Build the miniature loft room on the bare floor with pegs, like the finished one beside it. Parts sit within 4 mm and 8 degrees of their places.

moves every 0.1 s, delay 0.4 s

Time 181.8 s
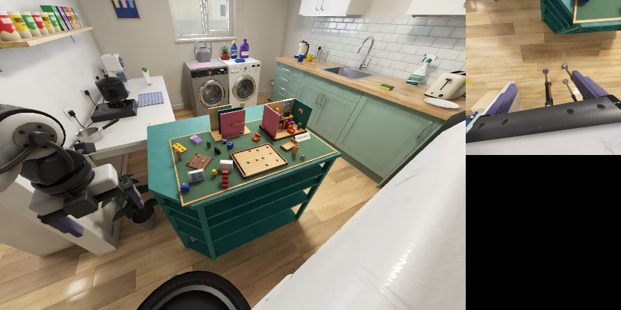C542 R434593295501600500585500553110e415557209 E467542

hold
B501498499
B503494498
B507489496
B510483494
B513477491
B516471490
B519467488
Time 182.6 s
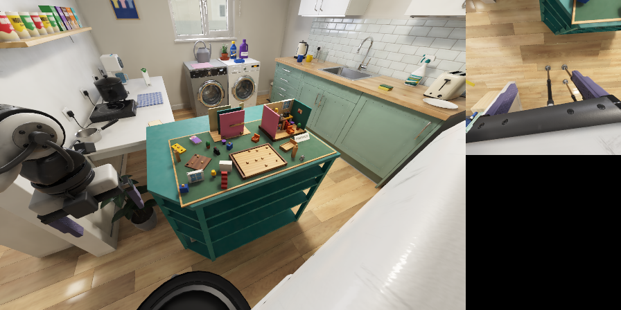C542 R434593295501600500585500553110e415557209 E467542

B521464487
B522461485
B524458485
B525456484
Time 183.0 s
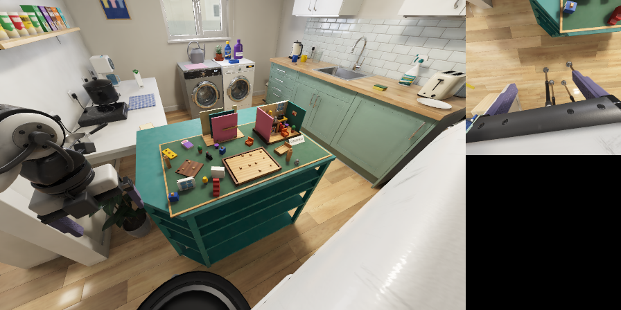C542 R434593295501600500585500553110e415557209 E467542

B525455484
B524456484
B524457484
B524458484
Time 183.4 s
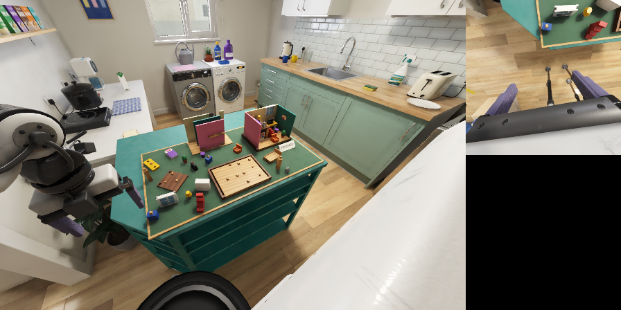C542 R434593295501600500585500553110e415557209 E467542

B522460485
B520464487
B518468489
B516473490
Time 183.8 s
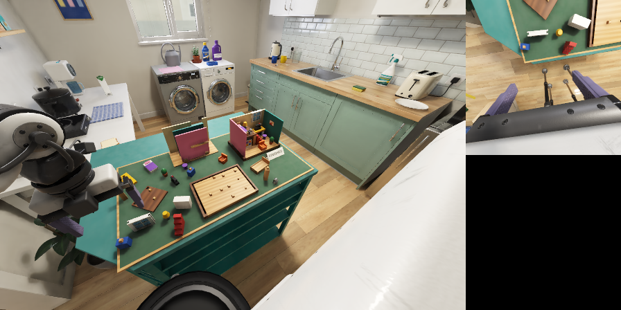C542 R434593295501600499585500553110e415557209 E467542

B513478492
B510483493
B506489496
B503495498
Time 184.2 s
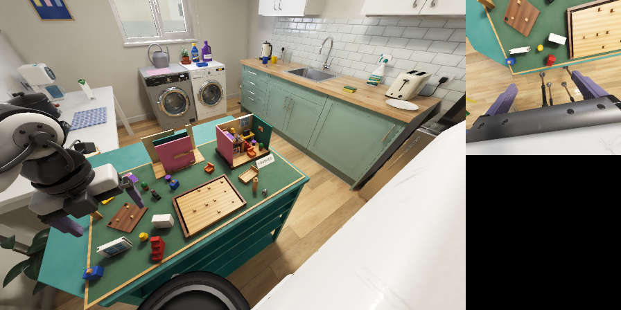C542 R434593295501600499585500553110e415557209 E467542

hold
hold
hold
hold
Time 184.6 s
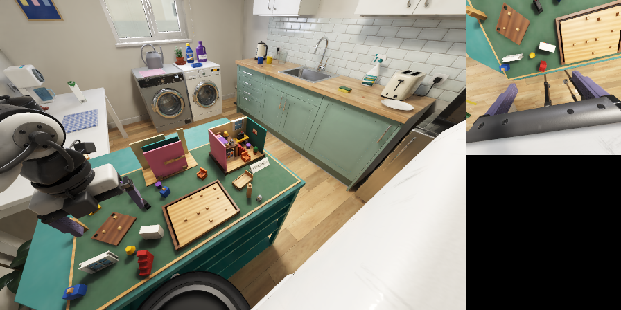C542 R434593295500600499585500553110e415557209 E467542

E501500
E514506
E540518
E568530
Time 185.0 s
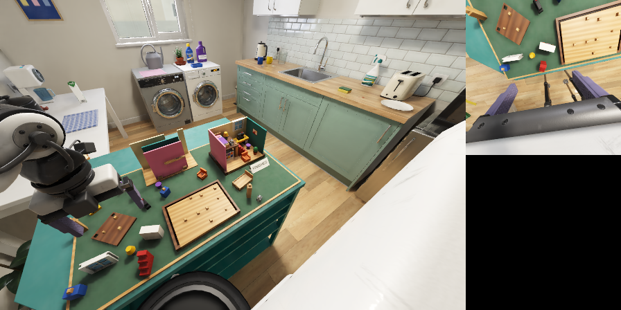C542 R434593295501600499585500553110e415557209 E467542

E584537
E576533
hold
hold
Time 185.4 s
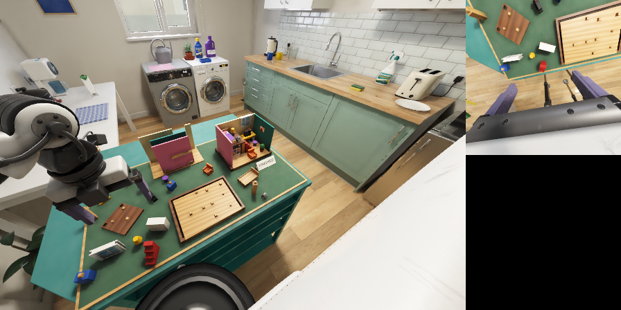C545 R442592303501600499591500542110e413556220 E475545

hold
hold
hold
hold
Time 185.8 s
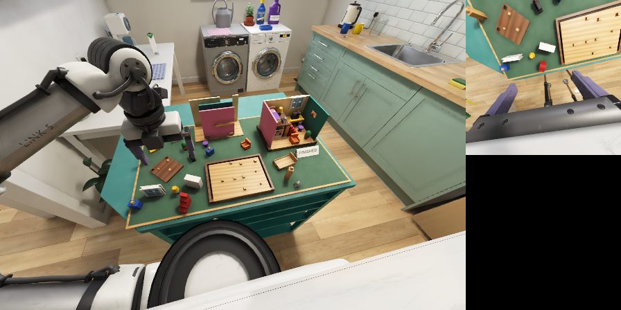C552 R462590317500600499598500518110e413554244 E489552

hold
R493504505500500500460
R485509512500500500460e499503501
R475514519500500500460e502495498
R468517524e501496500
R461521528501499500460e498506506
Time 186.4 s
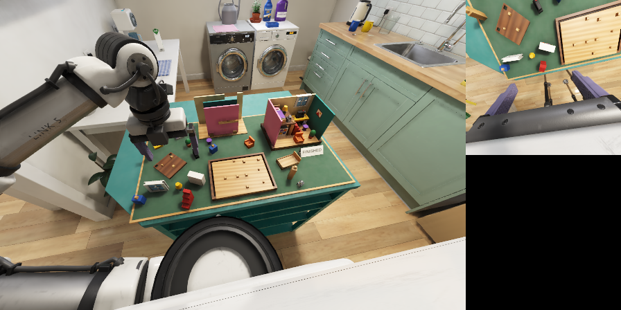C552 R462590317500600499599500517110e413554245 E490552

R457524532501499500460
R454526534500498501462
R454526534
R454526534501499501500e497514519
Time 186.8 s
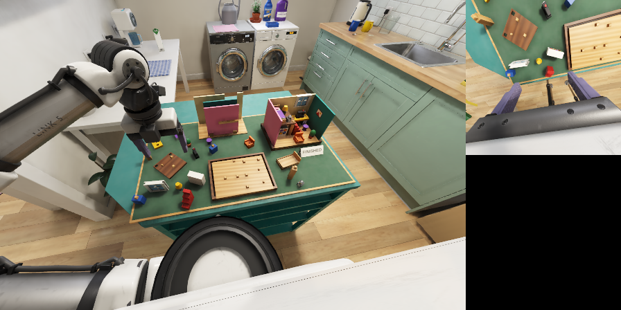C552 R452596326501600499599500517079e412555246 E490552

R454526533501499500500
R455525532501499500500
R457524531
R463522528
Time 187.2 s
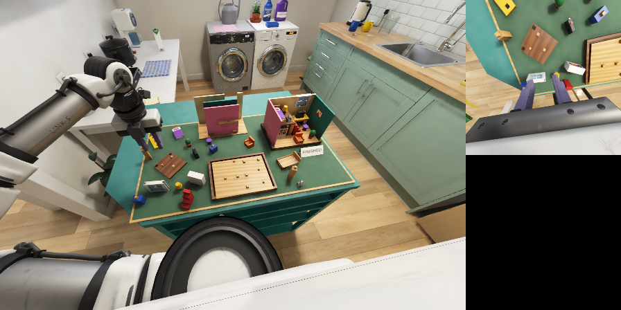C552 R433606339500600499598500519034e411561254 E490552

R469519524e502508520
R476516518501499501500e502505515
R483512512e501506511
R492507507
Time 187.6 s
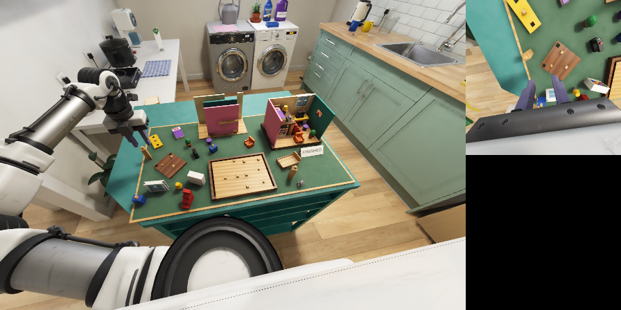C552 R415616352501600499598499520034e410568263 E490552

R497502503
hold
hold
R503502499500491500500
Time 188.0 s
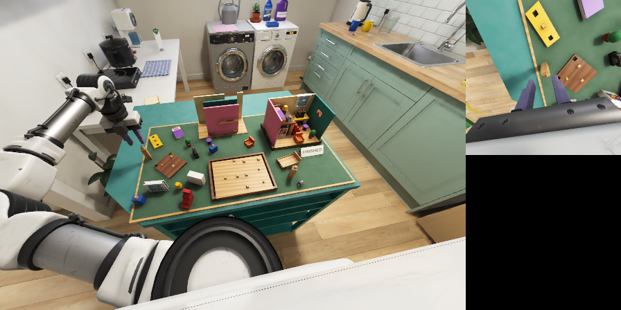C552 R406623359500600500598500521034e411570269 E490552

R506504498500482500500
R507509497500480500500
R505515497500483500500
R503522498500490500500e499506498
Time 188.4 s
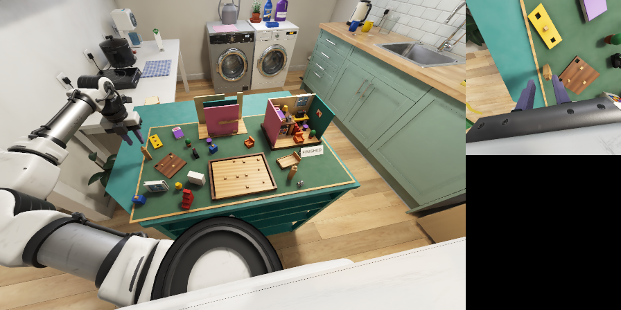C552 R406623359500600500598500522034e411570268 E490552

R501526500500496500500
R500523501
R500517501500500500475
R500510500
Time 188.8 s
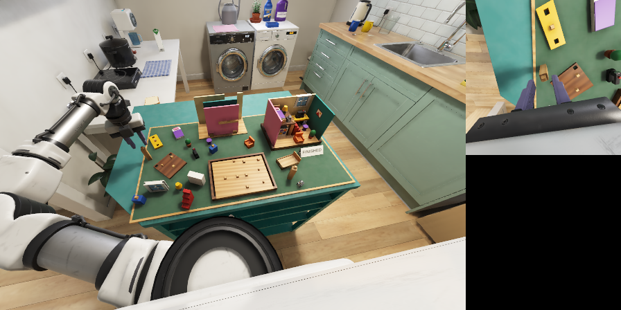C552 R408628358500600500589500546034e410573267 E490552

hold
hold
R500500500
hold
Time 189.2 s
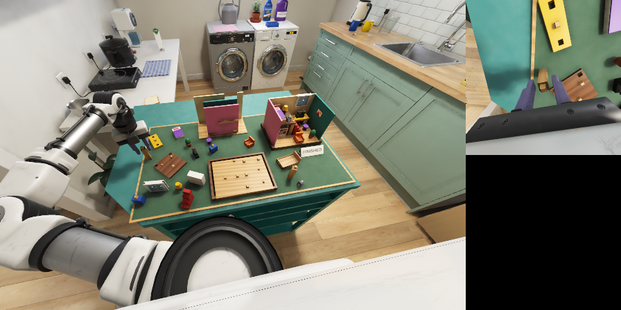C552 R409636358500600500588500548034e410576267 E490552

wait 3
R509494499500501500500
R519488498
R533484497500502500500e500491496
R545484496500503500500e501487500
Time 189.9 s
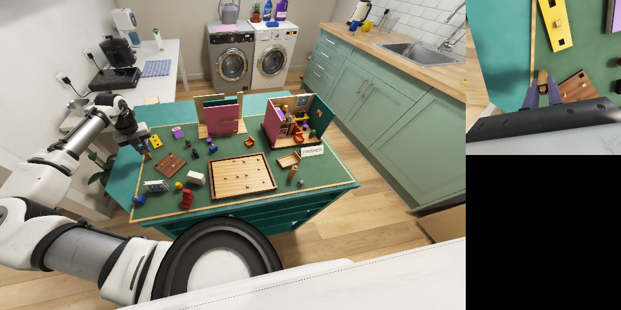C552 R409636358500600500588500547017e410576267 E490552

R556484495500505500500e501489501
R562485495500505499500e502491506
R564487495500505499500e503491510
R565489495500505499500e505491516
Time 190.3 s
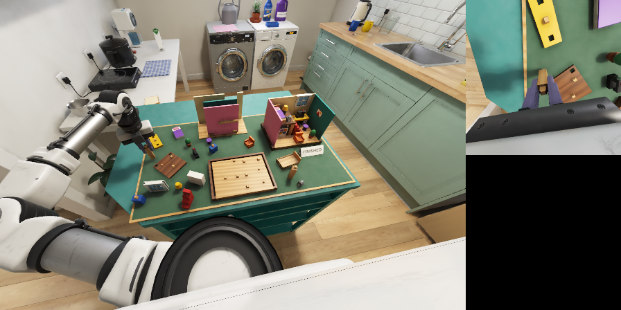C552 R418632357500600500589500545017e410573266 E490552

R566493495500505499500e506493520
R567495495500506499500e508495526
R567499496500507500500e510496531
R566501496500507500500e513496535
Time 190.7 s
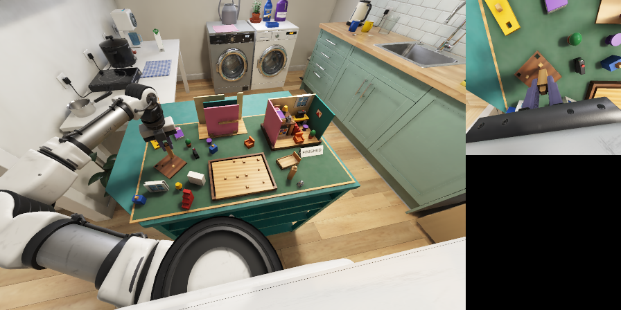C552 R444626355500600500592500539017e412569270 E490552

R565503496500507499500e515499537
R563503495500507499500e517498537
R556503495500507499500
R547503496500506500500
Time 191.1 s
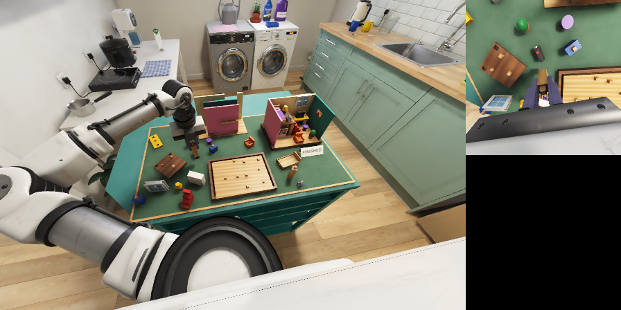C552 R471625352499600501595500531017e416567283 E490552

R536504497500504499500
R526505498500503499500
R514504500
R505503500
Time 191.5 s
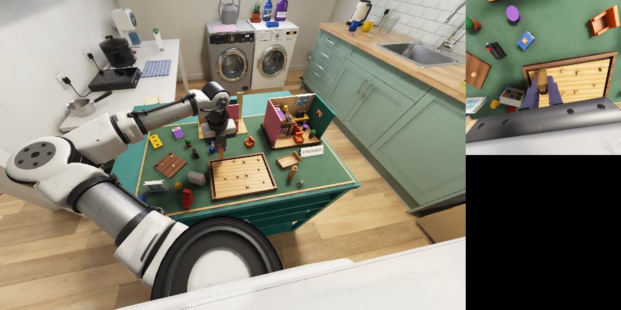C552 R496626350500600501598500521017e423566297 E490552

hold
R499501500
hold
hold
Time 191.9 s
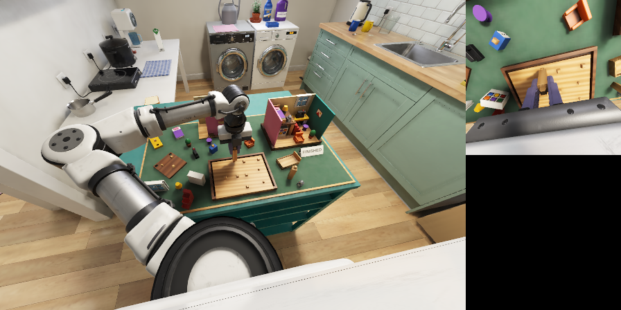C552 R505627349501600501598499518017e426567302 E490552

hold
R499500500
R497500501
R497502501500501500500
R498504501
R499505500
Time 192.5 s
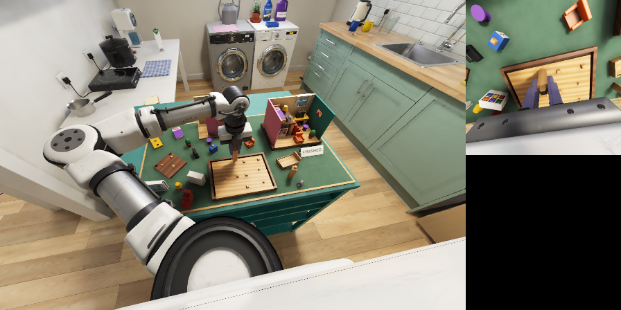C552 R505628349501600501598499518017e426567302 E490552

R500504500e500499500
R500504500e501496500
R500505500e500499500
R500505500
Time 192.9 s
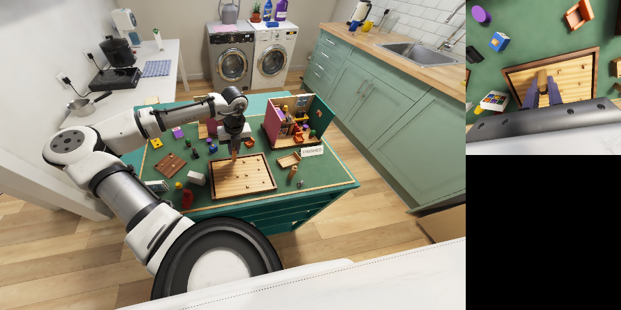C552 R504629350501600501599499517017e426568302 E490552

R500505500
R500504500
hold
hold
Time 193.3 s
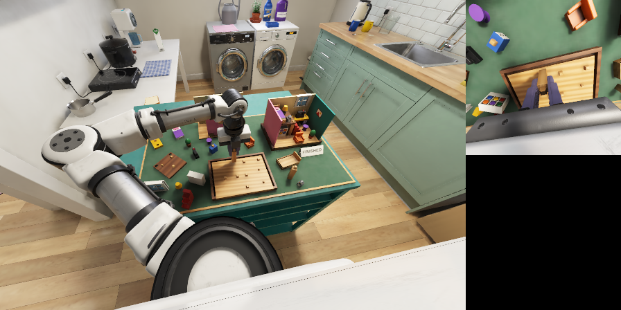C552 R504631350501600501599499517017e426568302 E490552

R500500500
hold
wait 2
R500500500500500500515
hold
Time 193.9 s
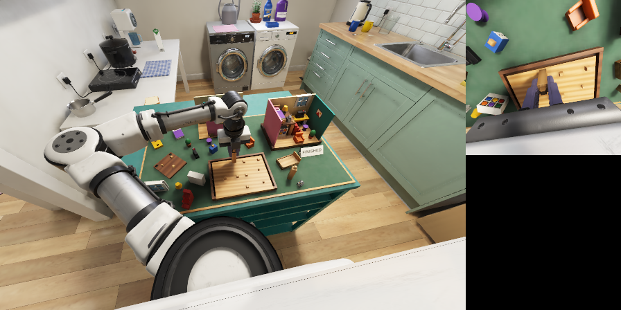C552 R504632350501600501599499517017e426569302 E490552

hold
hold
hold
hold
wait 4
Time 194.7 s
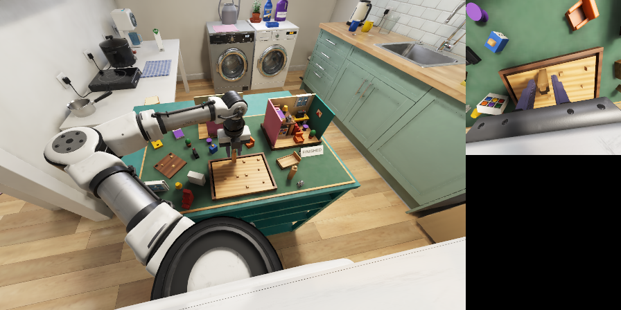C552 R504632350501600501599499517032e426569302 E490552

hold
R500491500
R500479500
R499466502
R496462505
R480480514e497491492
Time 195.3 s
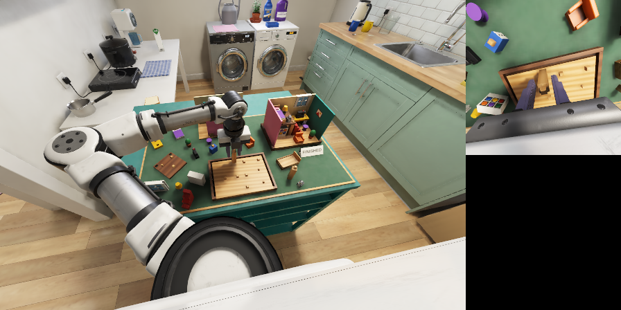C552 R504630350501600501599499517032e426568302 E490552

R463504523e491502487
R451518527
R447518526
R445516524500500501500
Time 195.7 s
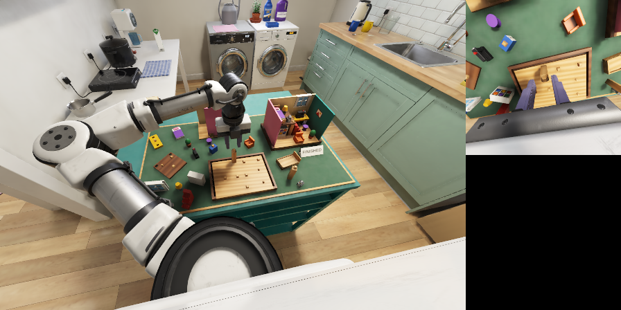C552 R501618353501600501599499517032e426563300 E490552

R445515523e491510487
R446515523e494508491
R449514522500500501510e496507494
R455513520e498509498
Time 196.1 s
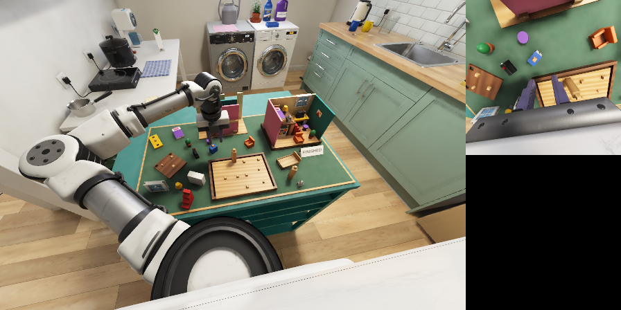C552 R480625363501600500599499517032e421569294 E490552

R463512517e499509500
R473511512e499506499
R481509509
R490505505
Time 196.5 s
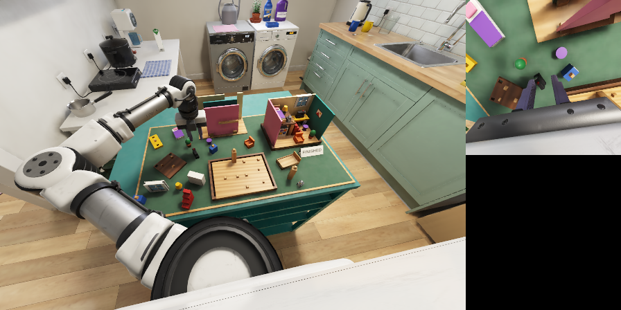C552 R459631373500600500599500517041e419572291 E490552

hold
hold
R500500500
R500501500
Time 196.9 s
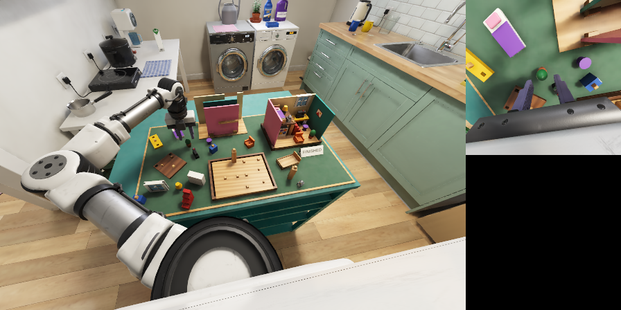C552 R450635377500600500599500517042e419575291 E490552

R500508500
R500516500
R500521500
R501522500
R501519500
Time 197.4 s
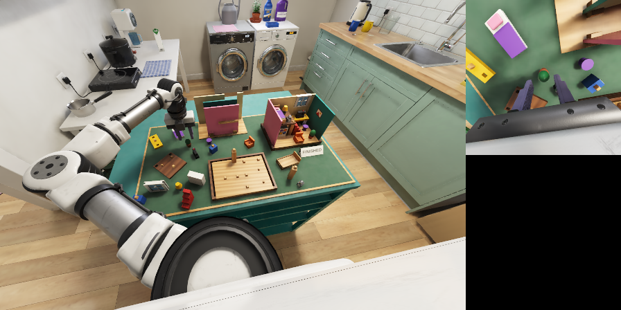C552 R450636377500600500599500517042e419575291 E490552

R500514500500500500478e500504500
R500508500
R500503500
hold
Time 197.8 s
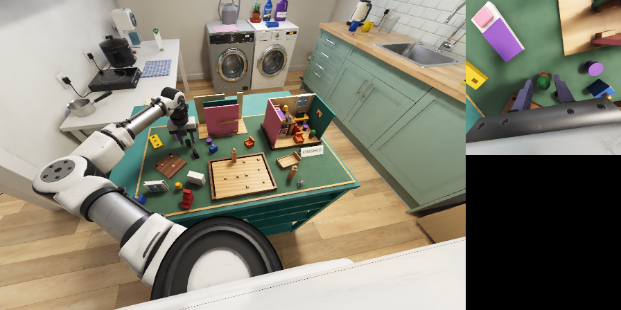C552 R450644377500600500599500517042e418580292 E490552

hold
hold
hold
R501490499
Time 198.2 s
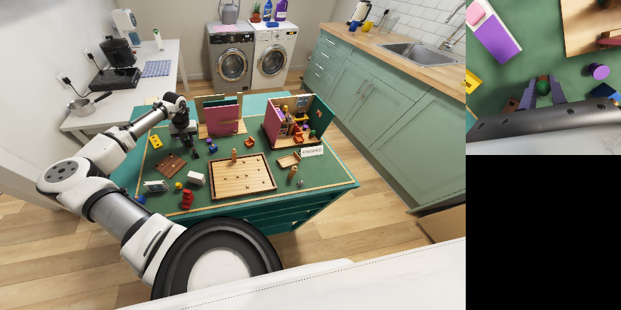C552 R450646377500600500599500517025e419580292 E490552

R503478497
R511467490
R520464483e497479491
R532469473500502500500e497479490
R542478465499503500500e496487489
R548488460499505499500e497492491
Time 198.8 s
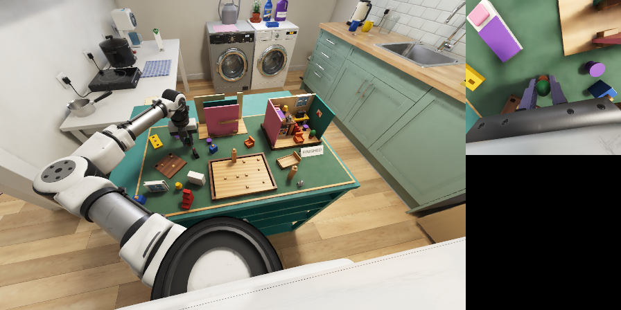C552 R451641376500600500599500517025e418577290 E490552

R549495460499506499500e499495496
R551500460499507499500e501497501
R553503462499508500500e504499509
R555505464499508500500e508500517
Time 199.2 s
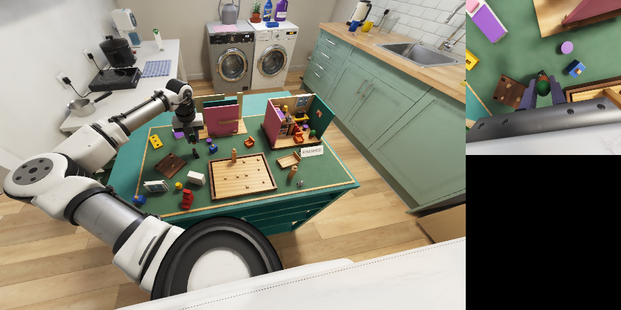C552 R465629364499600500599501514025e417571286 E490552

R556506467499507499500e513498524
R557508469499506499500
R558508471499505499500
R557508473500504499500
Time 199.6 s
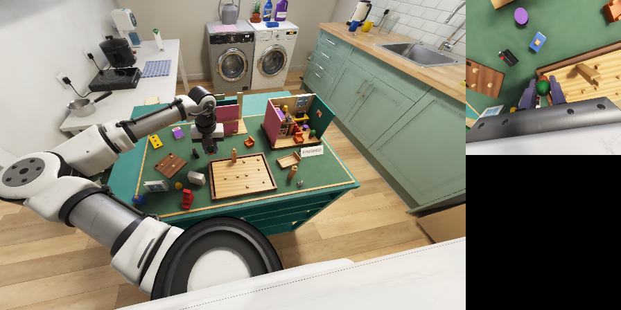C552 R486629347499600500600501504025e418569289 E490552

R555508475500504499500
R549508478e533499538
R541508482499502500500
R531507486
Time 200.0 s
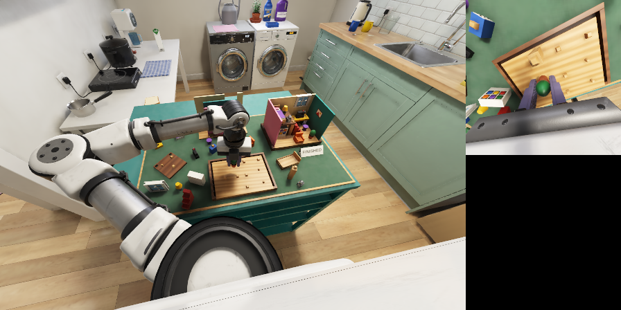C552 R510632334500600499600500496025e427569304 E490552

R522507490500501499500
R512505495
R504503498
R501502500
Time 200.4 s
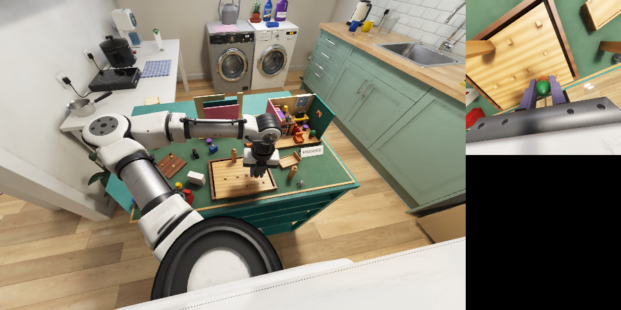C552 R528636326499600499600501492025e440570318 E490552

hold
hold
hold
R499500500499500501500
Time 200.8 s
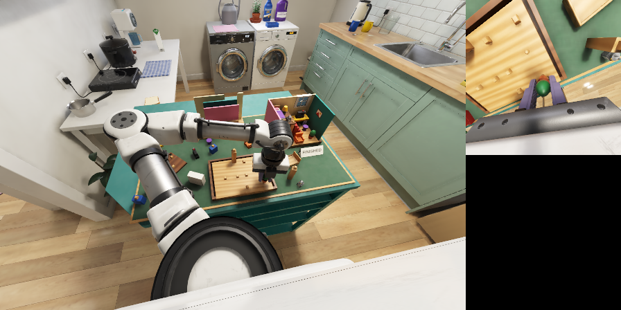C552 R533637323500600499600500491025e442571320 E490552

R499500500498500501500
R499502500
R499503500
R500504500
R500505500
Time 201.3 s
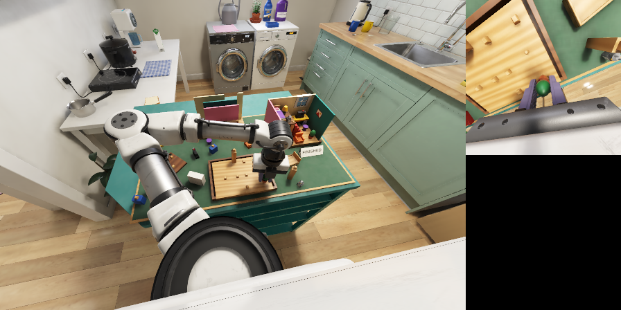C552 R533638323500600498600500491025e443571320 E490552

R500505500
R500505500
R500505500
R500505500
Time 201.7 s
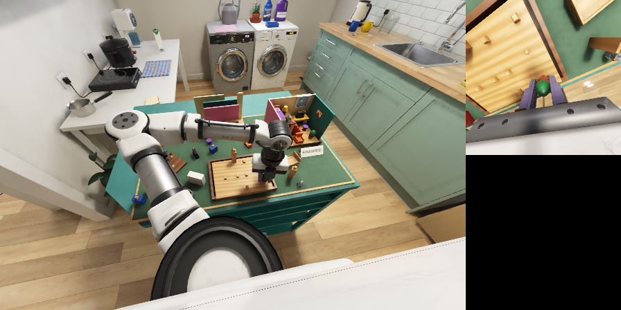C552 R533639323499600497600500491025e443572320 E490552

hold
R500502500
hold
hold
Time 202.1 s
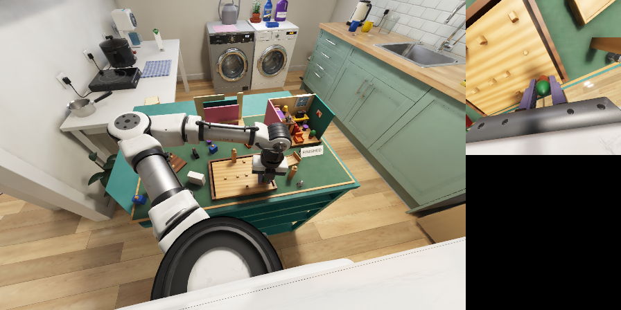C552 R533641323500600497600500491025e443573320 E490552

R500500500
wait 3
R500500500500500500515
hold
hold
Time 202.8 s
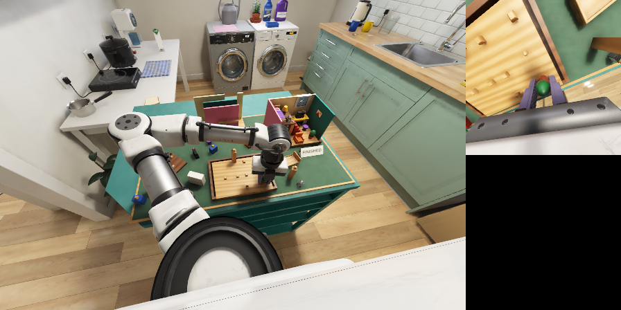C552 R533641323500600497600500491024e443573320 E490552

hold
hold
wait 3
R500490500500500500494
R500479500
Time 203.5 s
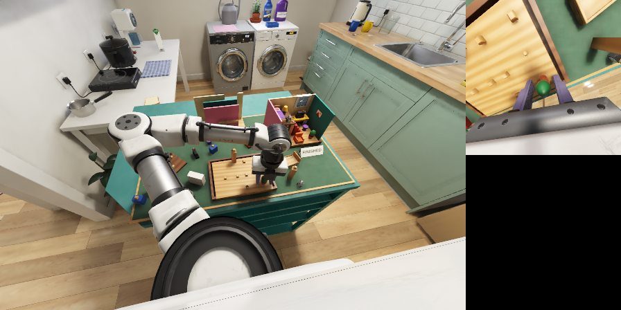C552 R533641323500600497600500491039e443573320 E490552

R500467500
R503460501500501500500
R515460504500505500500e514479507
R529468508500508500500e529481517
R542484511501512500500e540489525
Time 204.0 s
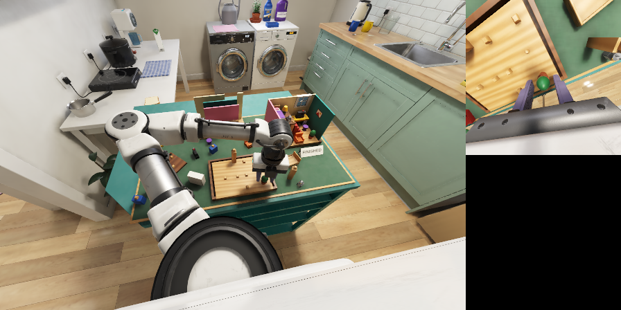C552 R533634323500600497600500491039e442570320 E490552

R549498514501514500500
R546506513501513500500
R539509512501511499500
R528511509502509499500
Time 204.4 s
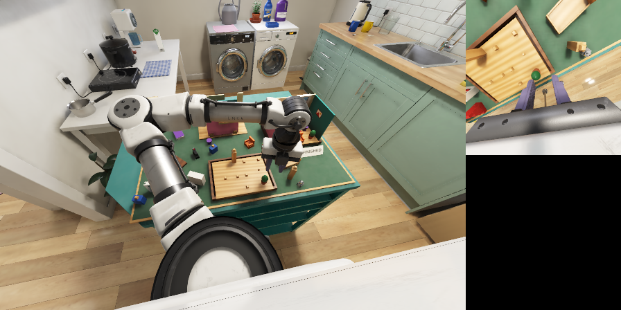C552 R543621326499600498598500481033e452563326 E490552

R518511506501506499500
R508507503501503499500
R502503501
hold
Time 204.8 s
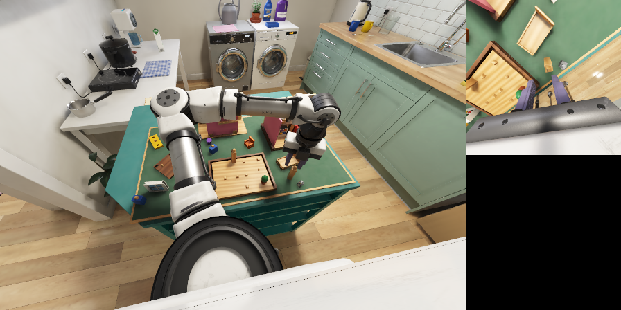C552 R559624331499600499594500465033e469565334 E490552

hold
R500507500500499500500
R500515501500498500500e502504501
R500520501e501506501
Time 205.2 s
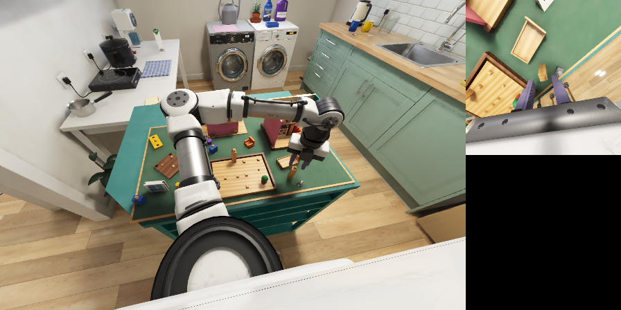C552 R562626332500600500593500462033e471567335 E490552

R500520500
R500517500
R500512500500500500475
R500507500
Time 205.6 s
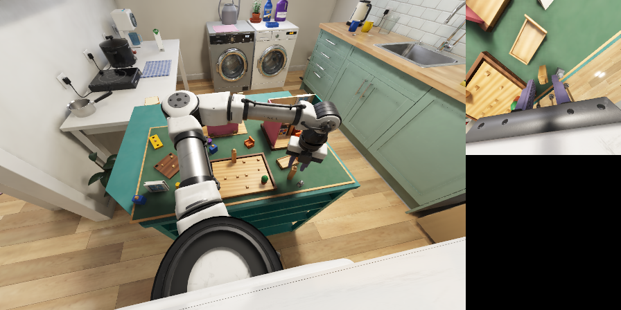C552 R561631332500600500593500464033e471568335 E490552

R500504500
hold
hold
hold
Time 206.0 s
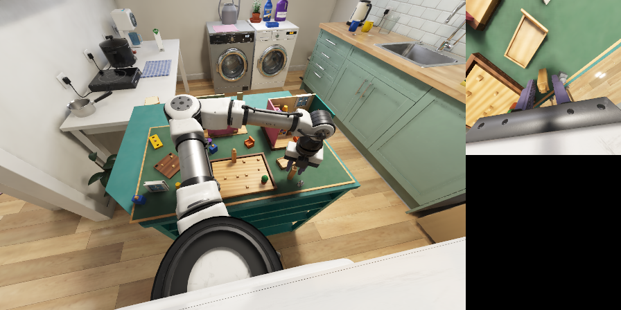C552 R561636332500600500593500464033e471571335 E490552

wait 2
R492492501500497500500
R482485501500493500500
R468480502500488500500e467486485
R457480502500485500500
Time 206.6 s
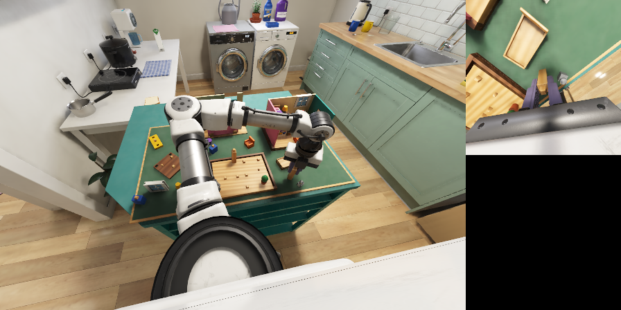C552 R561637332500600500593500464017e471571335 E490552

R445480503500484500500
R439483501500485500500e442492462
R436490498500486500500e444495456
R437497494500486501500e446499452
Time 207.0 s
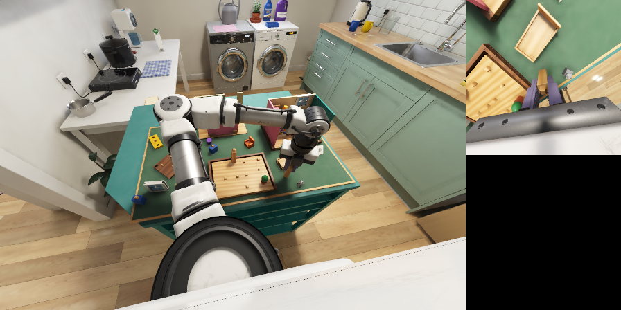C552 R552631333500600500597500476017e459567330 E490552

R444502494500486501500e455503454
R453503494500487500500e466503458
R464505496500489500500
R474506497500491500500
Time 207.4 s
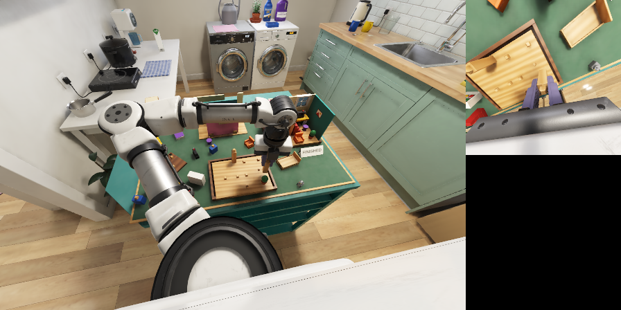C552 R527625333501600501600499497017e435565312 E490552

R487505499
R496503500
hold
R500501500
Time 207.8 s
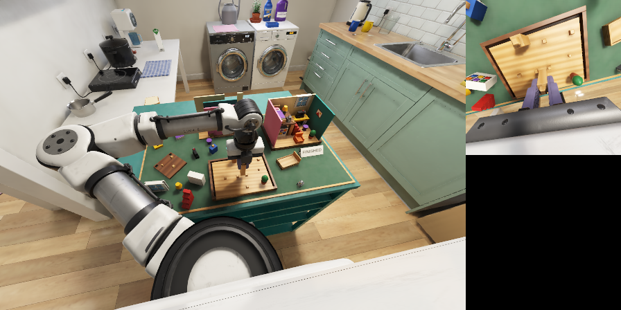C552 R509626331501600501599499514017e423567297 E490552

hold
hold
hold
hold
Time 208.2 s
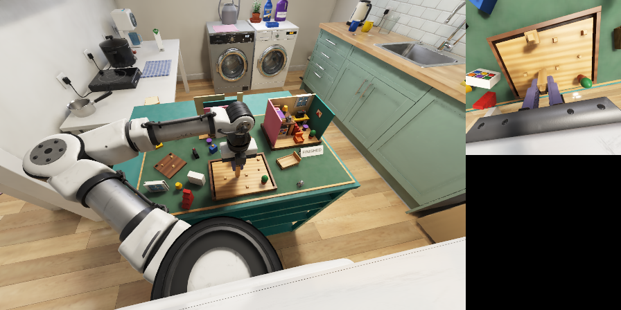C552 R507628330501600501599499517017e422568296 E490552

R501501500
R501503499
R501504499500499500500
R500505500
R500505501
R500505500
R500504500
R500504500
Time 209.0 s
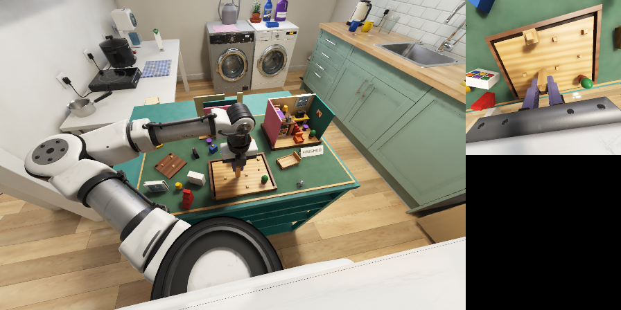C552 R507629330501600501598499518017e422568297 E490552

R500505500
R500504500
R500502500
hold
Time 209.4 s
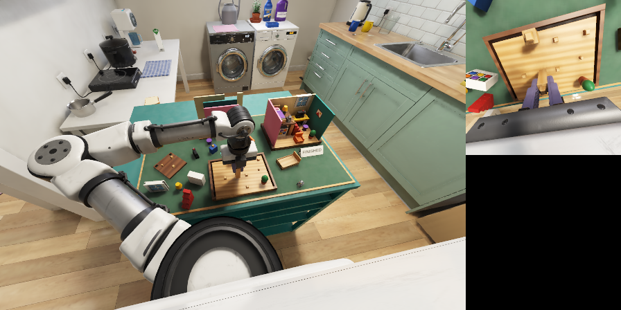C552 R507631330501600501598499518017e422569297 E490552

hold
R500500500
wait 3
R500500500500500500515
hold
hold
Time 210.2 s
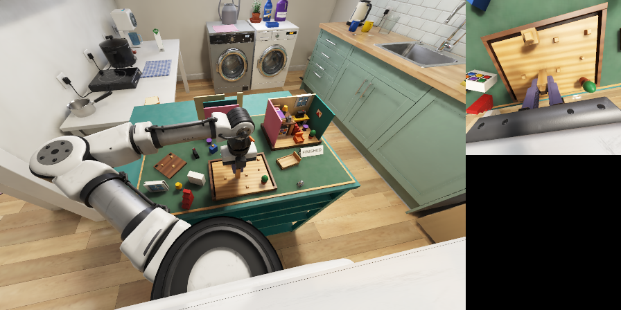C552 R507632330501600501598499518017e422570297 E490552

hold
hold
hold
hold
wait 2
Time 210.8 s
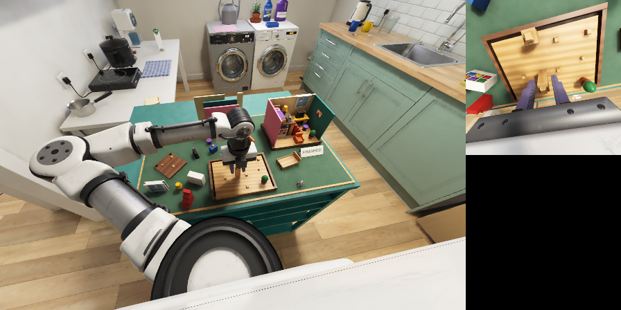C552 R507632330501600501598499518032e422570297 E490552

R500489500500500500522
R500477501500501500500
R499463504500504501500
R500458511500509501500
R506472528499519500500e512491516
R512494545499527500500
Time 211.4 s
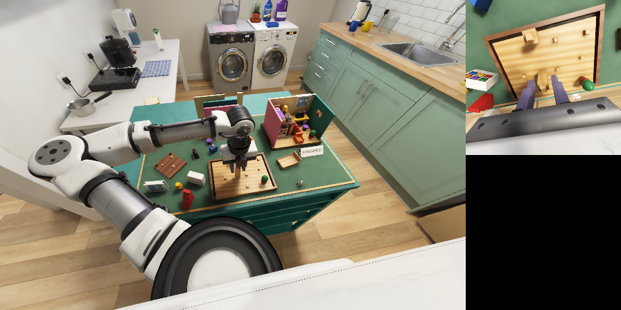C552 R507627330501600501599499517032e422568296 E490552

R518513555500531500500
R522523557500532501500
R523528555500534501500e532519538
R522529553501535500500e532517533
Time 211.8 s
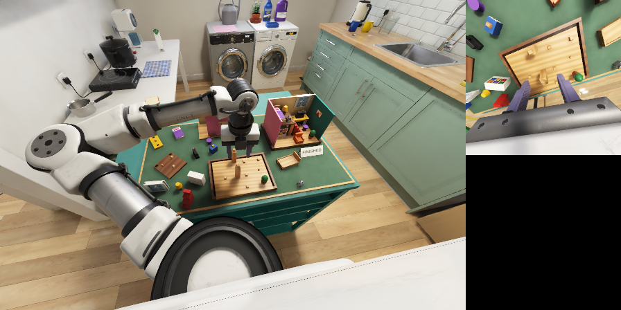C552 R510616341501600500600499493054e427565303 E490552

R517528547501535500500e528516526
R512526540501534500500e523517520
R507522530501530500500e516513513
R504518520501524500500
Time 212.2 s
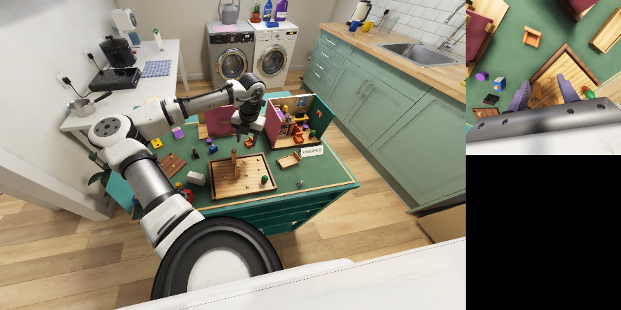C552 R519626364500600499585499448054e440572318 E490552

R501511511501514501500
hold
R500501500501501500500
hold
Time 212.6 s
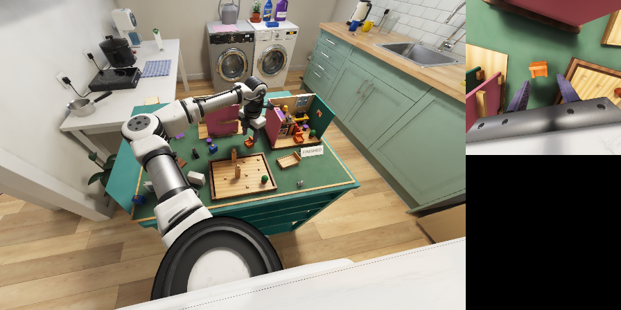C552 R522635377500600499556499417054e448577325 E490552

hold
R501507501
R501515501500499500500
R501521501
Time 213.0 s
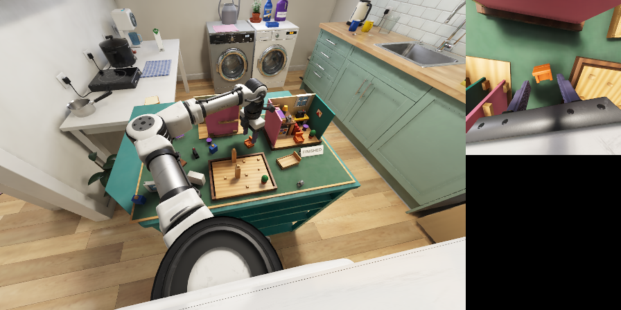C552 R522636378500600500552500415054e448578325 E490552

R501521500
R500518500
R500513500500500500474
R500507501
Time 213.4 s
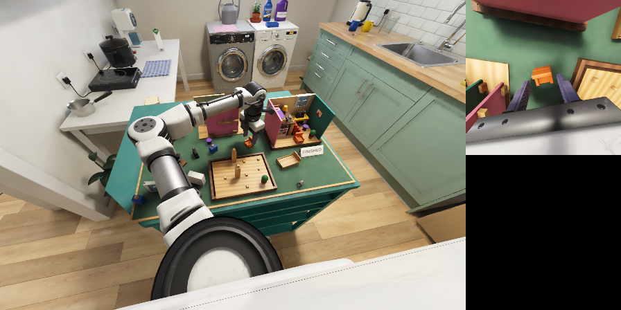C552 R523641378500600500553500415054e448581325 E490552

R500503500
hold
hold
hold
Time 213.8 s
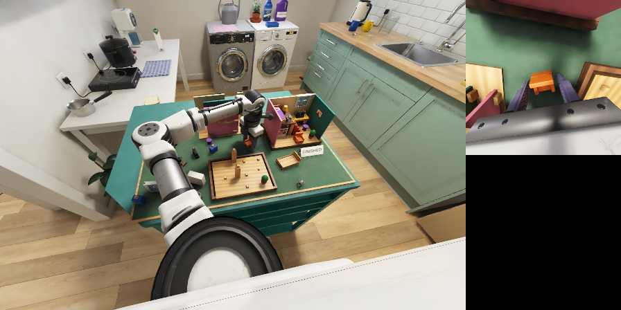C552 R523647378500600500553500415054e449584325 E490552

hold
hold
hold
R500491498500499500500
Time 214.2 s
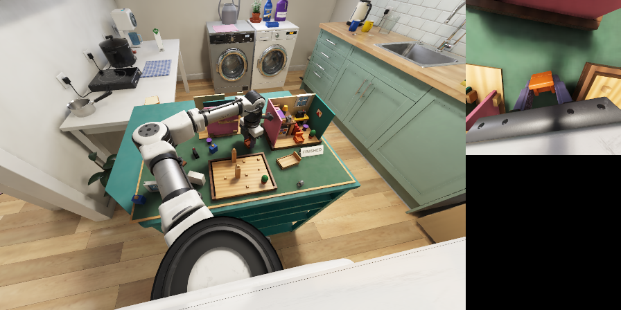C552 R523647378500600500553500415037e448584325 E490552

R501481494500497500500e497487499
R502474483500492500500e493483495
R503472472500486500500e489483492
R505475458500479500500e487487490
R507479449499474500500e487487489
R508483444499471500500e487488489
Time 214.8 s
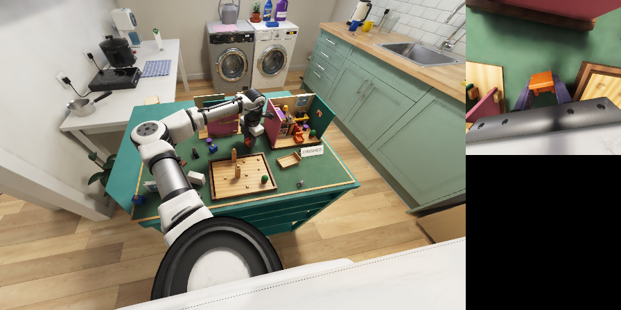C552 R523643376500600500555500417037e447581324 E490552

R507486442499468499500e489488489
R502488441499466499500
R494490442499464500500
R486494445499465500500
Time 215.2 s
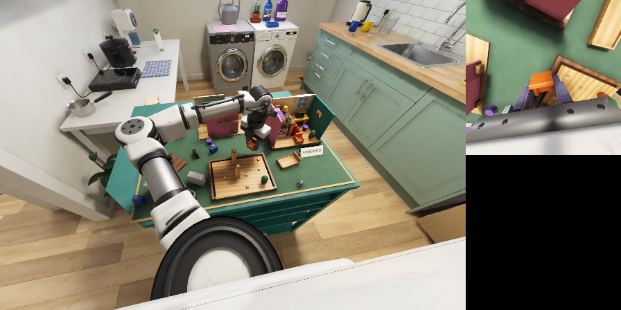C552 R525632358500600501579501438037e442575320 E490552

R480500450499468500500
R481511460499475499500e477499474
R485520473499482500500
R491524485500490500500
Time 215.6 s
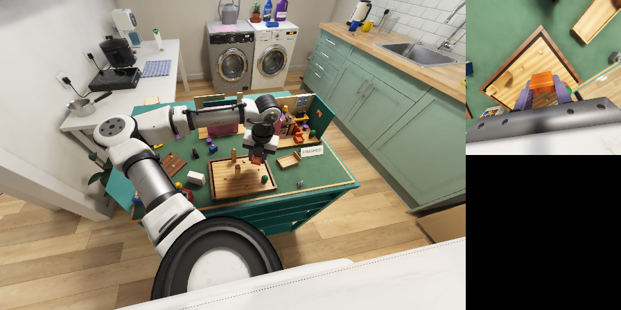C552 R524628334500600501598501482037e435571313 E490552

R496522493500496500500
R499514498500499500500
R500506500
hold
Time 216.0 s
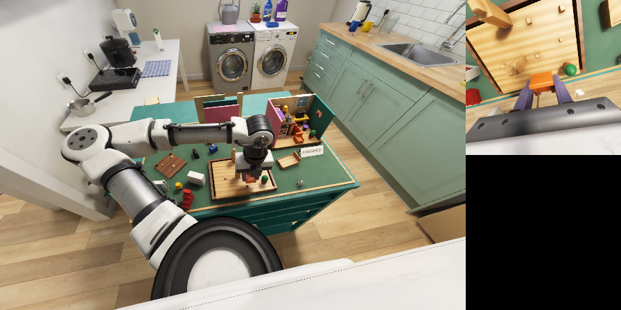C552 R517633320500600500599501515037e428572305 E490552

hold
R500500500
hold
hold
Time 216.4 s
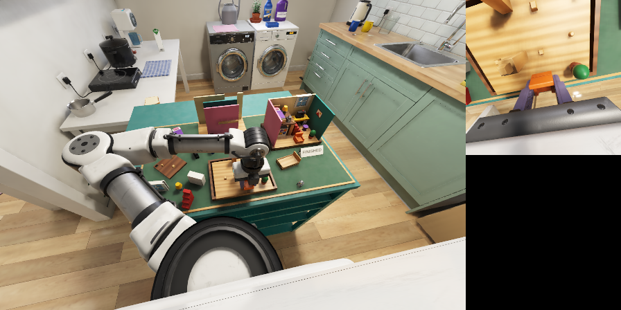C552 R517638318500600500599500517037e427574305 E490552

hold
R499501500
R499502501
R499504500
R500504500
R500505500
R500505500
R500505500
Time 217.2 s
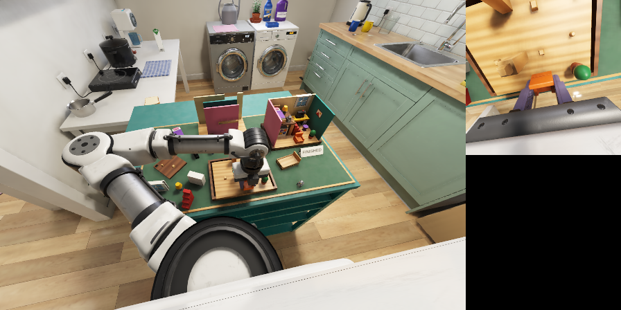C552 R516639319500600500599500517037e427575305 E490552

R500504500
R500505500
R500504500
hold
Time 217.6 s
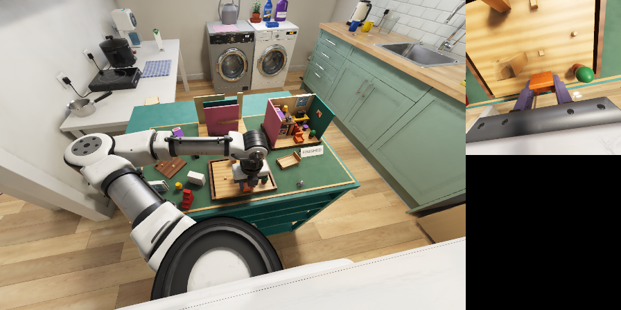C552 R516641319500600500599500517037e427576305 E490552

hold
R500501500500500500514
hold
hold
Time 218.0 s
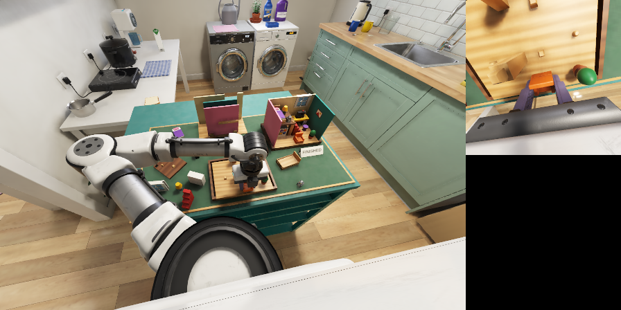C552 R516642319499600500599501517037e427577305 E490552

hold
hold
hold
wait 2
R500488500
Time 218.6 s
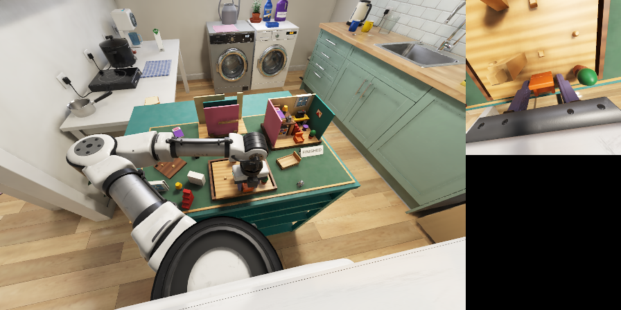C552 R516642319500600500599500517051e427577305 E490552

R500475501
R499461503e499479496
R497454508e498476494
R491453520501500500500e497478491
R485459534502500500490
R477477547503500500500
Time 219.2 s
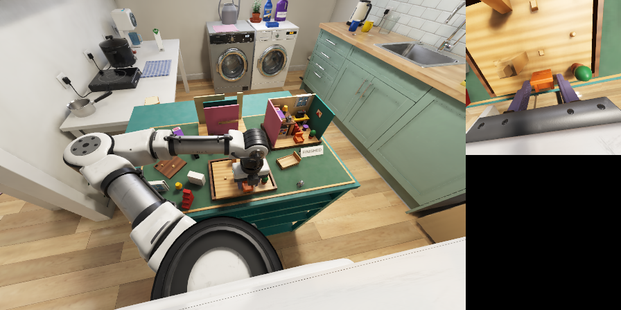C552 R516636319500600500599500517051e427572304 E490552

R470495554504500501500
R463504555506500502500e492506489
R459504554507500502500e491504487
R457503553507499501500e492505488
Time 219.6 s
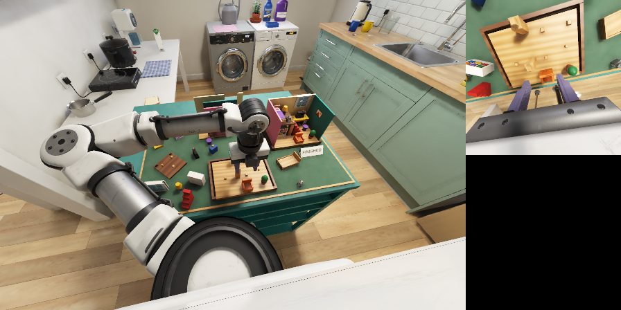C552 R512618329500600502599500517051e425566301 E490552

R457504553507500501500e494508492
R459506552507500502500e497508497
R462508550506500502500e500509502
R467511544505500501500e501507503
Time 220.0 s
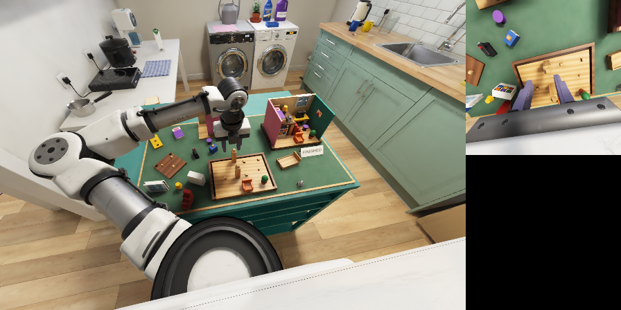C552 R497618351498600509599500517041e422569296 E490552

R473515536e502509505
R482518525502500501500
R489518515502500501500
R495512507
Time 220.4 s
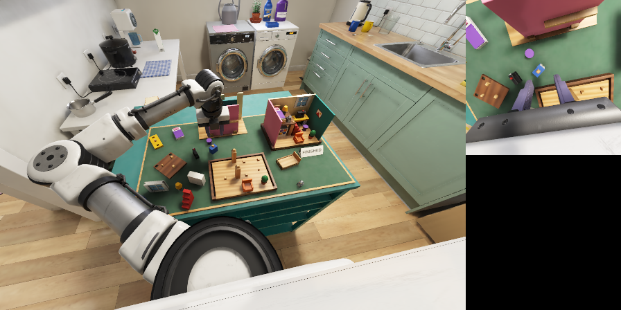C552 R481621372497598517599500517041e421572296 E490552

hold
hold
hold
R500509500
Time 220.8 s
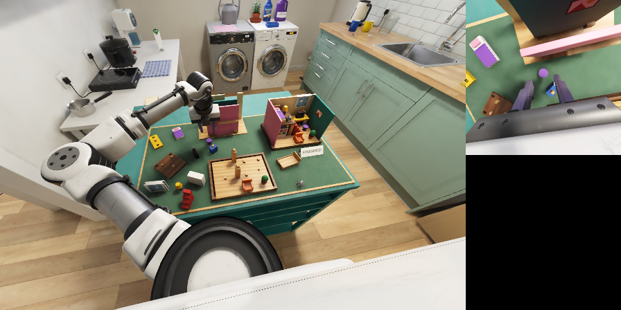C552 R475628381497598520599500517041e422576297 E490552

R500518501
R500524501
R500525501e500512501
R500526500e500509501
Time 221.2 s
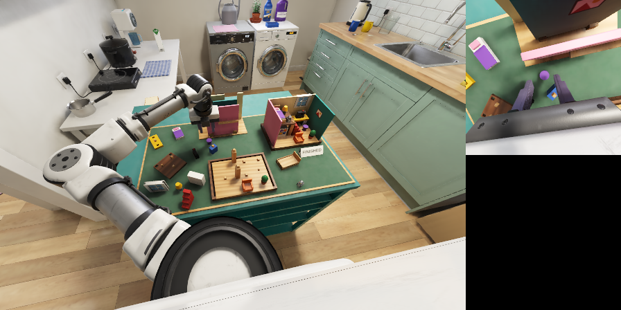C552 R474629382496598521599500517041e422577297 E490552

R500525500
R500521500
R500515500500500500474
R500509500
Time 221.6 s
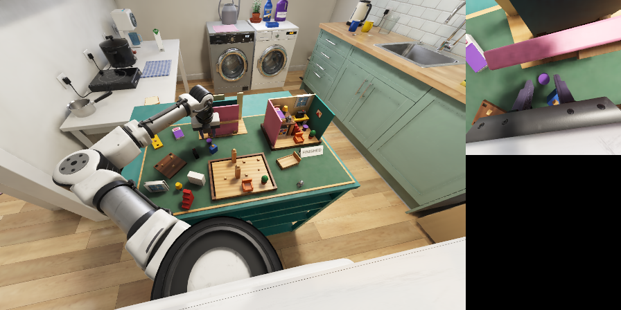C552 R474640382496598520599500517041e422582297 E490552

hold
hold
hold
hold
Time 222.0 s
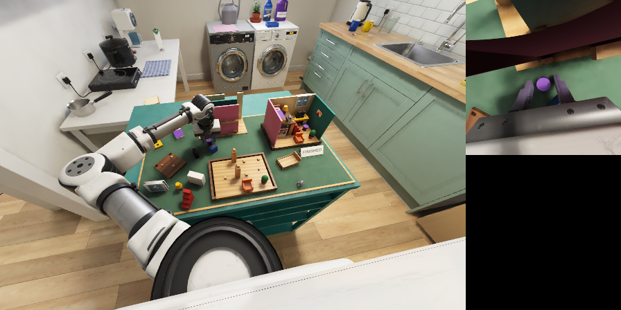C552 R475646382496598520599500517036e422585297 E490552

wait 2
R505493500500501500500
R513485500500503500500
R526480498500506500500
R538480495500508500500e509489516
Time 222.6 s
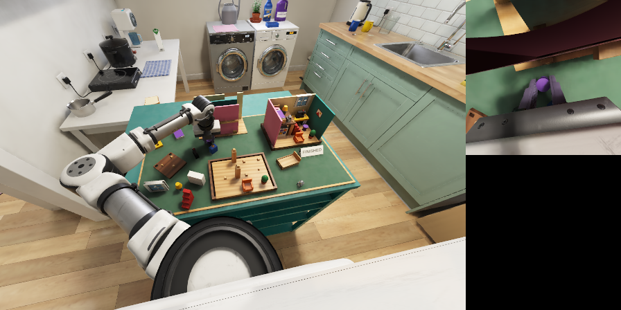C552 R475646382496598520599500517024e422585297 E490552

R547483488500509500500e512488517
R553486481500509500500e513491518
R553491472500508500500e512494515
R550495466499506500500e511496514
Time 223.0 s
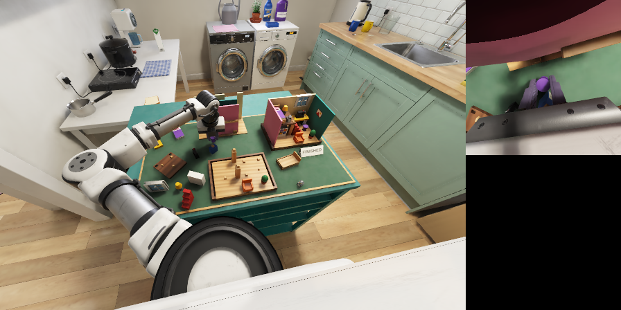C552 R484639381498598521600500510024e424582301 E490552

R546499460499505500500e511499513
R543498457500504499500e511498512
R539501454500503499500e511498511
R535501455499503500500
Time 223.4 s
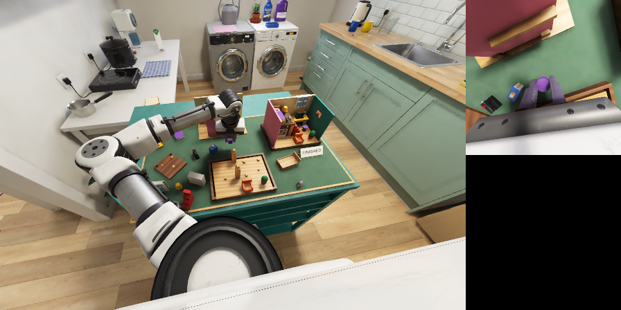C552 R505635370500598521600501498024e429578308 E490552

R529501460499503500500
R524501466
R517504473
R512505480500501500500
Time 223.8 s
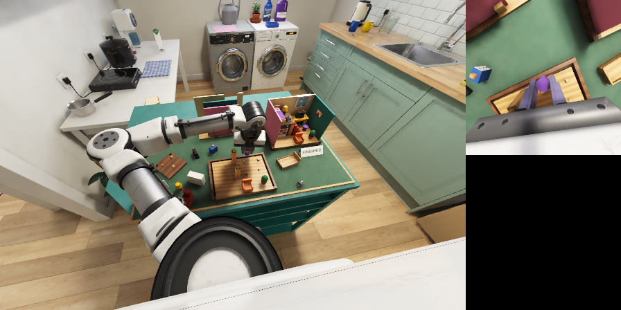C552 R522634352501598521600500493024e434577313 E490552

R506504489
R502503497
R500502500
hold
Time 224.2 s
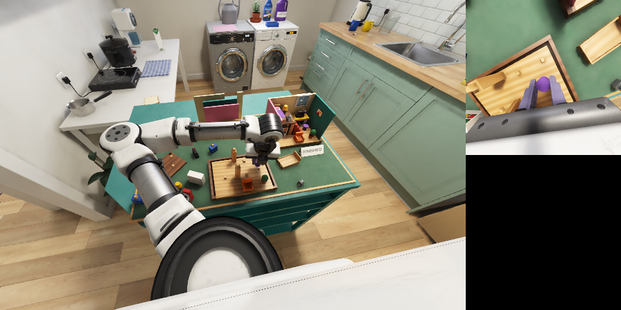C552 R529635340501598521600500491024e438578317 E490552

hold
hold
hold
R500501501
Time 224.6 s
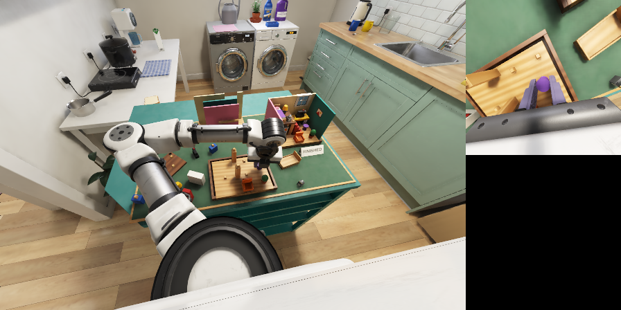C552 R530636339502598521600500491024e438578317 E490552

R500503501
R500504500
R500505500
R500505500e500498500
R500505500
R500504500
R500505500
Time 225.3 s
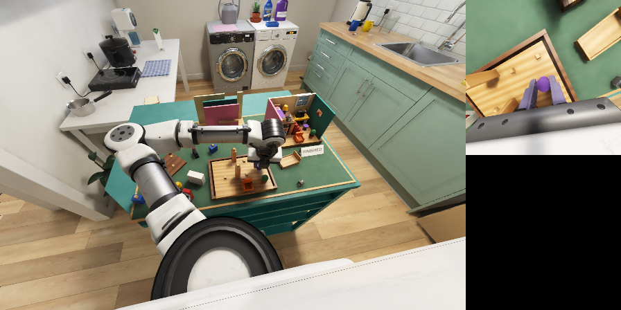C552 R530638339502598521600500491024e438579317 E490552

R500505500
R500504500
hold
hold
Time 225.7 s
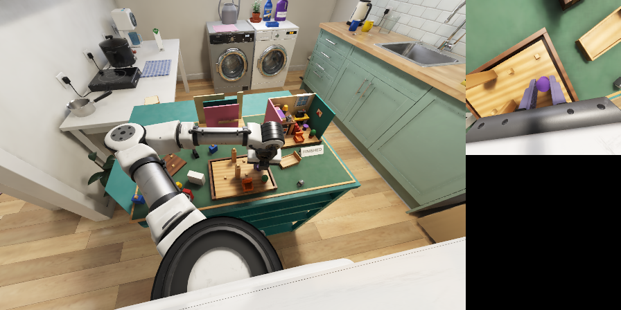C552 R530640339502598521600500491024e438579317 E490552

R500501500499500500515
hold
R500501500500500500500
hold
hold
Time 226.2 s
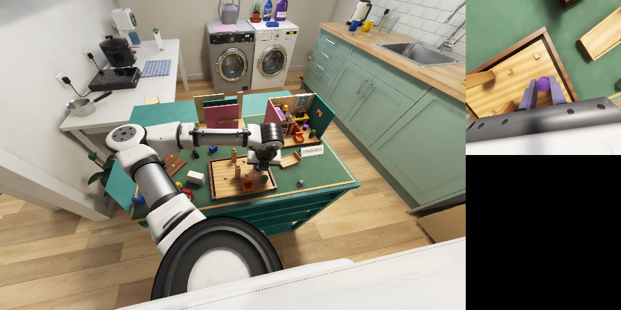C552 R530641339502598521600500491024e439580317 E490552

hold
hold
hold
R500489500500500500517
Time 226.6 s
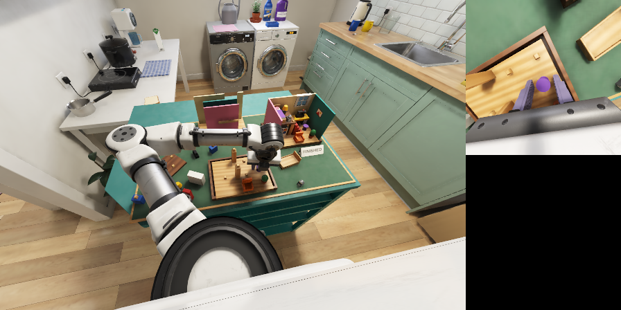C552 R530641339502598520600500491039e439580317 E490552

R498476501
R495463502
R490456505499499500500e493478492
R477456513499497500500e487478484
R464463520498494500500
R453480526497493500500
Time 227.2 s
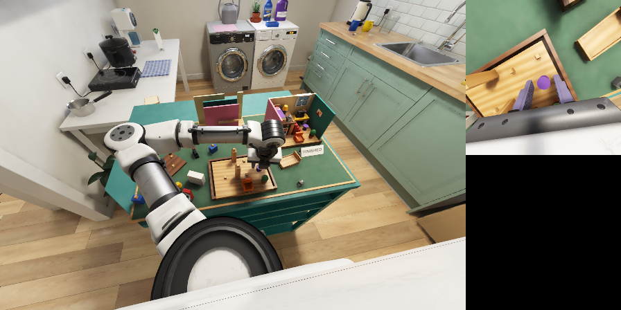C552 R529634339502598520600500491055e438576317 E490552

R448497529497492500500
R446510531497491500500e477510472
R446516531498491500500e483509476
R446519530497491500500
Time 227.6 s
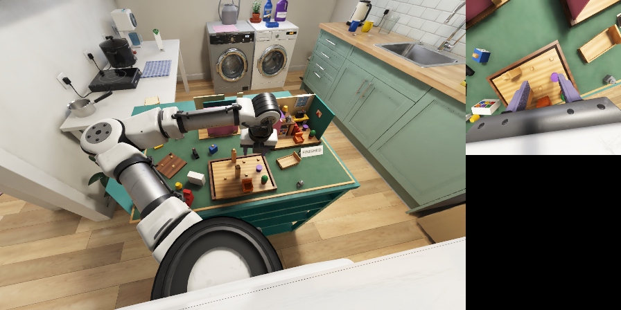C552 R518619346501598519600500497056e430571308 E490552

R447520529497491500500
R448520530497490500500
R448520530497490500500e495508492
R448519531497489500500
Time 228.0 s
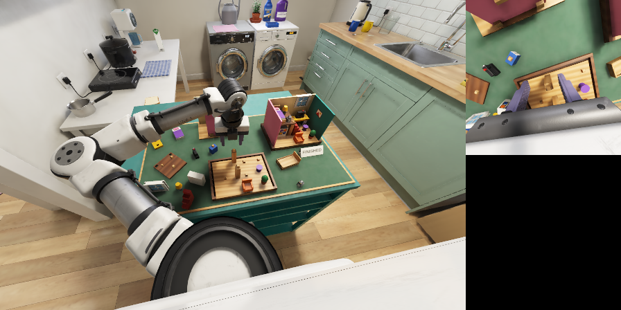C552 R496622358499599514600500509056e422576298 E490552

R448519531497489500500
R449518531497490499500
R448517532497490499500e505507508
R449513532498490499500e508501514
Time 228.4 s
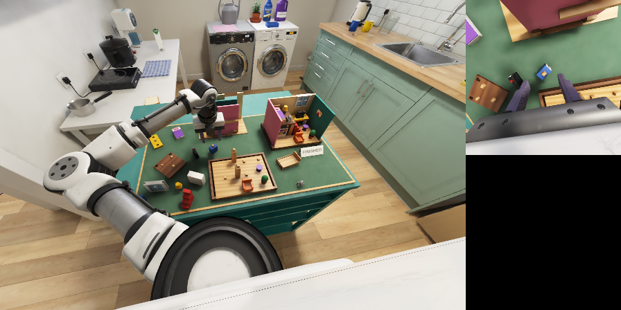C552 R475631371498600509597500523056e420580294 E490552

R452511531498491499500
R458508528498492499500
R466506525498493500500
R474505520499495500500
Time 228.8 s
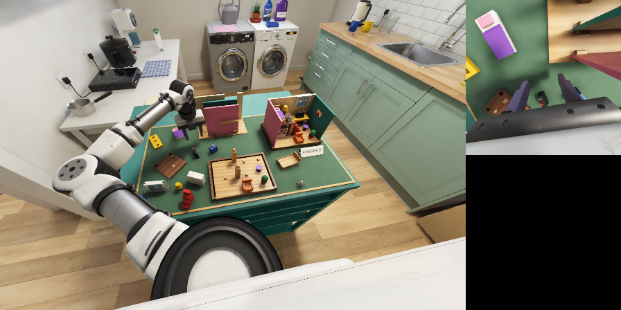C552 R453638384499600503593500537056e422584298 E490552

R482504514500496500500
R490502508
hold
hold
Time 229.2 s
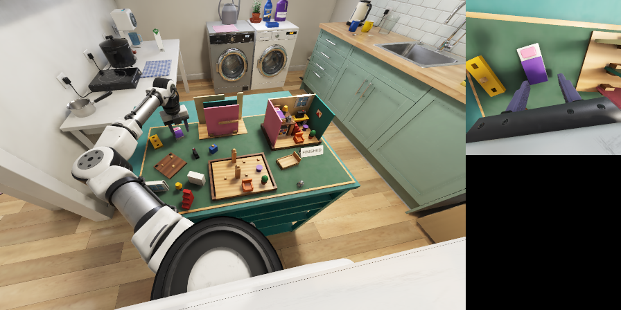C552 R436642395500600500588500547056e427585305 E490552

hold
hold
R500506501
R501511501
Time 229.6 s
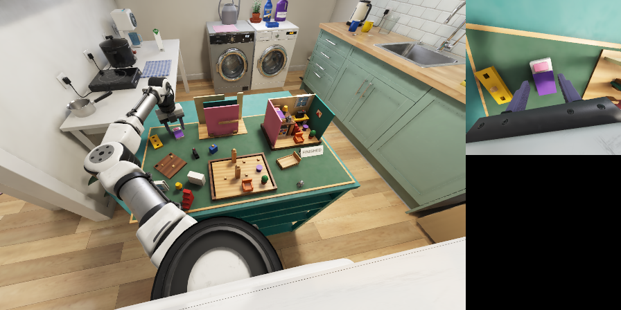C552 R433642398500600500587500549056e429585307 E490552

R501512501
R501509500500500500474
R500506500
R500503500
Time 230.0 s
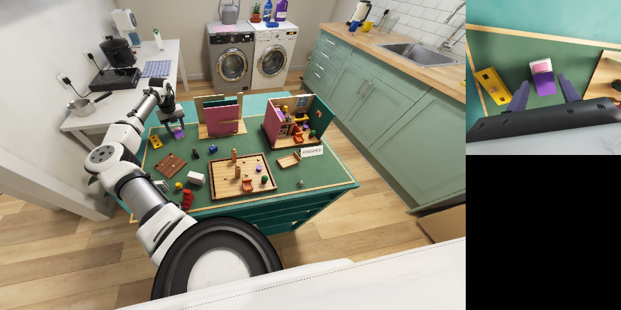C552 R433645398500600500587500549056e429586307 E490552

hold
hold
hold
R500500500
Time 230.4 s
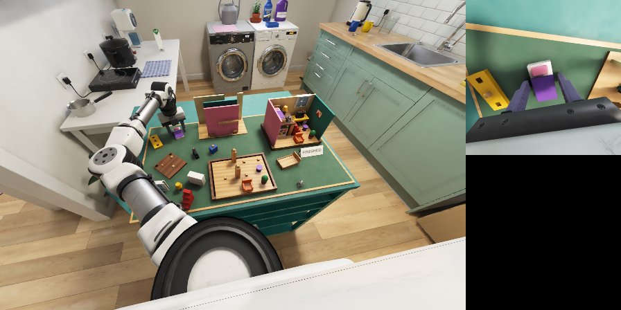C552 R433647398500600500587500550056e429588307 E490552

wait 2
R502490499e499493500
R506479497500501500500e497487497
R515469492500504500500e494483493
R525466486500507500500e492485491
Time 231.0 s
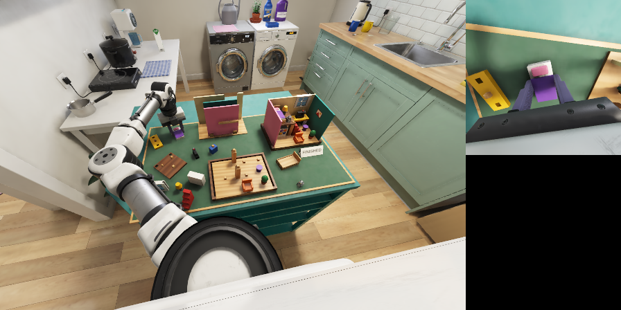C552 R433647398500600500587500549041e429588307 E490552

R537466481500510500500
R545468477500512500500e492484488
R551473473499514500500
R553477472499516499500
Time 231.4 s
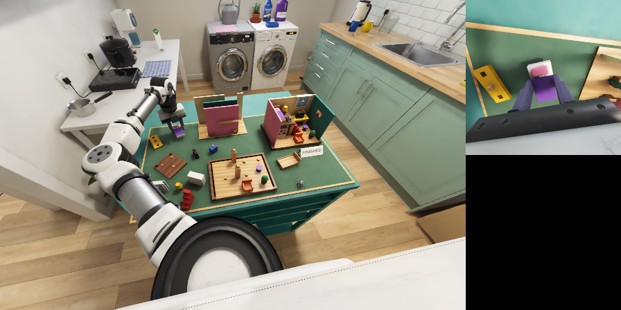C552 R437638396500600500589500546041e427582305 E490552

R554481472499517499500
R554484472499518500500e500492499
R556486471500519500500e504491505
R557488471500521500500e506493508
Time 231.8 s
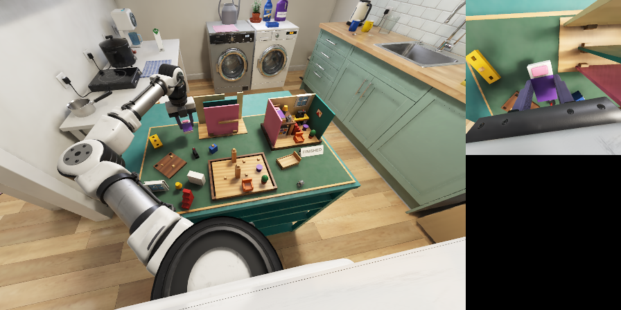C552 R456625386499600501595501530041e424576301 E490552

R557490471499523499500e508497511
R556492471499524499500e511496514
R557495472499526499500
R558496473500528500500
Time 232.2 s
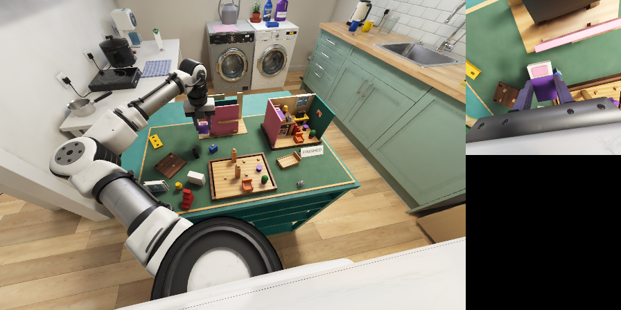C552 R478619374499600501600501504041e425574302 E490552

R559500475500530500500
R560503477500530500500e529500530
R561506481500530499500e533500531
R561508485500529499500e538501532
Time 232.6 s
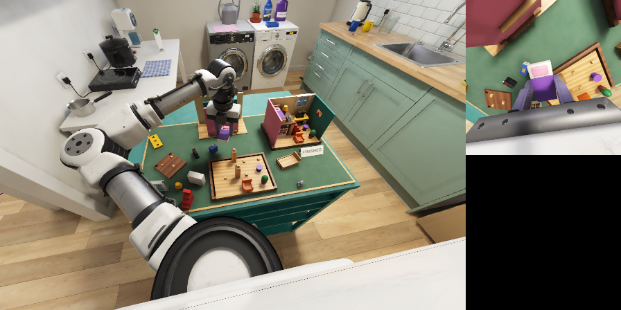C552 R501616362500600500595500469041e431572309 E490552

R561511489500527500500e544504533
R561514493500524500500e546505531
R558519496500522499500
R553524499500519499500
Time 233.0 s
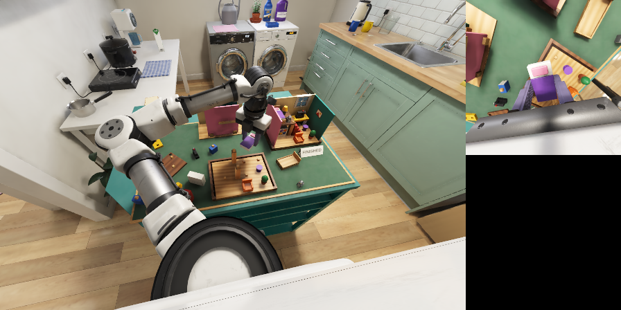C552 R526618353500600500573500432041e444573322 E490552

R542529500500514500500
R530531501500509500500
R516529501500505499500e513513505
R507523501
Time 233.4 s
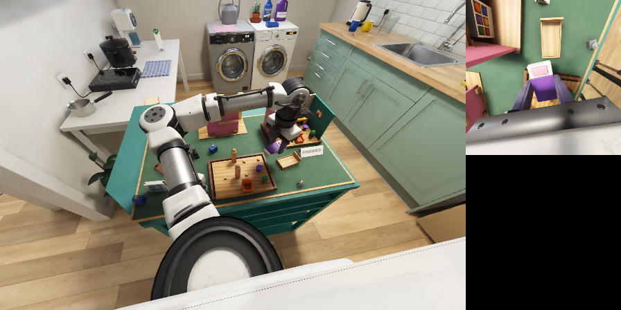C552 R550624350500600500546500411041e464577333 E490552

R502514500
R501506500
hold
R499500500
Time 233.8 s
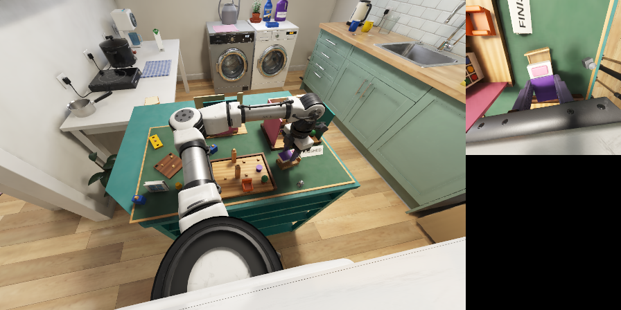C552 R561636350500600500534499406041e471582336 E490552

hold
hold
R500500500
hold
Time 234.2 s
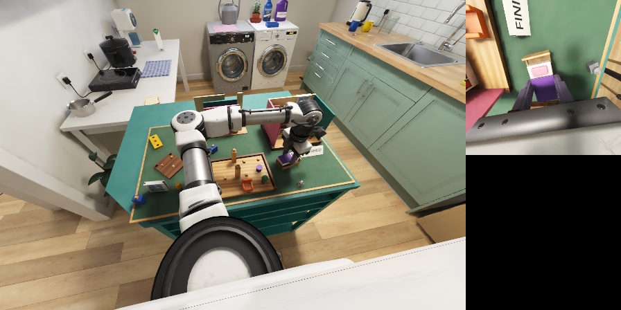C552 R562639350501600500534499406041e471583336 E490552

R501500500501500501500
R502501502502500501500
R504502503504500501500
R504502504505499502500
R504502503506499502500
R503502502507500503500
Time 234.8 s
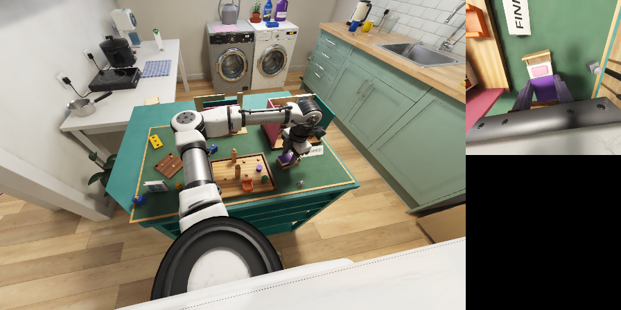C552 R562639350500600500534500406041e472583336 E490552

R502503500508500503500
R501504499506500502500
R500505499
R500503499
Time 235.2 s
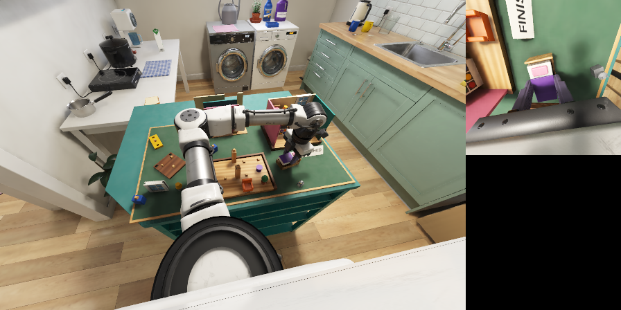C552 R563640351498600508535508407041e474581337 E490552

R501501498
R501500498497500499500
R500501499495500498500
R499502501493500497500
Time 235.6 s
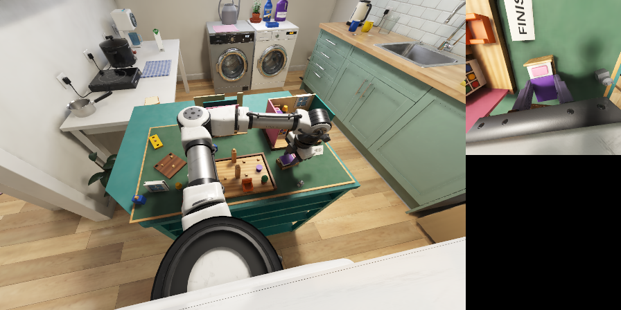C552 R564642351495599515535515407041e475581337 E490552

R499503501492500497500e494505500
R499503501493500498500
R499503501494500498500
hold
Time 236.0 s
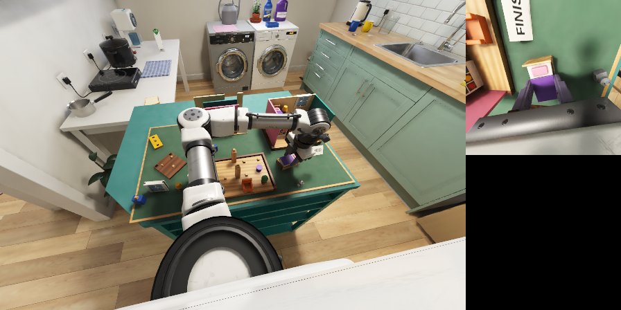C552 R564642350497599510535510407041e474583337 E490552

R500502501
hold
hold
R500501500500500500510
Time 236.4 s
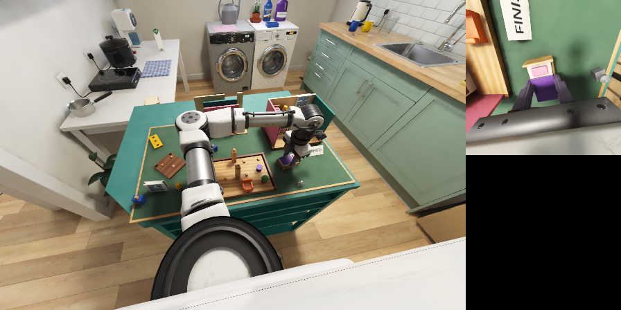C552 R563643351500600500535500406041e473585337 E490552

R500501500500500500507
hold
hold
hold
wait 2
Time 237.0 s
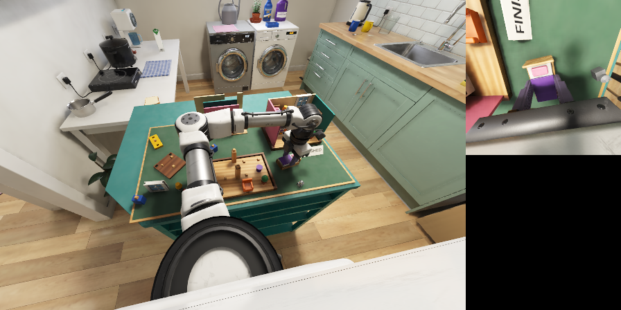C552 R563643351500600500535500406045e473585337 E490552

hold
R497490499
R492479497500501500500
R479470493500502500500
R466469489500504500500
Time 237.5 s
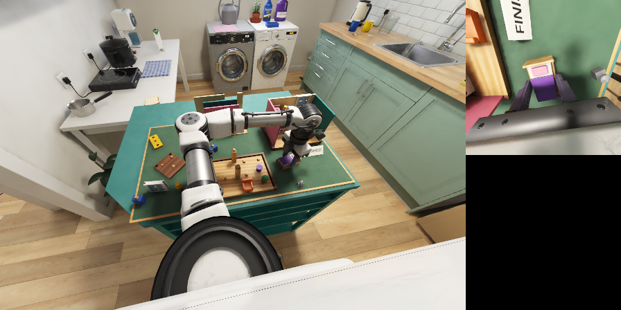C552 R563644351500600500535500406048e473585337 E490552

R453472485500505500500e456486481
R445478481500506500500e449489474
R440484479500506501500e443494467
R438489478500506501500e443500461
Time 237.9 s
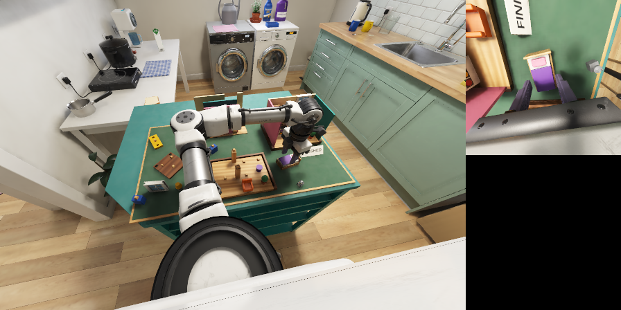C552 R558635349501600500533500406048e465581334 E490552

R437492477500506501500e445501455
R438495476499506501500e447505450
R438497476499506501500e451504444
R438498476500506501500e454491435
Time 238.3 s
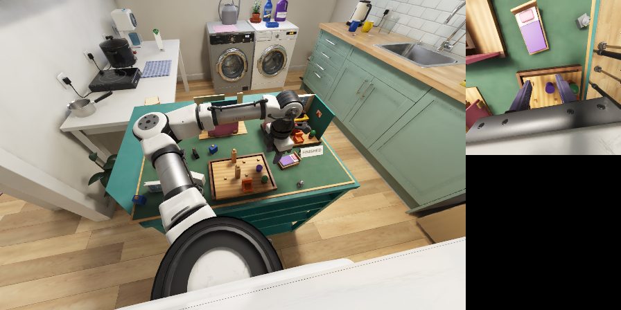C552 R535626341501600501525500403048e443578321 E490552

R438500474500506501500e457491427
R438500473499505501500e464501424
R439501472499505500500e472509420
R440502471499505500490e480496414
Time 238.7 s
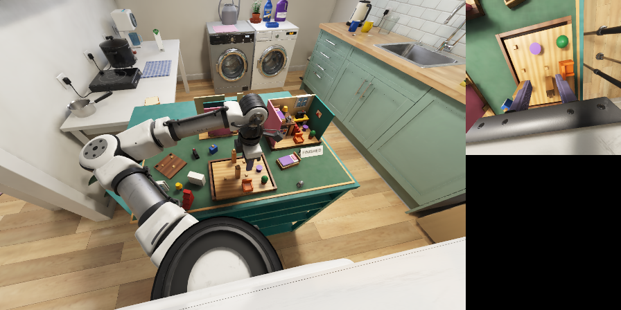C552 R509624332501600501517500401048e422578298 E490552

R441503470500504501500e488495412
R441504470500503501500e497504415
R440505472499503501500e504507420
R439505474499503501500e511497424
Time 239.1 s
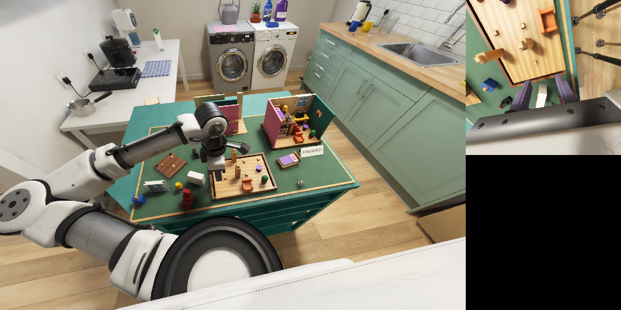C552 R484624321501600500509500400048e410578264 E490552

R438505477500503501500e516497435
R437506482500503501500e516504451
R436506491500504500500e512508469
R438506499499504500500
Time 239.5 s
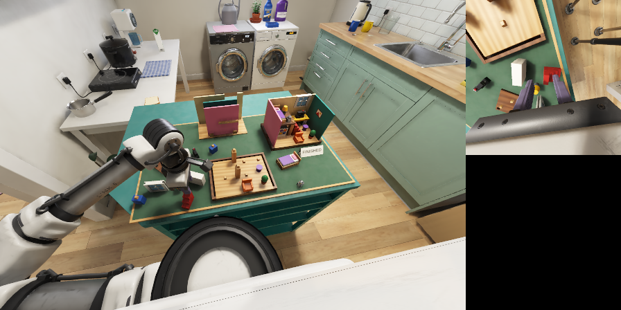C552 R459626309500600500504500400038e411579230 E490552

R446509505500504501500
R456512509500503501500
R470515509500502501500
R483517507
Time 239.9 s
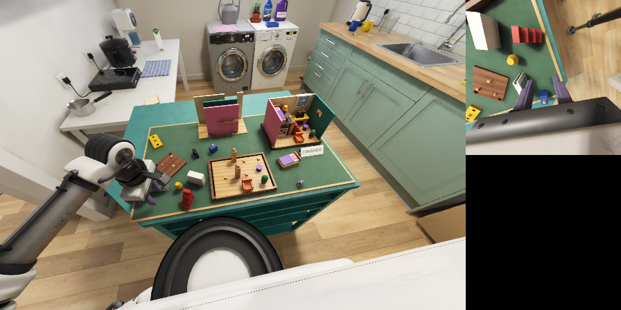C552 R433628303501600500499500400038e416581214 E490552

R493512504500501501500
hold
hold
hold
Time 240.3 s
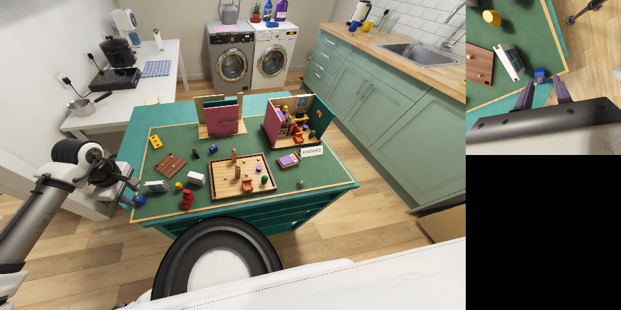C552 R417634306501600500496500400038e415585216 E490552

hold
R501506503500501500500
R502512504500503500500e499504502
R502518504e499505503
R501520502
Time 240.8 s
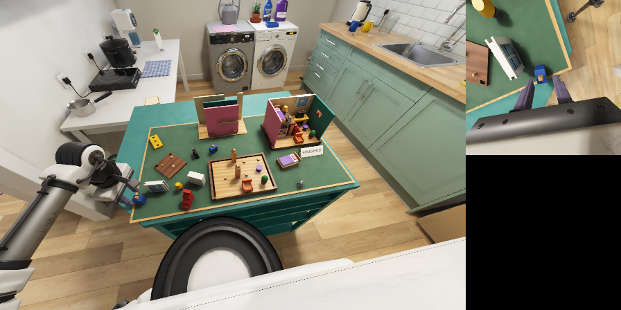C552 R416636307500600500495500400038e415586216 E490552

R500518500
R500512500500500500474
R500507500
R500503500
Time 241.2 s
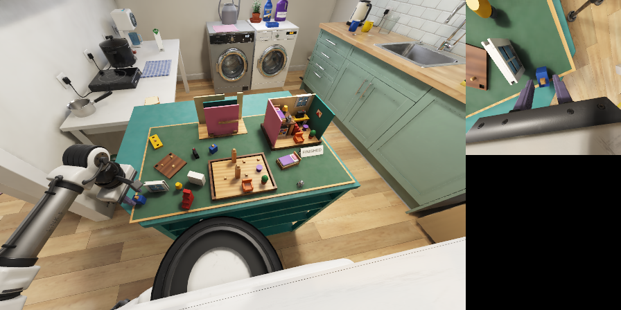C552 R417641308500600500492500400038e415588217 E490552

hold
hold
hold
hold
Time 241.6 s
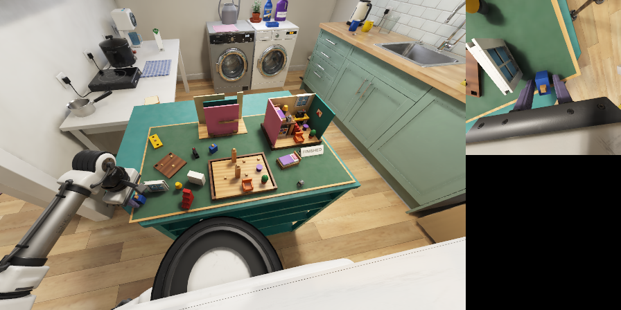C552 R417645308500600500492500400038e415589217 E490552

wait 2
R501489500
R501475500500499500500
R503461501500497500500
R505453503500494500500e497474504
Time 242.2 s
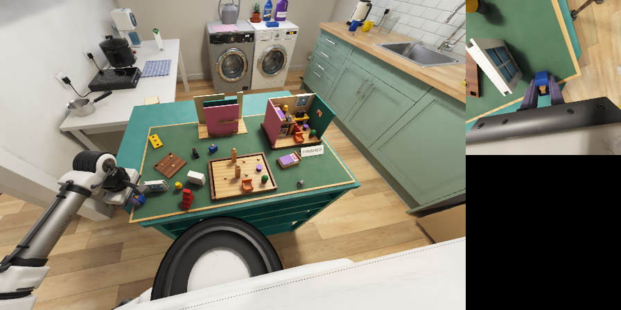C552 R417645308500600500492500400021e415589217 E490552

R512447505500488500500
R520445508500481500500e498455511
R533453514500471499500e500445516
R545463520500463499500e500449524
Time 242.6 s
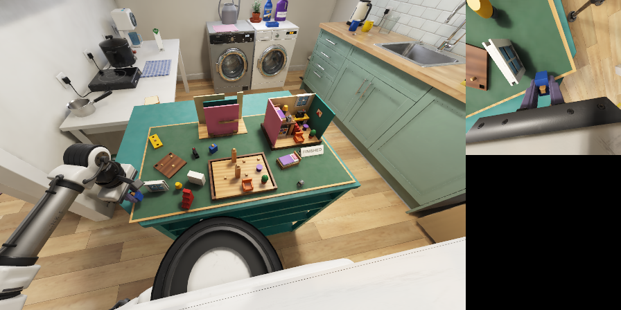C552 R418634308500600500495500400021e414583218 E490552

R553475523501460499500e500461532
R556485525501461499500e498474539
R558491525500463499500e498478545
R559493526500466499500e502474549
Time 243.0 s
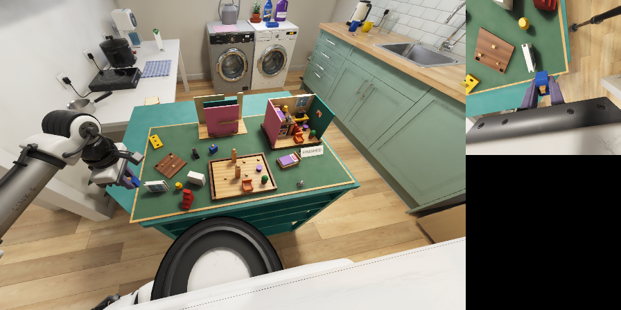C552 R428613313500600500528500404021e414563225 E490552

R559493526500469500500e503479553
R558493526501472500500e502494559
R558493526501474499500e504501562
R558494526500475499500e510499564
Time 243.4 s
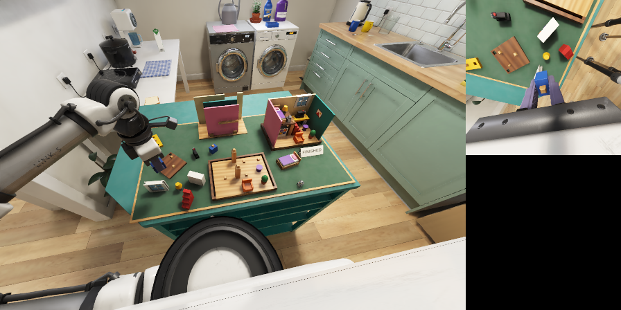C552 R451607322500600499574500432021e414552243 E490552

R559494525500475499500e515503566
R559494525500476499500e521500564
R559494525501477499500e526501562
R558497524501479499500e531499558
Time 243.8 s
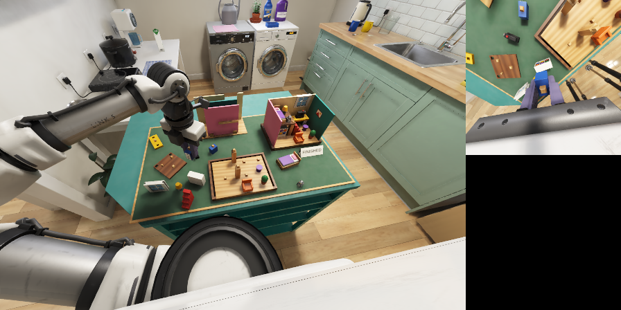C552 R475604333499600500594501466021e416549269 E490552

R551512520500482499500e530500548
R541529515500485499500e524513541
R525546509501491500500e511532531
R511556504501496500500e502536519
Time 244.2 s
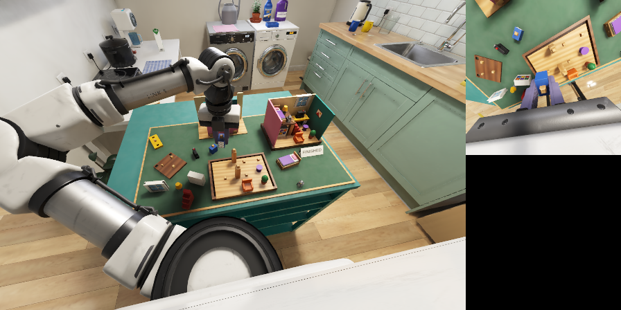C552 R500602343499600499600501498021e427549295 E490552

R503554501e497530509
R501546500e497522505
R500537499e499517504
R499528500500500500500e499511502
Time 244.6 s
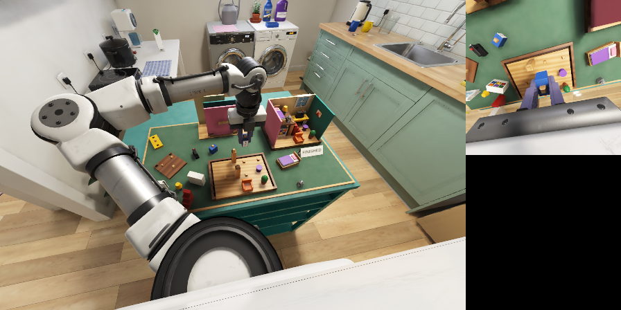C552 R514615348499600500599501516021e433559308 E490552

R499516500
R499507500
hold
hold
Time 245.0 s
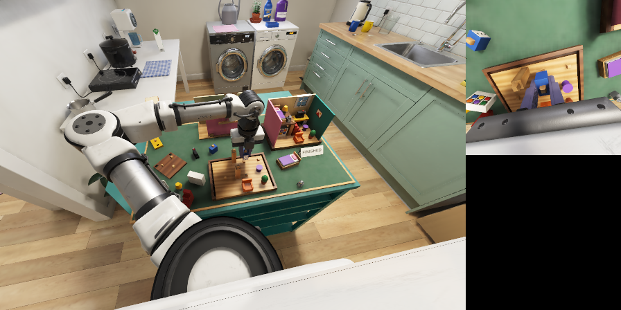C552 R515634348500600500599500516021e433566310 E490552

R500500500
hold
hold
hold
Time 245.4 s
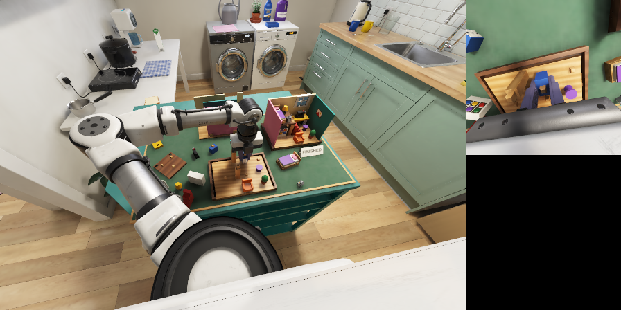C552 R515637348500600500599500516021e433567310 E490552

R500501500498500499500
R500503501
R500504501
R500505500
R500505500
R500505500
R500504500
R500504500
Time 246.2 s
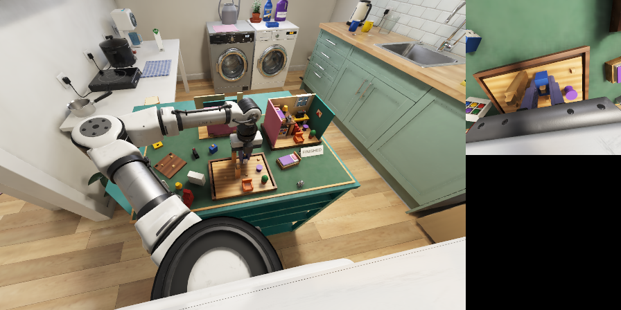C552 R515638348501600498599500517021e433568311 E490552

R500505500
R500504500
hold
hold
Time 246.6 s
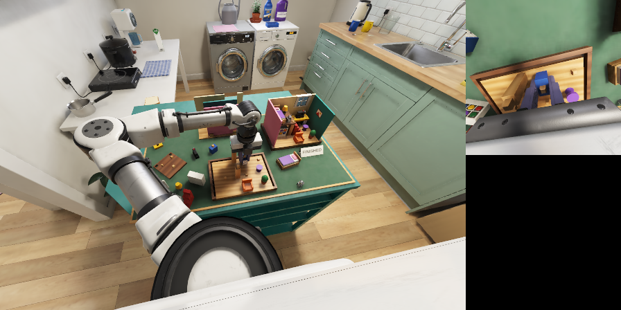C552 R515640348501600498599500516021e433569311 E490552

R500501500500500500510
R500501500500500500508
hold
hold
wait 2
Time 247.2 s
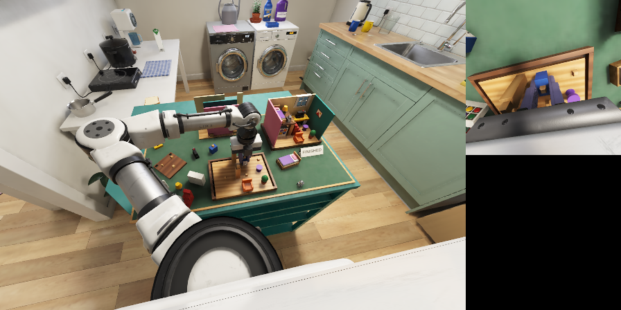C552 R515641348500600498599500517021e433570311 E490552

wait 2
R500487500
R500473501
R500458503500501500500e501478496
R499451506500504500500e504475497
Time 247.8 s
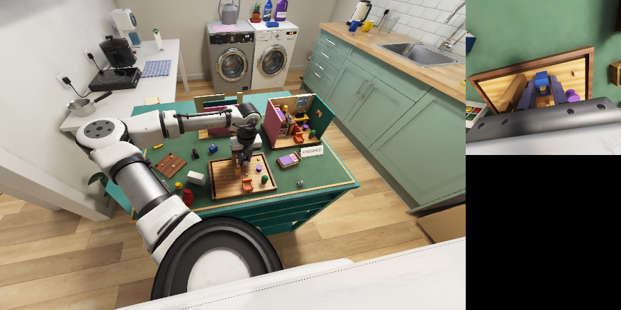C552 R515641348501600498599500516029e433570311 E490552

R497450517500511500500e506479500
R492460528500519500509
R478489533500529501500
R462518531501537501500e489520494
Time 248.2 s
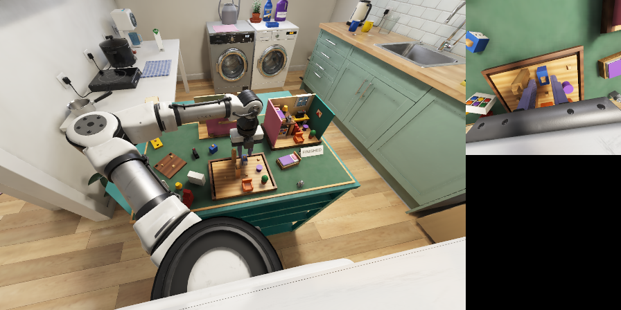C552 R515626350500600498599500514029e433562310 E490552

R450533523501539500500
R447534515501536500500
R451530510501529500500
R458526508501523500500e484514480
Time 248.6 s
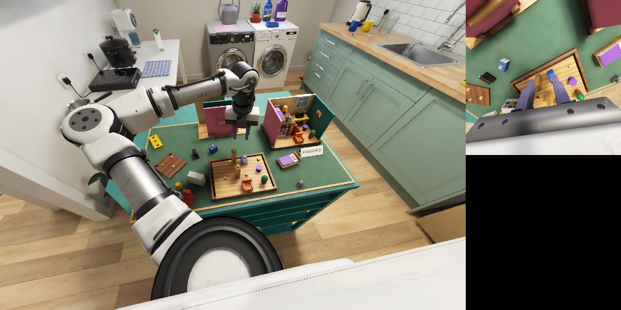C552 R506620362500600498597500476038e433564309 E490552

R468520506501516501500e489508485
R478515505501510501500
R489509503
hold
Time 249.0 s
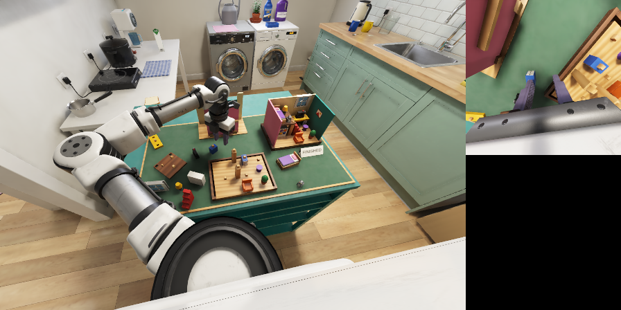C552 R487632367500600499578499438038e424574301 E490552

R500500500
hold
R500501500
R500506500500503500500
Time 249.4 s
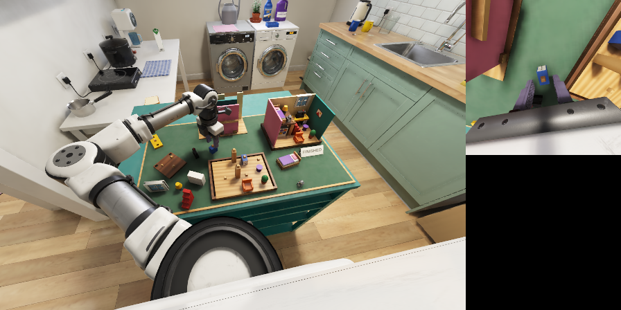C552 R481636369500600500572500431038e423576298 E490552

R500512500500505500500
R500517500500504500500
R500519500
R500516500
R500512500500500500474
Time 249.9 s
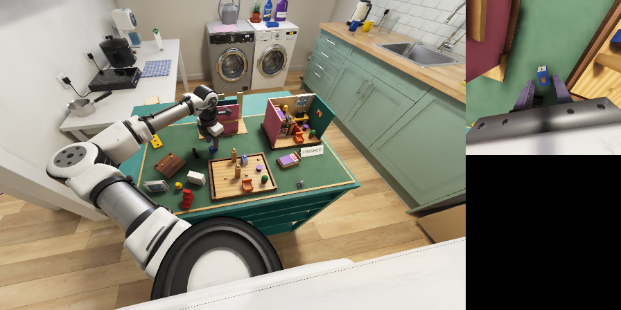C552 R480638369500600500570500428038e422577298 E490552

R500507500
hold
hold
R500500500
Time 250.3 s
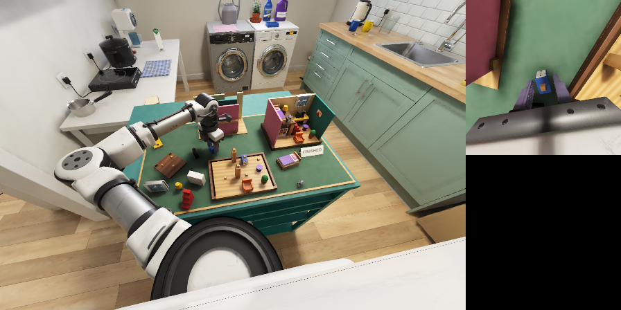C552 R480645369500600500569500427038e422581299 E490552

hold
hold
hold
hold
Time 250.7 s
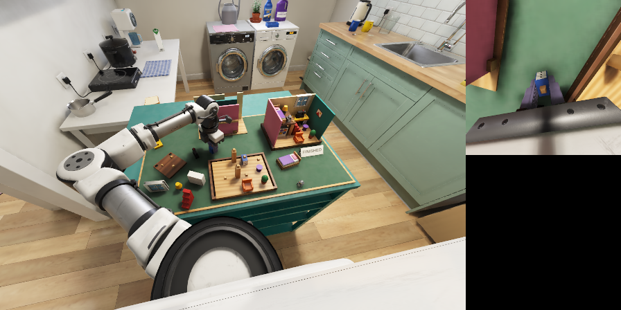C552 R480646368500600500569500427021e422581299 E490552

R505493499500508500500
R511486497500516500500e502490503
R518481495500527500500e505487507
R524481493500536500500e506488508
R531482491500541500500
R536481490500543500500
R543479488499544500500e515493520
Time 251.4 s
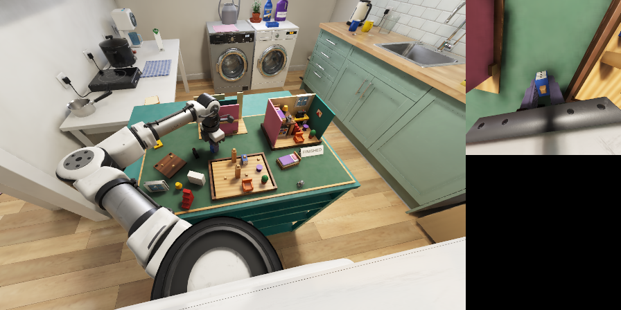C552 R483642368500600500557500418021e423578300 E490552

R548480486499544500500e520490524
R551484486500544500500e522492525
R549491485500544500500e524498525
R543498486500544500500e522501522
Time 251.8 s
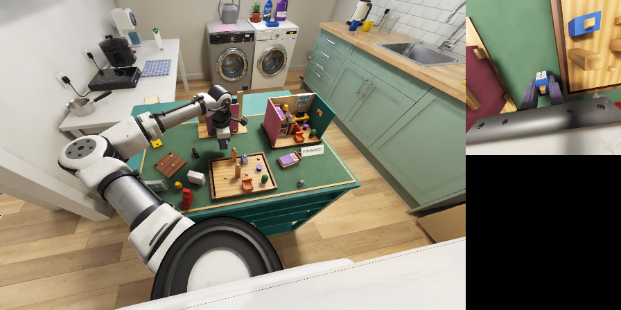C552 R497633364500600500501500400021e428574306 E490552

R535505487500543500500e519505518
R528511488500542500500e515508514
R523514489500541500500e513512512
R518514491500534500500e510509509
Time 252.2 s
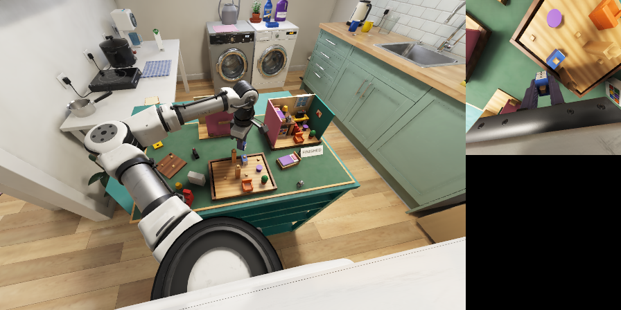C552 R517629358500600500442500419021e438573316 E490552

R513513494500525500500
R506510497500514500500
R502505499
hold
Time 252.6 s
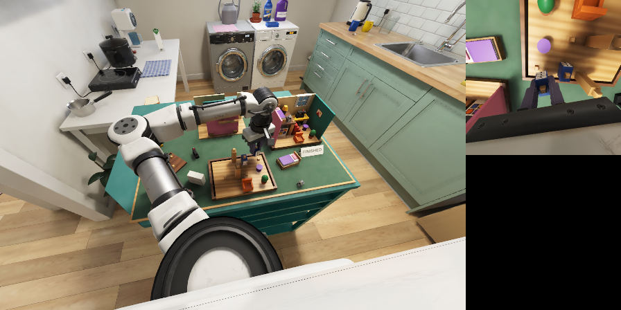C552 R528633353500600500406499466021e444577321 E490552

hold
R500500500
hold
hold
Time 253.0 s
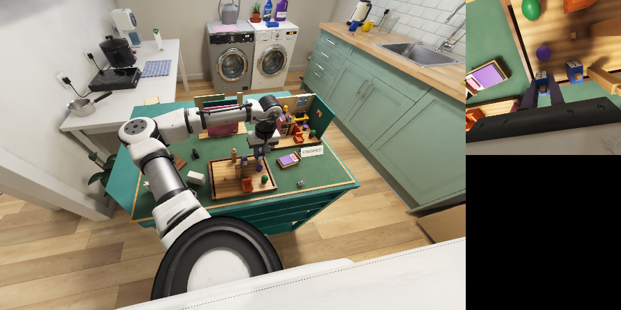C552 R530636351500600500402500483021e445578322 E490552

R500501500
R500502500
R500503501
R500504501
R500504500
R500505500
R500505500
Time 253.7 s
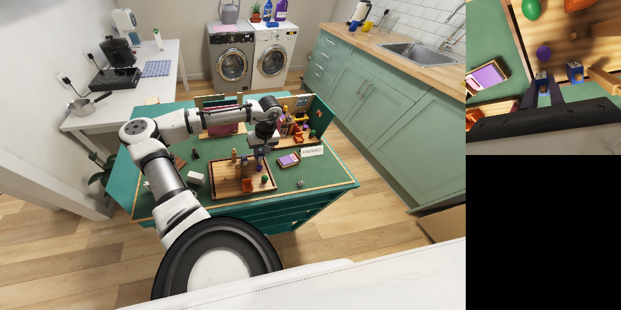C552 R530637351500600500402500482021e445579322 E490552

R500505500
R500505501
R500505500
hold
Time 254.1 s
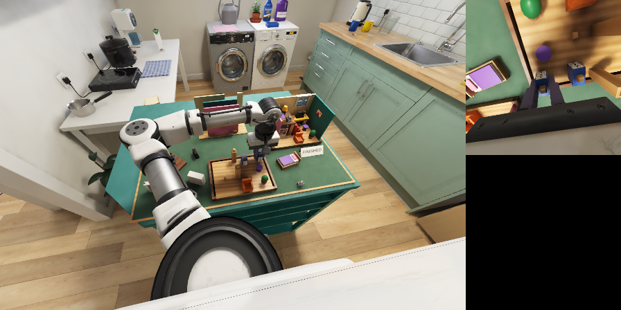C552 R531639352500600499402500482021e445580322 E490552

R500502500
hold
hold
R500501501500500500515
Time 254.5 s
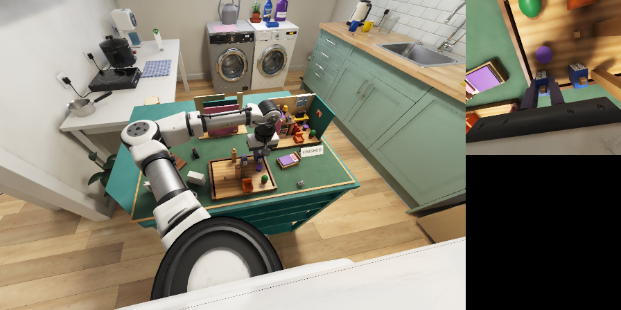C552 R531641351500600500402500482021e445581322 E490552

hold
hold
R500501500
hold
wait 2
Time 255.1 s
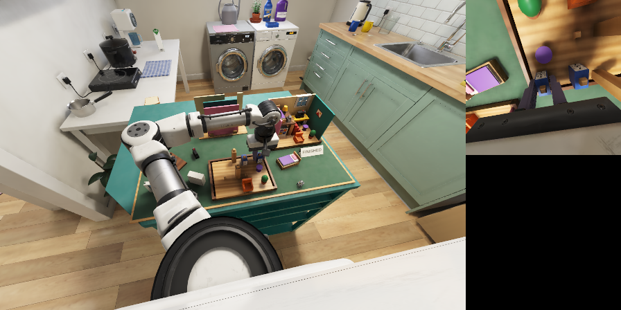C552 R531641352500600499402500482036e445581322 E490552

hold
R500488500
R499474501
R497460503500499500500e498479498
R490456507500497500500e496475495
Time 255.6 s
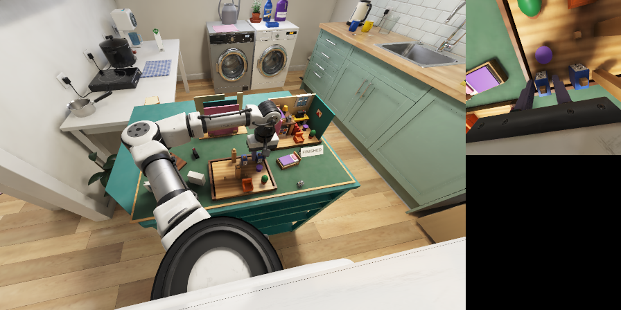C552 R531641352500600500402500482036e445581322 E490552

R471473515500493500500e484486486
R450496520500489500500e471500475
R437509521500488500500e465507468
R435510519500489500500e466508466
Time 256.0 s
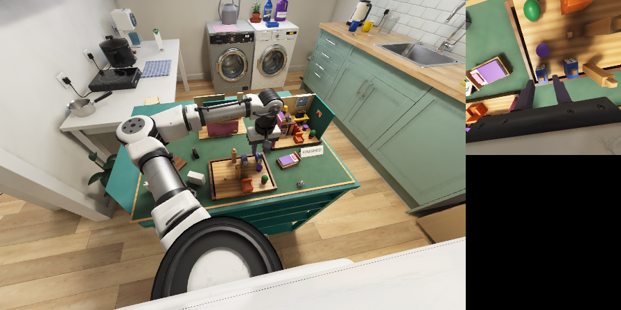C552 R529627353500600500402500481036e444574322 E490552

R435509516500490500500e471506467
R434509516500491500520e475505468
R434509515500492500500e479506471
R434508515500492501500e481506472
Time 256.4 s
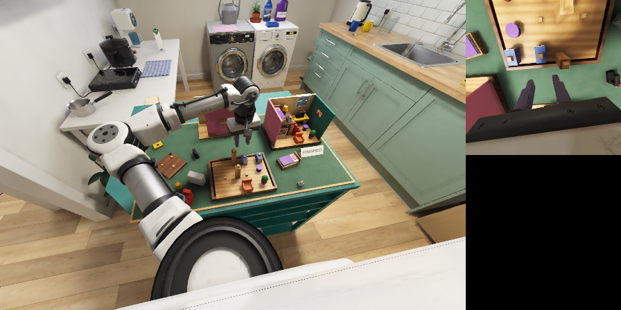C552 R506627361500600500406500466036e431575310 E490552

R434508514500493501500e485505476
R434509513500494501500e488506479
R434508514501494500500e490503481
R435508514501495500500e493502486
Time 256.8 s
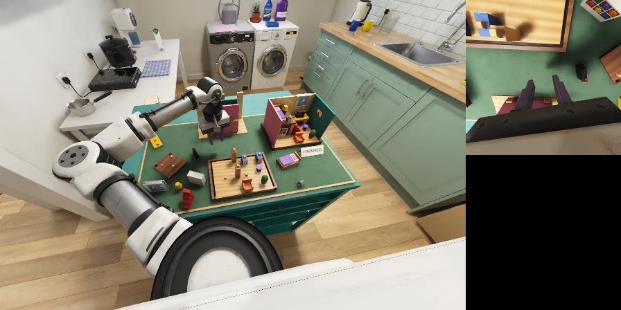C552 R479631368500600500411500454048e422578297 E490552

R435508514500496501500
R435509514500497501500
R436510514500497500500e500504500
R438510513500497500500e501502504
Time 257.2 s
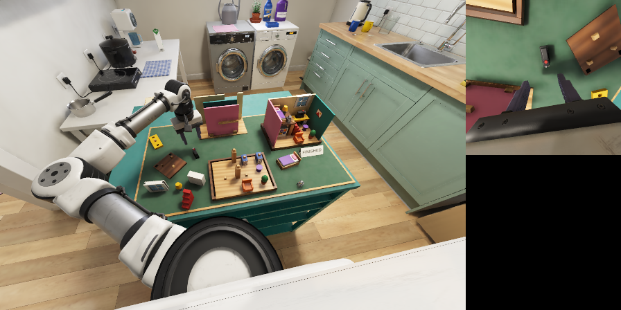C552 R451634374501600500415501447056e418579290 E490552

R445510512
R454510511
R465508509
R475507506501500501500
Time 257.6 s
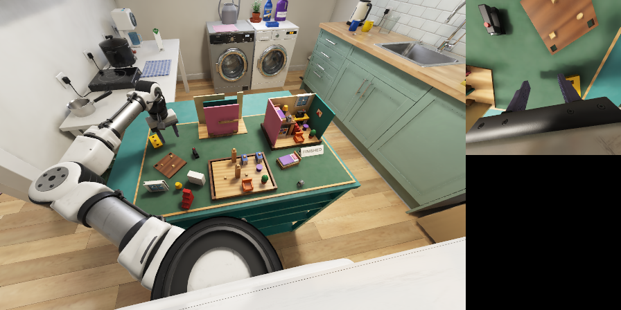C552 R425638380501600499418500443056e417581289 E490552

R487504503
hold
hold
hold
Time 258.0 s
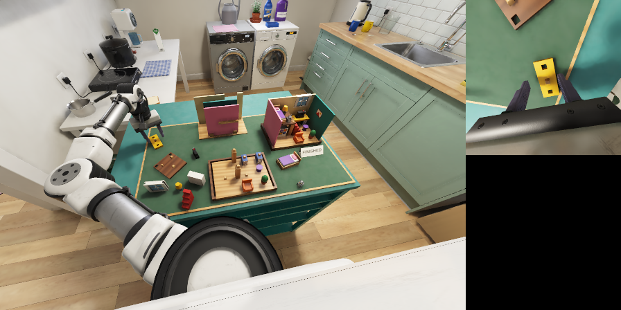C552 R409642383500600500418500443056e419583293 E490552

R501507501
R502514501500499500500
R502516501
R501512500500500500474e500501501
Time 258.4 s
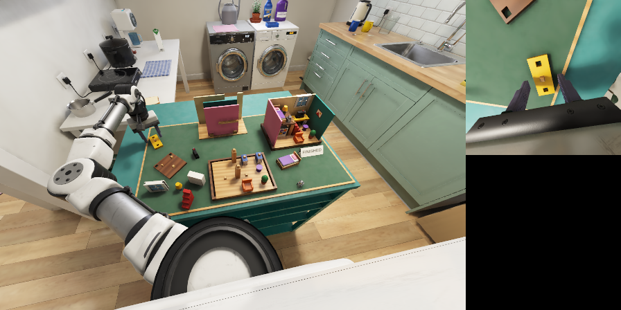C552 R408642384500600500418500443056e419584293 E490552

R500507500
hold
R500501500
hold
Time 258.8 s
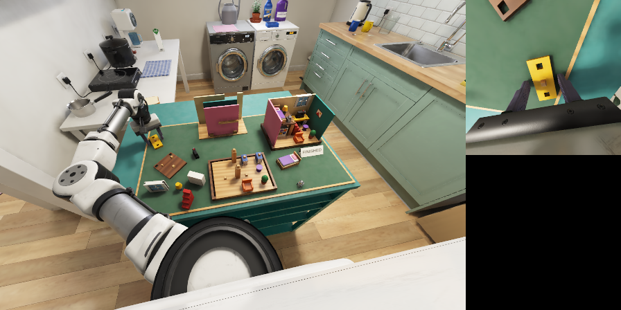C552 R408648384500600500418500442056e420586294 E490552

hold
hold
hold
hold
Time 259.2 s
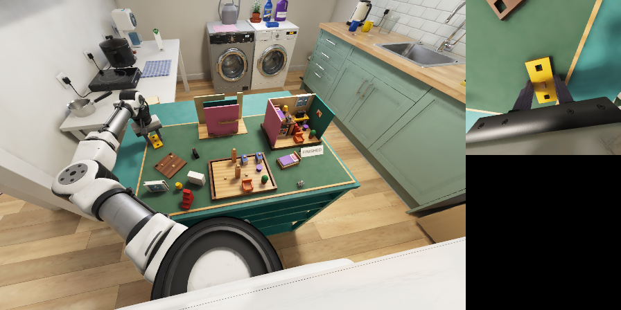C552 R408648384500600500418500442039e420586294 E490552

R507494498
R516487495500499500500
R529482492500498500500
R540482489500496500500
R551482487500494500500
R556482485500492499500e495491491
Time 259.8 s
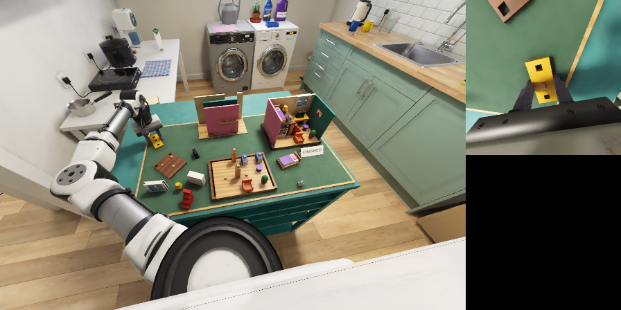C552 R411646383500600500419500442039e419585292 E490552

R560482484499488499500e498489495
R560482483499484499500e500490500
R561483484500481499500e502491504
R561483484500478499500
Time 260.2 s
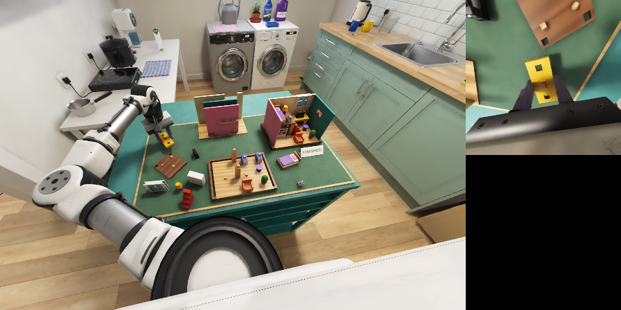C552 R431639378499600501424500436039e416582287 E490552

R561483483500476499500
R560482484499474499500e508488515
R560482484499474499500
R560481484500475500500
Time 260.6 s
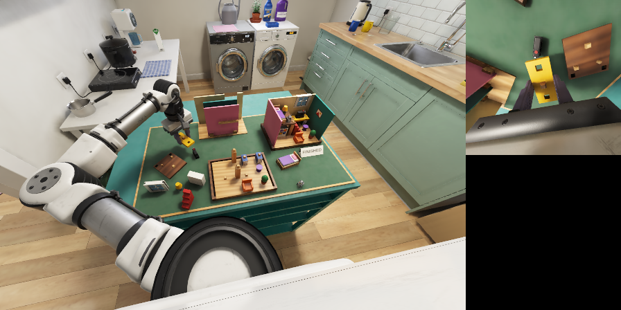C552 R455631371500600501443500418039e417578288 E490552

R560481483500477500500e515485523
R559480483500478499500e518483525
R559481483500481499500e521481526
R559484482499483499500e524483528
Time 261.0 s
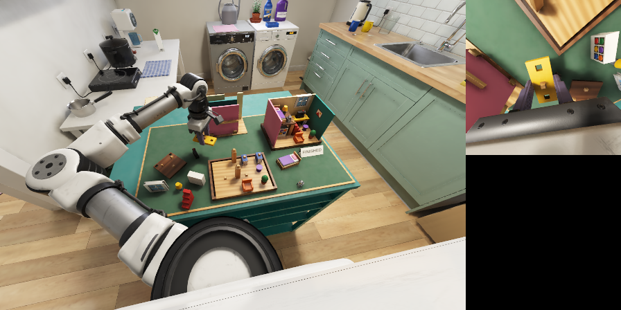C552 R480624363499600500476500403039e421573295 E490552

R558494482499485499500e526489529
R554506483500488499500e527494528
R540521488500492500500e520503522
R525530493500495500500e513512516
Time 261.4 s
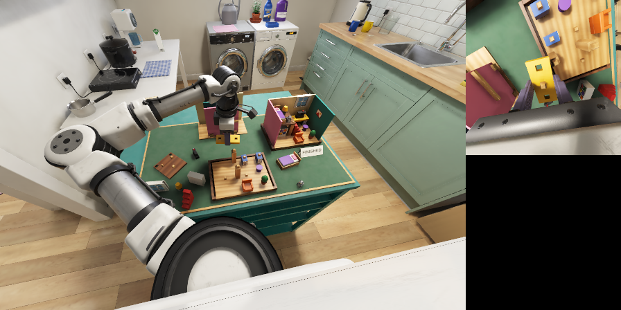C552 R504616356499600500503500400039e429566306 E490552

R512532497e506514509
R505526499
R501516500
R500507500
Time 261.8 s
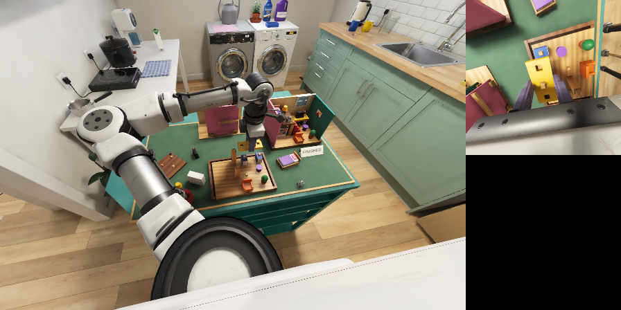C552 R521623350499600500516500401039e438566315 E490552

hold
hold
R500500500
hold
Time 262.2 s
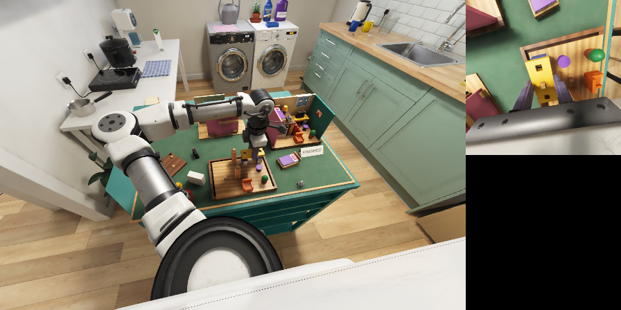C552 R523631350499600500517500401039e438570316 E490552

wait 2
R500501500
R500502500
R500504500
R500505500
R500505500
R500504500
R499504500
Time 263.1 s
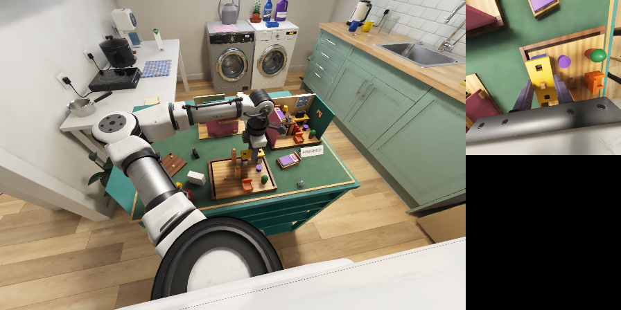C552 R523631350499600500517500401039e438570316 E490552

R499505500
R500505500
R500504500
hold
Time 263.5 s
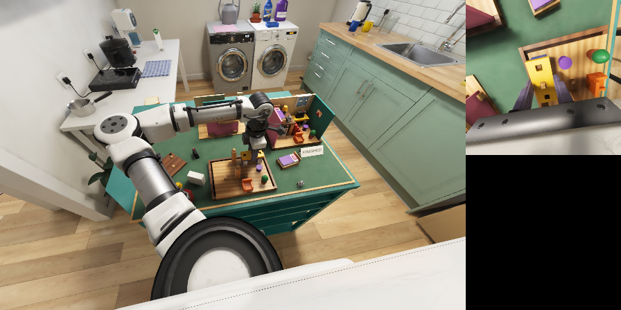C552 R523633350500600500517500401039e438571317 E490552

hold
R500501500500500499515
hold
hold
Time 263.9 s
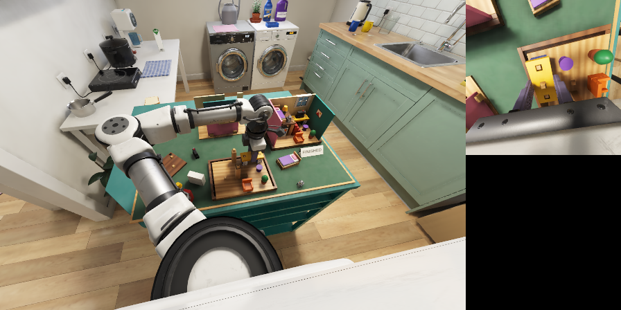C552 R523635350499600500517500401039e438572317 E490552

hold
hold
hold
R500500500
hold
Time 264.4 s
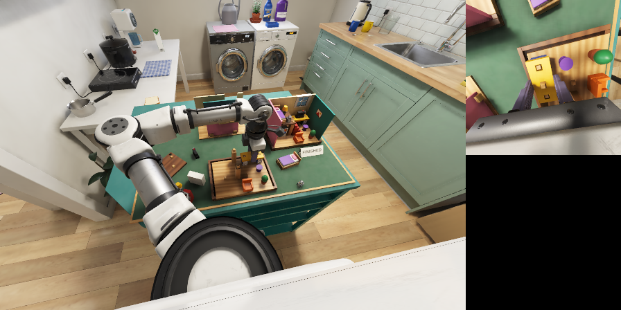C552 R523635350500600500517500401053e438572316 E490552

hold
R500489501500498500500
R498477502500496500500e501485498
R493471507500487500500
R487472512500477500500
R474482518500466500500
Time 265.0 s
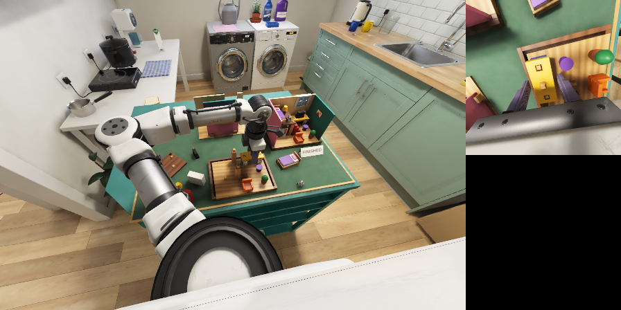C552 R523634350500600500518500402054e438572316 E490552

R459493521500459500480e483491480
R446500521500457500500e477494473
R439502518500457500500e475496469
R436505514500457500500e475499467
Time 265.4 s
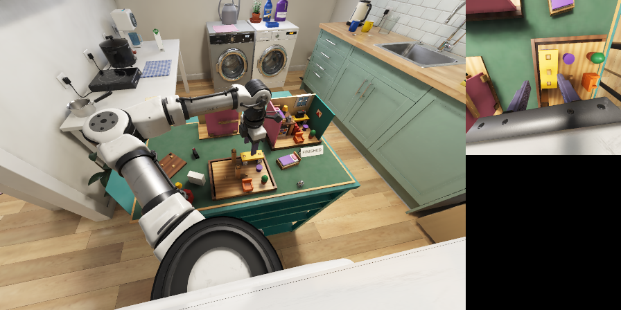C552 R517623355500600500546500411054e436566313 E490552

R435509511500457500500e478501468
R439514506500456500500e480503469
R445517501500455500500e483503471
R453520497500457500500e486503474
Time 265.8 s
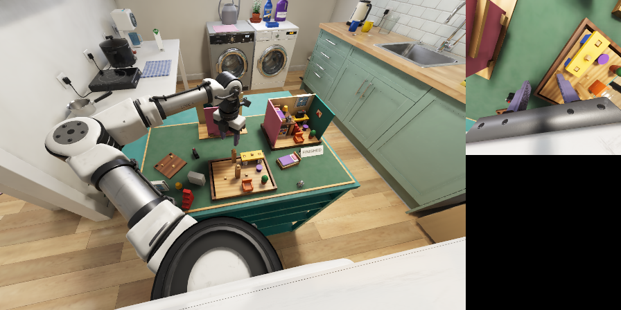C552 R493624363500600500589500455039e426564301 E490552

R460521496500460500500
R470520496500468500500
R479517496500477501500
R490510497500488501500
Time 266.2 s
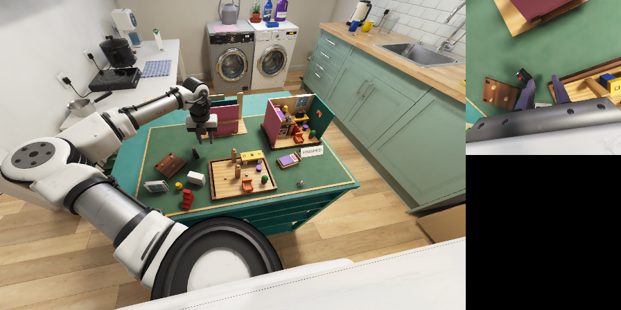C552 R470631364500600500599500517034e419566289 E490552

hold
hold
R500507500500501500500
R500515500500502500500
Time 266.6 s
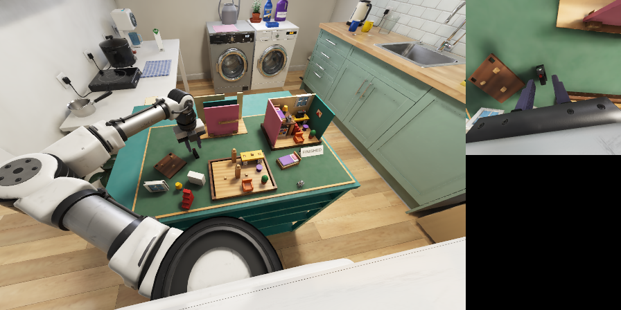C552 R460637362500600500587500550034e416568284 E490552

R501520500
R501520500e500507502
R500517500
R499512500500500500475
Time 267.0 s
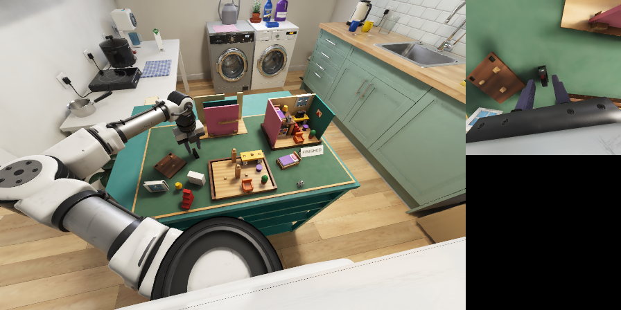C552 R460640362500600500587500549034e416570284 E490552

R499507500
R500504500
hold
hold
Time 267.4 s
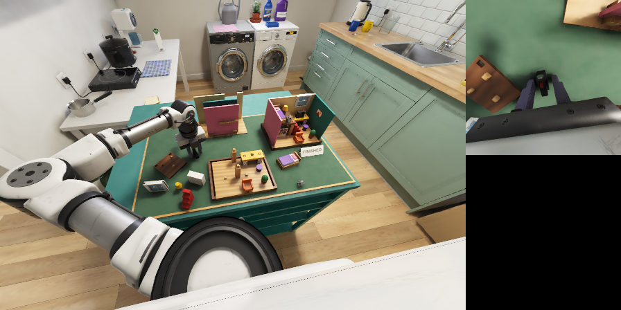C552 R461647362500600500587500549034e416573285 E490552

hold
hold
R504491500500505500500
R508480499500512500500
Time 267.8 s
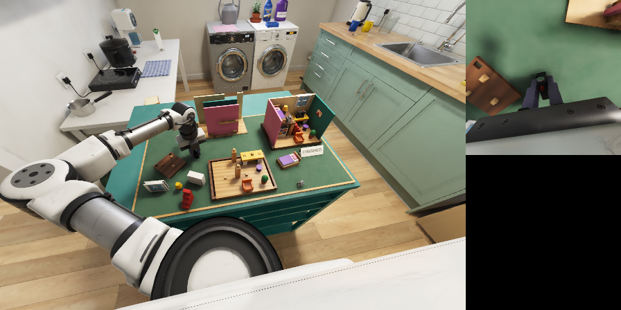C552 R461648362500600500587500549017e416573285 E490552

R517469498500521500500
R526464496500530500500e505482506
R537462494500537500500e508480511
R545463494500541500500e511483517
R551467493500541500500e513487521
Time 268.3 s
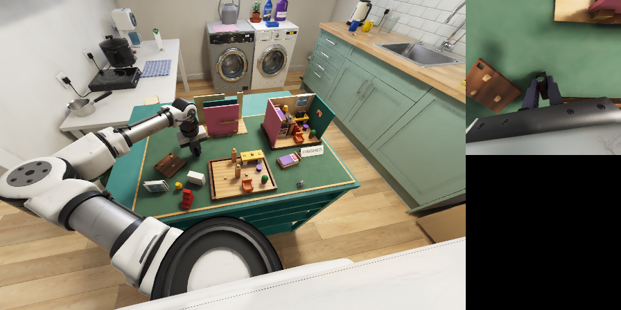C552 R464641362500600500594500534017e416570285 E490552

R555471492500539500500e516491526
R558477490500538500500e520493530
R560483489500539500500e523495533
R558492489500540500500e525500534
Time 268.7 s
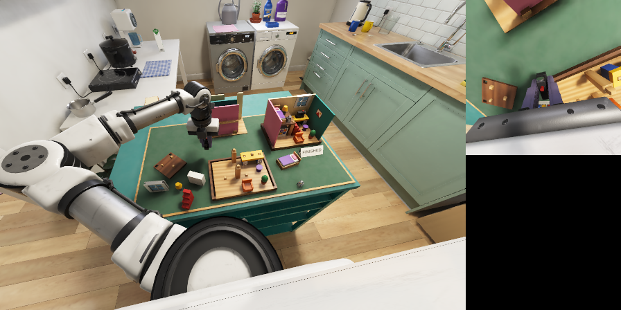C552 R481626359500600500598500479017e421564292 E490552

R555500489500541500500e525505533
R546511489500541500500e522512529
R536518490500538500500e518513523
R523520493500530499500
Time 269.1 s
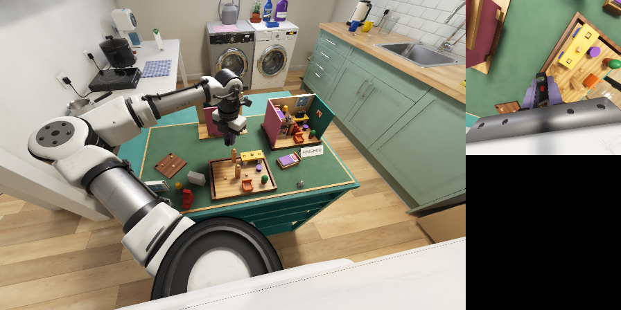C552 R506619355500600501571501430017e429561305 E490552

R514519496500521499500
R506512498500511500500
R502506499
hold
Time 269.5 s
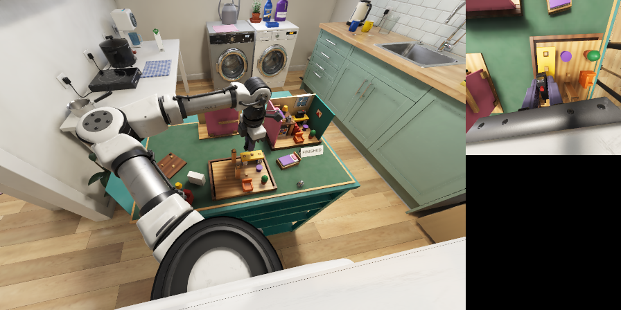C552 R521625351500600500526500403017e437566315 E490552

R500501500
hold
hold
hold
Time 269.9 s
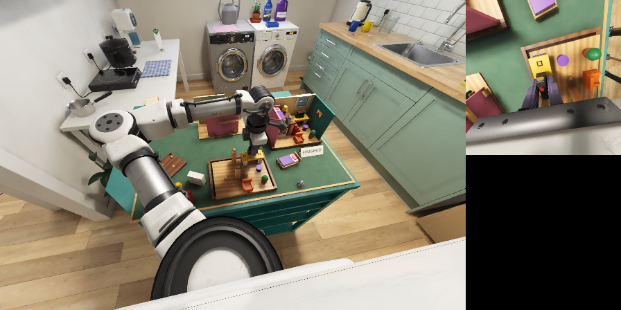C552 R523628350500600500516500401017e438569316 E490552

hold
R499501500
R499502500
R500504500
R500504500
R500505500
R500505501
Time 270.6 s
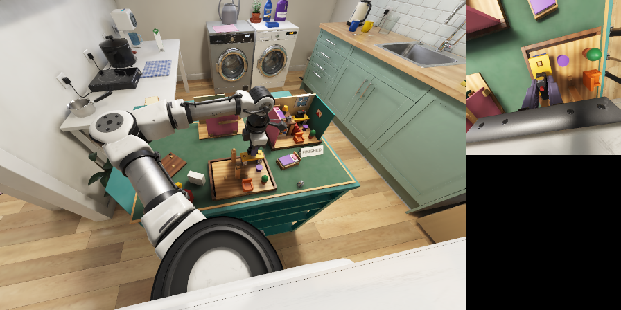C552 R522628350500600500517500401017e438569316 E490552

R500505501
R500505500
R500505500
R500504500
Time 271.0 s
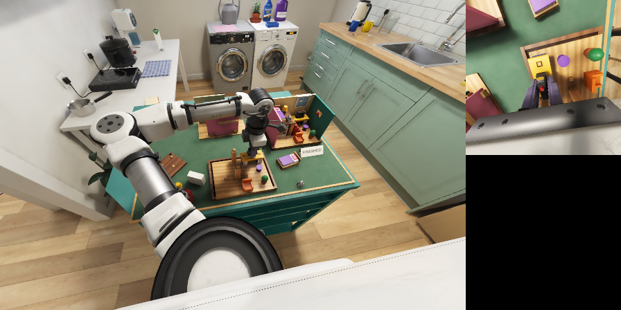C552 R522630350500600500517500401017e438570316 E490552

hold
hold
R500500500
hold
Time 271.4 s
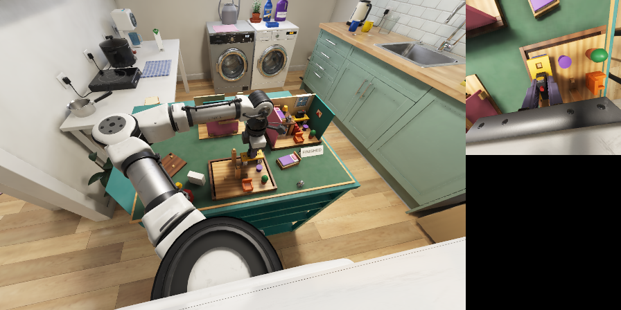C552 R523632350500600500517500401017e438571316 E490552

hold
hold
R500500500500500500510
R500500500500500500507
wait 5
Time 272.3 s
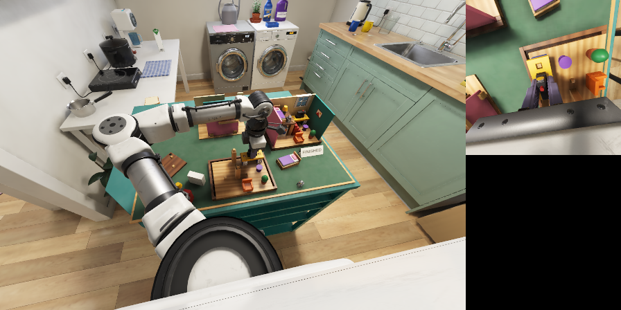C552 R523632350500600500517500401024e438571316 E490552

hold
R500490500
R500478500500498500500
R498464499500494500500
R495459499500489500500e498477493
R489464498500479500500e494476488
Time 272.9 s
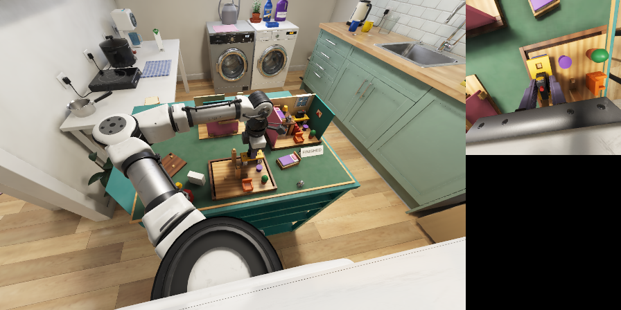C552 R523632350500600500517500401024e438571316 E490552

R482477495499469500516e489481483
R473493491499461499500e481488475
R465505488500458499500e475493468
R458512484500457500500e470497460
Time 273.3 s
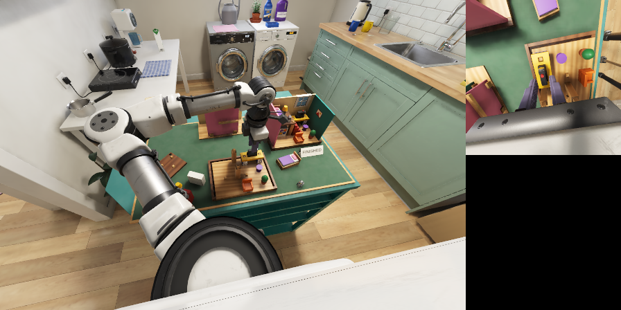C552 R521617350500600501528501404024e437562313 E490552

R454514481500457500500e470497454
R453514479499457500500e473498452
R456514480500457500500e477498453
R460514482500457500500e482498456
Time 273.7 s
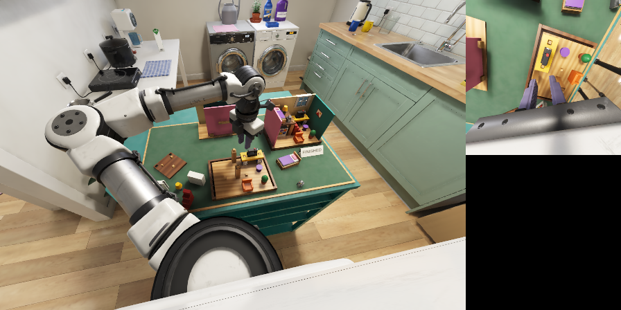C552 R509615346501600501574500433028e427559300 E490552

R465514485500457500500e486497460
R469513487499458500500e490496466
R472513488499458500500e492495469
R474512489500457500500
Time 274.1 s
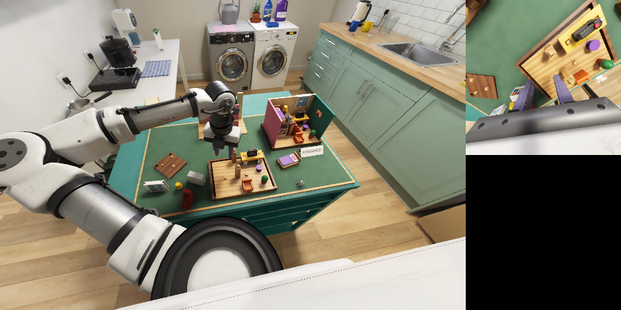C552 R490621338500600501599500489040e417558281 E490552

R476512490500457500500
R478512491500458500500
R480512492500460500500e499494480
R484511493500466500500
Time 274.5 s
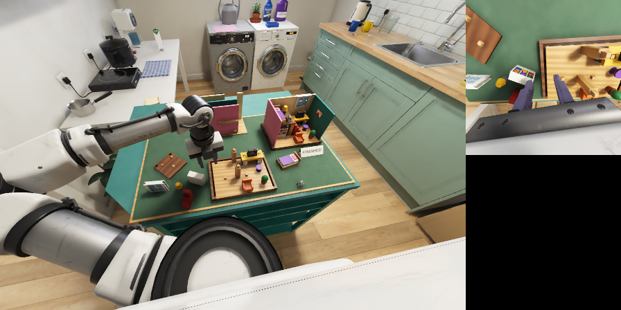C552 R478627333500600500588500548040e414557267 E490552

R488509495500474500500
R494505498500485500500
hold
R500500500
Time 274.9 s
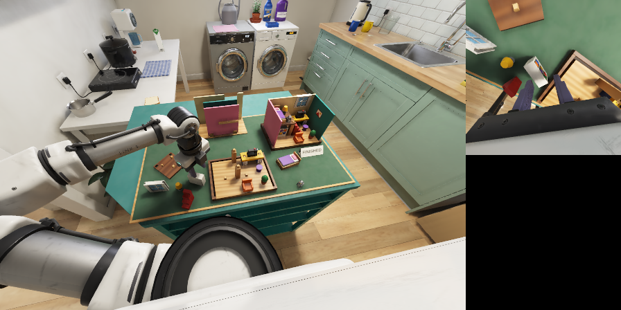C552 R469632329500600500546500589040e413555259 E490552

hold
R500501500
R501508500
R502516500
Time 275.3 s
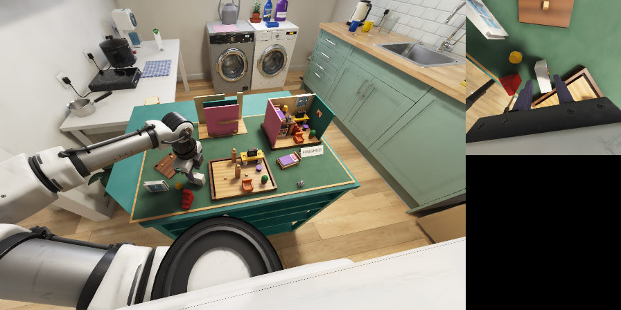C552 R467633328500600500529500596040e413555258 E490552

R502518500
R501514500500501500473
R500508500
R500504500
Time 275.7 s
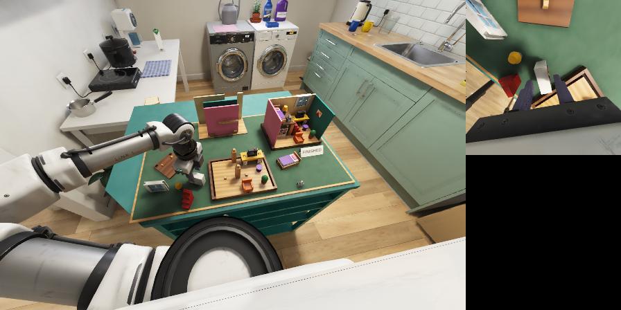C552 R467637328500600500529500596040e412557259 E490552

hold
hold
hold
hold
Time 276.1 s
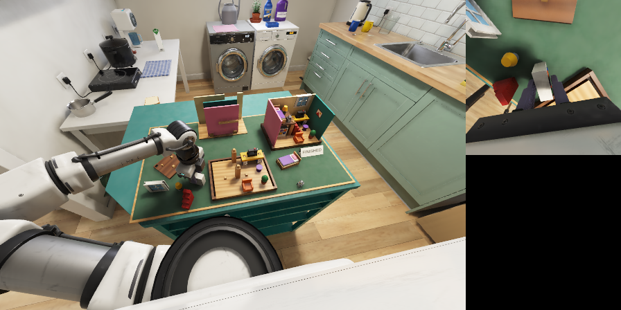C552 R467641328500600500530500595023e412559260 E490552

R500496500500508500500
R501492500500517500500e500496497
R502490500500527500500e501496499
R503491500500534500500e500499499
R504492500500539500500e499503500
R505494500500541500500e499504501
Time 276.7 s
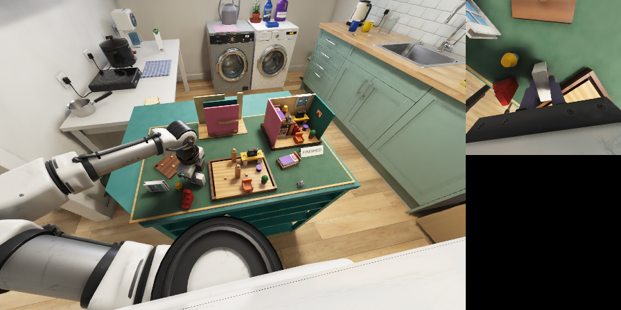C552 R467640328500600500537500593023e412559259 E490552

R506494500500541500500e499504502
R509494501500541500500e500505506
R517490501500542501500e501502513
R526488501500542501500e503500521
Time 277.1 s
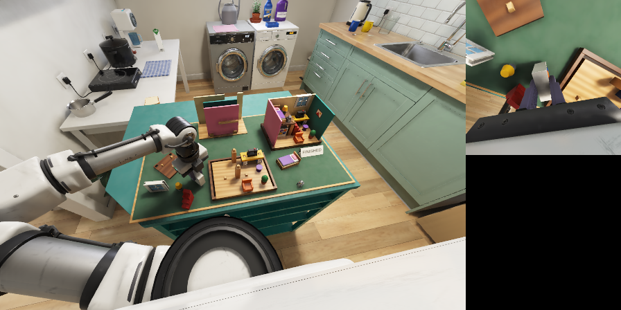C552 R469636328500600500577500564023e412559259 E490552

R530489501500542500500e504501524
R530492500500542500500e504503524
R525495501500542500500e504505523
R521497501500541500500e503508520
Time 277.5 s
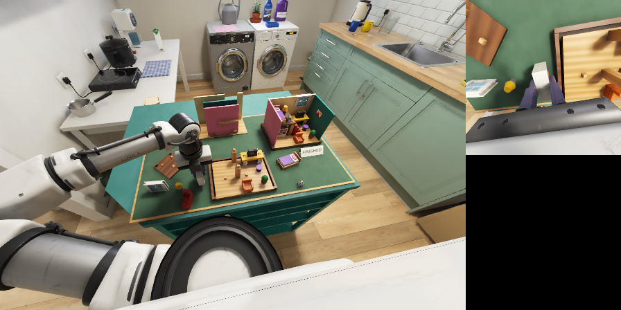C552 R474633328500600500599500510023e412560264 E490552

R517499501500541500500e503508517
R516500500500541500500e503508516
R515501500500541500500e504507516
R514502500500539500500
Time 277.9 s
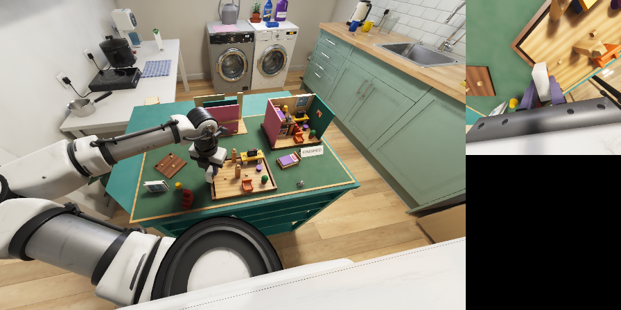C552 R485630329500600500588500452023e414562274 E490552

R511503500500533500500
R508503500500525500500
R504503500500514500500
R501503500
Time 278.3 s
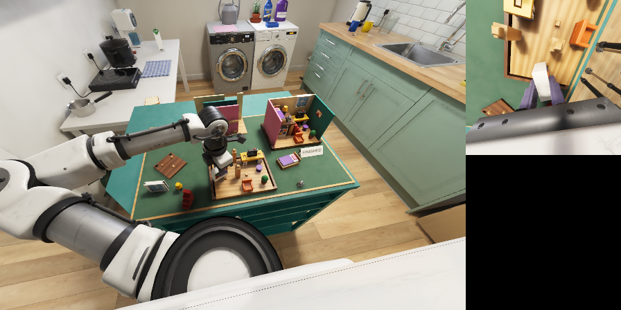C552 R492630329501600500546500411023e415566281 E490552

R500502500
R500501500500500500500
hold
hold
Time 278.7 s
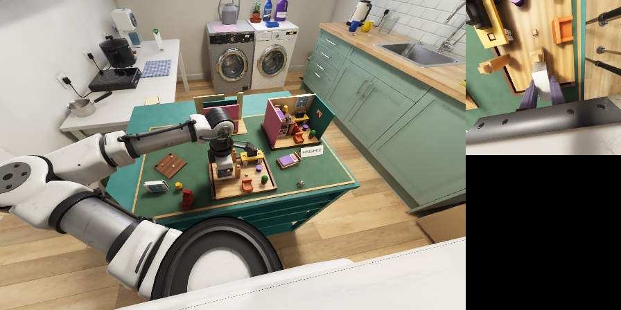C552 R495631329501600500517500402023e416568283 E490552

hold
R501500500
R501502500
R501504500
R500504500500501500500
R500504500
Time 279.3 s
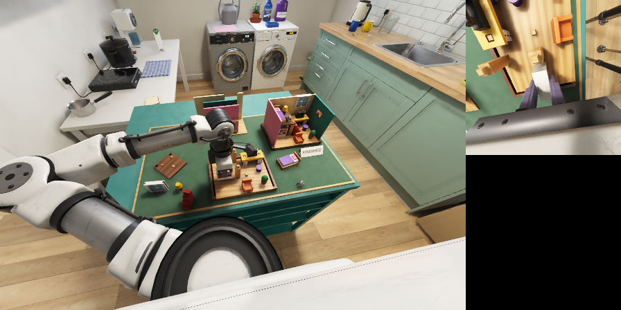C552 R495632329501600500517500401023e416568283 E490552

R500505500
R500505500
R500505500
R500505500
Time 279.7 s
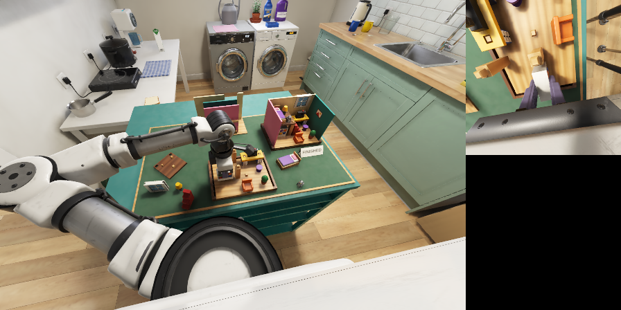C552 R495633329501600500516500401023e416569284 E490552

R500504500
hold
hold
R500500500
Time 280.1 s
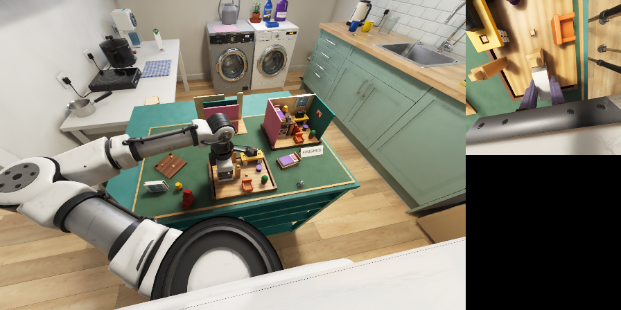C552 R495636329501600500516500401023e416570284 E490552

hold
hold
hold
R500500500500500500515
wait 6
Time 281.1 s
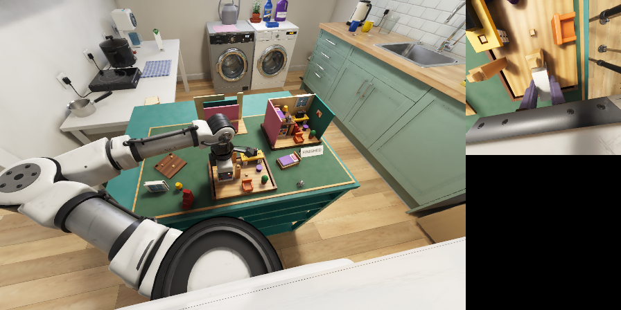C552 R495636329501600500516500401028e416570284 E490552

hold
R499489500500500500504
R498477499500499500500
R491464498500496500500
R481460496500492500500
R463474491500482500500e489487455
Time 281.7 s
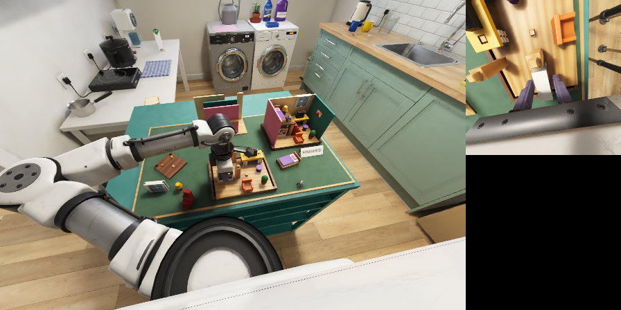C552 R495635328501600500516499401038e416570284 E490552

R447495484500473500500e486496436
R440507476499465500500e488502425
R441510470499460500500e494505422
R444510467500458501500e501505423
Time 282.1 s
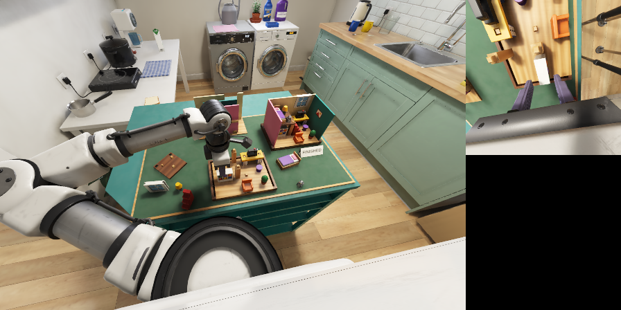C552 R489621328501600500524500403042e413564273 E490552

R446510467500460501500e508504429
R453510471499466500500e511502441
R460509476499472500500
R470509482500479501500
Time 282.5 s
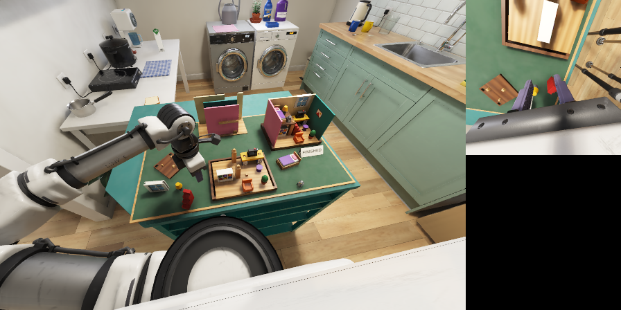C552 R466623318501600500569499428042e410566241 E490552

R478508487500485501500
R488504494
R495501498
R499500500500500500500
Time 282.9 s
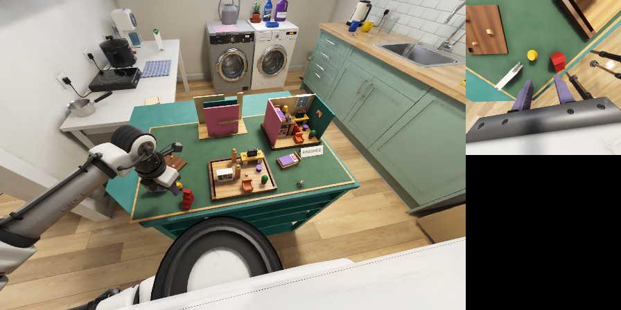C552 R447627306501600500594499467042e415568220 E490552

hold
hold
B500494500
B500485500
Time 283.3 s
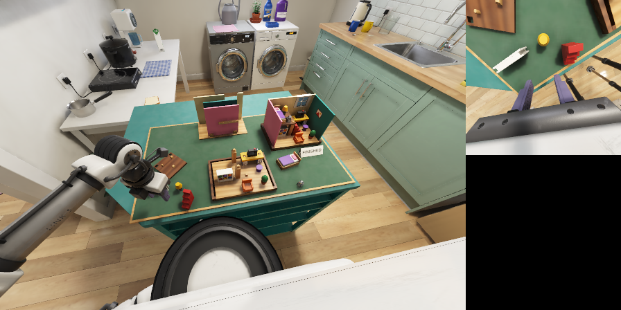C552 R443629304500600500597500476042e416568217 E490552

B500475500
B500469500
R501500500 B500467500
B500470500
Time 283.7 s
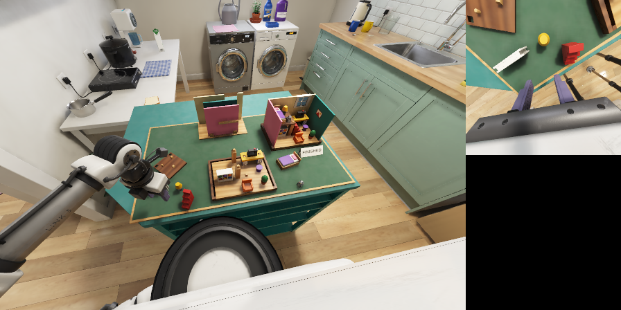C552 R443629304501600500597499477042e417568217 E490552

B500477500
B500487500
hold
hold
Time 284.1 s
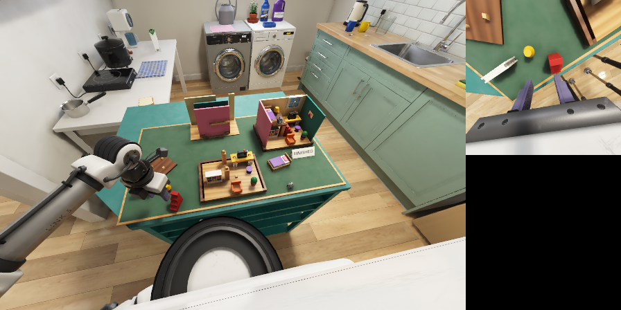C552 R443629304500600500597500476042e417568217 E490552

hold
hold
hold
hold
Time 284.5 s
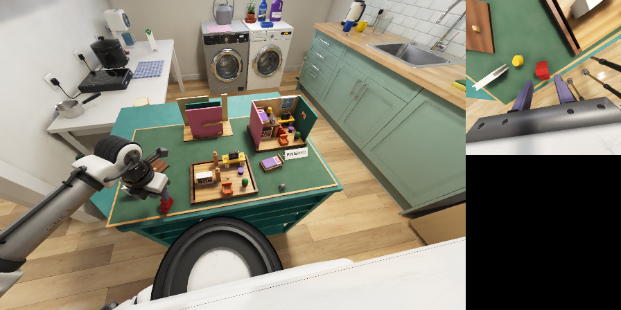C552 R443629304500600500597500476042e415568217 E490552

hold
R502508501500501500500
R503517503500502500500
R502524503
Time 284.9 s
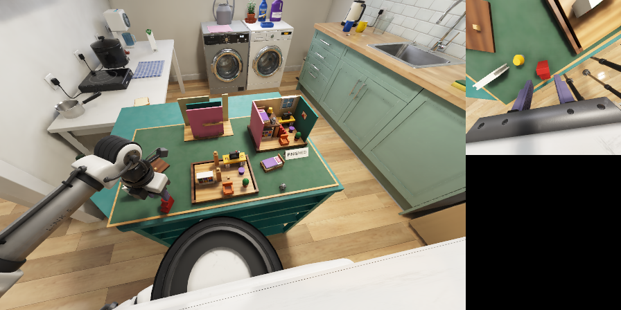C552 R443629304500600500597500476042e416568217 E490552

R501525501
R500521500
R500516500500500500474
R500510500
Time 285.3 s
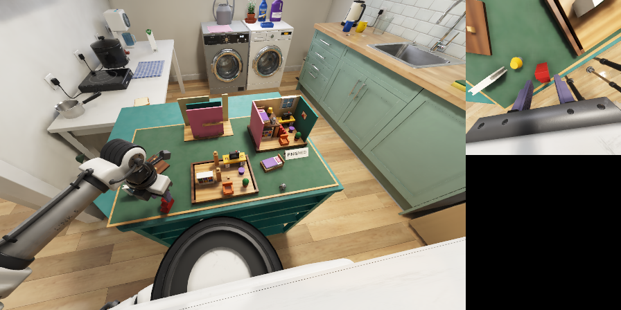C552 R443635305500600500597500475042e415572219 E490552

hold
R500501500
hold
hold
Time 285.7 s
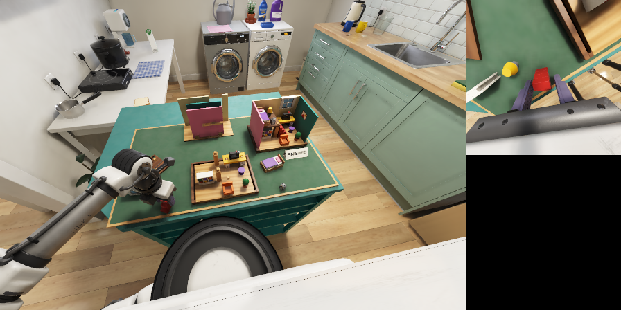C552 R444642305501600500597499475042e414576219 E490552

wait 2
R501490501500496501500e500492502
R504479502500491501500e500485503
R512471505500480500500e499480510
R520470509501470499500e498479516
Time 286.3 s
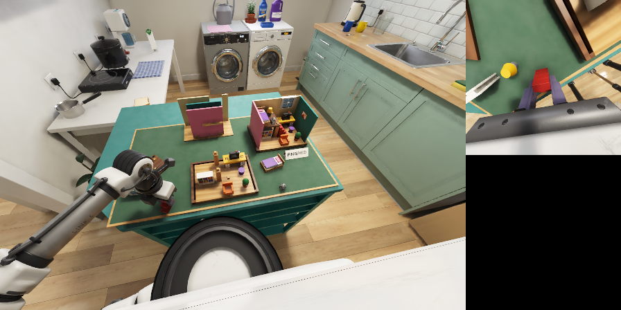C552 R444642305501600500597499475025e414576219 E490552

R529469513501462499500e497475526
R537468515501458499500e497471532
R544466517500460499500e499464541
R548464518500464499500
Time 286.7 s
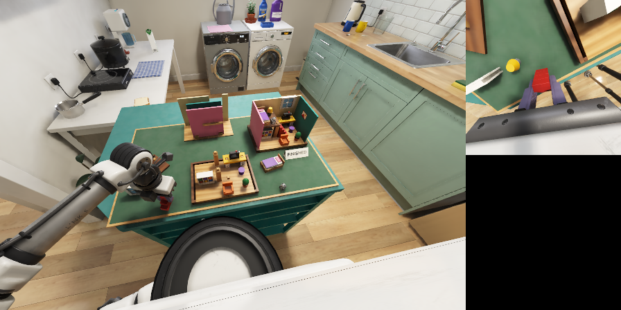C552 R447633306500600500600500495025e414568223 E490552

R551462518500468499500e503471552
R551462518501470499500e503486557
R550462519500470499500e504492561
R548463520500469499500e510490562
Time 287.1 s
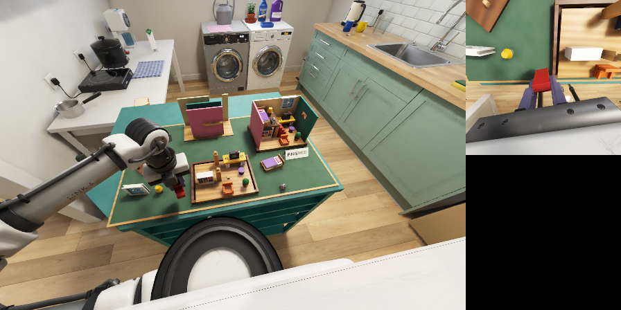C552 R462620312499600500587500549025e413554239 E490552

R543468519500464499500e514489556
R535478518501459499500e514493547
R523504515500458500500e510495531
R513530512500463500500
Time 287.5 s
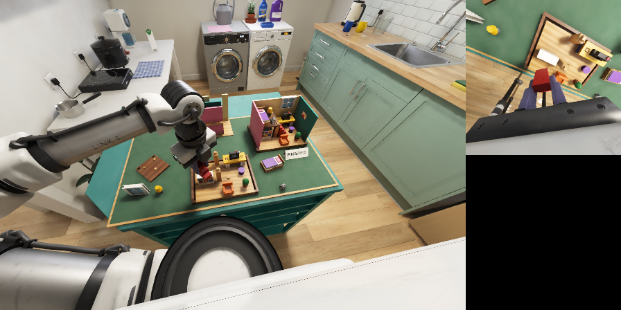C552 R483604320499600500558500581025e416548263 E490552

R505551508500473500500
R501558505501483499500
R500556502501491499500
R499549501501495500500e498514510
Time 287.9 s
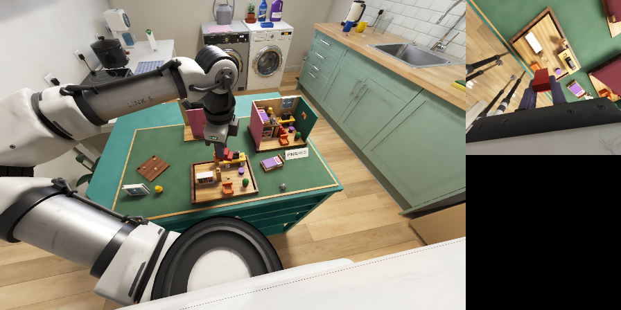C552 R496600327499600499506501600025e421545278 E490552

R500539500e499511509
R500529500e499509507
R500517500
R499507500
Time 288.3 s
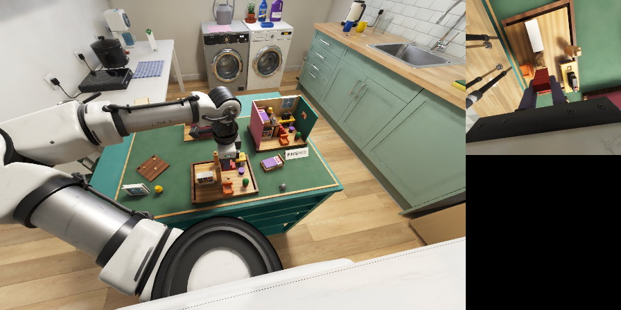C552 R497622328499600499484500599025e421550283 E490552

R500502500
hold
hold
hold
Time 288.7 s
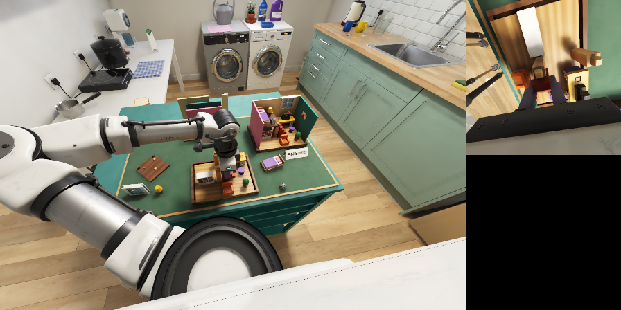C552 R497633328499600500483500599025e420553285 E490552

R499500500499500499500
R499501501498499498500
R499502501
R500504500
R500504500
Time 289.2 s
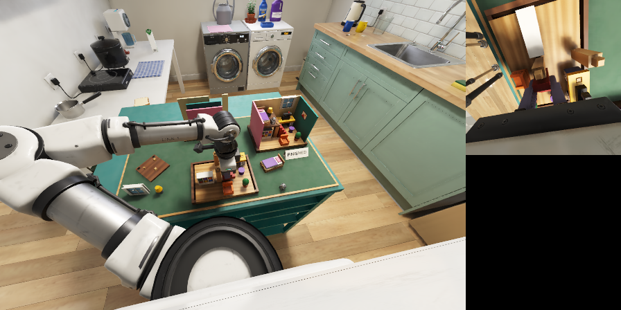C552 R497633328499600500483500599025e420553285 E490552

R500505500
R500505500
R500505500
R500504500
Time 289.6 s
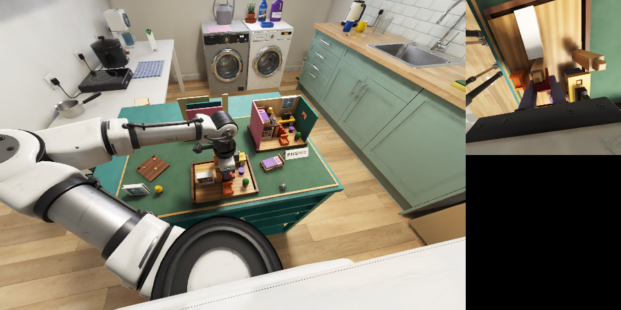C552 R496635329501600498482502598025e420555285 E490552

R500504500
R500504500
R500502500
hold
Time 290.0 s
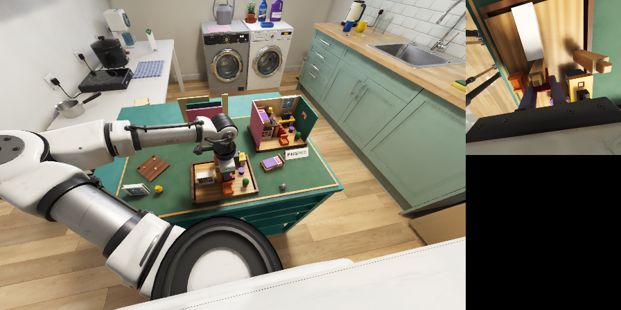C552 R496637329501600498482502598025e420556286 E490552

hold
R500500500
hold
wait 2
R500500500500500500515
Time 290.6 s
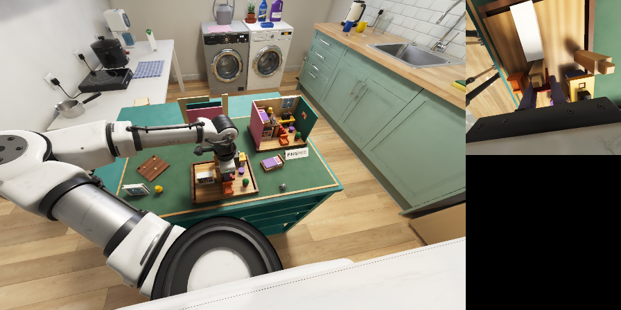C552 R496637329500600498482502598025e420556286 E490552

hold
hold
hold
hold
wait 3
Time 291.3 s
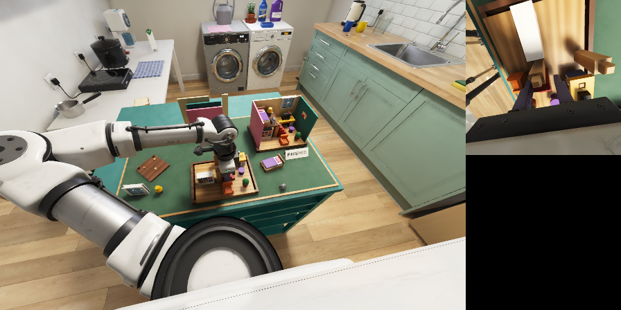C552 R496637329500600498482502598040e420556286 E490552

R500489500500501500500
R500477500500502500500
R500463500500507500500
R500455501500514500495
R499456504500525500500
R498463508500535500500e500498499
R496474513500542500500e501506506
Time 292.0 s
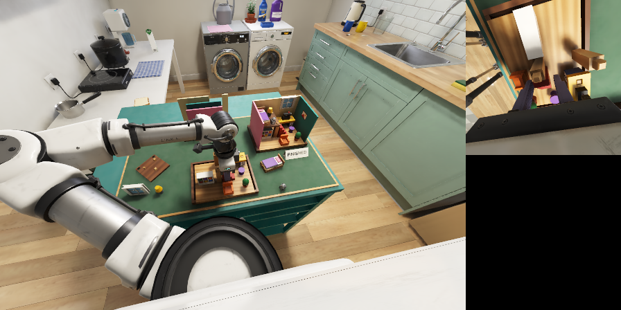C552 R496631329500600498484502599040e420553284 E490552

R495482518500544500500e500513511
R492487525500545501500e501516515
R489488532500545501500e503514517
R485487540500545501500e505514520
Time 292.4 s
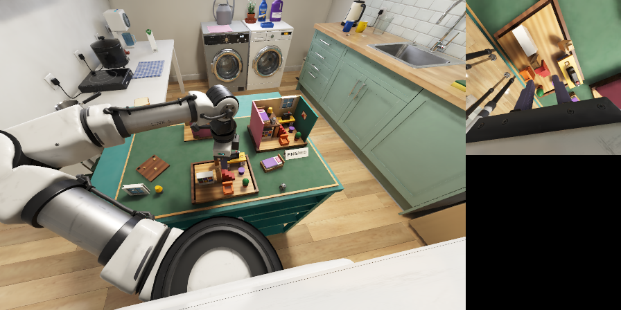C552 R496614331500600499524501597035e420552283 E490552

R482486547500544500500e507514522
R480486551500545500500e509512523
R480488552501545500500e513501522
R481489550501545501500e514492519
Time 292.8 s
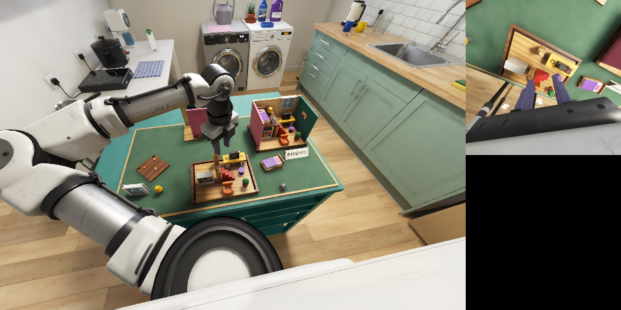C552 R492608342499600499577501564035e421558290 E490552

R482491548501545501500e514495519
R483495543501545500500e513504520
R485499538501545500500e512508519
R487502533501545500500e511508517
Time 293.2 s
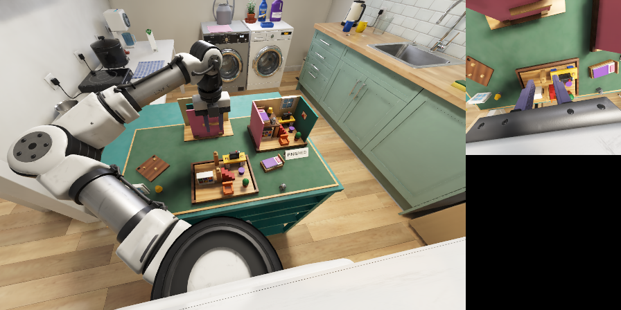C552 R484603363500600499600500505035e425560298 E490552

R489503529501545501500e511507516
R489505526501544501500e510508514
R490506523501543500500e509508512
R492507518500536500500e508505510
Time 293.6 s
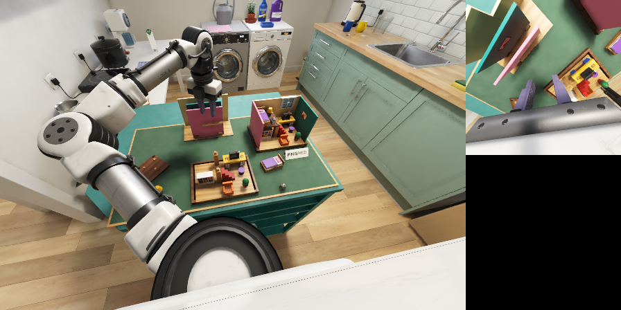C552 R478601380500600500583500444035e431562306 E490552

R495507513500528500500
R498504507501516500500
R499502503501506500500
hold
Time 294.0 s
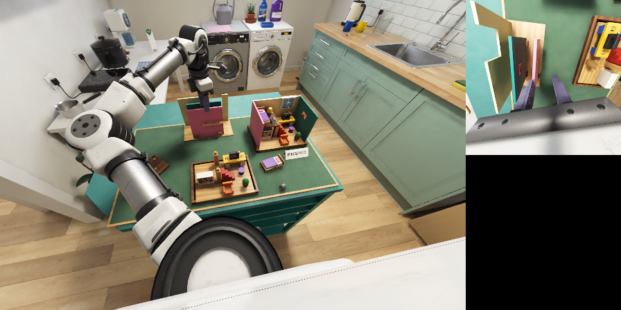C552 R474603391500600500535500406035e435565312 E490552

hold
R500507500
R499514500500499500500
R499519500
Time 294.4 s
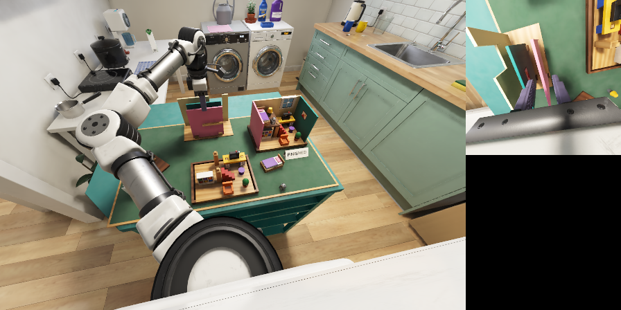C552 R473605393500600500516500401035e436566313 E490552

R500520500
R500517500
R500512500500500500465
R500507500
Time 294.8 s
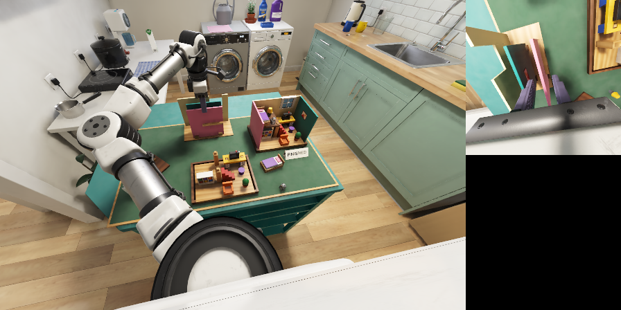C552 R473608393500600500517500401035e435569313 E490552

hold
hold
R500500500
hold
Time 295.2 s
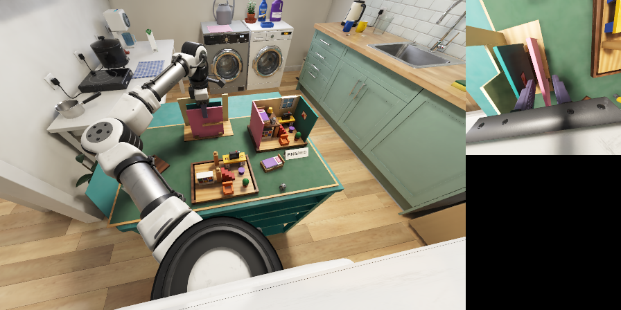C552 R473615393500600500517500401035e434572313 E490552

hold
hold
hold
R500490500
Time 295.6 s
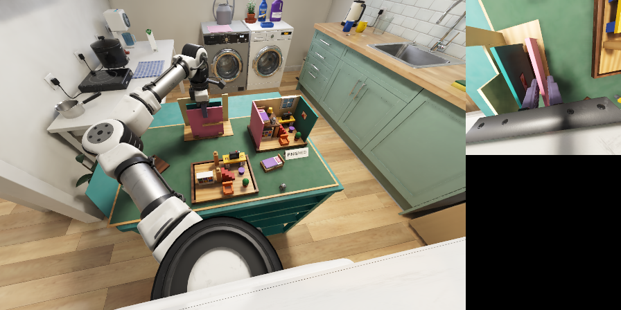C552 R473615393500600500517500401005e434572312 E490552

R499480499500499500500e501485498
R498472491500494500500
R497470481500487500500e491476484
R496476467500479499500e482474471
R494485455500473499500e475480461
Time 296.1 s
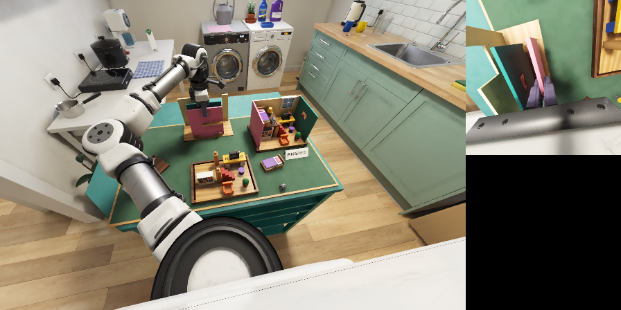C552 R473613393500600500517500401005e434570312 E490552

R493495447500470499500e472491456
R494500446500469499500e473497455
R494503446500468498500e476496453
R494504446501468498500e479495451
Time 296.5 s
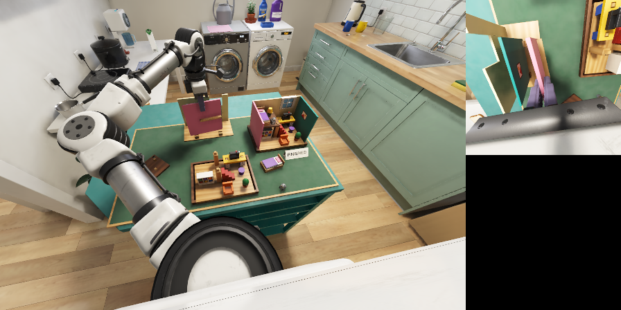C552 R471603384501600501539500408005e428561302 E490552

R494504446501468499500e482495449
R495505447501468499500e486496450
R495505449500467499500e490493450
R495505452500467499500e493494452
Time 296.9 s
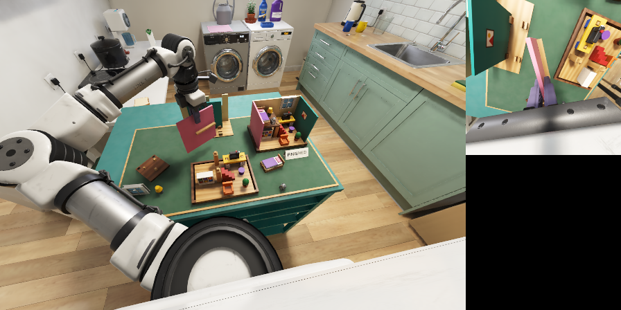C552 R468603362502600502575500434005e417559282 E490552

R495505456501469499500e494503456
R496506461501471499500
R496506470501476500500
R497506479500482500500
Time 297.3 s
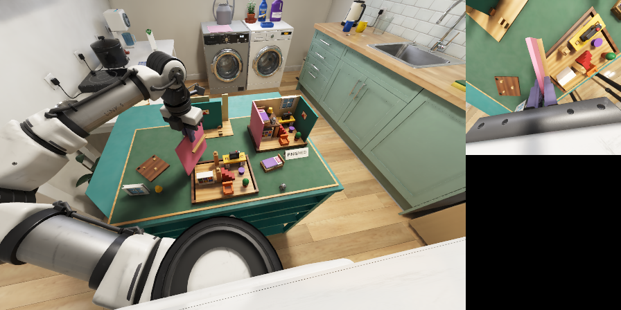C552 R466605340501600505597501474005e413556262 E490552

R499505489500491500500
R500504496
R500502500500500500500
hold
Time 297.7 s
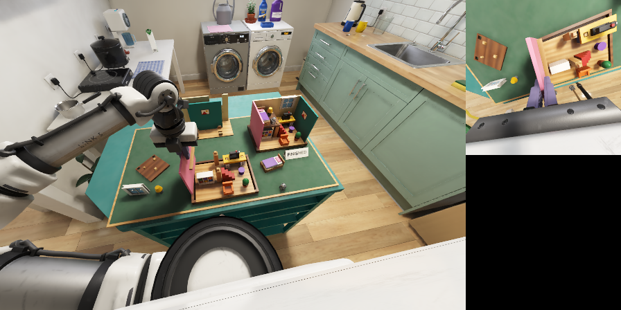C552 R464607326499600506599500512005e412557248 E490552

hold
hold
R501500500
R502502501
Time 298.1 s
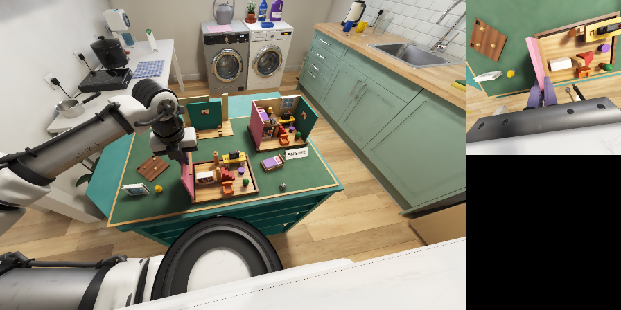C552 R464608324499600506598500517005e412557247 E490552

R502503502
R501504502
R500504501
R500504499
R500504498
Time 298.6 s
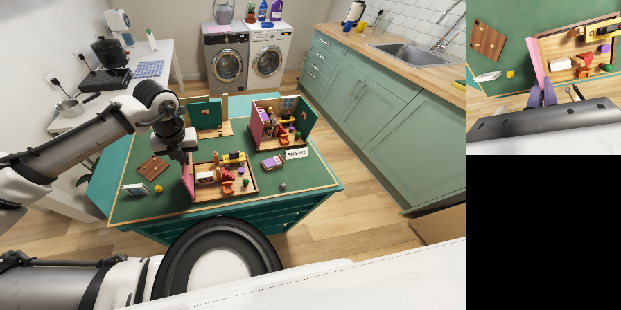C552 R465609324499600506599500517005e412557248 E490552

R501504498
R501505499499500500500
R500500500500500500500
hold
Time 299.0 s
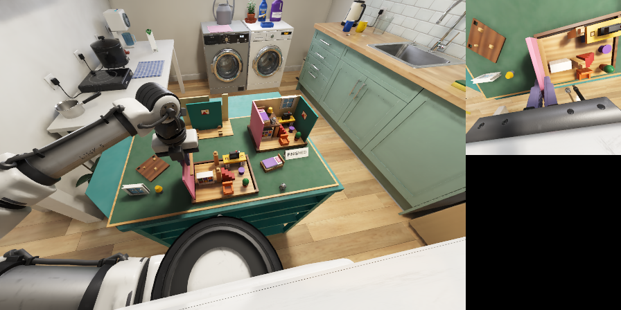C552 R465610324499600506599500517005e411558248 E490552

hold
hold
hold
hold
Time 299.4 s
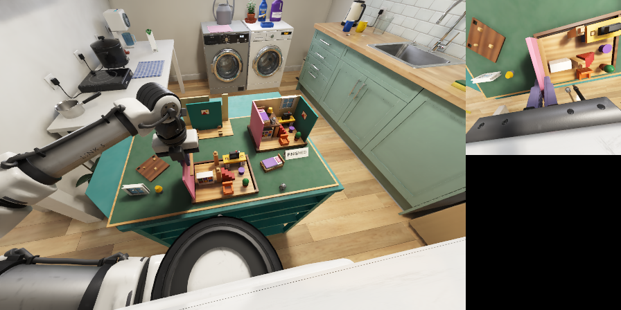C552 R465610324499600506599500517005e411558248 E490552

R500497501
R500494500
R500494499
hold
R499499499
hold
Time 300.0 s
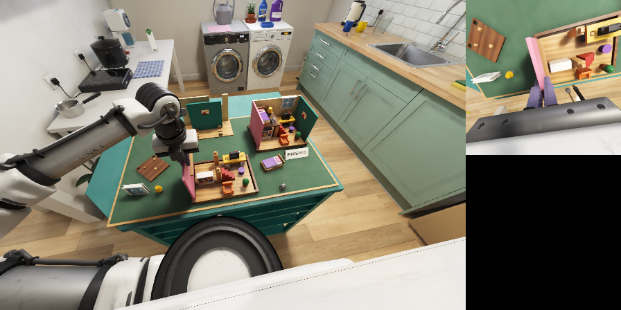C552 R465610324499600506599500517005e412558248 E490552

hold
hold
R500500501
R500501504
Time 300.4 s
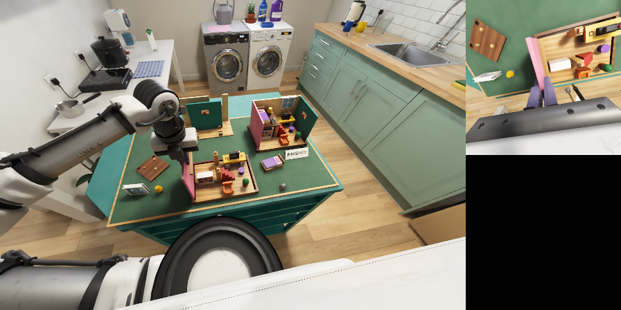C552 R464608324499600506599500517005e412558247 E490552

R500501506
R499501506
R499501505
R499502504
R500504502
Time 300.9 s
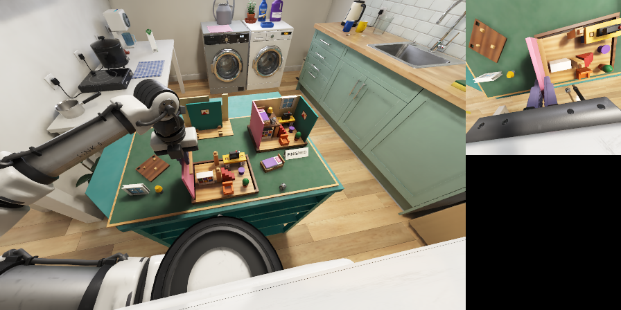C552 R464609325499600506599500517005e412558249 E490552

R500505501
R500504500
R500504499
R501505498
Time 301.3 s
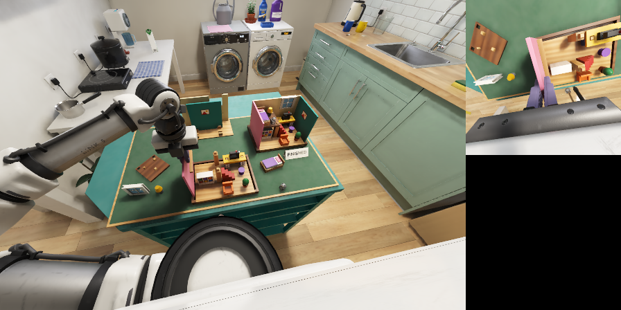C552 R464610327499600506599500517005e411558250 E490552

R500500500
R501500500
hold
hold
hold
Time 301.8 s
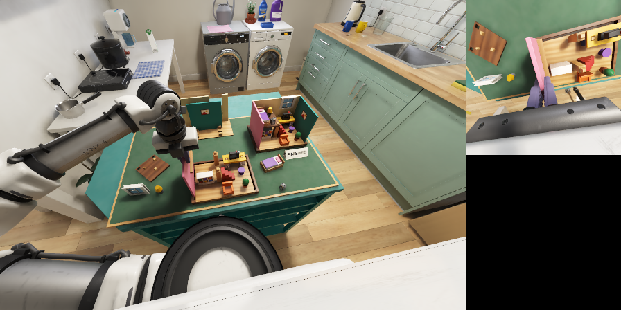C552 R464610327498600506599500517005e411559250 E490552

hold
R500495499
R501490498
R501492496502500500500
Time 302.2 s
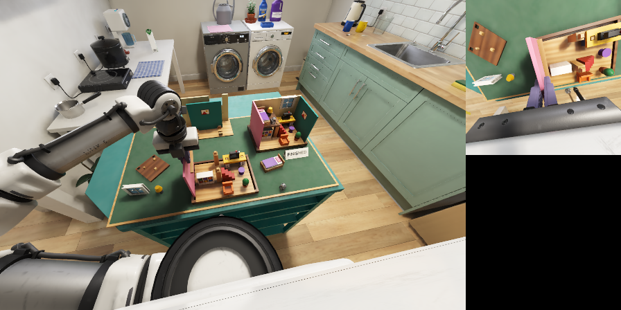C552 R464610327499600506599500517005e411559250 E490552

R500497495504500500500
R500500493504500501500
R501499493504499501500
R501499496
hold
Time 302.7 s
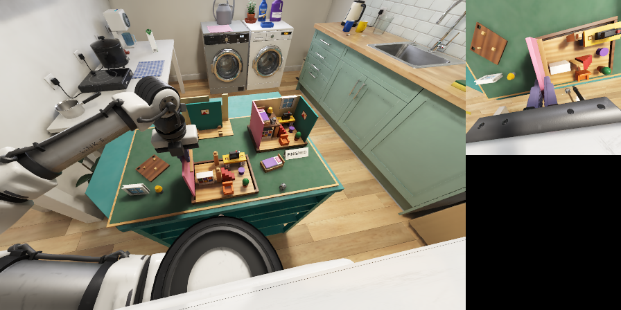C552 R465608326499600508599500517005e411559248 E490552

hold
hold
R501500498
R501500496
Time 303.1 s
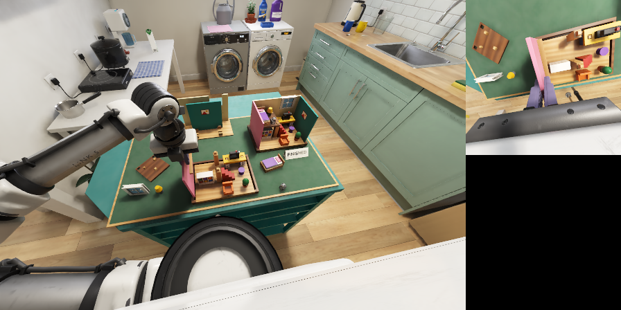C552 R465608324498599513598500518005e411559244 E490552

R501502496
R501504498
R500505499
R500504499
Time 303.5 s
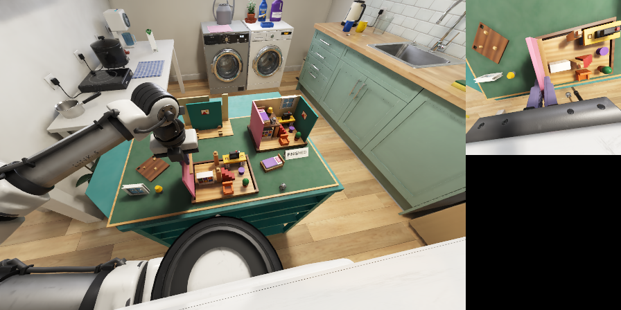C552 R465608323498599512598500518005e411559244 E490552

R500503499
R500503499
R500503500499500500500
R500503502497501499500
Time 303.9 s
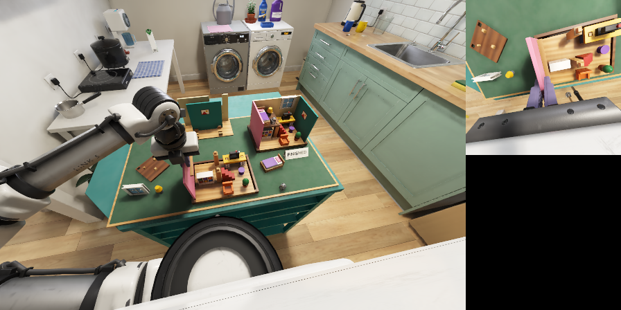C552 R465610322498599512598500518005e411560243 E490552

R500502504496501499500
R500503504495500499500
R500503504496500500500e501494510
R499503504496500499500
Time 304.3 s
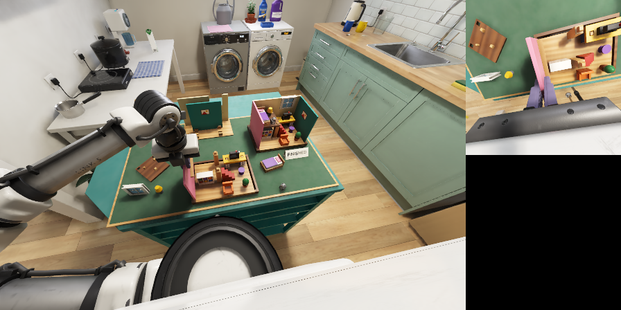C552 R465611322498599512598500518005e411561244 E490552

R499502504496500499500
R500502504496500499500
R500503504496500499500
R500503502
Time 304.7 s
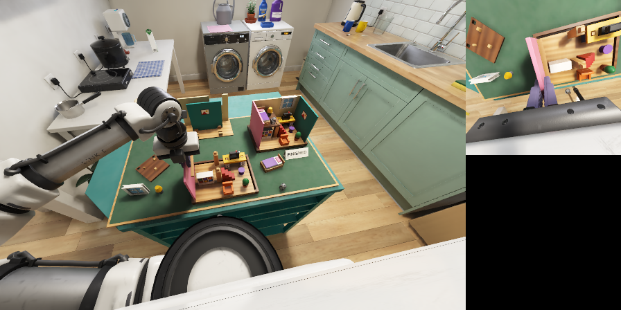C552 R465612324499600506598500517005e411559249 E490552

R500503501
R500503500
R500503500
R500502500
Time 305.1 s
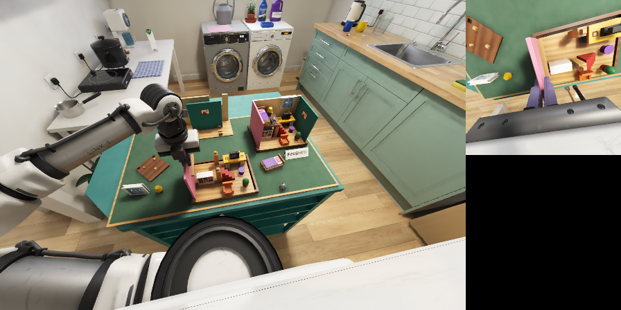C552 R465613326500600501598500517005e411559252 E490552

hold
hold
R500500500500500500510
R500500500500500500505
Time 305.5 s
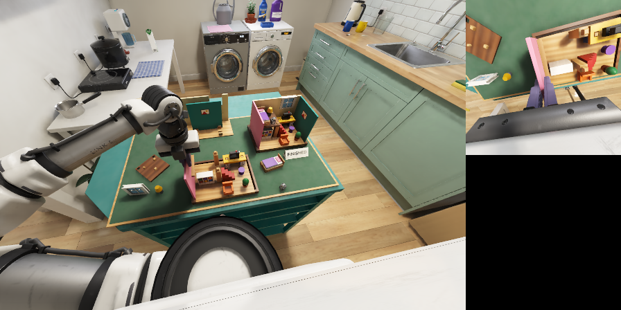C552 R465614326500600500599500517005e411560252 E490552

hold
hold
hold
hold
hold
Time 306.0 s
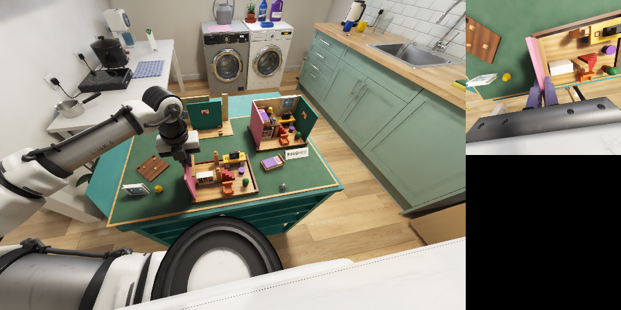C552 R465615326500600500599500517010e411560252 E490552

hold
R500498500
R500496500
R500495500
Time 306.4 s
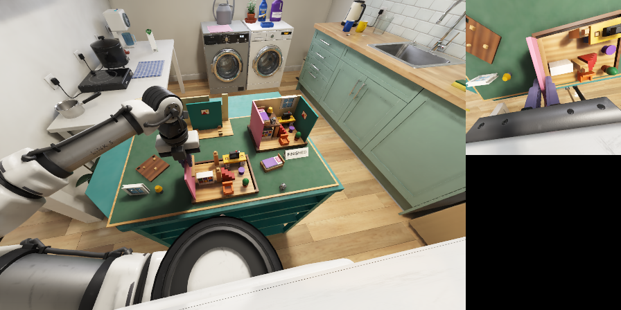C552 R465615326500600500599500517010e411560252 E490552

R500495500
R500495500
R500495500
R500495500
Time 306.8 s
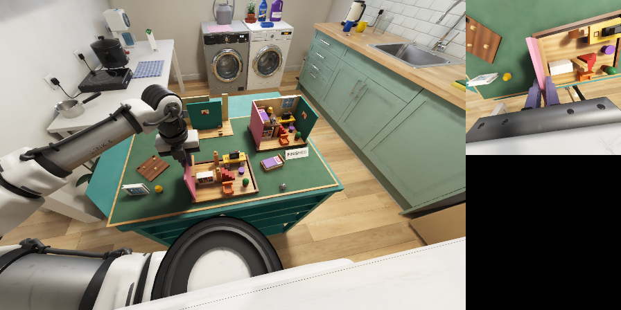C552 R465613326500600501598500517010e411560252 E490552

R500495500
R500493500
R500492500
R500489500
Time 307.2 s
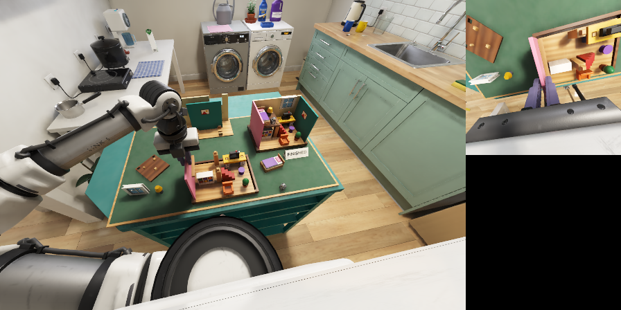C552 R465611326500600500599500517010e411559252 E490552

R500487500e502491499
R500484500
R498483500500500500540
R486486505500496500540
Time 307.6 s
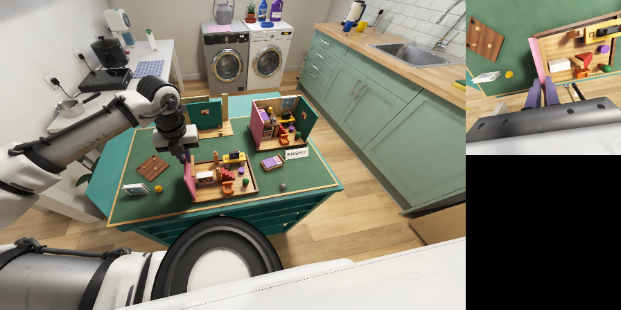C552 R465608326500600501598500517010e412557252 E490552

R471490511500491500540
R456500516500484500540e500500492
R447509520500477500540e500502494
R443518522500472500540e499505498
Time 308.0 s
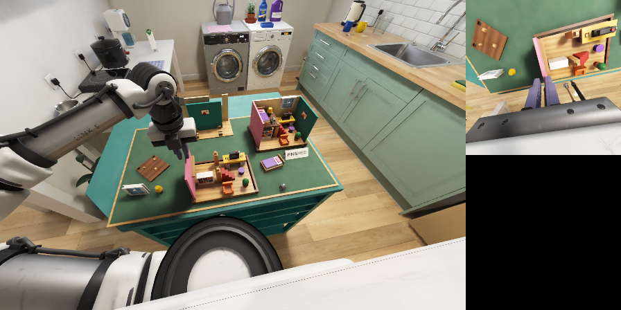C552 R463602327500600501598500519015e412555252 E490552

R443525522500469500540e498508502
R445531521500471500540e496513505
R450537520500475500540e496515509
R459546516500481500534
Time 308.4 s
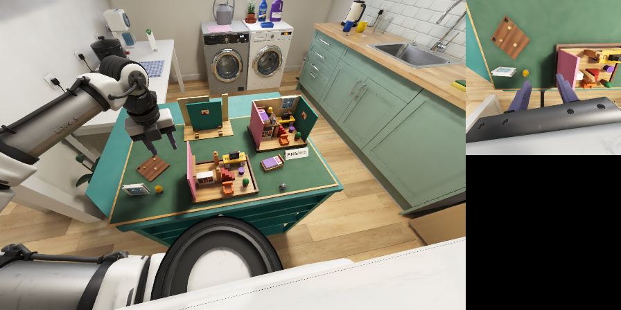C552 R442604335500600500588500547050e412555249 E490552

R468553513501486501500
R479553508501491501500
R488547505500495501500e497521506
R495538503e498516504
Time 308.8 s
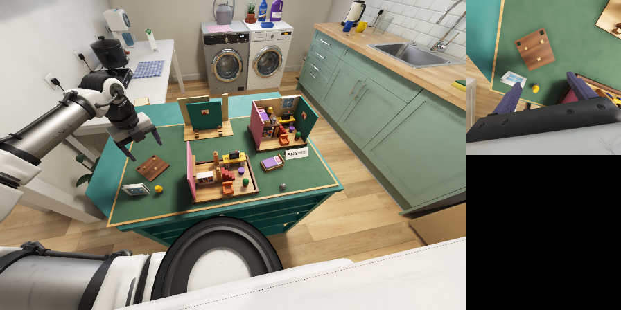C552 R422619342501600499566500575104e411562253 E490552

R499529502e499512503
R500517501501500500500
hold
hold
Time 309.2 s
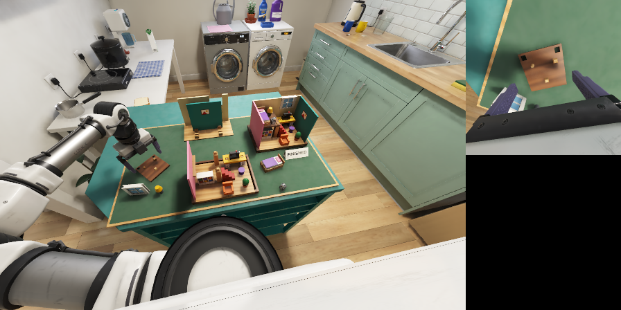C552 R416639345500600499559501581110e409572255 E490552

hold
R501506500500499500500
R501512501
R501514501
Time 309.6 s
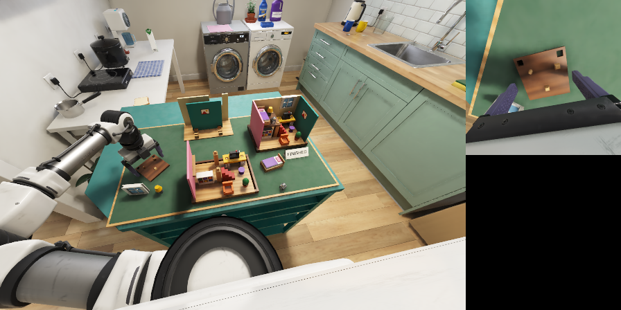C552 R416642345500600500559500581110e409573255 E490552

R500511501500500500480
R500507500
hold
R500501500
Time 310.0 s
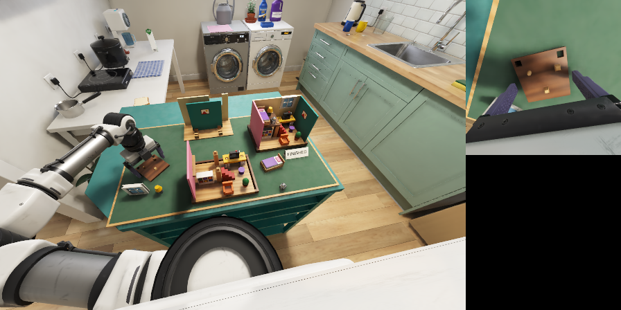C552 R416646345500600500558500581110e409575255 E490552

hold
hold
hold
hold
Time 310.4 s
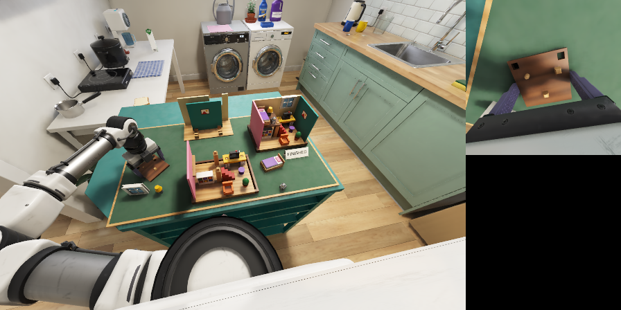C552 R416648345500600500558500581099e409576255 E490552

R501488500
R501474500500501500500
R503460500500504500500e502477499
R505451499500508500500e503472499
R509444499500515500500e504471499
R514441498500523500500
R521446498500533500500
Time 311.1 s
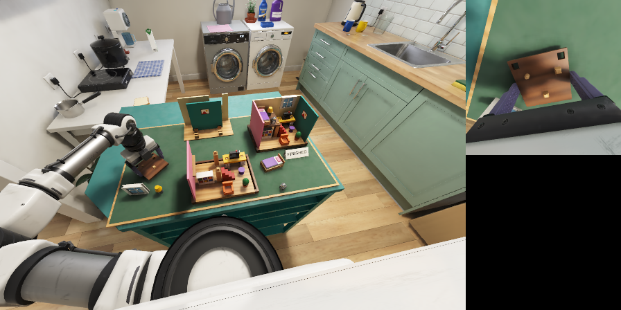C552 R416641345500600500559500581099e409572255 E490552

R526455498500540500500e504483504
R529467499500543501500
R530476498500544501500
R531484498500544500500e500502507
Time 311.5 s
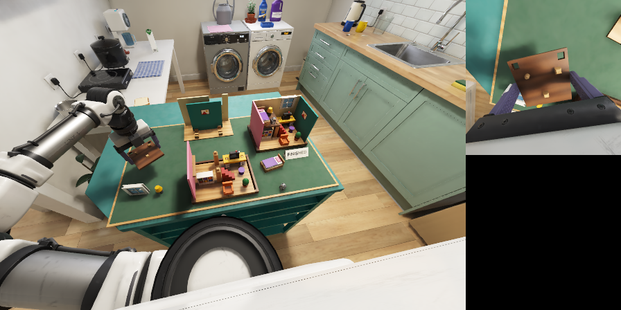C552 R421618345500600501578500563099e411562254 E490552

R532488499499544500500e500502510
R535491499499544500500e500504513
R538492500500544500500e501503515
R542492500500544500500e503497517
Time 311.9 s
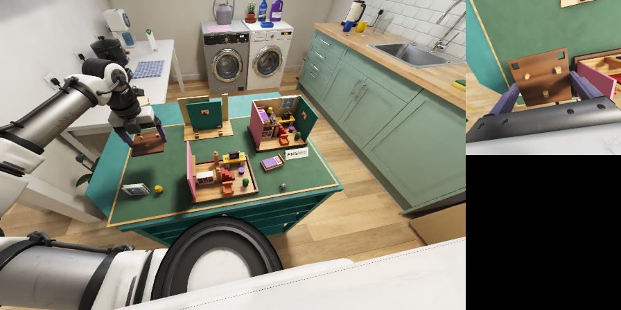C552 R433605344500600501600500506099e411560256 E490552

R546491499500543500500e506486517
R552488498500543500500e508485522
R556486496500541499500e508492527
R554484489500536499500e507496525
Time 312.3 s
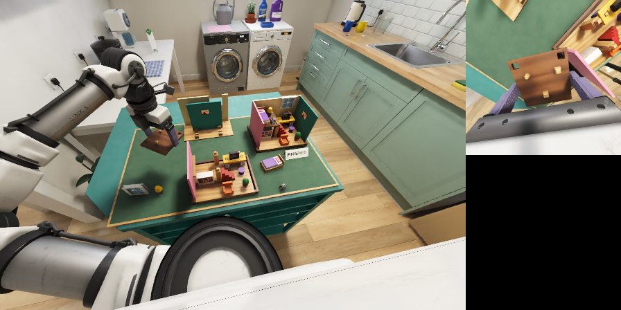C552 R448601344500600501584500446099e412560263 E490552

R545489482500528500500e505499518
R527515483500517500500e499510507
R511542488499507499500e494521499
R501553494499502499500e492527496
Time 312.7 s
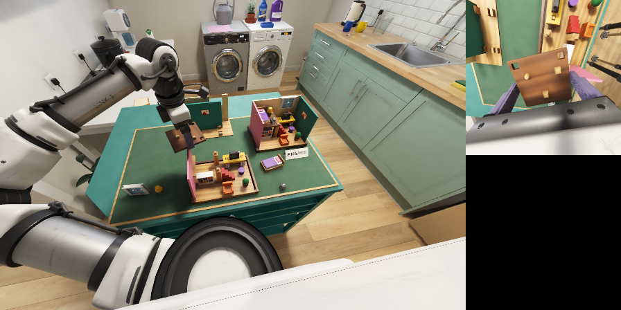C552 R469596342501600500538500408099e415556272 E490552

R499547497e494523497
R500537498e496517498
R500528499
R500517500
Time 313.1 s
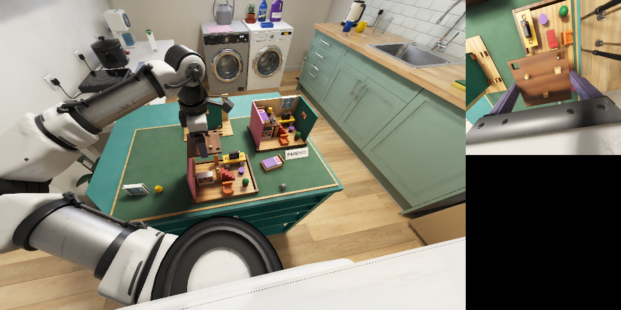C552 R479605336501600500517499401099e414562274 E490552

R499507501
hold
R500500500
hold
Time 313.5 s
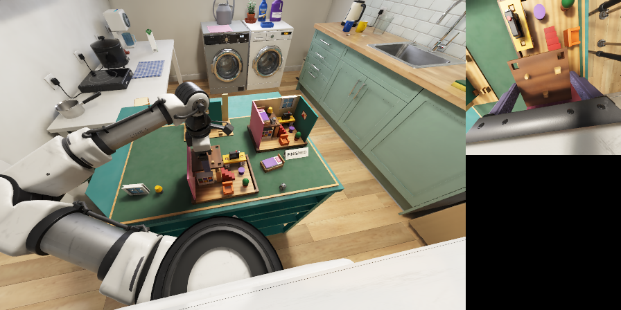C552 R479620335501600500517499401099e412568273 E490552

hold
R499500500
R497500500
R495500500499500500500
R494500500
R496502499
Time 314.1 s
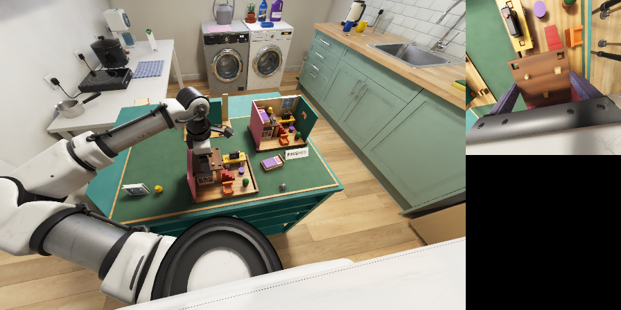C552 R479621335501600500517500401099e412568273 E490552

R498504499
R500505500
R500505501
R500505500
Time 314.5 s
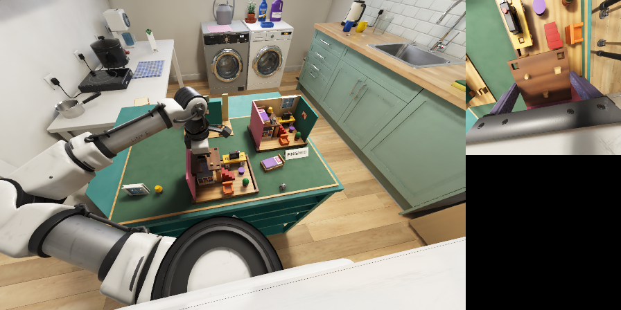C552 R477621335501600499517499401099e412569272 E490552

R500505500
R500505500
R500505500
R500504500
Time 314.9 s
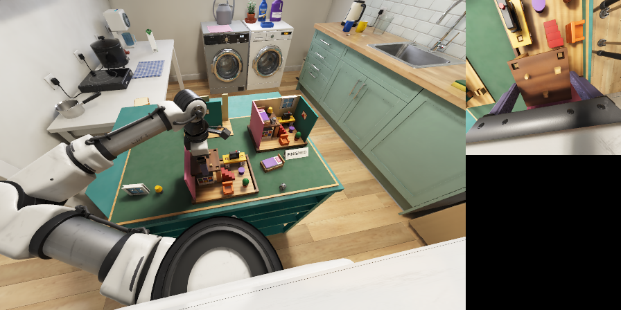C552 R477623335501600499517499401099e412570272 E490552

hold
hold
R500501500499499500511
hold
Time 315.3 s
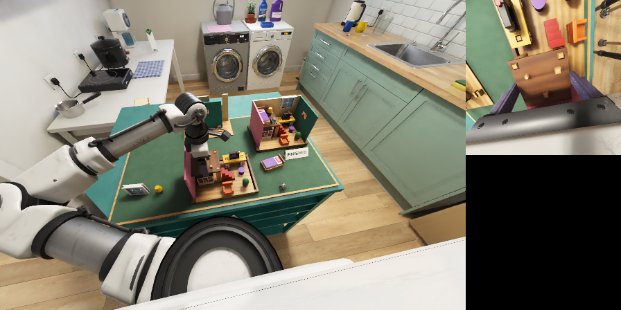C552 R477625335501600499517499401099e412571272 E490552

R500501500500500500500
hold
hold
hold
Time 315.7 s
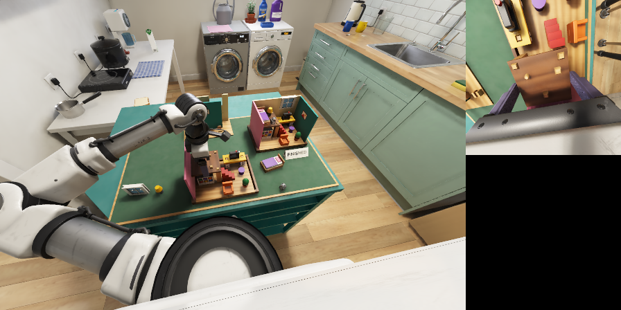C552 R477625335501600498518498402099e412571272 E490552

hold
hold
R503489499500499500500
R508479499500498500500e503484504
R524478497500493500500
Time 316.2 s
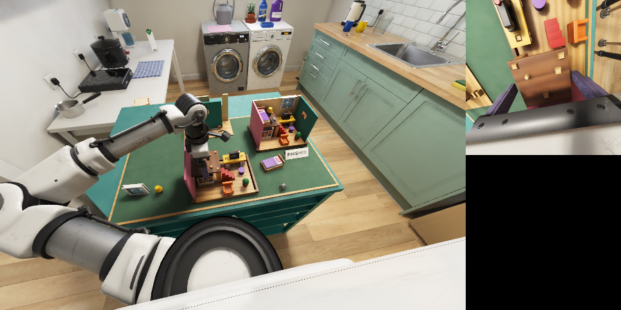C552 R477625335501600499517498402110e412571272 E490552

R542485494500488500500
R556494490500485500500
R563502487500483500460e524481546
R566507485500483500460e530479550
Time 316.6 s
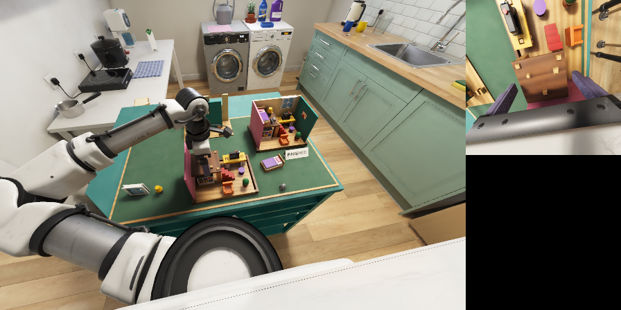C552 R481619335501600499522498402110e413567275 E490552

R566511485500484500460e537481553
R565514486500486500460e543487555
R565517487500489499460e549491554
R564520488500492499460
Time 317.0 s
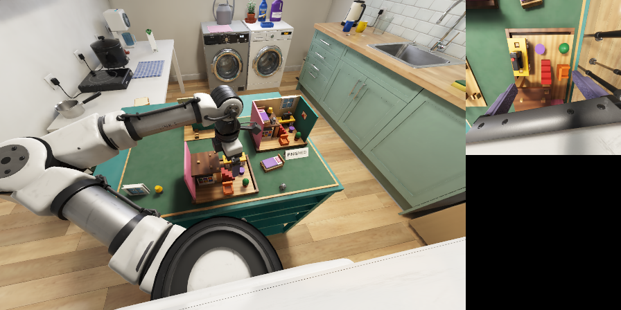C552 R506619329500600499544499410108e423559293 E490552

R560523489500494499464
R552524491500496499500
R542524494501497499500e545507529
R529523496e533508520
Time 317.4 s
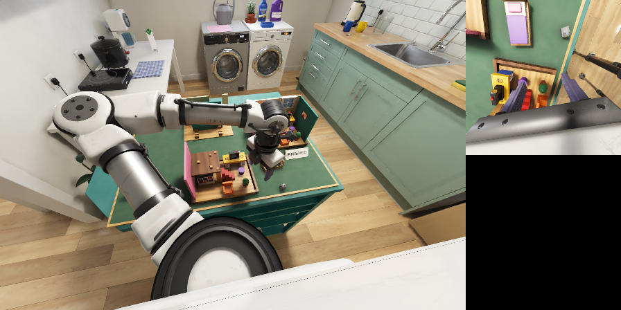C552 R532626324500600499558500419069e443554316 E490552

R518520498e521507512
R508512499500500500500e510505506
hold
hold
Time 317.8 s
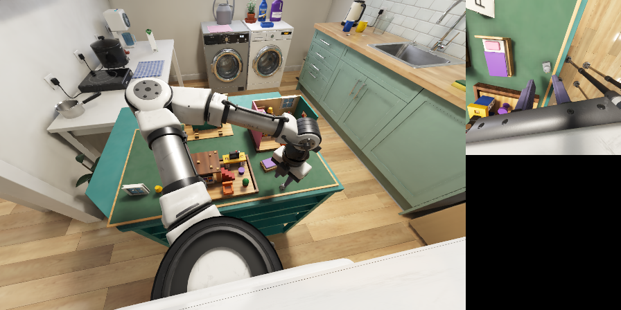C552 R550635320500600500562500421034e462557329 E490552

hold
R499510501500502500500
R499519501500504500500
R499522501
R500518501500501500475
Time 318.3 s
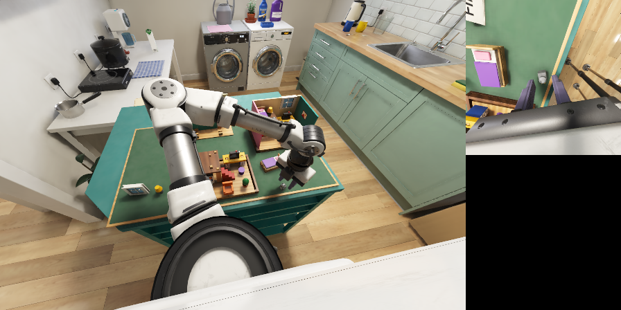C552 R552638320500600500562500421034e464558330 E490552

R500511500
R500505500
hold
hold
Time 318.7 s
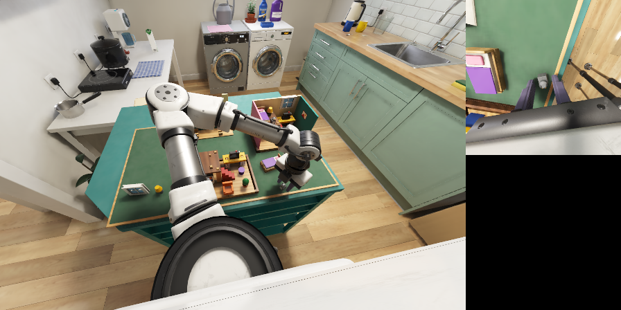C552 R552645320500600500559500419034e465563332 E490552

hold
hold
hold
hold
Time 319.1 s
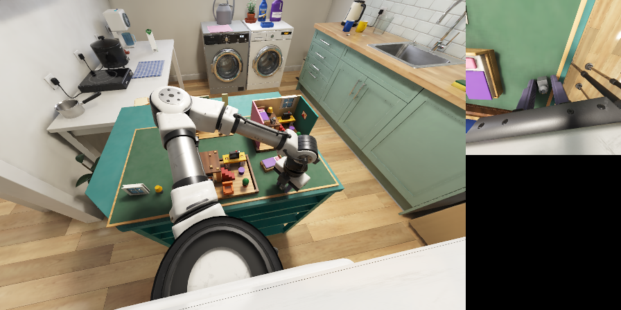C552 R552647320500600500559500419017e465563332 E490552

R495492501
R488484501500499500500
R475478502500496500500e472482482
R464475503500494500500
R455472504500490500500
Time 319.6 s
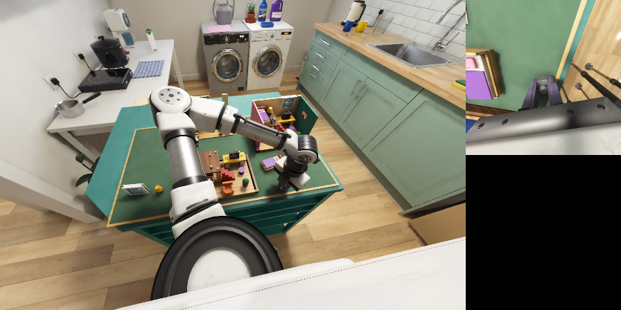C552 R551646321500600500559500419017e464563331 E490552

R450470504500487500500
R447469505500484500500e450484450
R446470505499481501500e452495449
R445472506499477501500e455507449
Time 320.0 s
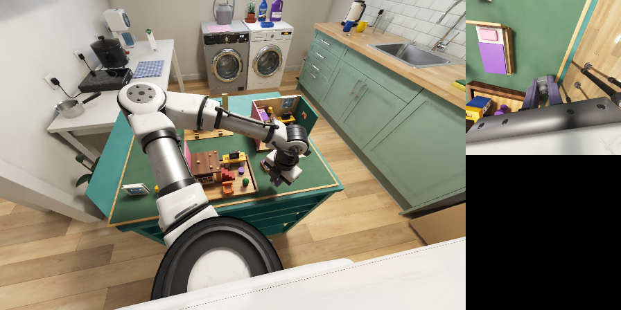C552 R538636322500600500566500425017e449556321 E490552

R444474506500473500500e461506445
R444479507500469500500e467497442
R445485506500466500500e476493444
R451491506500466500500
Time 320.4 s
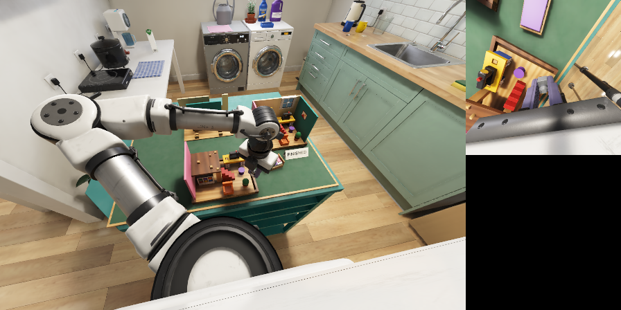C552 R516623324500600500584500445017e428554300 E490552

R458497505500469501500
R468502504500475501500
R477505503500481500500
R488505502500489500500
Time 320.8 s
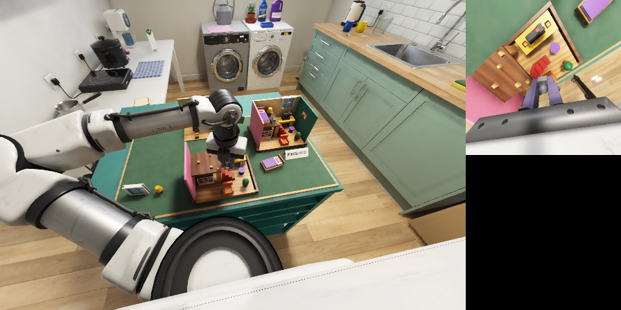C552 R494617327501600500599499489017e417554277 E490552

R496503501
hold
R501501500
hold
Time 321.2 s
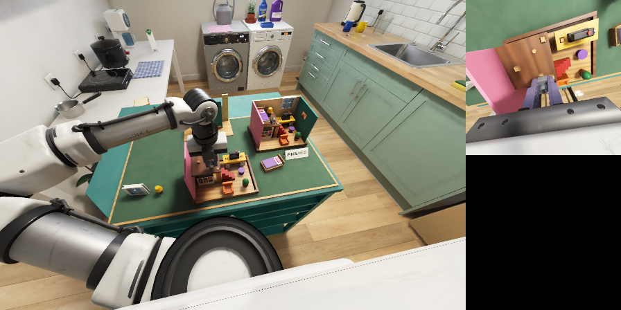C552 R483618328500600500599500517017e415554269 E490552

hold
hold
hold
R500501500
R500503500
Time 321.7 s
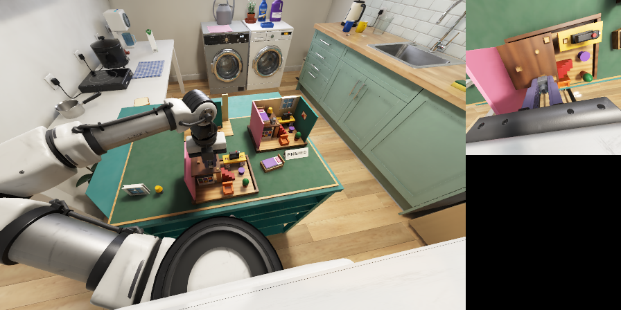C552 R483619328500600500598500517017e415554269 E490552

R500504500
R500505500e501499500
R500505500
R500504500
R500504500
R500505500
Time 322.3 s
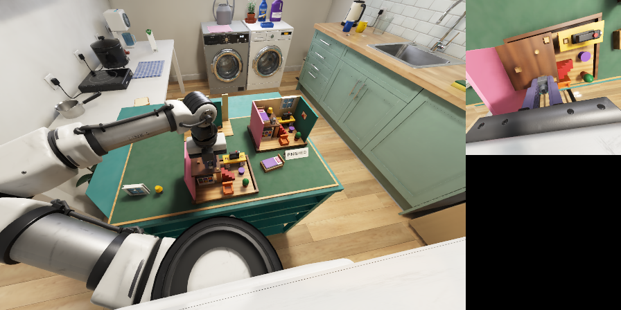C552 R483620328500600500598500517017e415554269 E490552

R500505500
R500504500
hold
hold
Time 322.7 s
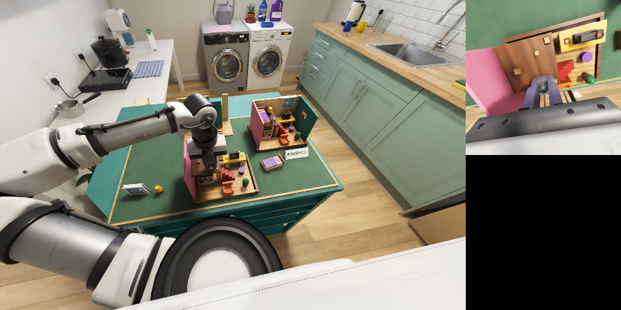C552 R483622328500600500598500517017e415554269 E490552

R500500500
hold
hold
hold
R500500500500500500510
R500500500500500500508
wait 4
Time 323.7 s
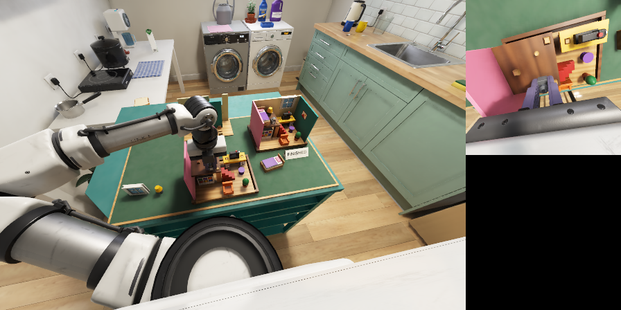C552 R483622328500600500598500517017e415554269 E490552

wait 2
R500490500
R500478500
R498464500
R494457499e504484489
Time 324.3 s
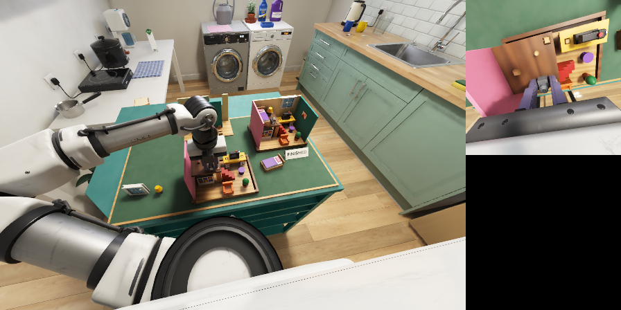C552 R483622328500600500598500517025e415554269 E490552

R479460496e500489475
R461470492e495500463
R446486488e491513454
R440500486e492520453
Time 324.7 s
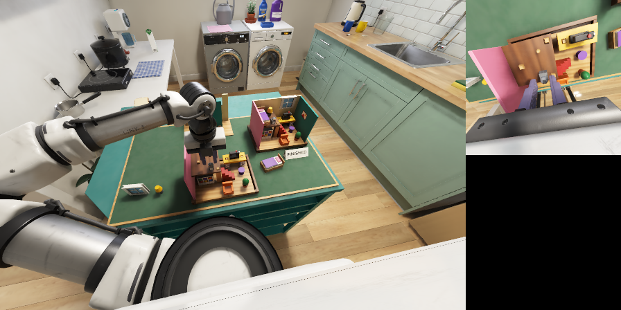C552 R482609328500600501598500517025e416550266 E490552

R439509485e494523453
R439513485499500501517e497522457
R440517484e499522461
R445524486e500524467
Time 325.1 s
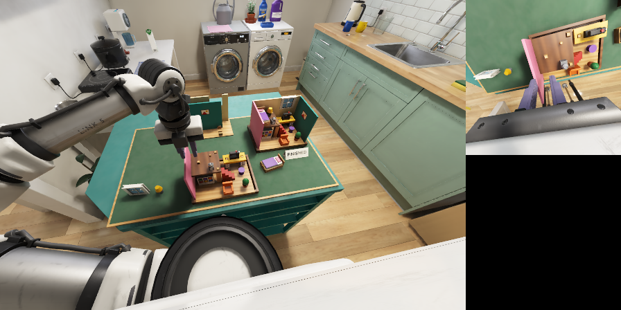C552 R463602324501600501599499517025e413554249 E490552

R461538490e499527477
R478551495e498528487
R491553499e498524495
R497546500
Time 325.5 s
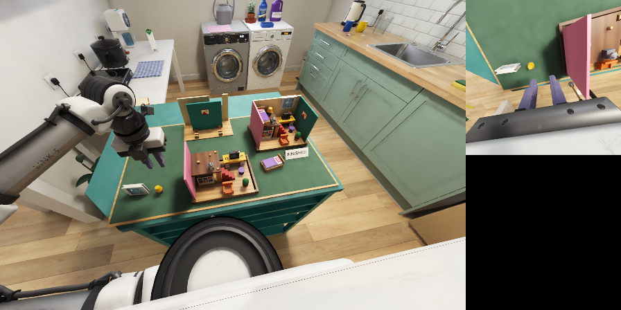C552 R439609318500600500599500517032e412563233 E490552

R499536500
R500527500
R500515500
R500505500
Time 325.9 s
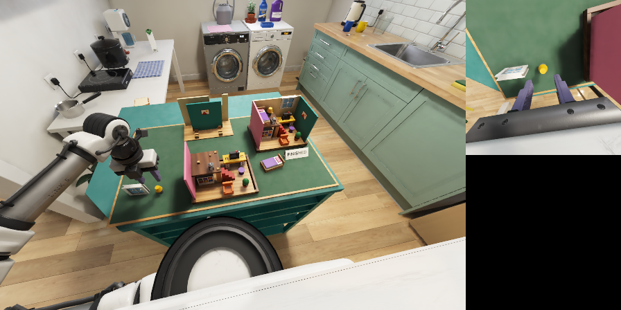C552 R433629317500600500599500517042e411574229 E490552

hold
hold
R500510500
R500520501
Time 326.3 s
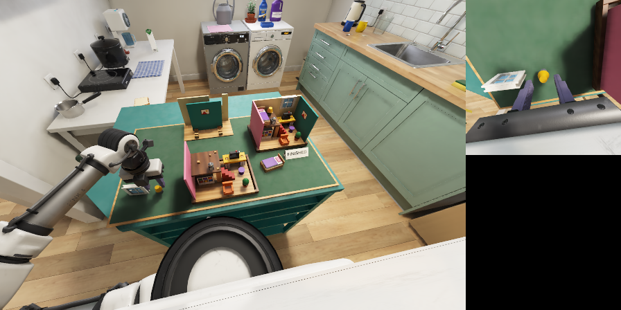C552 R433636317500600500599500517042e411578229 E490552

R500522501
R500517500500499500478e499505500
R500511499
R500505500
hold
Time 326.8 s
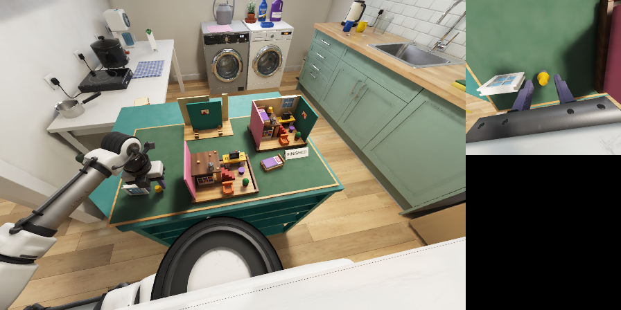C552 R433641317500600500599500517042e411581229 E490552

hold
hold
hold
hold
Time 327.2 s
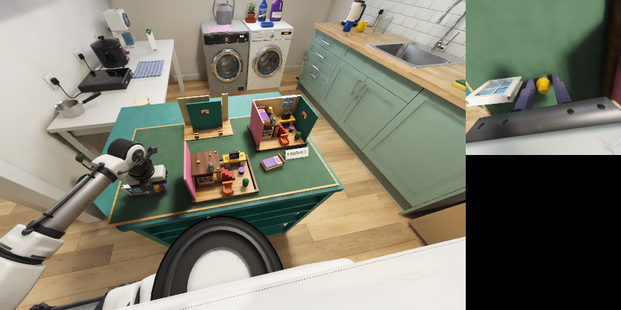C552 R433645317500600500598500518025e411582229 E490552

hold
R501489500
R502476500
R504463502
R507455504e499477505
R514449508e499472512
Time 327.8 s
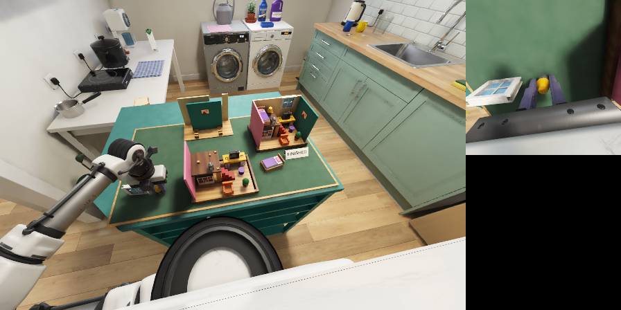C552 R433644317500600500598500518024e411581229 E490552

R521446511e499469517
R529448515e500469527
R534450518e501468532
R539455521e502470537
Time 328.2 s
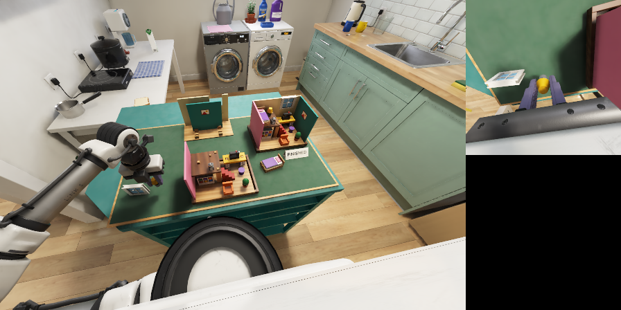C552 R436627319500600500598500518024e411573232 E490552

R542460523501501499500e505472540
R548474525e507475544
R552489526501500500500e509480548
R551507526e510487550
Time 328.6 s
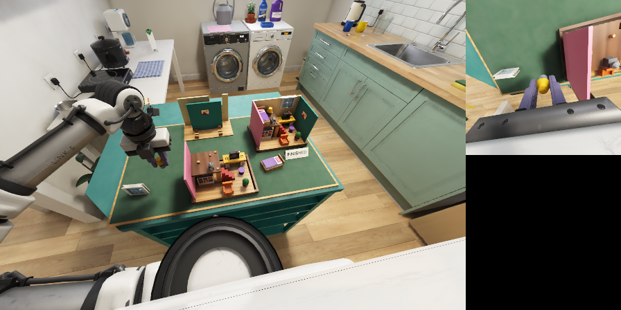C552 R449605326499600500598501518024e411559245 E490552

R547521523e509496546
R535530517e506505537
R524533512e503510526
R512531507e500511515
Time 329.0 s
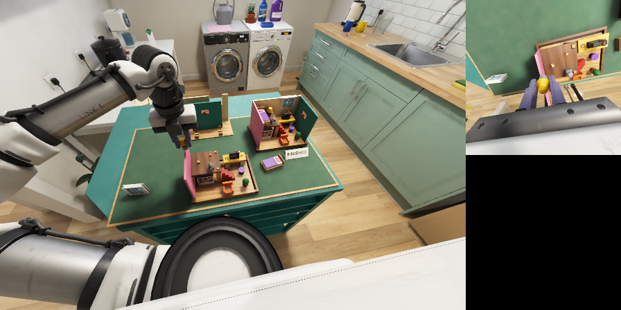C552 R470599336499600501598501518024e415550264 E490552

R506525503e499510508
R501515501e499506503
R500507500
hold
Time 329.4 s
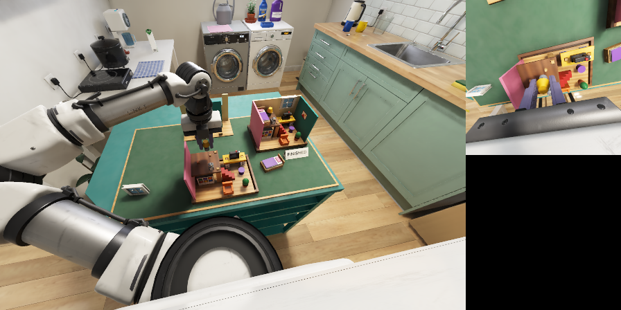C552 R481612341499600501598501518024e417553277 E490552

hold
hold
R500500500
R500501500
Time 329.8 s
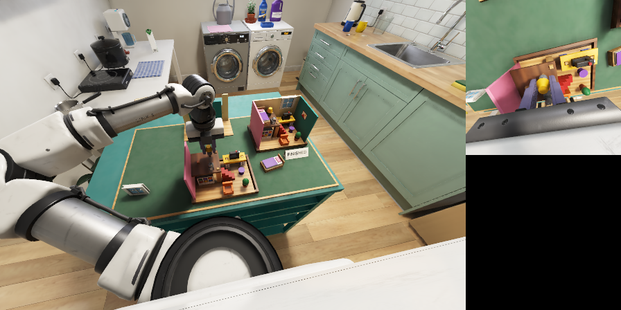C552 R481616342499600501598500518024e417555277 E490552

R500503500
R500504500
R500505500
R500505500
R500505500
R499504501
R499504500
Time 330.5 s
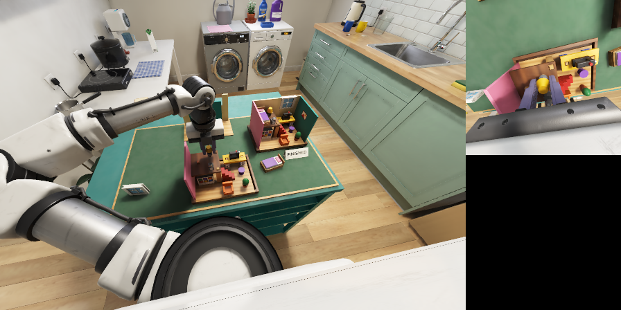C552 R481617342499600501598500518024e417556278 E490552

R500505500
hold
R500502500
hold
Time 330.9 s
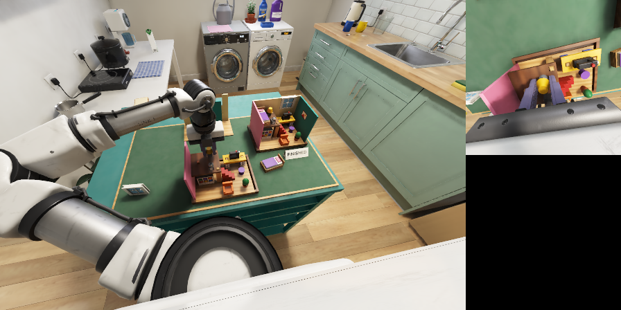C552 R481619342499600501598500518024e416557278 E490552

hold
R500501500500500500516
hold
hold
hold
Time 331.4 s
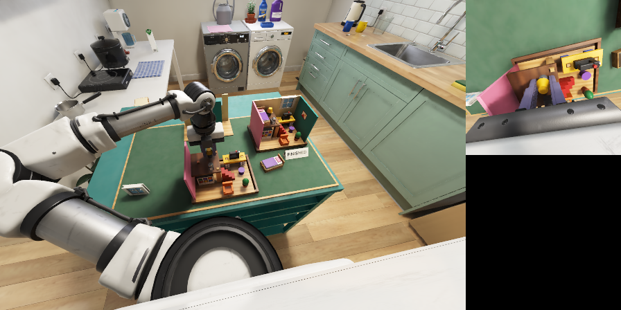C552 R481621342500600501598500518024e416557278 E490552

hold
hold
hold
hold
R500489500
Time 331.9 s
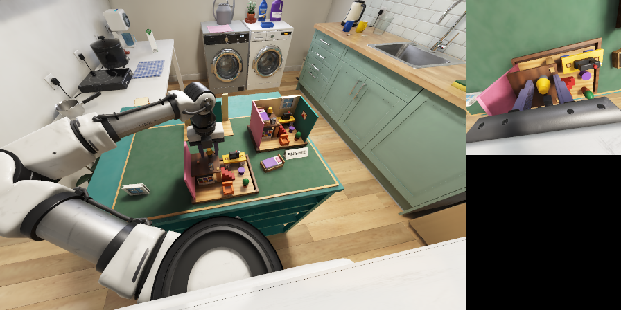C552 R481621342500600501598500518040e416557278 E490552

R500476500
R502463499e504482495
R506461498500499500500e507479498
R523480499500497500500e509487513
R541506500500495499500e511507534
R553522503499495499500e516513548
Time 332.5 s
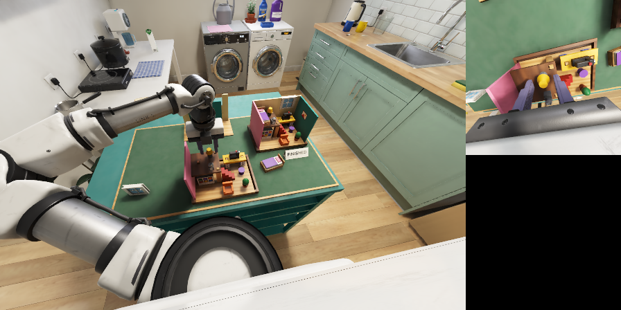C552 R481612342500600501598500518040e417553277 E490552

R557526505499495500540
R558524506500495500540
R559521507500495499540
R560518508500496499540e540501548
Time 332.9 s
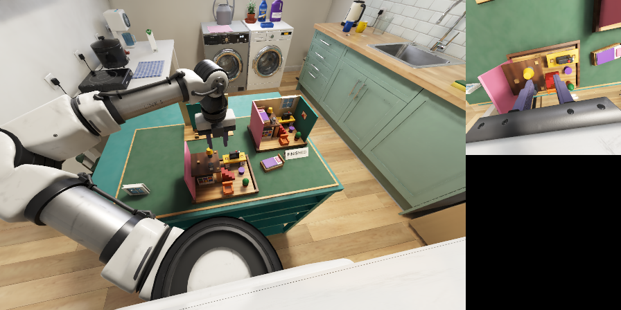C552 R496611342500600501597500523040e422553288 E490552

R561516508500496499540e545499545
R559515508500496499530e547501541
R555515507500496499500
R541522506
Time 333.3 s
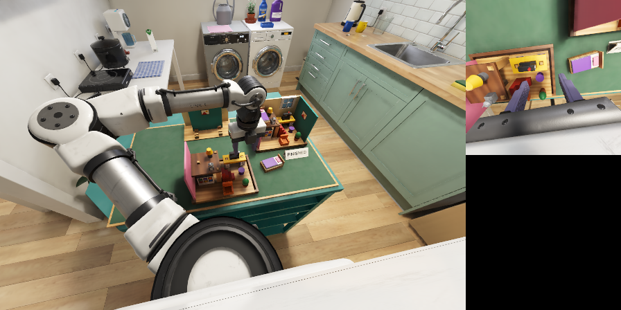C552 R520620344500600500595500530074e437554309 E490552

R526529504
R512529502
R504524501e504508505
R501514500e502503502
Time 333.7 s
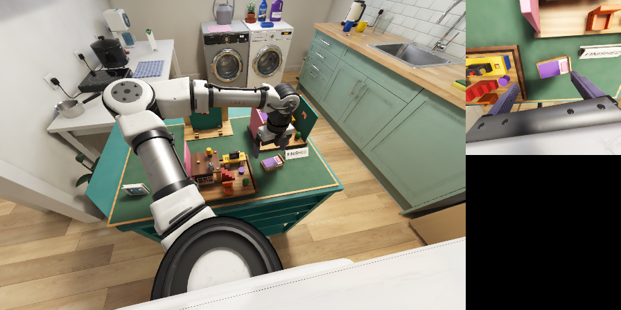C552 R542627347500600500594500535104e455556325 E490552

Re499501500
hold
hold
R499507501
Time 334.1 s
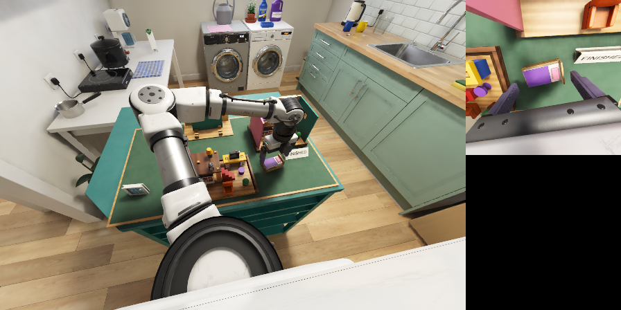C552 R545637347500600500594500534104e458560328 E490552

R499514501
R499520501
R500520500
R500517500
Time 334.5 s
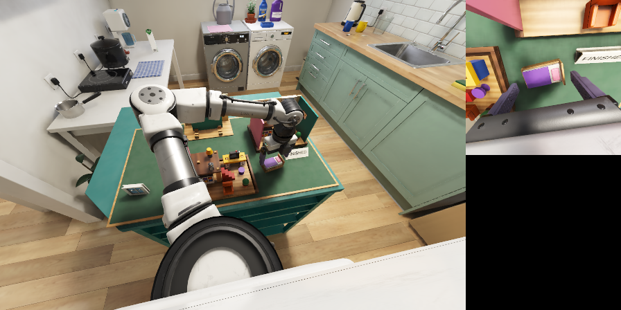C552 R545638347500600500594500534104e458561328 E490552

R500512500500500500474
R500507500
R500503500
hold
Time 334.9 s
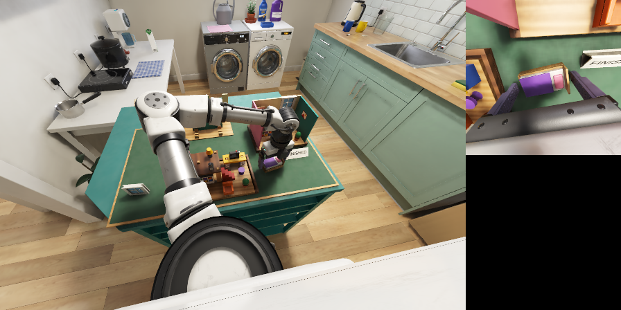C552 R545646347500600500594500534104e458565329 E490552

R500500500
hold
hold
hold
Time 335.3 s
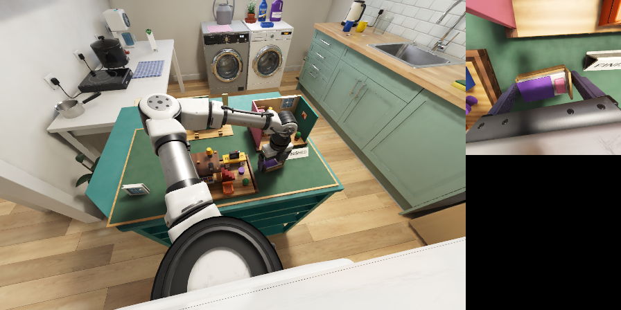C552 R545648347500600500594500534093e458566330 E490552

hold
R500489500
R499476500500499500500e499485496
R496463499500497500500e495477492
R491455498500493500500e491474488
R481451497500485500500e481471480
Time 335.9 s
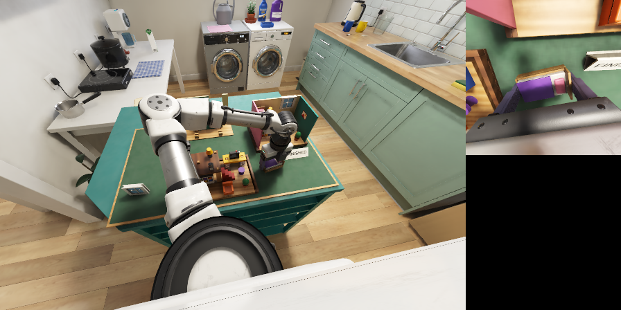C552 R545647347500600500594500534087e458566329 E490552

R469453495500476500500e471482475
R456461492500468500500e461492469
R447470490500464500500
R443475489500464501500e456498458
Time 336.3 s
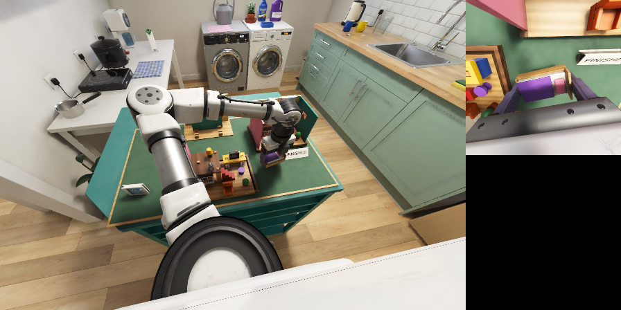C552 R542632347500600500591500541087e454556324 E490552

R442475488500465501500e459503456
R443474488500467500500e464499452
R444473488499469500500e469490448
R445471488499472501500e475487447
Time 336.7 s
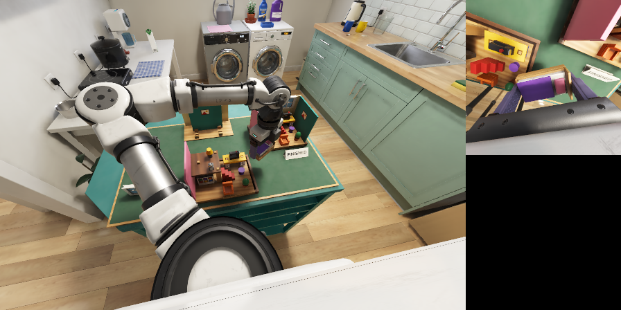C552 R524616344500600501563499577087e437552309 E490552

R445471489500473501500e479488446
R444473489500475501500e483491446
R445479489500478500500e487495450
R456505492499484500500
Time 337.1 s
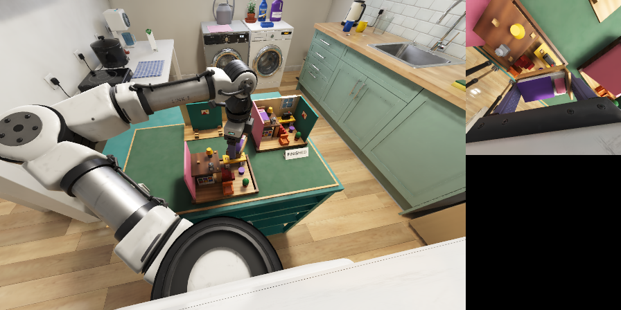C552 R501605339500600501522500598087e423550288 E490552

R469531495499490500500
R484545498500496501500
R493543500
R498535500
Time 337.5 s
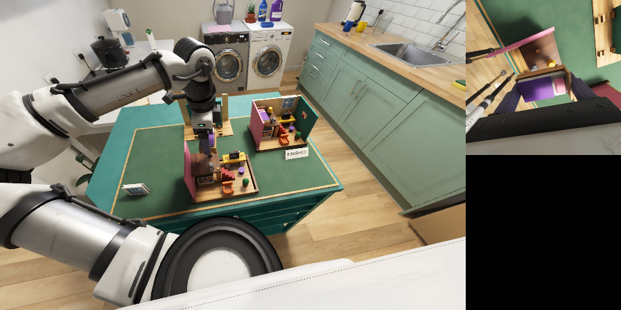C552 R478595335499600501488499599087e416549268 E490552

R500527500
R500516500
R500506500e500500500
R500501500e501497500
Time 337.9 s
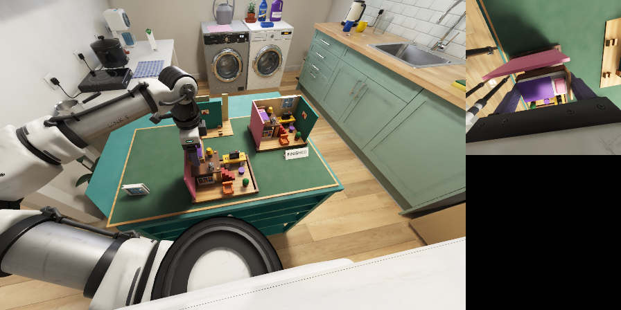C552 R472612334498600500483500598087e413557265 E490552

hold
hold
hold
R500500500
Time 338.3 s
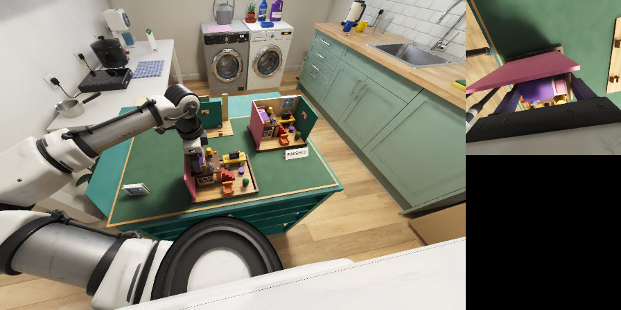C552 R472618334498600500483500599087e413559266 E490552

R499501500500499500500
R498503500
R499504500
R500504500
R500504500
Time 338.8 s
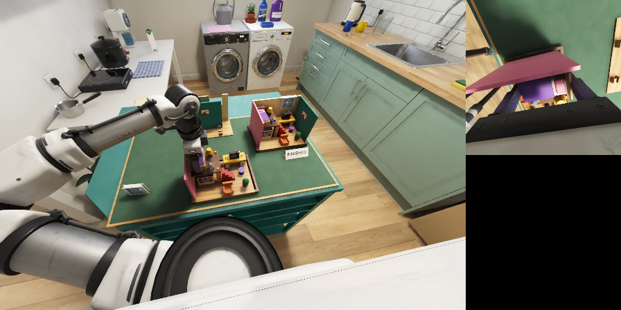C552 R472619334498600500482500598087e413559266 E490552

R500505500
R500505500
R500505500
R500505500
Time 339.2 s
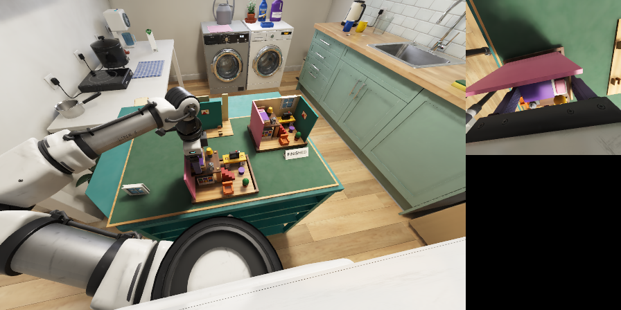C552 R471620334498600500482500598087e412559266 E490552

hold
hold
R500502500500500500510
R500502500500500500507
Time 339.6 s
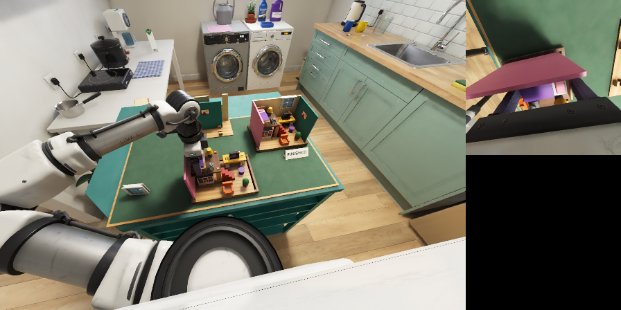C552 R471622334498600500482500598088e412561266 E490552

hold
hold
hold
hold
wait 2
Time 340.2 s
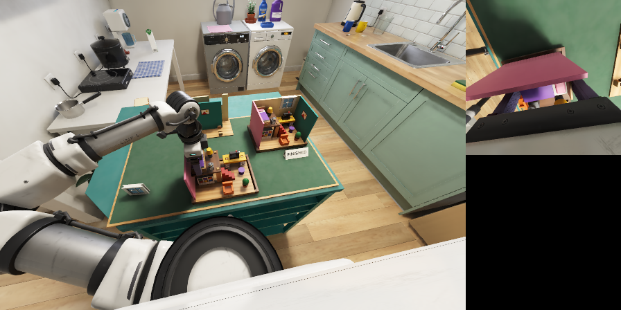C552 R471623334499600500482500598094e412561266 E490552

R500489500
R500478500
R500466501
R500461506e506481502
R500466523e509482517
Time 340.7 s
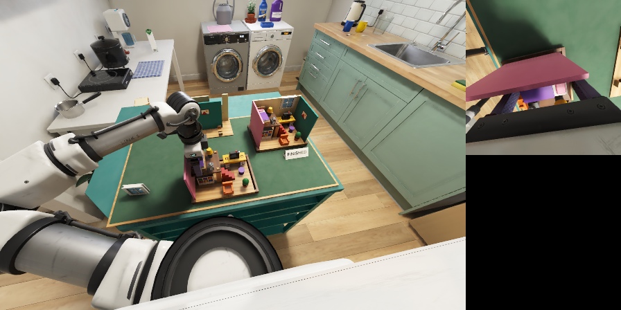C552 R471622334498600500482500598094e412560266 E490552

R499477542500501499460e511489532
R499489555500501499460
R499496559500500500460
R499498560
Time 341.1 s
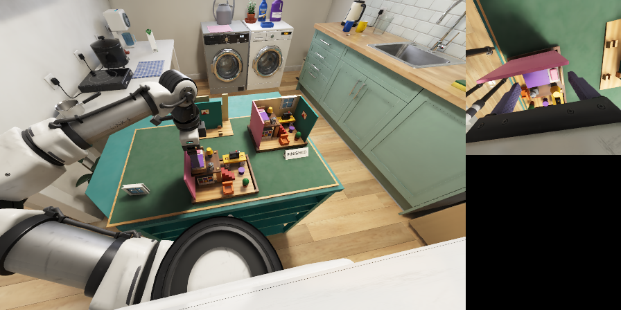C552 R471607338498600500482500598094e415554268 E490552

R499498561501500500500e521502546
R499498561501500500460e524502544
R499498561501501500468e527503544
R498498559e529505542
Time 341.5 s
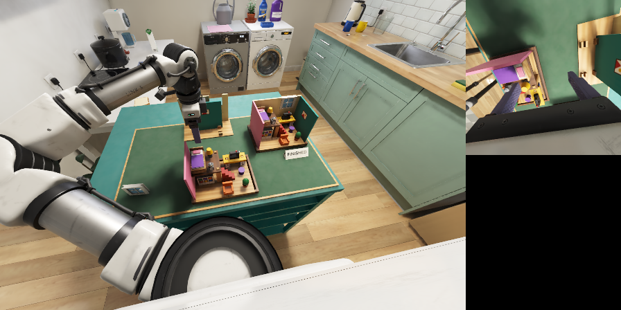C552 R471604361499600499482501598082e421553287 E490552

R498498556501500500500e531505540
R499500549e531506536
R499501541e528506529
R499505530e522506522
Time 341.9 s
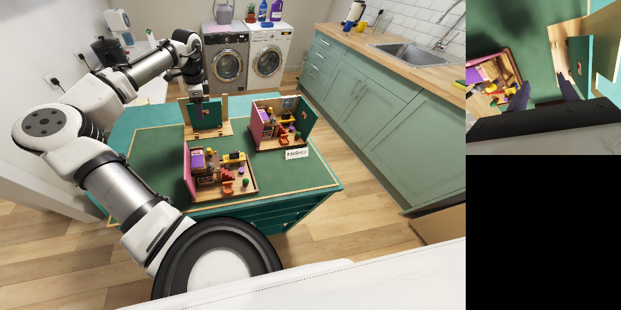C552 R471603386500600499483501599045e432555305 E490552

R499508520
R499507510
hold
hold
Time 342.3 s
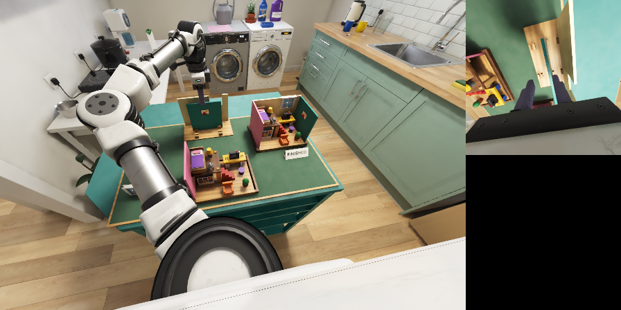C552 R470603403500600499483501599036e444557318 E490552

hold
R500507502
R500514503
R500520502
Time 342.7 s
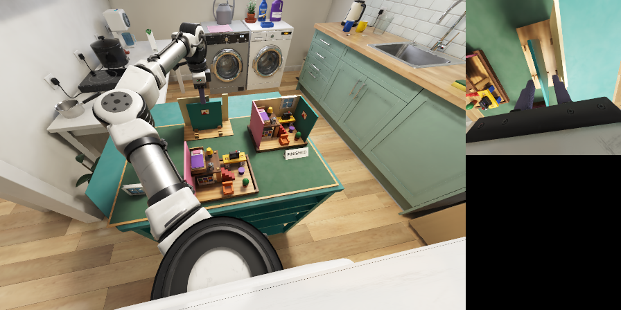C552 R470605406500600500483500599036e445558319 E490552

R500520500
R500516500
R500512500500500500464
R500507500
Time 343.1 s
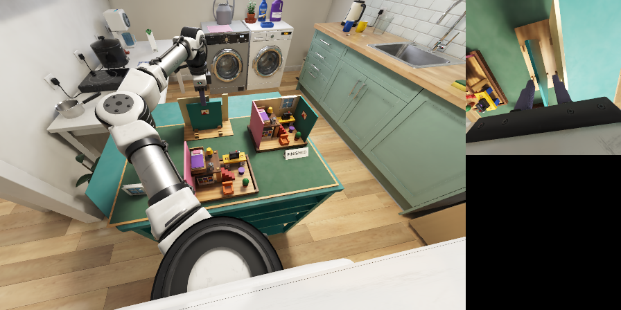C552 R470609406500600500483500599036e445561320 E490552

R500503500
R500501500
hold
hold
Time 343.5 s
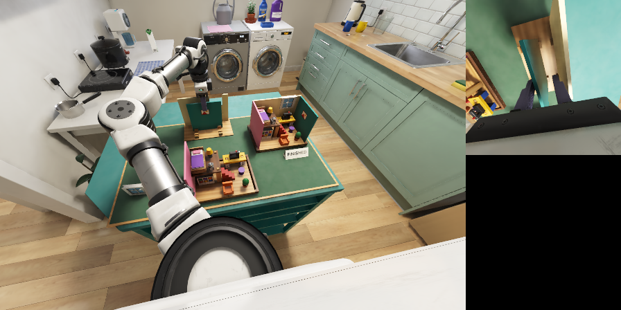C552 R470615406500600500483500599036e444564320 E490552

hold
hold
hold
R500489500e501492498
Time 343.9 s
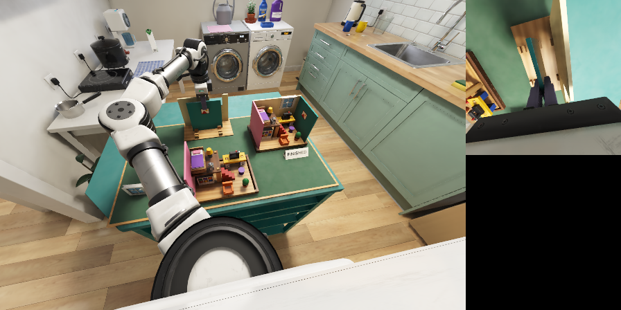C552 R470615406500600500483500599006e444564320 E490552

R502479498e502486498
R512474488500506500500e498484493
R524478476500514500500
R534484468500522501500
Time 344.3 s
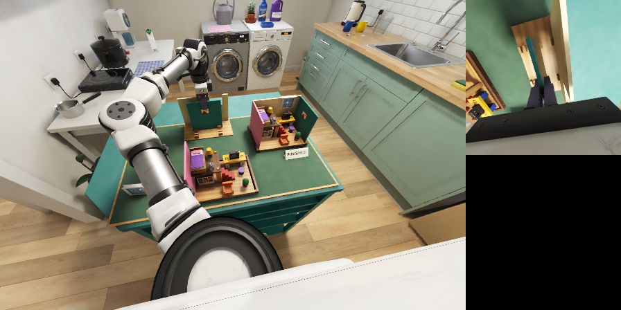C552 R470614406500600500483500599005e444563320 E490552

R541491464500528501500
R544494462500532502500e493493491
R545495462500534501500e495493493
R545495462500535501500e498495496
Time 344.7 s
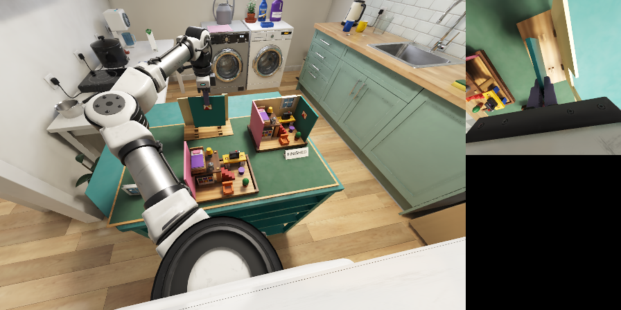C552 R479605398499600500500500600005e442557316 E490552

R544496461500535501500e500498499
R543498460500535501500e501498500
R541498459501534501500
R539499456501534501500
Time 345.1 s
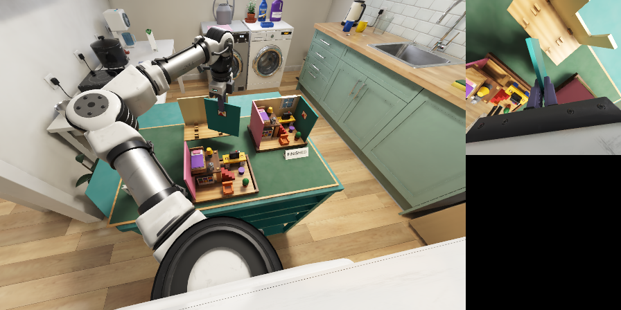C552 R497603382498600502546499589005e439555313 E490552

R535500454501532501500
R529503451500529500500e499503500
R522505449500525500500e496503497
R512508451500518500500e492504494
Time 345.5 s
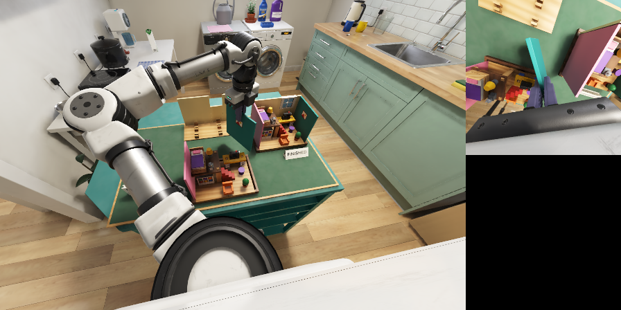C552 R514602365497600505583500557005e440555313 E490552

R505510456500512500500e490504492
R499510466500507500500e490505492
R497510477e492506494
R498507489499501500500e496504497
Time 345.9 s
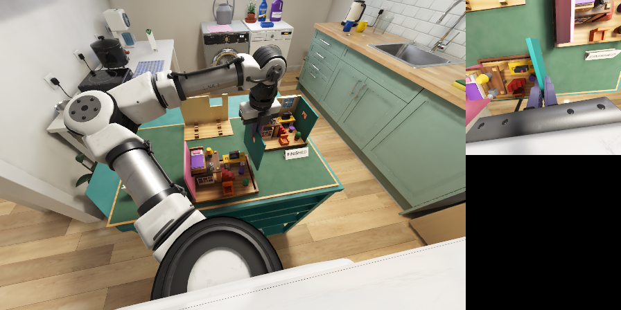C552 R523604344499600507597500524005e438556312 E490552

R500504496
hold
R500501500
hold
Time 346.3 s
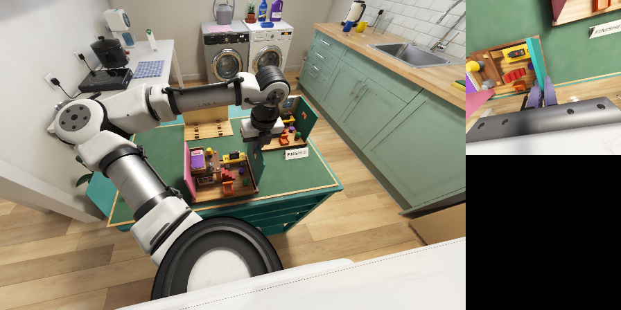C552 R522608334499600507598500518005e435558309 E490552

hold
hold
R498500501
R496500501
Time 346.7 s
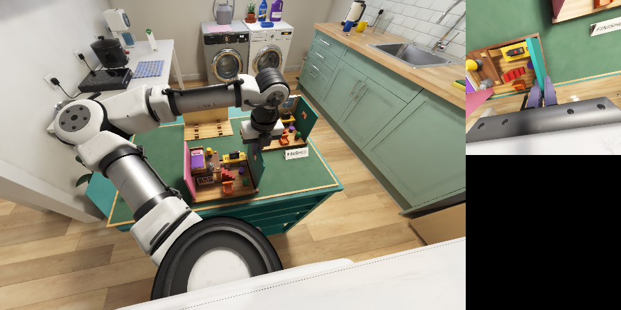C552 R522608334499600506598500517005e435558309 E490552

R496501501
R498503500
R500505500
R500505500
R500504499
R500503498
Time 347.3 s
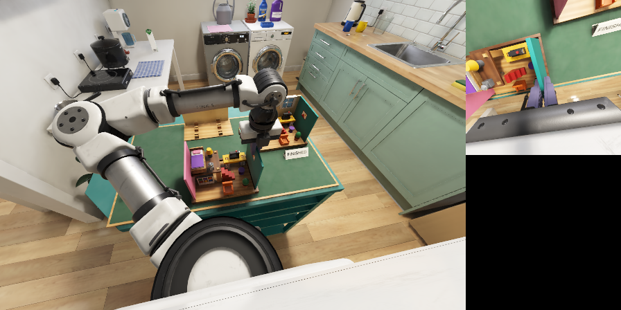C552 R521609334499600506598500517005e434559309 E490552

R500502499
R500503501498500500500
R499503503497500499500
R499504504496500499500
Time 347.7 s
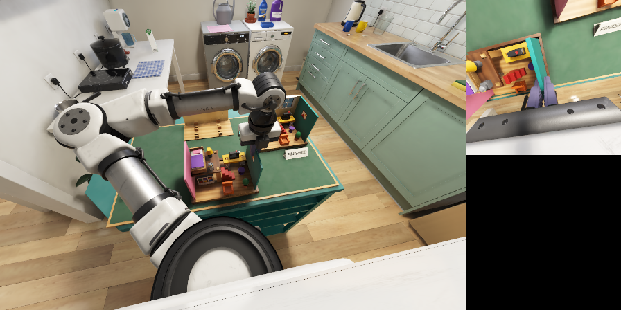C552 R521611334499600506598500517005e434560309 E490552

R499503504496500499500
R500503504497500500500
R500503502498500500500
R500503501
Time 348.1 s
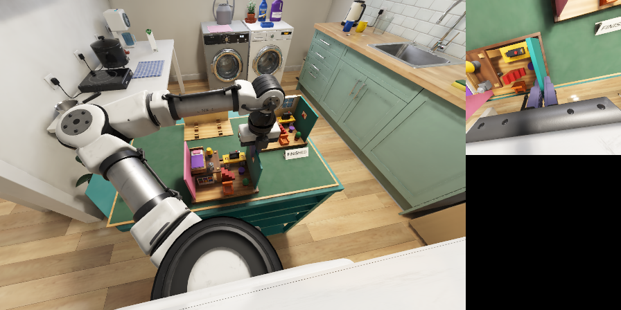C552 R521612334500600504598500517005e433561309 E490552

R500503500
R500503500
hold
hold
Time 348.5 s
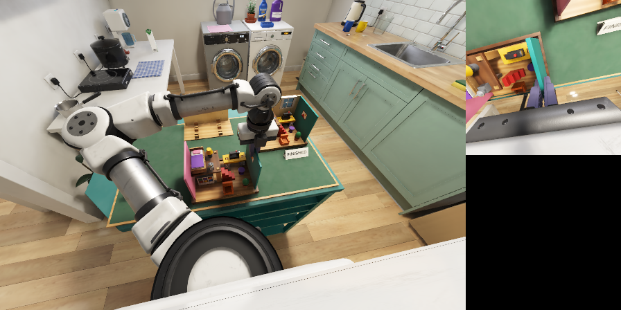C552 R521614336500600500598500517005e434563310 E490552

hold
R500500500500500500510
R500500500500500500505
hold
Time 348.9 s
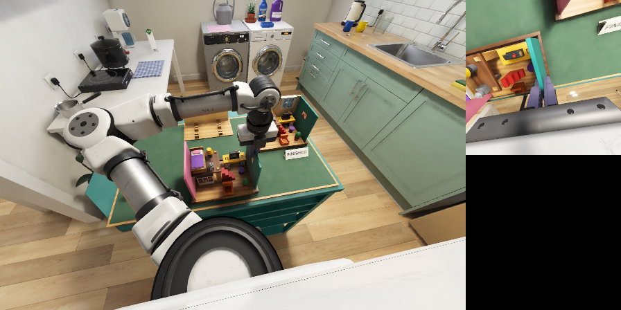C552 R521615336500600500598500517005e434563310 E490552

hold
hold
hold
hold
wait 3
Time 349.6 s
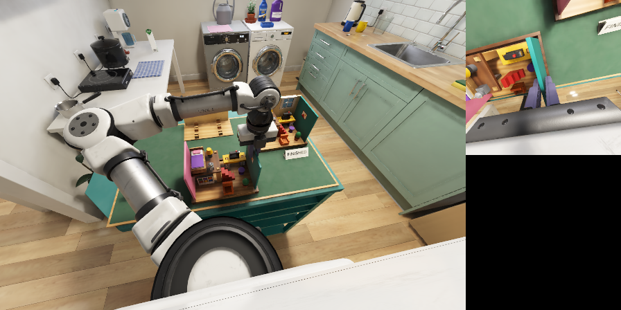C552 R521615336500600500598500517010e434563310 E490552

hold
R500498500
R500496500
R500495500
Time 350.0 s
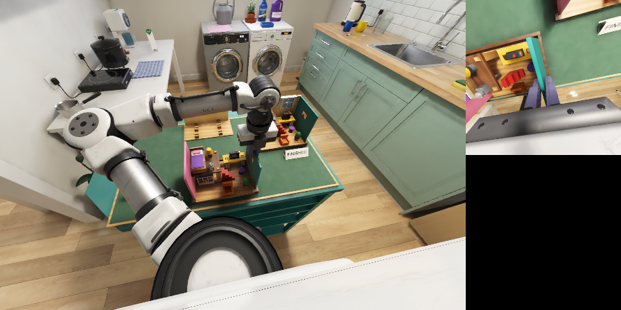C552 R521615336500600500598500517010e434563310 E490552

R500495500
R500495500
R500495500
R500495500
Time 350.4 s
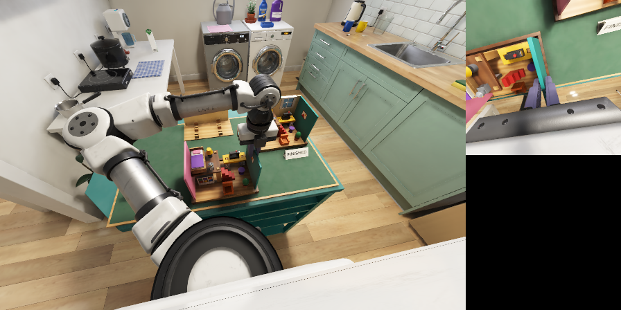C552 R521613336500600500598500517010e434563310 E490552

R500494500
R500493500
R500492500
R500490500
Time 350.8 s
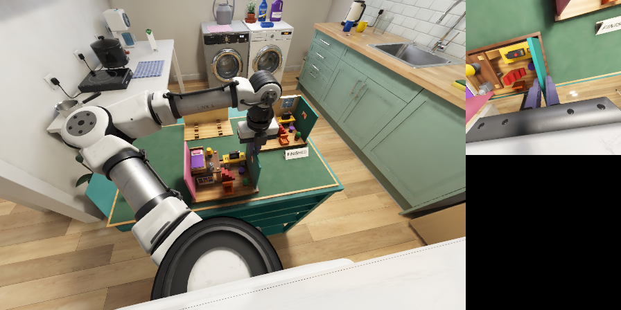C552 R521611336500600500598500517010e434562310 E490552

R500487500
R500484500e501490498
R499482501500501500500e500490497
R492484512500506500500e499496497
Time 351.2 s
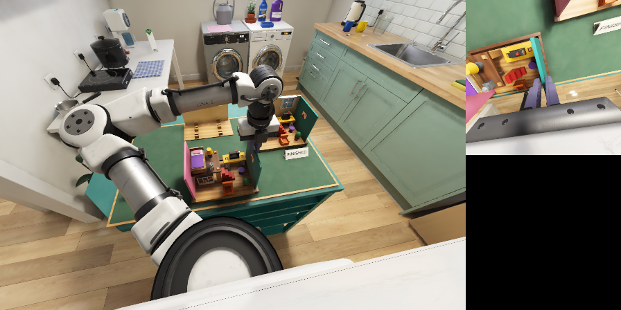C552 R521608336500600500598500517010e434560310 E490552

R483488525500512500500
R475492538500518500500e495498494
R470494547500521500500e497495495
R467495551500524500500e499502500
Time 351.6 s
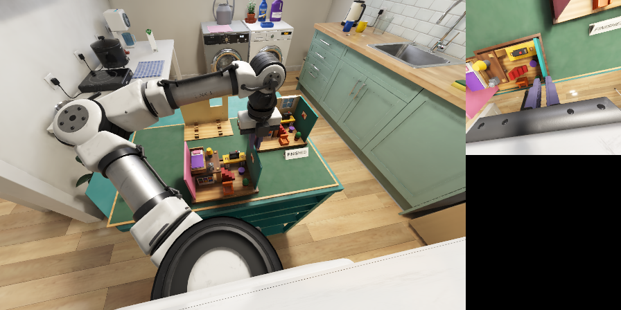C552 R519601338500600500599500514010e434557309 E490552

R466496553500525500500e502501502
R465497554501526501500e505495503
R465497554501527501500e508498508
R465500553501530501500e509508513
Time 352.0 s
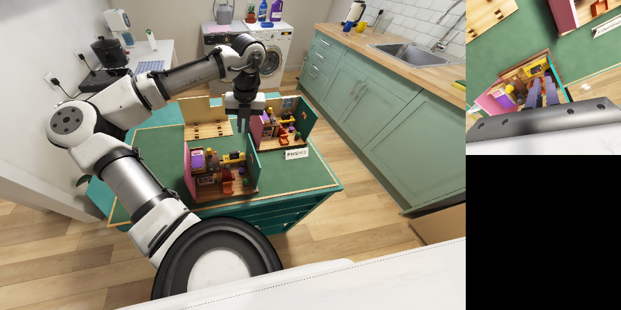C552 R508598356501600499599499485010e433558308 E490552

R465505553501532500525e511511516
R465508553501533500500e514510517
R465508553501533500500e519509520
R466510552501532501500e523508522
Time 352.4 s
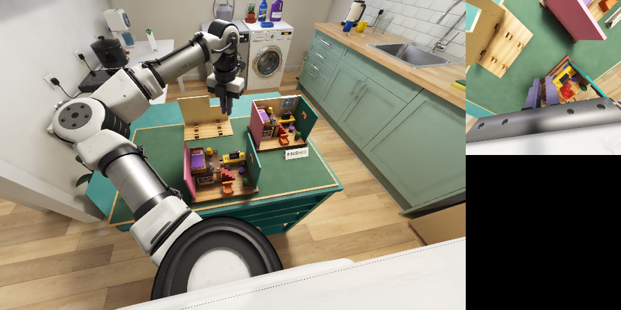C552 R494597378500600499586499449010e436558311 E490552

R468510550501530501500e527506522
R472509544501527501500
R476508537501523500500
R482508529501517500500
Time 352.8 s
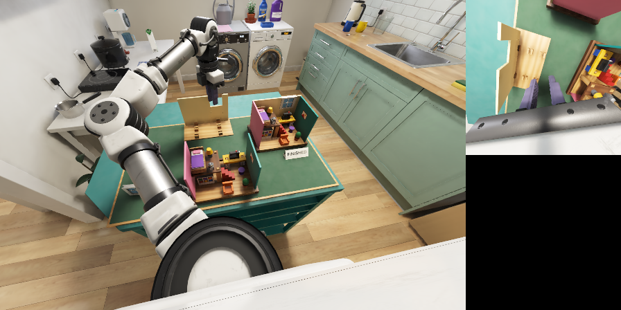C552 R479600399501600499554499416036e444562319 E490552

R487507521501512501500
R494504512501507501500
R499502505
hold
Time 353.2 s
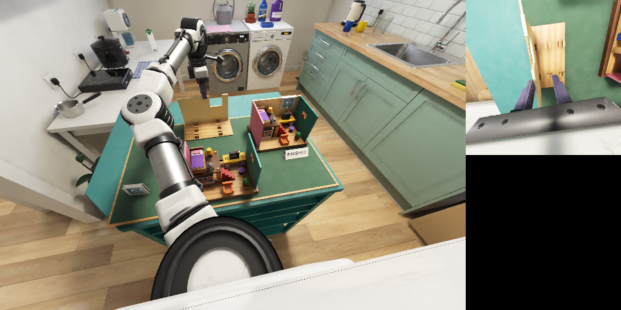C552 R469603415501600499523498403035e456564328 E490552

hold
hold
hold
hold
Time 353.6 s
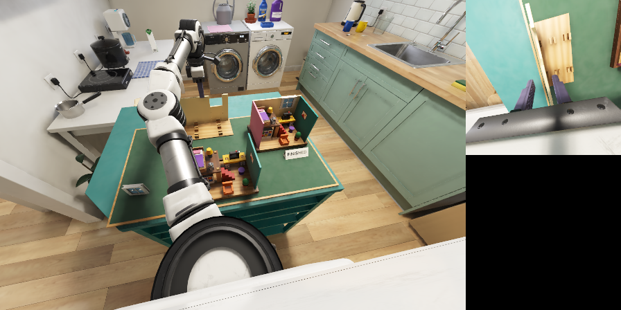C552 R468605418500600499517499401035e460565330 E490552

R499506501
R498513502
R498519501
R499520501
R500516500
R501511500501500500464
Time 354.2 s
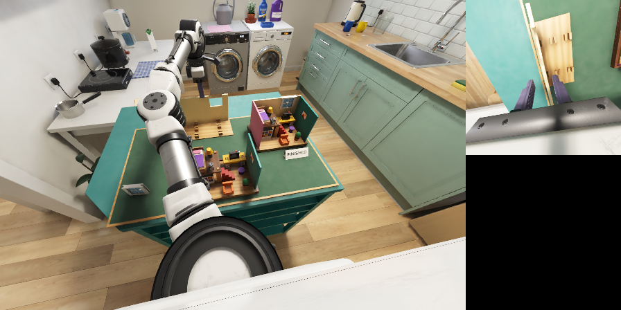C552 R467606418500600500517500402035e459566330 E490552

R500507500
hold
R500501500
hold
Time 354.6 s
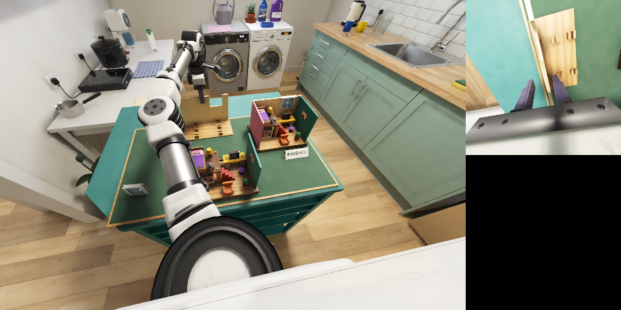C552 R467613418500600500517500402035e457570329 E490552

R500500500
hold
hold
hold
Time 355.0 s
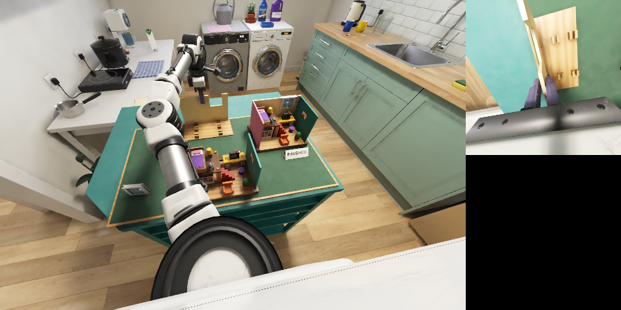C552 R467615418500600500517500402005e457570329 E490552

R500490500
R501479498e502486499
R505474484e485484490
R510478467e465490477
R513486453500500499500e455495470
R515492447e456499466
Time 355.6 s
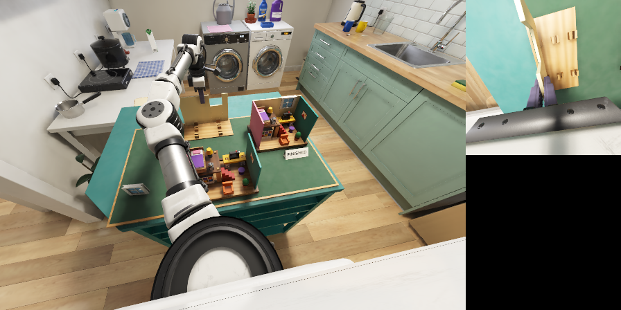C552 R467612418500600500517500402005e457568329 E490552

R516498444e460502465
R517500443e465504466
R516501443499500498500e470502468
R516501444e474490465
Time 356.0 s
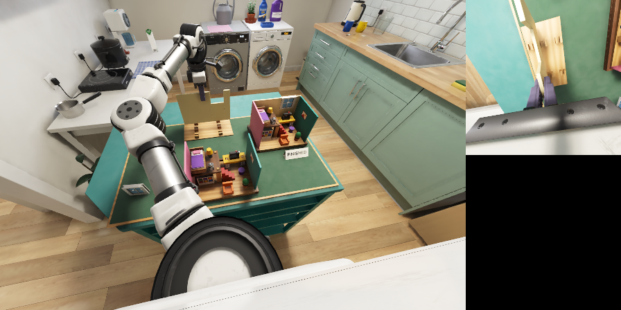C552 R471605404500600501517501402005e441565318 E490552

R516501444500500498500e477488465
R516502445e480494468
R515503449500500498500e483500472
R513503456e487502477
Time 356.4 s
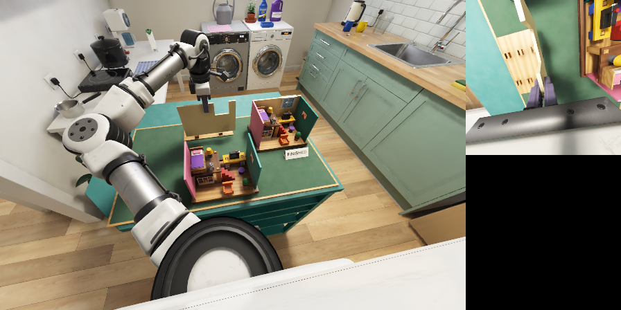C552 R477605381502600501518500402005e428564304 E490552

R510504466e490504483
R508504476499500499500e494502489
R505504487
R502503495
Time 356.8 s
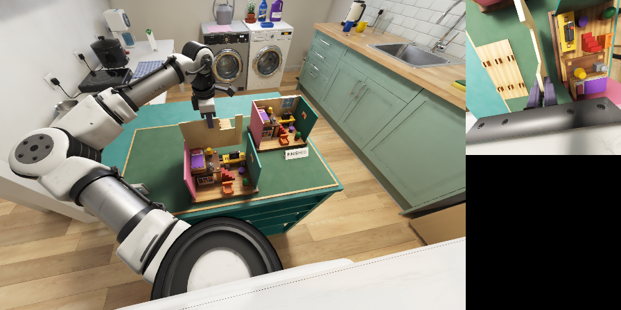C552 R484606360504600502518501402005e421563291 E490552

hold
hold
R500500500
hold
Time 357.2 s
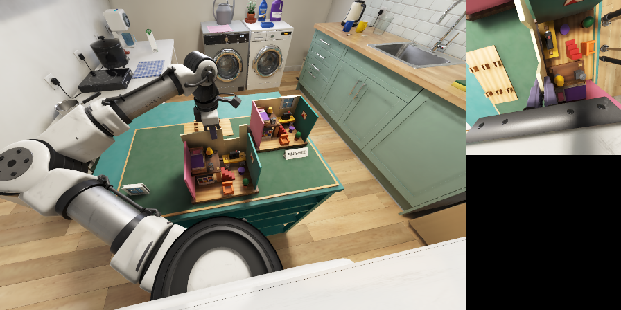C552 R486607351505600501518500402005e419564288 E490552

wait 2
R501500500
R502502500
R502503500
R501504500
R500504500
R499504499
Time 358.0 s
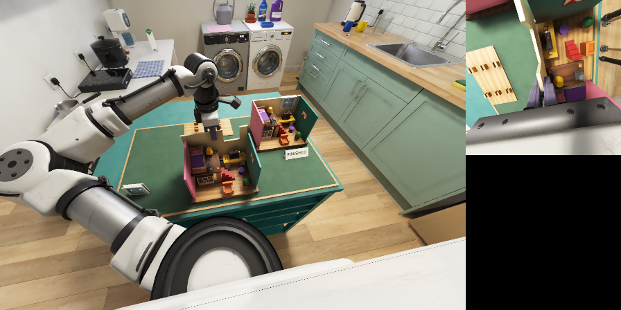C552 R486608351505600501518500402005e419564289 E490552

R499504499
R498503500
R499503500
R501504500500500502500
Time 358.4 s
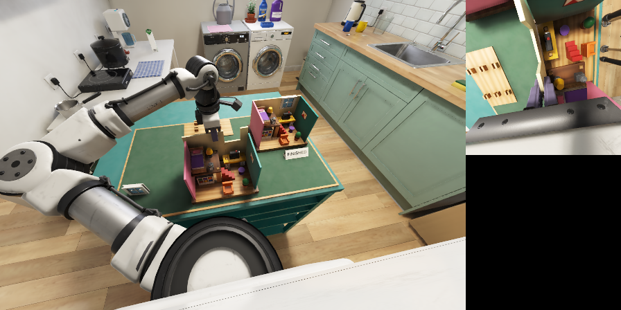C552 R487610351505600501518500402005e419565289 E490552

R503504500500501503500
R503503500500501504500
R503503500500500503500
R503503500500500503500
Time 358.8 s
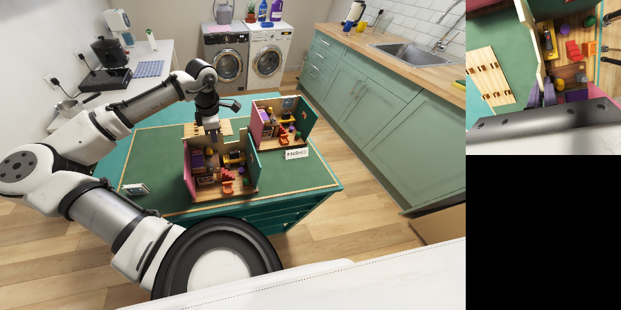C552 R486611351505600500518500402005e419566289 E490552

R502503500
R501504500
R500504500
R500503500
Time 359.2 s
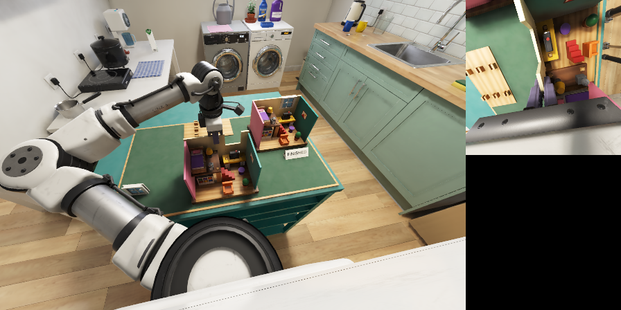C552 R488613351500600500517500401005e420564291 E490552

hold
hold
R500500500500500500500
hold
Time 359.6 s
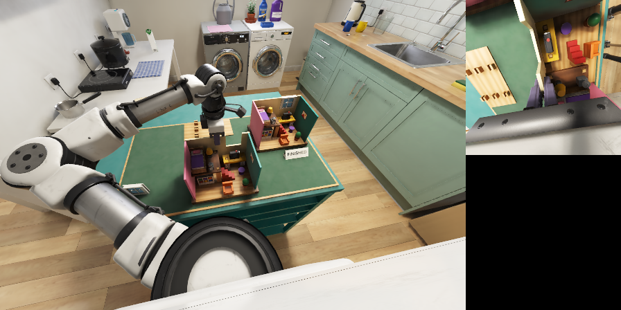C552 R488614351499600500517500401005e420565292 E490552

hold
hold
hold
R500500500500500500510
R500500500500500500505
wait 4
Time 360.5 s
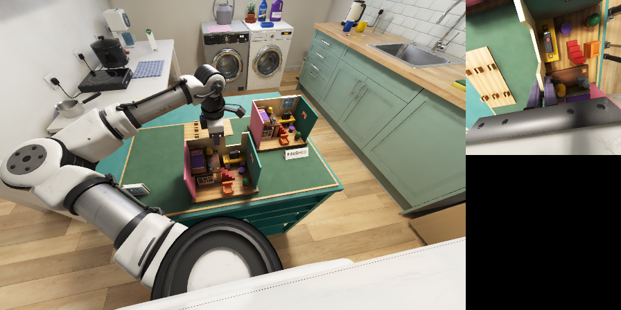C552 R488614351500600500517500401005e420565291 E490552

hold
hold
hold
hold
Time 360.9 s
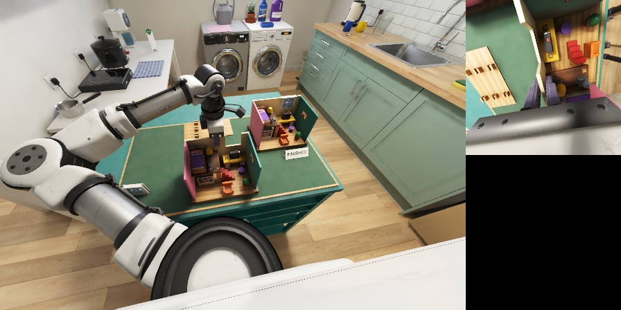C552 R488614351500600500517500401010e420565291 E490552

R501499500
R501498500
R501496500
R500495500
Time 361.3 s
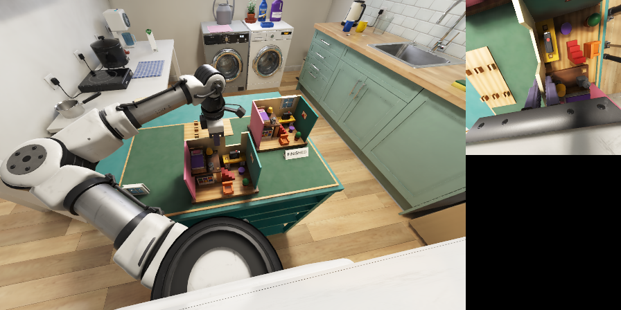C552 R488614351500600500517500401010e420565291 E490552

R500495500
R500495500
R500495500
R500494500
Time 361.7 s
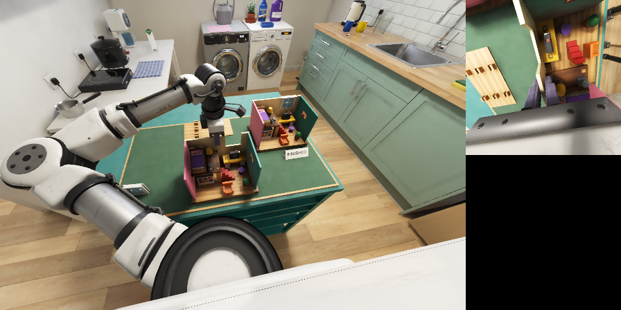C552 R488613351500600500517500401010e420565292 E490552

R500493500
R500492500
R500489500
R500487500
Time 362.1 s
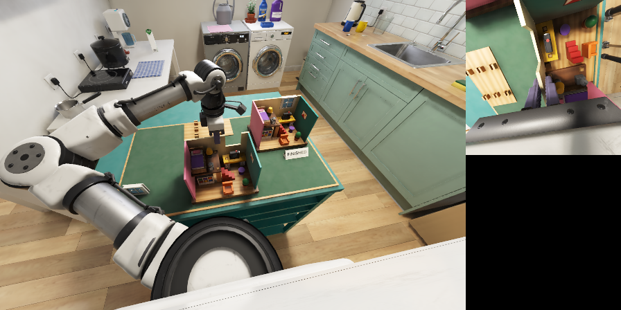C552 R488611351500600500517500401010e420564291 E490552

R500484500
R498483499e502489498
R488485494e497490488
R475490487
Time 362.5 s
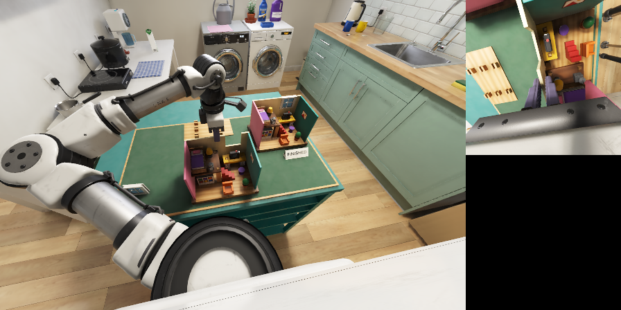C552 R488607351500600500517500401010e421562292 E490552

R462496480499501500500e484496460
R453500477e483493449
R448503474e484499445
R447506473500501500500e486507445
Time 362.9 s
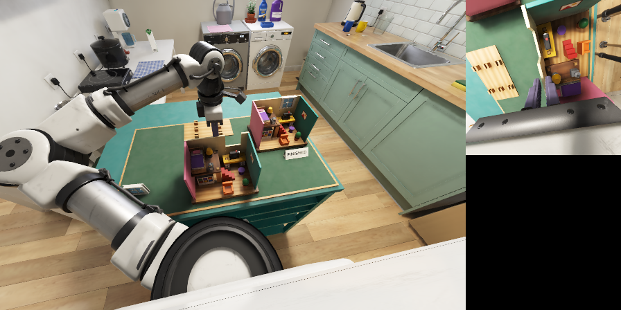C552 R485601349499600500517500401010e419559286 E490552

R448512473e491503444
R448517475500502501519e494505447
R449521477500502501500e496512453
R450525478500502500500e497520458
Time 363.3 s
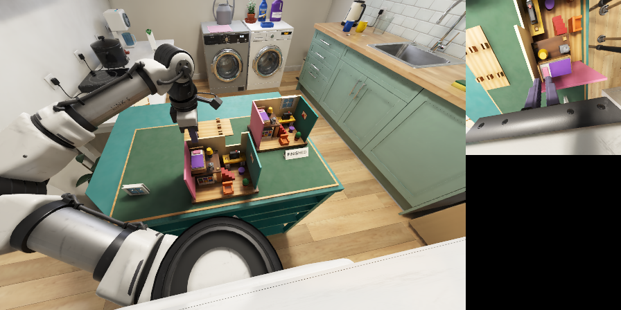C552 R466601340500600500516500401010e412559265 E490552

R450527479500502500500e499522462
R450527479e500524464
R452527480500502501500e502522469
R456527481e503519473
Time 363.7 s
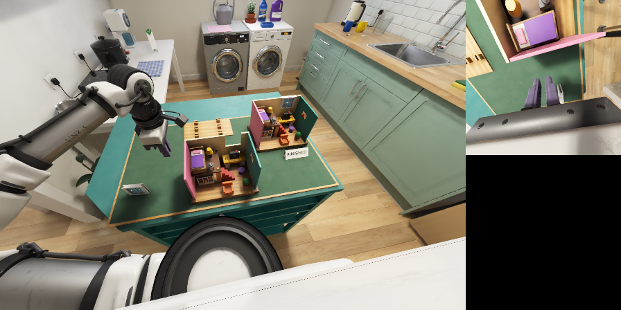C552 R444608330500600500513500401024e410564244 E490552

R463527484499501500500e503517480
R470525488500501500500e503513485
R480523492
R488517496
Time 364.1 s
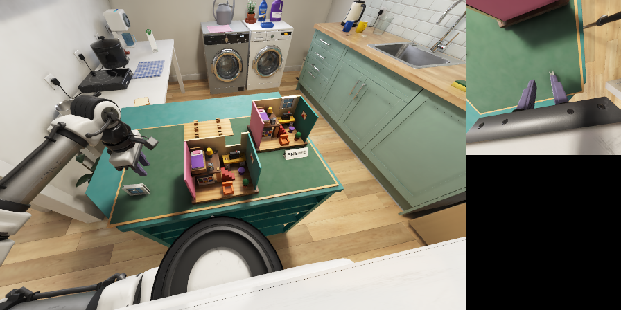C552 R424620321500600500510500401029e411574231 E490552

R495511498
hold
hold
hold
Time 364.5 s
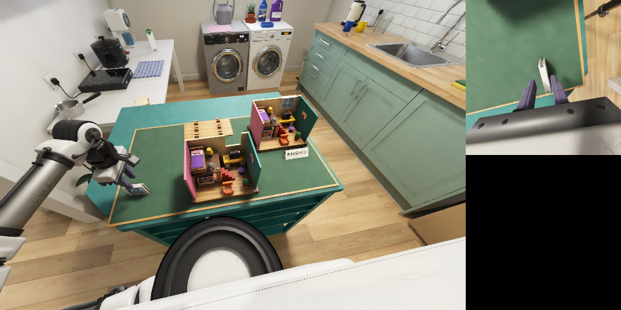C552 R413630317500600500509500400029e412579226 E490552

R501508500
R500516501
R500518501
R500514500500500500477
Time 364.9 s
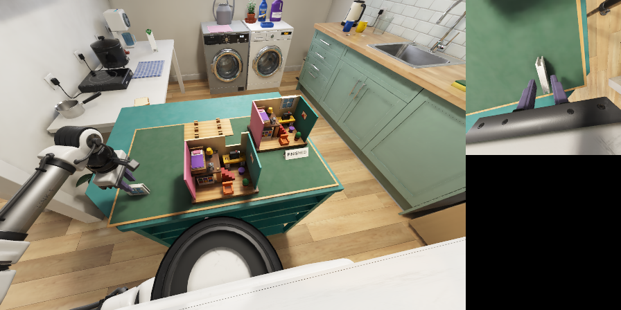C552 R412632317500600500509500400029e412579226 E490552

R500508499
R500504500
hold
hold
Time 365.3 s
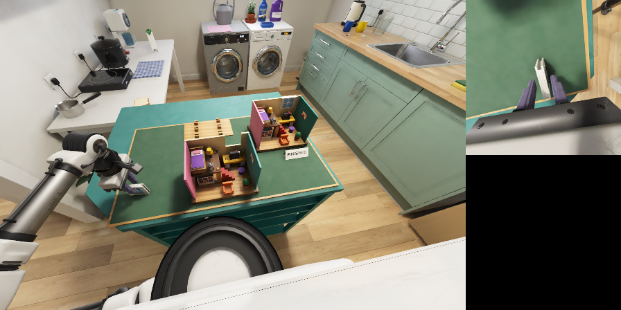C552 R413638317500600500509500400029e412583226 E490552

hold
hold
hold
hold
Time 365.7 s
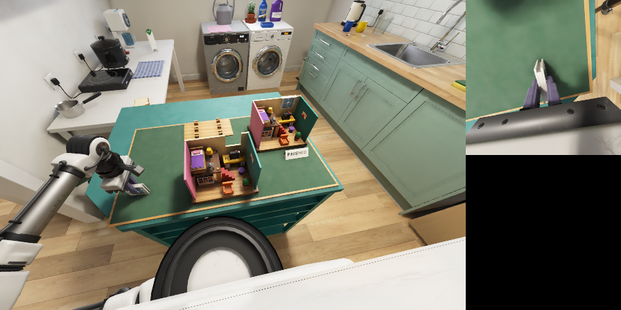C552 R413639317500600500509500400013e412584226 E490552

R501488500
R502474501
R505461502e500475504
R509454504
R518448508
R526445511e499469518
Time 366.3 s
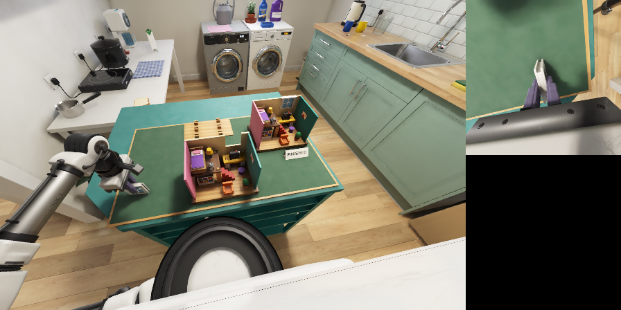C552 R413634317500600501509501400013e412582226 E490552

R536451515e499468523
R543457519500500499500e504455525
R549466522e506458529
R552471524500499498500e505467533
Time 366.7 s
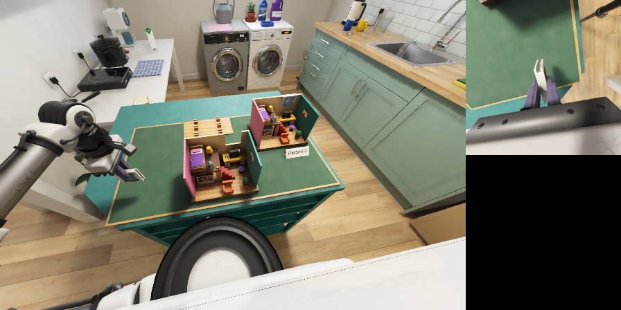C552 R420612320500600500509500400013e412568230 E490552

R555476525500498497500e502483539
R556479525500498496500
R558484524501497495500
R560488524501496494500e507488541
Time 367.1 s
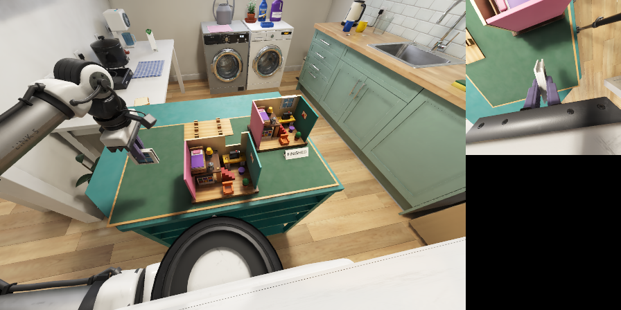C552 R439598328501600500510500400013e413553242 E490552

R561495524501496495500e510487543
R561499524e511494549
R559503523501499498500e511509555
R556504522e514511555
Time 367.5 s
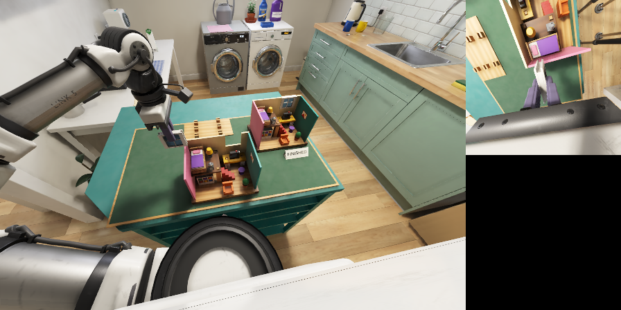C552 R463591338507600501514500401013e415548260 E490552

R549504520500499498500e517503546
R542503517e519495536
R532504513e515497526
R523505509e510506522
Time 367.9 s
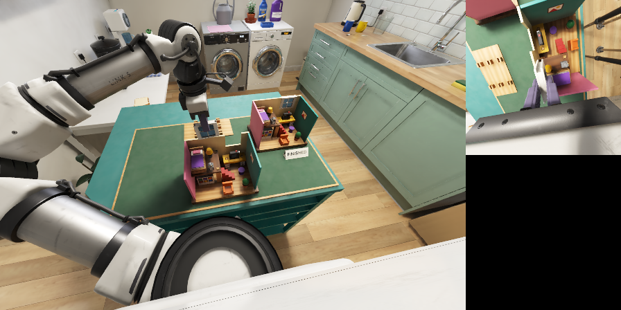C552 R487591347509600501517500401013e421549281 E490552

R511504505e503513515
R504503501e500514509
R500502500
hold
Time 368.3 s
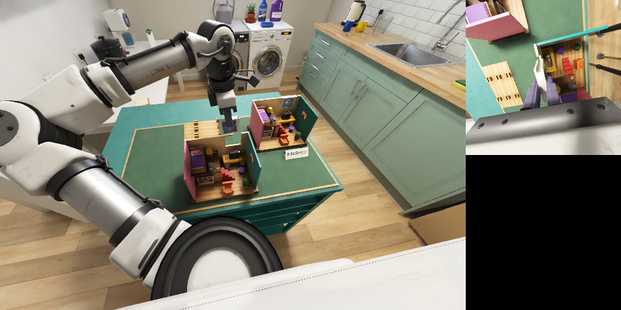C552 R502593353510599501517500402013e427548294 E490552

hold
hold
R500501501
R500503502
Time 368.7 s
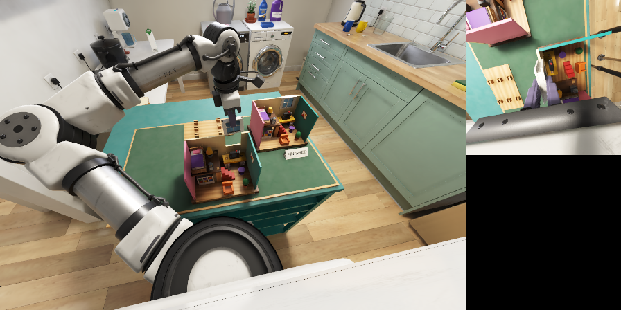C552 R503594353510599502517500402013e427552296 E490552

R500504502
R500503501
R500503500
R500503499
R498503499
R497502500
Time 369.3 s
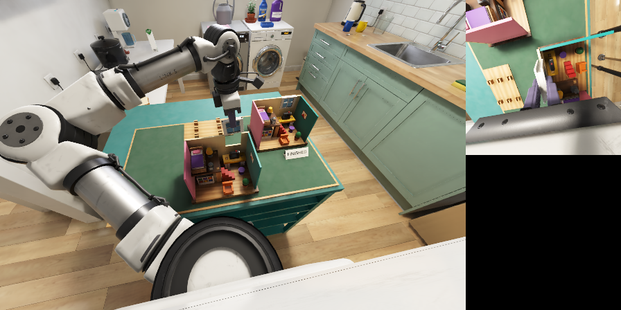C552 R503595354510599501517500402013e427553297 E490552

R498502500500500502500
R500503500499500505500
R502504500499500506500
R502505500499500506500
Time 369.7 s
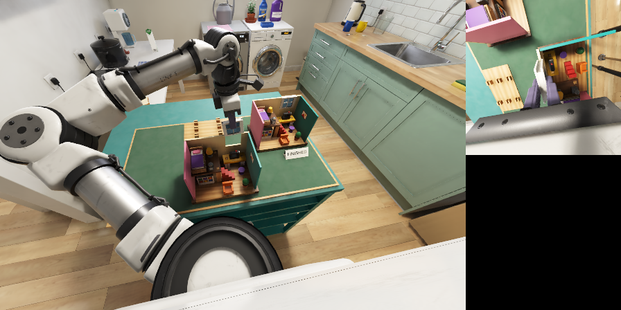C552 R502596354510599502517500402013e426553296 E490552

R502505500499500504500
R502505501499500504500
R501505501
R501505500
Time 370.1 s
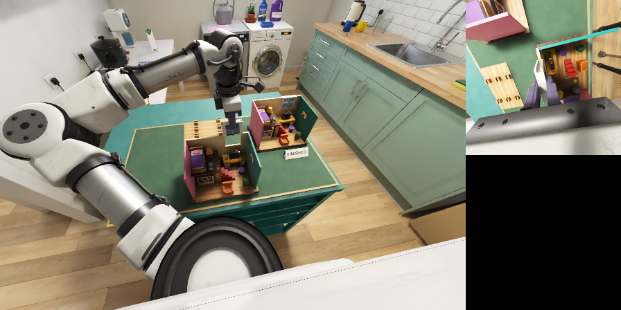C552 R502597354504600501517500402013e429551299 E490552

R501506499
R500506500
R500506500
R500506500
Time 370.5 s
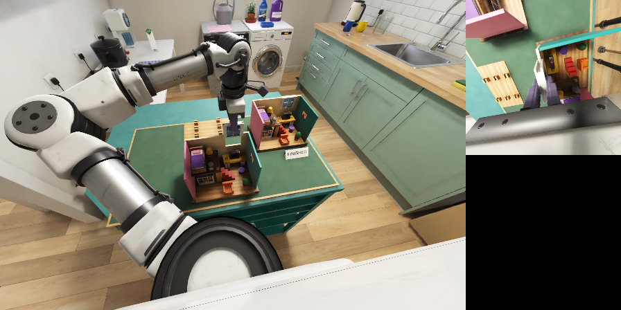C552 R503600354500600500517500402013e430551301 E490552

R500506500e499500499
R500506500
R500506500
R500506500
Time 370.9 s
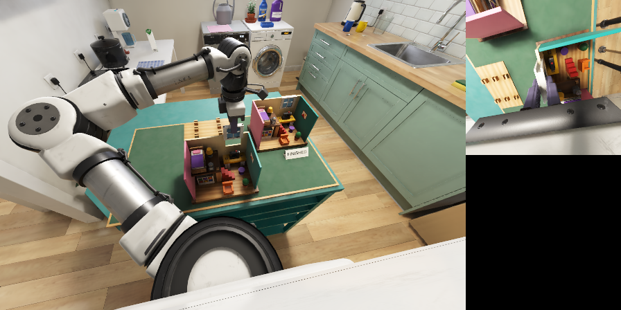C552 R503602354500600500517500402013e430552301 E490552

R500506500
R500506500
R500506500
R500506500
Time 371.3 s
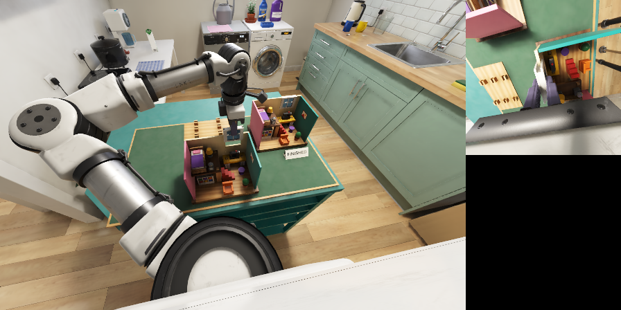C552 R503605354500600500517500401013e430553301 E490552

R500506500
R500506500
R500506500
R500506500
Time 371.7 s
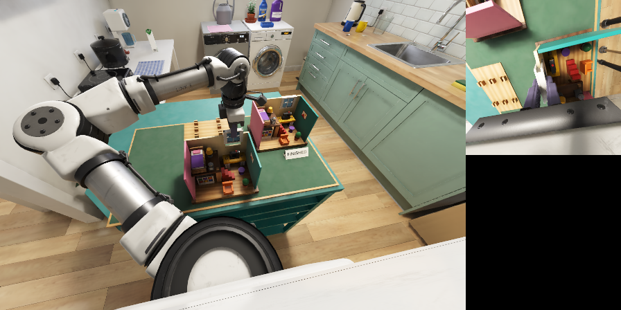C552 R503607354500600500517500401013e429554301 E490552

R500506500
R500506500
hold
R500500500
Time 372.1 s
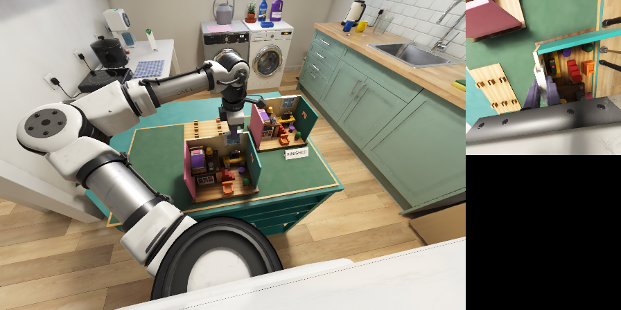C552 R503610354500600500517500401013e429555302 E490552

hold
hold
hold
hold
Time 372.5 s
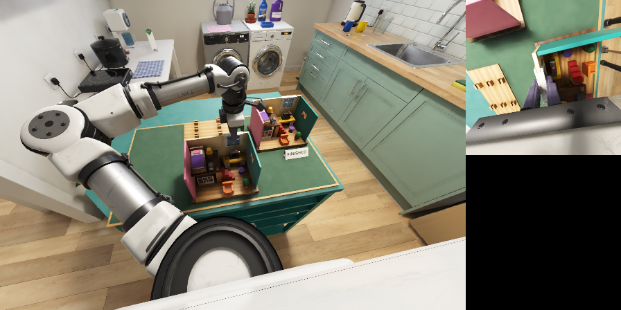C552 R503611354500600500517500401013e429556302 E490552

hold
R500500500500500500510
R499500500500500500506
hold
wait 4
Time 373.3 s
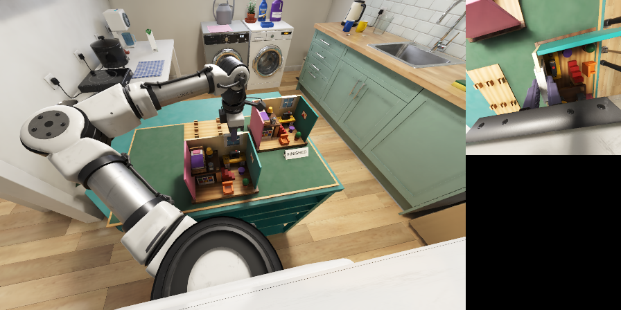C552 R503611354500600500517500401023e429556302 E490552

hold
R500498500
R500496500
R500495500
R500495500
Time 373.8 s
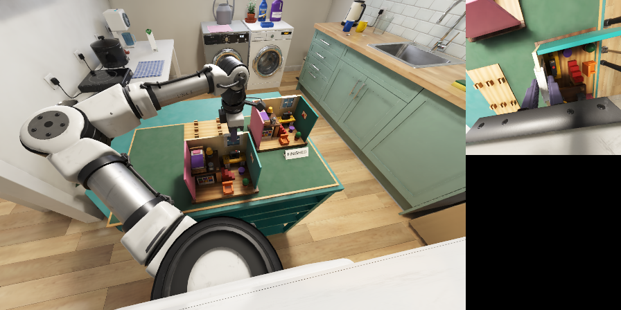C552 R503611354500600500517500401019e429556302 E490552

R500495500
R500495500
R501495500
R501494500
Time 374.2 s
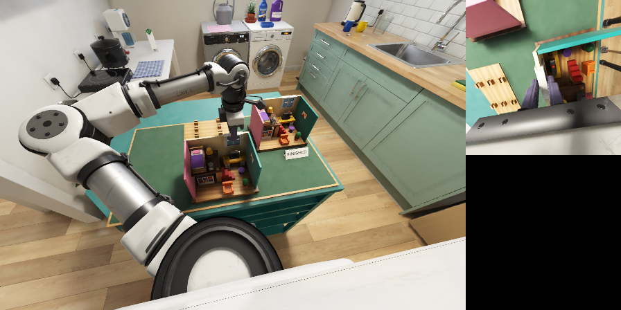C552 R503609354500600500517500401019e429555301 E490552

R500492500
R500490500
R500487500
R500484498500500500540
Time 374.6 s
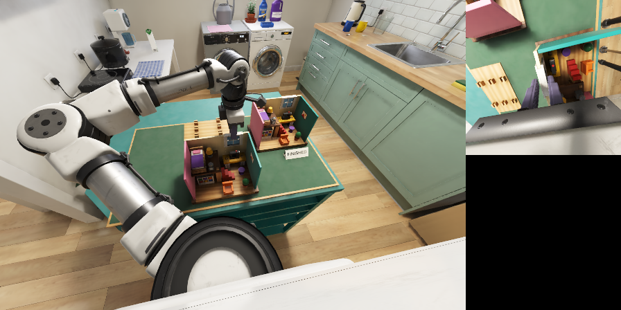C552 R503607354500600500517500401019e429555301 E490552

R500477492500500500540e500486492
R499469484500500500540
R499462473500500500540
R499460466500500500527
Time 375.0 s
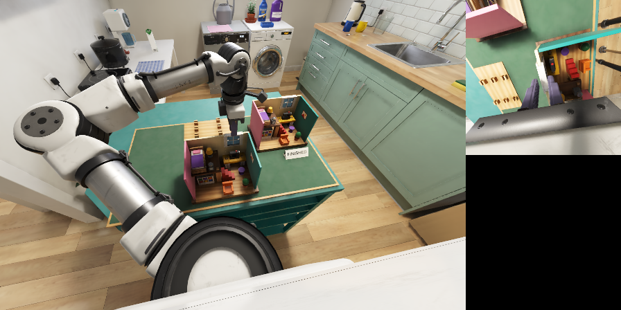C552 R503602354500600500517500401019e430553301 E490552

R499463466e495483478
R499468469e497484480
R500477475e497489484
R500484481
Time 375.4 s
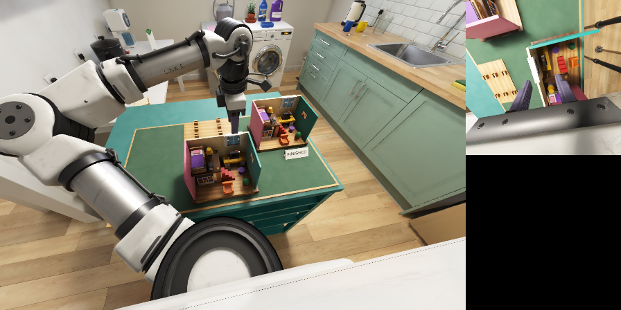C552 R503587344500600500517500402060e428546294 E490552

R500492490
hold
hold
hold
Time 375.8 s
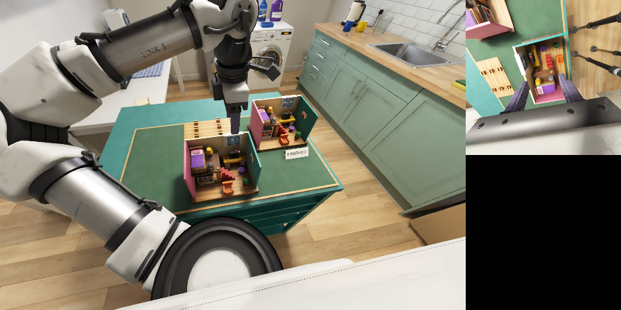C552 R502577333500600500517500401059e427541288 E490552

hold
hold
hold
hold
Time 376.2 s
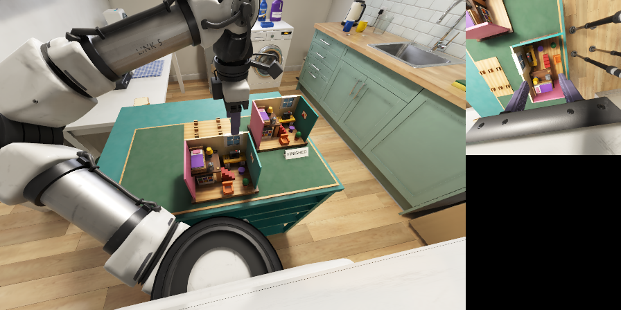C552 R502576332500600500517500402059e427540287 E490552

hold
hold
hold
hold
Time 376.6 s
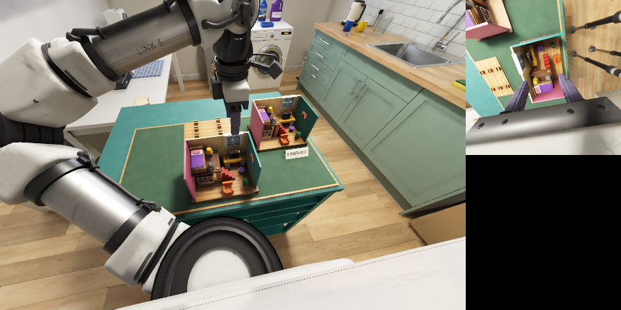C552 R502576332500600500517500402059e427540287 E490552

hold
hold
hold
hold
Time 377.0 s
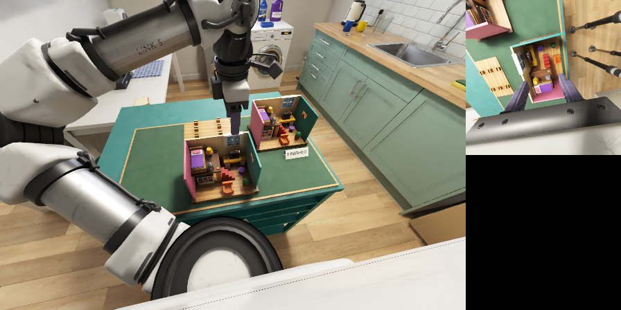C552 R502576332500600500517500402059e427540287 E490552

done
